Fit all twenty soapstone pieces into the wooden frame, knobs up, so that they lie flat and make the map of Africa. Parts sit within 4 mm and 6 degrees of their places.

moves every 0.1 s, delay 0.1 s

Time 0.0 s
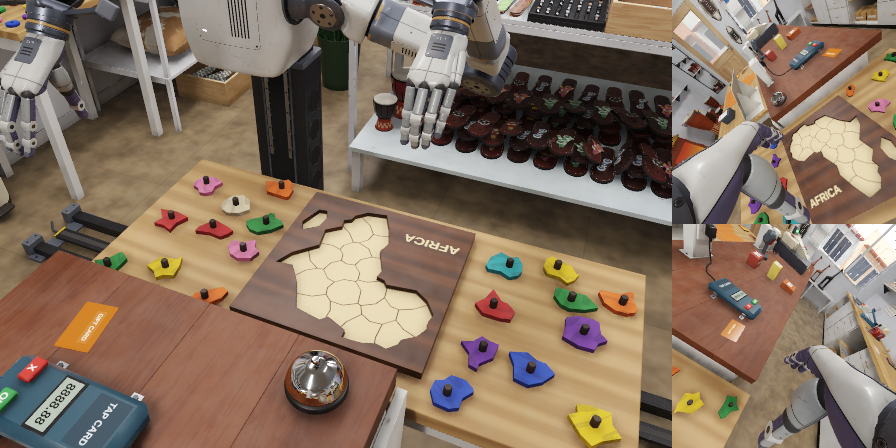C541 R392614442500600500460500409096t515488623i521606624m504606625r487607622l472604602e347584525 L535616452500600500540500591096t515512623i521394624m504394625r487393622l472396602e576626522

hold
R500498500 L500498500
R500493500e500493500 L500492500e500493500
R500485500e500484500 L500485500e500485500
R500477500e500478500 L500478500e500478500
R500472501e501475500 L500473501e500474498
R500473500e501475500 L500472500e500474498
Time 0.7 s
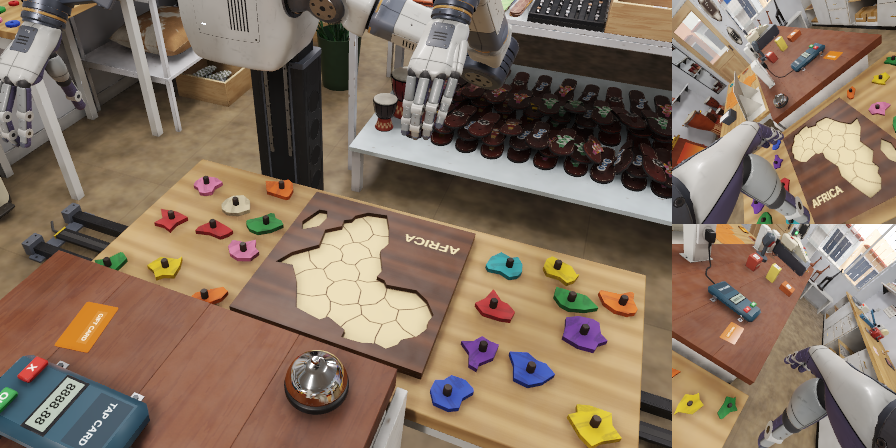C541 R392609442500600500460500409096t515488623i521606624m504606625r487607622l472604602e347578525 L535611452500600500541500591096t515512623i521394624m504394625r487393622l472396602e576621521

R500475500e500476500 L500475500e500475499
R500478499e500477500 L500478500e500477501
R500477500e500477500 L500477500e500477500
R500478500e500478500 L500478500e500478500
R500478500e500478500 L500478500e500478500
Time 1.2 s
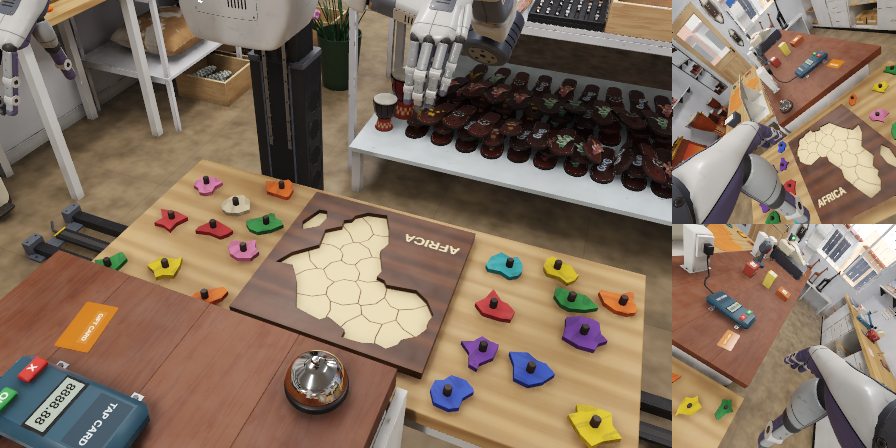C541 R392596442500600500459500409096t515488623i521606624m504606625r487607622l472604602e348566525 L535598452500600500541500591096t515512623i521394624m504394625r487393622l472396602e576608521

R500479500e500478500 L500479500e500478500
R500479500e500479500 L500479500e500479500
R500481500e499480500 L500481500e500480501
R500486500e499483500 L500486500e499484503
hold
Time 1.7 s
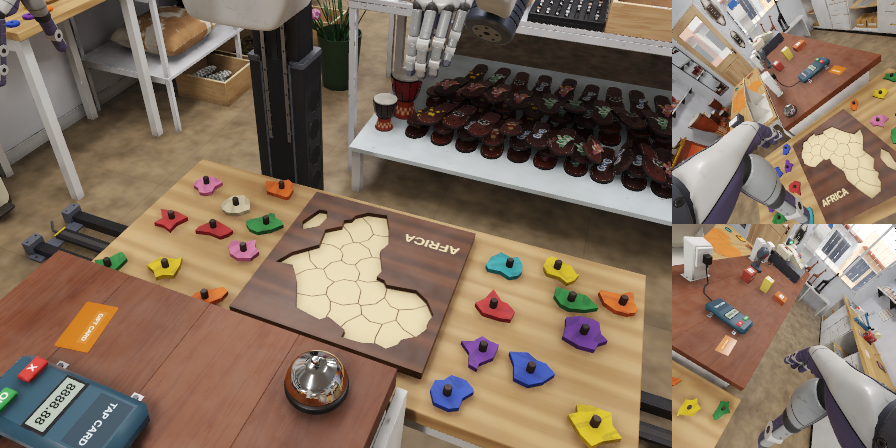C541 R392585442500600500460500409096t515488623i521606624m504606625r487607622l472604602e348555525 L535587452500600500541500591096t515512623i521394624m504394625r487393622l472396602e576597521

hold
hold
hold
hold
hold
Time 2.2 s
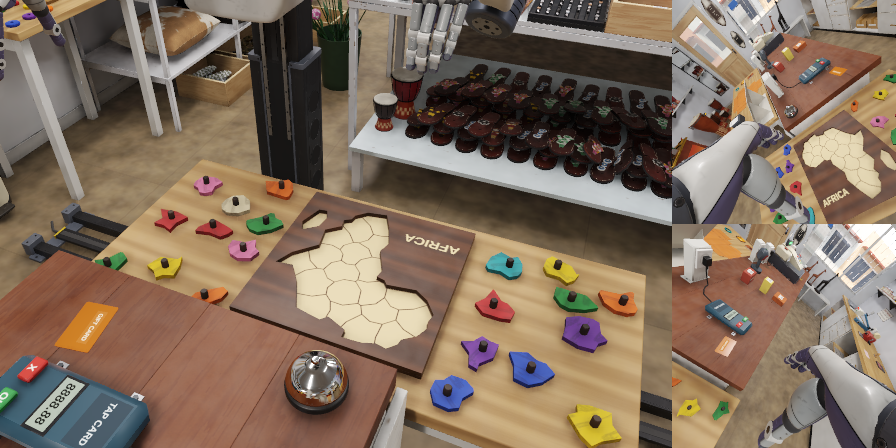C541 R392583442500600500459500409096t515488623i521606624m504606625r487607622l472604602e347553525 L535586452500600500540500591096t515512623i521394624m504394625r487393622l472396602e576595522

B500502500
B500508500
B500517500
B500527500
B499536500
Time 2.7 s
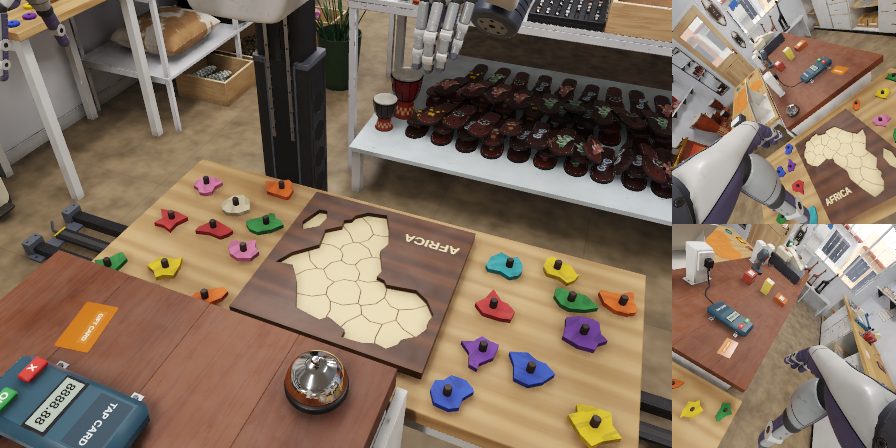C541 R396583440500600500459500409096t515488623i521606624m504606625r487607622l472604602e350553524 L538585450500600500541500591096t515512623i521394624m504394625r487393622l472396602e579595520

B499543500
B500550500
B500556501
B499562501
B499566500
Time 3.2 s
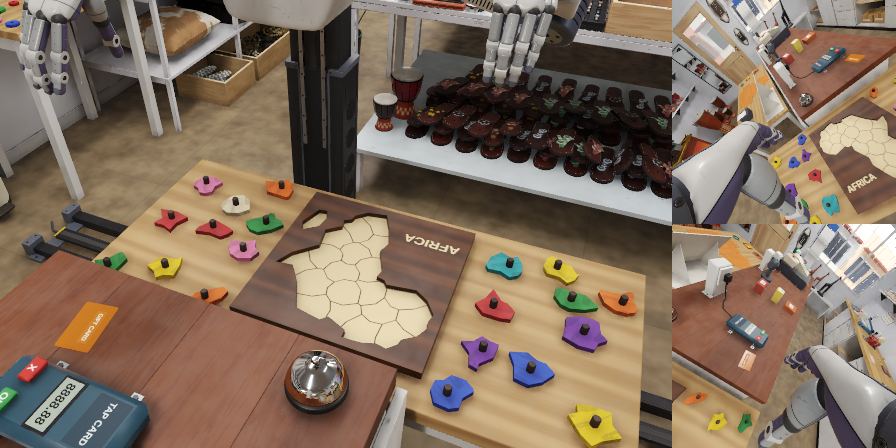C541 R420583430500600500460500408096t515488623i521606624m504606625r487607622l472604602e372553514 L563585440500600500540500591096t515512623i521394624m504394625r487393622l472396602e601595511

B500568500
B500570500
B499571500
B499569500
B500568501
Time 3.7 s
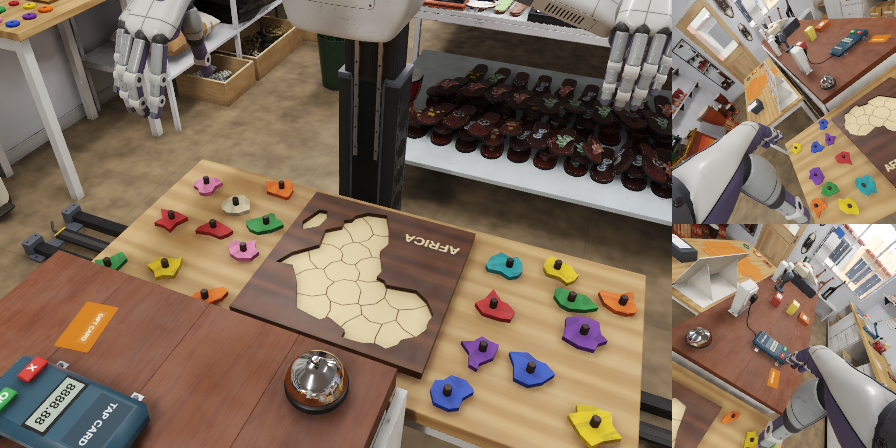C541 R455583415500600500460500409096t515488623i521606624m504606625r487607622l472604602e406553499 L598585425500600500540500591096t515512623i521394624m504394625r487393622l472396602e635595496

B500565501
B499560500
B499555500
B500548500
B500542500
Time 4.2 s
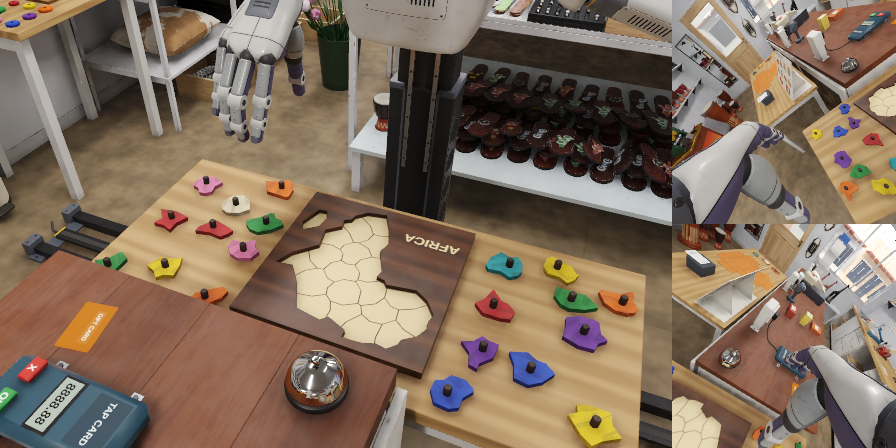C541 R486583401500600500460500408096t515488623i521606624m504606625r487607622l472604602e438553486 L628586412500600500540500592096t515512623i521394624m504394625r487393622l472396602e666595483

L498499500 B500533500
B500524501
B500516500
hold
hold
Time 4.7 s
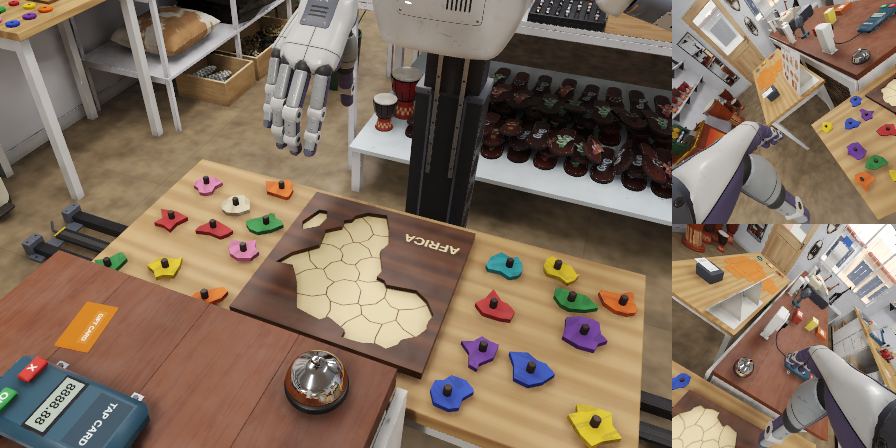C541 R499583396500600500460500408096t515488623i521606624m504606625r487607622l472604602e453553479 L641586406500600500540500592096t515512623i521394624m504394625r487393622l472396602e682595477

hold
hold
hold
hold
L494507499500502500500
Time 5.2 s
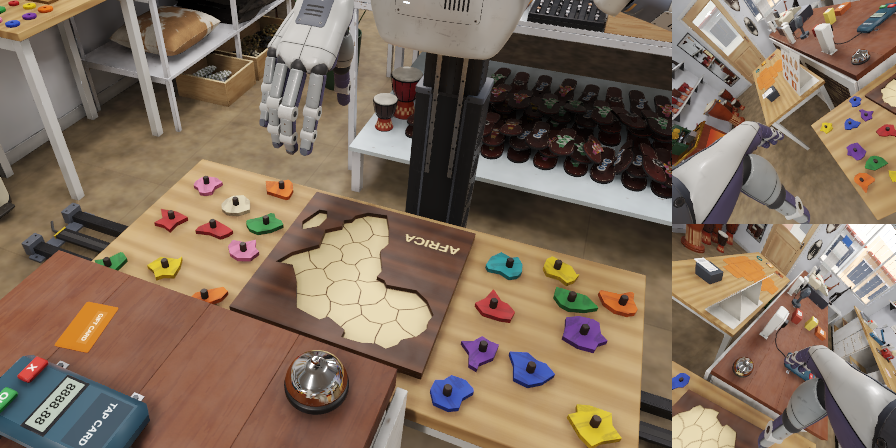C541 R498583396500600500460500408096t515488623i521606624m504606625r487607622l472604602e453553479 L640585407500600500540500592096t515512623i521394624m504394625r487393622l472396602e682595476

L483515498500505500500
L468529497500509501500
L455540494499513501500
L443549493499517501500
L434553492499520501500
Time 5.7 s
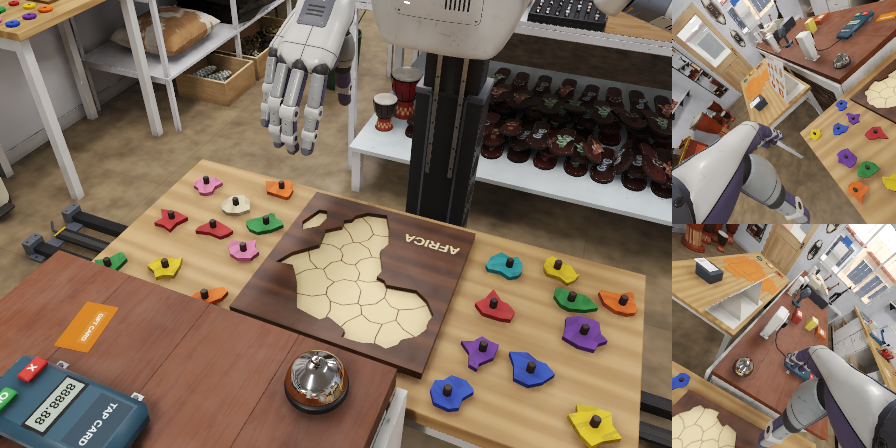C541 R498583396500600500460500408096t515488623i521606624m504606625r487607622l472604602e453553479 L626598405499600499553501585096t515512623i521394624m504394625r487393622l472396602e681597477

L433554492499520502500e503477486
L437552492498519502500e502461477
L448546494498515501500
L462537496499511501500
L479523497499506501500
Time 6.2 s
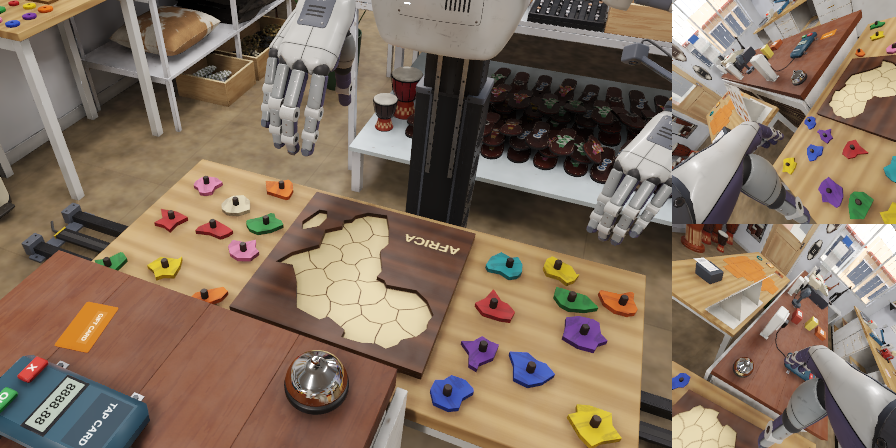C541 R498583396500600500460500408096t515488623i521606624m504606625r487607622l472604602e453553479 L596623402498600499577502564096t515512623i521394624m504394625r487393622l472396602e682582468

L490513498499503501500
hold
L499501500
hold
L500500500
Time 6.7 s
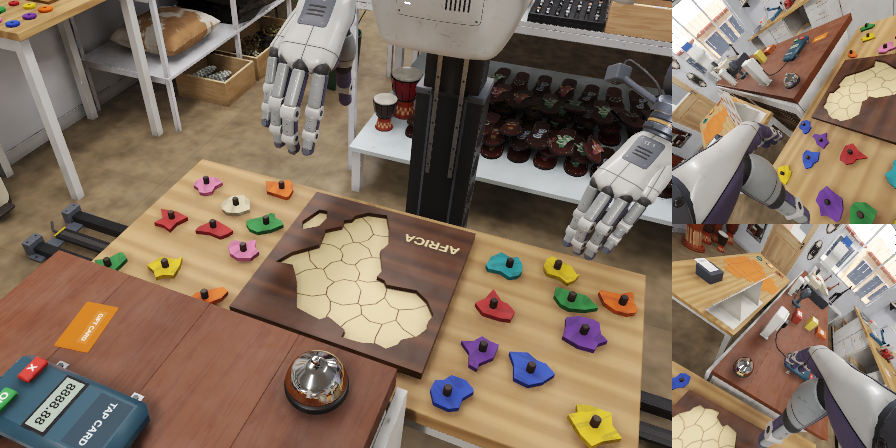C541 R498583396500600500460500408096t515488623i521606624m504606625r487607622l472604602e453553479 L592628401497600498579503561096t515512623i521394624m504394625r487393622l472396602e680570463

hold
hold
R503502500500500498500
R507505500501499495500
R513508501501498491500e498505500
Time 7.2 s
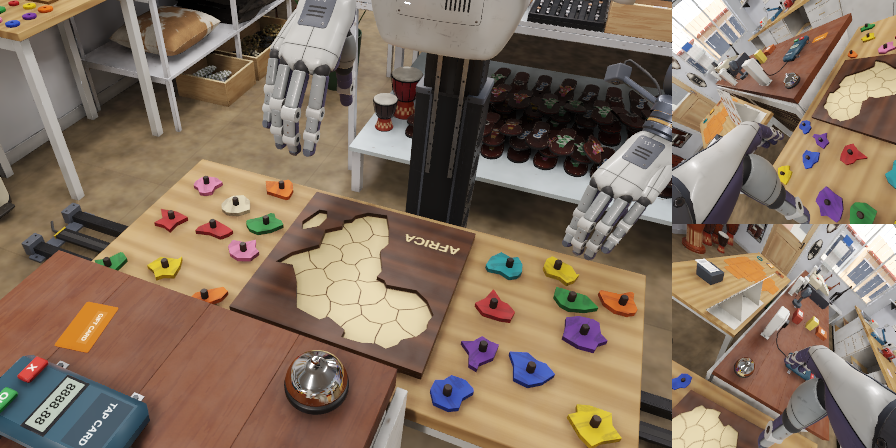C541 R499584396502600500460501408096t515488623i521606624m504606625r487607622l472604602e453553479 L592628401497600498579504561096t515512623i521394624m504394625r487393622l472396602e680571463

R519511502502497487500e497508500
R525513503502496483500e497512499
R531513504503496479500e496515500
R536512505504496475500e496518500
R540509507505497471500e495521501
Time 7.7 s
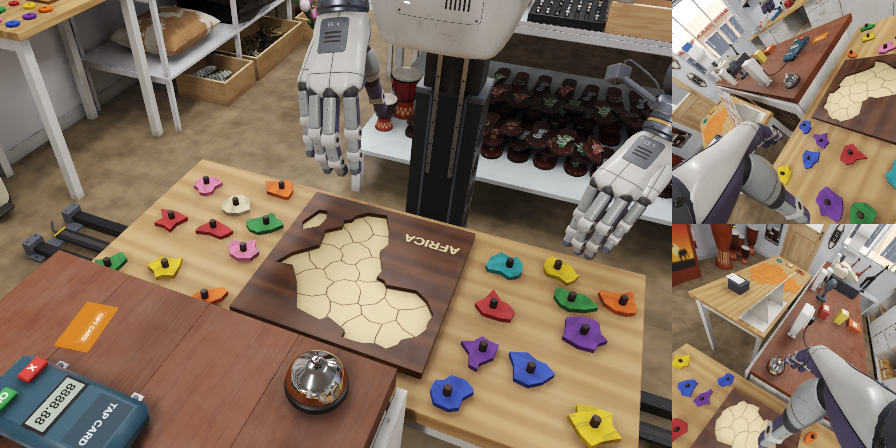C541 R512589397529595505468515407096t515488623i521606624m504606625r487607622l472604602e451558479 L592628401497600498579504561096t515512623i521394624m504394625r487393622l472396602e680570463

R542505508506498467500e495523501
R543499509507499463500e494525503 Le500502500
R542491510509501459500e494528504
R539483509511503455500e495531504
R532474506513506452500e494533507
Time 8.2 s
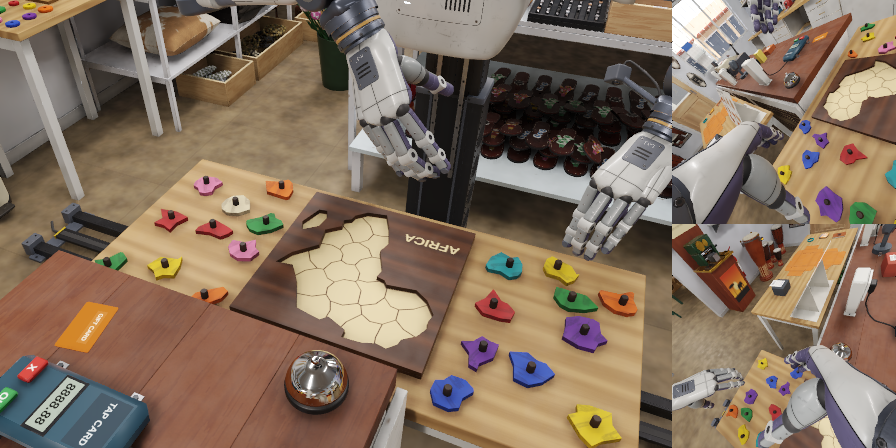C541 R536588402579559515487541410096t515488623i521606624m504606625r487607622l472604602e449570480 L592628401497600498579504561096t515512623i521394624m504394625r487393622l472396602e680570463

R523468503515508450500e494536509
R510464498518510449500e495536510
R496465492521512448500e495538513
R483471488525513447500e496540515
R471481486528512448500e498543517
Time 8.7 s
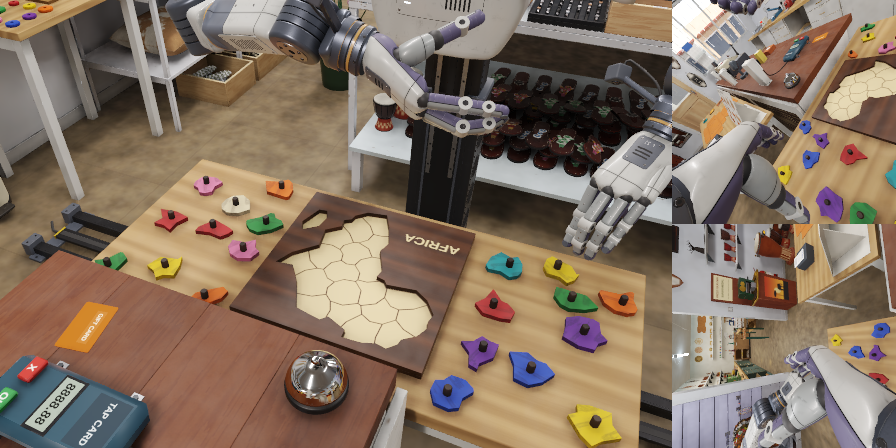C541 R543568401596472503521563425096t515488623i521606624m504606625r487607622l472604602e447587484 L592628401497600498579504561096t515512623i521394624m504394625r487393622l472396602e680570463

R462494485532510448500e500546520
R455506487534508449500e502548524
R450517490535506449500e503548529
R442524493537505448500e503547534
R432530496537505447500e501543539
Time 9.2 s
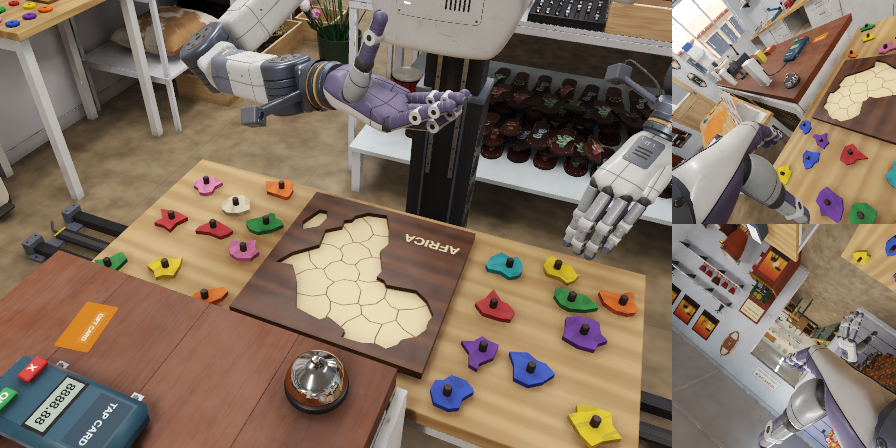C541 R519566393538419456569557455096t515488623i521606624m504606625r487607622l472604602e447609495 L592628401497600498579504561096t515512623i521394624m504394625r487393622l472396602e680570463

R421534498537507446500
R412541501539510445500
R410548508540511445500
R415554517540512446500e490514545
R426558527540512447500e490510544
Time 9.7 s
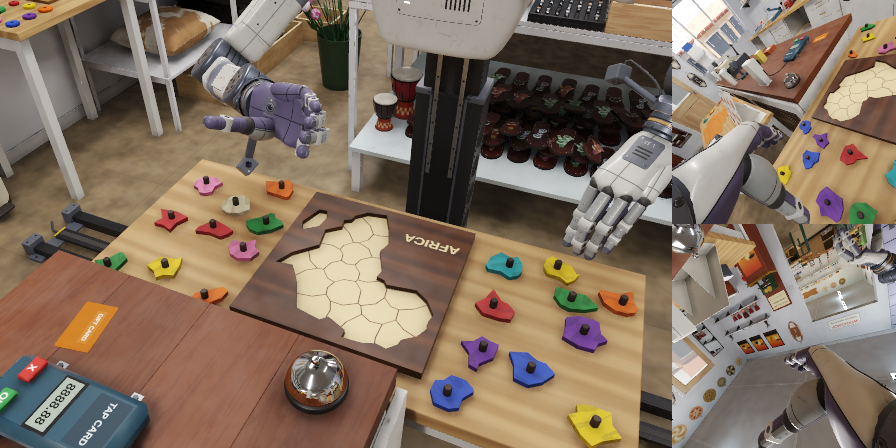C541 R475589392464468412593499463096t515488623i521606624m504606625r487607622l472604602e445625516 L592628401497600498579504561096t515512623i521394624m504394625r487393622l472396602e680570463

R441558537538511450500e491507542
R457553545536510454500e491503540
R471547551534510457500e492500537
R483540555533509460500e492497535
R491534558531508464500e493495533
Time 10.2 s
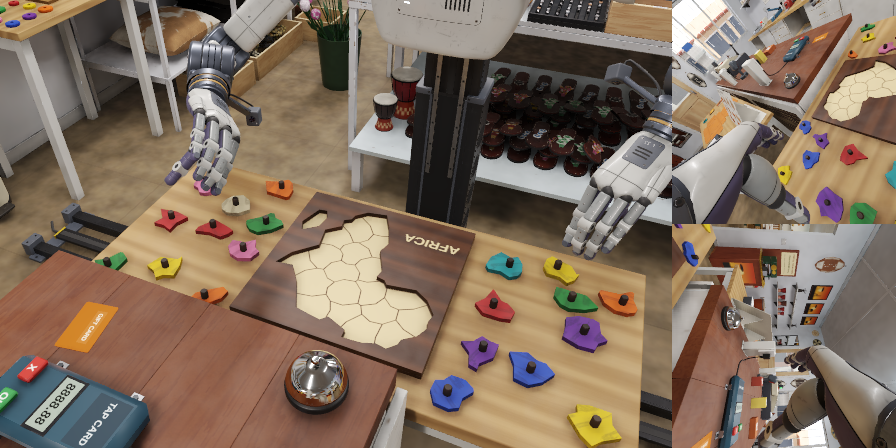C541 R450619415460558429565463433096t515488623i521606624m504606625r487607622l472604602e440628538 L592628401497600498579504561096t515512623i521394624m504394625r487393622l472396602e680570463

R496526560530508468500e493493532
R499519560528508472500e493491530
R499512560527509476500e492489529
R495506558525510481500e492487528
R489500551521510486500e493486526
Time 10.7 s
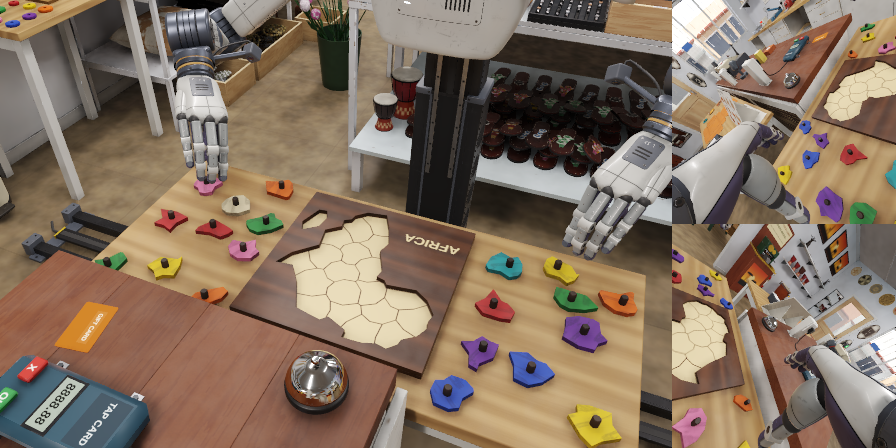C541 R450632447494596472536475410096t515488623i521606624m504606625r487607622l472604602e436624555 L592628401497600498579504561096t515512623i521394624m504394625r487393622l472396602e680570463

R484497541516510491500e494486522
R480495531511511496500e495487518
R478494523508510499500e495489515
R479493517505509501500
R482494513503508502500
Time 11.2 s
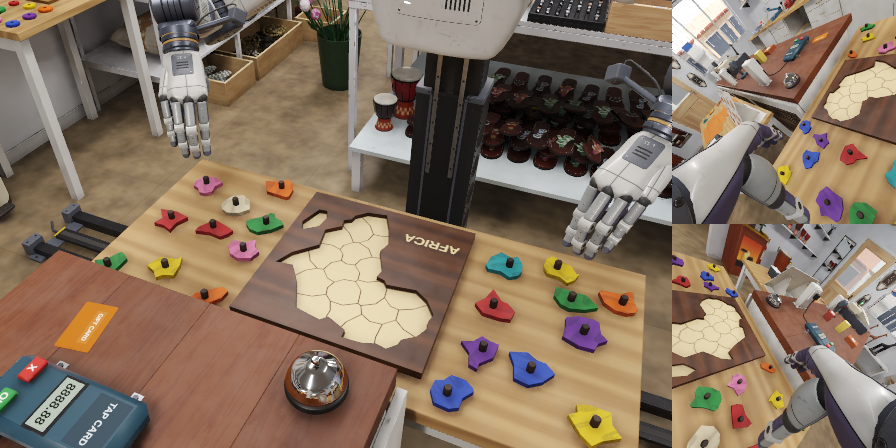C541 R442630466503600494516493402096t515488623i521606624m504606625r487607622l472604602e434618566 L592628401497600498579504561096t515512623i521394624m504394625r487393622l472396602e680570463

R486495509502506502500
R489497507502504501500
R493498504501502501500
hold
hold
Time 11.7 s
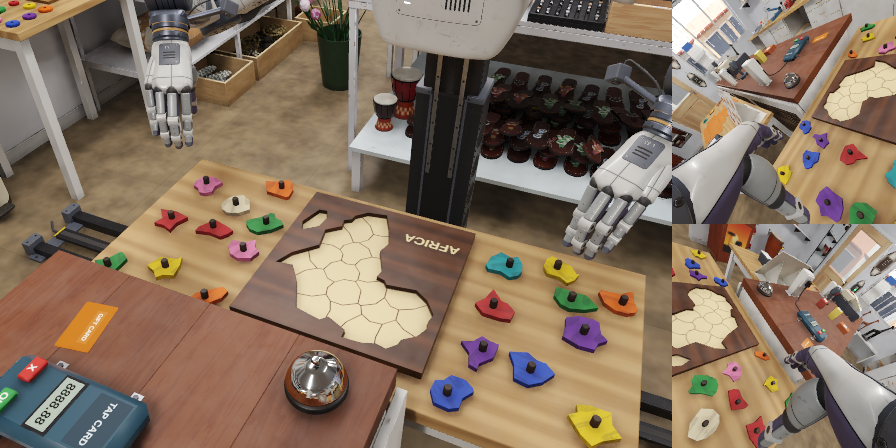C541 R436628470501600496508496400096t515488623i521606624m504606625r487607622l472604602e433615570 L592628401497600498579504561096t515512623i521394624m504394625r487393622l472396602e680570463

hold
Lm500501500
Li498500500m500512501r500507501l500501501
Li496500500m500543488r500533498l502518507
Li495500500m501557464r502561474l505549500
Lm502542455r502553453l507562474
Li498500500m502518467r504528453l505541454
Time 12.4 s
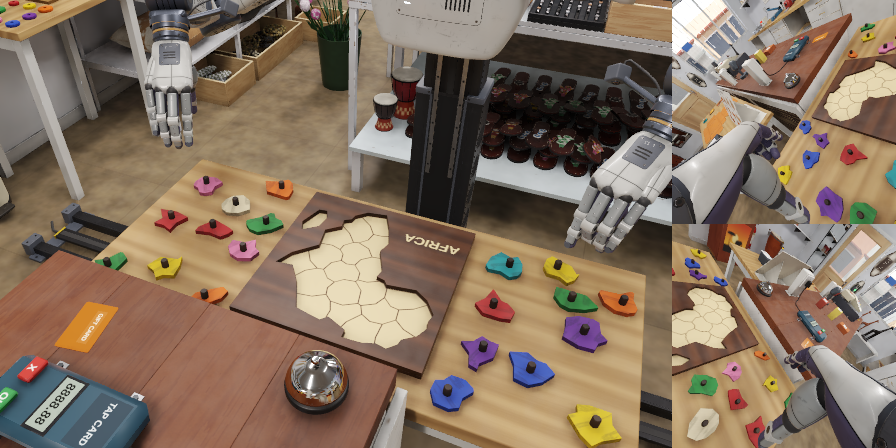C541 R436628470500600496509496400096t515488623i521606624m504606625r487607622l472604602e433615570 L592628401497600498579504561080t515512623i517394624m504439611r486432617l474420609e680570463

Lr502506474l503513460
Lm500502493r500501492l500500481
Lr500500495l500499494
Rm500499500 Lm500500497
Ri498500500m500488501r500494501l500499501 Lr500500498
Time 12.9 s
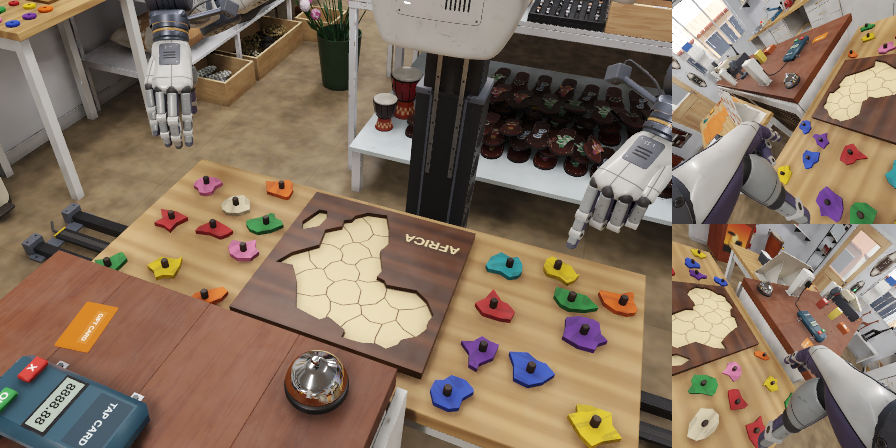C541 R436628470500600496509496400096t515488623i521606624m504606625r487607622l472604602e433615570 L592628401497600498579504561072t515512623i515394624m506457575r490460569l478461561e680570463

Ri496500500m500457488r500467498l502482507 Lr500500499
Ri495500500m501443464r502439474l505451500
Rm502458455r502446453l507438474
Ri498500500m502482467r504472453l505458452
Rm501496486r502494474l503486463
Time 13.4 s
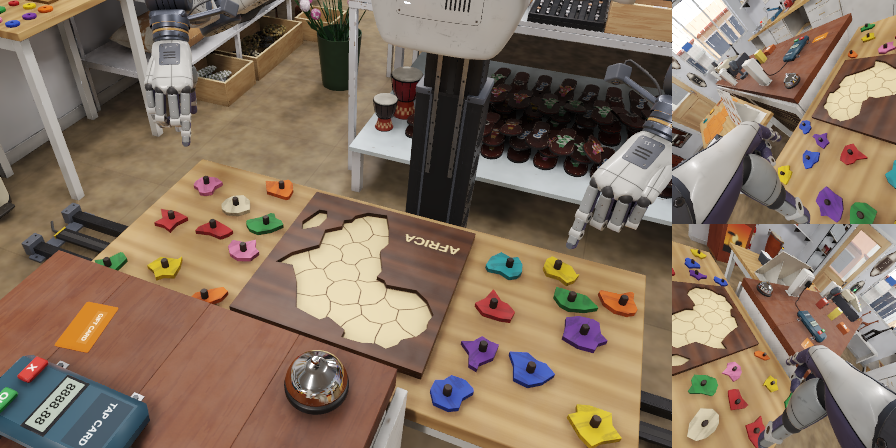C541 R436628470500600496509496400073t515488623i516604624m505548592r489546596l476552601e433615570 L592628401497600498579504561072t515512623i515394624m506457574r490460567l478460560e680570463

Rm500498493r500499492l500502483
Rr500500495l501501494
R499501500500501500500t500510501i500490501m500500497 L500501500t500490502i500510502
R498504500t500512501i500489501 L501504501t500488502i500511502
R495509501500502500500t500514501i500486501 L502510503500501500500t500487501i500514501
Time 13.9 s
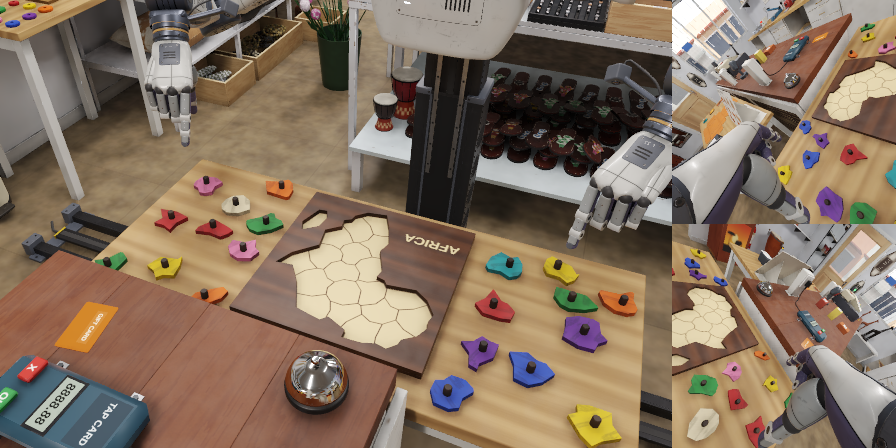C541 R436628470500600496508496400068t515490624i515602625m506543575r490540567l479539560e433615570 L592628401497600498579504561068t515510624i515397625m506457574r490460567l478460560e680570463

R492516502500504500500t500512500i500487500 L504516506t500490500i500511500
R490521502500505500500t500513500i500487500 L506521507t500491499i500510499
R487524503500506500500t500512500i500488500 L508524508500501500500t500491500i500510500
R486524503500507500500t500511500i500488500 L508524509t500490500i500512500
R485524503500507500500t500510500i500488500 L508524510500501500500t500489500i500512500
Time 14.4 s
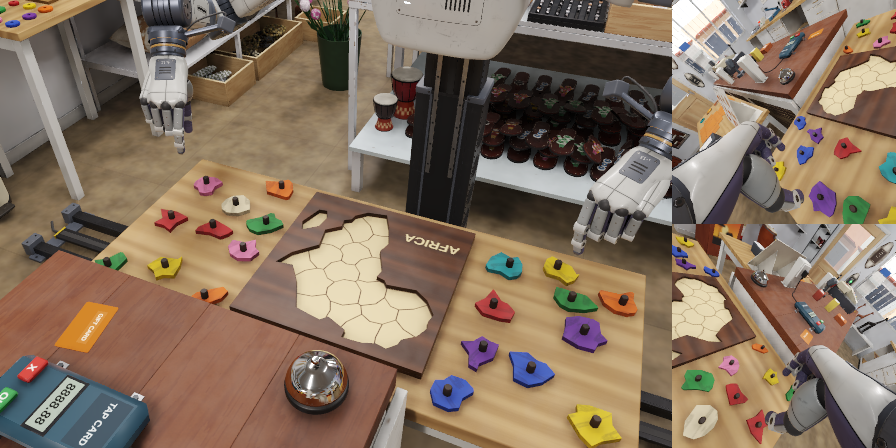C541 R432637471500600496501496400035t515512624i515580625m506544574r490540567l479539560e436618573 L594637404497600498580504560040t515492625i515417625m506457574r490460567l478460560e682578466

R485525503500507501500t500509500i500493500 L508525510500501500500t500491500i500512500
R485525503500507501500t500509500i500495500 L508525509500501500500t500491500i500505500
R486525503500507500500t500501499i500497499r500500499 L509525509500501500500
R486525503500507500500t501512497i502484496m500500498r500500498l500501498 L509525510500501500500t501493499i501510498m500500499r500500499l501500499
R485525503500507500500t500504499i500496499m500500499r500500499l500501500 L508525510500501500500t500497500i500503500m500499500l501500500
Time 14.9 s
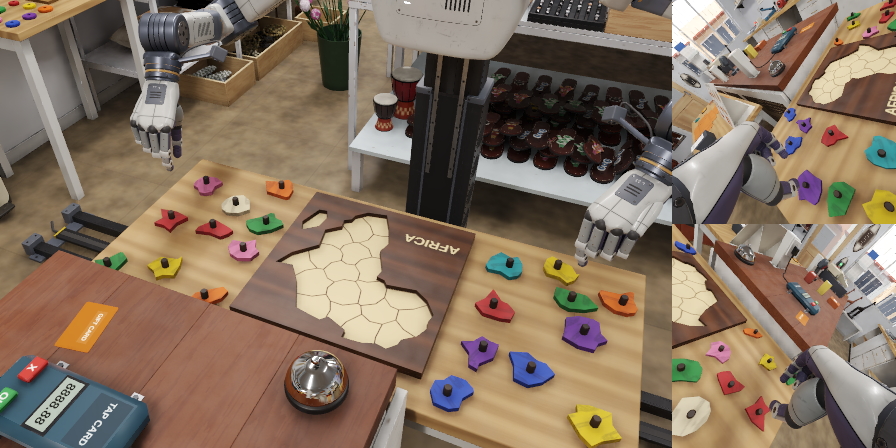C541 R424649473500600496489496401016t515525624i516568625m506544574r490540567l479539560e441622576 L599649409497600498581504558019t515477625i516431626m506457574r490460567l478460560e683589474

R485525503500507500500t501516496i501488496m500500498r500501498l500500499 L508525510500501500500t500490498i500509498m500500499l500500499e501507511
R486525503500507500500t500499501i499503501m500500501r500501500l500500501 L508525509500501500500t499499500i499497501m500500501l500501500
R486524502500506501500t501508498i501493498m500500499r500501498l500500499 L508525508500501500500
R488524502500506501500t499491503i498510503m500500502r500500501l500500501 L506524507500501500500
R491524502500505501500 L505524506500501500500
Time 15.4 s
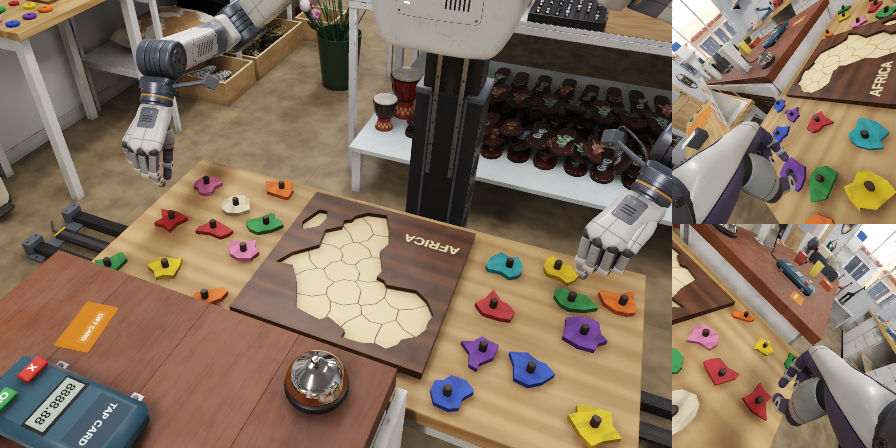C541 R417662474499600496477496403001t516535622i516558623m506544573r490541565l479539559e445627577 L603662413497600498582504557011t515472624i515435625m506456574r490460566l479461559e683594480

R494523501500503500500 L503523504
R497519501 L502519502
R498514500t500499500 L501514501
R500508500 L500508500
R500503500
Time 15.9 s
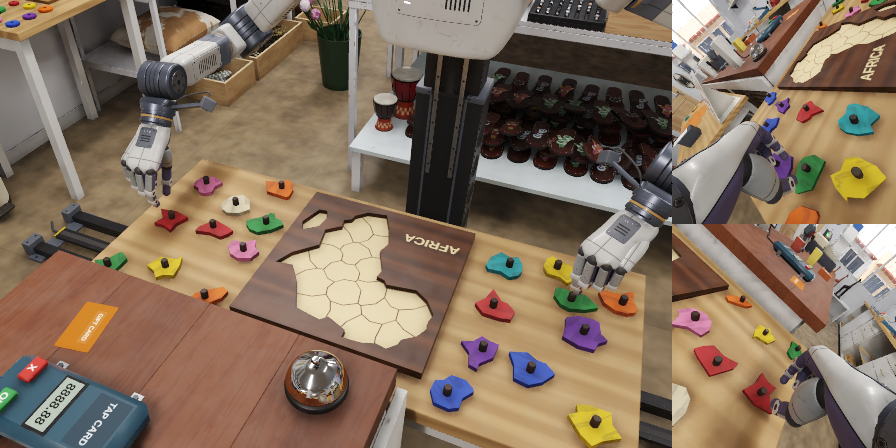C541 R414672475499600497473497404013t515527625i515567625m506544575r490540566l479539560e449630576 L604672415497600498583504556013t515473624i515434626m506456575r490460566l479461559e682597482

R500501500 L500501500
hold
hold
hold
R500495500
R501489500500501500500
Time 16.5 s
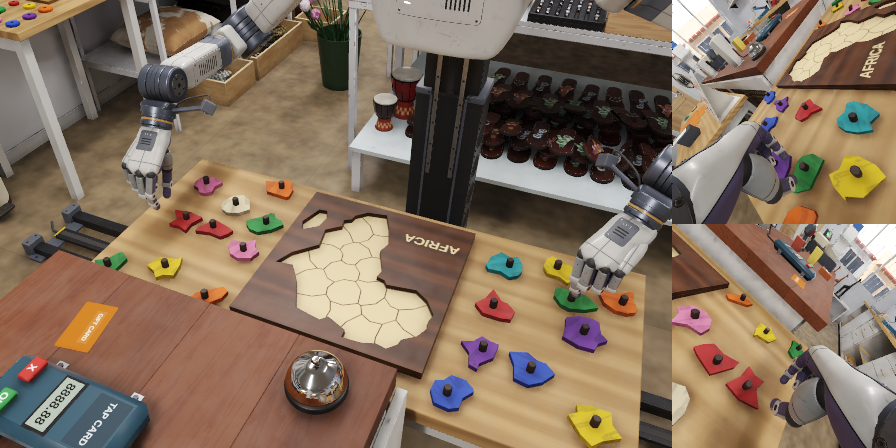C541 R414673475499600497473496404013t515527624i515567625m506544575r490540566l479539560e449630576 L604673415497600498583504556013t515473624i515434626m506456575r490460566l479461559e682598482

R502484500500502500500e500500500
R506483500500503500500
R514490500500507500500
R521500500501510500500
R518512499500509500500
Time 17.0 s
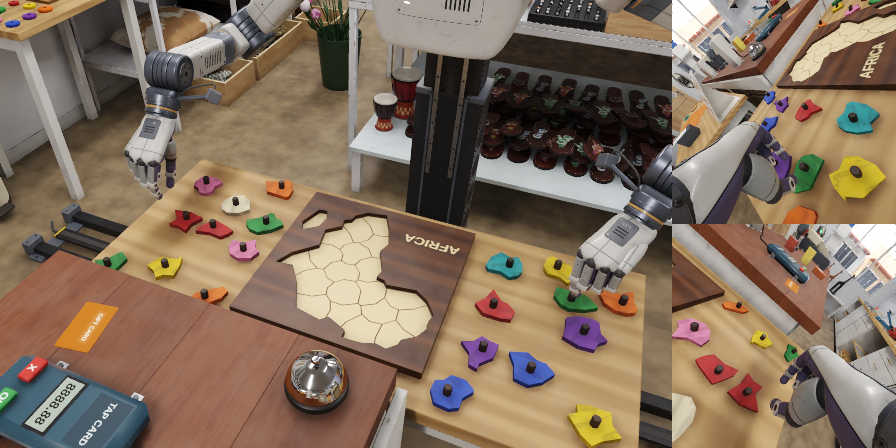C541 R418667475499600497466496406013t515527624i515567625m506544575r490540566l479539560e450631577 L604673415497600498583504556013t515473624i515434626m506456575r490460566l479461559e682598482

R511518499500506500500
R504516500
R501509500
R500504500
hold
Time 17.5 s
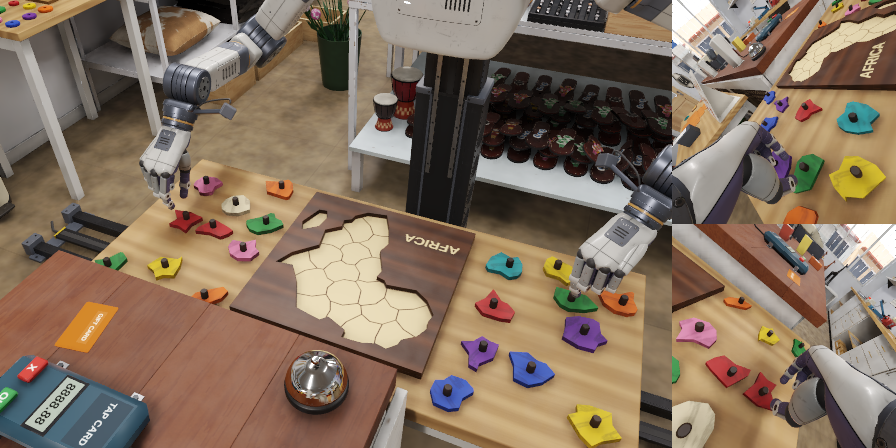C541 R422673474499600497459497409013t515527624i515567625m506544575r490540566l479539560e456635576 L604673415497600498583504556013t515473624i515434626m506456575r490460566l479461559e682598482

hold
R503503499
R506507497
R508511496
R507513496
R505514497
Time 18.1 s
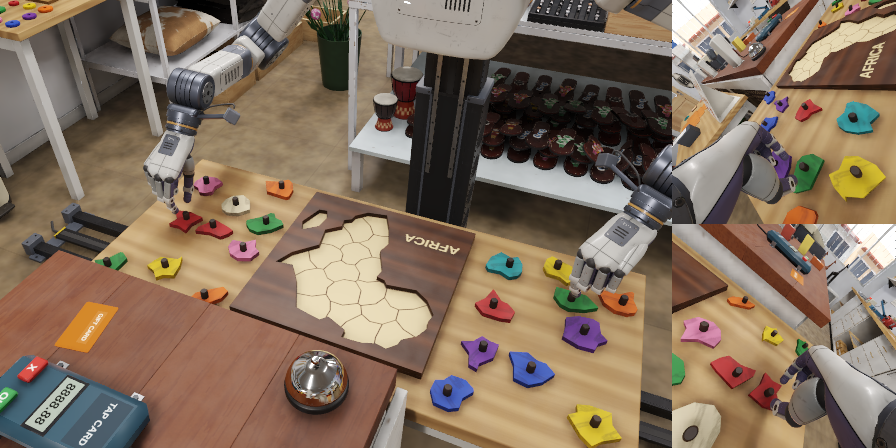C541 R424676473499600497459497409013t515527624i515567625m506544575r490540566l479539560e457637576 L604673415497600498583504556013t515473624i515434626m506456575r490460566l479461559e682598482

R503512498
R501507499
R500503500
hold
hold
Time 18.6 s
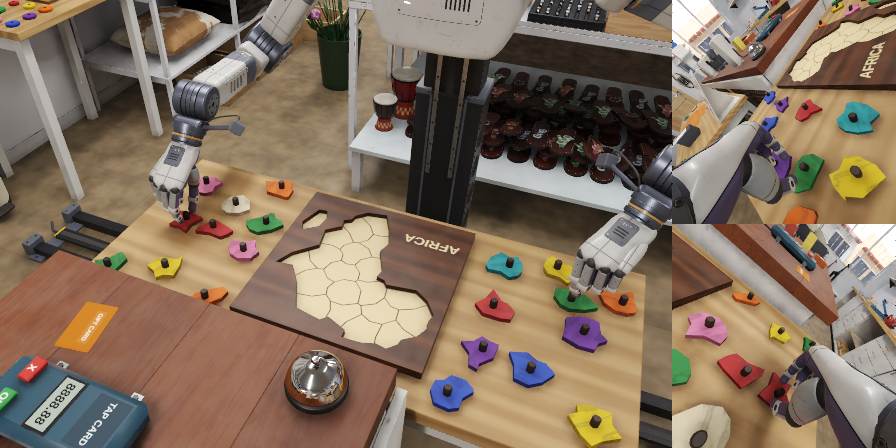C541 R425680473498600497459497409013t515527624i515567625m506544575r490540566l479539560e459638575 L604673415497600498583504556013t515473624i515434626m506456575r490460566l479461559e682598482

Rt500506500i500496500
hold
Ri501495500
Rt500505500i501495500
Rt500505500
Rt500505500i500496500
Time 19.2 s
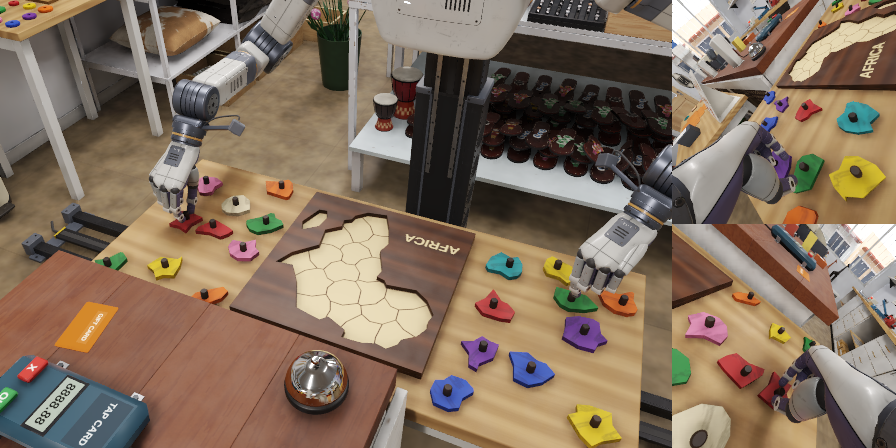C541 R425680473499600497459497409004t515533625i516561625m506544574r490540566l479539560e459638575 L604673415497600498583504556013t515473624i515434626m506456575r490460566l479461559e682598482

Rt500501499i500499499
Rt501505498i501494498m500500499r500500499l500500499
Rt501509497i502490497m500500497r500500497l500500497
Rt501512496i501489496l501500497
R500499500i501490497m500500497r500500497
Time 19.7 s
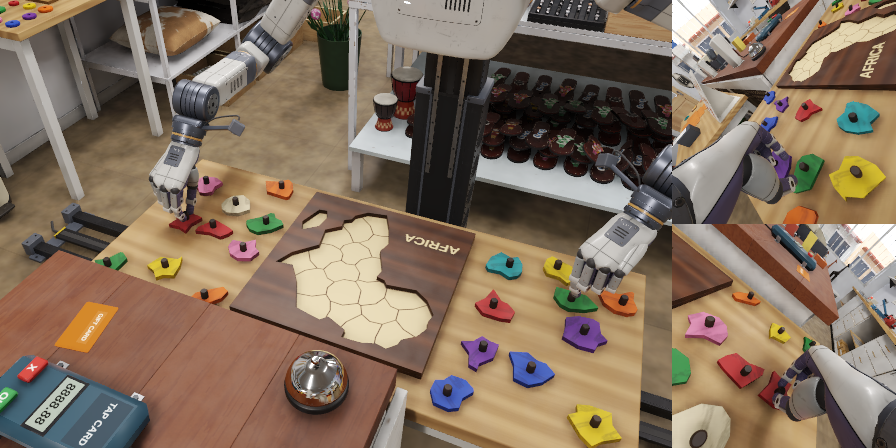C541 R425680473499600497459497409001t515536624i516559625m506544573r490540564l478539558e459638575 L604673415497600498583504556013t515473624i515434626m506456575r490460566l479461559e682598482

R500492500m500500497r500500497l501501498
R501483500m500500497l501500498
R502474499500499500500m500500497r500500497l500500498
R506471497500497500500i502489496m500500497l500500498
R517478491500492500500m500500497r500501497l500500498
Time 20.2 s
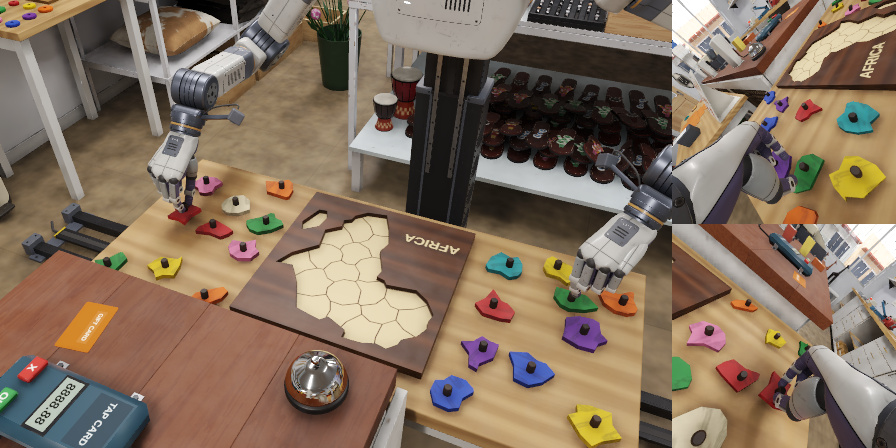C541 R426673472498600497460496408000t515536624i516559625m506544568r490540560l479540554e458637575 L604673415497600498583504556013t515473624i515434626m506456575r490460566l479461559e682598482

R530490485500486500500
R543498478500480500500m500500497l500501498
R554499472500475500500r499501499
R561500469500472500500
R563500468500471500500m500501498r499501499l500501499e498507466
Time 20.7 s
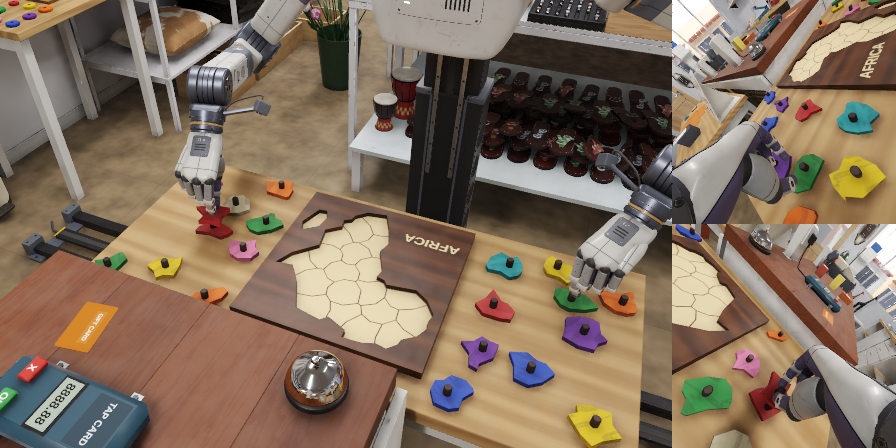C541 R446669462499600497491497400000t515536624i516559625m507544564r490541557l479541552e453636570 L604673415497600498583504556013t515473624i515434626m506456575r490460566l479461559e682598482

R563501468500470499500e501509460
R562500469500471499500
R556500472500474499500
R548500476500478499500
R535502482500484499500
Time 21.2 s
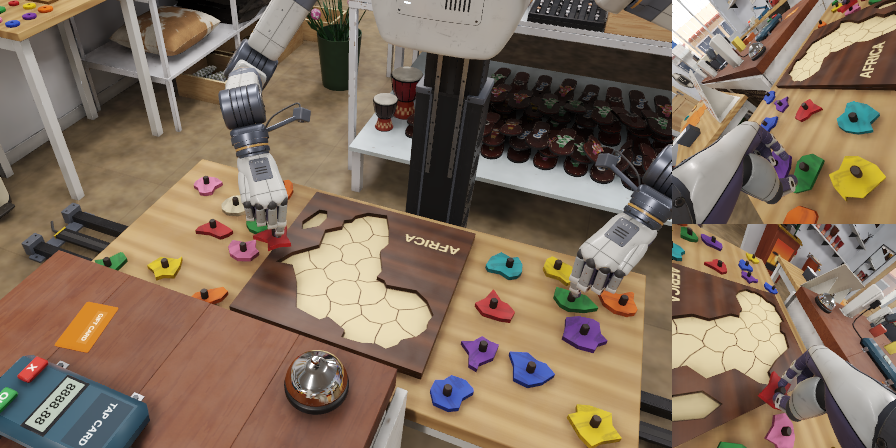C541 R476669447501600497539497408001t515536624i516559625m507545562r490542556l478542551e453640550 L604673415497600498583504556013t515473624i515434626m506456575r490460566l479461559e682598482

R523504488500489500500
R511510495
R505513498499498499500
R500512500
R500507500
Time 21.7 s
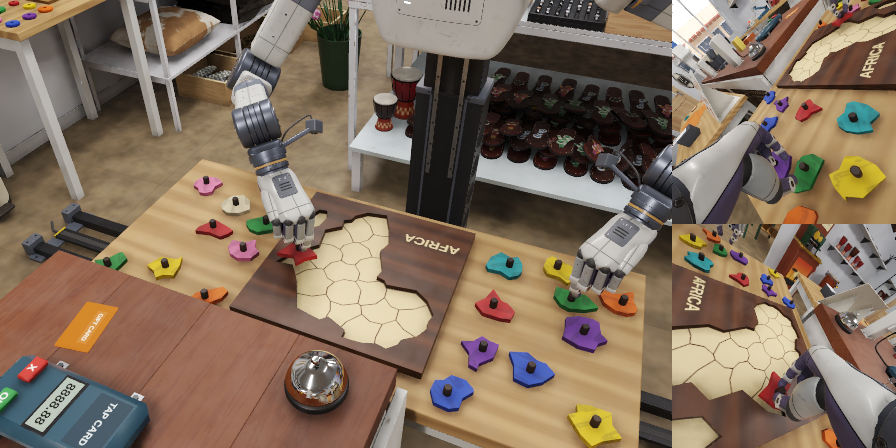C541 R484673442502600497551497414001t515536624i516559625m507545562r490542556l478542551e455641541 L604673415497600498583504556013t515473624i515434626m506456575r490460566l479461559e682598482

R499504500
hold
hold
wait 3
R500499501
hold
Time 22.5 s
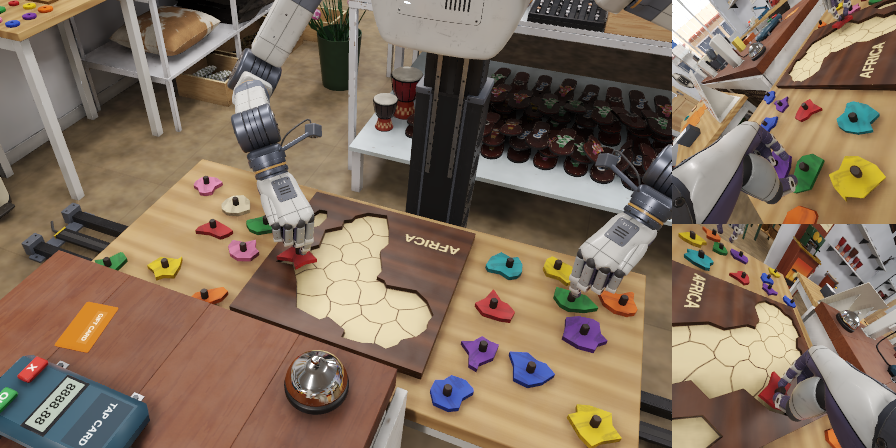C541 R484675442502600497551496414001t515536624i516559625m507545562r490542556l478542551e456642542 L604673415497600498583504556013t515473624i515434626m506456575r490460566l479461559e682598482

hold
R499500500
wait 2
R500501500 L498503503
R501502501500501501500 L496506505
R501504501 L495511507
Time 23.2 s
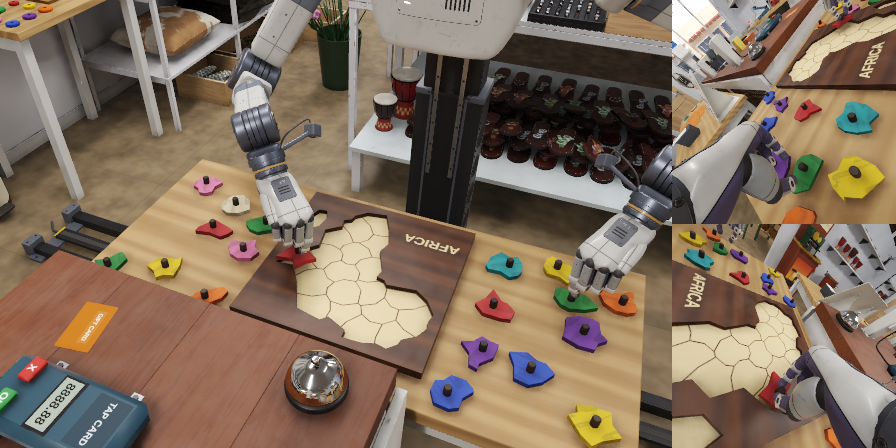C541 R484675442502600497551496414001t515536624i516559625m507545562r490542556l478542551e456642542 L604674416497600498583504556013t515473624i515434626m506456575r490460566l479461559e682598482

R501505501500501500500 L495514506
R499506500 L497514504
R499506500 L498511502
R499505500 L499507501
R499505500
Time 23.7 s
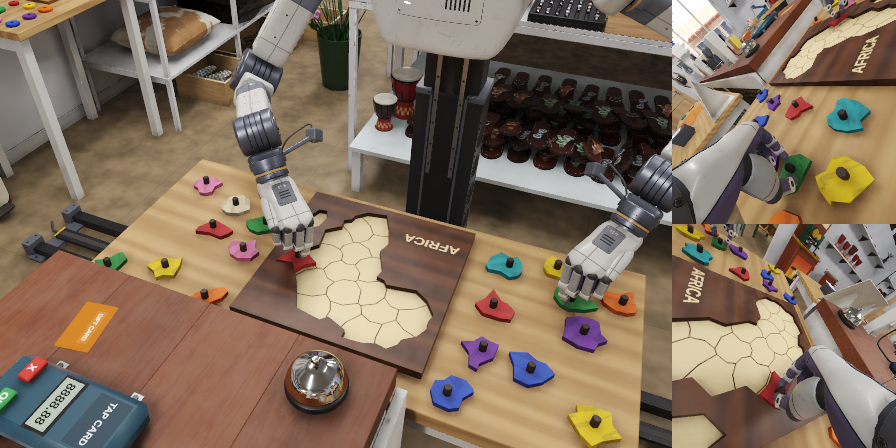C541 R484678442501600497550497413001t515536624i516559625m507545562r490542556l478542551e456642543 L602680418497600498583504556013t515473624i515434626m506456575r490460566l479461559e680604484

hold
L501501500
L500501500
hold
hold
hold
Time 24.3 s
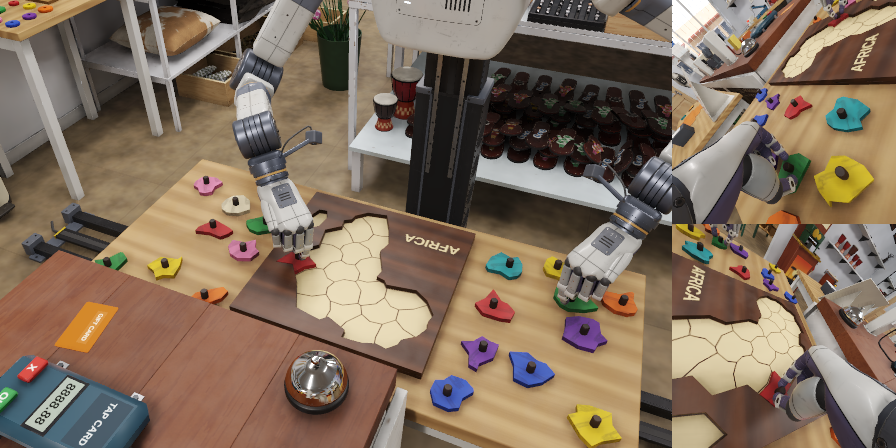C541 R484679442502600497550497413001t515536624i516559625m507545562r490543556l478542551e457642543 L602681418497600498583504556013t515473624i515434626m506456575r490460566l479461559e680604484

hold
Rt502510497r500501499
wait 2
Rt501505498i501495498 Lt500495500i500506500
Rt499500500i499500500
Rt500498500i500502500 Lt500495500i500507500
Rt500496500i500504500 Lt500496500i501507500
Rt500492500i500507500m500500502r500498502l500499501 Lt500496500i501507500
Ri499507500m500497504r500499504l501497503 Lt500498500i500503499
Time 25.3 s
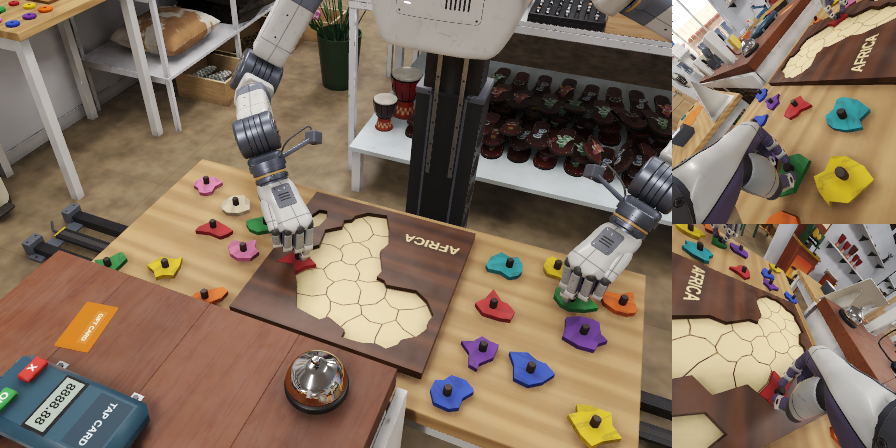C541 R484679442501600497550497413005t515534624i516561625m507545562r490543556l478542551e457642543 L602681418497600498583504556004t515467624i516441626m506456575r490460566l479461559e680604484

Ri499503500m500499505r500497505l501498505 Lt501496499i501506498m500500499
Rm500500506r500499506 Lt501491497i502510496m500500497r500499498l500499498
R500500500m500500503l500500502 L500500500t501488496i502513495r500500497l501500497
Rm500498504r500501503l500500502 Lm500500497r500500497l501499497
R500497500m500499504r500500502 L499495500t501488496i502512496m500500497r500500497l501499497
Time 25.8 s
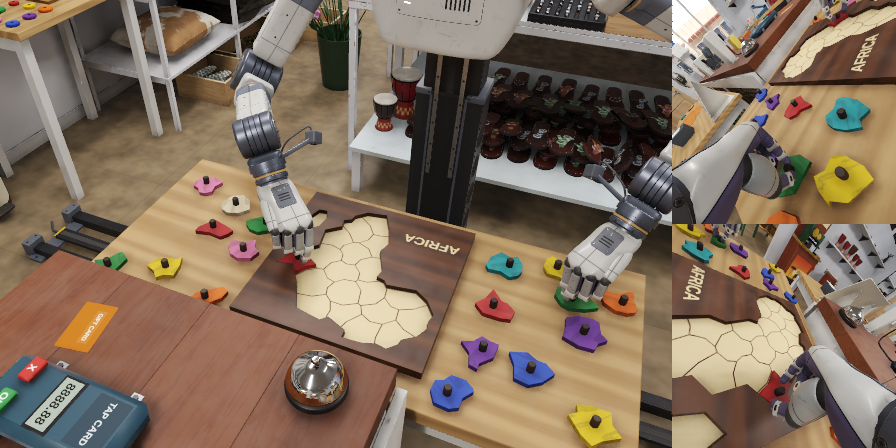C541 R483679442501600497550497413014t515527624i515567625m507544569r490540563l478539556e456642543 L602681418497600498583504556002t515467624i516444626m506456572r490460564l479461558e680604484

R500491500m500500502r500500502l501500502 L499488500m500500497r500500497
R499483501m500501502r500500502 L499480500m500500497r500500497l500500498
R498477501500499500500l500500502 L497473500
R491478504500496500500 L490474500m500500497r500499497l500500498
R481486508500492500500m499501501l500500501e486490503 L478483500500499500500
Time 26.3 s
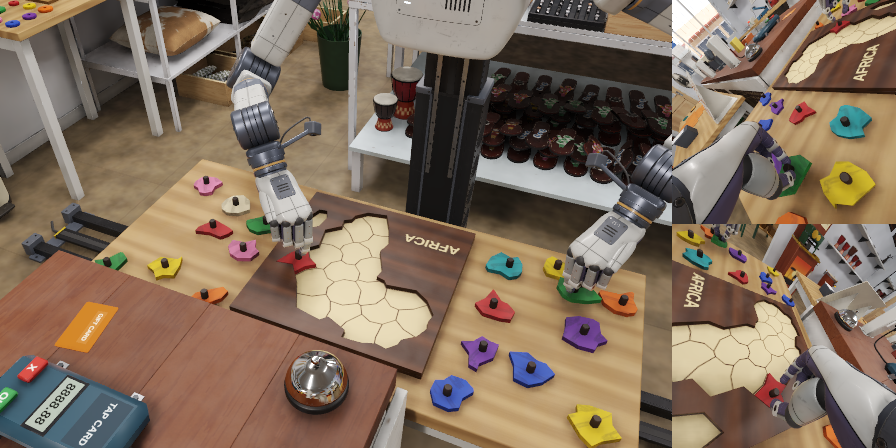C541 R483673443501600497550497413013t515527624i515567625m507543573r490540566l479539559e455641543 L602673418497600498583504556001t515466624i516444626m506456568r490460560l479460554e682600483

R468495514501487500500e480486509 L463493499500497500500m500500497l500499498
R455499519501481500500e474480512 L449498499500496500500m500500497r499499498
R445500523500477500500 L439499499500496500500
R440500526500475499500 L433499499500496500500
R442500526500476499500 L431499498500495500500m500499499r500498499l500499499
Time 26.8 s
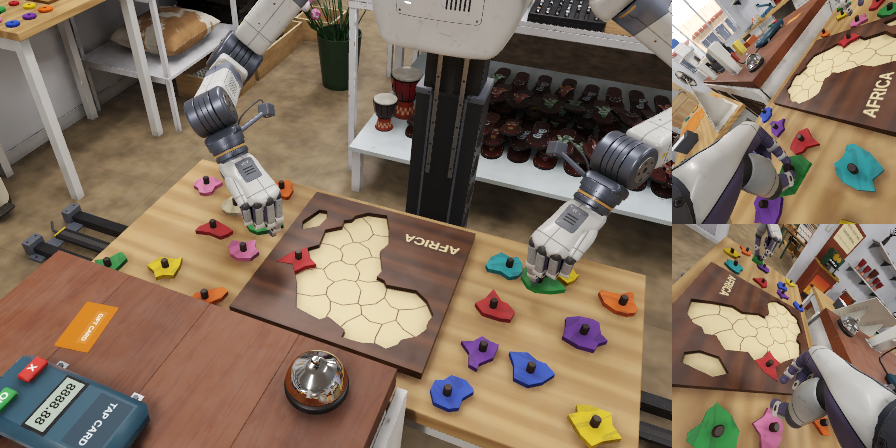C541 R466669451501600498570497429014t515527624i515567625m506544574r490540566l478539559e444632547 L582669418497600498580504560001t515466624i516444626m507456564r490458556l478459551e671617479

R445499524500477500500 L430499498500495500500
R455501520500481500500 L431499499500495500500
R467503514500486500500 L434499499500496500500
R479507510500490500500 L439499499499496500500
R489510505 L448499499499497500500
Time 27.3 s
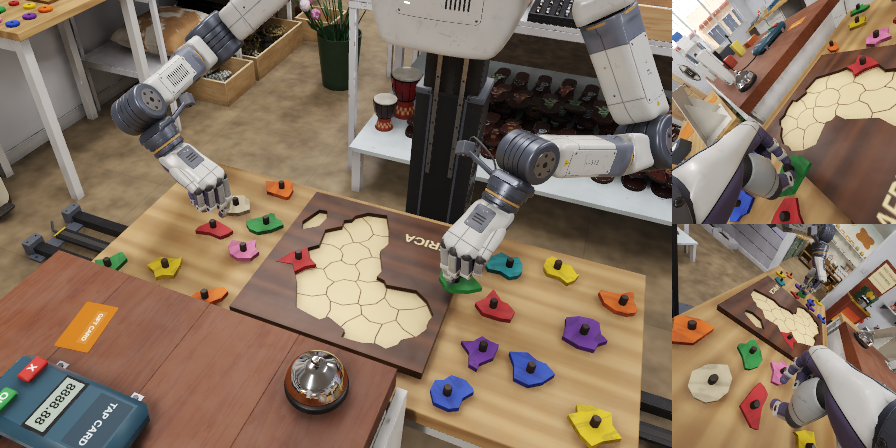C541 R441669462503600498591496458014t515527624i515567625m506544574r490540566l478539559e435623548 L547669418497600498575503566002t515466624i516444626m507455563r490457556l478458551e639641470

R496510503501498500500 L462501500500497500500
R499507501 L476504500
R500503500 L487509500
L495513500
L499514500
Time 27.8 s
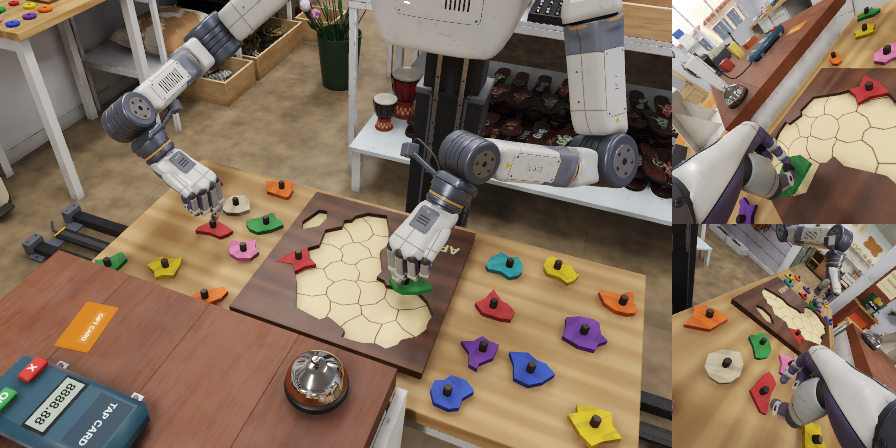C541 R438673463504600499593496462014t515527624i515567625m506544574r490540566l478539559e435623547 L529670418498600498572503569002t515466624i516444626m507455563r490457556l478458551e621646467

L500510500
L500505500
hold
Lt503488497
hold
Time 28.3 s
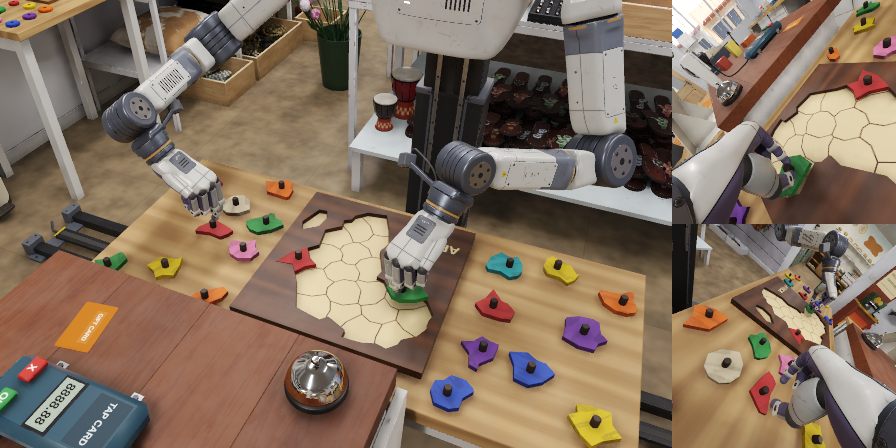C541 R438673463503600499593497462014t515527624i515567625m506544574r490540566l478539559e435623547 L529675418498600498572503569002t515466624i516444626m507455563r490457556l478458551e621647469

hold
R502504503 L499501500500496501500
R503507506 L498502499500493501500
R504512508 L498504500500494500500
R503514507 L499505500
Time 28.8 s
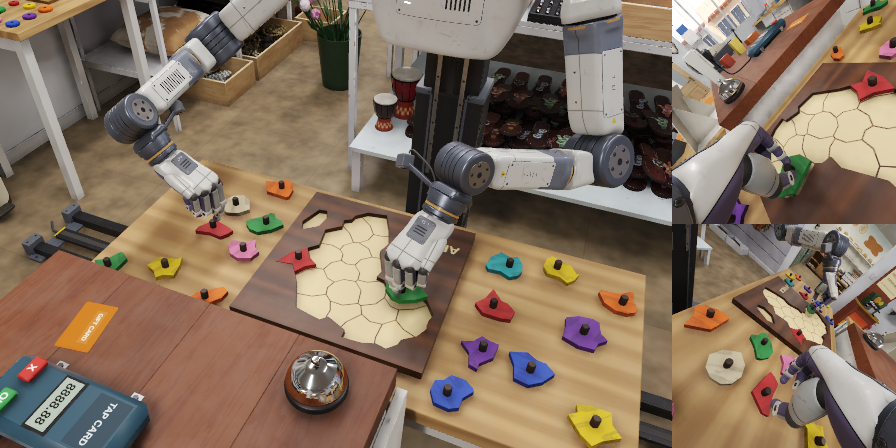C541 R439675464503600499593497462014t515527624i515567625m506544574r490540566l478539559e436624548 L528675417497600498569504573002t516466624i516444626m507455563r490457556l478458551e620648470

R503514505 L500506501
R502511502 L501506500
R501507501 L501505501
L501504501
R499501500 L501502501
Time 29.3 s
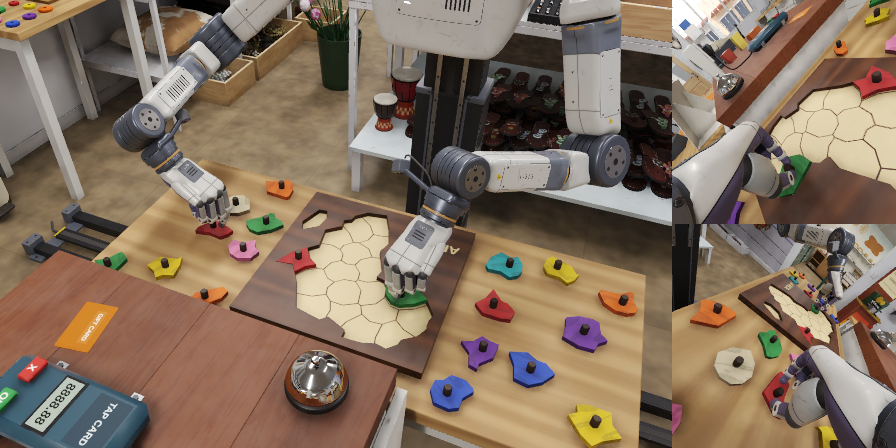C541 R440680466503600499593496462014t515527624i515567625m506544574r490540566l478539559e437625549 L528678418497600498567503574002t516466624i516444626m507455563r490457556l478458551e619648472

hold
R500500500
hold
hold
Rt500505500i500496500 Lt501494498i501506498
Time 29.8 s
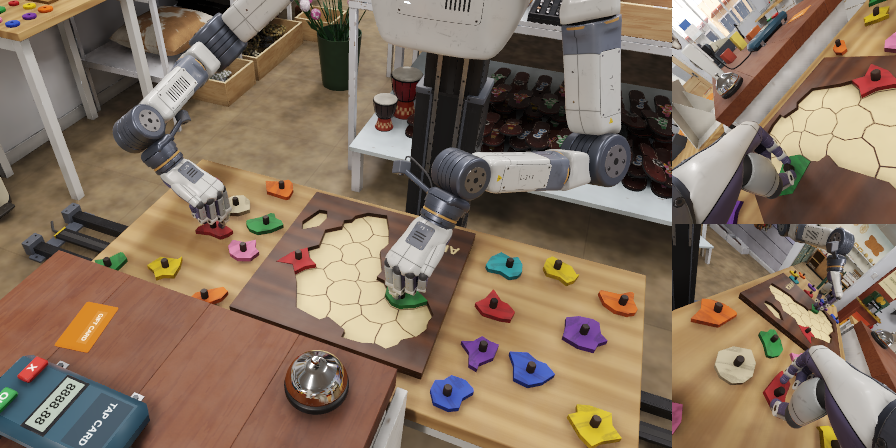C541 R440681467503600499593497462014t515527624i515567625m506544574r490540566l478539559e437625549 L529679418497600498567503574002t516466624i516444626m507455563r490457556l478458551e620648472

Lt501500500i500501500
Ri500496500 Lt500502500i500498500
Rt500504500i500496500 Lt500504500i499496500
Rt500504500i500496500 Lt500509500i499489499m500500502r500501502l500501501
Rt500504500i501495500 Lt500506500m500499504r500504504l501503503
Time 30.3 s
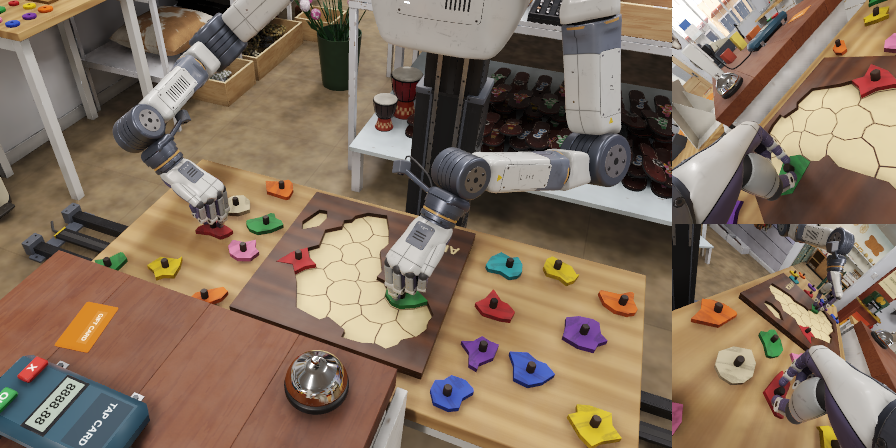C541 R440681467503600499593497462005t515533624i515562625m506544574r490540566l478539559e437625549 L529678418497600498567503574007t516470624i516440626m507455563r490457556l478458551e620648472

Rt500504500i501495500 Lt500502500i500494500m500501504r500501505l500501504
Rt500501499i500498499 Li500499500m500502507r500501503l500501503
Rt500505498i500495498m500500499r500500499l501500499 Li500501500m500501506r500499505l501501506
Rt501510497i501491497m501500497r500500497l501500497 Lm500499504
R500496500t501512497i502490497 L500497500m500500502
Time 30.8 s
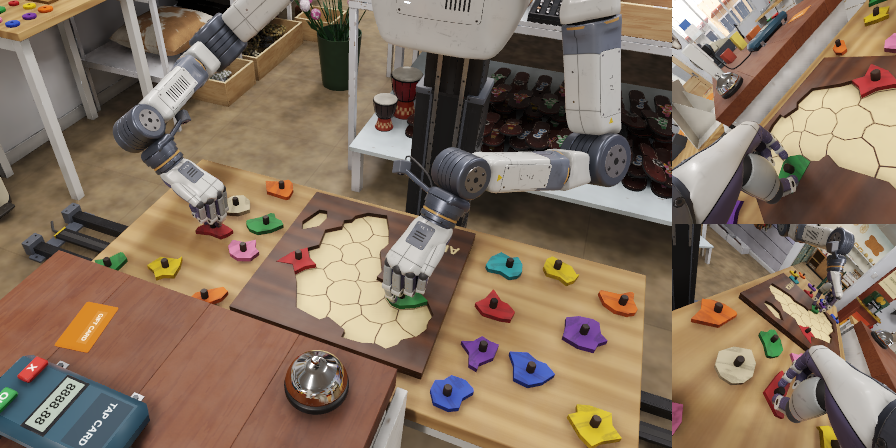C541 R440681467503600499593497462002t515534624i516559625m506544574r490540566l479539559e437625549 L529678418497600498567503574014t516474625i515432626m507456572r490459563l479461557e620648472

R500489500m500500497r500500497l501500497 L500490500m500500502r500500502
R501480500i502489496m500500497r500500497 L501481499
R503472500m500500497l500500498 L503476498500502500500r500501501
R509473500500503500500m500500497r500500497l500500498 L509479492500506500500r500501501
R519482500500506500500 L519488483500511500500
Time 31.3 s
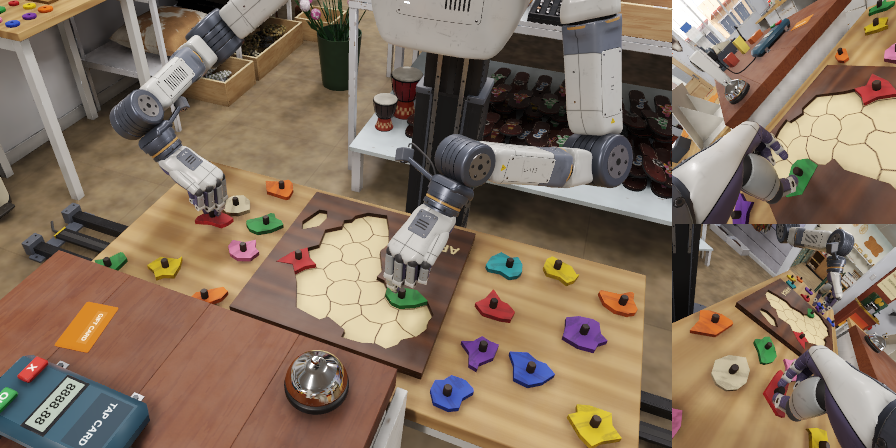C541 R440672467503600499592497462001t515536624i516558625m507544569r490540561l479539555e435623550 L529671417497600498568503573014t516474625i515433626m507456574r490459566l479461559e619647470

R534492501500510500500m500500497r500501497l500501498 L531496471500518500500
R548497502500514500500 L542500462500524500500
R558499503500518500500t502511496m500500497r500501498l500501498 L548500456500528500500e540467471
R563500503500519500500 L548499455500528500500e531467474
R565501503500520500500e522519516 L541500461500525501500e519473478
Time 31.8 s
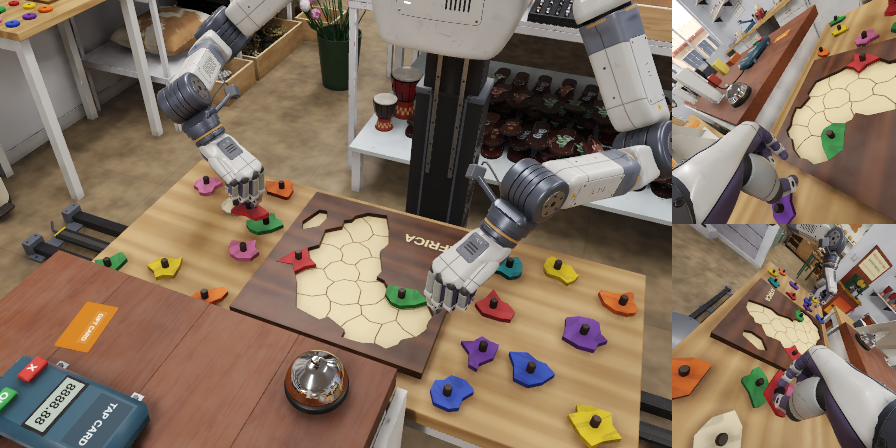C541 R462669467502600499581497442001t515536624i516558625m507544564r490541557l478540552e438625559 L548669400497600499590503543014t516474625i515433626m507456574r490460566l479461559e636636458

R567501502499521499500i501490497m500501498r499501499l500501499e529525512 L533501468500520501500
R566501503500521499500e535530507 L522506480500513501500
R567500503500520500500e542533503 L512510489500507500500
R566500503500520500500r500501499e551534500 L505511496500504500500
R562500502499519500500e558533500 L501508499
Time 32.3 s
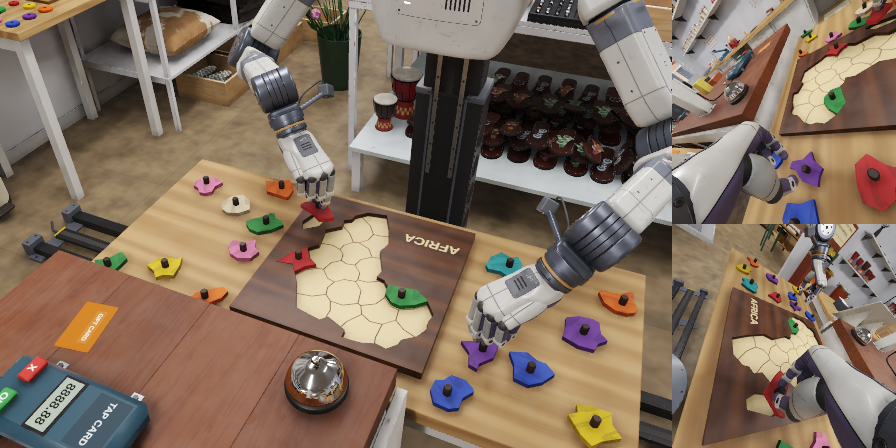C541 R496669468502600498556497417001t515536624i516559625m507545562r490542556l478541551e453638564 L560672388496600500598504518014t516474625i515433626m507456574r490460566l479461559e641628450

R556500502500518500500e559528500 L500505500
R547499502500515500500
R534501501500511500500
R521504501500507501500
R510509500
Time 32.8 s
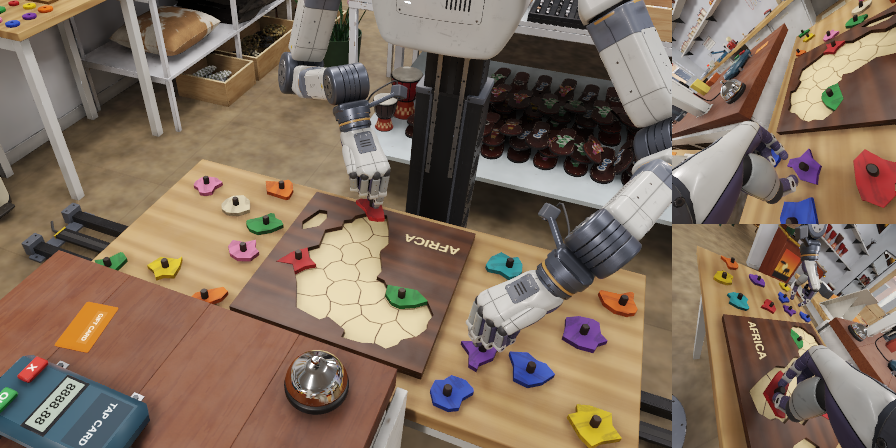C541 R520669469501600497533497406001t515536624i516559625m507545562r490543556l478541551e480650564 L560673388496600499598504517014t516474625i515433626m507456574r490460566l479461559e640628450

R504514500500501500500
R500514500
R500510500
R499505500
R500502500
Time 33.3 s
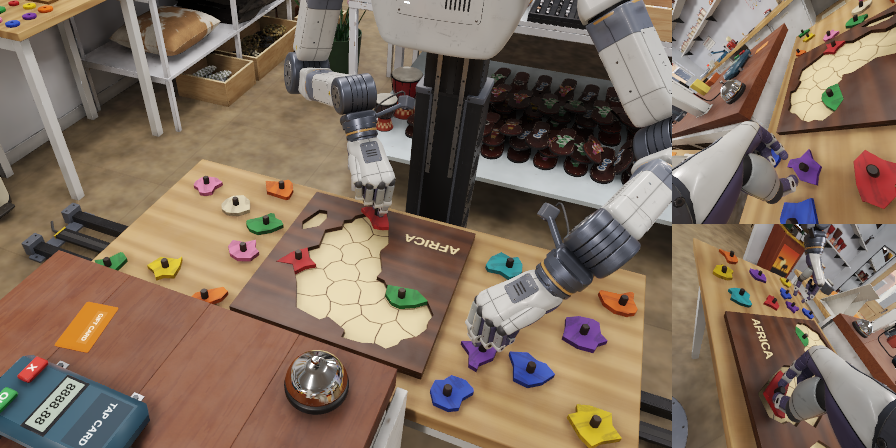C541 R521675469501600497531497405001t515536624i516559625m507545562r490543556l478541551e483651566 L560673388496600499598504517014t516474625i515433626m507456574r490460566l479461559e640628451

hold
hold
R501501500500504500500 L500503503
R501502501500507500500 L499506506
R501503501500506500500 L499511508
R501504501 L498513508
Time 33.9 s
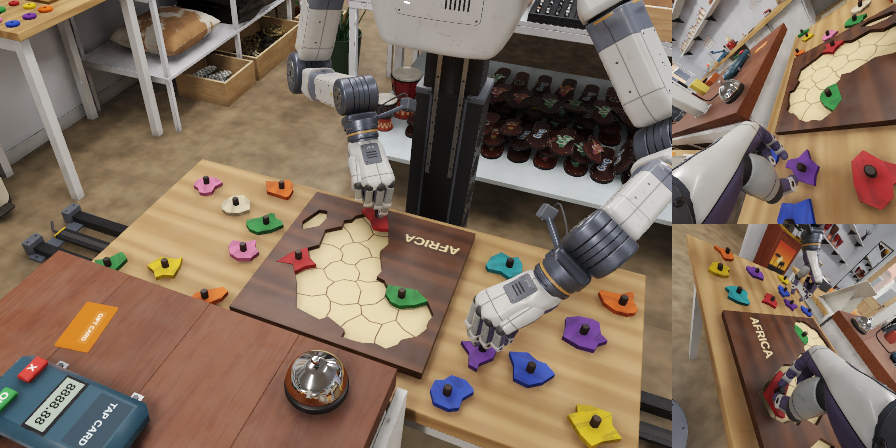C541 R521675469501600497527497404001t515536624i516559625m507545562r490543556l478541551e485651567 L560675389496600500598504517014t516474625i515433626m507456574r490460566l479461559e640628451

R500505500 L499514506
R501506501 L499511503
R501506501 L500507500
R501505502 L500503500
hold
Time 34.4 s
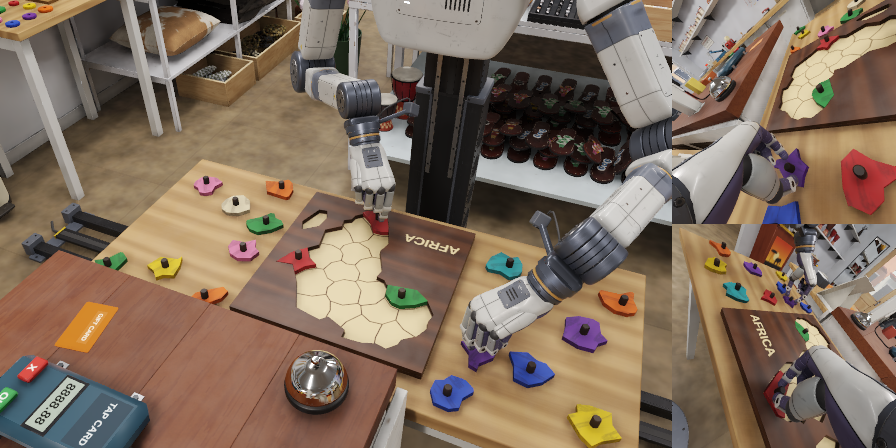C541 R522678469501600497525497403001t515536624i516559625m507545562r490543556l478541551e486651568 L559680392496600499598504517014t516474625i515433626m507456574r490460566l479461559e640630453

hold
hold
Rt501505499i501494498 Lt499495500i500505500
Rt500501500i500500501
Rt500498500i500502500 Lt500495500i500506500
Rt500496500i499504500 Lt500495500i500506500
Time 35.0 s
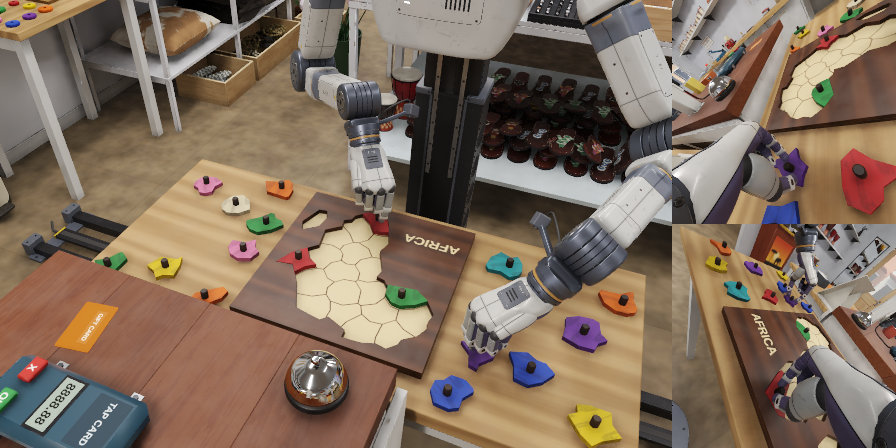C541 R522679470501600497525497403002t515535624i516559626m507545562r490543556l478541551e486651569 L559680392496600499598504517009t515470625i515436626m507456574r490460566l479461559e640630453

Rt500493500i499507499m500500502r500499502l500499501 Lt500495500i500506500
Ri499507499m500499507r500497503l501498505 Lt500495500i501506500
Ri500504500m500499505r500498506l500499504 Lt500498499i501504499
Rm500499507r500499504l500499503 Lt500494498i501507497m500500499r500500499l500499499
Rt500499500m500500505l501499504 L500501500t501489496i502511495m500500497r500500497l500500497
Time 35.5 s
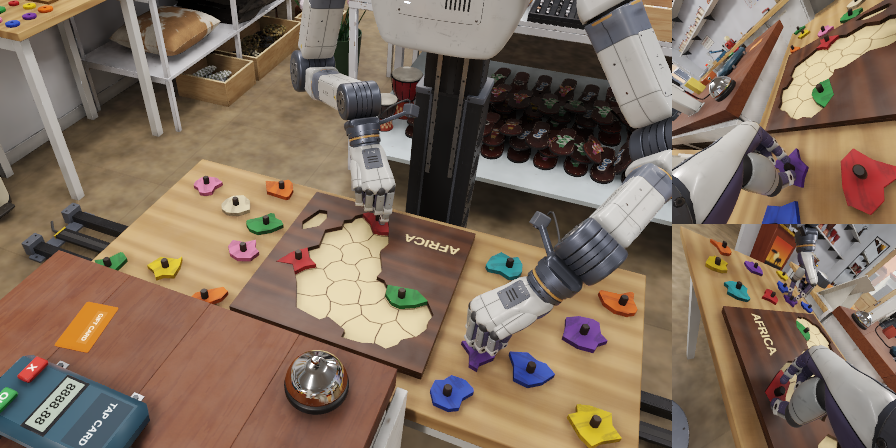C541 R522679470501600497525497403013t515528624i515567625m507544567r490540560l478540554e486651569 L559680392496600499598504517002t515466625i516441626m507456574r490460566l479461559e640630453

Ri500499500m499500505r500500502l501499504 Lt502487496i502511496l501500497
R500497500r500500502 L500496500m500500497r500500497l501500497
R500490500m500500502r500500502 L500488500t501488496m500500497r500500497l501499497
R499483499r500500502l500500501 L499479501i501512496m500500497r500500497
R498477498r500500502 L498473503500499500500m500500497r500500497l500500498
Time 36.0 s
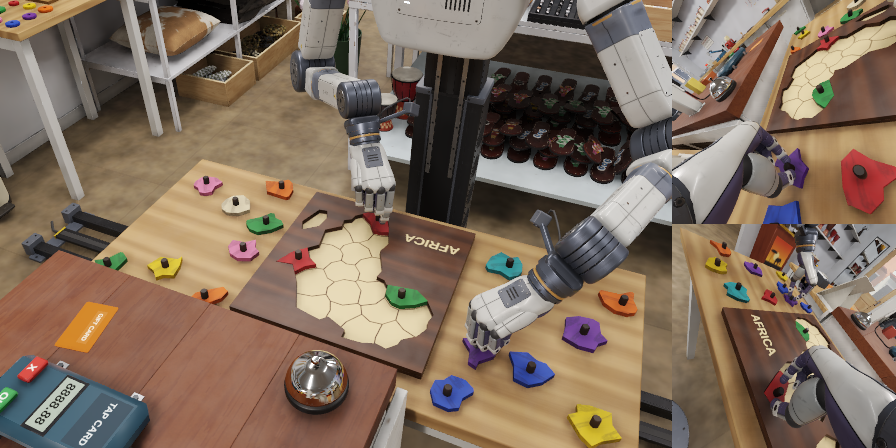C541 R522677470501600497525497403013t515527624i515567626m506544574r490540564l479539559e486651568 L559679392496600499598504517001t515465624i516442625m507456570r490460562l479461555e640630453

R490479494500501500500r500500502 L494474509500498500500t502489497i502512496m500500497r500500497l500500498
R480486487500502500500 L489483518500496500500
R467495480500504500500 L480493531500494500500m500500497r500499498l500499498
R455499473500505500500 L472499543500492500500
R447500468500506500500 L467500552501490500500
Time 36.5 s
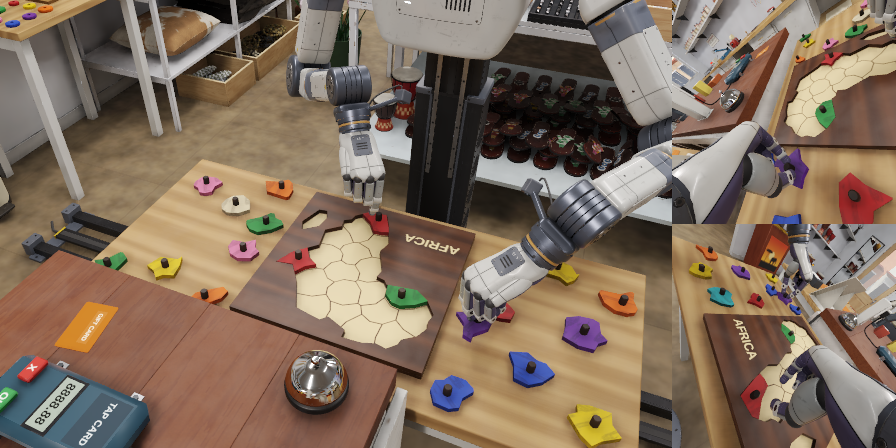C541 R514669465501600497522497402013t515527624i515567626m507544574r490540566l478539559e483652562 L555669399496600499597504522001t515465624i516442626m507456565r491460558l479460552e643629454

R443500464500507500500 L465500556501489500500m500499498r499499499l500499499
R441500463500507501500 L464500558500489500500e480527527
R441500463500507500500 L463500558500489500500
R441500464499507500500 L463500558500488500500r500498499
R441500464499507500500 L464499557500488500500
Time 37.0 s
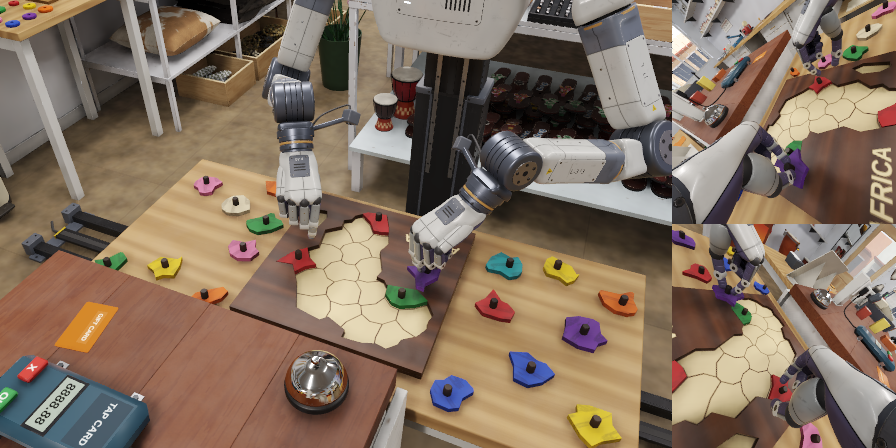C541 R486669448500600497511497401013t515527624i515567626m507544574r490540566l478539559e471649549 L538669427496600499592504540002t515465624i516442626m507455563r490458557l478459551e636641466

R442500465499506501500 L468499551500490500500
R441499464500506501500e484489468 L472499544500491500500
R443499465500507501500 L479502534500493499500
R449500467500506500500 L486504522500496500500
R456501472499505500500 L492508512500498500500
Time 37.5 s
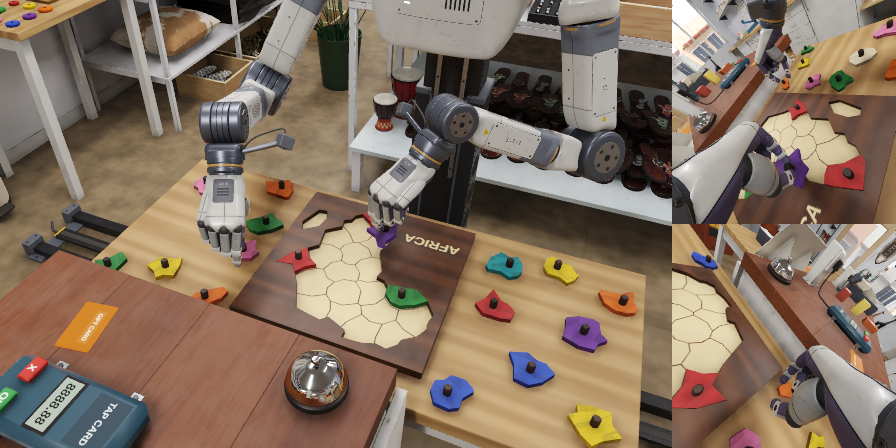C541 R456669430500600497499497400013t515527624i515567626m507544574r490540566l478539559e461644533 L523669451497600498583504555002t515465624i516442626m507455562r490457556l478459550e620651482

R466502479499504501500 L497513505
R478506487500503501500 L500514502
R489510493 L501510500
R496510497 L500504500
R499507499
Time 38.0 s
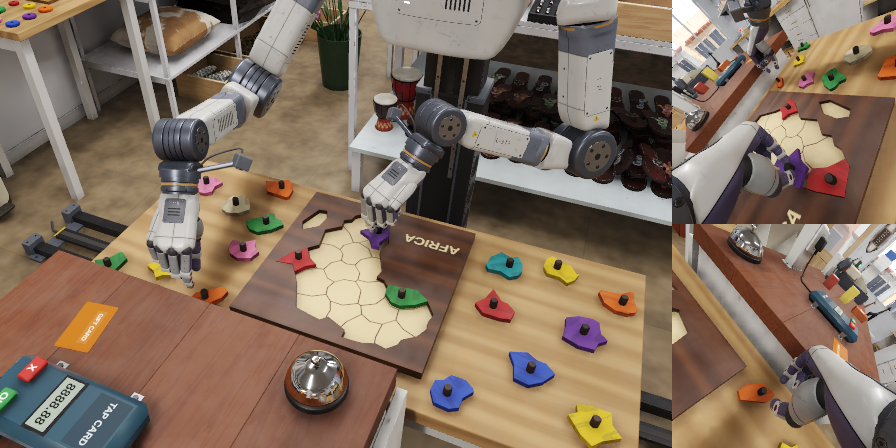C541 R440671420500600497493497400013t515527624i515567626m507544574r490540566l478539559e457639524 L521674455497600498582504557002t515465624i516442626m507455562r490457556l478459550e619652486

R500504500
L500500500
hold
hold
R504503500 L499502499500495500500
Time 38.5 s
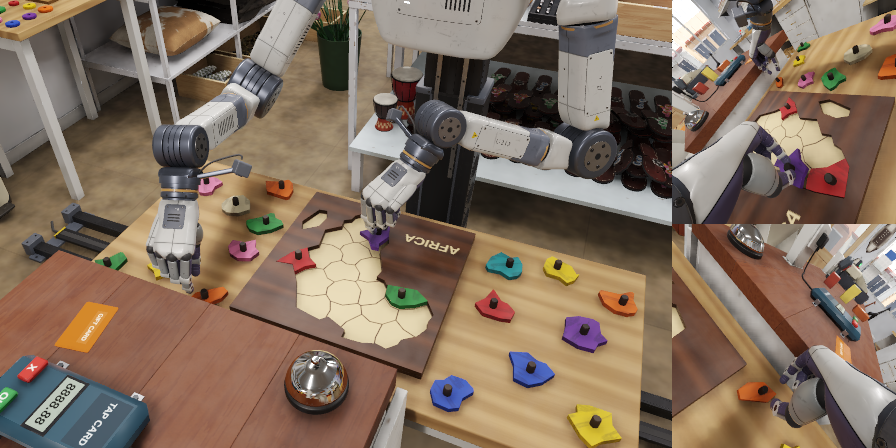C541 R440673420500600497493497400013t515527624i515567626m507544574r490540566l478539559e458639524 L521674455497600498582504557002t515465624i516442626m507455562r490457556l478459550e620652486

R508507500 L498503498500492500500
R510511499 L498504499500493500500
R509513499 L500505500
R506513499 L501506500t503488496
R504512500 L501506500
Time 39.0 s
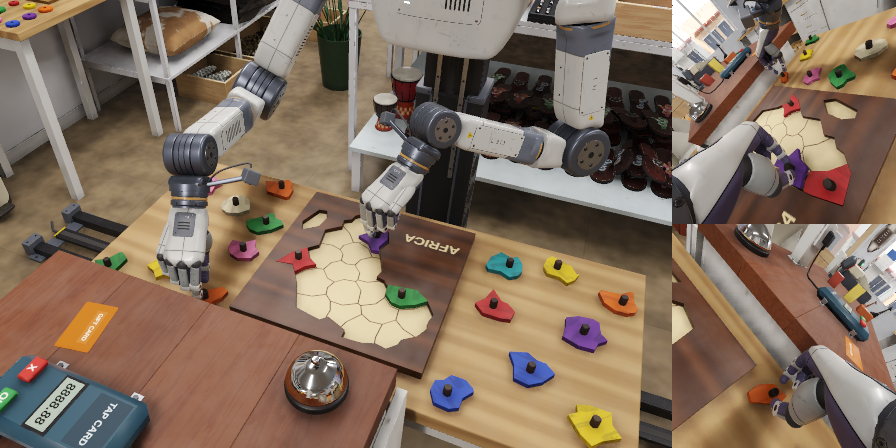C541 R444678420500600497493497400013t515527624i515567626m507544574r490540566l478539559e460641524 L520677454497600498577504563002t515465624i516442626m507455562r490457556l478459550e618653489

R501508500 L501505500
L501504501
L501502500
L501501500
hold
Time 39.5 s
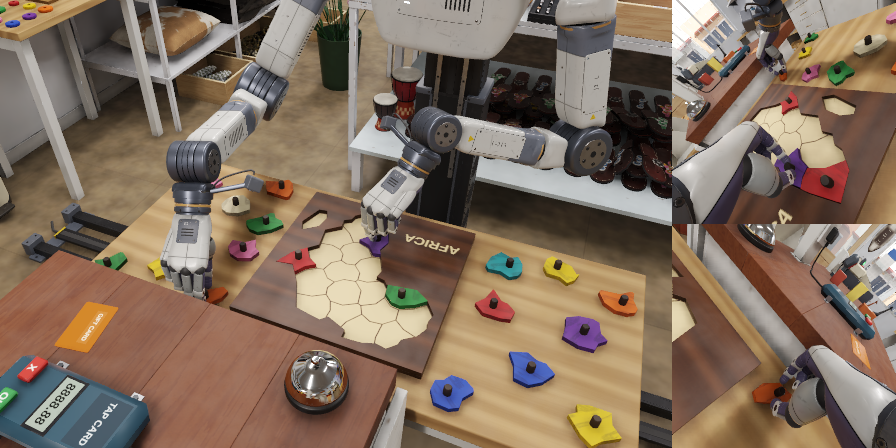C541 R444681419500600497493497400013t515527624i515567626m507544574r490540566l478539559e461641525 L521678454497600498577504563002t516465624i516442626m507455562r490457556l478459550e619653490

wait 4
L501501500
hold
hold
Rt500505500i500494500 Lt501494498i501506498
Lt500501500i500501500
Ri500494500 Lt500502500i500498500
Rt500504500i501494500 Lt500504500i499496500
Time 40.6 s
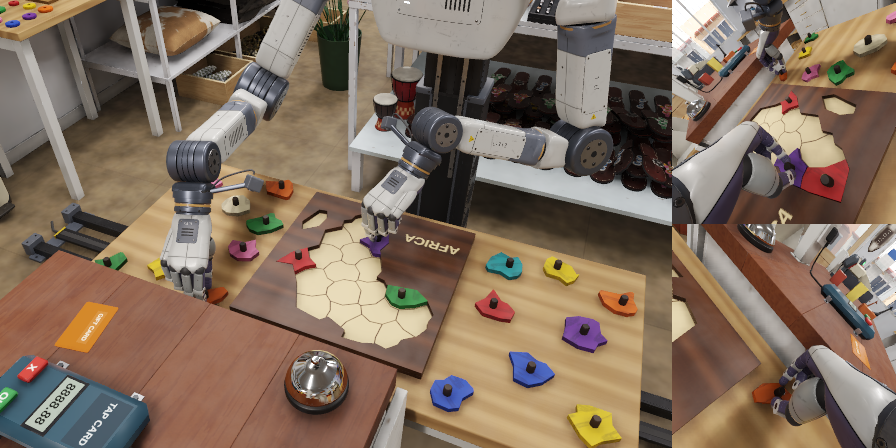C541 R444681419500600497493497400008t515530624i515563626m507544574r490540566l478539559e461641525 L521679454497600498577504563002t516466624i516441626m507455562r490457556l478459550e619653490

Rt500504500i501494500 Lt500508500i499492499m500500502r500501502l500501501
Rt500504500i501494500 Lt499506500m500503504r500504504l500501503
Rt500502499i500496498 Lt499505500m499502508r500501505l501502506
Rt501506498i501492497m500500498r500500498l501501499 Lt499503500i500499500m499500506r500501503l500500504
Rt501511496i502489495m500500497r500500497l501500497 Lt500501500m500500502r500500502l500500502
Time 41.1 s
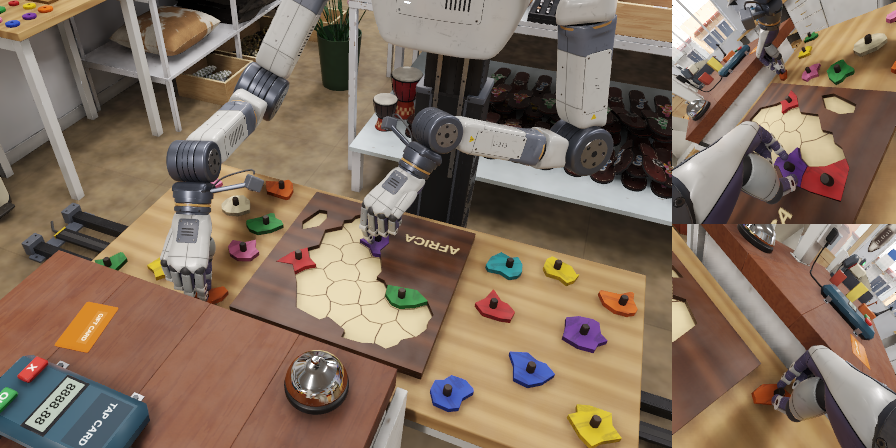C541 R444680419500600497493497400003t515533625i516557626m507544574r490540566l478539559e461641525 L521679454497600498577504563013t515473624i515433625m507457567r490460560l478460554e619653490

Rt501512496m500500497r500500497l501500497 Lm500500502r500500502l500500502
R500496500t501512496i502489496m500500497r500500497l501500497 L500496500m500500502r500500502
R501488500m500500497r500500497 L500490500r500500502
R501478501t501511497m500500497r500500497l500500498 L501482500500501500500t500499500m500500502r500500502l500500502
R503471504m500500497r500500497l500500498 L503476499500502500500m500500502r500500502
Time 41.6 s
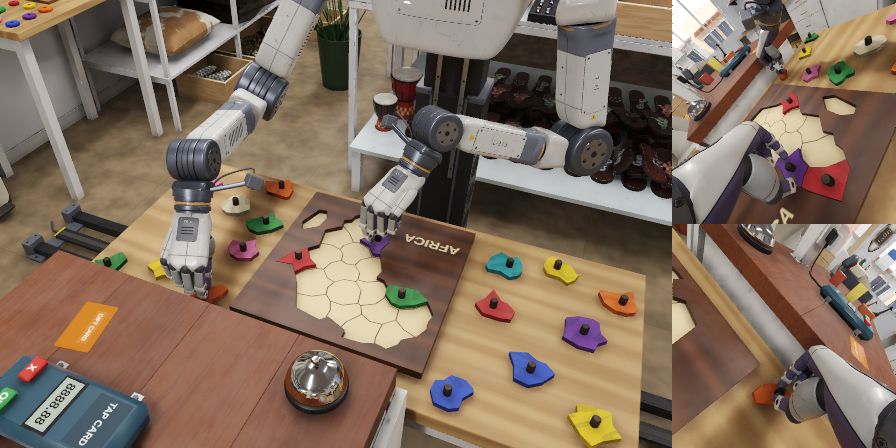C541 R444679419500600497493497400001t515534624i516557625m507544570r490540562l479539555e461641525 L521677454497600498577504563014t515474624i515433625m506457571r490459563l478460557e619653490

R508474510500497500500 L509478497500507500500m500500502r500500502
R517484519500494500500m500500497r500501497l500501498 L520486493500513500500l501500501
R528495531500490500500 L533496490500522500500
R538499542500487500500m500500497 L545500486500530500500
R545500549500484500500r500501499l500501499 L554501484500536500500
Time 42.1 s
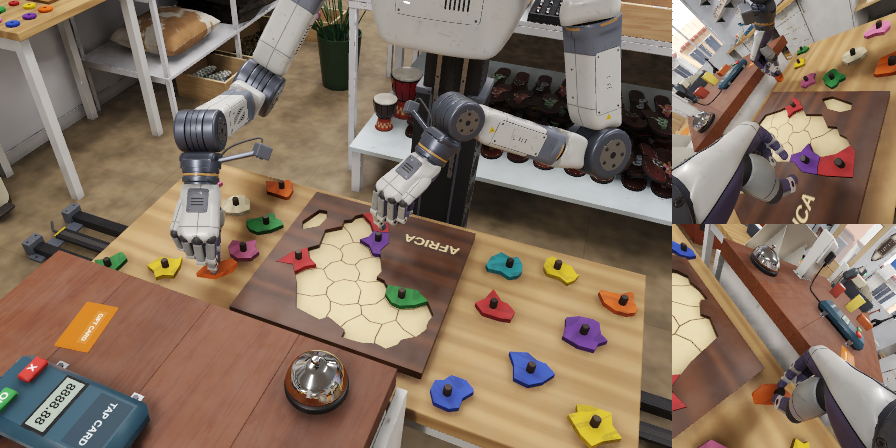C541 R451669427499600497501497400001t515534624i516557625m507544565r490540558l479540552e459642531 L528669452497600498588504548013t515473624i515433625m506457574r490459566l479460559e628649481

R547500552500483499500e504506547 L557500483501538500500
R548500554501483499500m500501499r499501499l500501499 L559500482501539500500
R548501554501483499500 L559500481501539500500e547442473
R545501550501484500500 L557500481501537500500e533453483
R539501544500486499500r500502499 L553500483501535500500
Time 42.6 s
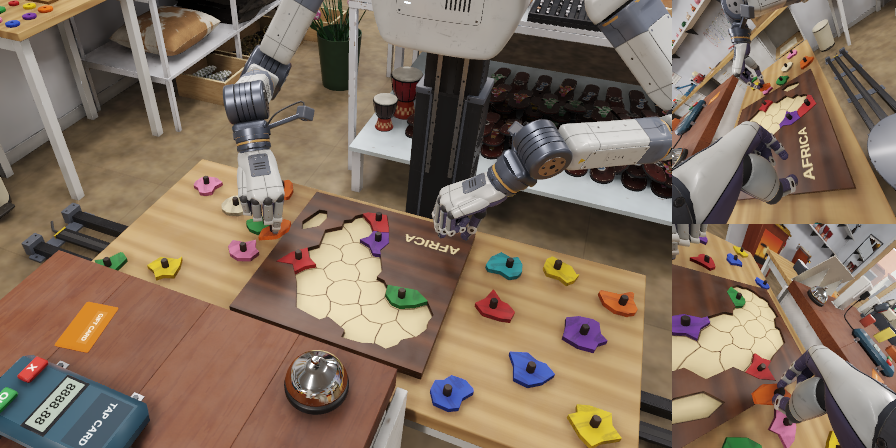C541 R475669453500600497529497404002t515534624i516557625m507545563r490542556l478541551e461644555 L557669443497600500599503485013t515473624i515433625m506457574r490459566l479460560e659622462

R531501535500489499500 L546500485501531501500
R521504524501493499500 L535502489501524501500
R512507513501496500500 L523506492500516500500
R505513506 L513511495500509499500
R502514502500499500500 L505512498
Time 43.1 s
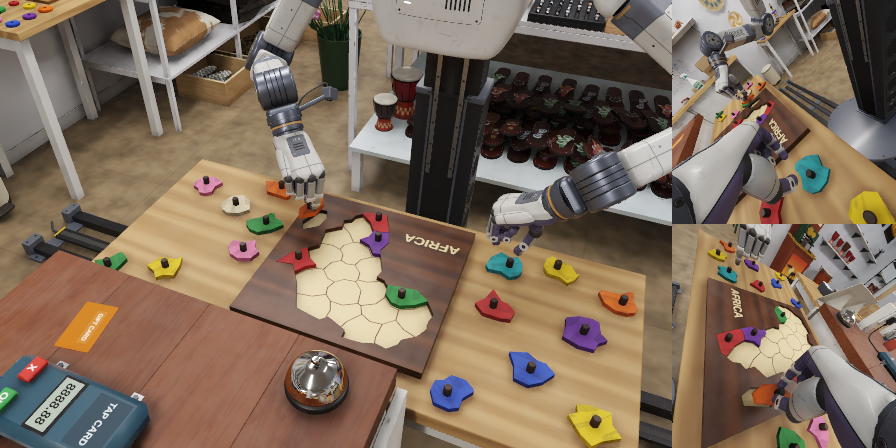C541 R489670468501600497544497410002t515534624i516557625m507545563r490543556l478541551e462642568 L577670437496600502581504441013t515473624i515433625m506457574r490459566l479460560e666611459

R501511500 L501509500
R500506500
hold
hold
hold
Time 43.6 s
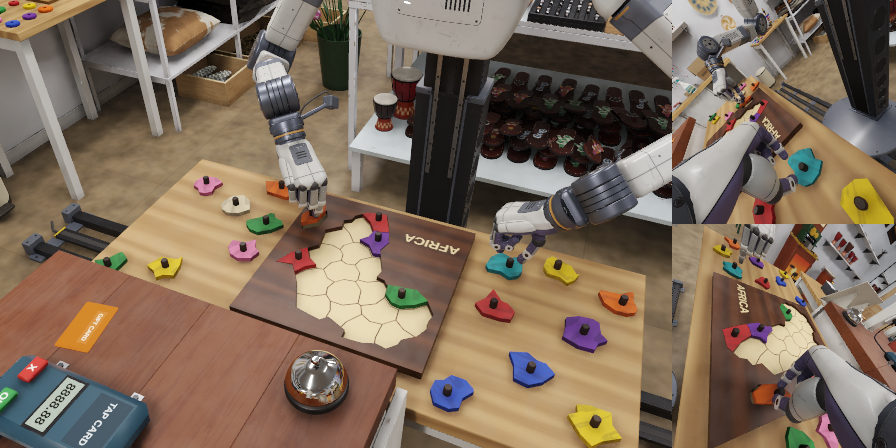C541 R489675469501600497545497411002t515534624i516557625m507545563r490543556l478541551e463642570 L578673436497600502579504439013t515473624i515433625m506457574r490459566l479460560e665612459

R500500499500501500500 L502504503
R501502499 L503507505
R502503500500501500500 L504511507
R501505500 L504513506
R500506500 L503514504
R500506500t502512496 L502511502
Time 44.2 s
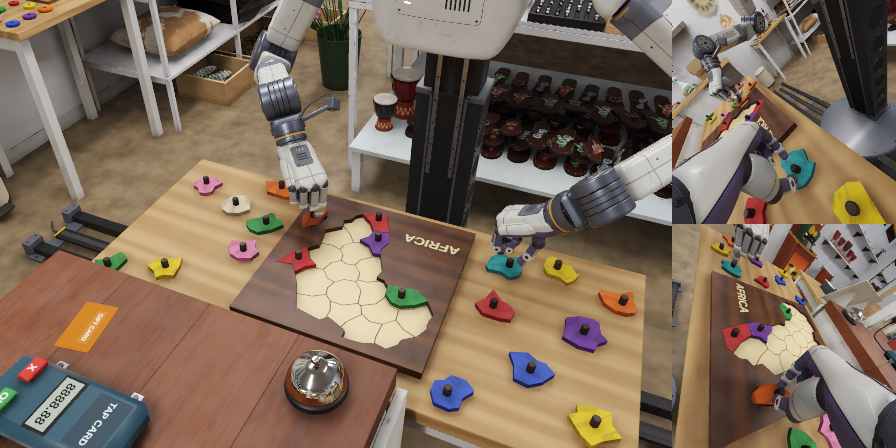C541 R490676469501600497544497410002t515534624i516557625m507545563r490543556l478541551e463643570 L580677438497600503579504439013t515473624i515433625m506457574r490459566l479460560e666612460

R500505500 L501507501
R500504500 L500504500
hold
R500501500
hold
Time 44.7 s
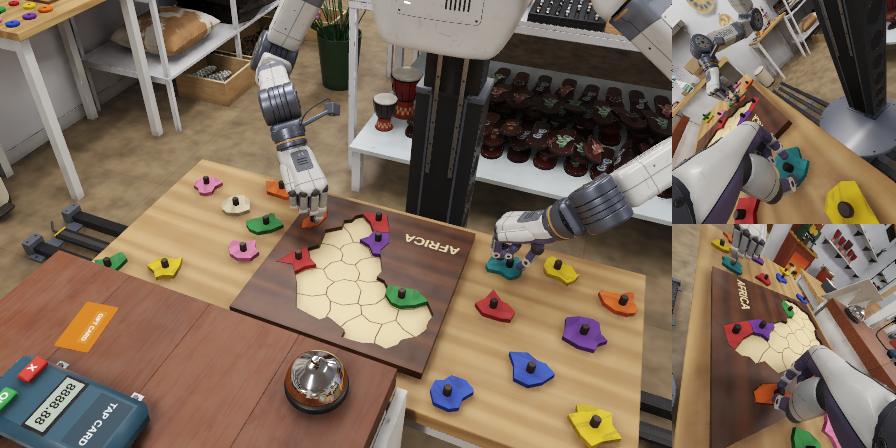C541 R490678469501600497544497410002t515534624i516557625m507545563r490543556l478541551e464643570 L580681439497600502579504439013t515473624i515433625m506457574r490459566l479460560e665614461

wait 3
Rt501508498i501492498 Lt500496500i500504500
Rt500503499i500497499
Rt500499500i500501500 Lt500496500i500504500
Rt500497500i500503500 Lt500497500i500504500
Rt500495500i500505500 Lt500497500i500504500
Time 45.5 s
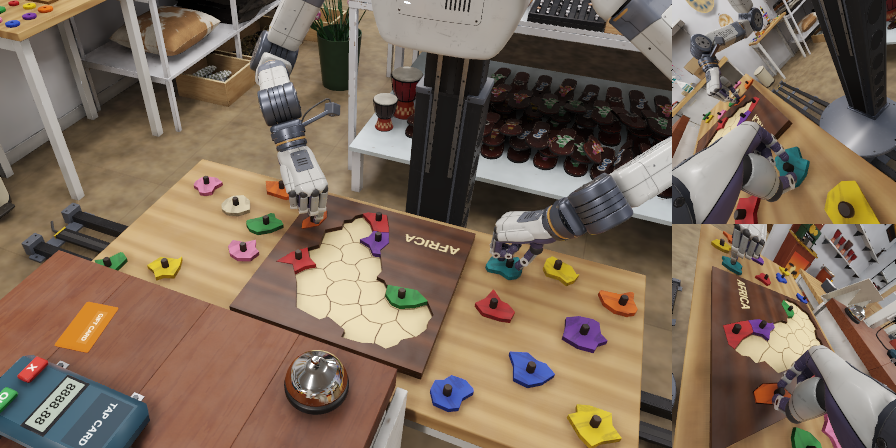C541 R490679468501600497544497410003t515533624i516558626m507545563r490543556l478541551e464643570 L580681439497600502579504439007t515469624i516436625m506457574r490459566l479460560e665614461

Rt500493500i499509499m500498503r500498504l500500503 Lt499497500i500504500
Rt500496500i499507499m500499504l500499503 Lt499496500i500504500
Ri499504500m500499508r500498507l501498506 Li501505500
Rr500500504l500499503 Lt500498499i500503499
Rm500500503r500500504l500500503 Lt501494497i501507497m500500498r500500498l500500498
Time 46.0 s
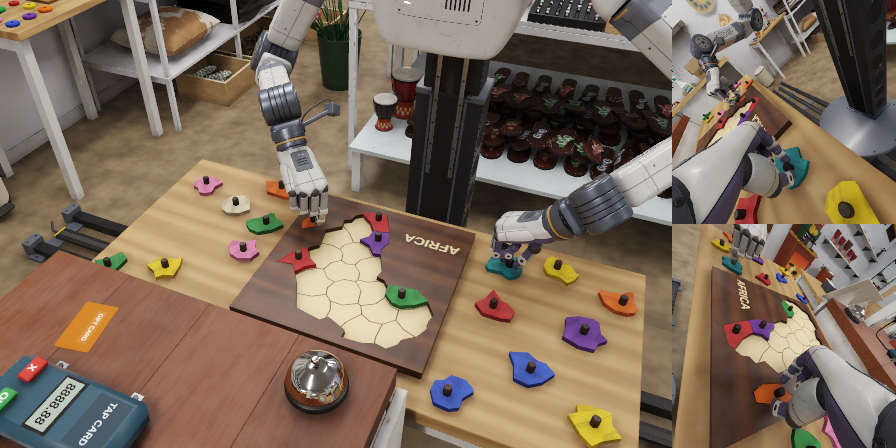C541 R490679469501600497544497410013t515527624i515567625m507543568r490541560l478540555e464643570 L580681439497600502579504439002t515466625i516441626m506457574r490459566l479460560e665613461

Rm499500502l500500502 Lt502489496i502510496m500500497r500500497
Rm499500502r500500502 Lt501489497m500500497l501500497
R500499500r500500502l501500501 L500498500m500500497r500500497
R500494500m500500502l501500501 L500492501m500500497r500500497l501500498
R500488500r500499501 L500485500m500500497r500500497l500500498
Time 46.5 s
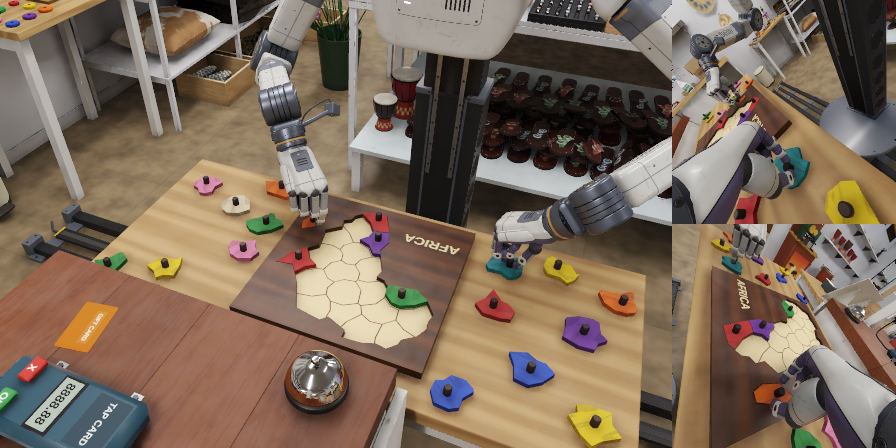C541 R490678468501600497544497410013t515527624i515567625m506543573r490541565l478540558e464643570 L580681439497600503579504439001t515465624i517442625m506457570r490459562l479460557e665613461

R499480501l500499501 L499476500
R497477504m500501501 L495471500500498500500m500500497r500500497l500500498
R491482511500499500500e491492509 L485478502500494500500
R484491521500498500500e488485521 L473488502500489500500t502490497m500500497r500499498l500499498
R474497533500496500500e482473537 L458496504500483500500
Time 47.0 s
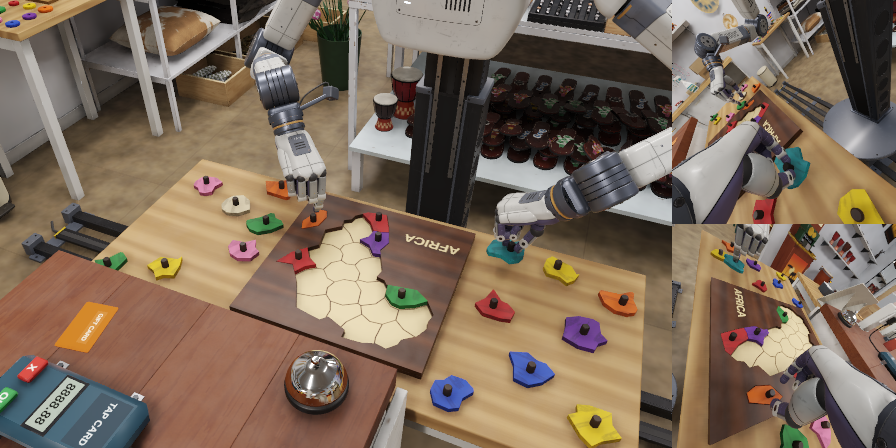C541 R488670470501600497544497410014t515527624i515567625m506543574r490540566l478539560e461641571 L578670439497600502581504442001t515465624i517442625m506456566r491460558l479460553e667610460

R467499541500495500500e478462546 L446498505500478500500
R465500544500495500500e479456547 L438499507500475500500m500499498r499499499l500499499
R467501542500496500500e484455543 L434499507500473501500
R475502533500497500500e491464532 L434499506500473501500
R481505524501497500500e496475522 L433500506500472500500r500499499
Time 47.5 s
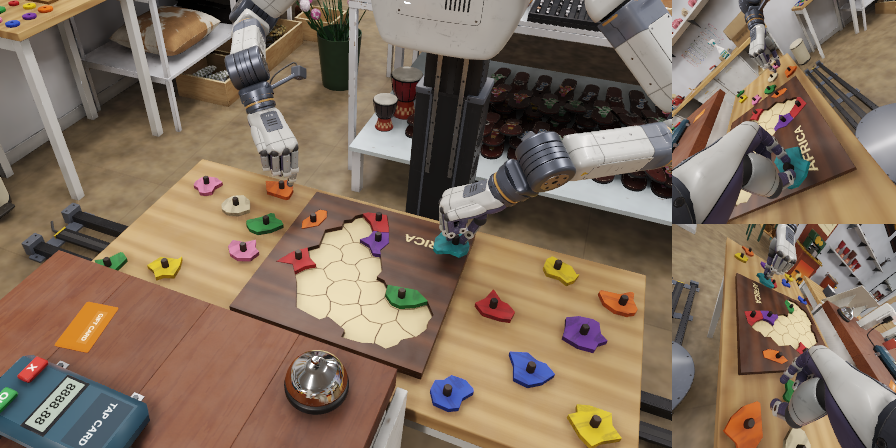C541 R473669490501600496551496414014t515527624i515567625m506544574r490540566l478539560e452623592 L551669442497600501597503475001t516465624i517442625m507456563r490458557l478459552e653625458

R489509514 L433500506500472500500
R494511506 L434500506499472500500e432539517
R498509502 L436500506499473500500e429534521
R500505501 L438500506500474500500
R500502500 L447500505500478500500
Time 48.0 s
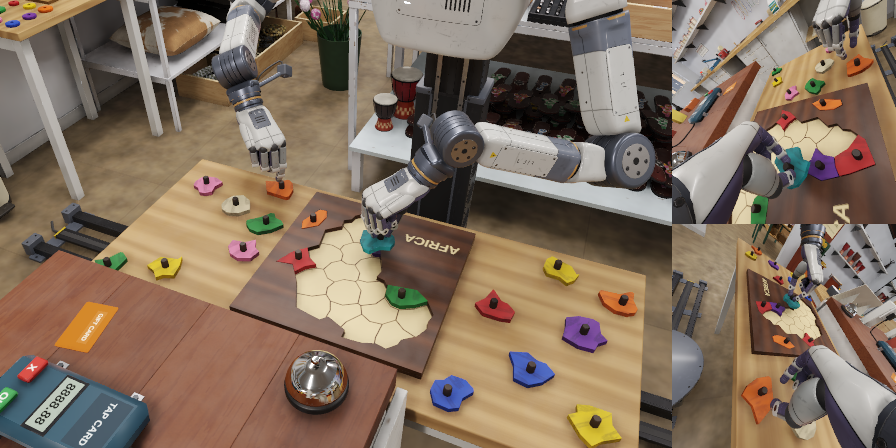C541 R468673497501600497553497415014t515527624i515567625m506544574r490540566l478539560e452616598 L518669445496600500597504523001t516465624i517442625m507455563r490457556l478458551e621644464

L457500505499482500500
L472504503499488500500
L484507502499493500500
R501500500 L493512501500497500500
L497515501500499500500
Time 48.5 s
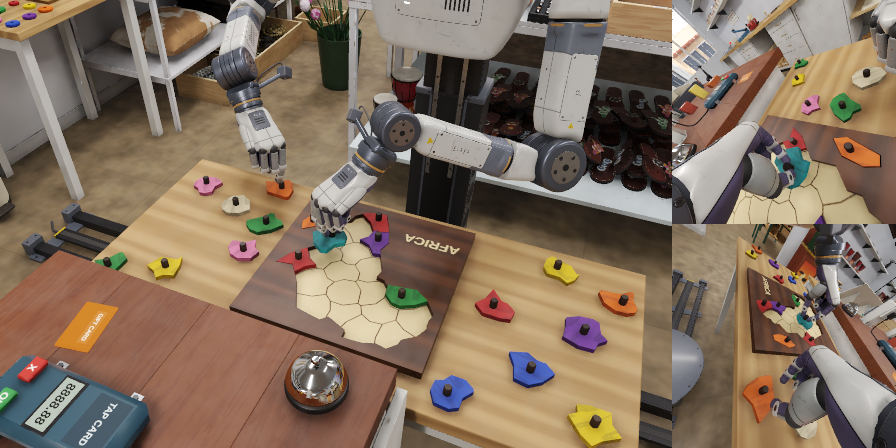C541 R468673497501600497553497415014t515527624i515567625m506544574r490540566l478539560e452617598 L498670447497600498587504549001t516465624i517442625m507455563r490457556l478458551e599649471

L500513500
L500507500
hold
L500501500
hold
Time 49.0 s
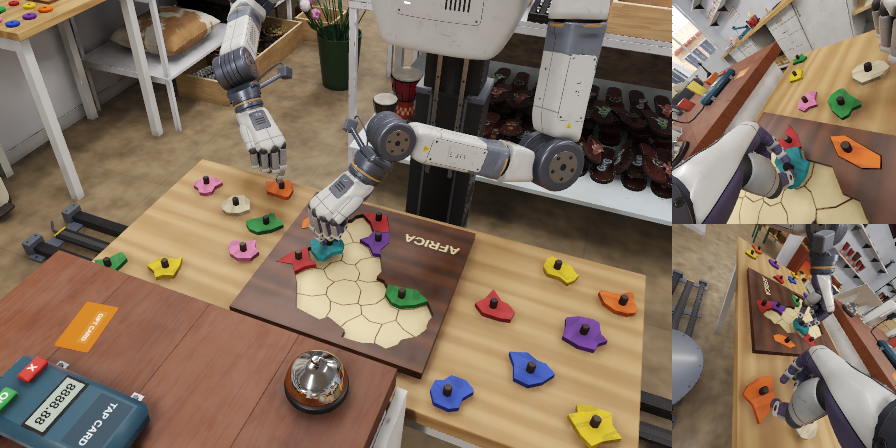C541 R468673497501600497553497415014t515527624i515567625m506544574r490540566l478539560e452617598 L498675447497600498587504549001t516465624i517442625m507455563r490457556l478458551e599650473

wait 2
R503503502 L500501499500497500500
R506507503 L499502499500495500500
R507511505 L499503499500496500500
R506513505 L500505500
R505513503 L500506500
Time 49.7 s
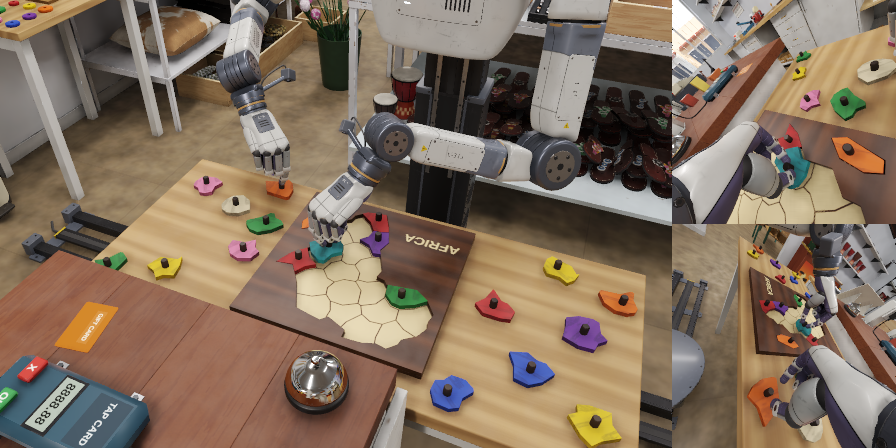C541 R470676498501600497553497415014t515527624i515567625m506544574r490540566l478539560e453617599 L497676447497600498584504553001t516465624i517442625m507455563r490457556l478458551e598650474

R503511501 L499506501t503490497l500500499
R501507500 L499505500
R500504500 L498504501
L499502500
hold
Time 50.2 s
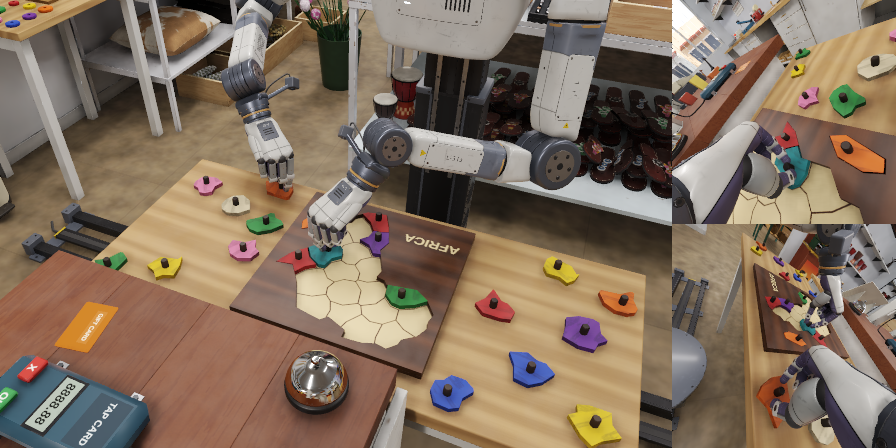C541 R471681499501600497553497415014t515527624i515567625m506544574r490540566l478539560e455619599 L497679447497600498584504554001t517465624i517442625m507455563r490457556l478458551e599651475

R500500500 L500500500
hold
hold
Rt500504500i500495500 Lt501495499i500504499
L500500500t501500500i500501500
Rt500504500i500494500 Lt500502500i500498500
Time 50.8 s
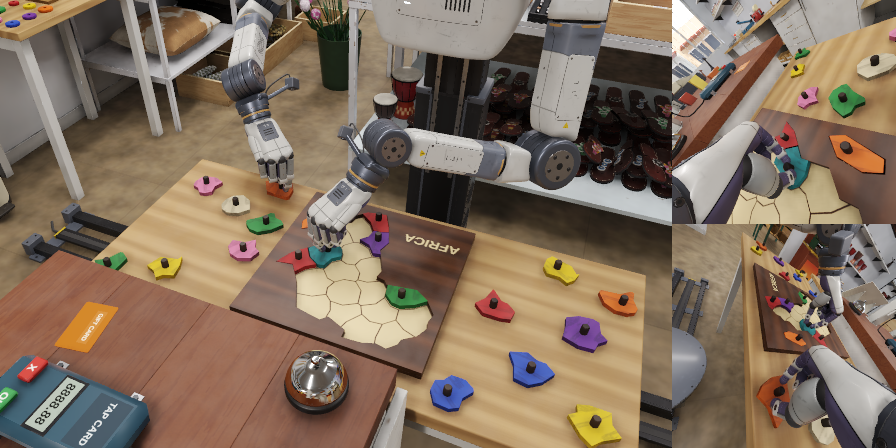C541 R471681499501600497553497415010t515529624i515565626m506544574r490540566l478539560e455619599 L497679447497600498584504553002t516466624i516442625m507455563r490457556l478458551e599651475

Rt500503500i501494500 Lt500504500i500496500
Rt500503500i501494500 Lt500506500i500493500m500500502r500501502l500501501
Rt500503500i501494500 Lt499505500i499494500m500501507r500503503l501502505
Rt500504500i500497500 Lt499504500i499496500m500501505r500502506l500501504
Rt500503499i500496498m500500499 Lt499503500m500501504r500501504l501502504
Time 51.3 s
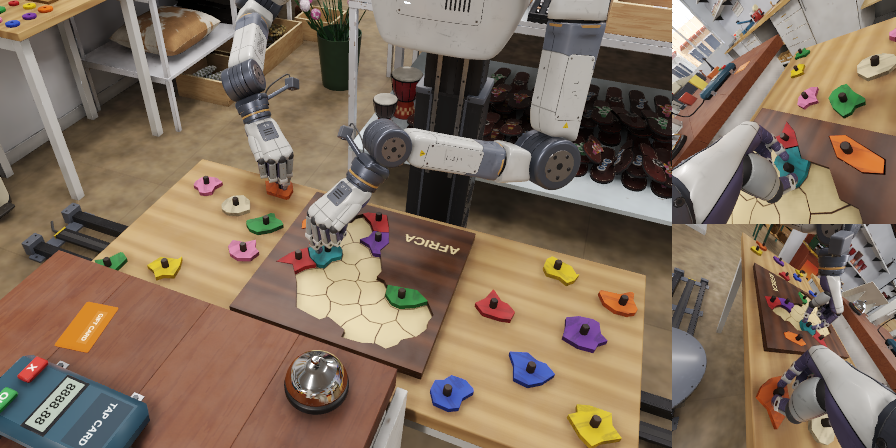C541 R471681499501600497553497415003t515533624i516558626m506544574r490540566l478539560e455619599 L497679447497600498584504553011t516472624i516434625m507456567r490460559l478460554e599651475

Rt500507498i501492497m500500497r500501498l501501498 Lt499502500m500500502l501501504
Rt501511496i502488495r500500497 Lt499501500m500500502r500500502l501500504
R500496500i502489496m500500497r500500497l501501497 L500496500m500500502r500500502
R500489500t501511497i502489496m500500497r500500497 L500490500m500500502r500500502
R501480499m500500497r500500497l500500498 L501482499500499500500m500500502r500500502l500500501
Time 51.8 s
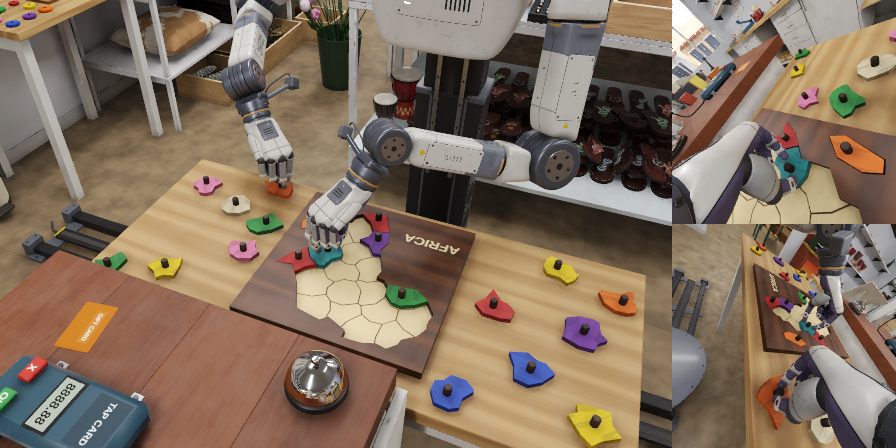C541 R471680499501600497553497415002t515533624i516556625m506544571r490540563l479540557e455619599 L497678447497600498584504554013t515474624i516433625m507457570r490460563l479461559e598651475

R501472497m500500497r500500497l500500498 L503476499m500500502r500500502
R503473490 L511478496500496500500m500500502e504496490
R505483479500501500500m500500497r500500497l500501498 L521487491500493500500m500500502e517495485
R509493464500502500500 L535496484500489500500e529497490
R513498450500502500500m500500497r500501497l500501498e500540451 L548499478501484500500e535502506
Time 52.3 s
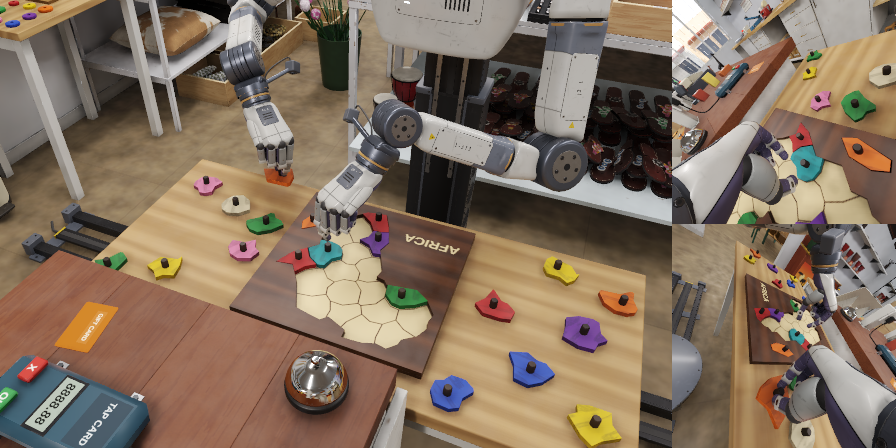C541 R473669493501600497552497415002t515533624i516556625m506544567r490540559l479541554e451618596 L503669444497600498580504560013t515474624i516433625m507457573r490460566l479461560e600649471

R516499441500502500500e505544439 L558501475501481500500e538504516
R517499437500503500500m500500497l500501498e510542433 L562501474500480499500
R517499435500503500500m500501498r499501499e513535430 L563501473500479499500
R517499433499503500500e516528430 L563500472500479500500
R517500433499503500500e517521431 L563501472500479500500
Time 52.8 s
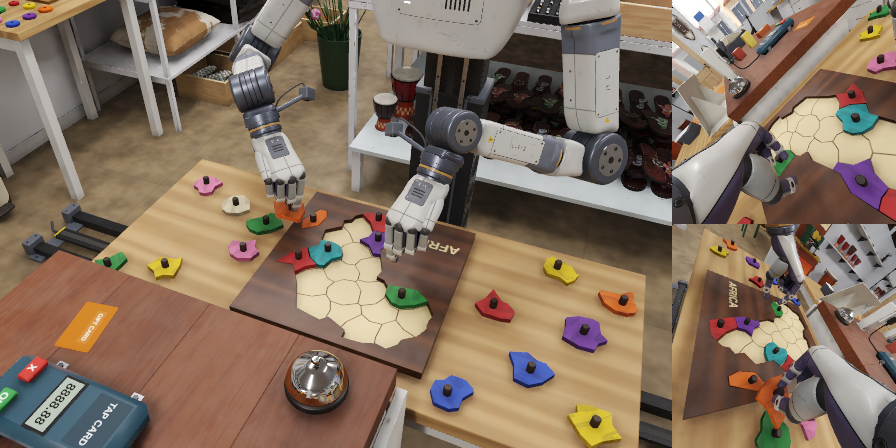C541 R480669463501600498548498412002t515533624i516556625m506545563r490542556l478542551e454638566 L532669431497600498556504583013t515474624i516433625m507457574r490460566l479461560e620649476

R517500433499503500500t502512496r500502499e518515432 L564500472500479499500
R517499436499503500500e519508436 L561500474500480499500
R516499436499503500500e521502438 L557500476500481499500
R515499442 L548502480500484500500
R513499451499502500500 L536503484500488500500
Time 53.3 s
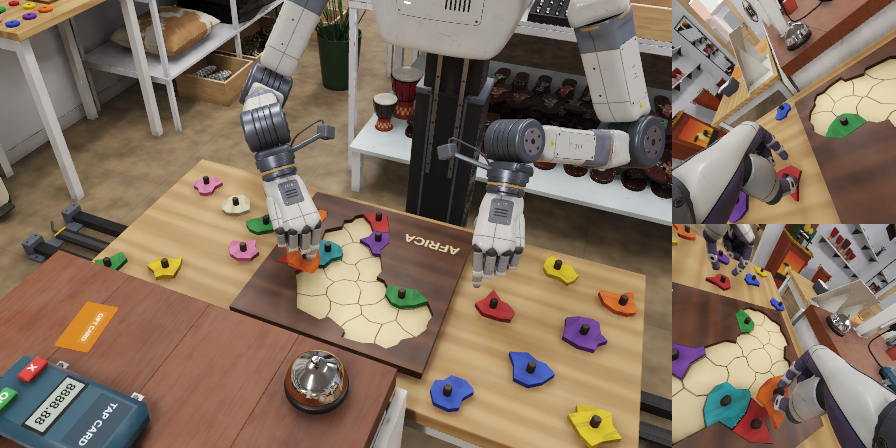C541 R488669429502600498544497410002t515534624i516556625m506545563r490543555l478542551e463644531 L563669418499600497524503597013t515474624i516433625m507457574r490460566l479461560e638645481

R509501463499502500500 L524506489500492499500
R505504476 L512509495
R502509487 L505510499499498499500
R501513495 L501508500
R500514500 L500504500
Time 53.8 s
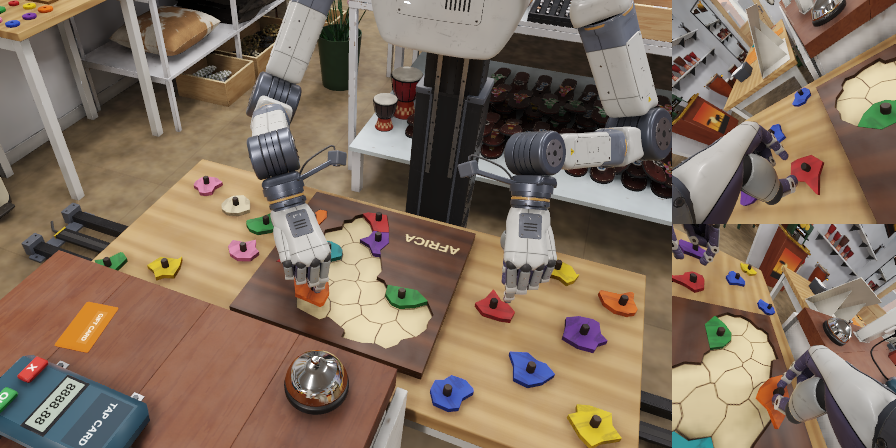C541 R492671415501600497542497409002t515534624i516556625m506545563r490543555l478542551e469642516 L572673414499600496514504599013t515474624i516433625m507457574r490460566l479461560e644643485

R500510501
R500505500
hold
hold
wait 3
L499499500
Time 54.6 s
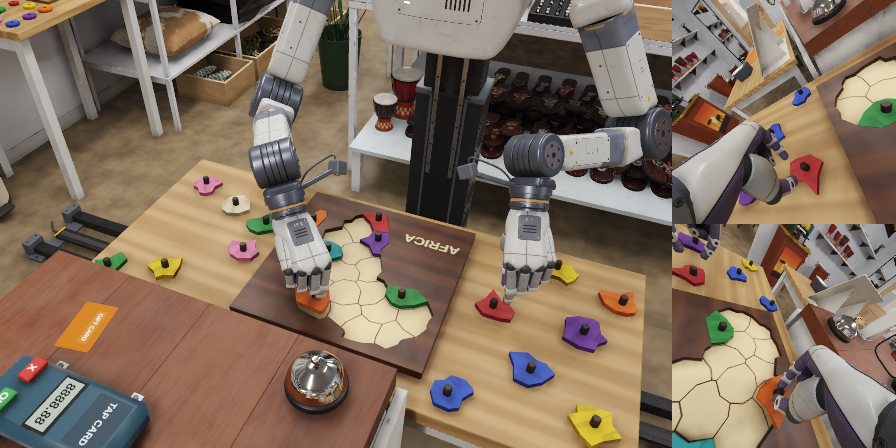C541 R492675415501600497542497409002t515534624i516556625m506545563r490543555l478542551e469643516 L572673414500600496514504599013t515474624i516433625m507457574r490460566l479461560e644644485

hold
hold
hold
R500500500500504500500 L497503501
R501501499500507500500 L493507501
R501502499 L491511502
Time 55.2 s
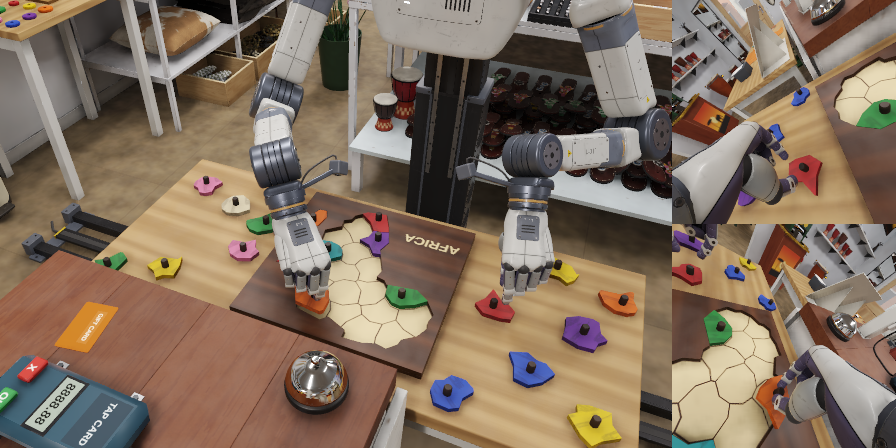C541 R492675415501600497539497408002t515534624i516556625m506545563r490543555l478542551e470643517 L571674414500600496514504599013t515474624i516433625m507457574r490460566l479461560e643644485

R501504500 L491514501
R500506500 L494514501
R500506499 L497511501
R499505499 L499507501
R499504499
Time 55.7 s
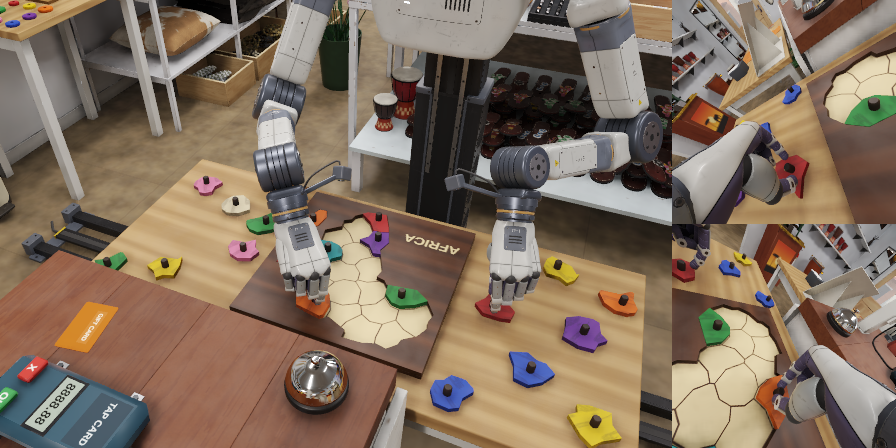C541 R492678414501600497537497407002t515534624i516556625m506545563r490543555l478542551e471644517 L568680414500600496514504599013t515474624i516433625m507457574r490460566l479461560e640646487

L500501500
hold
hold
R500500500t501506499i501495499 Lt500496500i500505500
Rt499500500i500499500
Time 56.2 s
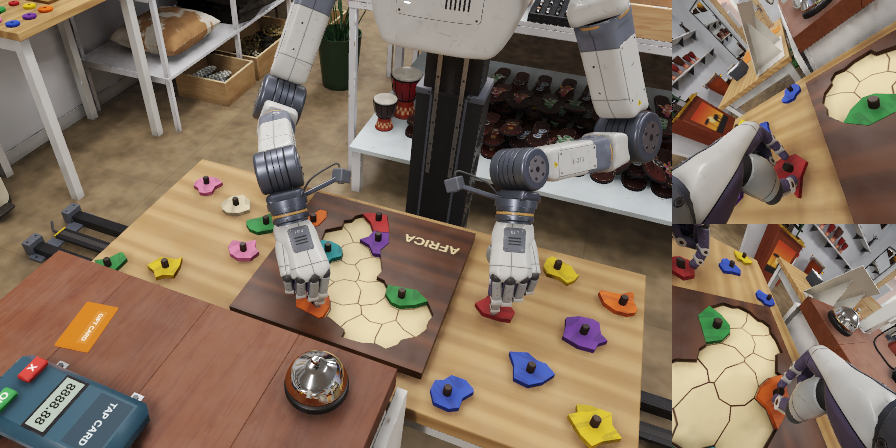C541 R492678414501600497537497407002t516534624i516557625m506545563r490543555l478542551e471644517 L568681414500600496514504599013t515474624i516433625m507457574r490460566l479461560e640646487

Rt500498500i500502500 Lt500496500i500505500
Rt500496499i499504499 Lt500496500i500505500
Rt500493499i499509499m500500502r500499502l500499501 Li500505500
Rt500494500i499508500m500498506r500496504l500500503 Lt500496500i501506500
Rt499498501m500499504r500499505l500499503 Lt500496500i501506500
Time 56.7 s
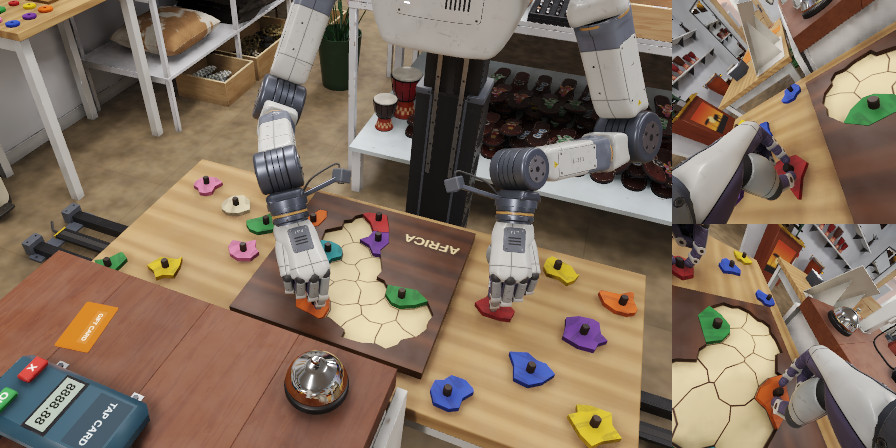C541 R492679414501600497537496407012t515528624i516564625m506545564r490542557l478541551e471644517 L567681414500600496514504599003t515468624i516441626m507457574r490460566l479461560e640646487

Rt500500501m500499506r500499503l501498506 Lt500498500i500503499
Rm500500505r500501504 Lt501494498i501507497m500499499r500500499l500500499
Rm500500505r500500504l500500503 Lt501489496i502510495m500500497r500500497l501500497
R500497500l500500502 L500497500i502511496
R500491500m500500502r500500502 L500489500t501488496i502511496m500500497r500500497l501499497
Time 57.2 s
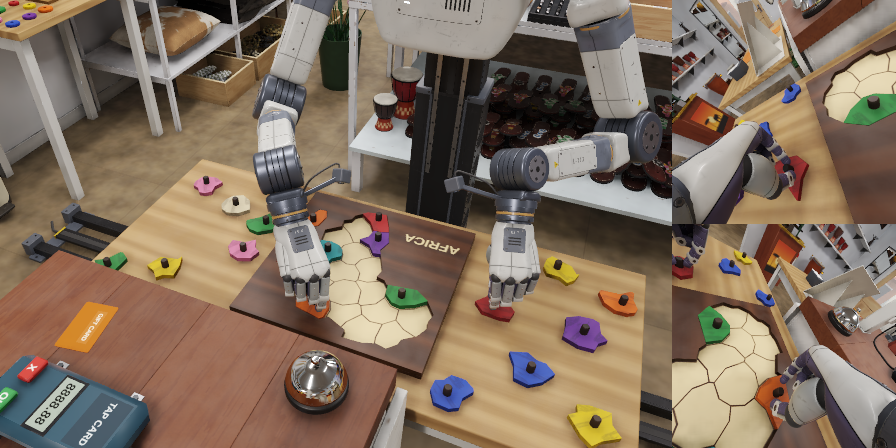C541 R492678414501600497537497407014t515527625i515567625m507543572r490541564l478540558e471644517 L568681414500600496514504599001t515466624i516444625m507457572r490460564l479461558e640646487

R499483500r500500502 L500480499m500500497r500500497
R497478501500501500500 L499473499500501500500m500500497l500500498
R490479503500502500500r500499501 L495474498501505500500t502489497m500500497r500500497l500500498
R480487506500503500500 L489482497501511500500
R466495511500506500500 L482492494500519500500m500500497r500499497l500499498
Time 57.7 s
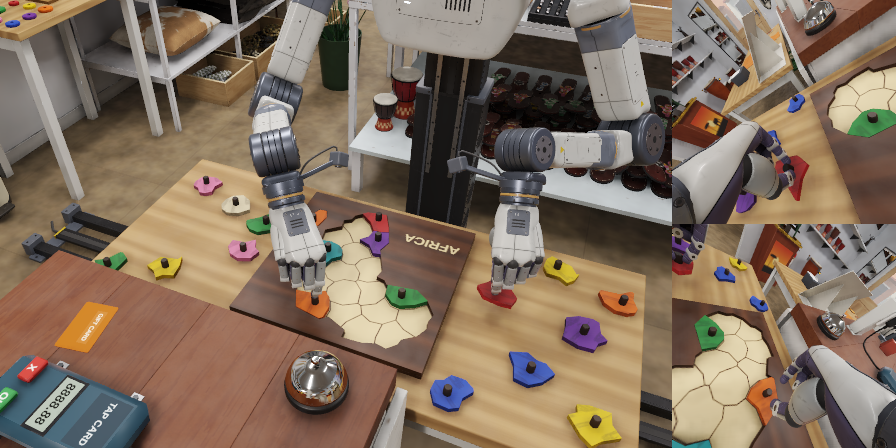C541 R489670415501600496535496406014t515527625i515567625m507543574r490540566l478539559e469643516 L566670414499600497518503598001t515466624i517444625m507456567r490460559l479460554e639645483

R454499515501508500500 L475498492500526500500
R444500519501510500500 L470499490500531500500m500500497l500499498
R438500520500510500500 L467499489500535501500
R437500521500511500500 L466500488500536501500m500499498r499499499
R436500521500511500500e482495523 L465500488500537501500
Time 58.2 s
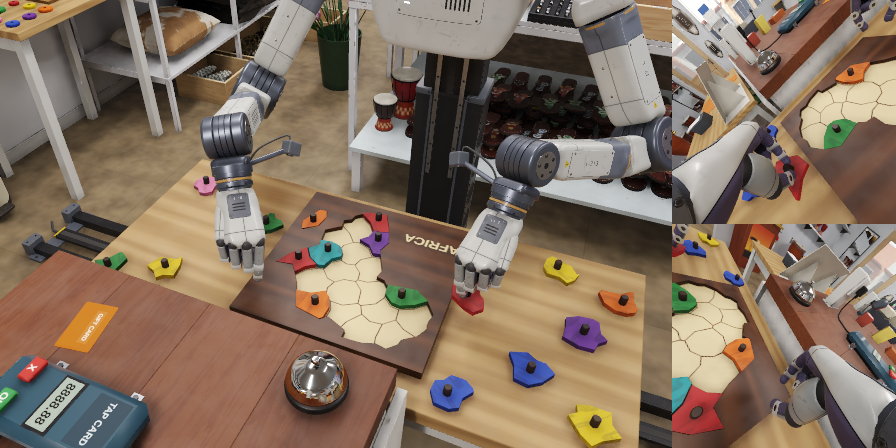C541 R464669423501600497520497402014t515527625i515567625m507543574r490540566l478539559e460641526 L552669409498600498564503577001t515466624i517444625m507456564r490459557l478459552e640640470

R437500521500511500500 L465500488500537501500
R436500521500511500500 L465499487500537501500r500498499l500499499
R439500520500511500500 L466499488500536501500
R443500519500510500500 L466499488500536501500
R453502516500508501500 L469500490500532501500
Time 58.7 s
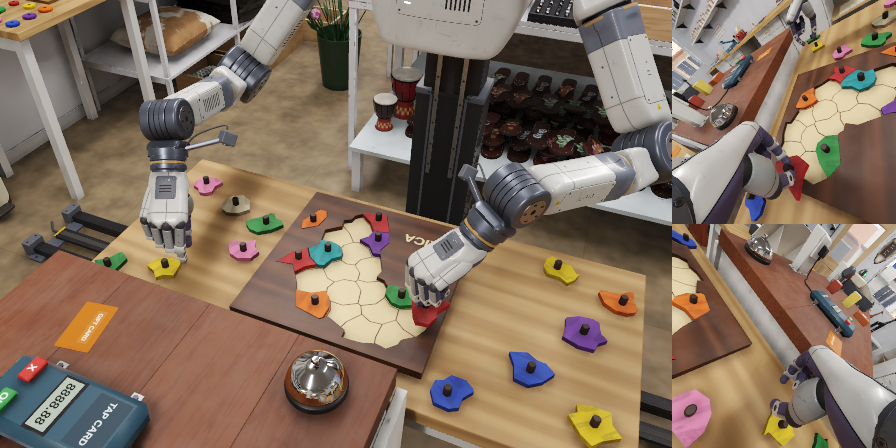C541 R432669434500600497501497400014t515527625i515567625m507543574r490540566l478539559e450637537 L535669404497600499597503524001t515466624i517444625m507455563r490457556l478458551e632632450

R465503511500506501500 L474499491500527500500
R478507507500504500500 L481501494500520500500
R488509504500502500500 L488504496500513501500
R496510502 L494509498500507501500
R500507500 L498513500
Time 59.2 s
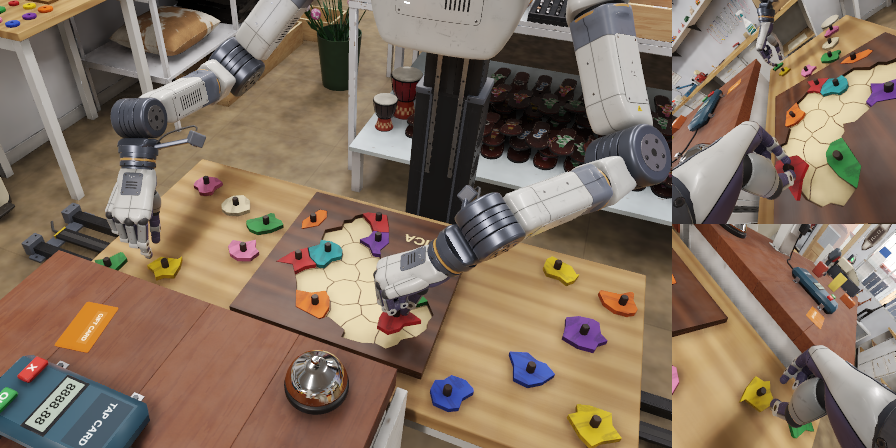C541 R418672439500600497493497400014t515527625i515567625m507543574r490540566l478539559e447635540 L524670400496600501599504487001t515466624i517444625m507455563r490457556l478458551e617628440

L500513500
L500509500
L500505500
L500502500
hold
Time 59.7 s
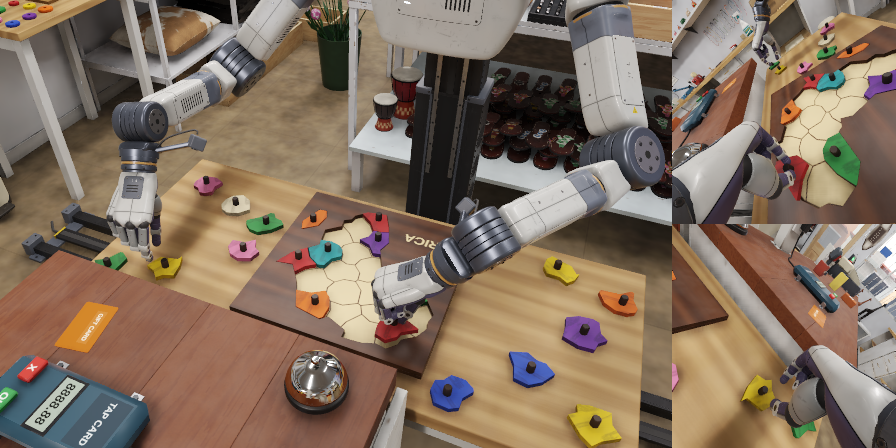C541 R418673439500600497493497400014t515527625i515567625m507543574r490540566l478539559e447635540 L524675400496600501599504485001t515466624i517444625m507455563r490457556l478458551e615629441

hold
R504504500 L499501500500496500500
R507507500 L499502500500493500500t503489497
R509512500 L499504501500494500500
R508513500 L500504500
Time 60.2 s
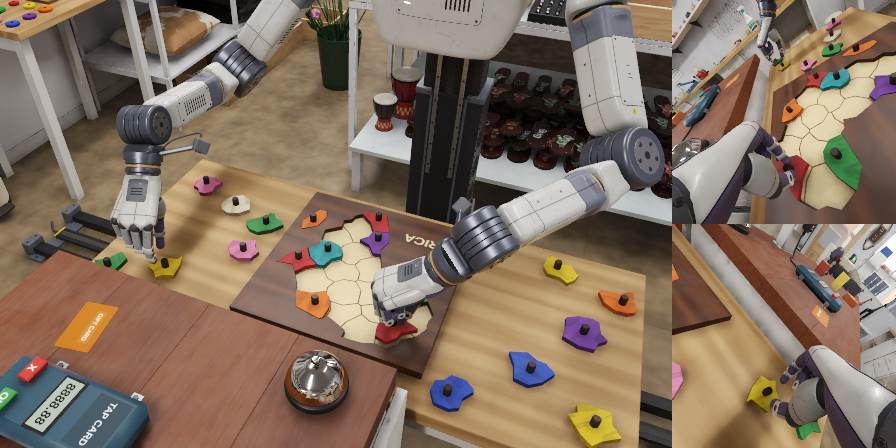C541 R420675439500600497493497400014t515527625i515567625m507543574r490540566l478539559e448636541 L524675400496600501600504491001t516466624i517444625m507455563r490457556l478458551e615630442

R506514500 L500505499
R503512499 L500506499
R501508499 L500506499
R501503500 L500505499
hold
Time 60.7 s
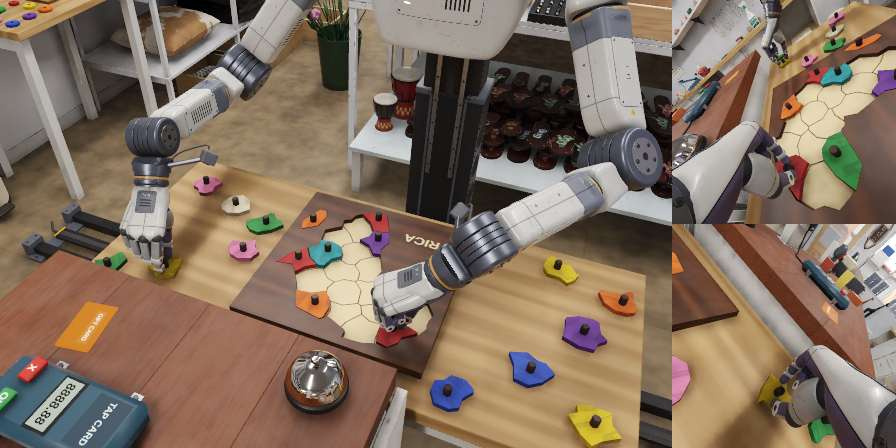C541 R422681439500600497493497400014t515527625i515567625m507543574r490540566l478539559e450638541 L524678400496600501600504492001t516466624i517443625m507455563r490457556l478458551e615630443

hold
hold
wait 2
Rt500506500i500495500 Lt501494498i501505498
Lt500499500i500501500
Rt500505500i500495500 Lt500502500i500498500
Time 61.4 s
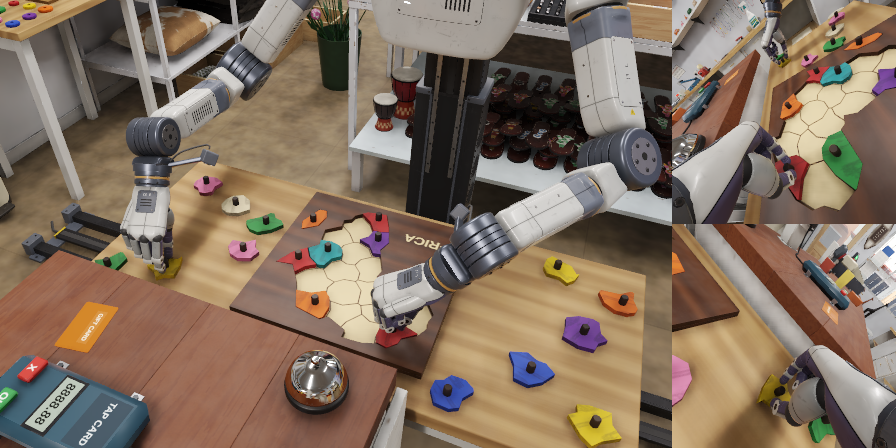C541 R422681439500600497493497400010t515530625i515565626m507543574r490540566l478539559e450638541 L524679400496600501600504492002t516466624i517443625m507455563r490457556l478458551e615630443

Rt500505500i501495500 Lt500504500i499496500
Rt500505500i501495500 Lt500508500i499492500m500500502r500501502l500501501
Rt499505500i500495500 Lt500506500i499492500m500503504r500504504l501503503
Rt500502499i500497499 Lt499503500i499495500m500501507r500501505l501503504
Rt501506498i501494498m500500499r500500499 Lm500500504r500501503l501501505
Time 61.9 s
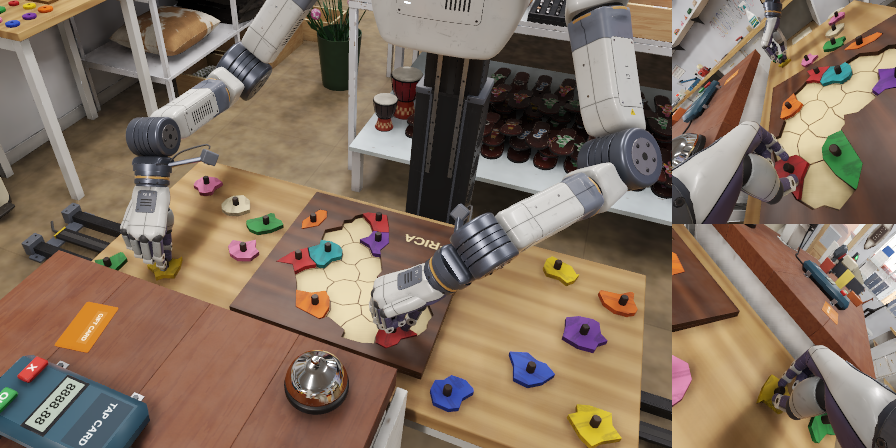C541 R423681439500600497493497400002t515535625i516560626m507543574r490540566l478539559e450638541 L524679400496600501600504492013t516474624i516434626m507457566r490460559l478460553e615630443

Rt501510496i502490496m500500497r500500497l501500497 Lm500500503r500499505l500500503
Rt501512496i502489496 Lm499500502l500500502
R500496500t501512496i502489496m500500497r500500497 L500497500l500500502
R500489500m500500497r500500497l501501498 L500491500m500500502r500500502
R501480500m500500497l501501498 L501483500m500500502l501500502
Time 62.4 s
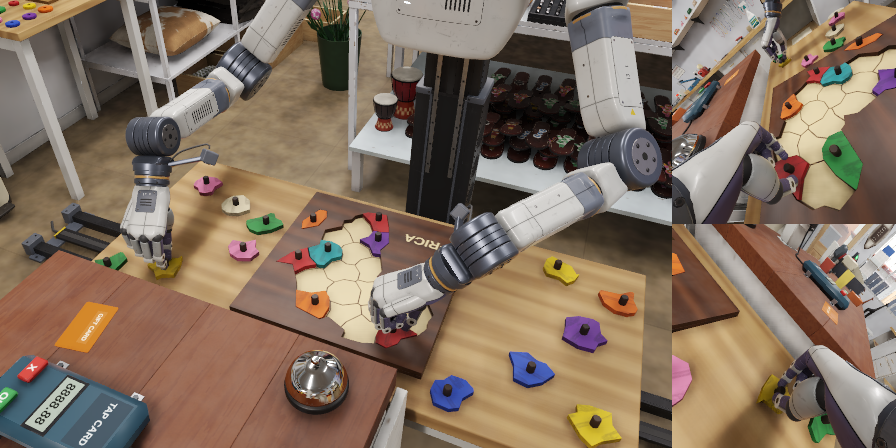C541 R422680439500600497493497400000t516536624i517558625m507544570r490540562l479540556e450638541 L524678400496600501600504492013t515474624i515433626m506457570r490459564l478461558e615630443

R502473500m500500497r500500497l500500498 L502476501500499500500m500500502r500501501
R509473502500499500500m500500497l500500498 L509478504500496499500m500500502r500501501
R519481505500497500500m500500497r500501497l500500498 L519486508500493500500m500499502
R533492509500494500500 L532495514500488500500
R546498512500492500500m500500497r500501498l500501498e511509515 L543499520500484500500
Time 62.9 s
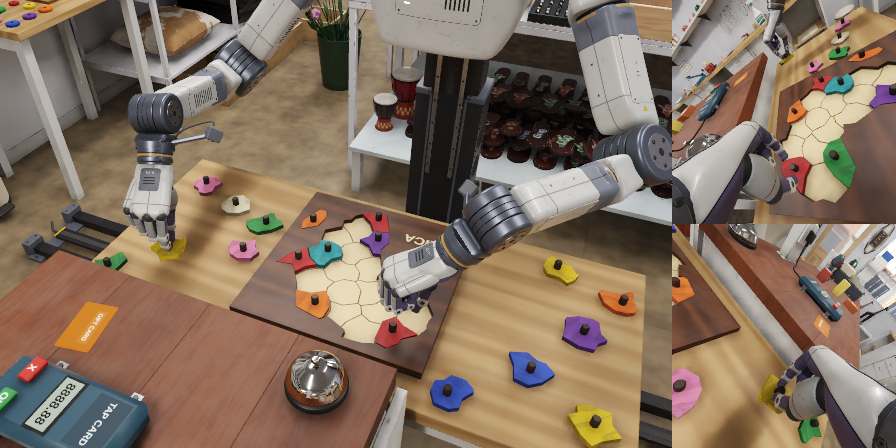C541 R428669440499600496496496400000t516536624i517558625m507544565r490540558l479540553e448636543 L529669402496600500600504499014t515474624i515433626m506457573r490460566l479461559e621629442

R556500515500490500500e514511517 L552500524500480500500
R561500516500489500500e515510517 L557500527500478500500
R563500517501488500500m500501499r499501499l500501499e514509516 L560500528501477500500
R564500517501489499500 L560500528501477500500
R564501516500489499500 L559501528500477500500
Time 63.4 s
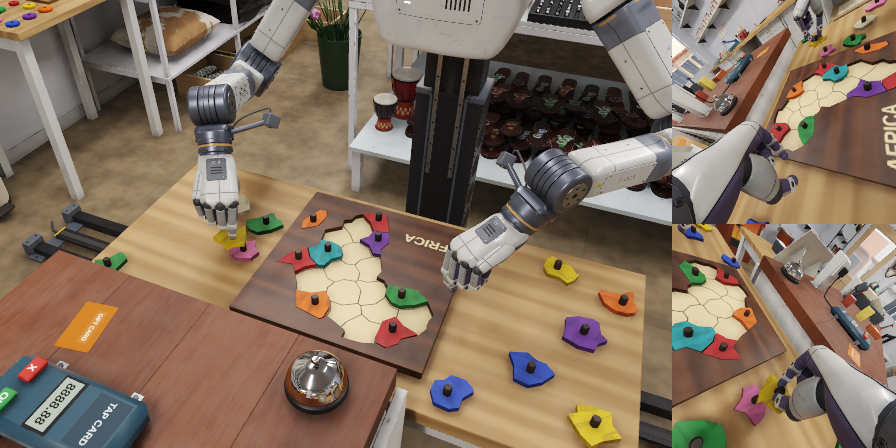C541 R457669447499600497514497401001t516536624i517558625m507544563r490542556l478542551e455641551 L556669414496600499593504535014t515474624i515433626m506457574r490460566l479461559e650627458

R561501516500489500500r500502499 L557501527500477500500
R558500516500489500500 L555501526501478499500
R551500513500491499500 L549501523501481499500
R546500512501492499500 L545501522501483499500
R540500510501493500500 L543502521501483500500
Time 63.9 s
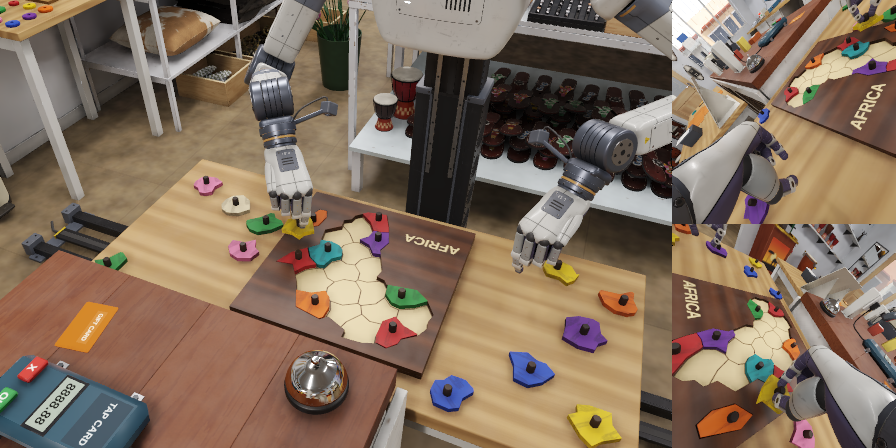C541 R486669455501600496531496405001t516536624i517558625m507545562r490543555l478542550e462645556 L584669426497600497574504567014t515474624i515433626m506457574r490460566l479461559e675611479

R536500509500493500500 L543502521501483500500
R529502508500494499500 L539503519500485499500
R520504506 L531504515500488499500
R510509503500498500500 L521507510500492499500
R504514500 L511511505
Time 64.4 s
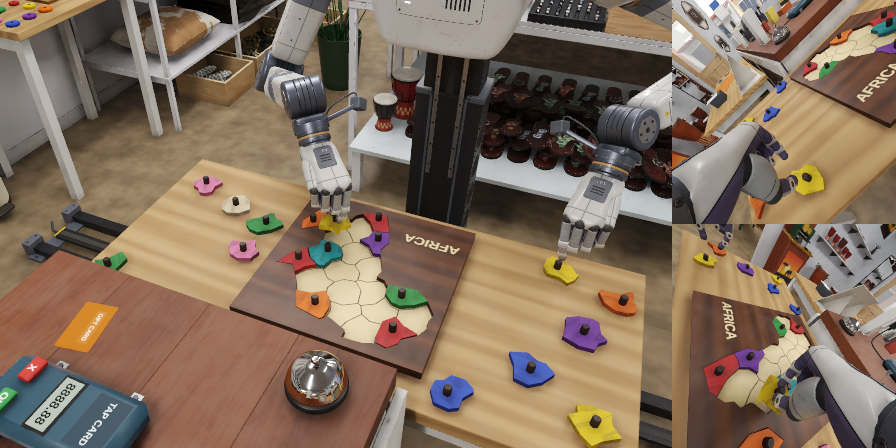C541 R501670459501600497540496408001t516536624i517558625m507545562r490543555l478542550e468647556 L603670435497600497555504584014t515474624i515433626m506457574r490460566l479461559e683602501

R501514499 L505511501
R500509500e505502503 L501508500
R500504500 L500504500500499500500
hold
hold
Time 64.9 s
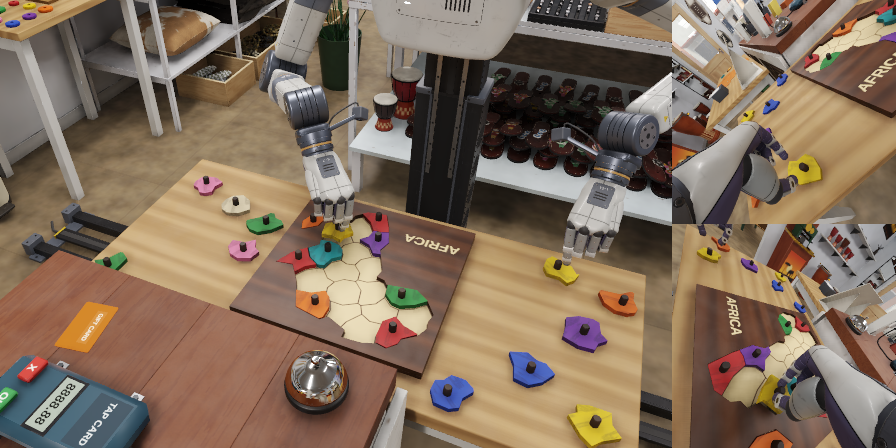C541 R502675458501600497541497409001t516536624i517558625m507545562r490543555l478542550e470648558 L605673436498600497553504585014t515474624i515433626m506457574r490460566l479461559e683603506

Rt502512496
L500500500
R500500500
R501501500 L498503502
R501503500 L495506503
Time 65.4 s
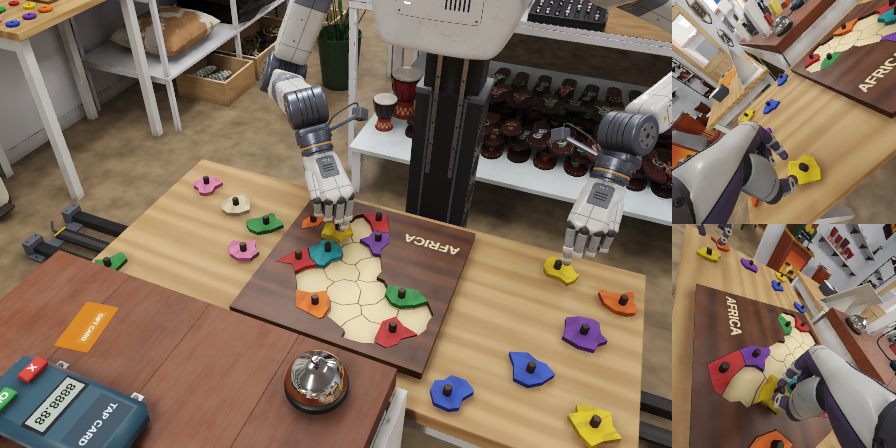C541 R502675458501600497541496409001t516536624i517559625m507545562r490543555l478542550e470648558 L605673436498600497553504585014t515474624i515433626m506457574r490460566l479461559e682604506

R501504500 L493511504
R500505500 L493513504
R500505500 L495513503
R499505500 L497511502
R499505500 L499507500
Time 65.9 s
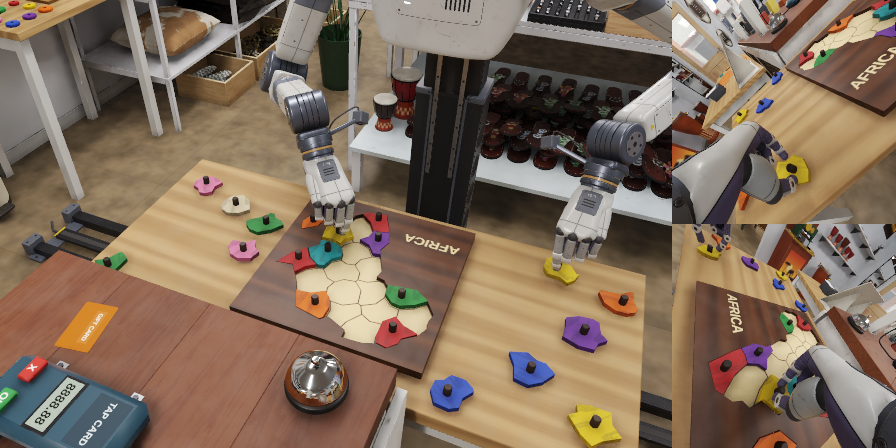C541 R502677458501600497541496409001t516536624i517559625m507545562r490543555l478542550e470648558 L602679438498600497553504585014t515474624i515433626m506457574r490460566l479461559e680609508

R498505500 L500504500
hold
hold
hold
R500501500t501506498i500494498 Lt500495500i500506500
Rt499500500i500499500
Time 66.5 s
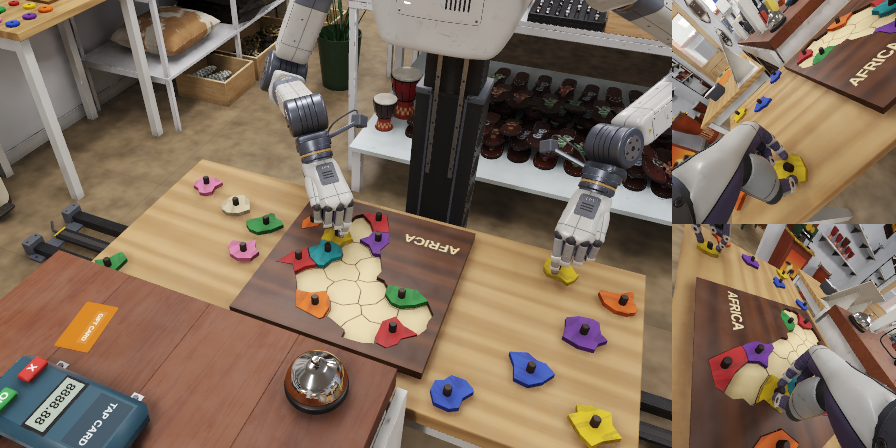C541 R502679458501600497541496409001t516536624i517559625m507545562r490543555l478542550e470648559 L602681438498600497553504585013t515473624i515433626m506457574r490460566l479461559e679610508

Rt500498500i500502500 Li501506500
Rt500496500i500504500 Lt500496500i501506500
Rt500492500i500507500m500500502r500499502l500499501 Lt500496500i501506500
Rt500491500i499507500m500499507r500496504l501498505 Lt500496500i501506500
Rt499490501i499504500m500500507r500499505l500498504 Lt500499500i500503499
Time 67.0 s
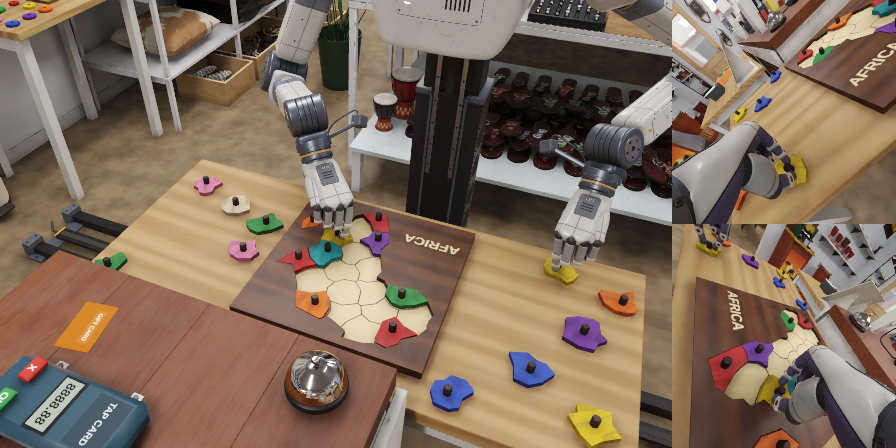C541 R502679458501600497541496409008t516532624i516565626m507545564r490542557l478541551e470648559 L602681438498600497553504585003t515467625i516442626m506457574r490460566l479461559e679610508

Ri499501500m499500506r500499503l501498505 Lt500494498i501507497m500500499r500500499l500500499
Rt499495501m499500502r500501504l500499504 Lt501490497i502510496m500500497r500500497l500500497
Rt500498500m500500502r500500504l501500504 Lt501488496i502511496
R500496500m500500502l500500502 L499496500t501488496i501512496m500500497r500500497l501500497
R500489501t500499500m500500502r500500502l501500502 L499488500i501512496m500500497r500500497
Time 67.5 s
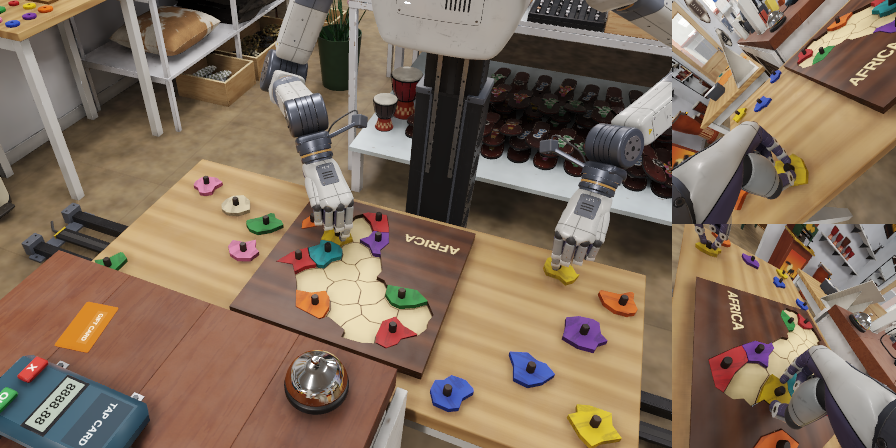C541 R502679458501600497541497409016t515524624i515568626m506544571r490541564l479539558e470648559 L602681438498600497553504585001t515466624i517443626m506456571r490460563l479461557e679610508

R499481501t500502500m500500502 L499479500m500500497r500500497l501499498
R496477502t500503500m500500502r500499501 L497473500500501500500m500500497r500500497l500500498
R489479506500499500500r500499501 L490474500500503500500
R478487512500497500500 L478483500500506500500m500500497r500499497l500500498e500500476
R464496519501495500500 L464493500501509500500
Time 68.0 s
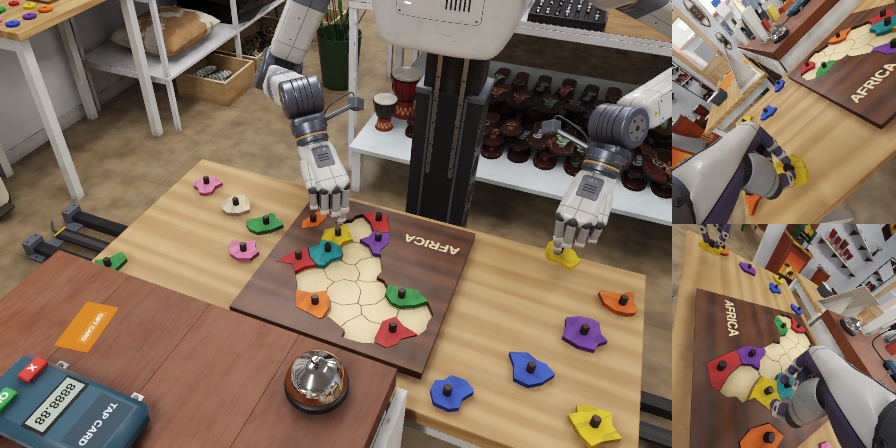C541 R499670460501600497542496409014t515526624i515567626m506544574r490540566l479539560e467647558 L599670438497600497555504584001t515466624i516444626m507456567r490460559l479461553e681606506

R451499526501494500500e464472533 L450498500500512500500m500500497l500499498
R443501531500493500500e462464540 L440499500500515500500r499499499
R439500534500492500500e463457541 L435499500500516500500
R437500535500491500500e466454538 L433499500500517500500m500499498r500499499l500499499
R437500534500491499500e472454534 L431499500500517500500
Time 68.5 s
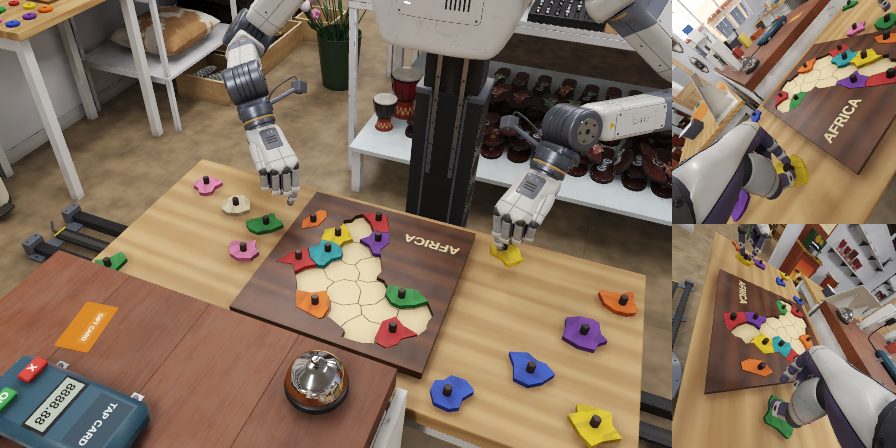C541 R473669475501600497552497415014t515527624i515567626m506544574r490540566l479539560e450632574 L572669438498600498573503569001t515466624i516444626m507456564r490459557l478459551e671621487

R439500534500492499500e480459528 L432499499500517500500
R439500534500492500500e487466523 L432499499500517501500r499499499
R441500533500492500500e492475517 L434499500500517501500
R444500531501492500500e495482511 L434499500500517501500
R451501527501493500500 L439498500500515501500
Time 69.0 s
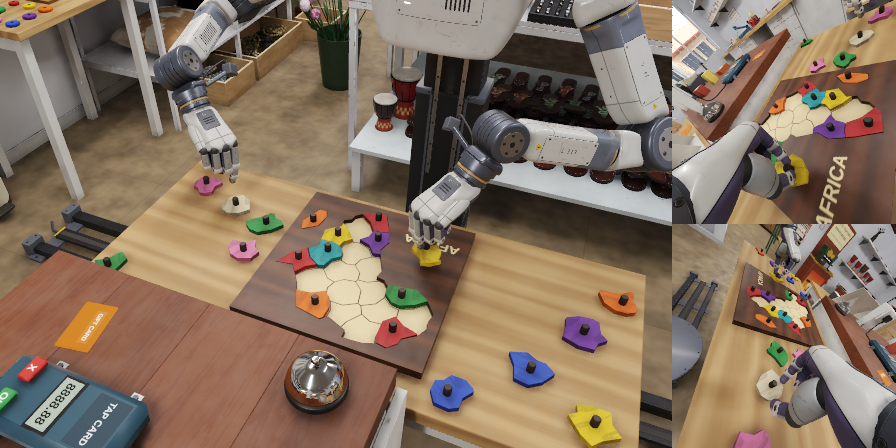C541 R442669492502600497564496423014t515527624i515567626m506544574r490540566l479539560e441613588 L537669439497600499590503544002t515466624i516444626m507455562r490457556l478459551e641640471

R462503521500494500500 L449499500500513501500
R475506514 L463501500500509501500
R488509508 L477503500500506500500
R495510503501499501500 L487508500500503500500
R499508501 L495513499
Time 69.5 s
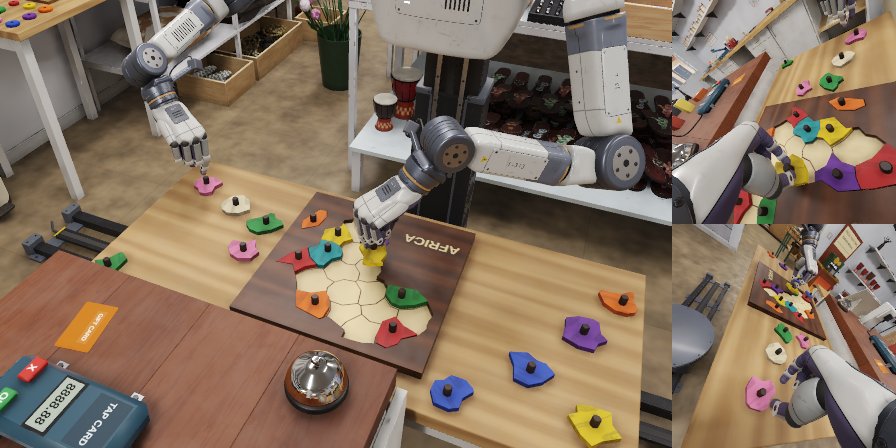C541 R427672501503600497569496428014t515527624i515567626m506544574r490540566l479539560e440610590 L517670439497600499596503527002t515466624i516444626m507455562r489457556l478459550e620643461

L499514500
L500510500500500501500
hold
R500500500 L501501500
hold
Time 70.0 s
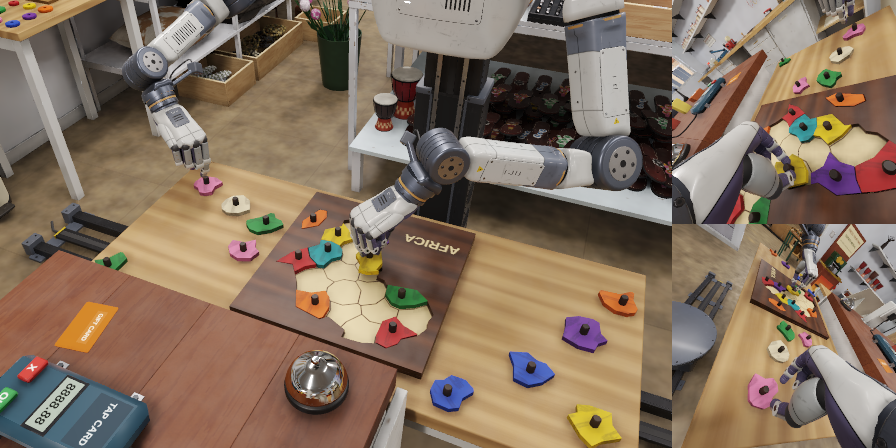C541 R427673501502600498569497428014t515527624i515567626m506544574r490540566l479539560e440611589 L516675439496600499596504526002t515466624i516444626m507455562r489457556l478459550e619644462

L500500500
hold
R501501500
R503503502 L499501500500499500500
R505506504 L499503499
R506510505 L499505499500499500500
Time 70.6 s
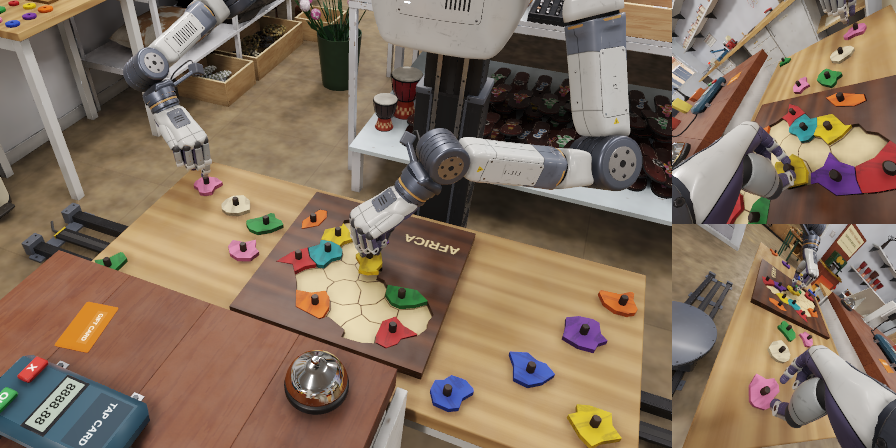C541 R428674501502600498569497428014t515527624i515567626m506544574r490540566l479539560e440611589 L515675439496600499596504527002t515466624i516444626m507455562r489457556l478459550e619644463

R506514505 L500505500
R505514504 L500506500
R503512502 L501506500
R501507501 L502505500
R500504500 L502505500
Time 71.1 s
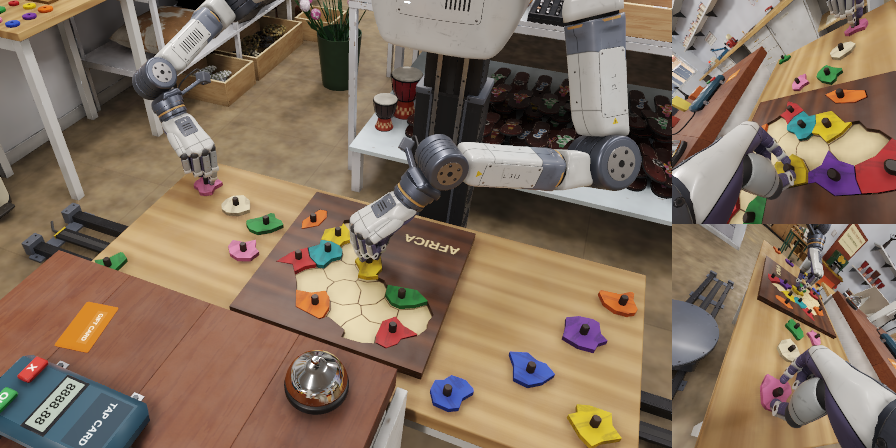C541 R430680503502600498570497428014t515527624i515567626m506544574r490540566l479539560e443613590 L516678439496600499596504528002t515466624i516444626m507455562r489457556l478459550e619644464

hold
hold
hold
Rt500505500i500494500 Lt501494498i501506498
Lt499500500i500501500
Ri500494500 Lt500502500i500498500
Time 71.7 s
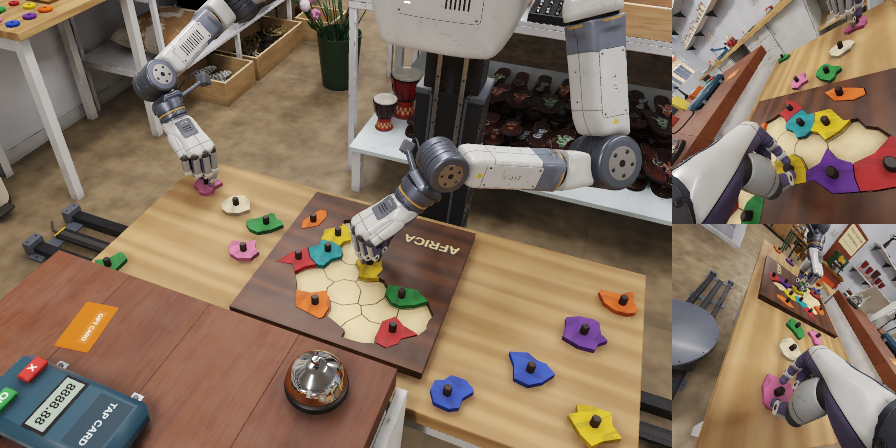C541 R430681503502600498569497428010t515529624i515564626m506544574r490540566l479539560e443614590 L516679439496600499596504528002t515467624i516443626m507455562r489457556l478459550e620645464

Rt500504500i501494500 Lt500504500i499496500
Rt500504500i501494500 Lt500508500i499490499m500500502r500501502l500501501
Rt500504500i501494500 Lt500506500i499490499m500503504r500502506l501502505
Rt500501499i500497499 Lt500502500i500494500m500500506r500501505l500501504
Rt500506498i501493497m500500499r500500499l500500499 Li500499500m500500504l501502504
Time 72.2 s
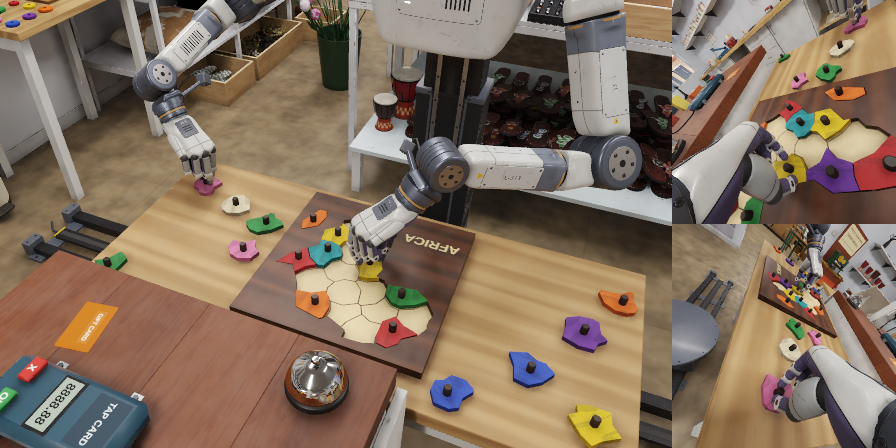C541 R430681503502600498569497428003t515533625i516558627m506544574r490540566l479539560e443614590 L516679438496600499596504528014t515474624i515433625m507457565r490459560l478460554e620645464

Rt501511497i502490496m500500497r500500497l500500497 Lm500500507r500500502l501501504
Rt501513496i502489496 Ll501500504
R500496500m500500497r500500497l501500497 L500497500m499500505r500500502
R500489500i501489496m500500497r500500497l501501497 L500491500r500500502
R501480499m500500497 L500483499r500500502l500500501
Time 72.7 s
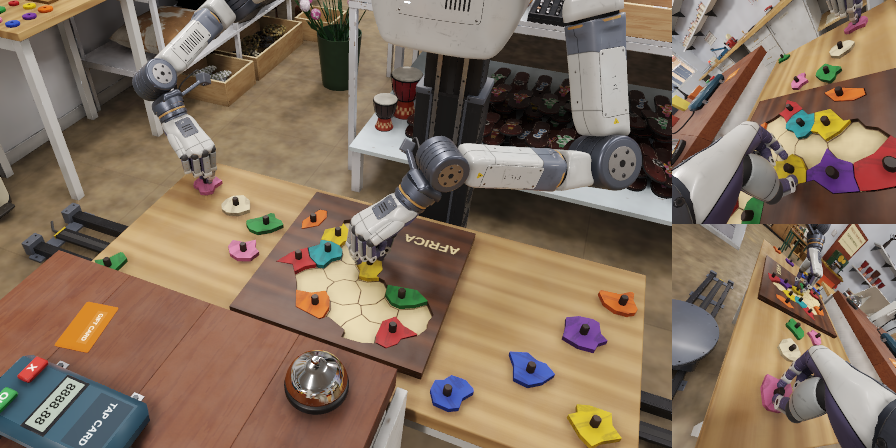C541 R430680503502600498569497428001t515534624i517557625m506544570r490540562l479539556e443614590 L516678439496600499596504528013t515473624i515432625m506457574r490459563l479461559e620645464

R503472499m500500497r500500497l500500498 L501476498500499500500r500500502
R508474495500502500500m500500497l500500498 L504478492500497500500
R517483489500504500500m500500497r500501497l500500498 L508486482500494500500r500501501e501498496
R529493481500505500500 L514494470500491500500
R540498473500507500500m500500497l500501498e498505493 L519499458500487500500
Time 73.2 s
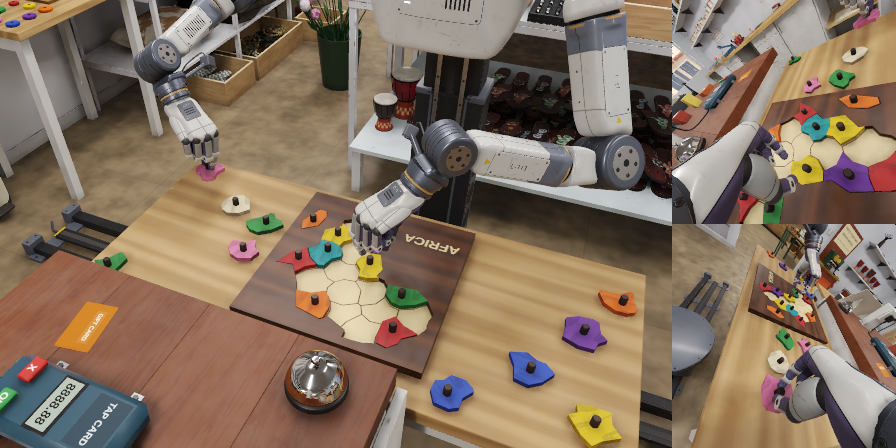C541 R435669500502600498567497426001t515534624i516557625m506544566r490541558l479540553e442610592 L518669433496600499594504533013t515473624i515432625m506457574r490460566l478461560e620643461

R548499467500509499500 L523500448500484500500
R552500464500510499500m500501498r499501499 L525500442500483500500
R555500463499510500500e507528478 L526500440500482500500
R556500463499510500500e514537474 L526500440500481500500
R556499463499511500500r500502499l500501499e522544469 L527500440500481499500
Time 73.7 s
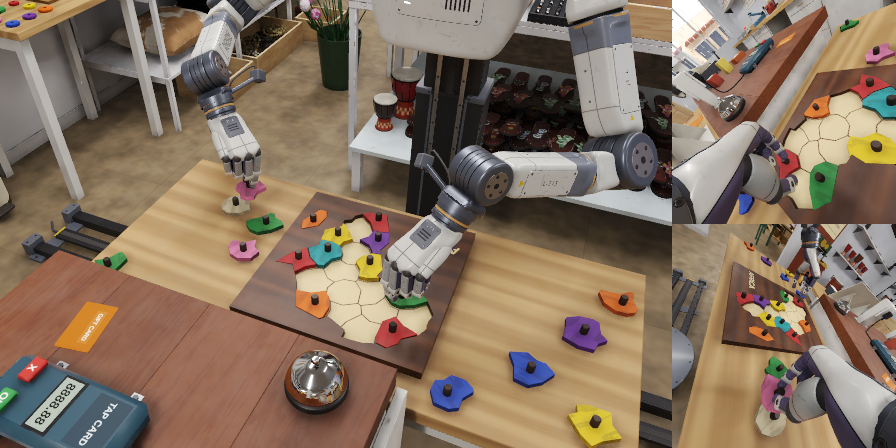C541 R460669483501600498555497416002t515534624i516557625m507545563r490542557l478541551e442617585 L530669406496600498581504558013t515473624i515432625m506457574r490460566l478461560e623640457

R555499463500511500500e528546464 L527500440499482499500
R554500463500511500500e534546460 L525500444499483500500
R555500463500510500500e540544457 L523500448499484500500
R555500464499510500500 L519501457500486500500
R554499464499510500500 L514503468500490500500
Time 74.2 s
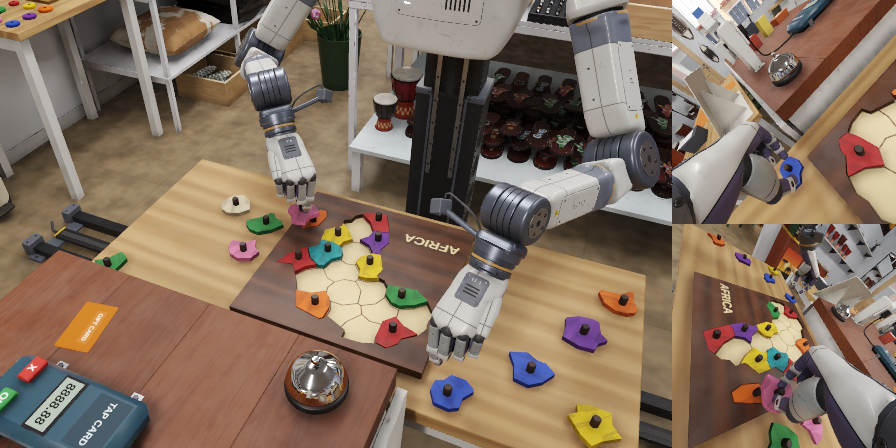C541 R488669463501600497538497408002t515534624i516557625m507545563r490543556l478542550e456640566 L542669377498600498560503580013t515473624i515432625m506457574r490460566l478461560e621636451

R547500468500509500500 L509506480499493500500
R540500473500508500500 L504510490
R529502481500506500500 L501510496
R519504488499504500500 L500507500500500500500
R509509494 L500503500
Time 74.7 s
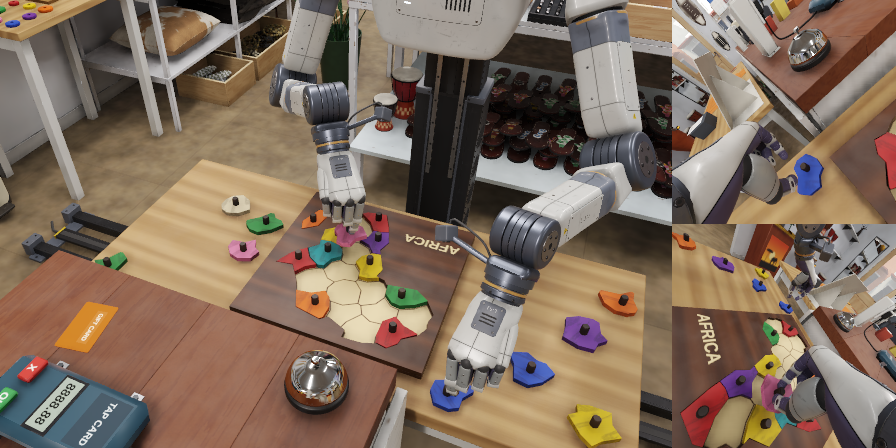C541 R508670450501600497525497403002t515534624i516557625m507545563r490543556l478542550e476651547 L546673370498600497553504585013t515473624i515432625m506457574r490460566l478461560e618635449

R504514498
R501514500
R500509500
R499504500
hold
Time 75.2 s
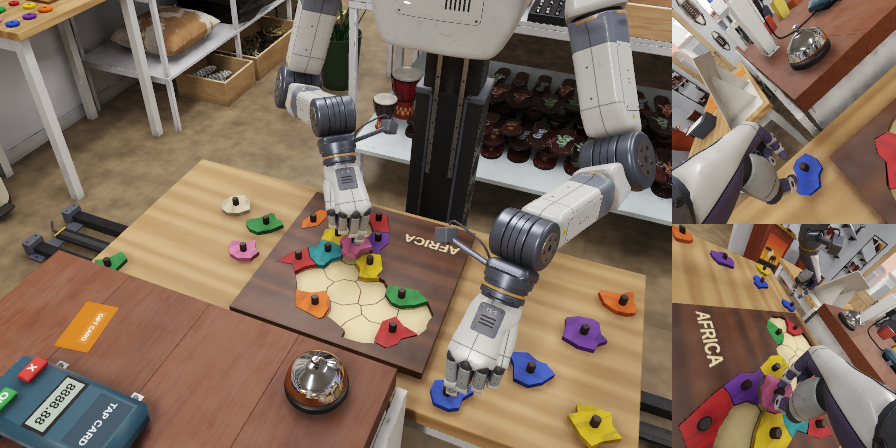C541 R510675448501600497524497403002t515534624i516557625m507545563r490543556l478542550e479652548 L545673370498600497553504585013t515473624i515432625m506457574r490460566l478461560e618635449

R500500500
R500500500
hold
L500501501
R501500500500502500500 L497503502
R501501500500504500500 L494507504
R502503500500504500500 L493511505
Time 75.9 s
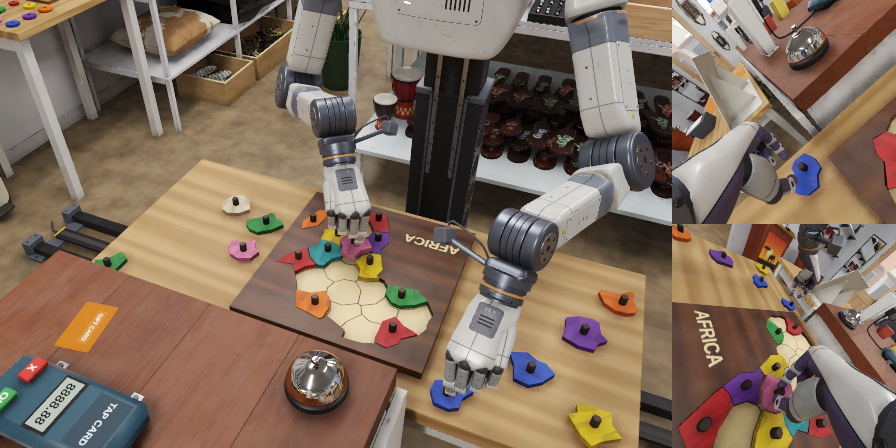C541 R510675448501600497523497403002t515534624i516557625m507545563r490543556l478542550e479652548 L545674370498600497553504585013t515473624i515432625m506457574r490460566l478461560e618636449

R501505500 L493514504
R500506500 L495514503
R499506500 L497512502
R500505501 L499507501
R500504501 L500503500
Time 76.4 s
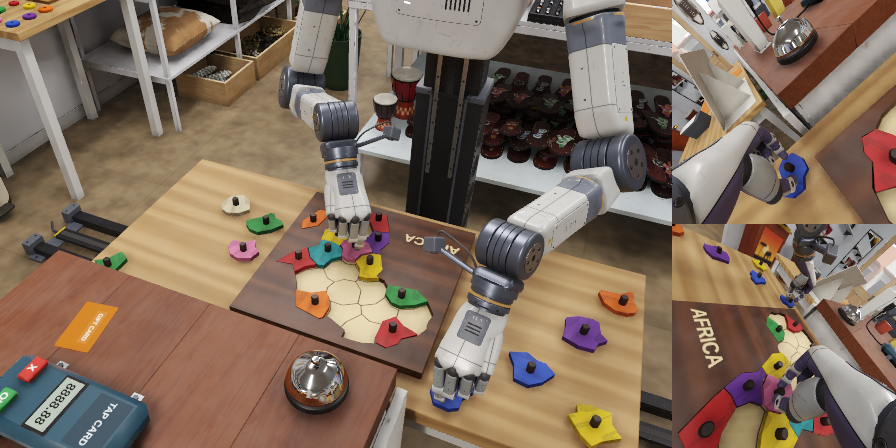C541 R510678448501600497520497402002t515534624i516557625m507545563r490543556l478542550e481652549 L542680372498600497553503585013t515473624i515432625m506457574r490460566l478461560e616638451

R500503500
hold
Rt503511497
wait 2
Rt501506498i501495498 Lt500496500i500504500
Rt499500500i500501500
Rt500498500i500502500 Lt500496500i500504500
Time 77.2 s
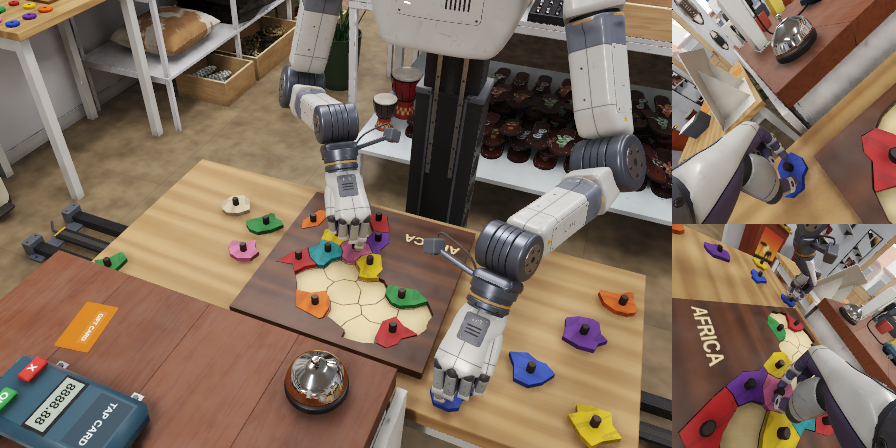C541 R510679448500600497520497402002t515534624i516557625m507545563r490543556l478542550e481652550 L542681372498600497553504585012t515472624i515433625m506457574r490460566l478461560e616638451

Rt500496500i499504500 Lt500497500i500505500
Rt500492500i499509500m500500502r500499502l500499501 Lt500497500i500505500
Rt500492500m500498506r500496504l501498505 Lt500497500i501505500
Rt500492500m500499504r500499505l500499504 Lt500497500i501505500
Rt500494500i500501500m500499506r500499503l501498504 Lt500496500i500502500
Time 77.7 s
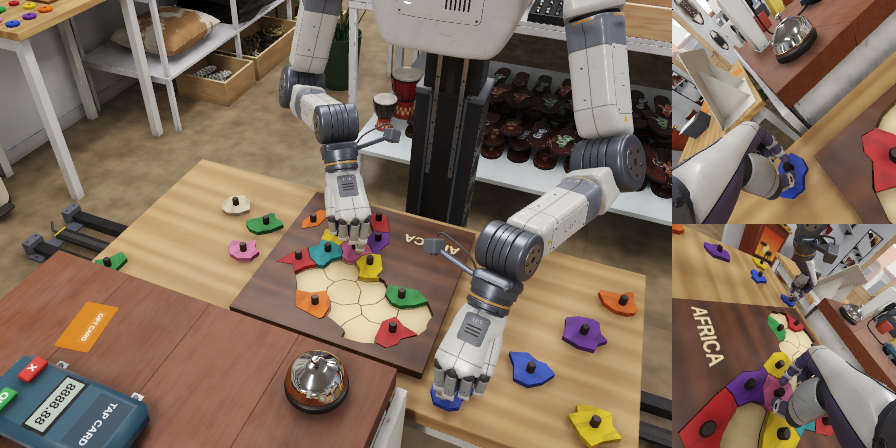C541 R510679448500600497520497402012t515528624i515566625m507544565r490542558l478541552e481652549 L542681372498600497553504585003t515467624i516440626m506457574r490460566l478461560e616638451

Rt500495501m500500505r500501504l501499504 Lt500497499i500504499
Rm500500505l501499504 Lt501493498i501508497m500500497r500499498l501500498
Rt500498501r500501503 Lt501491497i502510496r500500497
Rm500500502r500500502 Lm500500497l501500497
R500497500t500499500l500500501 L499496500t501489497i502510497m500500497r500500497
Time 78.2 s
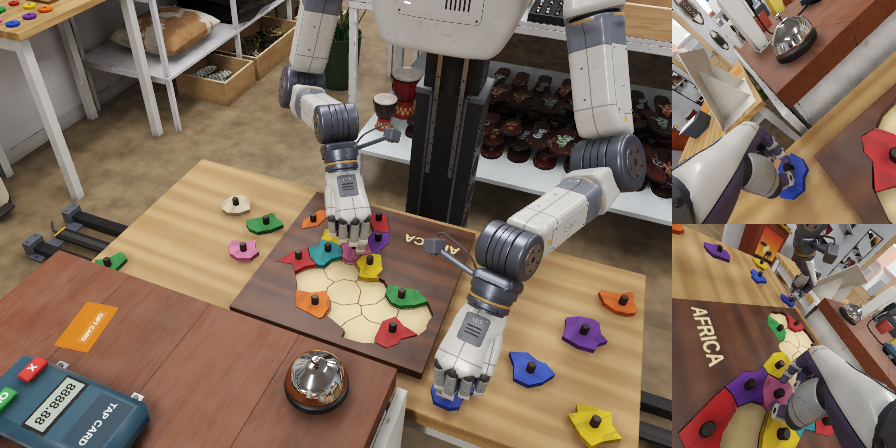C541 R510679448500600497520497402017t515523624i515567626m507544573r490542564l479539559e481652549 L542681372498600497553504585001t515466624i516442625m506456572r490460564l479461558e616638451

R500491500r500499501 L499488500m500500497r500500497l501500497
R499483500t500502500r500499501 L499479500i501511497m500500497r500500497
R497477502500501500500t500504500 L499472502500501500500m500500497r500499497l500500498
R491478505500504500500 L494473510500503500500t501489496m500500497r500499497l500500498
R480487509500509500500 L487483520500507500500i502511496m500500497l500499498
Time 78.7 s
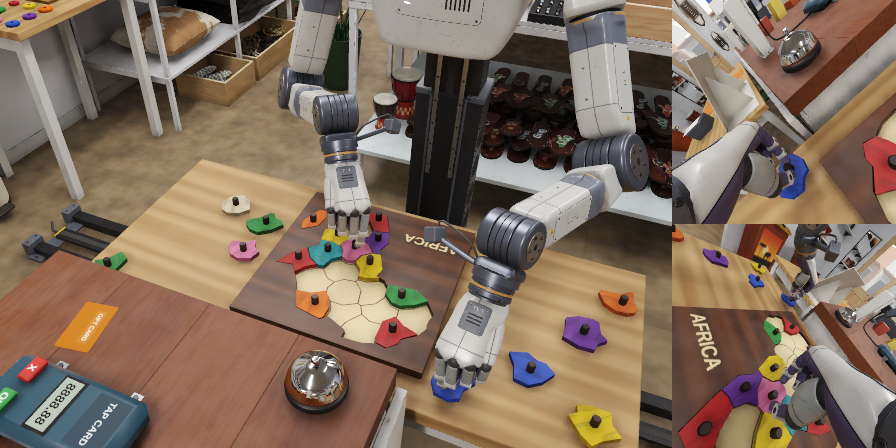C541 R510673449500600497520497402016t515524625i515567626m507543574r490540566l479539559e480652548 L542674372498600497553504585001t515465624i516443626m506456568r490460560l479461554e616636450

R466495516500514500500t500501500 L479493533500511500500
R453499522500519500500 L471498545500516500500m500500497r500499498l500499499
R445499526500523500500e498495536 L466499553500519500500
R440500528500525500500e500494536 L463499557500520500500
R440500528500525500500 L463500558501520500500m500499499r500499499l500499499
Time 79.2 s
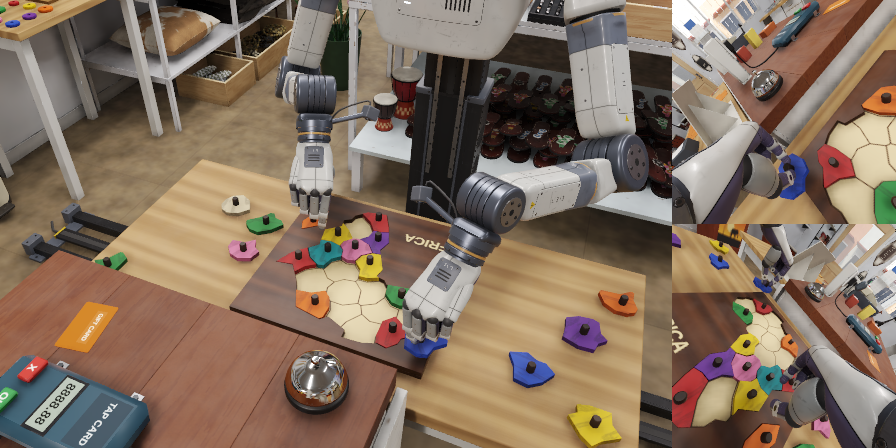C541 R491669457500600496494496400014t515526625i515567626m507543574r490540566l479539559e478651559 L531669390497600497570504571001t515465624i517443626m506456563r490459557l478459552e617639453

R443500526500524501500 L463500558501520500500
R453501522501520501500 L463500557501520500500
R465503516501515501500 L463500557500520500500
R477507511500510501500 L466500553500519500500
R487510506500505500500 L472500544500516500500
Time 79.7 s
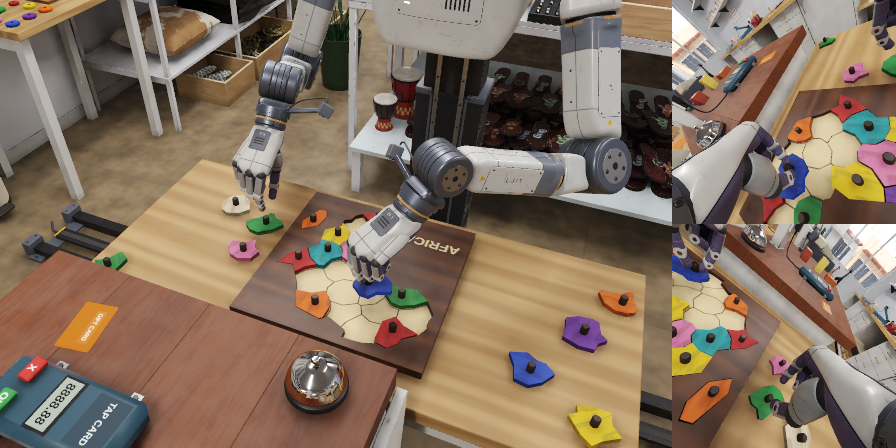C541 R466670470498600497457497410014t515526625i515567626m507543574r490540566l479539559e479648572 L512669420497600498590504543001t515465624i517443626m506455563r490458556l478458551e611642457

R495511502500502500500 L478501534501512500500
R498507500 L485503523501508500500
R501504499 L492508512500504500500
L497513505
L499514502
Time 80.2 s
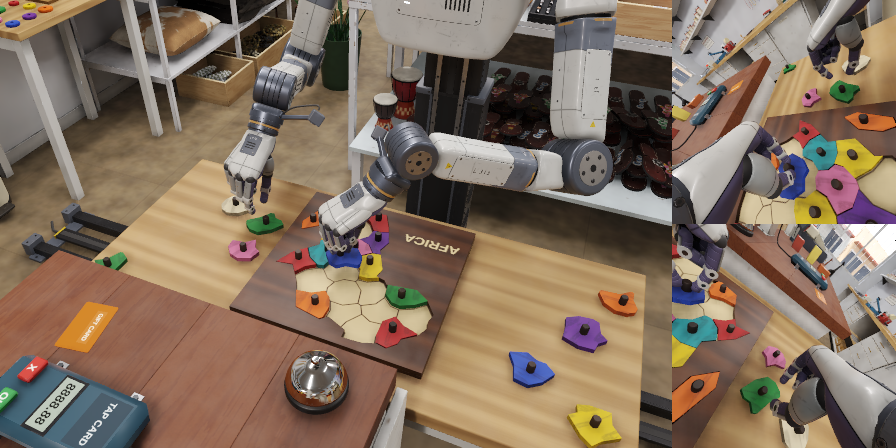C541 R462673471498600497453496412014t515526625i515567626m507543574r490540566l479539559e480648574 L502670435497600499597503525001t515465624i517443626m506455563r490458556l478458551e605643459

L500510500
hold
Lt502488497r499499500
L500500500
hold
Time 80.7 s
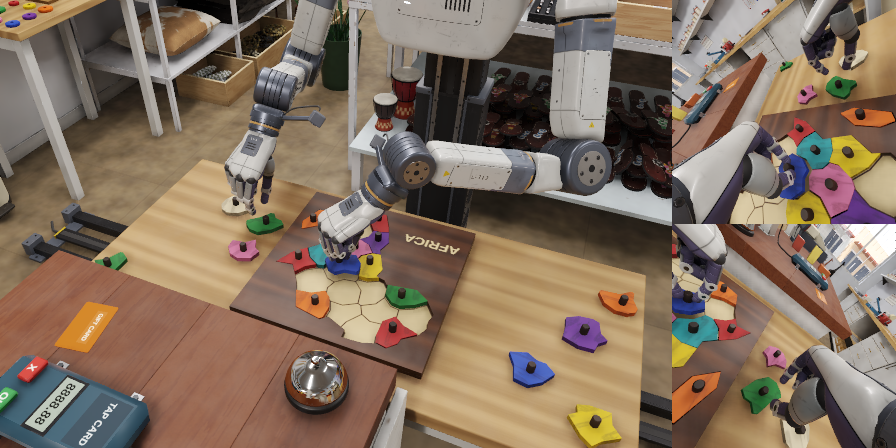C541 R462674471498600497453496412014t515526625i515567626m507543574r490540566l479539559e480648574 L502674436497600499597503525001t515465624i517443626m506455563r490458556l478458551e605644460

hold
R503503499 L499502499500498500500
R506506497 L498503499500495500500
R508511496 L498505499
R507513496 L499505500
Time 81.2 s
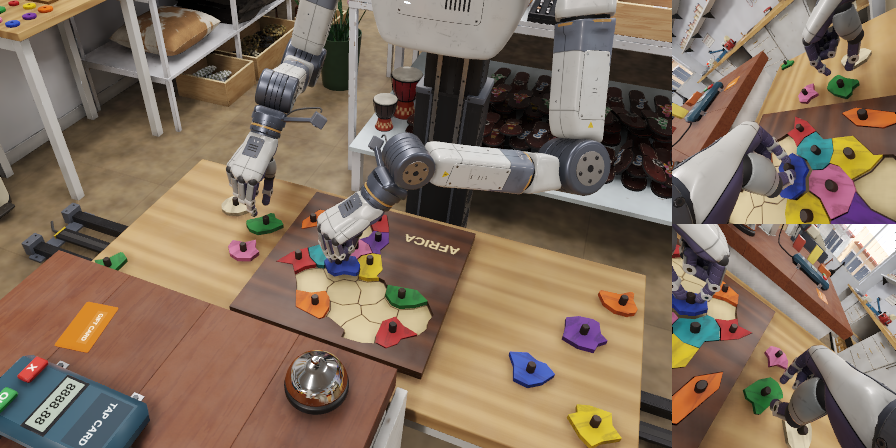C541 R463675471498600497453496412014t515526625i515567626m507543574r490540566l479539559e481648574 L502675436497600499596503527001t516465624i517443626m506455563r490457556l478458551e605645461

R505513497 L500506500
R503511499 L501506501
R501507500 L501505502
L501504502
R500501500 L500502501
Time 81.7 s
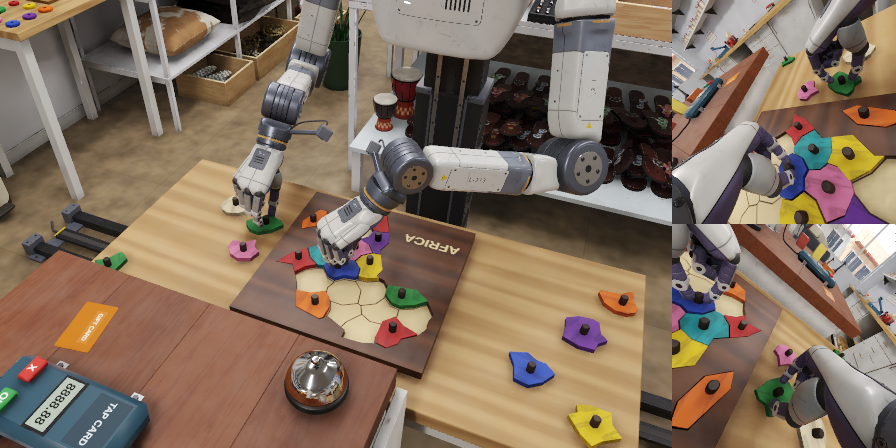C541 R466680469498600497453496412014t515526625i515567626m507543574r490540566l479539559e484649574 L502678436497600499596503529001t516465624i517443626m506455563r490457556l478458551e605645462

L500501500
hold
hold
Rt500505500i500495500 L500501500t501494498i500505498
Lt501500500i500501500
Rt500505500i500494500 Lt500502500i500498500
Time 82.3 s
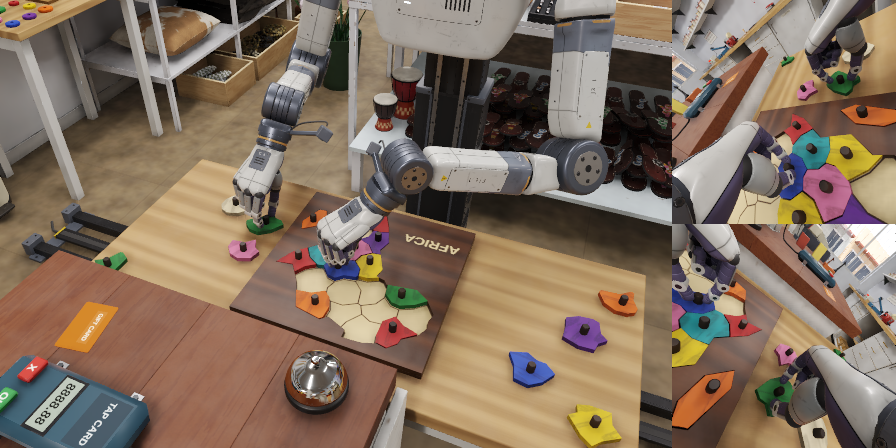C541 R466681469498600497453496412012t515528625i515566626m507543574r490540566l479539559e484649574 L502679436497600499596504529002t516465624i516442626m506455563r490457556l478458551e605645462

Rt500505500i501494500 Lt500504500i500496500
Rt500505500i501494500 Lt499508500i499491500m500500502r500501502l500501501
Rt500505500i501494500 Lt499508500i499492500m500503504r500500504l501503503
Rt500503499i500496499 Lt499508500i499496500m500500505r500501503l501502505
Rt500507497i501493497m500500499r500500499l500501499 Lm500502505r500502506l501501503
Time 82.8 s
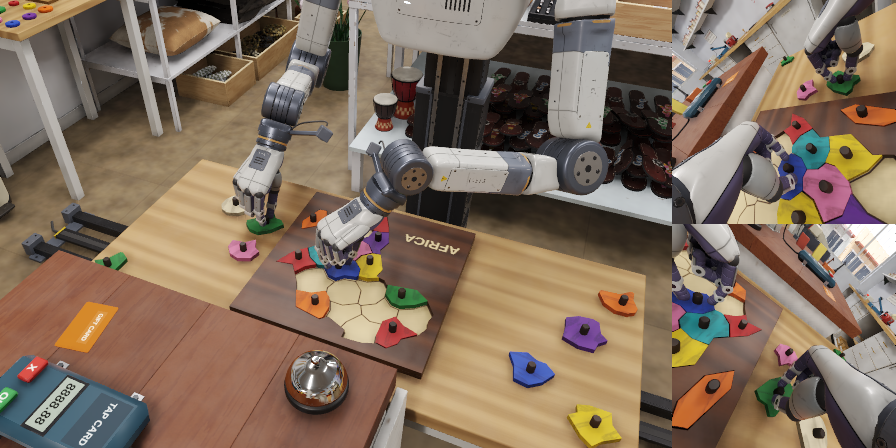C541 R466680469498600497453496412002t515534625i516559626m507543574r490540566l479539559e484649574 L502679436497600499596503529012t515472624i516434626m506456565r490458558l478460552e605645462

Rt501511496i502489495m500500497r500500497l501500497 Lm500500507l500500502
Rt501512496i502489496l501500497 Lr500501505l500500502
R500495500i502489496m500500497r500500497l501500497 L500496500t500501500m500499504r500500502
R500487500m500500497r500500497l501500497 L500490500r500500502l501500502
R501479500m500500497 L501482499t500498500l501500502
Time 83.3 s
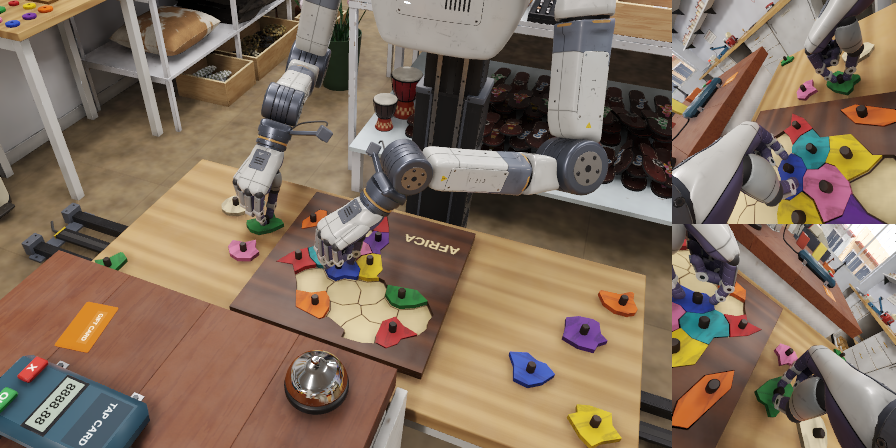C541 R466680469498600497453496412001t515534624i516557625m507544571r490540563l479539556e483649574 L502678436497600499596503529017t515477624i515433626m506457573r490460565l478461557e605645462

R502473500500498500500m500500497r500500497l500500498 L503476499t501497500
R507475499500493500500 L511478496l500500501
R514484498500486500500m500500497r500501497l500501498 L522487492t500498500l500500501
R524494498501478500500 L536495486500501500500
R533498497501470500500m500500497 L548499482501502500500
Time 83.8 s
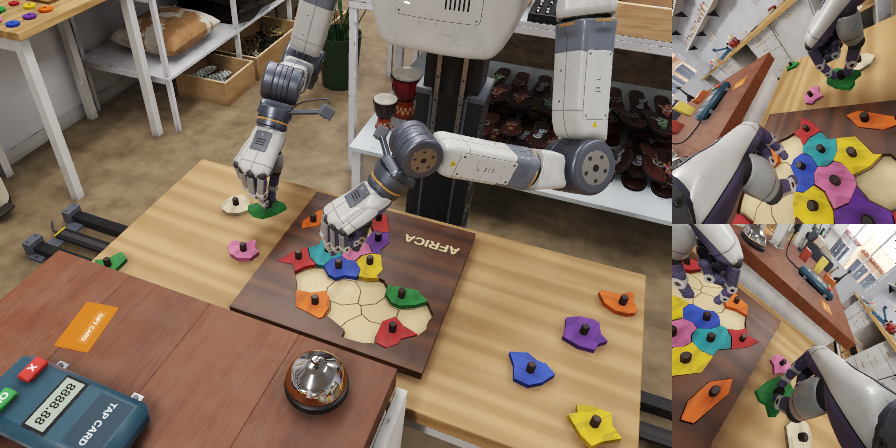C541 R468670469498600497462496408001t515535624i516557625m507544567r490540559l479539553e479648572 L506669434497600499596504529014t515474624i515433626m506457574r490460566l478461559e608644459

R537499497500465500500r499501499l500501499 L557500478501502500500
R540500497500462499500 L562500477500502500500
R541501497500461499500m500501499 L564500476500502500500
R541500497500461499500r500501499l500501499 L564501476500503500500
R541500497500460499500 L564501475
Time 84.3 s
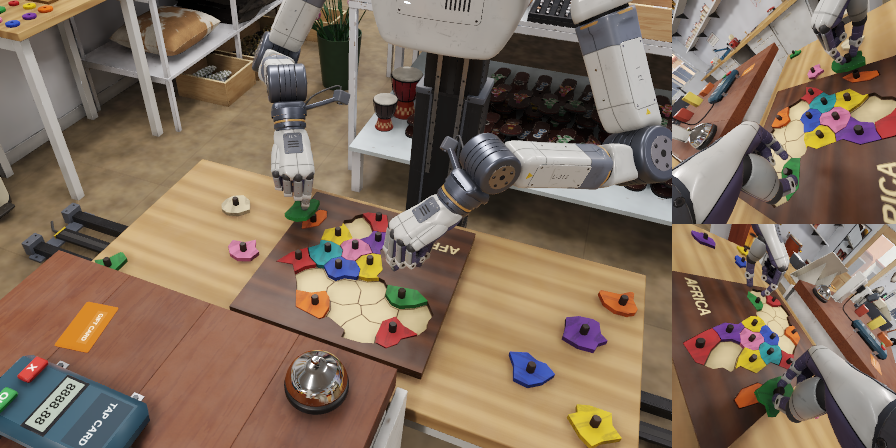C541 R487669467500600497521497402001t515535624i516557625m507544564r490542557l479541551e464643569 L534669424496600499597504526013t515473624i515433626m506457574r490460566l478461560e634637458

R541500497500461499500 L563501475500502500500
R538500496500463499500e489500464 L564500475500502500500
R534500497500468499500 L564500476500502500500
R527501497500475499500 L565500476501502500500
R518503498500483500500 L564501476501502500500
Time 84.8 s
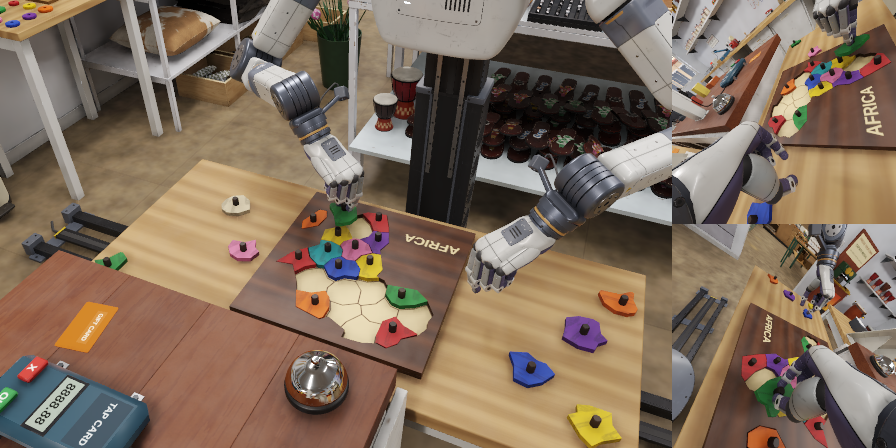C541 R507669466502600498576497435002t515535624i516557625m507545563r490542556l478542551e455641554 L566669411496600499598504522013t515473624i515433626m506457574r490460566l478461560e660620460

R509507499500490500500t502511496r500501500 L562500477500502500500
R504513500 L556500479500502500500
R501514500 L547501483500502500500
R500510500 L537503486
R500505500500500500500 L524507491500501499500
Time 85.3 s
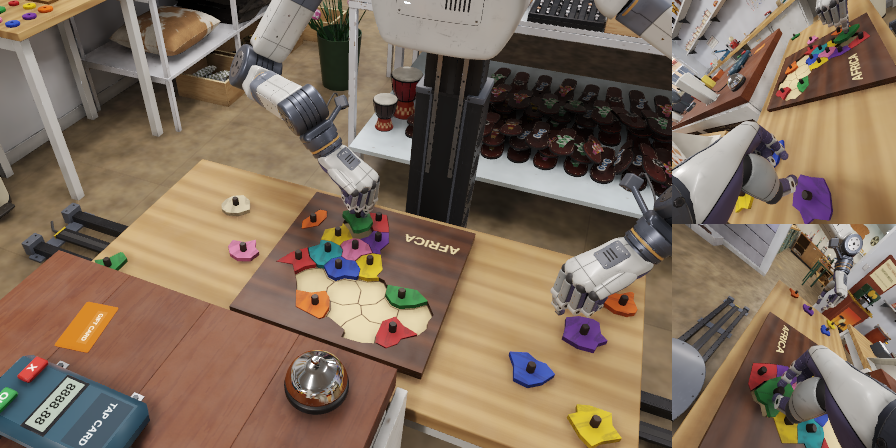C541 R512674465502600498585497448002t516535624i516557625m507545563r490543556l478542551e456642549 L596669399496600499598504519013t515473624i515433626m506457574r490460566l478461560e671606464

L513511495
L504511499
L501507500
L500504500
hold
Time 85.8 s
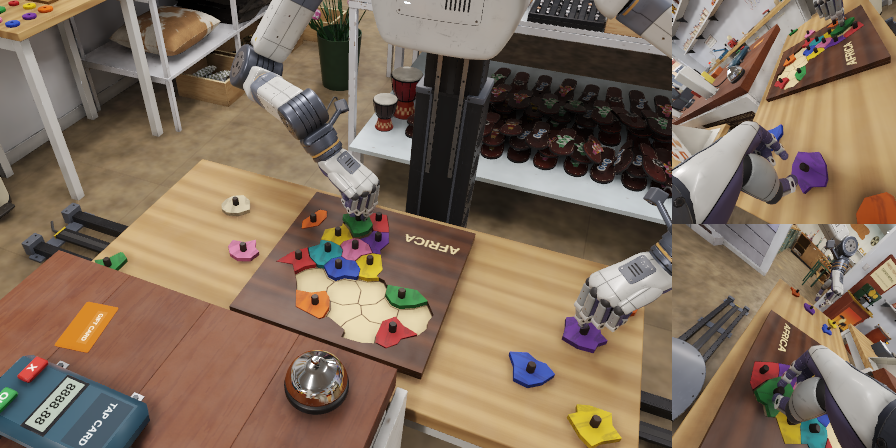C541 R512675465503600498585497448002t516535624i516557625m507545563r490543556l478542551e456642549 L603673397496600499598504518013t515473624i515433626m506457574r490460566l478461560e671607464

hold
hold
R501500500500502500500 L499502503
R502501500500503500500 L498506506
R501503500 L498511508
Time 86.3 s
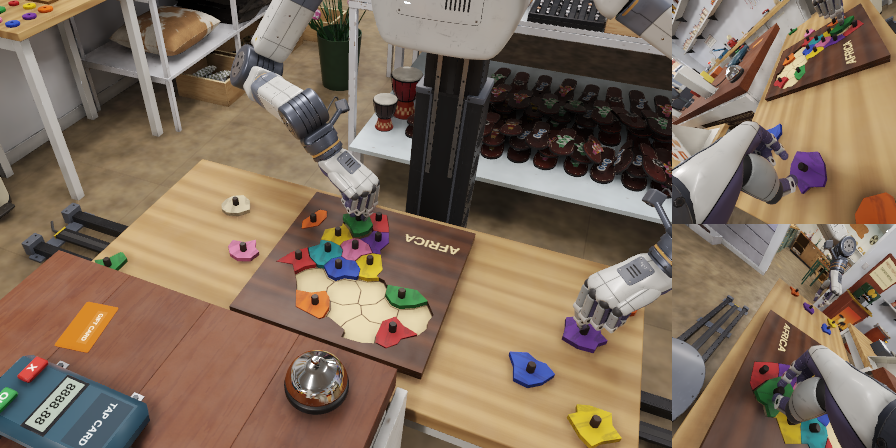C541 R512675465503600498585497447002t516535624i516557625m507545563r490543556l478542551e456642549 L602674397496600499598504518013t515473624i515433626m506457574r490460566l478461560e671607465

R500504500500501500500 L498514508
R500505500 L498513505
R500505500 L499511502
R500505500 L500507501
R500506500
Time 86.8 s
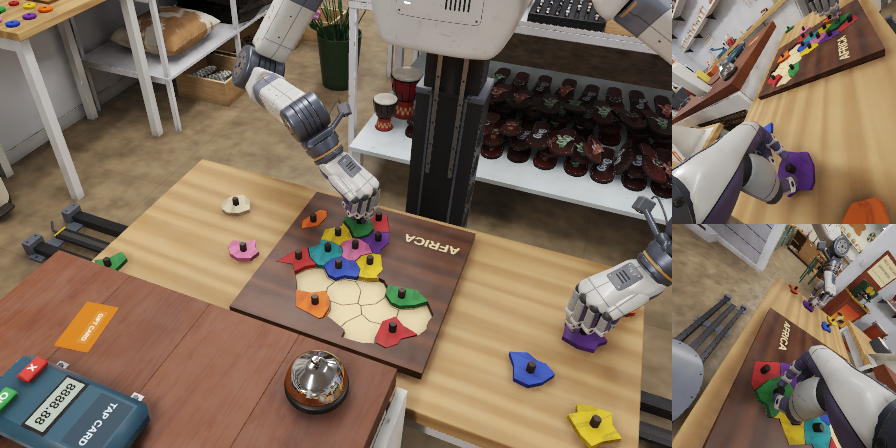C541 R512677465503600498584497446001t515535624i516558625m507545563r490543556l478542551e457642550 L602680400497600500598504518013t515473624i515433626m506457574r490460566l478461560e671610466

hold
hold
hold
hold
Rt501505499i500494498 Lt500496500i500506499
Rt500501500i500500501
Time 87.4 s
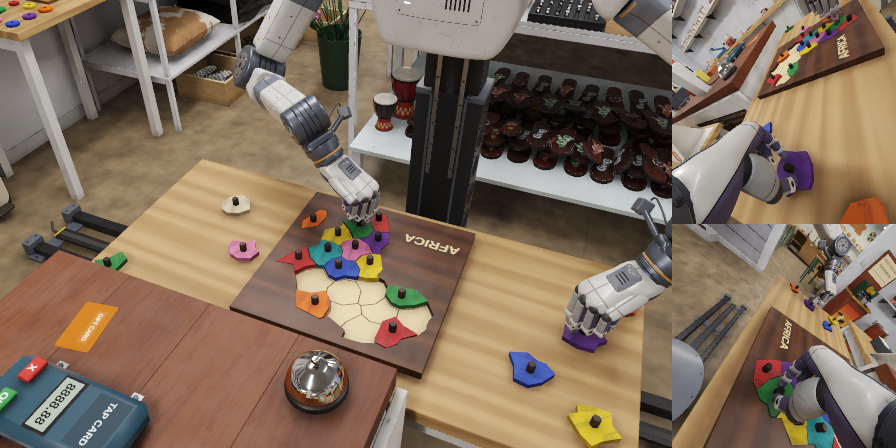C541 R512679465502600498584497446001t516535624i516558625m507545563r490543556l478542551e457643551 L602680400497600499598504518013t515473624i515433626m506457574r490460566l478461560e671610466

Rt500498500i500502500 Lt500496500i500506500
Rt500496500i500504500 Lt500496500i500504500
Rt500493500i500508499m500500502r500499502l500499501 Li501504500
Ri499507499m500499505r500500504l500498505 Lt500496500i501505500
Rt500497500i499504500m500499504r500499504l500499504 Lt500496500i500499500
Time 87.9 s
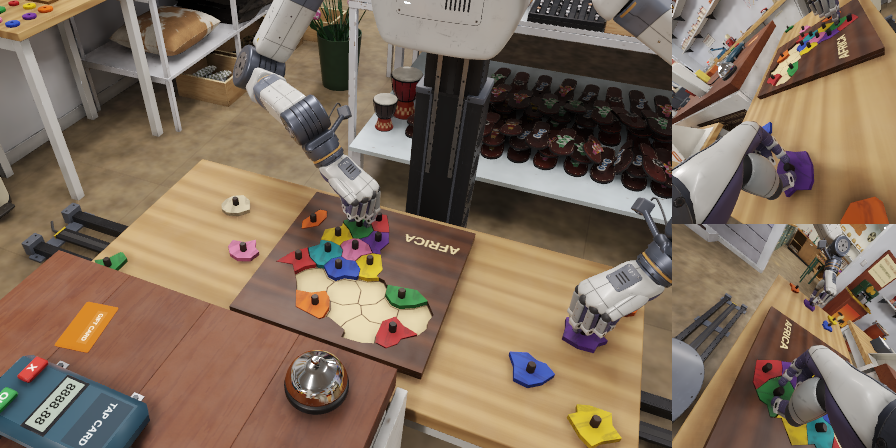C541 R512679465502600498584497446011t515529624i516564625m507545564r490542557l478541551e457643551 L602680400497600499598504518003t515467624i516441626m506457574r490460566l478461560e671610466

Rm499499507l501498504 Lt500497499i500503499
Rm499498504r500497504l501499504 Lt501494498i501507497m500500498r500500498l501499498
Rm500499504r500498504l501499504 Lt501490497i502512496m500500497r500500497
R500497500m500500502r500499504 L500496500t501490497m500500497l501500497
R500490500 L500489500m500500497r500500497l501500498
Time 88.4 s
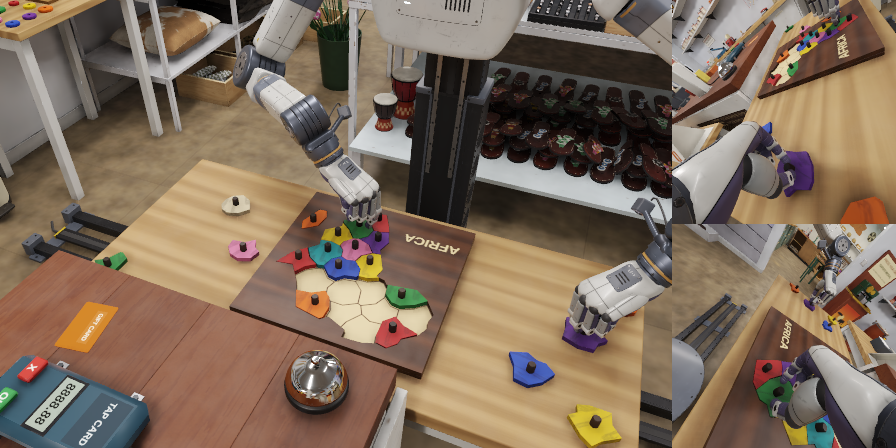C541 R512679465502600498584497446013t515527624i515567626m506542572r490540564l479539559e457643550 L602680400497600499598503518001t515466624i516442625m506456572r490460564l479460558e671610466

R499483501500501500500m500501502r500500502 L499480500t501489497m500500497r500500497l500500498
R496477501 L496472501m500500497r500500497l500500498
R488479503500504500500 L489474503500499500500
R476487506500508500500 L478483506500497500500m500500497r500499497l500499498
R462496511500514500500e487488532 L464493509500495500500
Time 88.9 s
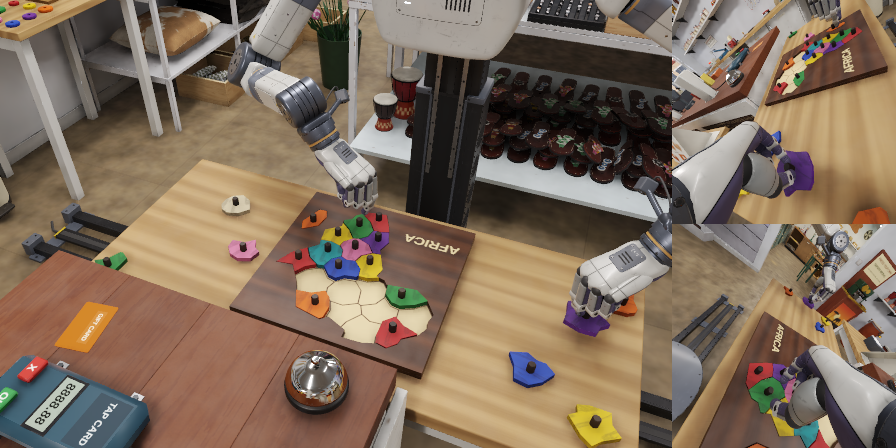C541 R509670466502600498582497442013t515527624i515567626m507543574r490540566l479539559e455641550 L599670401497600499598504519001t515465624i516442625m506456568r490460560l479460554e673605466

R448500515500519500500e485482543 L450497512500493500500m500500497r500499497l500499498
R438500517500523500500e483476549 L440499514500492501500
R433500518500524500500e483471549 L436499516500491501500m500499498r500499498l500499498
R433500518500524500500e487469546 L434499517500491500500
R432500518500525500500e491470543 L433499516500491500500e456543493
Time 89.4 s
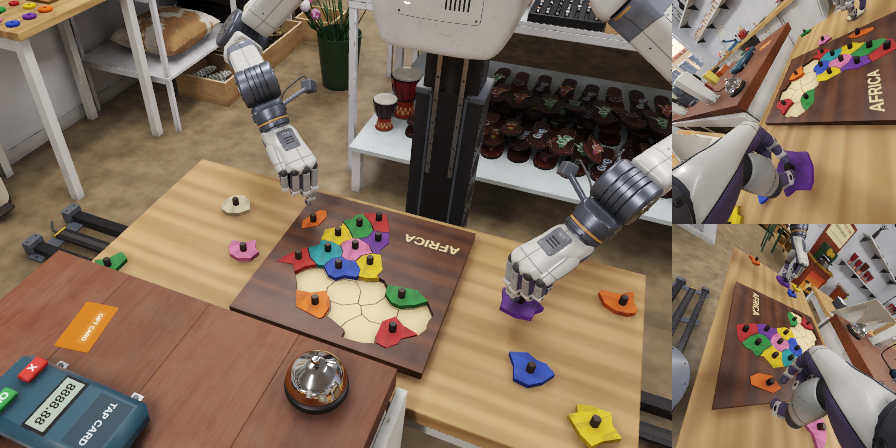C541 R481669474502600497556497417013t515527624i515567626m507543574r490540566l479539559e447631570 L572669408496600499595504531001t515465624i516442625m506455564r490458557l478459551e665615462

R434500518500524500500e495473537 L434499516500491500500m500500499r500498499
R438500517500522500500e499479530 L435500516500491500500
R447501514500519501500 L434499516500491500500
R460503511500515501500 L435500515500491500500
R473506507500510501500 L435500516499491500500
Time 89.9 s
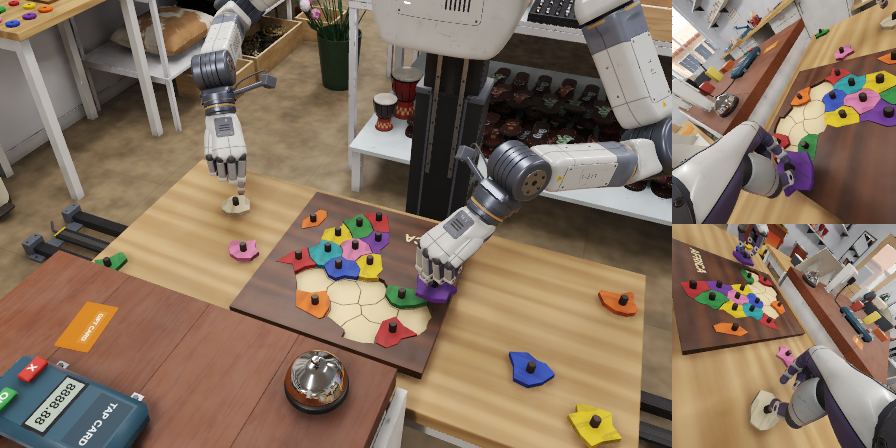C541 R450669482501600496521496402013t515527624i515567626m507543574r490540566l479539559e445619588 L538669416497600499589503546001t515465624i516442625m506455563r490457556l478458551e639635459

R485510504500505500500 L435500516499491500500
R494511502500502500500 L436499516500491500500
R499508501 L436499516500491500500
R500504500 L442499515500492500500e446500498
L449499513499493500500e455495495
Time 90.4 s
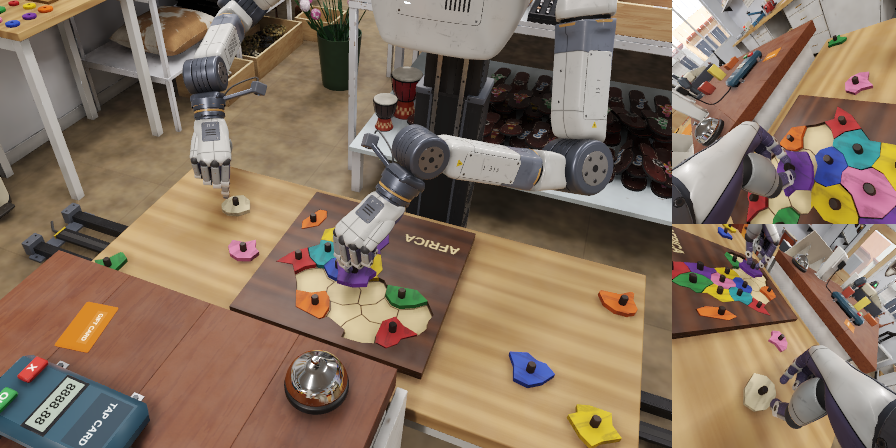C541 R445673484501600496514496401013t515527624i515567626m507543574r490540566l479539559e447619590 L505669425497600499581503559001t515465624i516442625m506455563r490457556l478458551e606645461

L463501508499495500500
L475504506500497501500
L486508503500498501500
L494512502
L499513501
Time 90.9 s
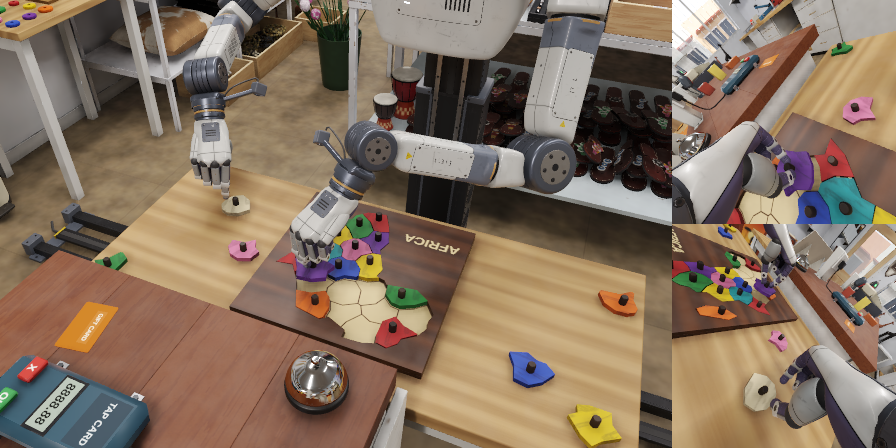C541 R445673484500600496514496401013t515527624i515567626m507543574r490540566l479539559e447619590 L490671428497600498576504565001t515465624i516442625m506455563r490457556l478458551e590643461

L501509500
L501505500
hold
L500500500
hold
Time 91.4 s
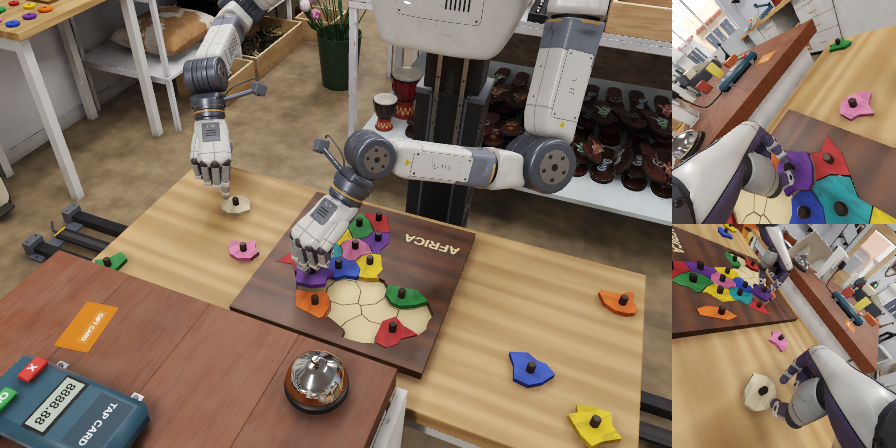C541 R445673484500600496514496401013t515527624i515567626m507543574r490540566l479539559e447619590 L490674429497600498576504565001t515465624i516442625m506455563r490457556l478458551e591644462

hold
R503503500 L500501499500498500500
R507506501 L500503499500496500500
R509511501 L500505500
R509513501 L500505501
R506513501 L500505500
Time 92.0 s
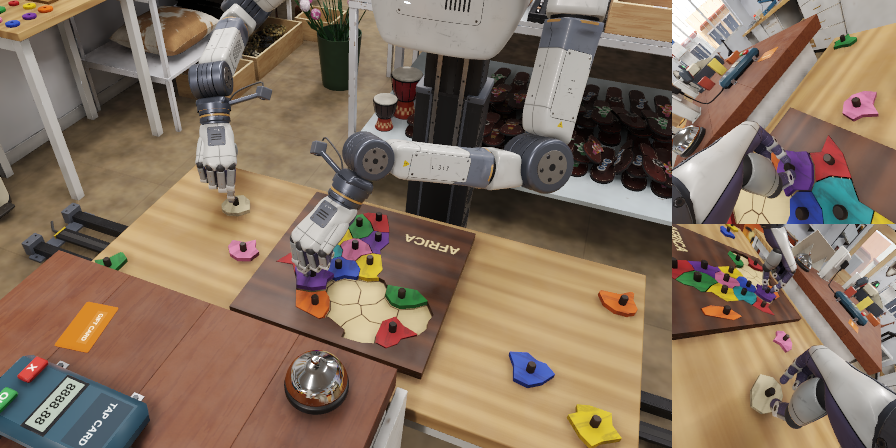C541 R447677484501600496514496401013t515527624i515567626m507543574r490540566l479539559e448620590 L490676428497600498574504567001t515465624i516442625m506455563r490457556l478458551e590644463

R503511501 L500505500
R501508501 L499505500
L499505500
Lt502489497
hold
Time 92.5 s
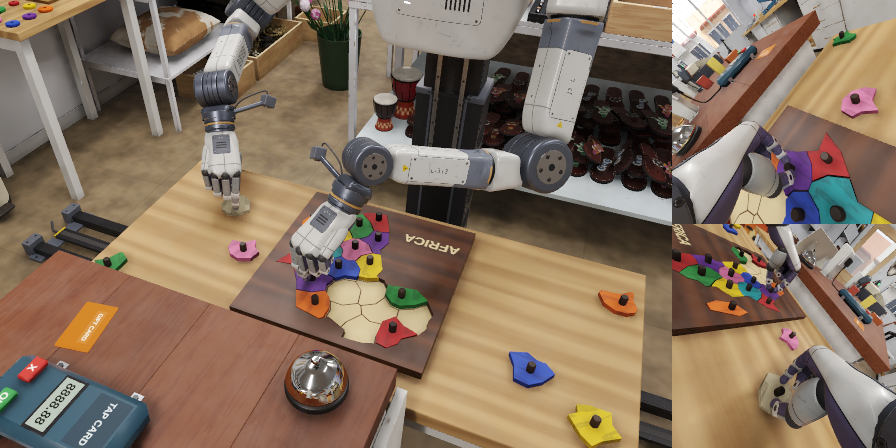C541 R449681485500600496514496401013t515527624i515567626m507543574r490540566l479539559e450622590 L490678428497600498574504567001t515465624i516442625m506455563r490457556l478458551e590645464

hold
Rt499504500i500494500 Lt501495498i501505498
Lt499500500i500501500
Rt500504500i501494500 Lt500502500i500498500
Rt500503500i501494500 Lt500504500i500496500
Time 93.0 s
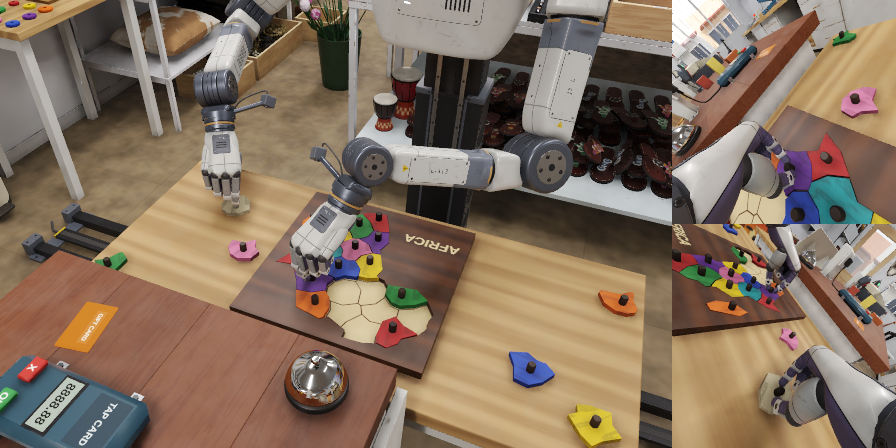C541 R449680485500600496514496401007t515530624i515562626m507543574r490540566l479539559e450622590 L490678428497600498574504567003t515466624i516441626m506455563r490457556l478458551e590645464

Rt500503500i500494500 Lt500507500i499493500m500500502r500501502l500501501
Rt500503501i500494500 Li499493500m500503504r500504504l501503503
Rt501500500i500497499 Li499496500m500501507r500501505l501502505
Rt501505498i501494497m500500499r500500499 Lt500501500m500500504r500501503
Rt501509497i502490496m500500497r500500497l500501498 Lm500500502r499499504l500500502
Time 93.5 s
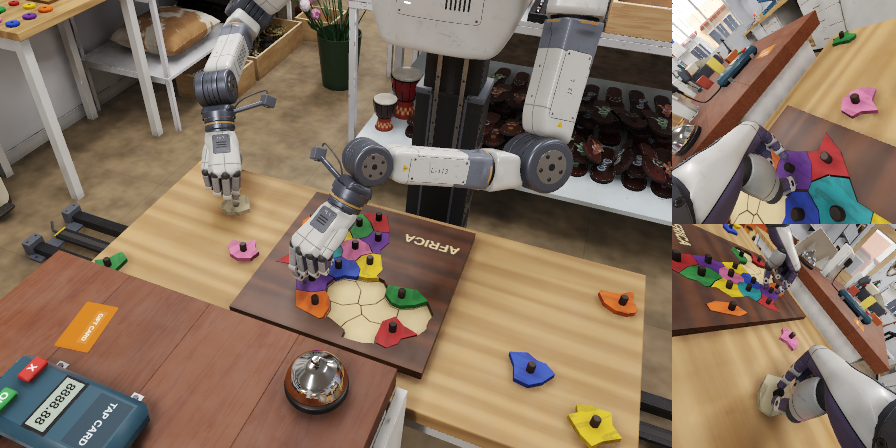C541 R449680485500600496514496401004t515531625i516557626m506543574r490540566l479539559e450622590 L490678428497600498574504567013t515473624i515433625m507457568r490459560l479461555e590645464

Rt501512496i502489496l501500497 Lm500500502l500500502
R500496500m500500497r500500497l501500497 L500496500r500499503
R500489500m500500497r500500497l501500498 L500489500m500500502r500500502l501500502
R500480499m500500497r500500497l500500498 L502481499m500500502
R501473498500501500500m500500497r500500497l500500498 L504476498500499500500m500500502r500501501l500500502
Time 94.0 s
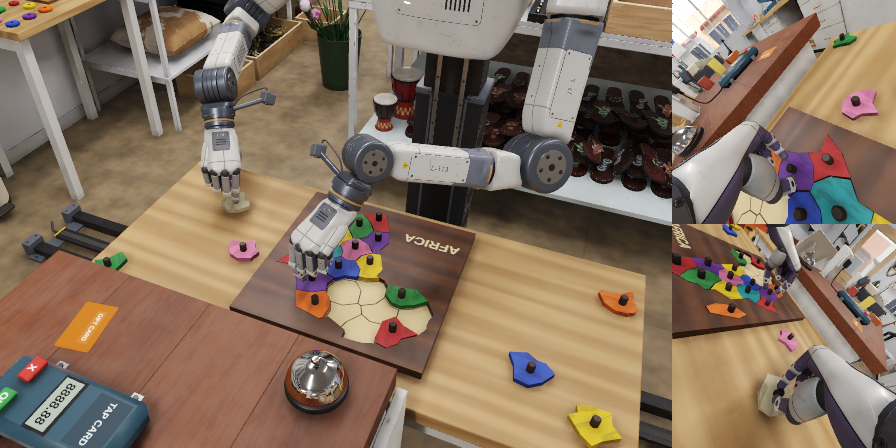C541 R449678485500600496514496401002t515533624i516556625m507543569r490540562l479539556e450622591 L490676428497600498574504567013t515473624i515433625m507457571r490458564l479461558e590645463

R507474492 L512479494500498499500m500500502r500501501
R514482485500502500500m500500497r500501497l500501498 L523488488500496499500m500500502l500500501
R523493475501504500500 L537497480500494500500m500499502r500501501e529500494
R533498465501505500500m500500497l500501498e516538464 L550500474500492500500
R540499456500506500500m500501498r499501499e523545453 L559500469500491500500
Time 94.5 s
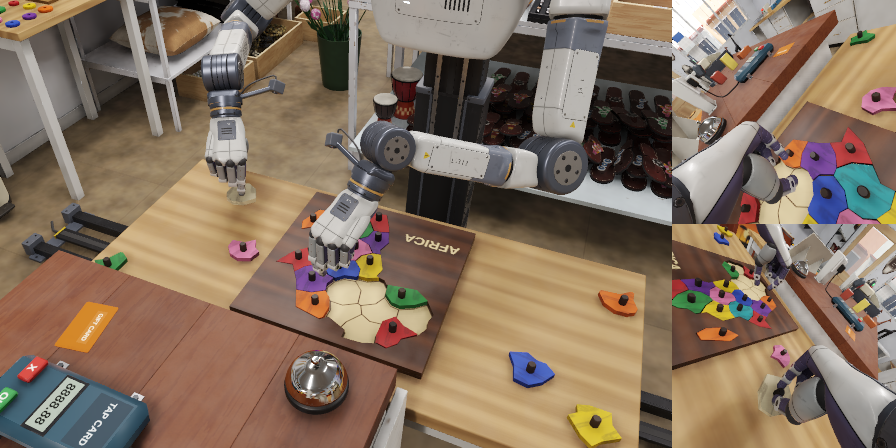C541 R455669477500600497510497401002t515533624i516556625m507544565r491541558l479540553e449624586 L501669422497600497569504572013t515473624i515433625m507457574r490460566l478461560e596644461

R545499452499507500500e529545446 L563501467501491500500
R545500452500507501500e532540443 L562501467501491500500
R545500452500507501500m500501499r500501499l500501499 L562500468500490500500
R545499451500507500500 L562500467500490500500
R545499451500507500500 L563500467500490500500
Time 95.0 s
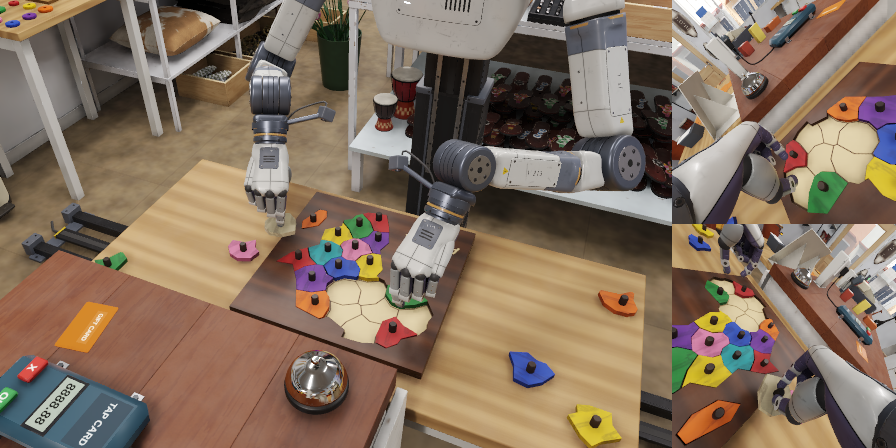C541 R477669453499600497498497400002t515533624i516556625m507545563r490542557l478541551e463645559 L533669405497600497556504583013t515473624i515433625m507456574r490460566l478461560e619642460

R545500452499507500500 L563500467500490500500
R544500453499507500500e532507448 L563500467500490499500
R540500458500506500500e514497452 L560501468500491499500
R533499463500505500500e500491456 L558501470500491500500
R524502473500504500500e495490467 L550501474500492500500
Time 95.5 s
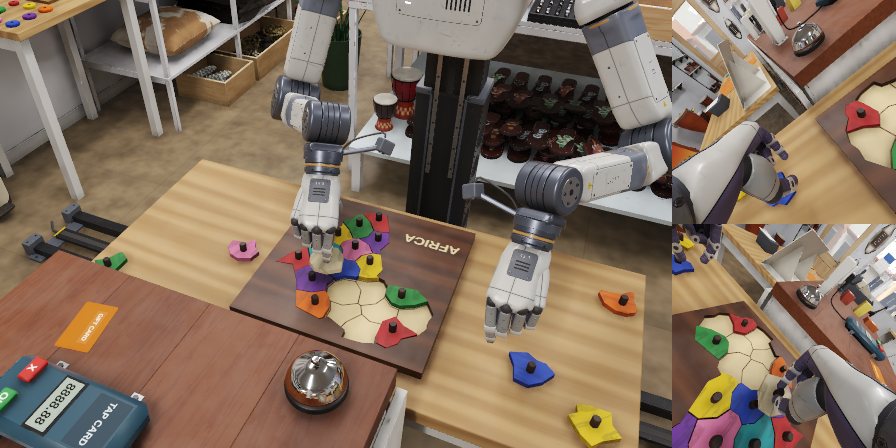C541 R499669429499600497487497401003t515533624i516556625m507545563r490542556l478541551e478650531 L564669389498600497542503591013t515473624i515433625m507456574r490460566l478461560e639636461

R516505483499503500500e496494480 L538502480500494500500
R508508492e495495491 L525505487499496500500
R503512497e489495497 L514510493
R500513500e488495499 L505511498500499499500
R499510500 L501508499
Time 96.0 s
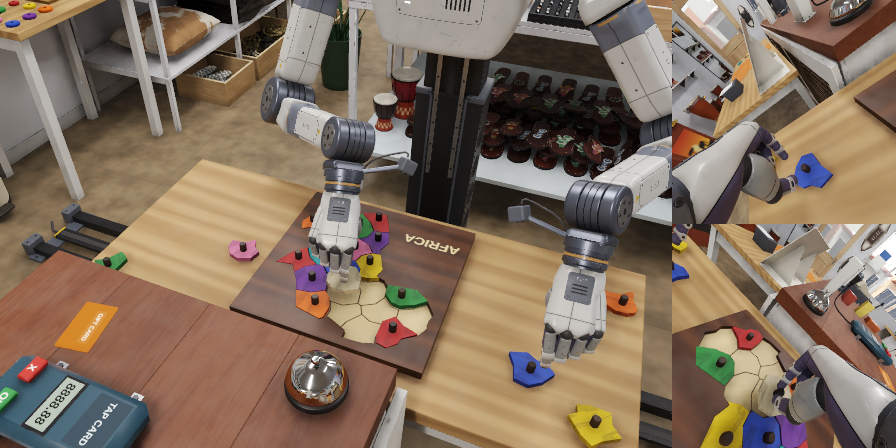C541 R504673423499600497483496402003t515533624i516556625m507545563r490542556l478541551e475647521 L579672381498600497534504594013t515473624i515433625m507456574r490460566l478461560e648631462

L500504500
R500501500
hold
hold
hold
R501501499 L496503501
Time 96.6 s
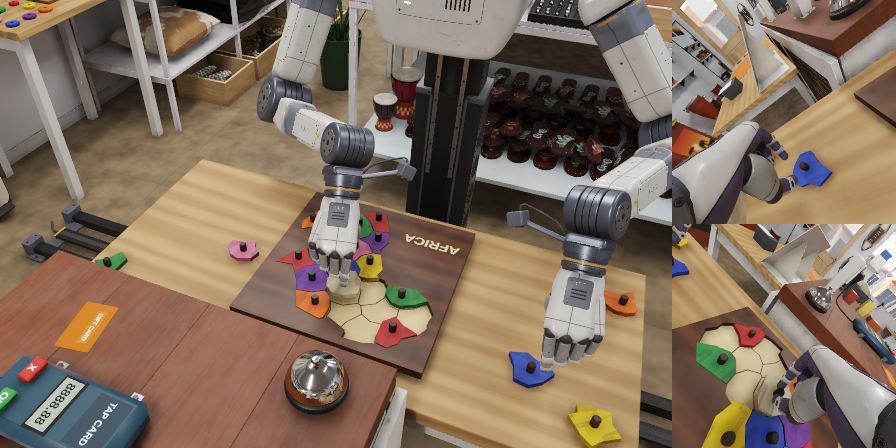C541 R504675422499600496483496402003t515533624i516556625m507545563r490542556l478541551e473646522 L579673381499600497534503594013t515473624i515433625m507456574r490460566l478461560e648632463

R502502499500501500500 L493506502
R502503499 L492511503
R500504500 L493513503
R500505500 L495514502
R499506501 L497511501
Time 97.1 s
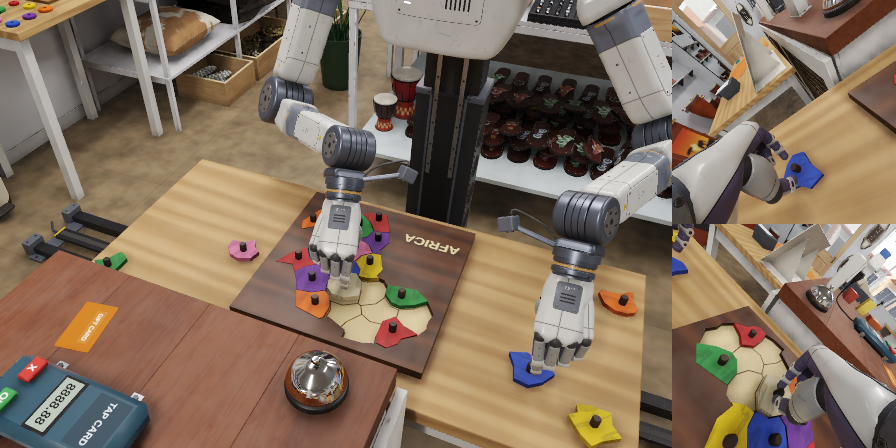C541 R505676422499600496482496402003t515533624i516556625m507545563r490542556l478541551e474646521 L576677382499600497534503594013t515473624i515433625m507456574r490460566l478461560e645634463

R499505501 L499507500
R499504501 L500503500
R499502501 L500501500
hold
hold
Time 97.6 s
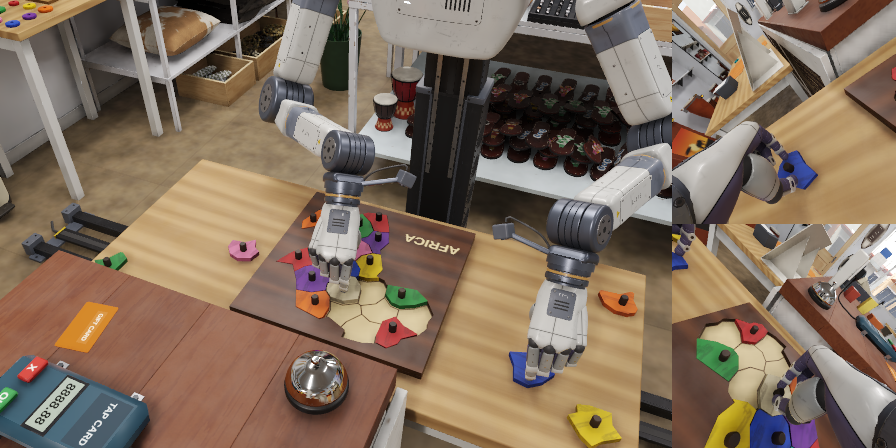C541 R504679423499600496482496402003t515533624i516556625m507545563r490542556l478541551e474647523 L575680382499600497534503594013t515473624i515433625m507456574r490460566l478461560e644635464

R500500500
hold
Rt501506499i501495499 Lt500495500i500505500
Rt500499500i500499500
Rt500498500i500502500 Lt500495500i500505500
Rt500496500i499504500 Lt500495500i501505500
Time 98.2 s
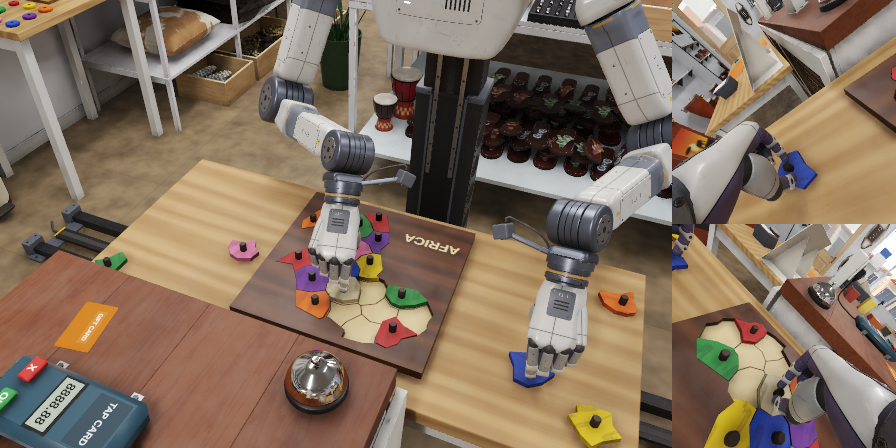C541 R504679423499600496482496402004t515532624i516557626m507545563r490542556l478541551e474647523 L575680382499600497534503594007t515469624i515438625m507456574r490460566l478461560e644635464

Rt500493500i499510499m500500502r500499502l500499501 Lt500496500i501505500
Rm500498506l501498505 Lt500495500i501505500
Rt500499500i499506500m500499504r500499506l501498505 Lt500498499i500502499
Rm500499506r500499504l501498504 Lt500494498i500506498m500500498r500500499l501500499
Rm499500505l500500504 Lt501490496i501510496m500500497r500500497l501500497
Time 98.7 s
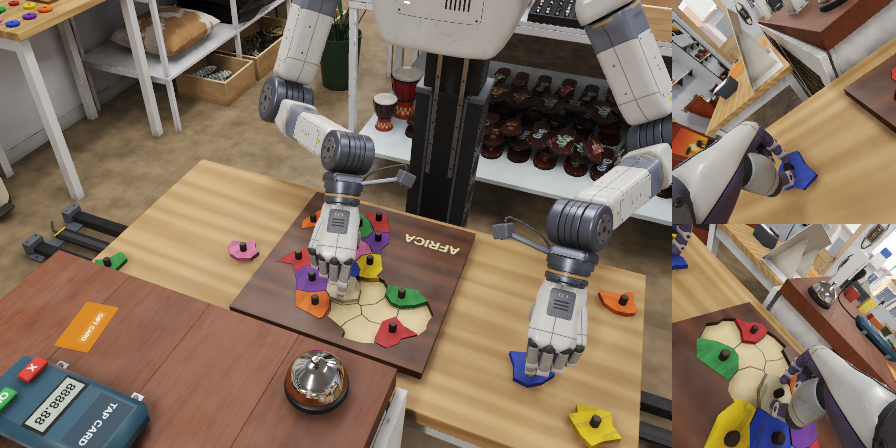C541 R504679423499600496482496402015t515526624i515567625m507544568r490540561l479539555e474647523 L575680382499600497534503594002t515466625i516441626m507456574r490460566l478461560e644635464

Rm499500505r500500502 Lm500500497
R500497500r500500502l500500503 L500496500t501489497i502511497m500500497r500500497l501500497
R500490500m500500502r500500502 L500488500m500500497r500500497l501499497
R499482500r500500502 L499478501500501500500m500500497
R497477502r500500502 L497471502500502500500i502511496m500500497r500500497l500500498
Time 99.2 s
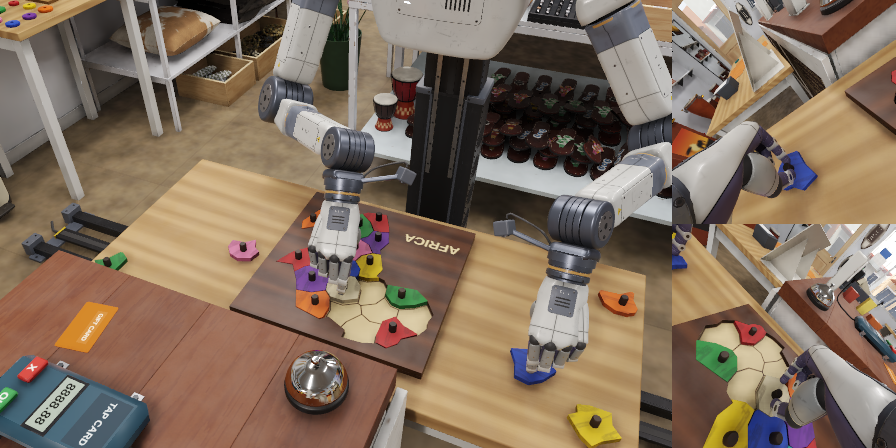C541 R504676423499600496482496402013t515527624i515567626m506543573r490540564l478539560e474647522 L575678382499600497534503594001t515465624i516442626m507456569r490460561l479460555e644635464

R489479506500498500500 L492474505500507500500m500500497l500500498
R477488512501496500500 L483484509500514500500m500500497r500499497l500500498
R462496519501493500500 L473494515500523500500t501488496m500500497l500499498
R449500525500491500500 L463498521500531500500
R440500529500490500500e449480542 L458499525500537500500m500499498r500499499l500499499
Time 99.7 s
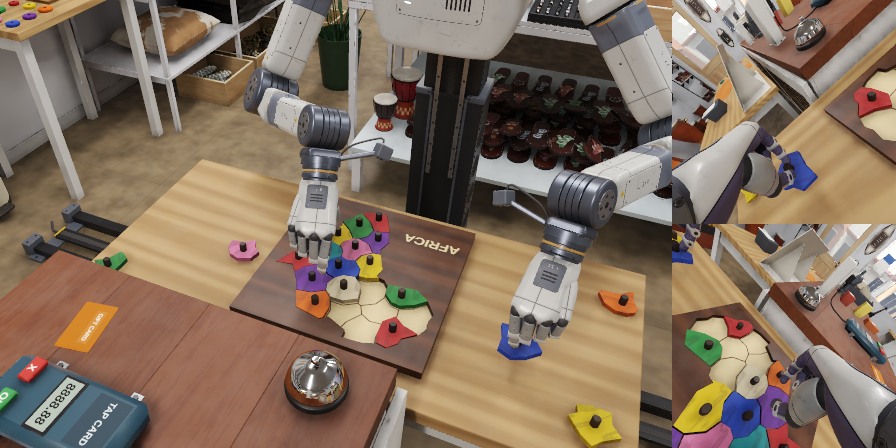C541 R493669428499600497489497401013t515527624i515567626m506543574r490540566l479539560e466644526 L567669387498600497556503583001t515465624i517442626m507456565r490459558l479460552e646631460

R437500531500489500500 L456499526500539501500
R437500532500489500500 L455500526500540501500
R442500530500489499500 L455500526500539501500i501511496m500500499r499499499l500499499
R450500525500491499500 L457500525501537500500
R459501520500493500500 L461499522501534500500
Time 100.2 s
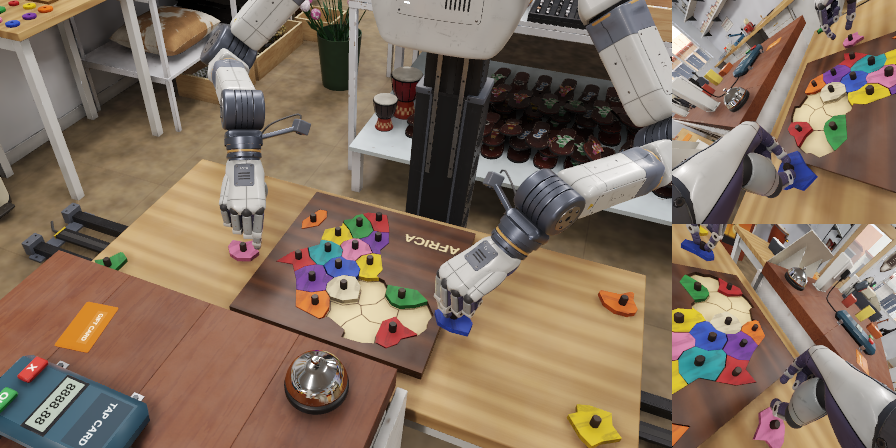C541 R463669444500600496508496400013t515527624i515567626m506543574r490540566l479539560e442631548 L545669400496600499595504529001t515465624i516442626m507455563r490458556l478458551e640628451

R474506513501496500500 L470500517500526500500
R486510507500498500500 L480503512500518501500
R495511503500499500500 L489508507500510501500
R499508501 L496513503500505500500
L499514501
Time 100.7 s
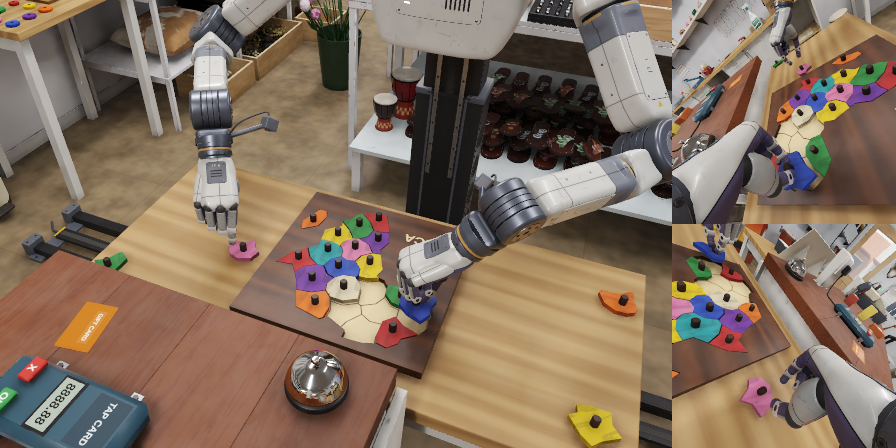C541 R453673449500600496514496401013t515527624i515567626m506543574r490540566l479539560e436623556 L533671407496600500600504494001t515465624i516442626m507455563r490458556l478458551e629628445

R500502500 L500510500
L500505500
hold
hold
hold
R504503500 L500501500500498500500
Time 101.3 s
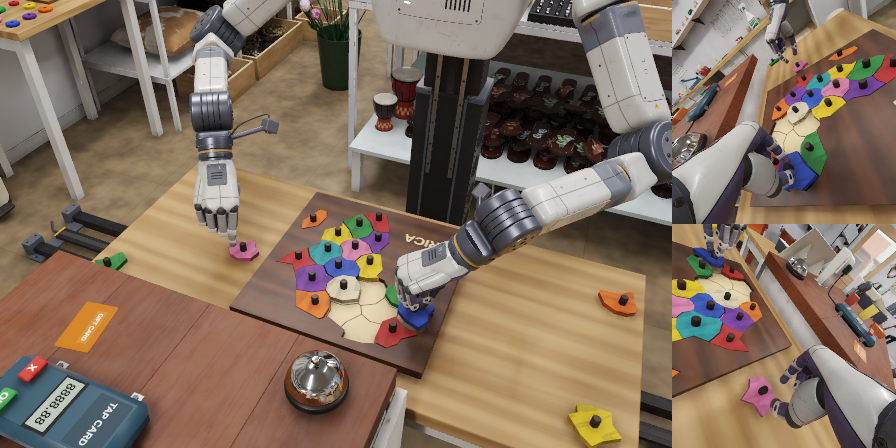C541 R453674449500600496514496401013t515527624i515567626m506543574r490540566l479539560e436624556 L533675407496600500600504494001t515465624i516442626m507455563r490458556l478458551e628629445

R507506501 L500502500
R509511502 L500504500500498500500
R509513501 L500505499
R506513501 L500506500
R504511501 L500505500
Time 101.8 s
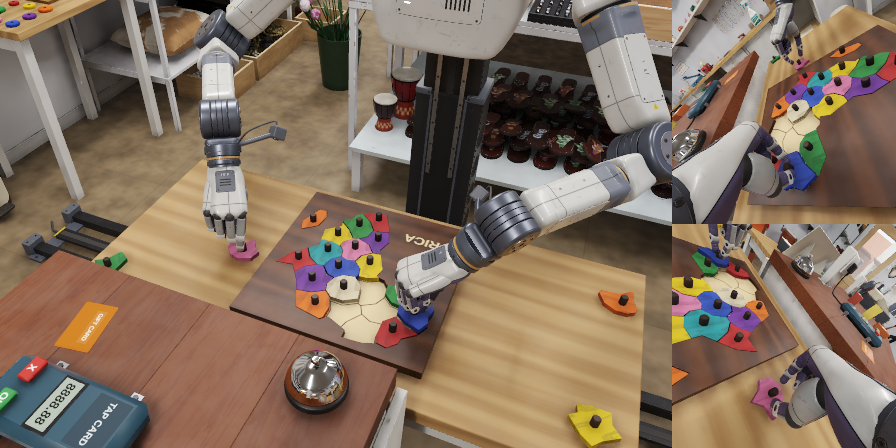C541 R456678449500600496514496401013t515527624i515567626m506543574r490540566l479539560e438626556 L533677407497600500600503496001t515465624i516442626m507455563r490458556l478458551e628630446

R501507500 L500505500
L500505499
R500501500
hold
hold
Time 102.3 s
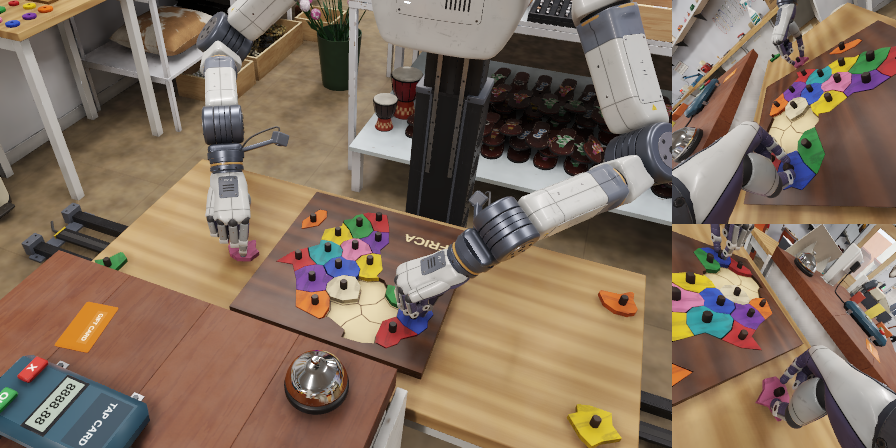C541 R457681450500600496514496401013t515527624i515567626m506543574r490540566l479539560e439627556 L533679407496600500600504496001t515465624i516442626m507455563r490458556l478458551e628630446

hold
Rt500504500i500494500 Lt501492497i501508497r500499500
Lt500497499i500503499
Rt500504500i501494500 Lt500501500i500499500r500501500
Rt500503500i501494500 Lt500503500i500497500r500501500
Rt500503500i501494500 Lt500505500i499495500
Rt500503500i501494499 Lt500508500i499492500m500501505r500500503l500502504
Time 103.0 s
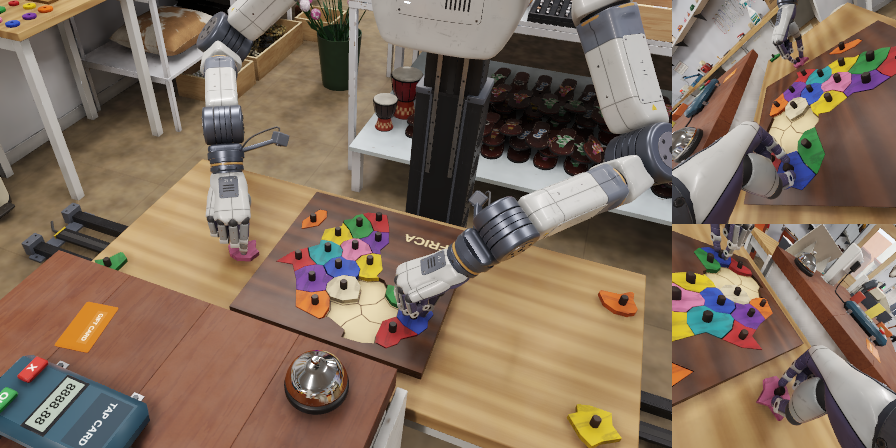C541 R457681450500600496514496401005t515532624i516560626m506543574r490540566l479539560e439627556 L533679407496600500600504496004t515467624i516440626m507455563r490458556l478458551e628630446

Rt500499500i500498499 Lt500505500i499494500m500501504r500501503l500501503
Rt500504499i500495498l500501499 Li500497500m499501507r500501507l501502505
Rt501509497i501491497m500500497r500500498l501501498 Ll501501503
Rt501512496i502489496r500500497l501500497 Lm500499504
R500498500m500500497r500500497l501500497 L500499500m500499503r500500502l500500502
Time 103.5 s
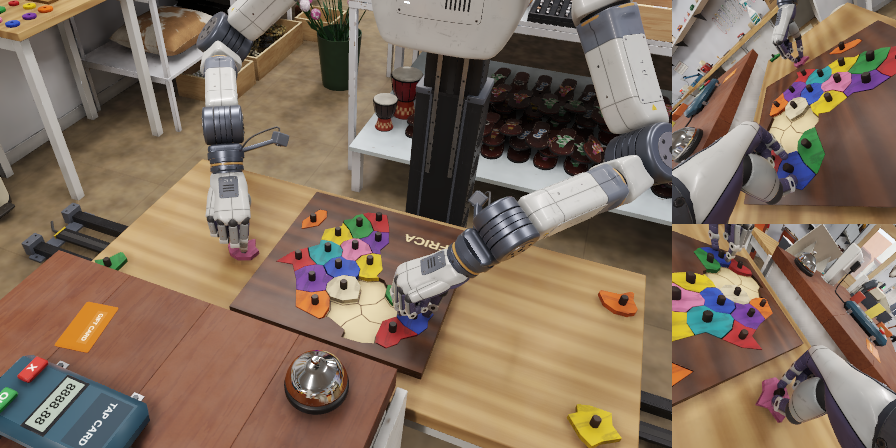C541 R457681450500600496514497401002t515533624i516556625m506544573r490540565l479539559e439627556 L533679407496600500600503496013t515473624i515433626m506457570r490460563l478461556e628630446

R500492500m500500497r500500497 L500494500m500500502r500500502
R500484499m500500497r500500497l501500498 L501487500m500500502r500500502l500500502
R502476499m500500497r500500497l500500498 L502480500m500500502
R505472497500499500500 L505477501500501500500l501500501
R514478492500497500500m500500497r500501497l500500498 L514481501500504500500l501500501
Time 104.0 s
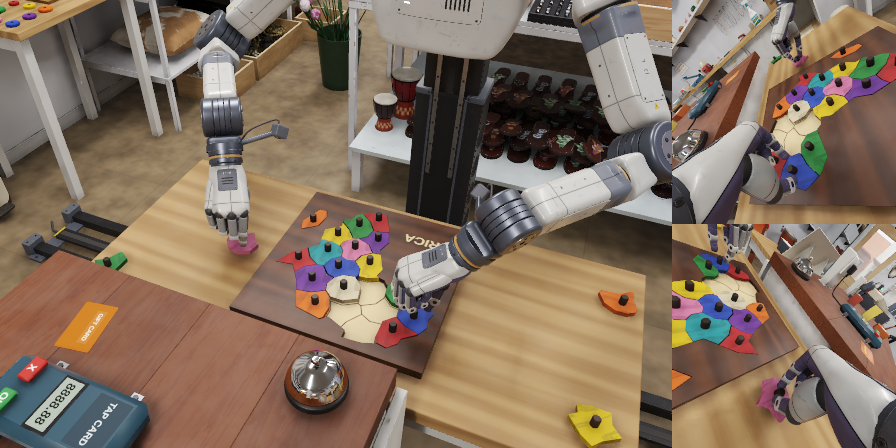C541 R457675449500600496514496401002t515533624i516556625m506544568r490540560l479539555e438626556 L533674407496600500600504496014t515473624i515433626m506456573r490460566l478461558e628629446

R525488485500495500500 L526490502500507500500
R539497477501493500500m500500497l500501498 L541497503501511500500
R548499470501492500500m500500497r499501498 L553500504501514500500
R555500466500490500500 L561501505500517500500
R558500465500489500500 L564501505500518500500
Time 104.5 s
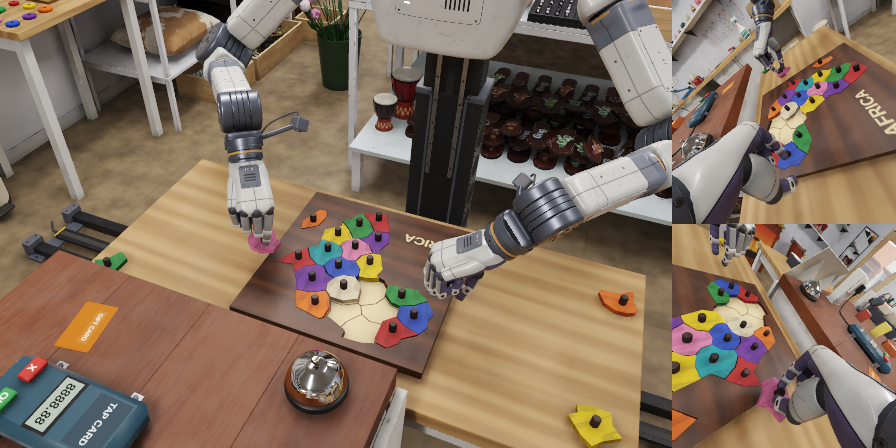C541 R471669441500600497523497403002t515533624i516556625m506544564r490541557l479540552e442630544 L549669408497600501598503482014t515473624i515433626m506456574r490460566l479461559e640624446

R558500465500489500500m500501499r500502499l500501499 L565501506501518500500
R558499465500490500500 L565500506501518500500
R558499465499490500500 L566500505500518500500
R555500467499490500500 L565500505500518500500
R548500471500491499500 L566501506501518500500
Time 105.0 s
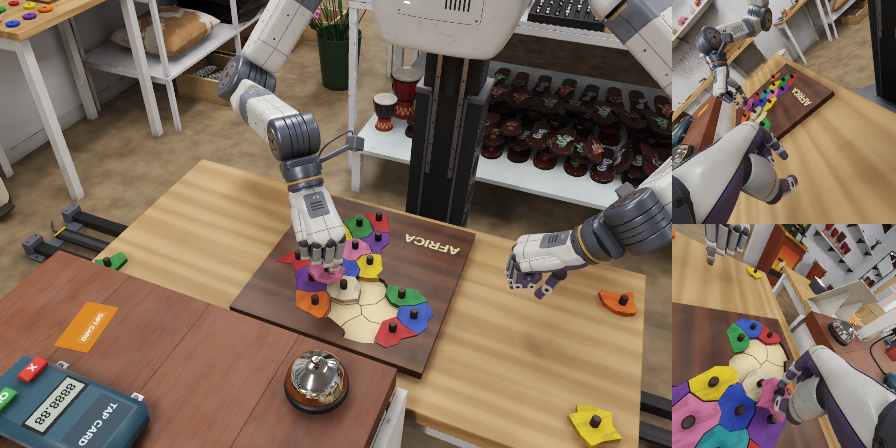C541 R501669422501600497540497409002t515533624i516556625m506545562r490543556l478541551e456636519 L582669411496600501588504452014t515473624i515433626m506456574r490460566l479461559e659613453

R539500476500493500500 L563501506501518500500
R527502484500495500500 L559501505500516499500
R516505491 L551500504500514499500
R507511496 L541502504500511499500
R502514498 L528505503500508500500
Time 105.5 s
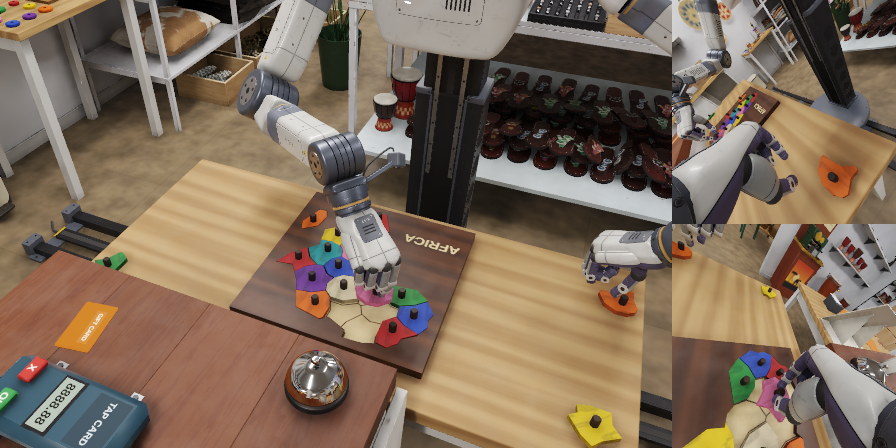C541 R519670411501600498550498414002t515533624i516556625m506545562r490543556l478541551e467635504 L613669413497600502570504429014t515473624i515433626m506456574r490460566l479461559e670602458

R500513500499500500500 L516509501500505500500
R499508500 L507511501
L502509500500501499500
L500505500
L500502500
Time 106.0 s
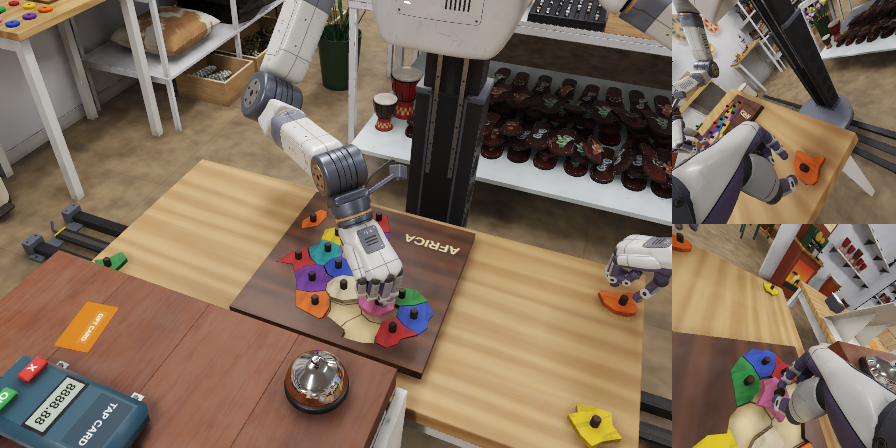C541 R519675411501600497551497414002t515533624i516556625m506545562r490543556l478541551e469637505 L621673414497600503564504424014t515473624i515433626m506456574r490460566l479461559e671602459

hold
hold
hold
R503500500500502500500 L502503502
R504501499500504500500t502511497i501490497 L504506504
R504502500 L505510505
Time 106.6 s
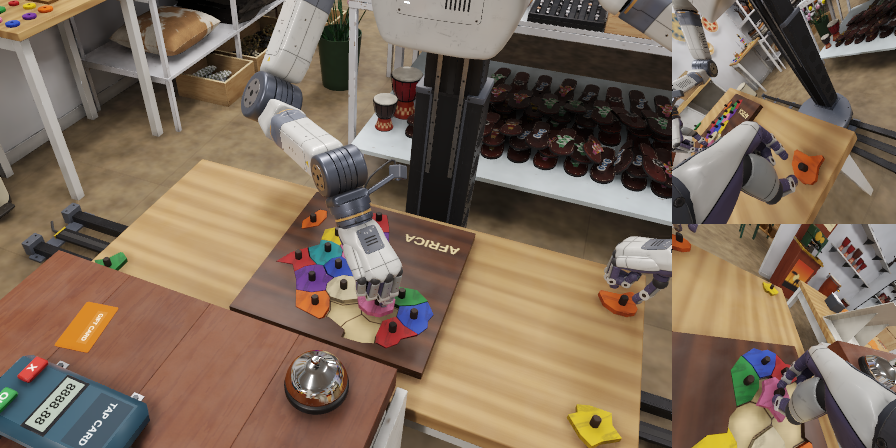C541 R519675411501600497550497413002t515533624i516556625m506545562r490543556l478541551e469637505 L621674414498600503564504423014t515473624i515433626m506456574r490460566l479461559e671602459

R502504500500502500500 L505513505
R501506500 L503514504
R501506500 L502511502
R501505499 L501506500
R502504499 L500503500
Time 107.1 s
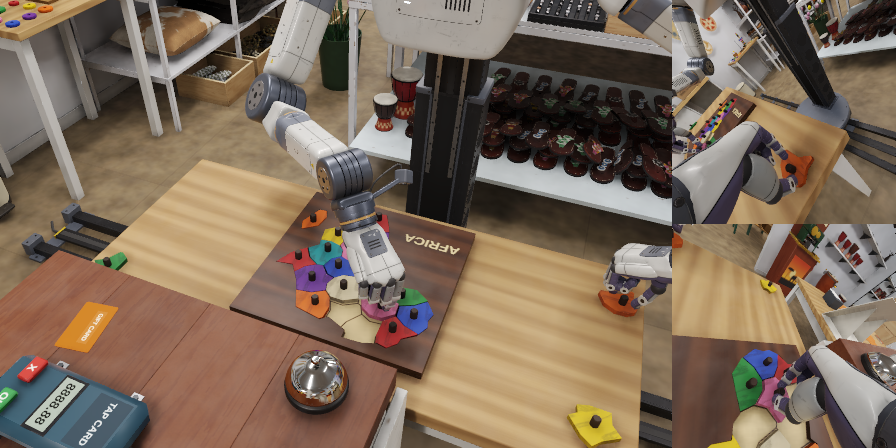C541 R520678411501600497547497412002t516534624i516557626m506545562r490543556l478541551e471638506 L623680416498600503564504423014t515473624i515433626m506456574r490460566l479461559e671603460

hold
hold
R500501500
hold
hold
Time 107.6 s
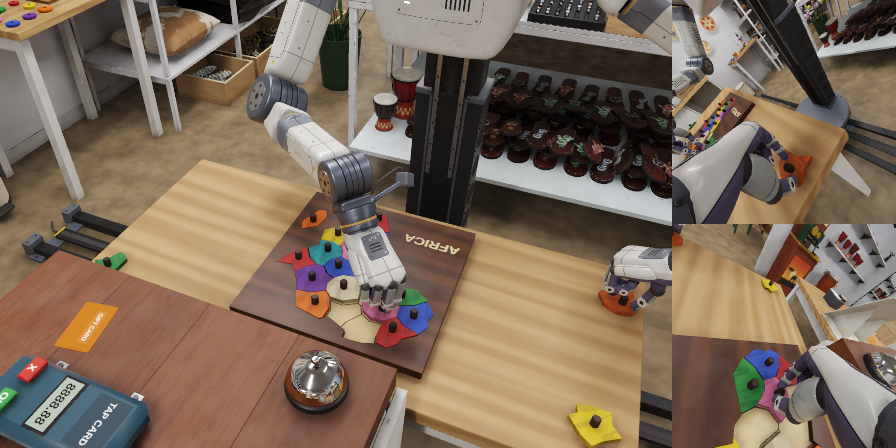C541 R521679410501600497547497412002t515534624i516556626m506545562r490543556l478541551e471638506 L623681416498600503564504423014t515473624i515433626m506456574r490460566l479461559e670604460

hold
Rt501508498i501492497 Lt500496500i500506500
Rt500503499i500497499
Rt500499500i500501500 Lt500496500i500506500
Rt500497500i499503500 Lt500496500i501506500
Rt500495500i499505500 Li501506500
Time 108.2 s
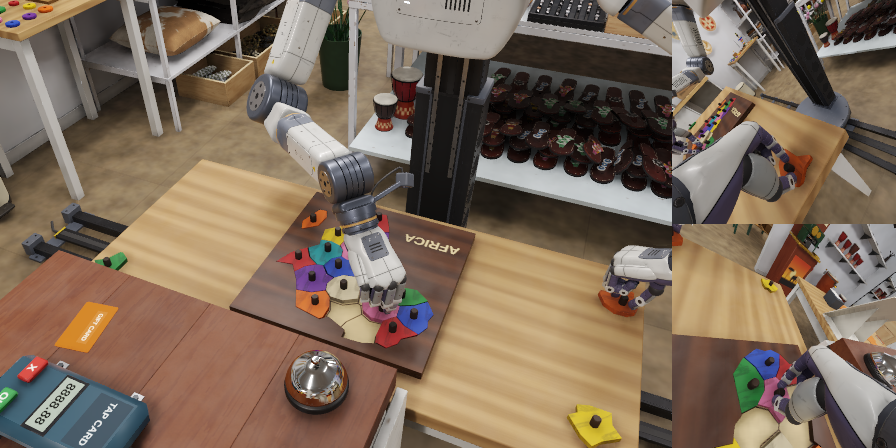C541 R521679410501600497547497412004t515532624i516557626m506545562r490543556l478541551e471638506 L623680416498600503564504423007t515470624i515439626m506456574r490460566l479461559e670604460

Rt500492500i499511500m500499505r500498504l500500503 Lt500496500i501506500
Rt500496500i499508500m500499504r500499504l500499503 Lt500499500i500503499
Rt500499500m500499507r500498507l501498506 Lt501495498i501506497m500500499r500500499
Rl500499503 Lt501490497i502510496m500500497r500500497l500500497
Rt500501500m500501504r500500503l500500503 Lt501488496i502511496
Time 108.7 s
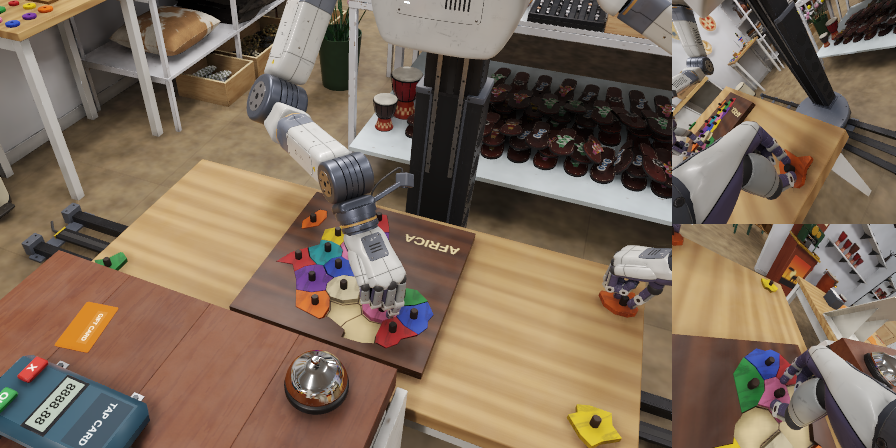C541 R521679410501600497547497412015t515526624i515567626m506544567r490541560l478540555e471638506 L623680416498600503564504423003t515468624i516443626m506456574r490460566l479461559e670604460

R500499500m500501503r500500502l500500502 L500499500m500500497r500500497
R500494500m500500502r500500502 L500492500m500500497r500500497l501499498
R499487500m500500502 L500483500m500500497l501499498
R498479501m500500502r500500501l501500501 L498475500500499500500m500500497r500500497l501499498
R494477502r500500501 L493472501500497500500m500500497l500500498
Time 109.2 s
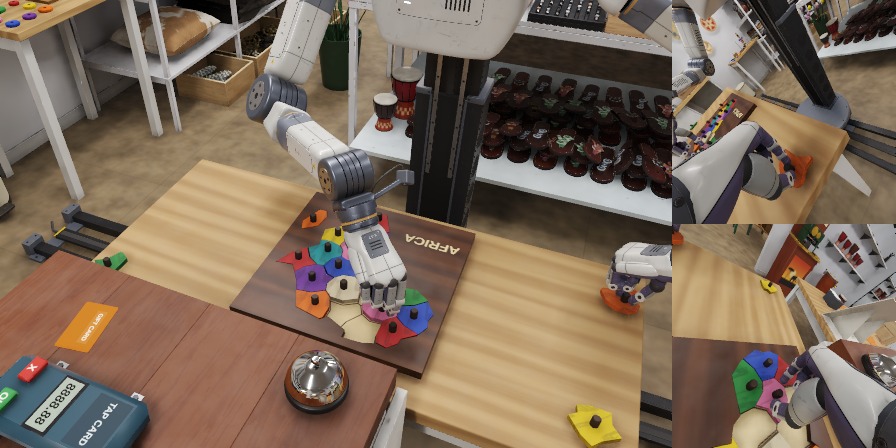C541 R521676410501600497547497412014t515527624i515567626m507544572r490540565l478540558e471638505 L623677416497600503564504423002t515466624i516444625m506456569r490460561l479460555e671602460

R485482504 L481479502500491500500m500500497r500499497l500500498e506486500
R473491506l500499501 L468489502501485500500
R457497509500501500500 L453497503501478500500m500500497r500499498l500499498
R446500512500502499500 L440499503500473500500
R439500514 L433500505500470500500
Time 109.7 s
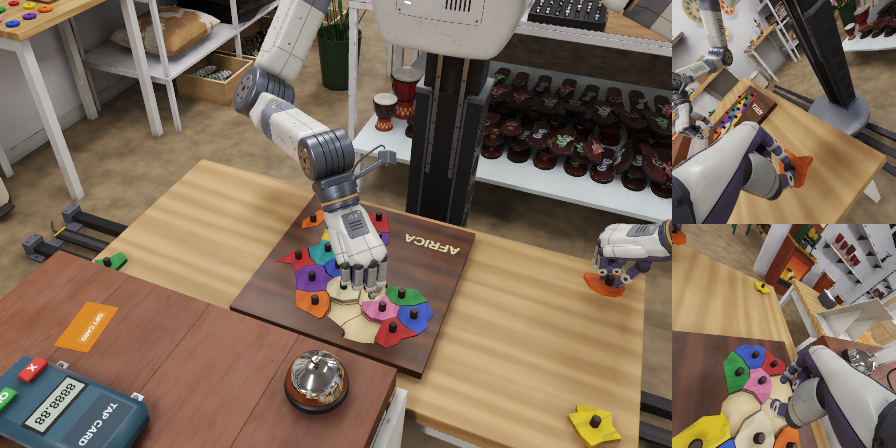C541 R510669413501600497546497411014t515527624i515567626m507544574r490540566l479539560e463636508 L611669417497600503578504438002t515466624i516444625m507456565r490459558l479459552e673598460

R437500515501502500500 L431499505500468501500m500499499r500499499l500499499
R435500515501502500500 L430500505499467501500
R436500515500502500500 L430500504499467500500
R435500515500502500500 L429500504499468500500
R435500514500502500500 L430499504499468501500
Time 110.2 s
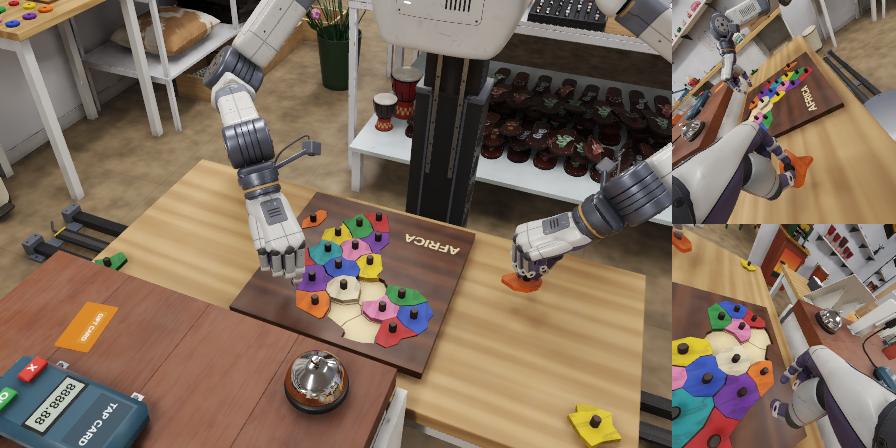C541 R478669421501600497543497410014t515527624i515567626m507544574r490540566l478539560e447631522 L577669419497600501599503488002t515466624i516444625m507455563r490458556l478458551e667609459

R434500514500503500500 L428499505499467501500
R435500515 L428499504499467501500
R436500515500502500500 L430499504499468500500
R435500515500502500500 L432499503499468500500
R436500514500502500500 L439499503499471500500
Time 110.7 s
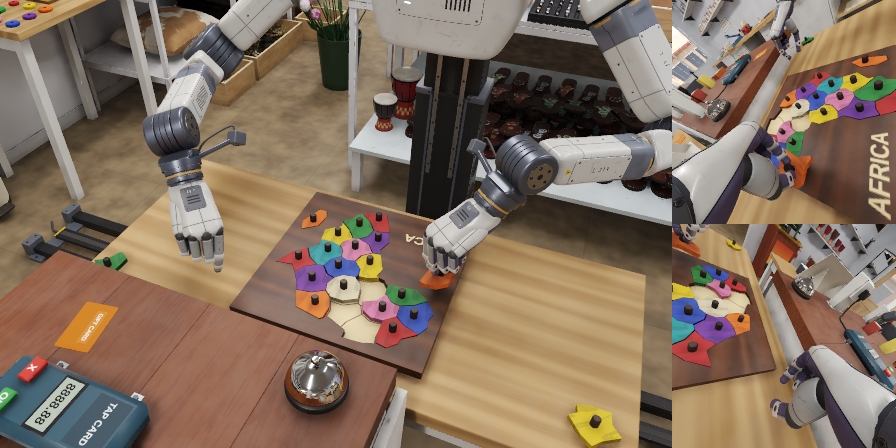C541 R445669428501600497540496408014t515527624i515567626m507544574r490540566l478539560e437623533 L542669422497600500591503542002t515466624i516444625m507455563r490458556l478458551e643632458

R435500515501502501500 L448500503499476500500
R435500515501502501500 L463502502499483500500
R436499514500502500500 L477505502499489500500
R442500513500502500500 L489510501500494499500
R449499512500502501500 L496514500
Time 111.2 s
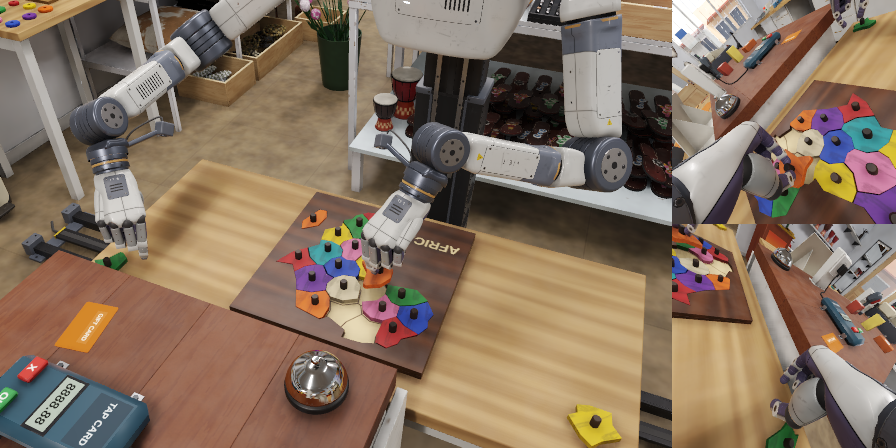C541 R412669436501600497536497407014t515527624i515567626m507544574r490540566l478539560e432617534 L519670424497600498569504572002t515466624i516444625m507455563r490458556l478458551e615645463

R460502509 L500513500
R471504506500501500500 L500508500
R484508503 L500503500
R492510502
R498509501
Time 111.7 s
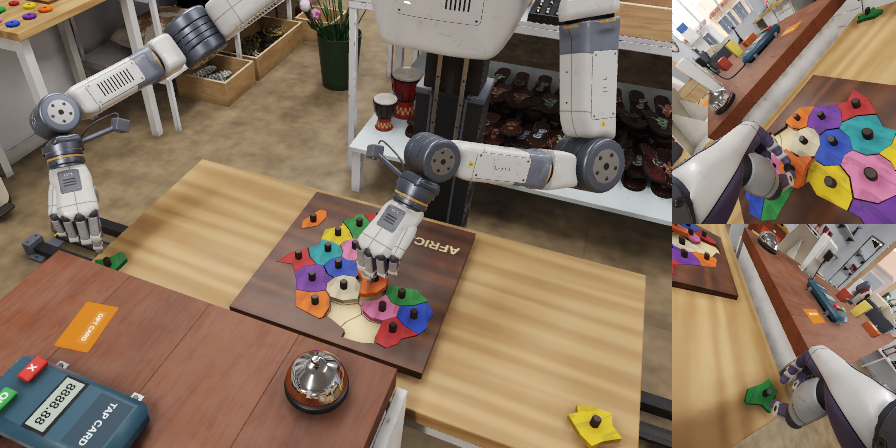C541 R394671441502600497534496406014t515527624i515567626m507544574r490540566l478539560e431613527 L517674424498600498568503573002t515466624i516444625m507455563r490458556l478458551e613646465

R499505500 Lt502489497r499499499
R500502500
R500501500
hold
hold
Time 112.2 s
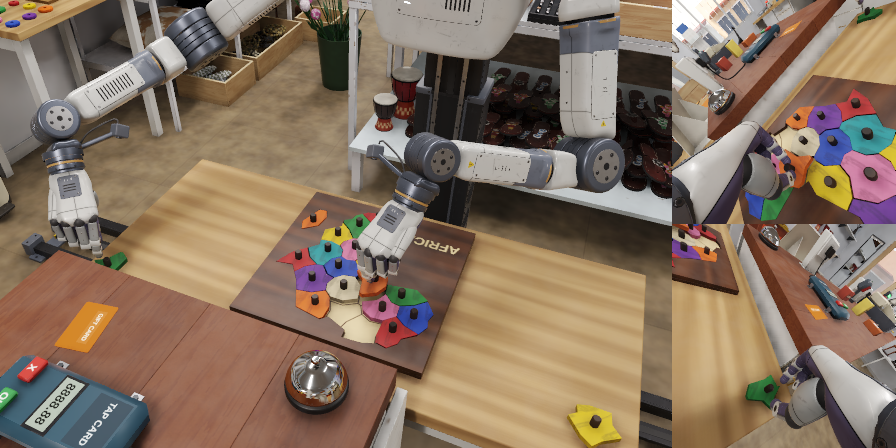C541 R393673441501600497534497406014t515527624i515567626m507544574r490540566l478539560e431614526 L518675424498600498568503573002t515466624i516444625m507455563r490457556l478458551e613646465

hold
R502503498 L499501499
R505506497 L499503498
R506511496 L499504499
R505513497 L500505500
R504514497 L500506500
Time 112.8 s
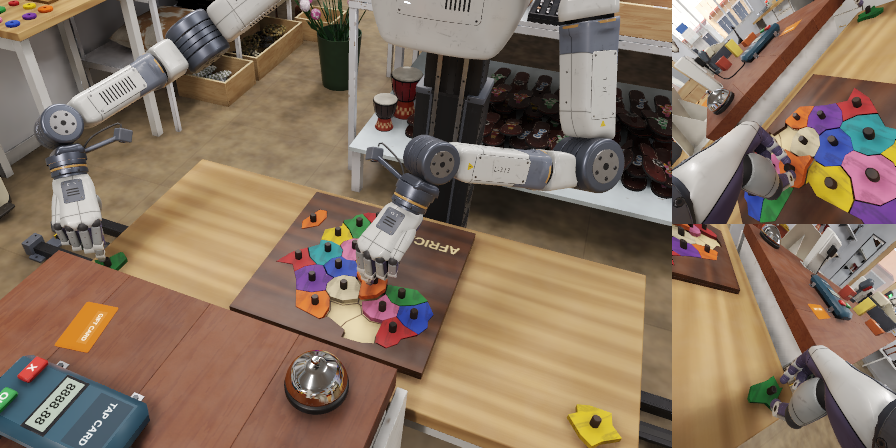C541 R394676440501600497534497406014t515527624i515567626m507544574r490540566l478539560e432615525 L517676423498600498568503573002t515466624i516444625m507455563r490457556l478458551e613646465

R503512499 L500506500
R501507499 L500505500
R500503500 L500505501
hold
R500500500
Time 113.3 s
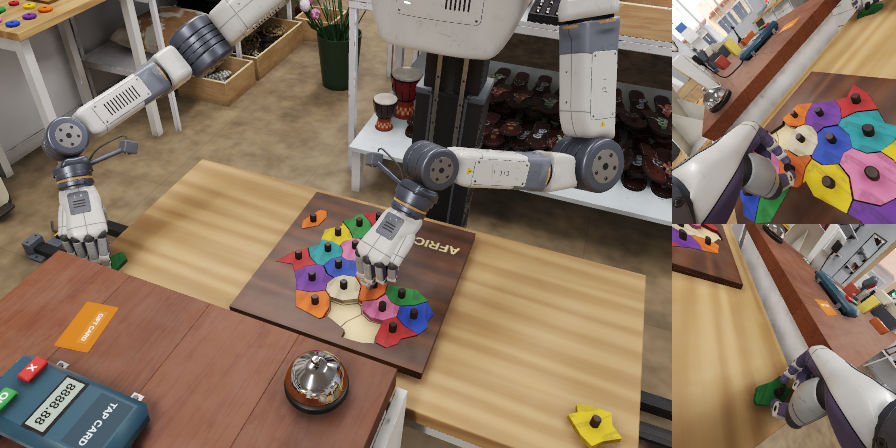C541 R396680439501600497534497406014t515527624i515567626m507544574r490540566l478539560e434616523 L517678423498600498568503573002t515466624i516443625m507455563r490457556l478458551e613647466

L500500500
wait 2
Rt500504500i501494500 Lt501495498i501505498
Lt500500499i500501500
Ri501494500 Lt500502500i500498500
Rt500503501i500494500 Lt500504500i499496500
Rt500503500i500494500 Lt500507500i499491499m500500502r500501502l500501501
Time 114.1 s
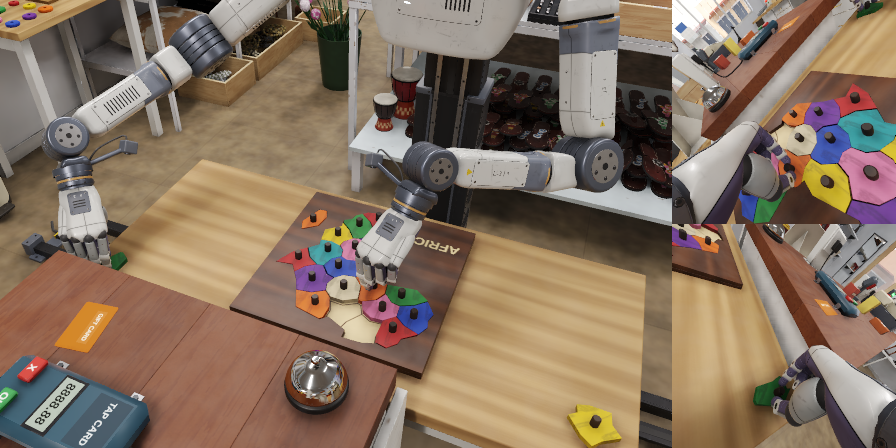C541 R396680439501600497534497406008t515530624i516562626m507544574r490540566l478539560e434616523 L517679423498600498568503573005t515468624i516442626m507455563r490457556l478458551e613647466

Rt500504500i501494500 Li499491500m500502506r500502506l501503503
Rt500505500i501495500 Lt500502501i499495500m500501504r500501504l500501504
Rt500503499i501495498 Lm500501506r501502504l501502504
Rt500508497i501492496m500500498r500500498l500501498 Lm500500505r500501505l501501505
Rt501512496i502488495m500500497r500500497l501500497 Lm500500505l501501504
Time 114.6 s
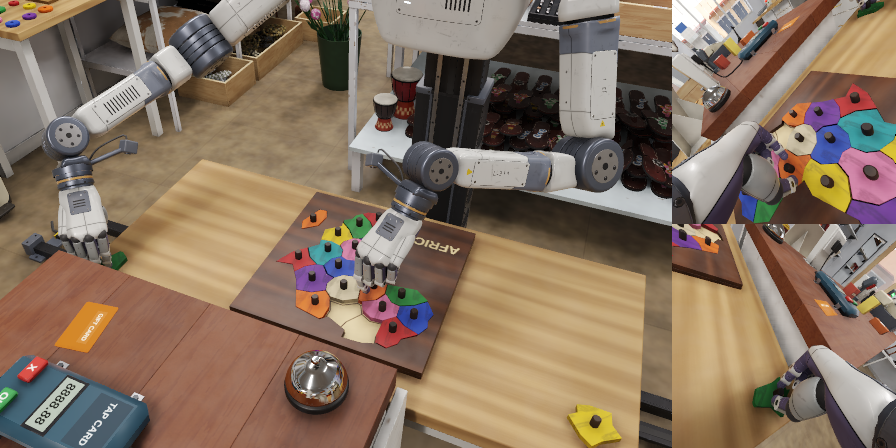C541 R396680439501600497534497406003t515532625i516557627m507544574r490540566l478539560e434616523 L517679423498600498568503573014t515474624i515433625m507456568r490459561l478460555e613647466

R500496500m500500497r500500497l501501497 L500497500r500499503
R500489500m500500497r500500497l501501497 L500490500m499500502r500500502l500500502
R501480500m500500497r500500497 L501483499r500500501
R503472500500501500500m500500497r500500497l500500498 L502477498
R510473498500502500500m500500497r500500497l500500498 L507478494500502500500m500500501
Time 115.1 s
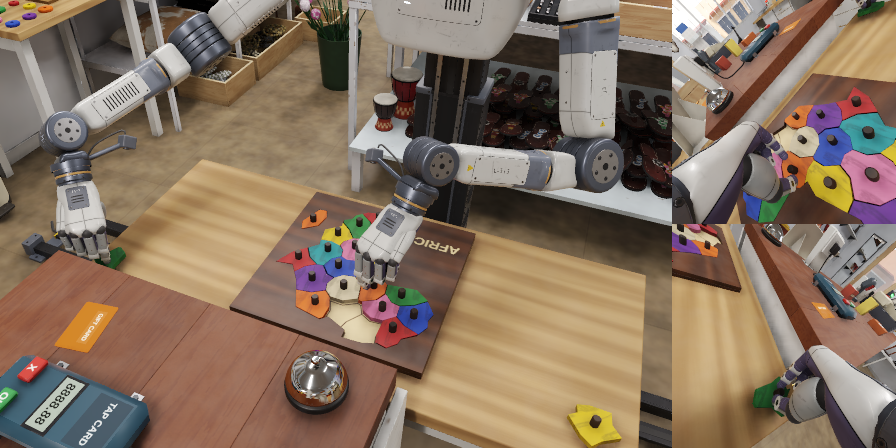C541 R396677439501600497534497406002t515533624i517556626m507544569r490540561l479540555e433615525 L517675423498600498568503573013t515473625i515433625m506457574r490460566l479461560e613646465

R520483495500503500500e495500517 L515486487500504500500
R534493491500505500500t502512496m500500497r500501497l500501498e498504518 L526494478500506500500
R547498488500507500500 L536499469500508500500
R557500485500509500500m500500497l500501498 L543499462500510501500
R562500484500510500500t502511497m500501498r499501499 L548500458500512501500
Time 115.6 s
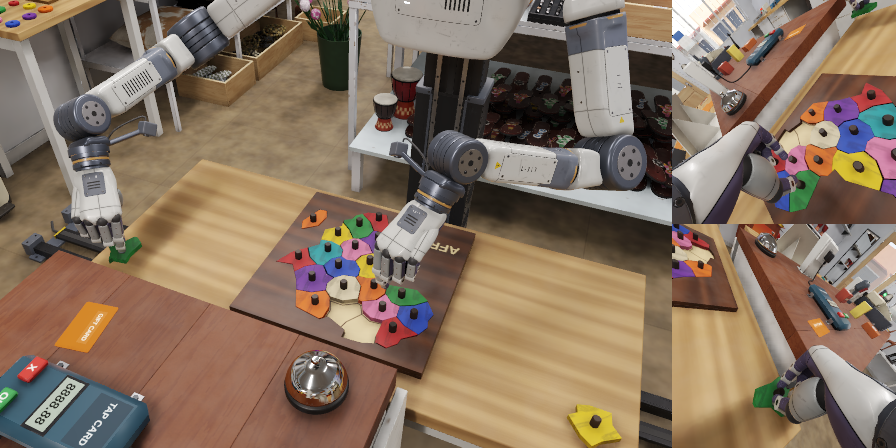C541 R408669436500600497528497404002t515533624i517556626m507544565r490541557l479541552e431616534 L527669415498600498574503568013t515473625i515433625m506457574r490460566l479461560e622641459

R565500484500510499500 L550500456500512500500
R565500484500510499500 L550501457500512500500
R564501483500510499500r500501499 L549500457500512500500
R563500483499510500500 L549500457500512500500
R565500483500511500500 L550500457500512500500
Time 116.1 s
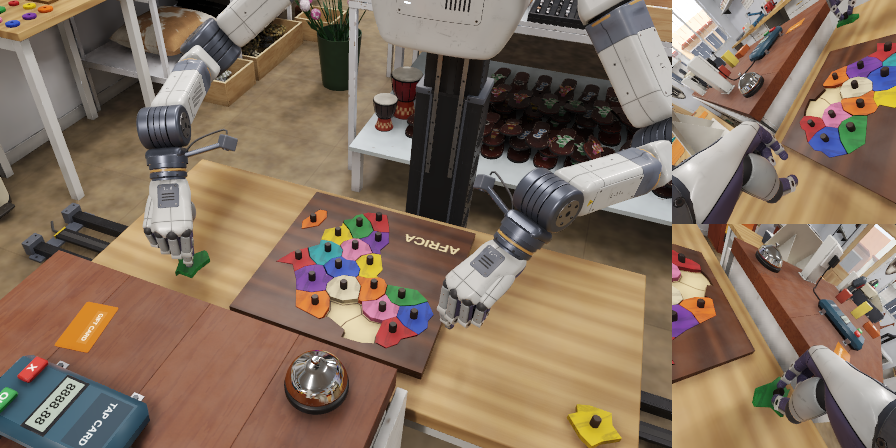C541 R440669427500600497511497401002t516533624i517556626m507545563r490542556l478541551e437624534 L551669393497600498586503551013t515473625i515433625m506457574r490460566l479461560e641628451

R564500484500511500500 L549501458500512500500
R564500483500510500500 L549500457500512500500
R564501483500510500500 L549500457500512500500
R562500483500510500500 L546500460500512500500
R562500484500510500500 L543500463500511500500
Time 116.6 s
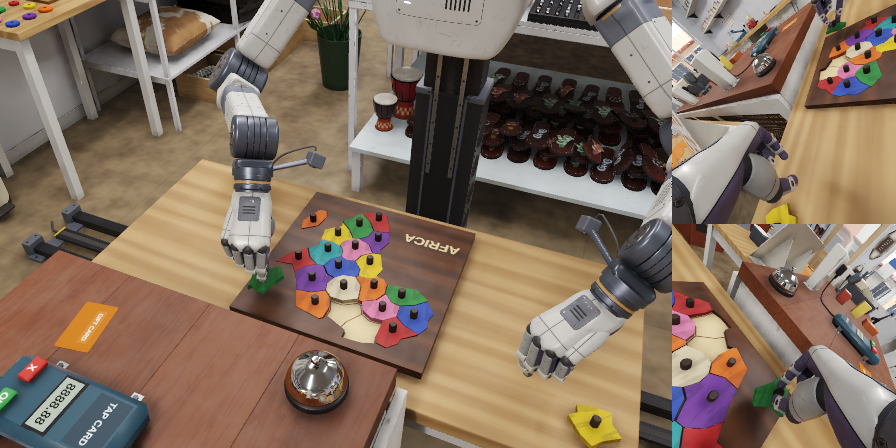C541 R473669419499600497493497400002t516533624i517556626m507545563r490543556l478541551e452635523 L576669371497600499595503532013t515473625i515433625m506457574r490460566l479461560e645618444

R556500486500509500500 L535501470500509500500
R548500488500508500500 L527504477499507500500
R535501491500506500500 L517507486
R523503494 L509510493500502499500
R511508497500501500500t502510497i501491497 L503510498500501499500
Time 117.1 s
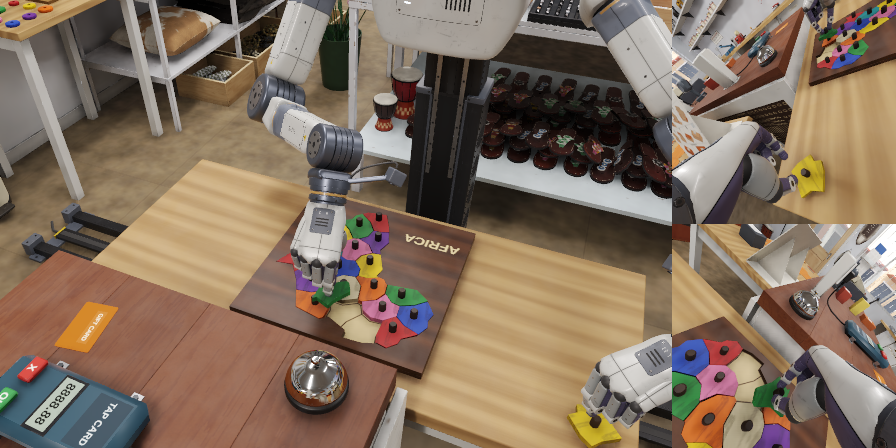C541 R500669411499600497478497403002t516533624i517556626m507545563r490543556l478541551e471641511 L593670356496600499598505518013t515473625i515433625m506457574r490460566l479461560e637613436

R505513499 L500507499
R501514500t501506498i500494498
R500510501t500505499i500495499m500499502r500500501l500500501 L500501500
Rr500500502l501500502
R500502500500501500500i501494498m500499503r500499503l501499502
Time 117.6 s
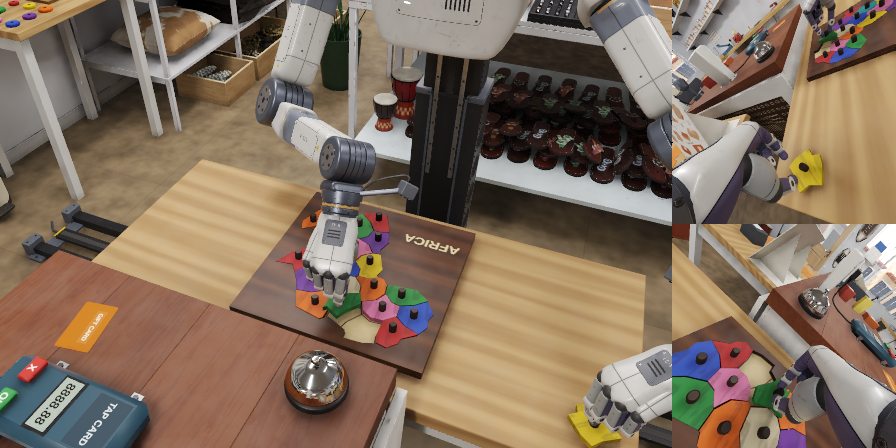C541 R503675411499600497477497403003t516533624i516557626m507545563r490543556l478541551e474642511 L593673356496600500598504517013t515473625i515433625m506457574r490460566l479461560e634613435

hold
hold
hold
R501500499500494500500 L499503503
R501501498500489500500 L498506506
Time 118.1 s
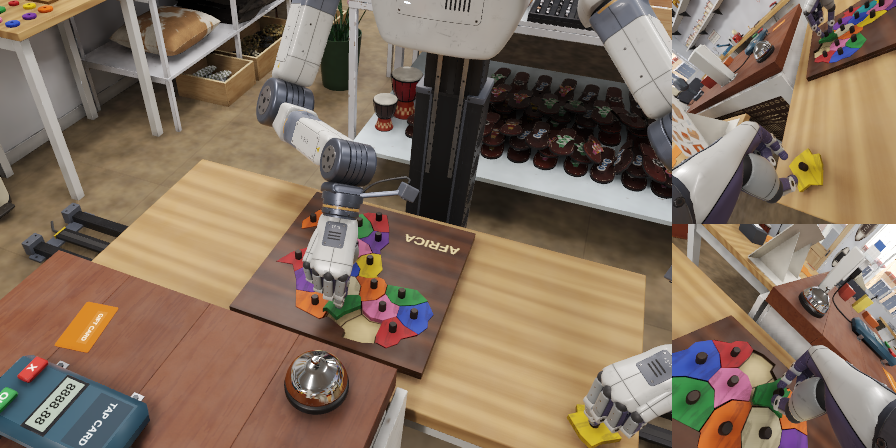C541 R503675411499600497476497403003t516533625i516556626m507544566r490542559l479540553e475642511 L593674356496600499598504518013t515473625i515433625m506457574r490460566l479461560e635614435

R500503498500491500500 L497511508
R500504499 L498513507
R500505499 L498513505
R500505500 L499511503
R500505500 L499507501
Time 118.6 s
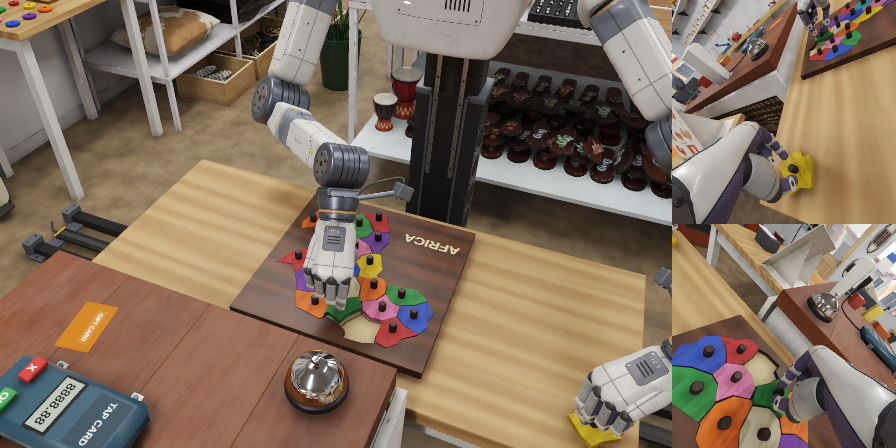C541 R503677410499600497486497401003t516533625i516556626m507544566r490542559l479540553e473641511 L592678359496600499598504517013t515473625i515433625m506457574r490460566l479461560e635616437

R500504500 L500503500
R500503500
hold
hold
Rt500504499i501496499 Lt500494500i501505500
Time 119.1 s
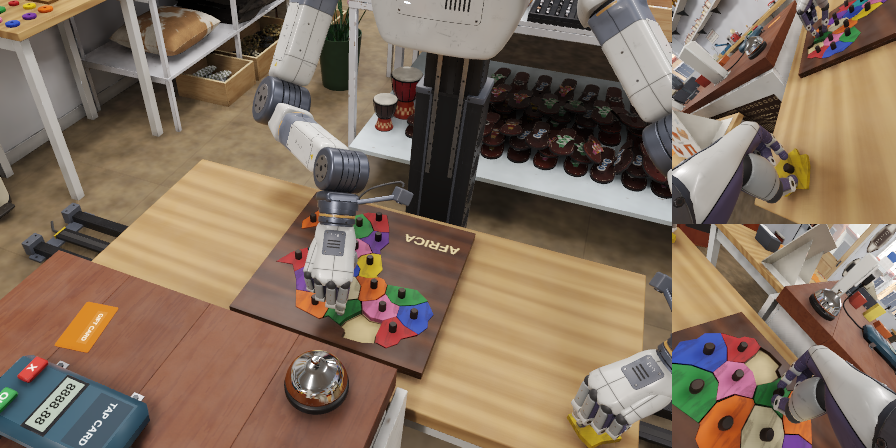C541 R503679410499600497486497401003t516533625i516556626m507544566r490542559l479540553e473642511 L592680359496600499598504517013t515473625i515433625m506457574r490460566l479461560e635617437

Rt500501500i500499500
Rt500499500i500501500 Lt500494500i500505500
Rt500497500i499503500 Lt500494500i500505500
Rt500495500i499505500 Lt500495500i500505500
Rt500492500i499510500m500499503r500500502l500500502 Lt500494499i501505500
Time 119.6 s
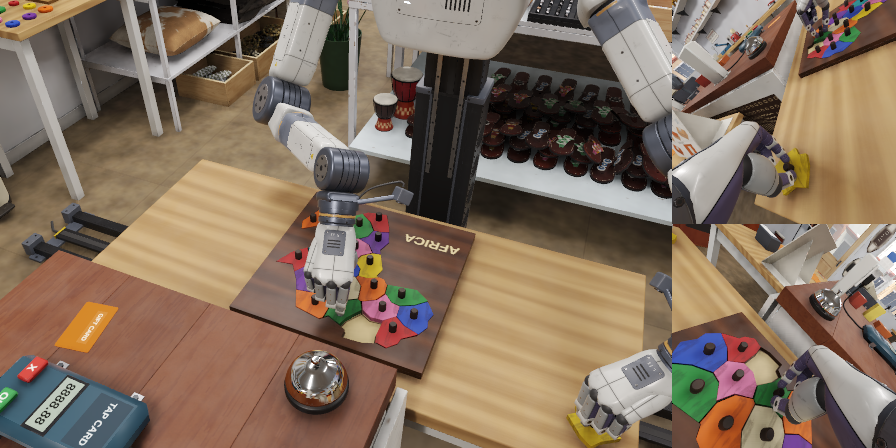C541 R503679410499600497486497401006t516530625i516559626m507544566r490542559l479540553e473642511 L592680359496600499598504518002t515466625i516440626m506457574r490460566l479461560e635617437

Rt499497500i499507500m500498504r500500503 Lt500496499i500503499
Rm500498504r500500504 Lt500492497i501507497m500500498r500500498l500499498
Rm500499503l500500502 Lt501488496i502511496m500500497r500500497l501500497
Rr500500502 Lt501488496i502511496m500500497r500500497l501499497
Rm499501502r500500502l500500502 L500500500t501488496i502511496m500500497r500500497l501499497
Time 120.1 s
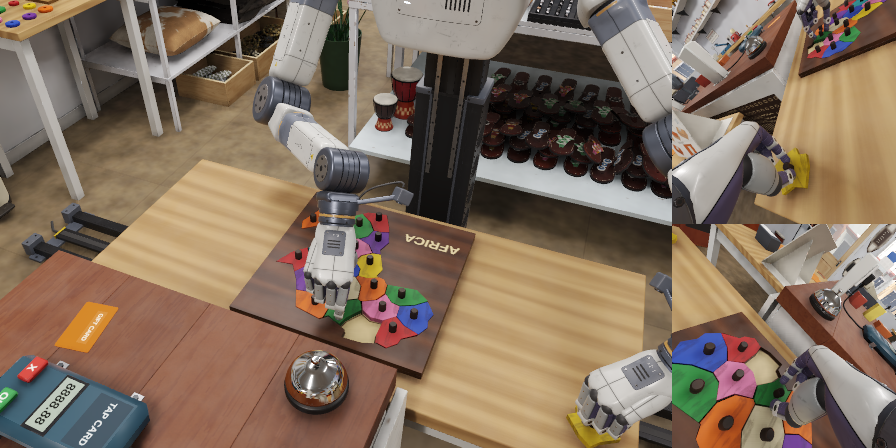C541 R503679410499600497486497401013t515526625i515567626m507542572r490541563l478540556e473642511 L592681359496600499598504518000t515464625i516441625m506456572r490460564l479461557e635617437

Rl500500502 Lm500500497r500500497
R500499500 L500499500m500500497r500500497l500500498
R500492500m500501501r500499501 L500492500m500500497r500500497l500500498
R500482500m500501501l501499501 L500483500
R498468501m500501501r500499501e491493493 L498474501500499500500m500500497r500499497l500499498
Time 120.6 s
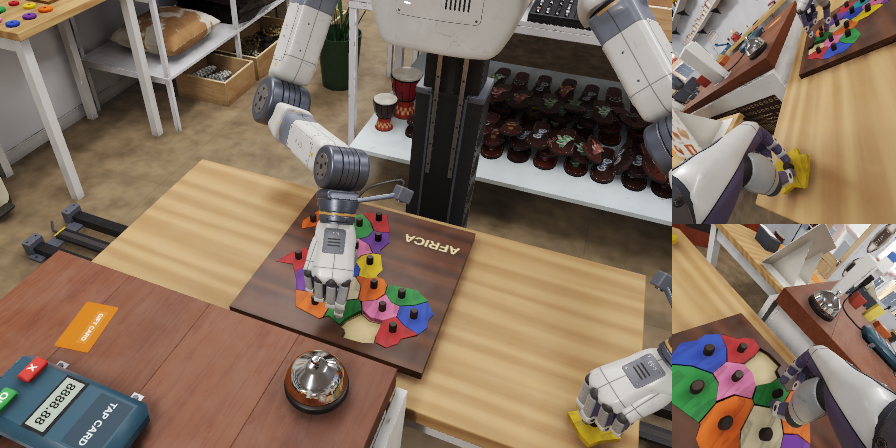C541 R503677410499600497486497401014t515526625i515567626m506543573r490541565l478540558e473642511 L592679359496600499598504518000t515464624i517441625m506456568r490460559l479460554e635617438

R495457505 L494472503500498500500
R487452514500499500500 L484479509500495500500m500500497l500499498
R477456524500498500500 L472490515500491500500
R465467535500497500500 L457497522500485500500t502489496m500499498r500499499
R457479543501496500500 L446498527500482500500
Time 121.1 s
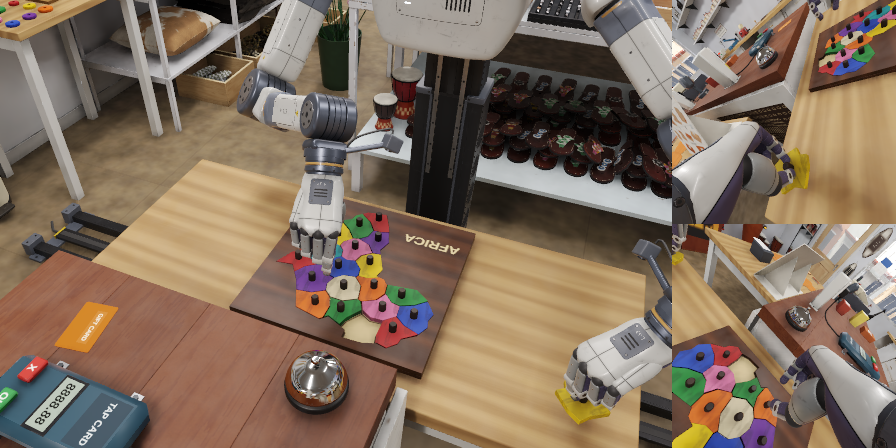C541 R497656417499600496488496401014t515526625i515567626m506543574r490540566l479539559e465638511 L585669363497600499596503527000t515464624i517441625m506456564r490459557l478459551e641616441

R452491549501496500500 L439499531500480501500
R451497550500496500500 L438499532500479501500r499498499
R450500551500496500500 L437500532501478501500
R451500551501496500500 L438499531501478501500
R451500551501496500500 L438500531500478500500
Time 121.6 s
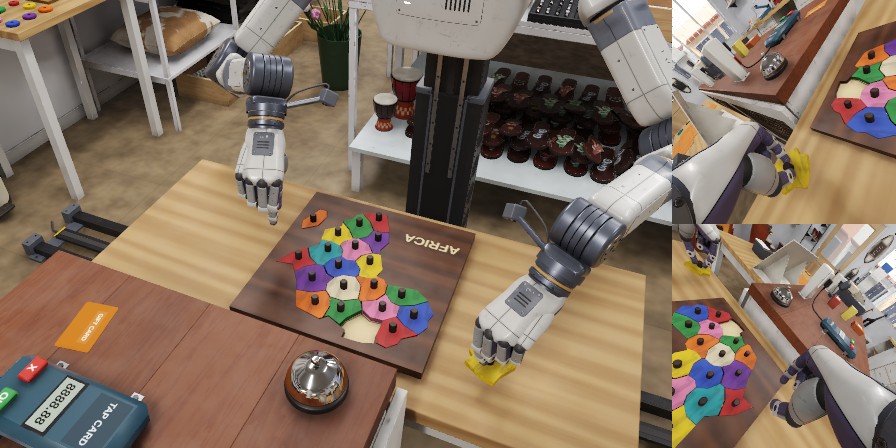C541 R473652442499600496495496400014t515526625i515567626m506543574r490540566l479539559e446634537 L554669379497600498581503559001t516464624i517441625m506455563r490457556l478458551e639624446

R451501551501496500500e466457569 L437499531500477500500
R453501548500496500500 L438499531500478500500
R457500544500497500500 L440499530500479500500
R465499535500497500500 L446500527500481500500
R475499525 L456500522499484499500
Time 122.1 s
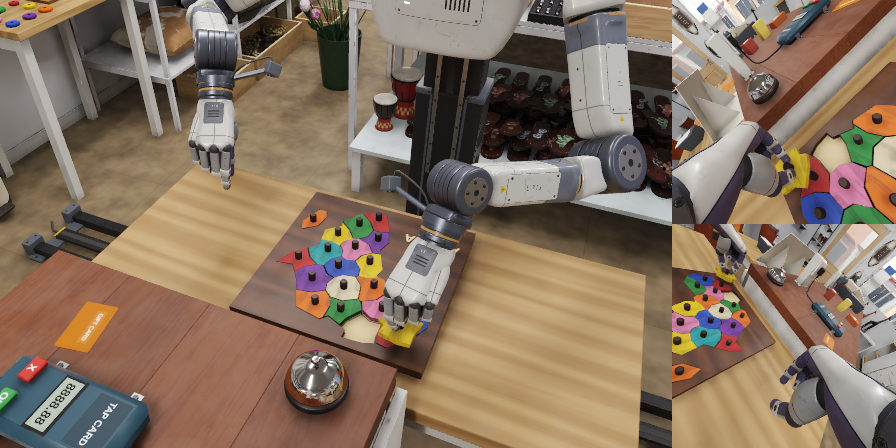C541 R450652466499600496501496400014t515526625i515567626m506543574r490540566l479539559e431612570 L523669395497600498554503584001t516464624i517441625m506455563r490457556l478458551e615637451

R485500514 L469502515500488499500
R493501507 L480505509500493500500
L490510504500496500500
R499500501 L497515502
L499512501
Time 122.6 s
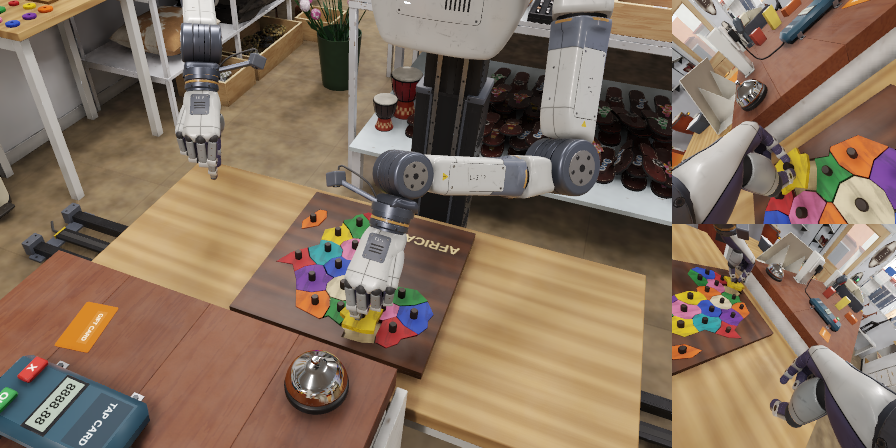C541 R444652471500600496503496400014t515526625i515567626m506543574r490540566l479539559e428599578 L511672401498600497540503592001t516464624i517441625m506455563r490457556l478458551e598641455

R500500500500499500500 L500508500
hold
R500500500
hold
hold
L501501500500498500500
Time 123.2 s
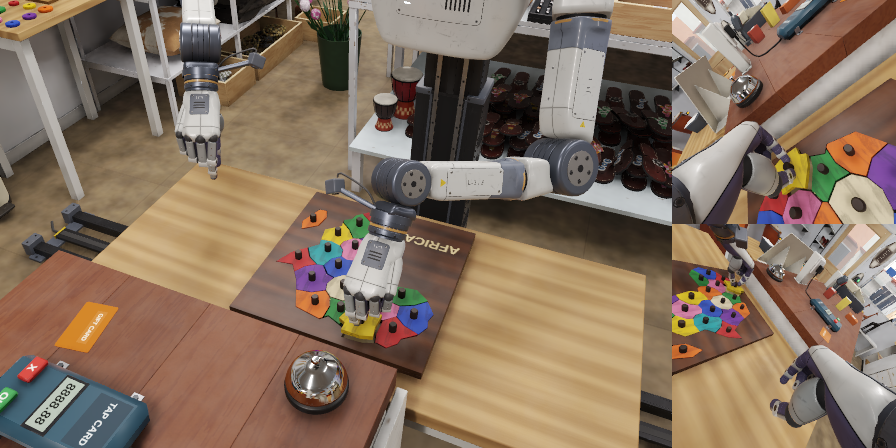C541 R444652472500600496503496400014t515526625i515567626m506543574r490540566l479539559e428599578 L511674401498600497540503592001t516464624i517441625m506455563r490457556l478458551e598642456

L501503501500495500500
L501505501
L500505500
L500505500
L500505500
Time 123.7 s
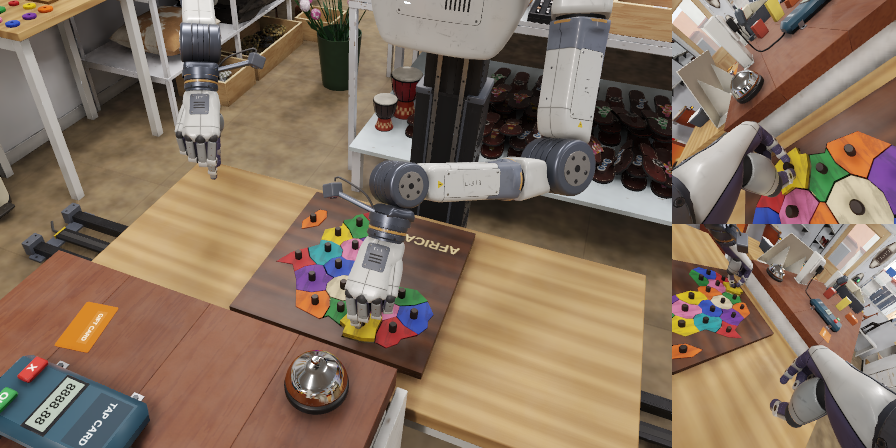C541 R444652472500600496503496400014t515526625i515567626m506543574r490540566l479539559e428599578 L511676401499600497536503593001t516464624i517441625m506455563r490457556l478458551e597642457

L500505500
L500505500
hold
hold
hold
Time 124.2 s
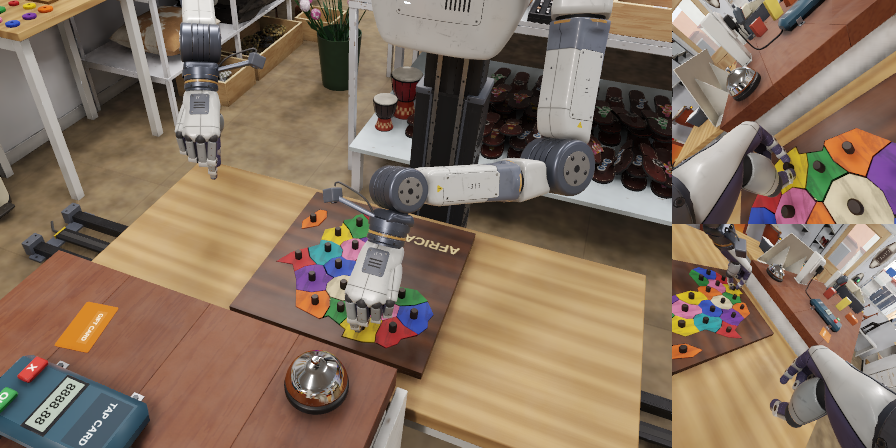C541 R444652472500600496503496400014t515526625i515567626m506543574r490540566l479539559e428599578 L511679401498600497536503593001t516464624i517441625m506455563r490457556l478458551e597643458

Lt501494498i500506498
Lt500499500i500501500
Lt500502500i500498500
Lt500504500i500496500
Lt500508500i500493500m500500502r500501502l500501501
Li499493500m500499504r501504503l501503503
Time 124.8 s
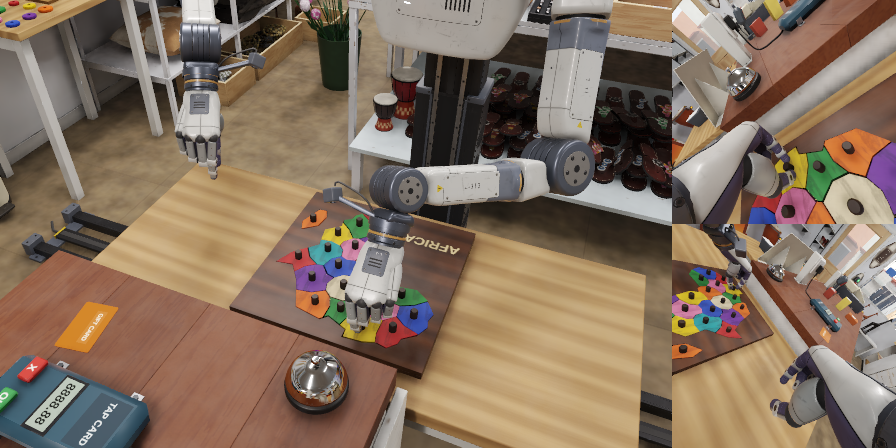C541 R444652472500600496503496400014t515526625i515567626m506543574r490540566l479539559e428599578 L511679401498600497536503593004t515467624i516439625m506455563r490457556l478458551e597643458

Li499497500m500500505r500501505l501502505
Lm500501507r500501504
L500496500r500500506l500500502
L500490500m500501504l500499503
L501478500m500500502r500501503e501495492
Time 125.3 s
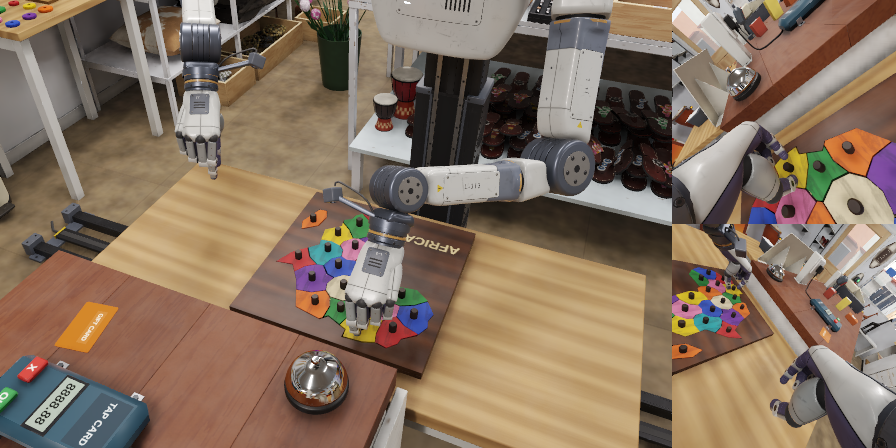C541 R444652472500600496503496400014t515526625i515567626m506543574r490540566l479539559e428599578 L511678401499600497536503593014t515473624i515433625m506456571r490459562l478461556e597643458

L502466500m500500502r500500502l500500502e503491487
L509457501500502500500e510489482
L519455502500504500500l500500501e518490484
L533460503500506500500l501500501e531492488
L547468505500509500500
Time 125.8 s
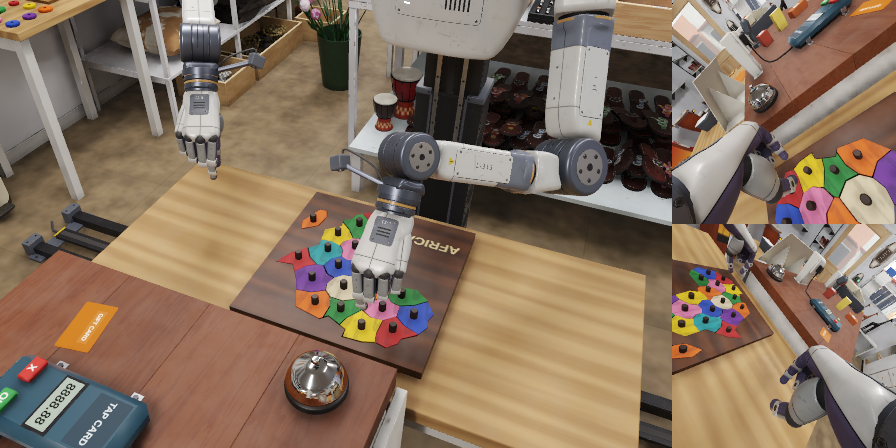C541 R444652472500600496503496400014t515526625i515567626m506543574r490540566l479539559e428599578 L515661402498600497538504592013t515473625i515433625m506456574r490460566l478461559e601639452

L557480506501511500500
L563490507501512500500
L564497507500512500500
L566500507500513499500
L565501507500513500500
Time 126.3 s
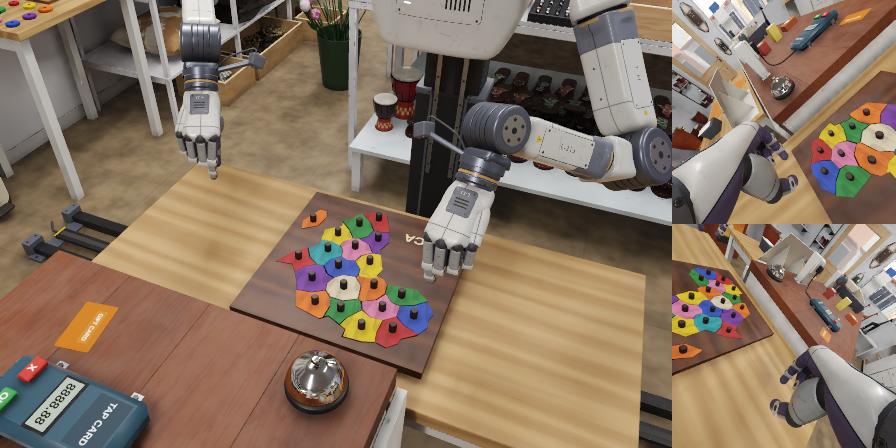C541 R444652472500600496503496400014t515526625i515567626m506543574r490540566l479539559e428599578 L543652404497600497554504584013t515473625i515433625m506456574r490460566l479461559e630635453

L565501507501512500500
L563501507501512500500
L559500507501511500500
L548500506500509500500
L536500504500507500500
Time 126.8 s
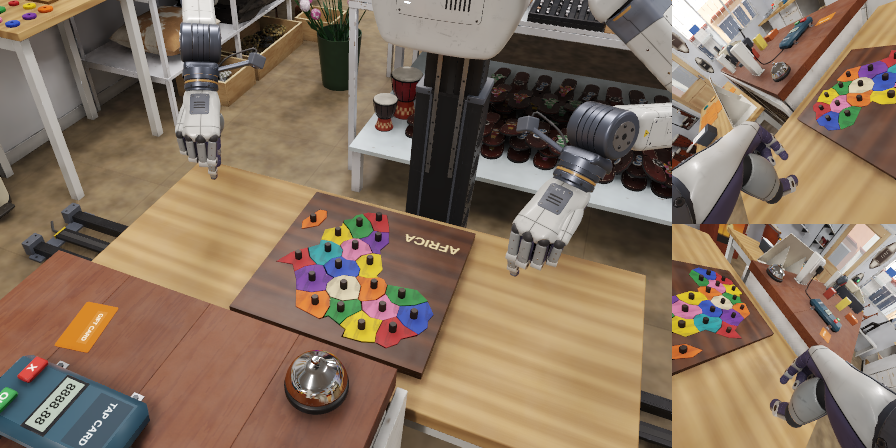C541 R444652472500600496503496400014t515526625i515567626m506543574r490540566l479539559e428599578 L575652408497600498571504570013t515473625i515433625m506456574r490460566l479461559e666615464

L523500502500505500500
L512501500
L505501500
hold
hold
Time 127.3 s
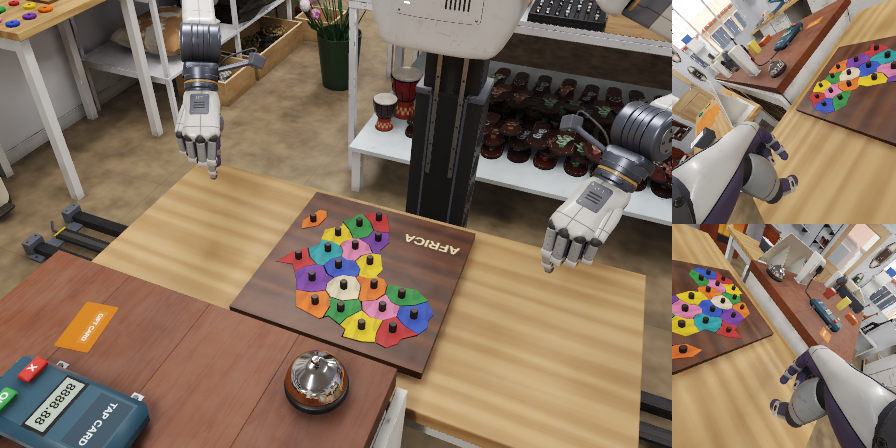C541 R444652472500600496503496400014t515526625i515567626m506543574r490540566l479539559e428599578 L586652409497600498576504565013t515473625i515433625m506456574r490460566l479461559e677600468

hold
L500500500
hold
hold
hold
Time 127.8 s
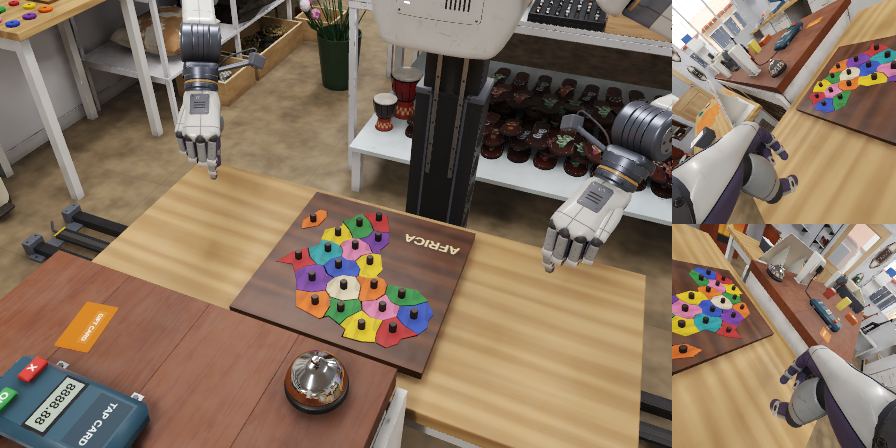C541 R444652472500600496503496400014t515526625i515567626m506543574r490540566l479539559e428599578 L586652409497600498576504565013t515473625i515433625m506456574r490460566l479461559e677600468

hold
hold
hold
hold
hold
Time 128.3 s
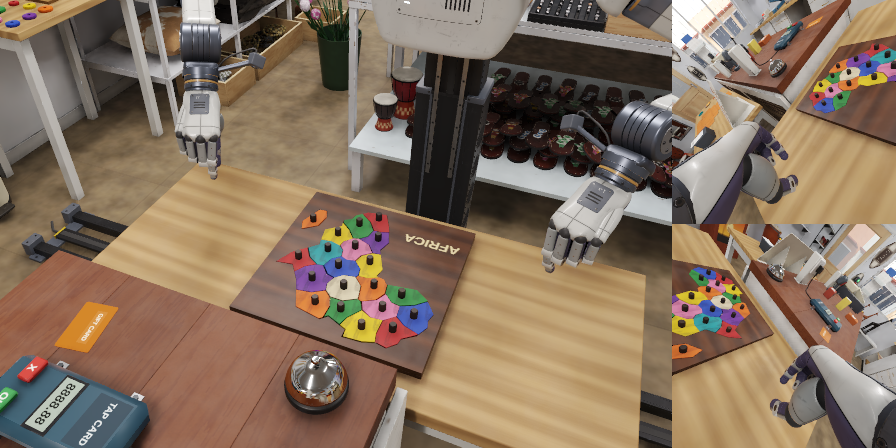C541 R444652472500600496503496400014t515526625i515567626m506543574r490540566l479539559e428599578 L586652409497600498576504565013t515473625i515433625m506456574r490460566l479461559e677600468

done
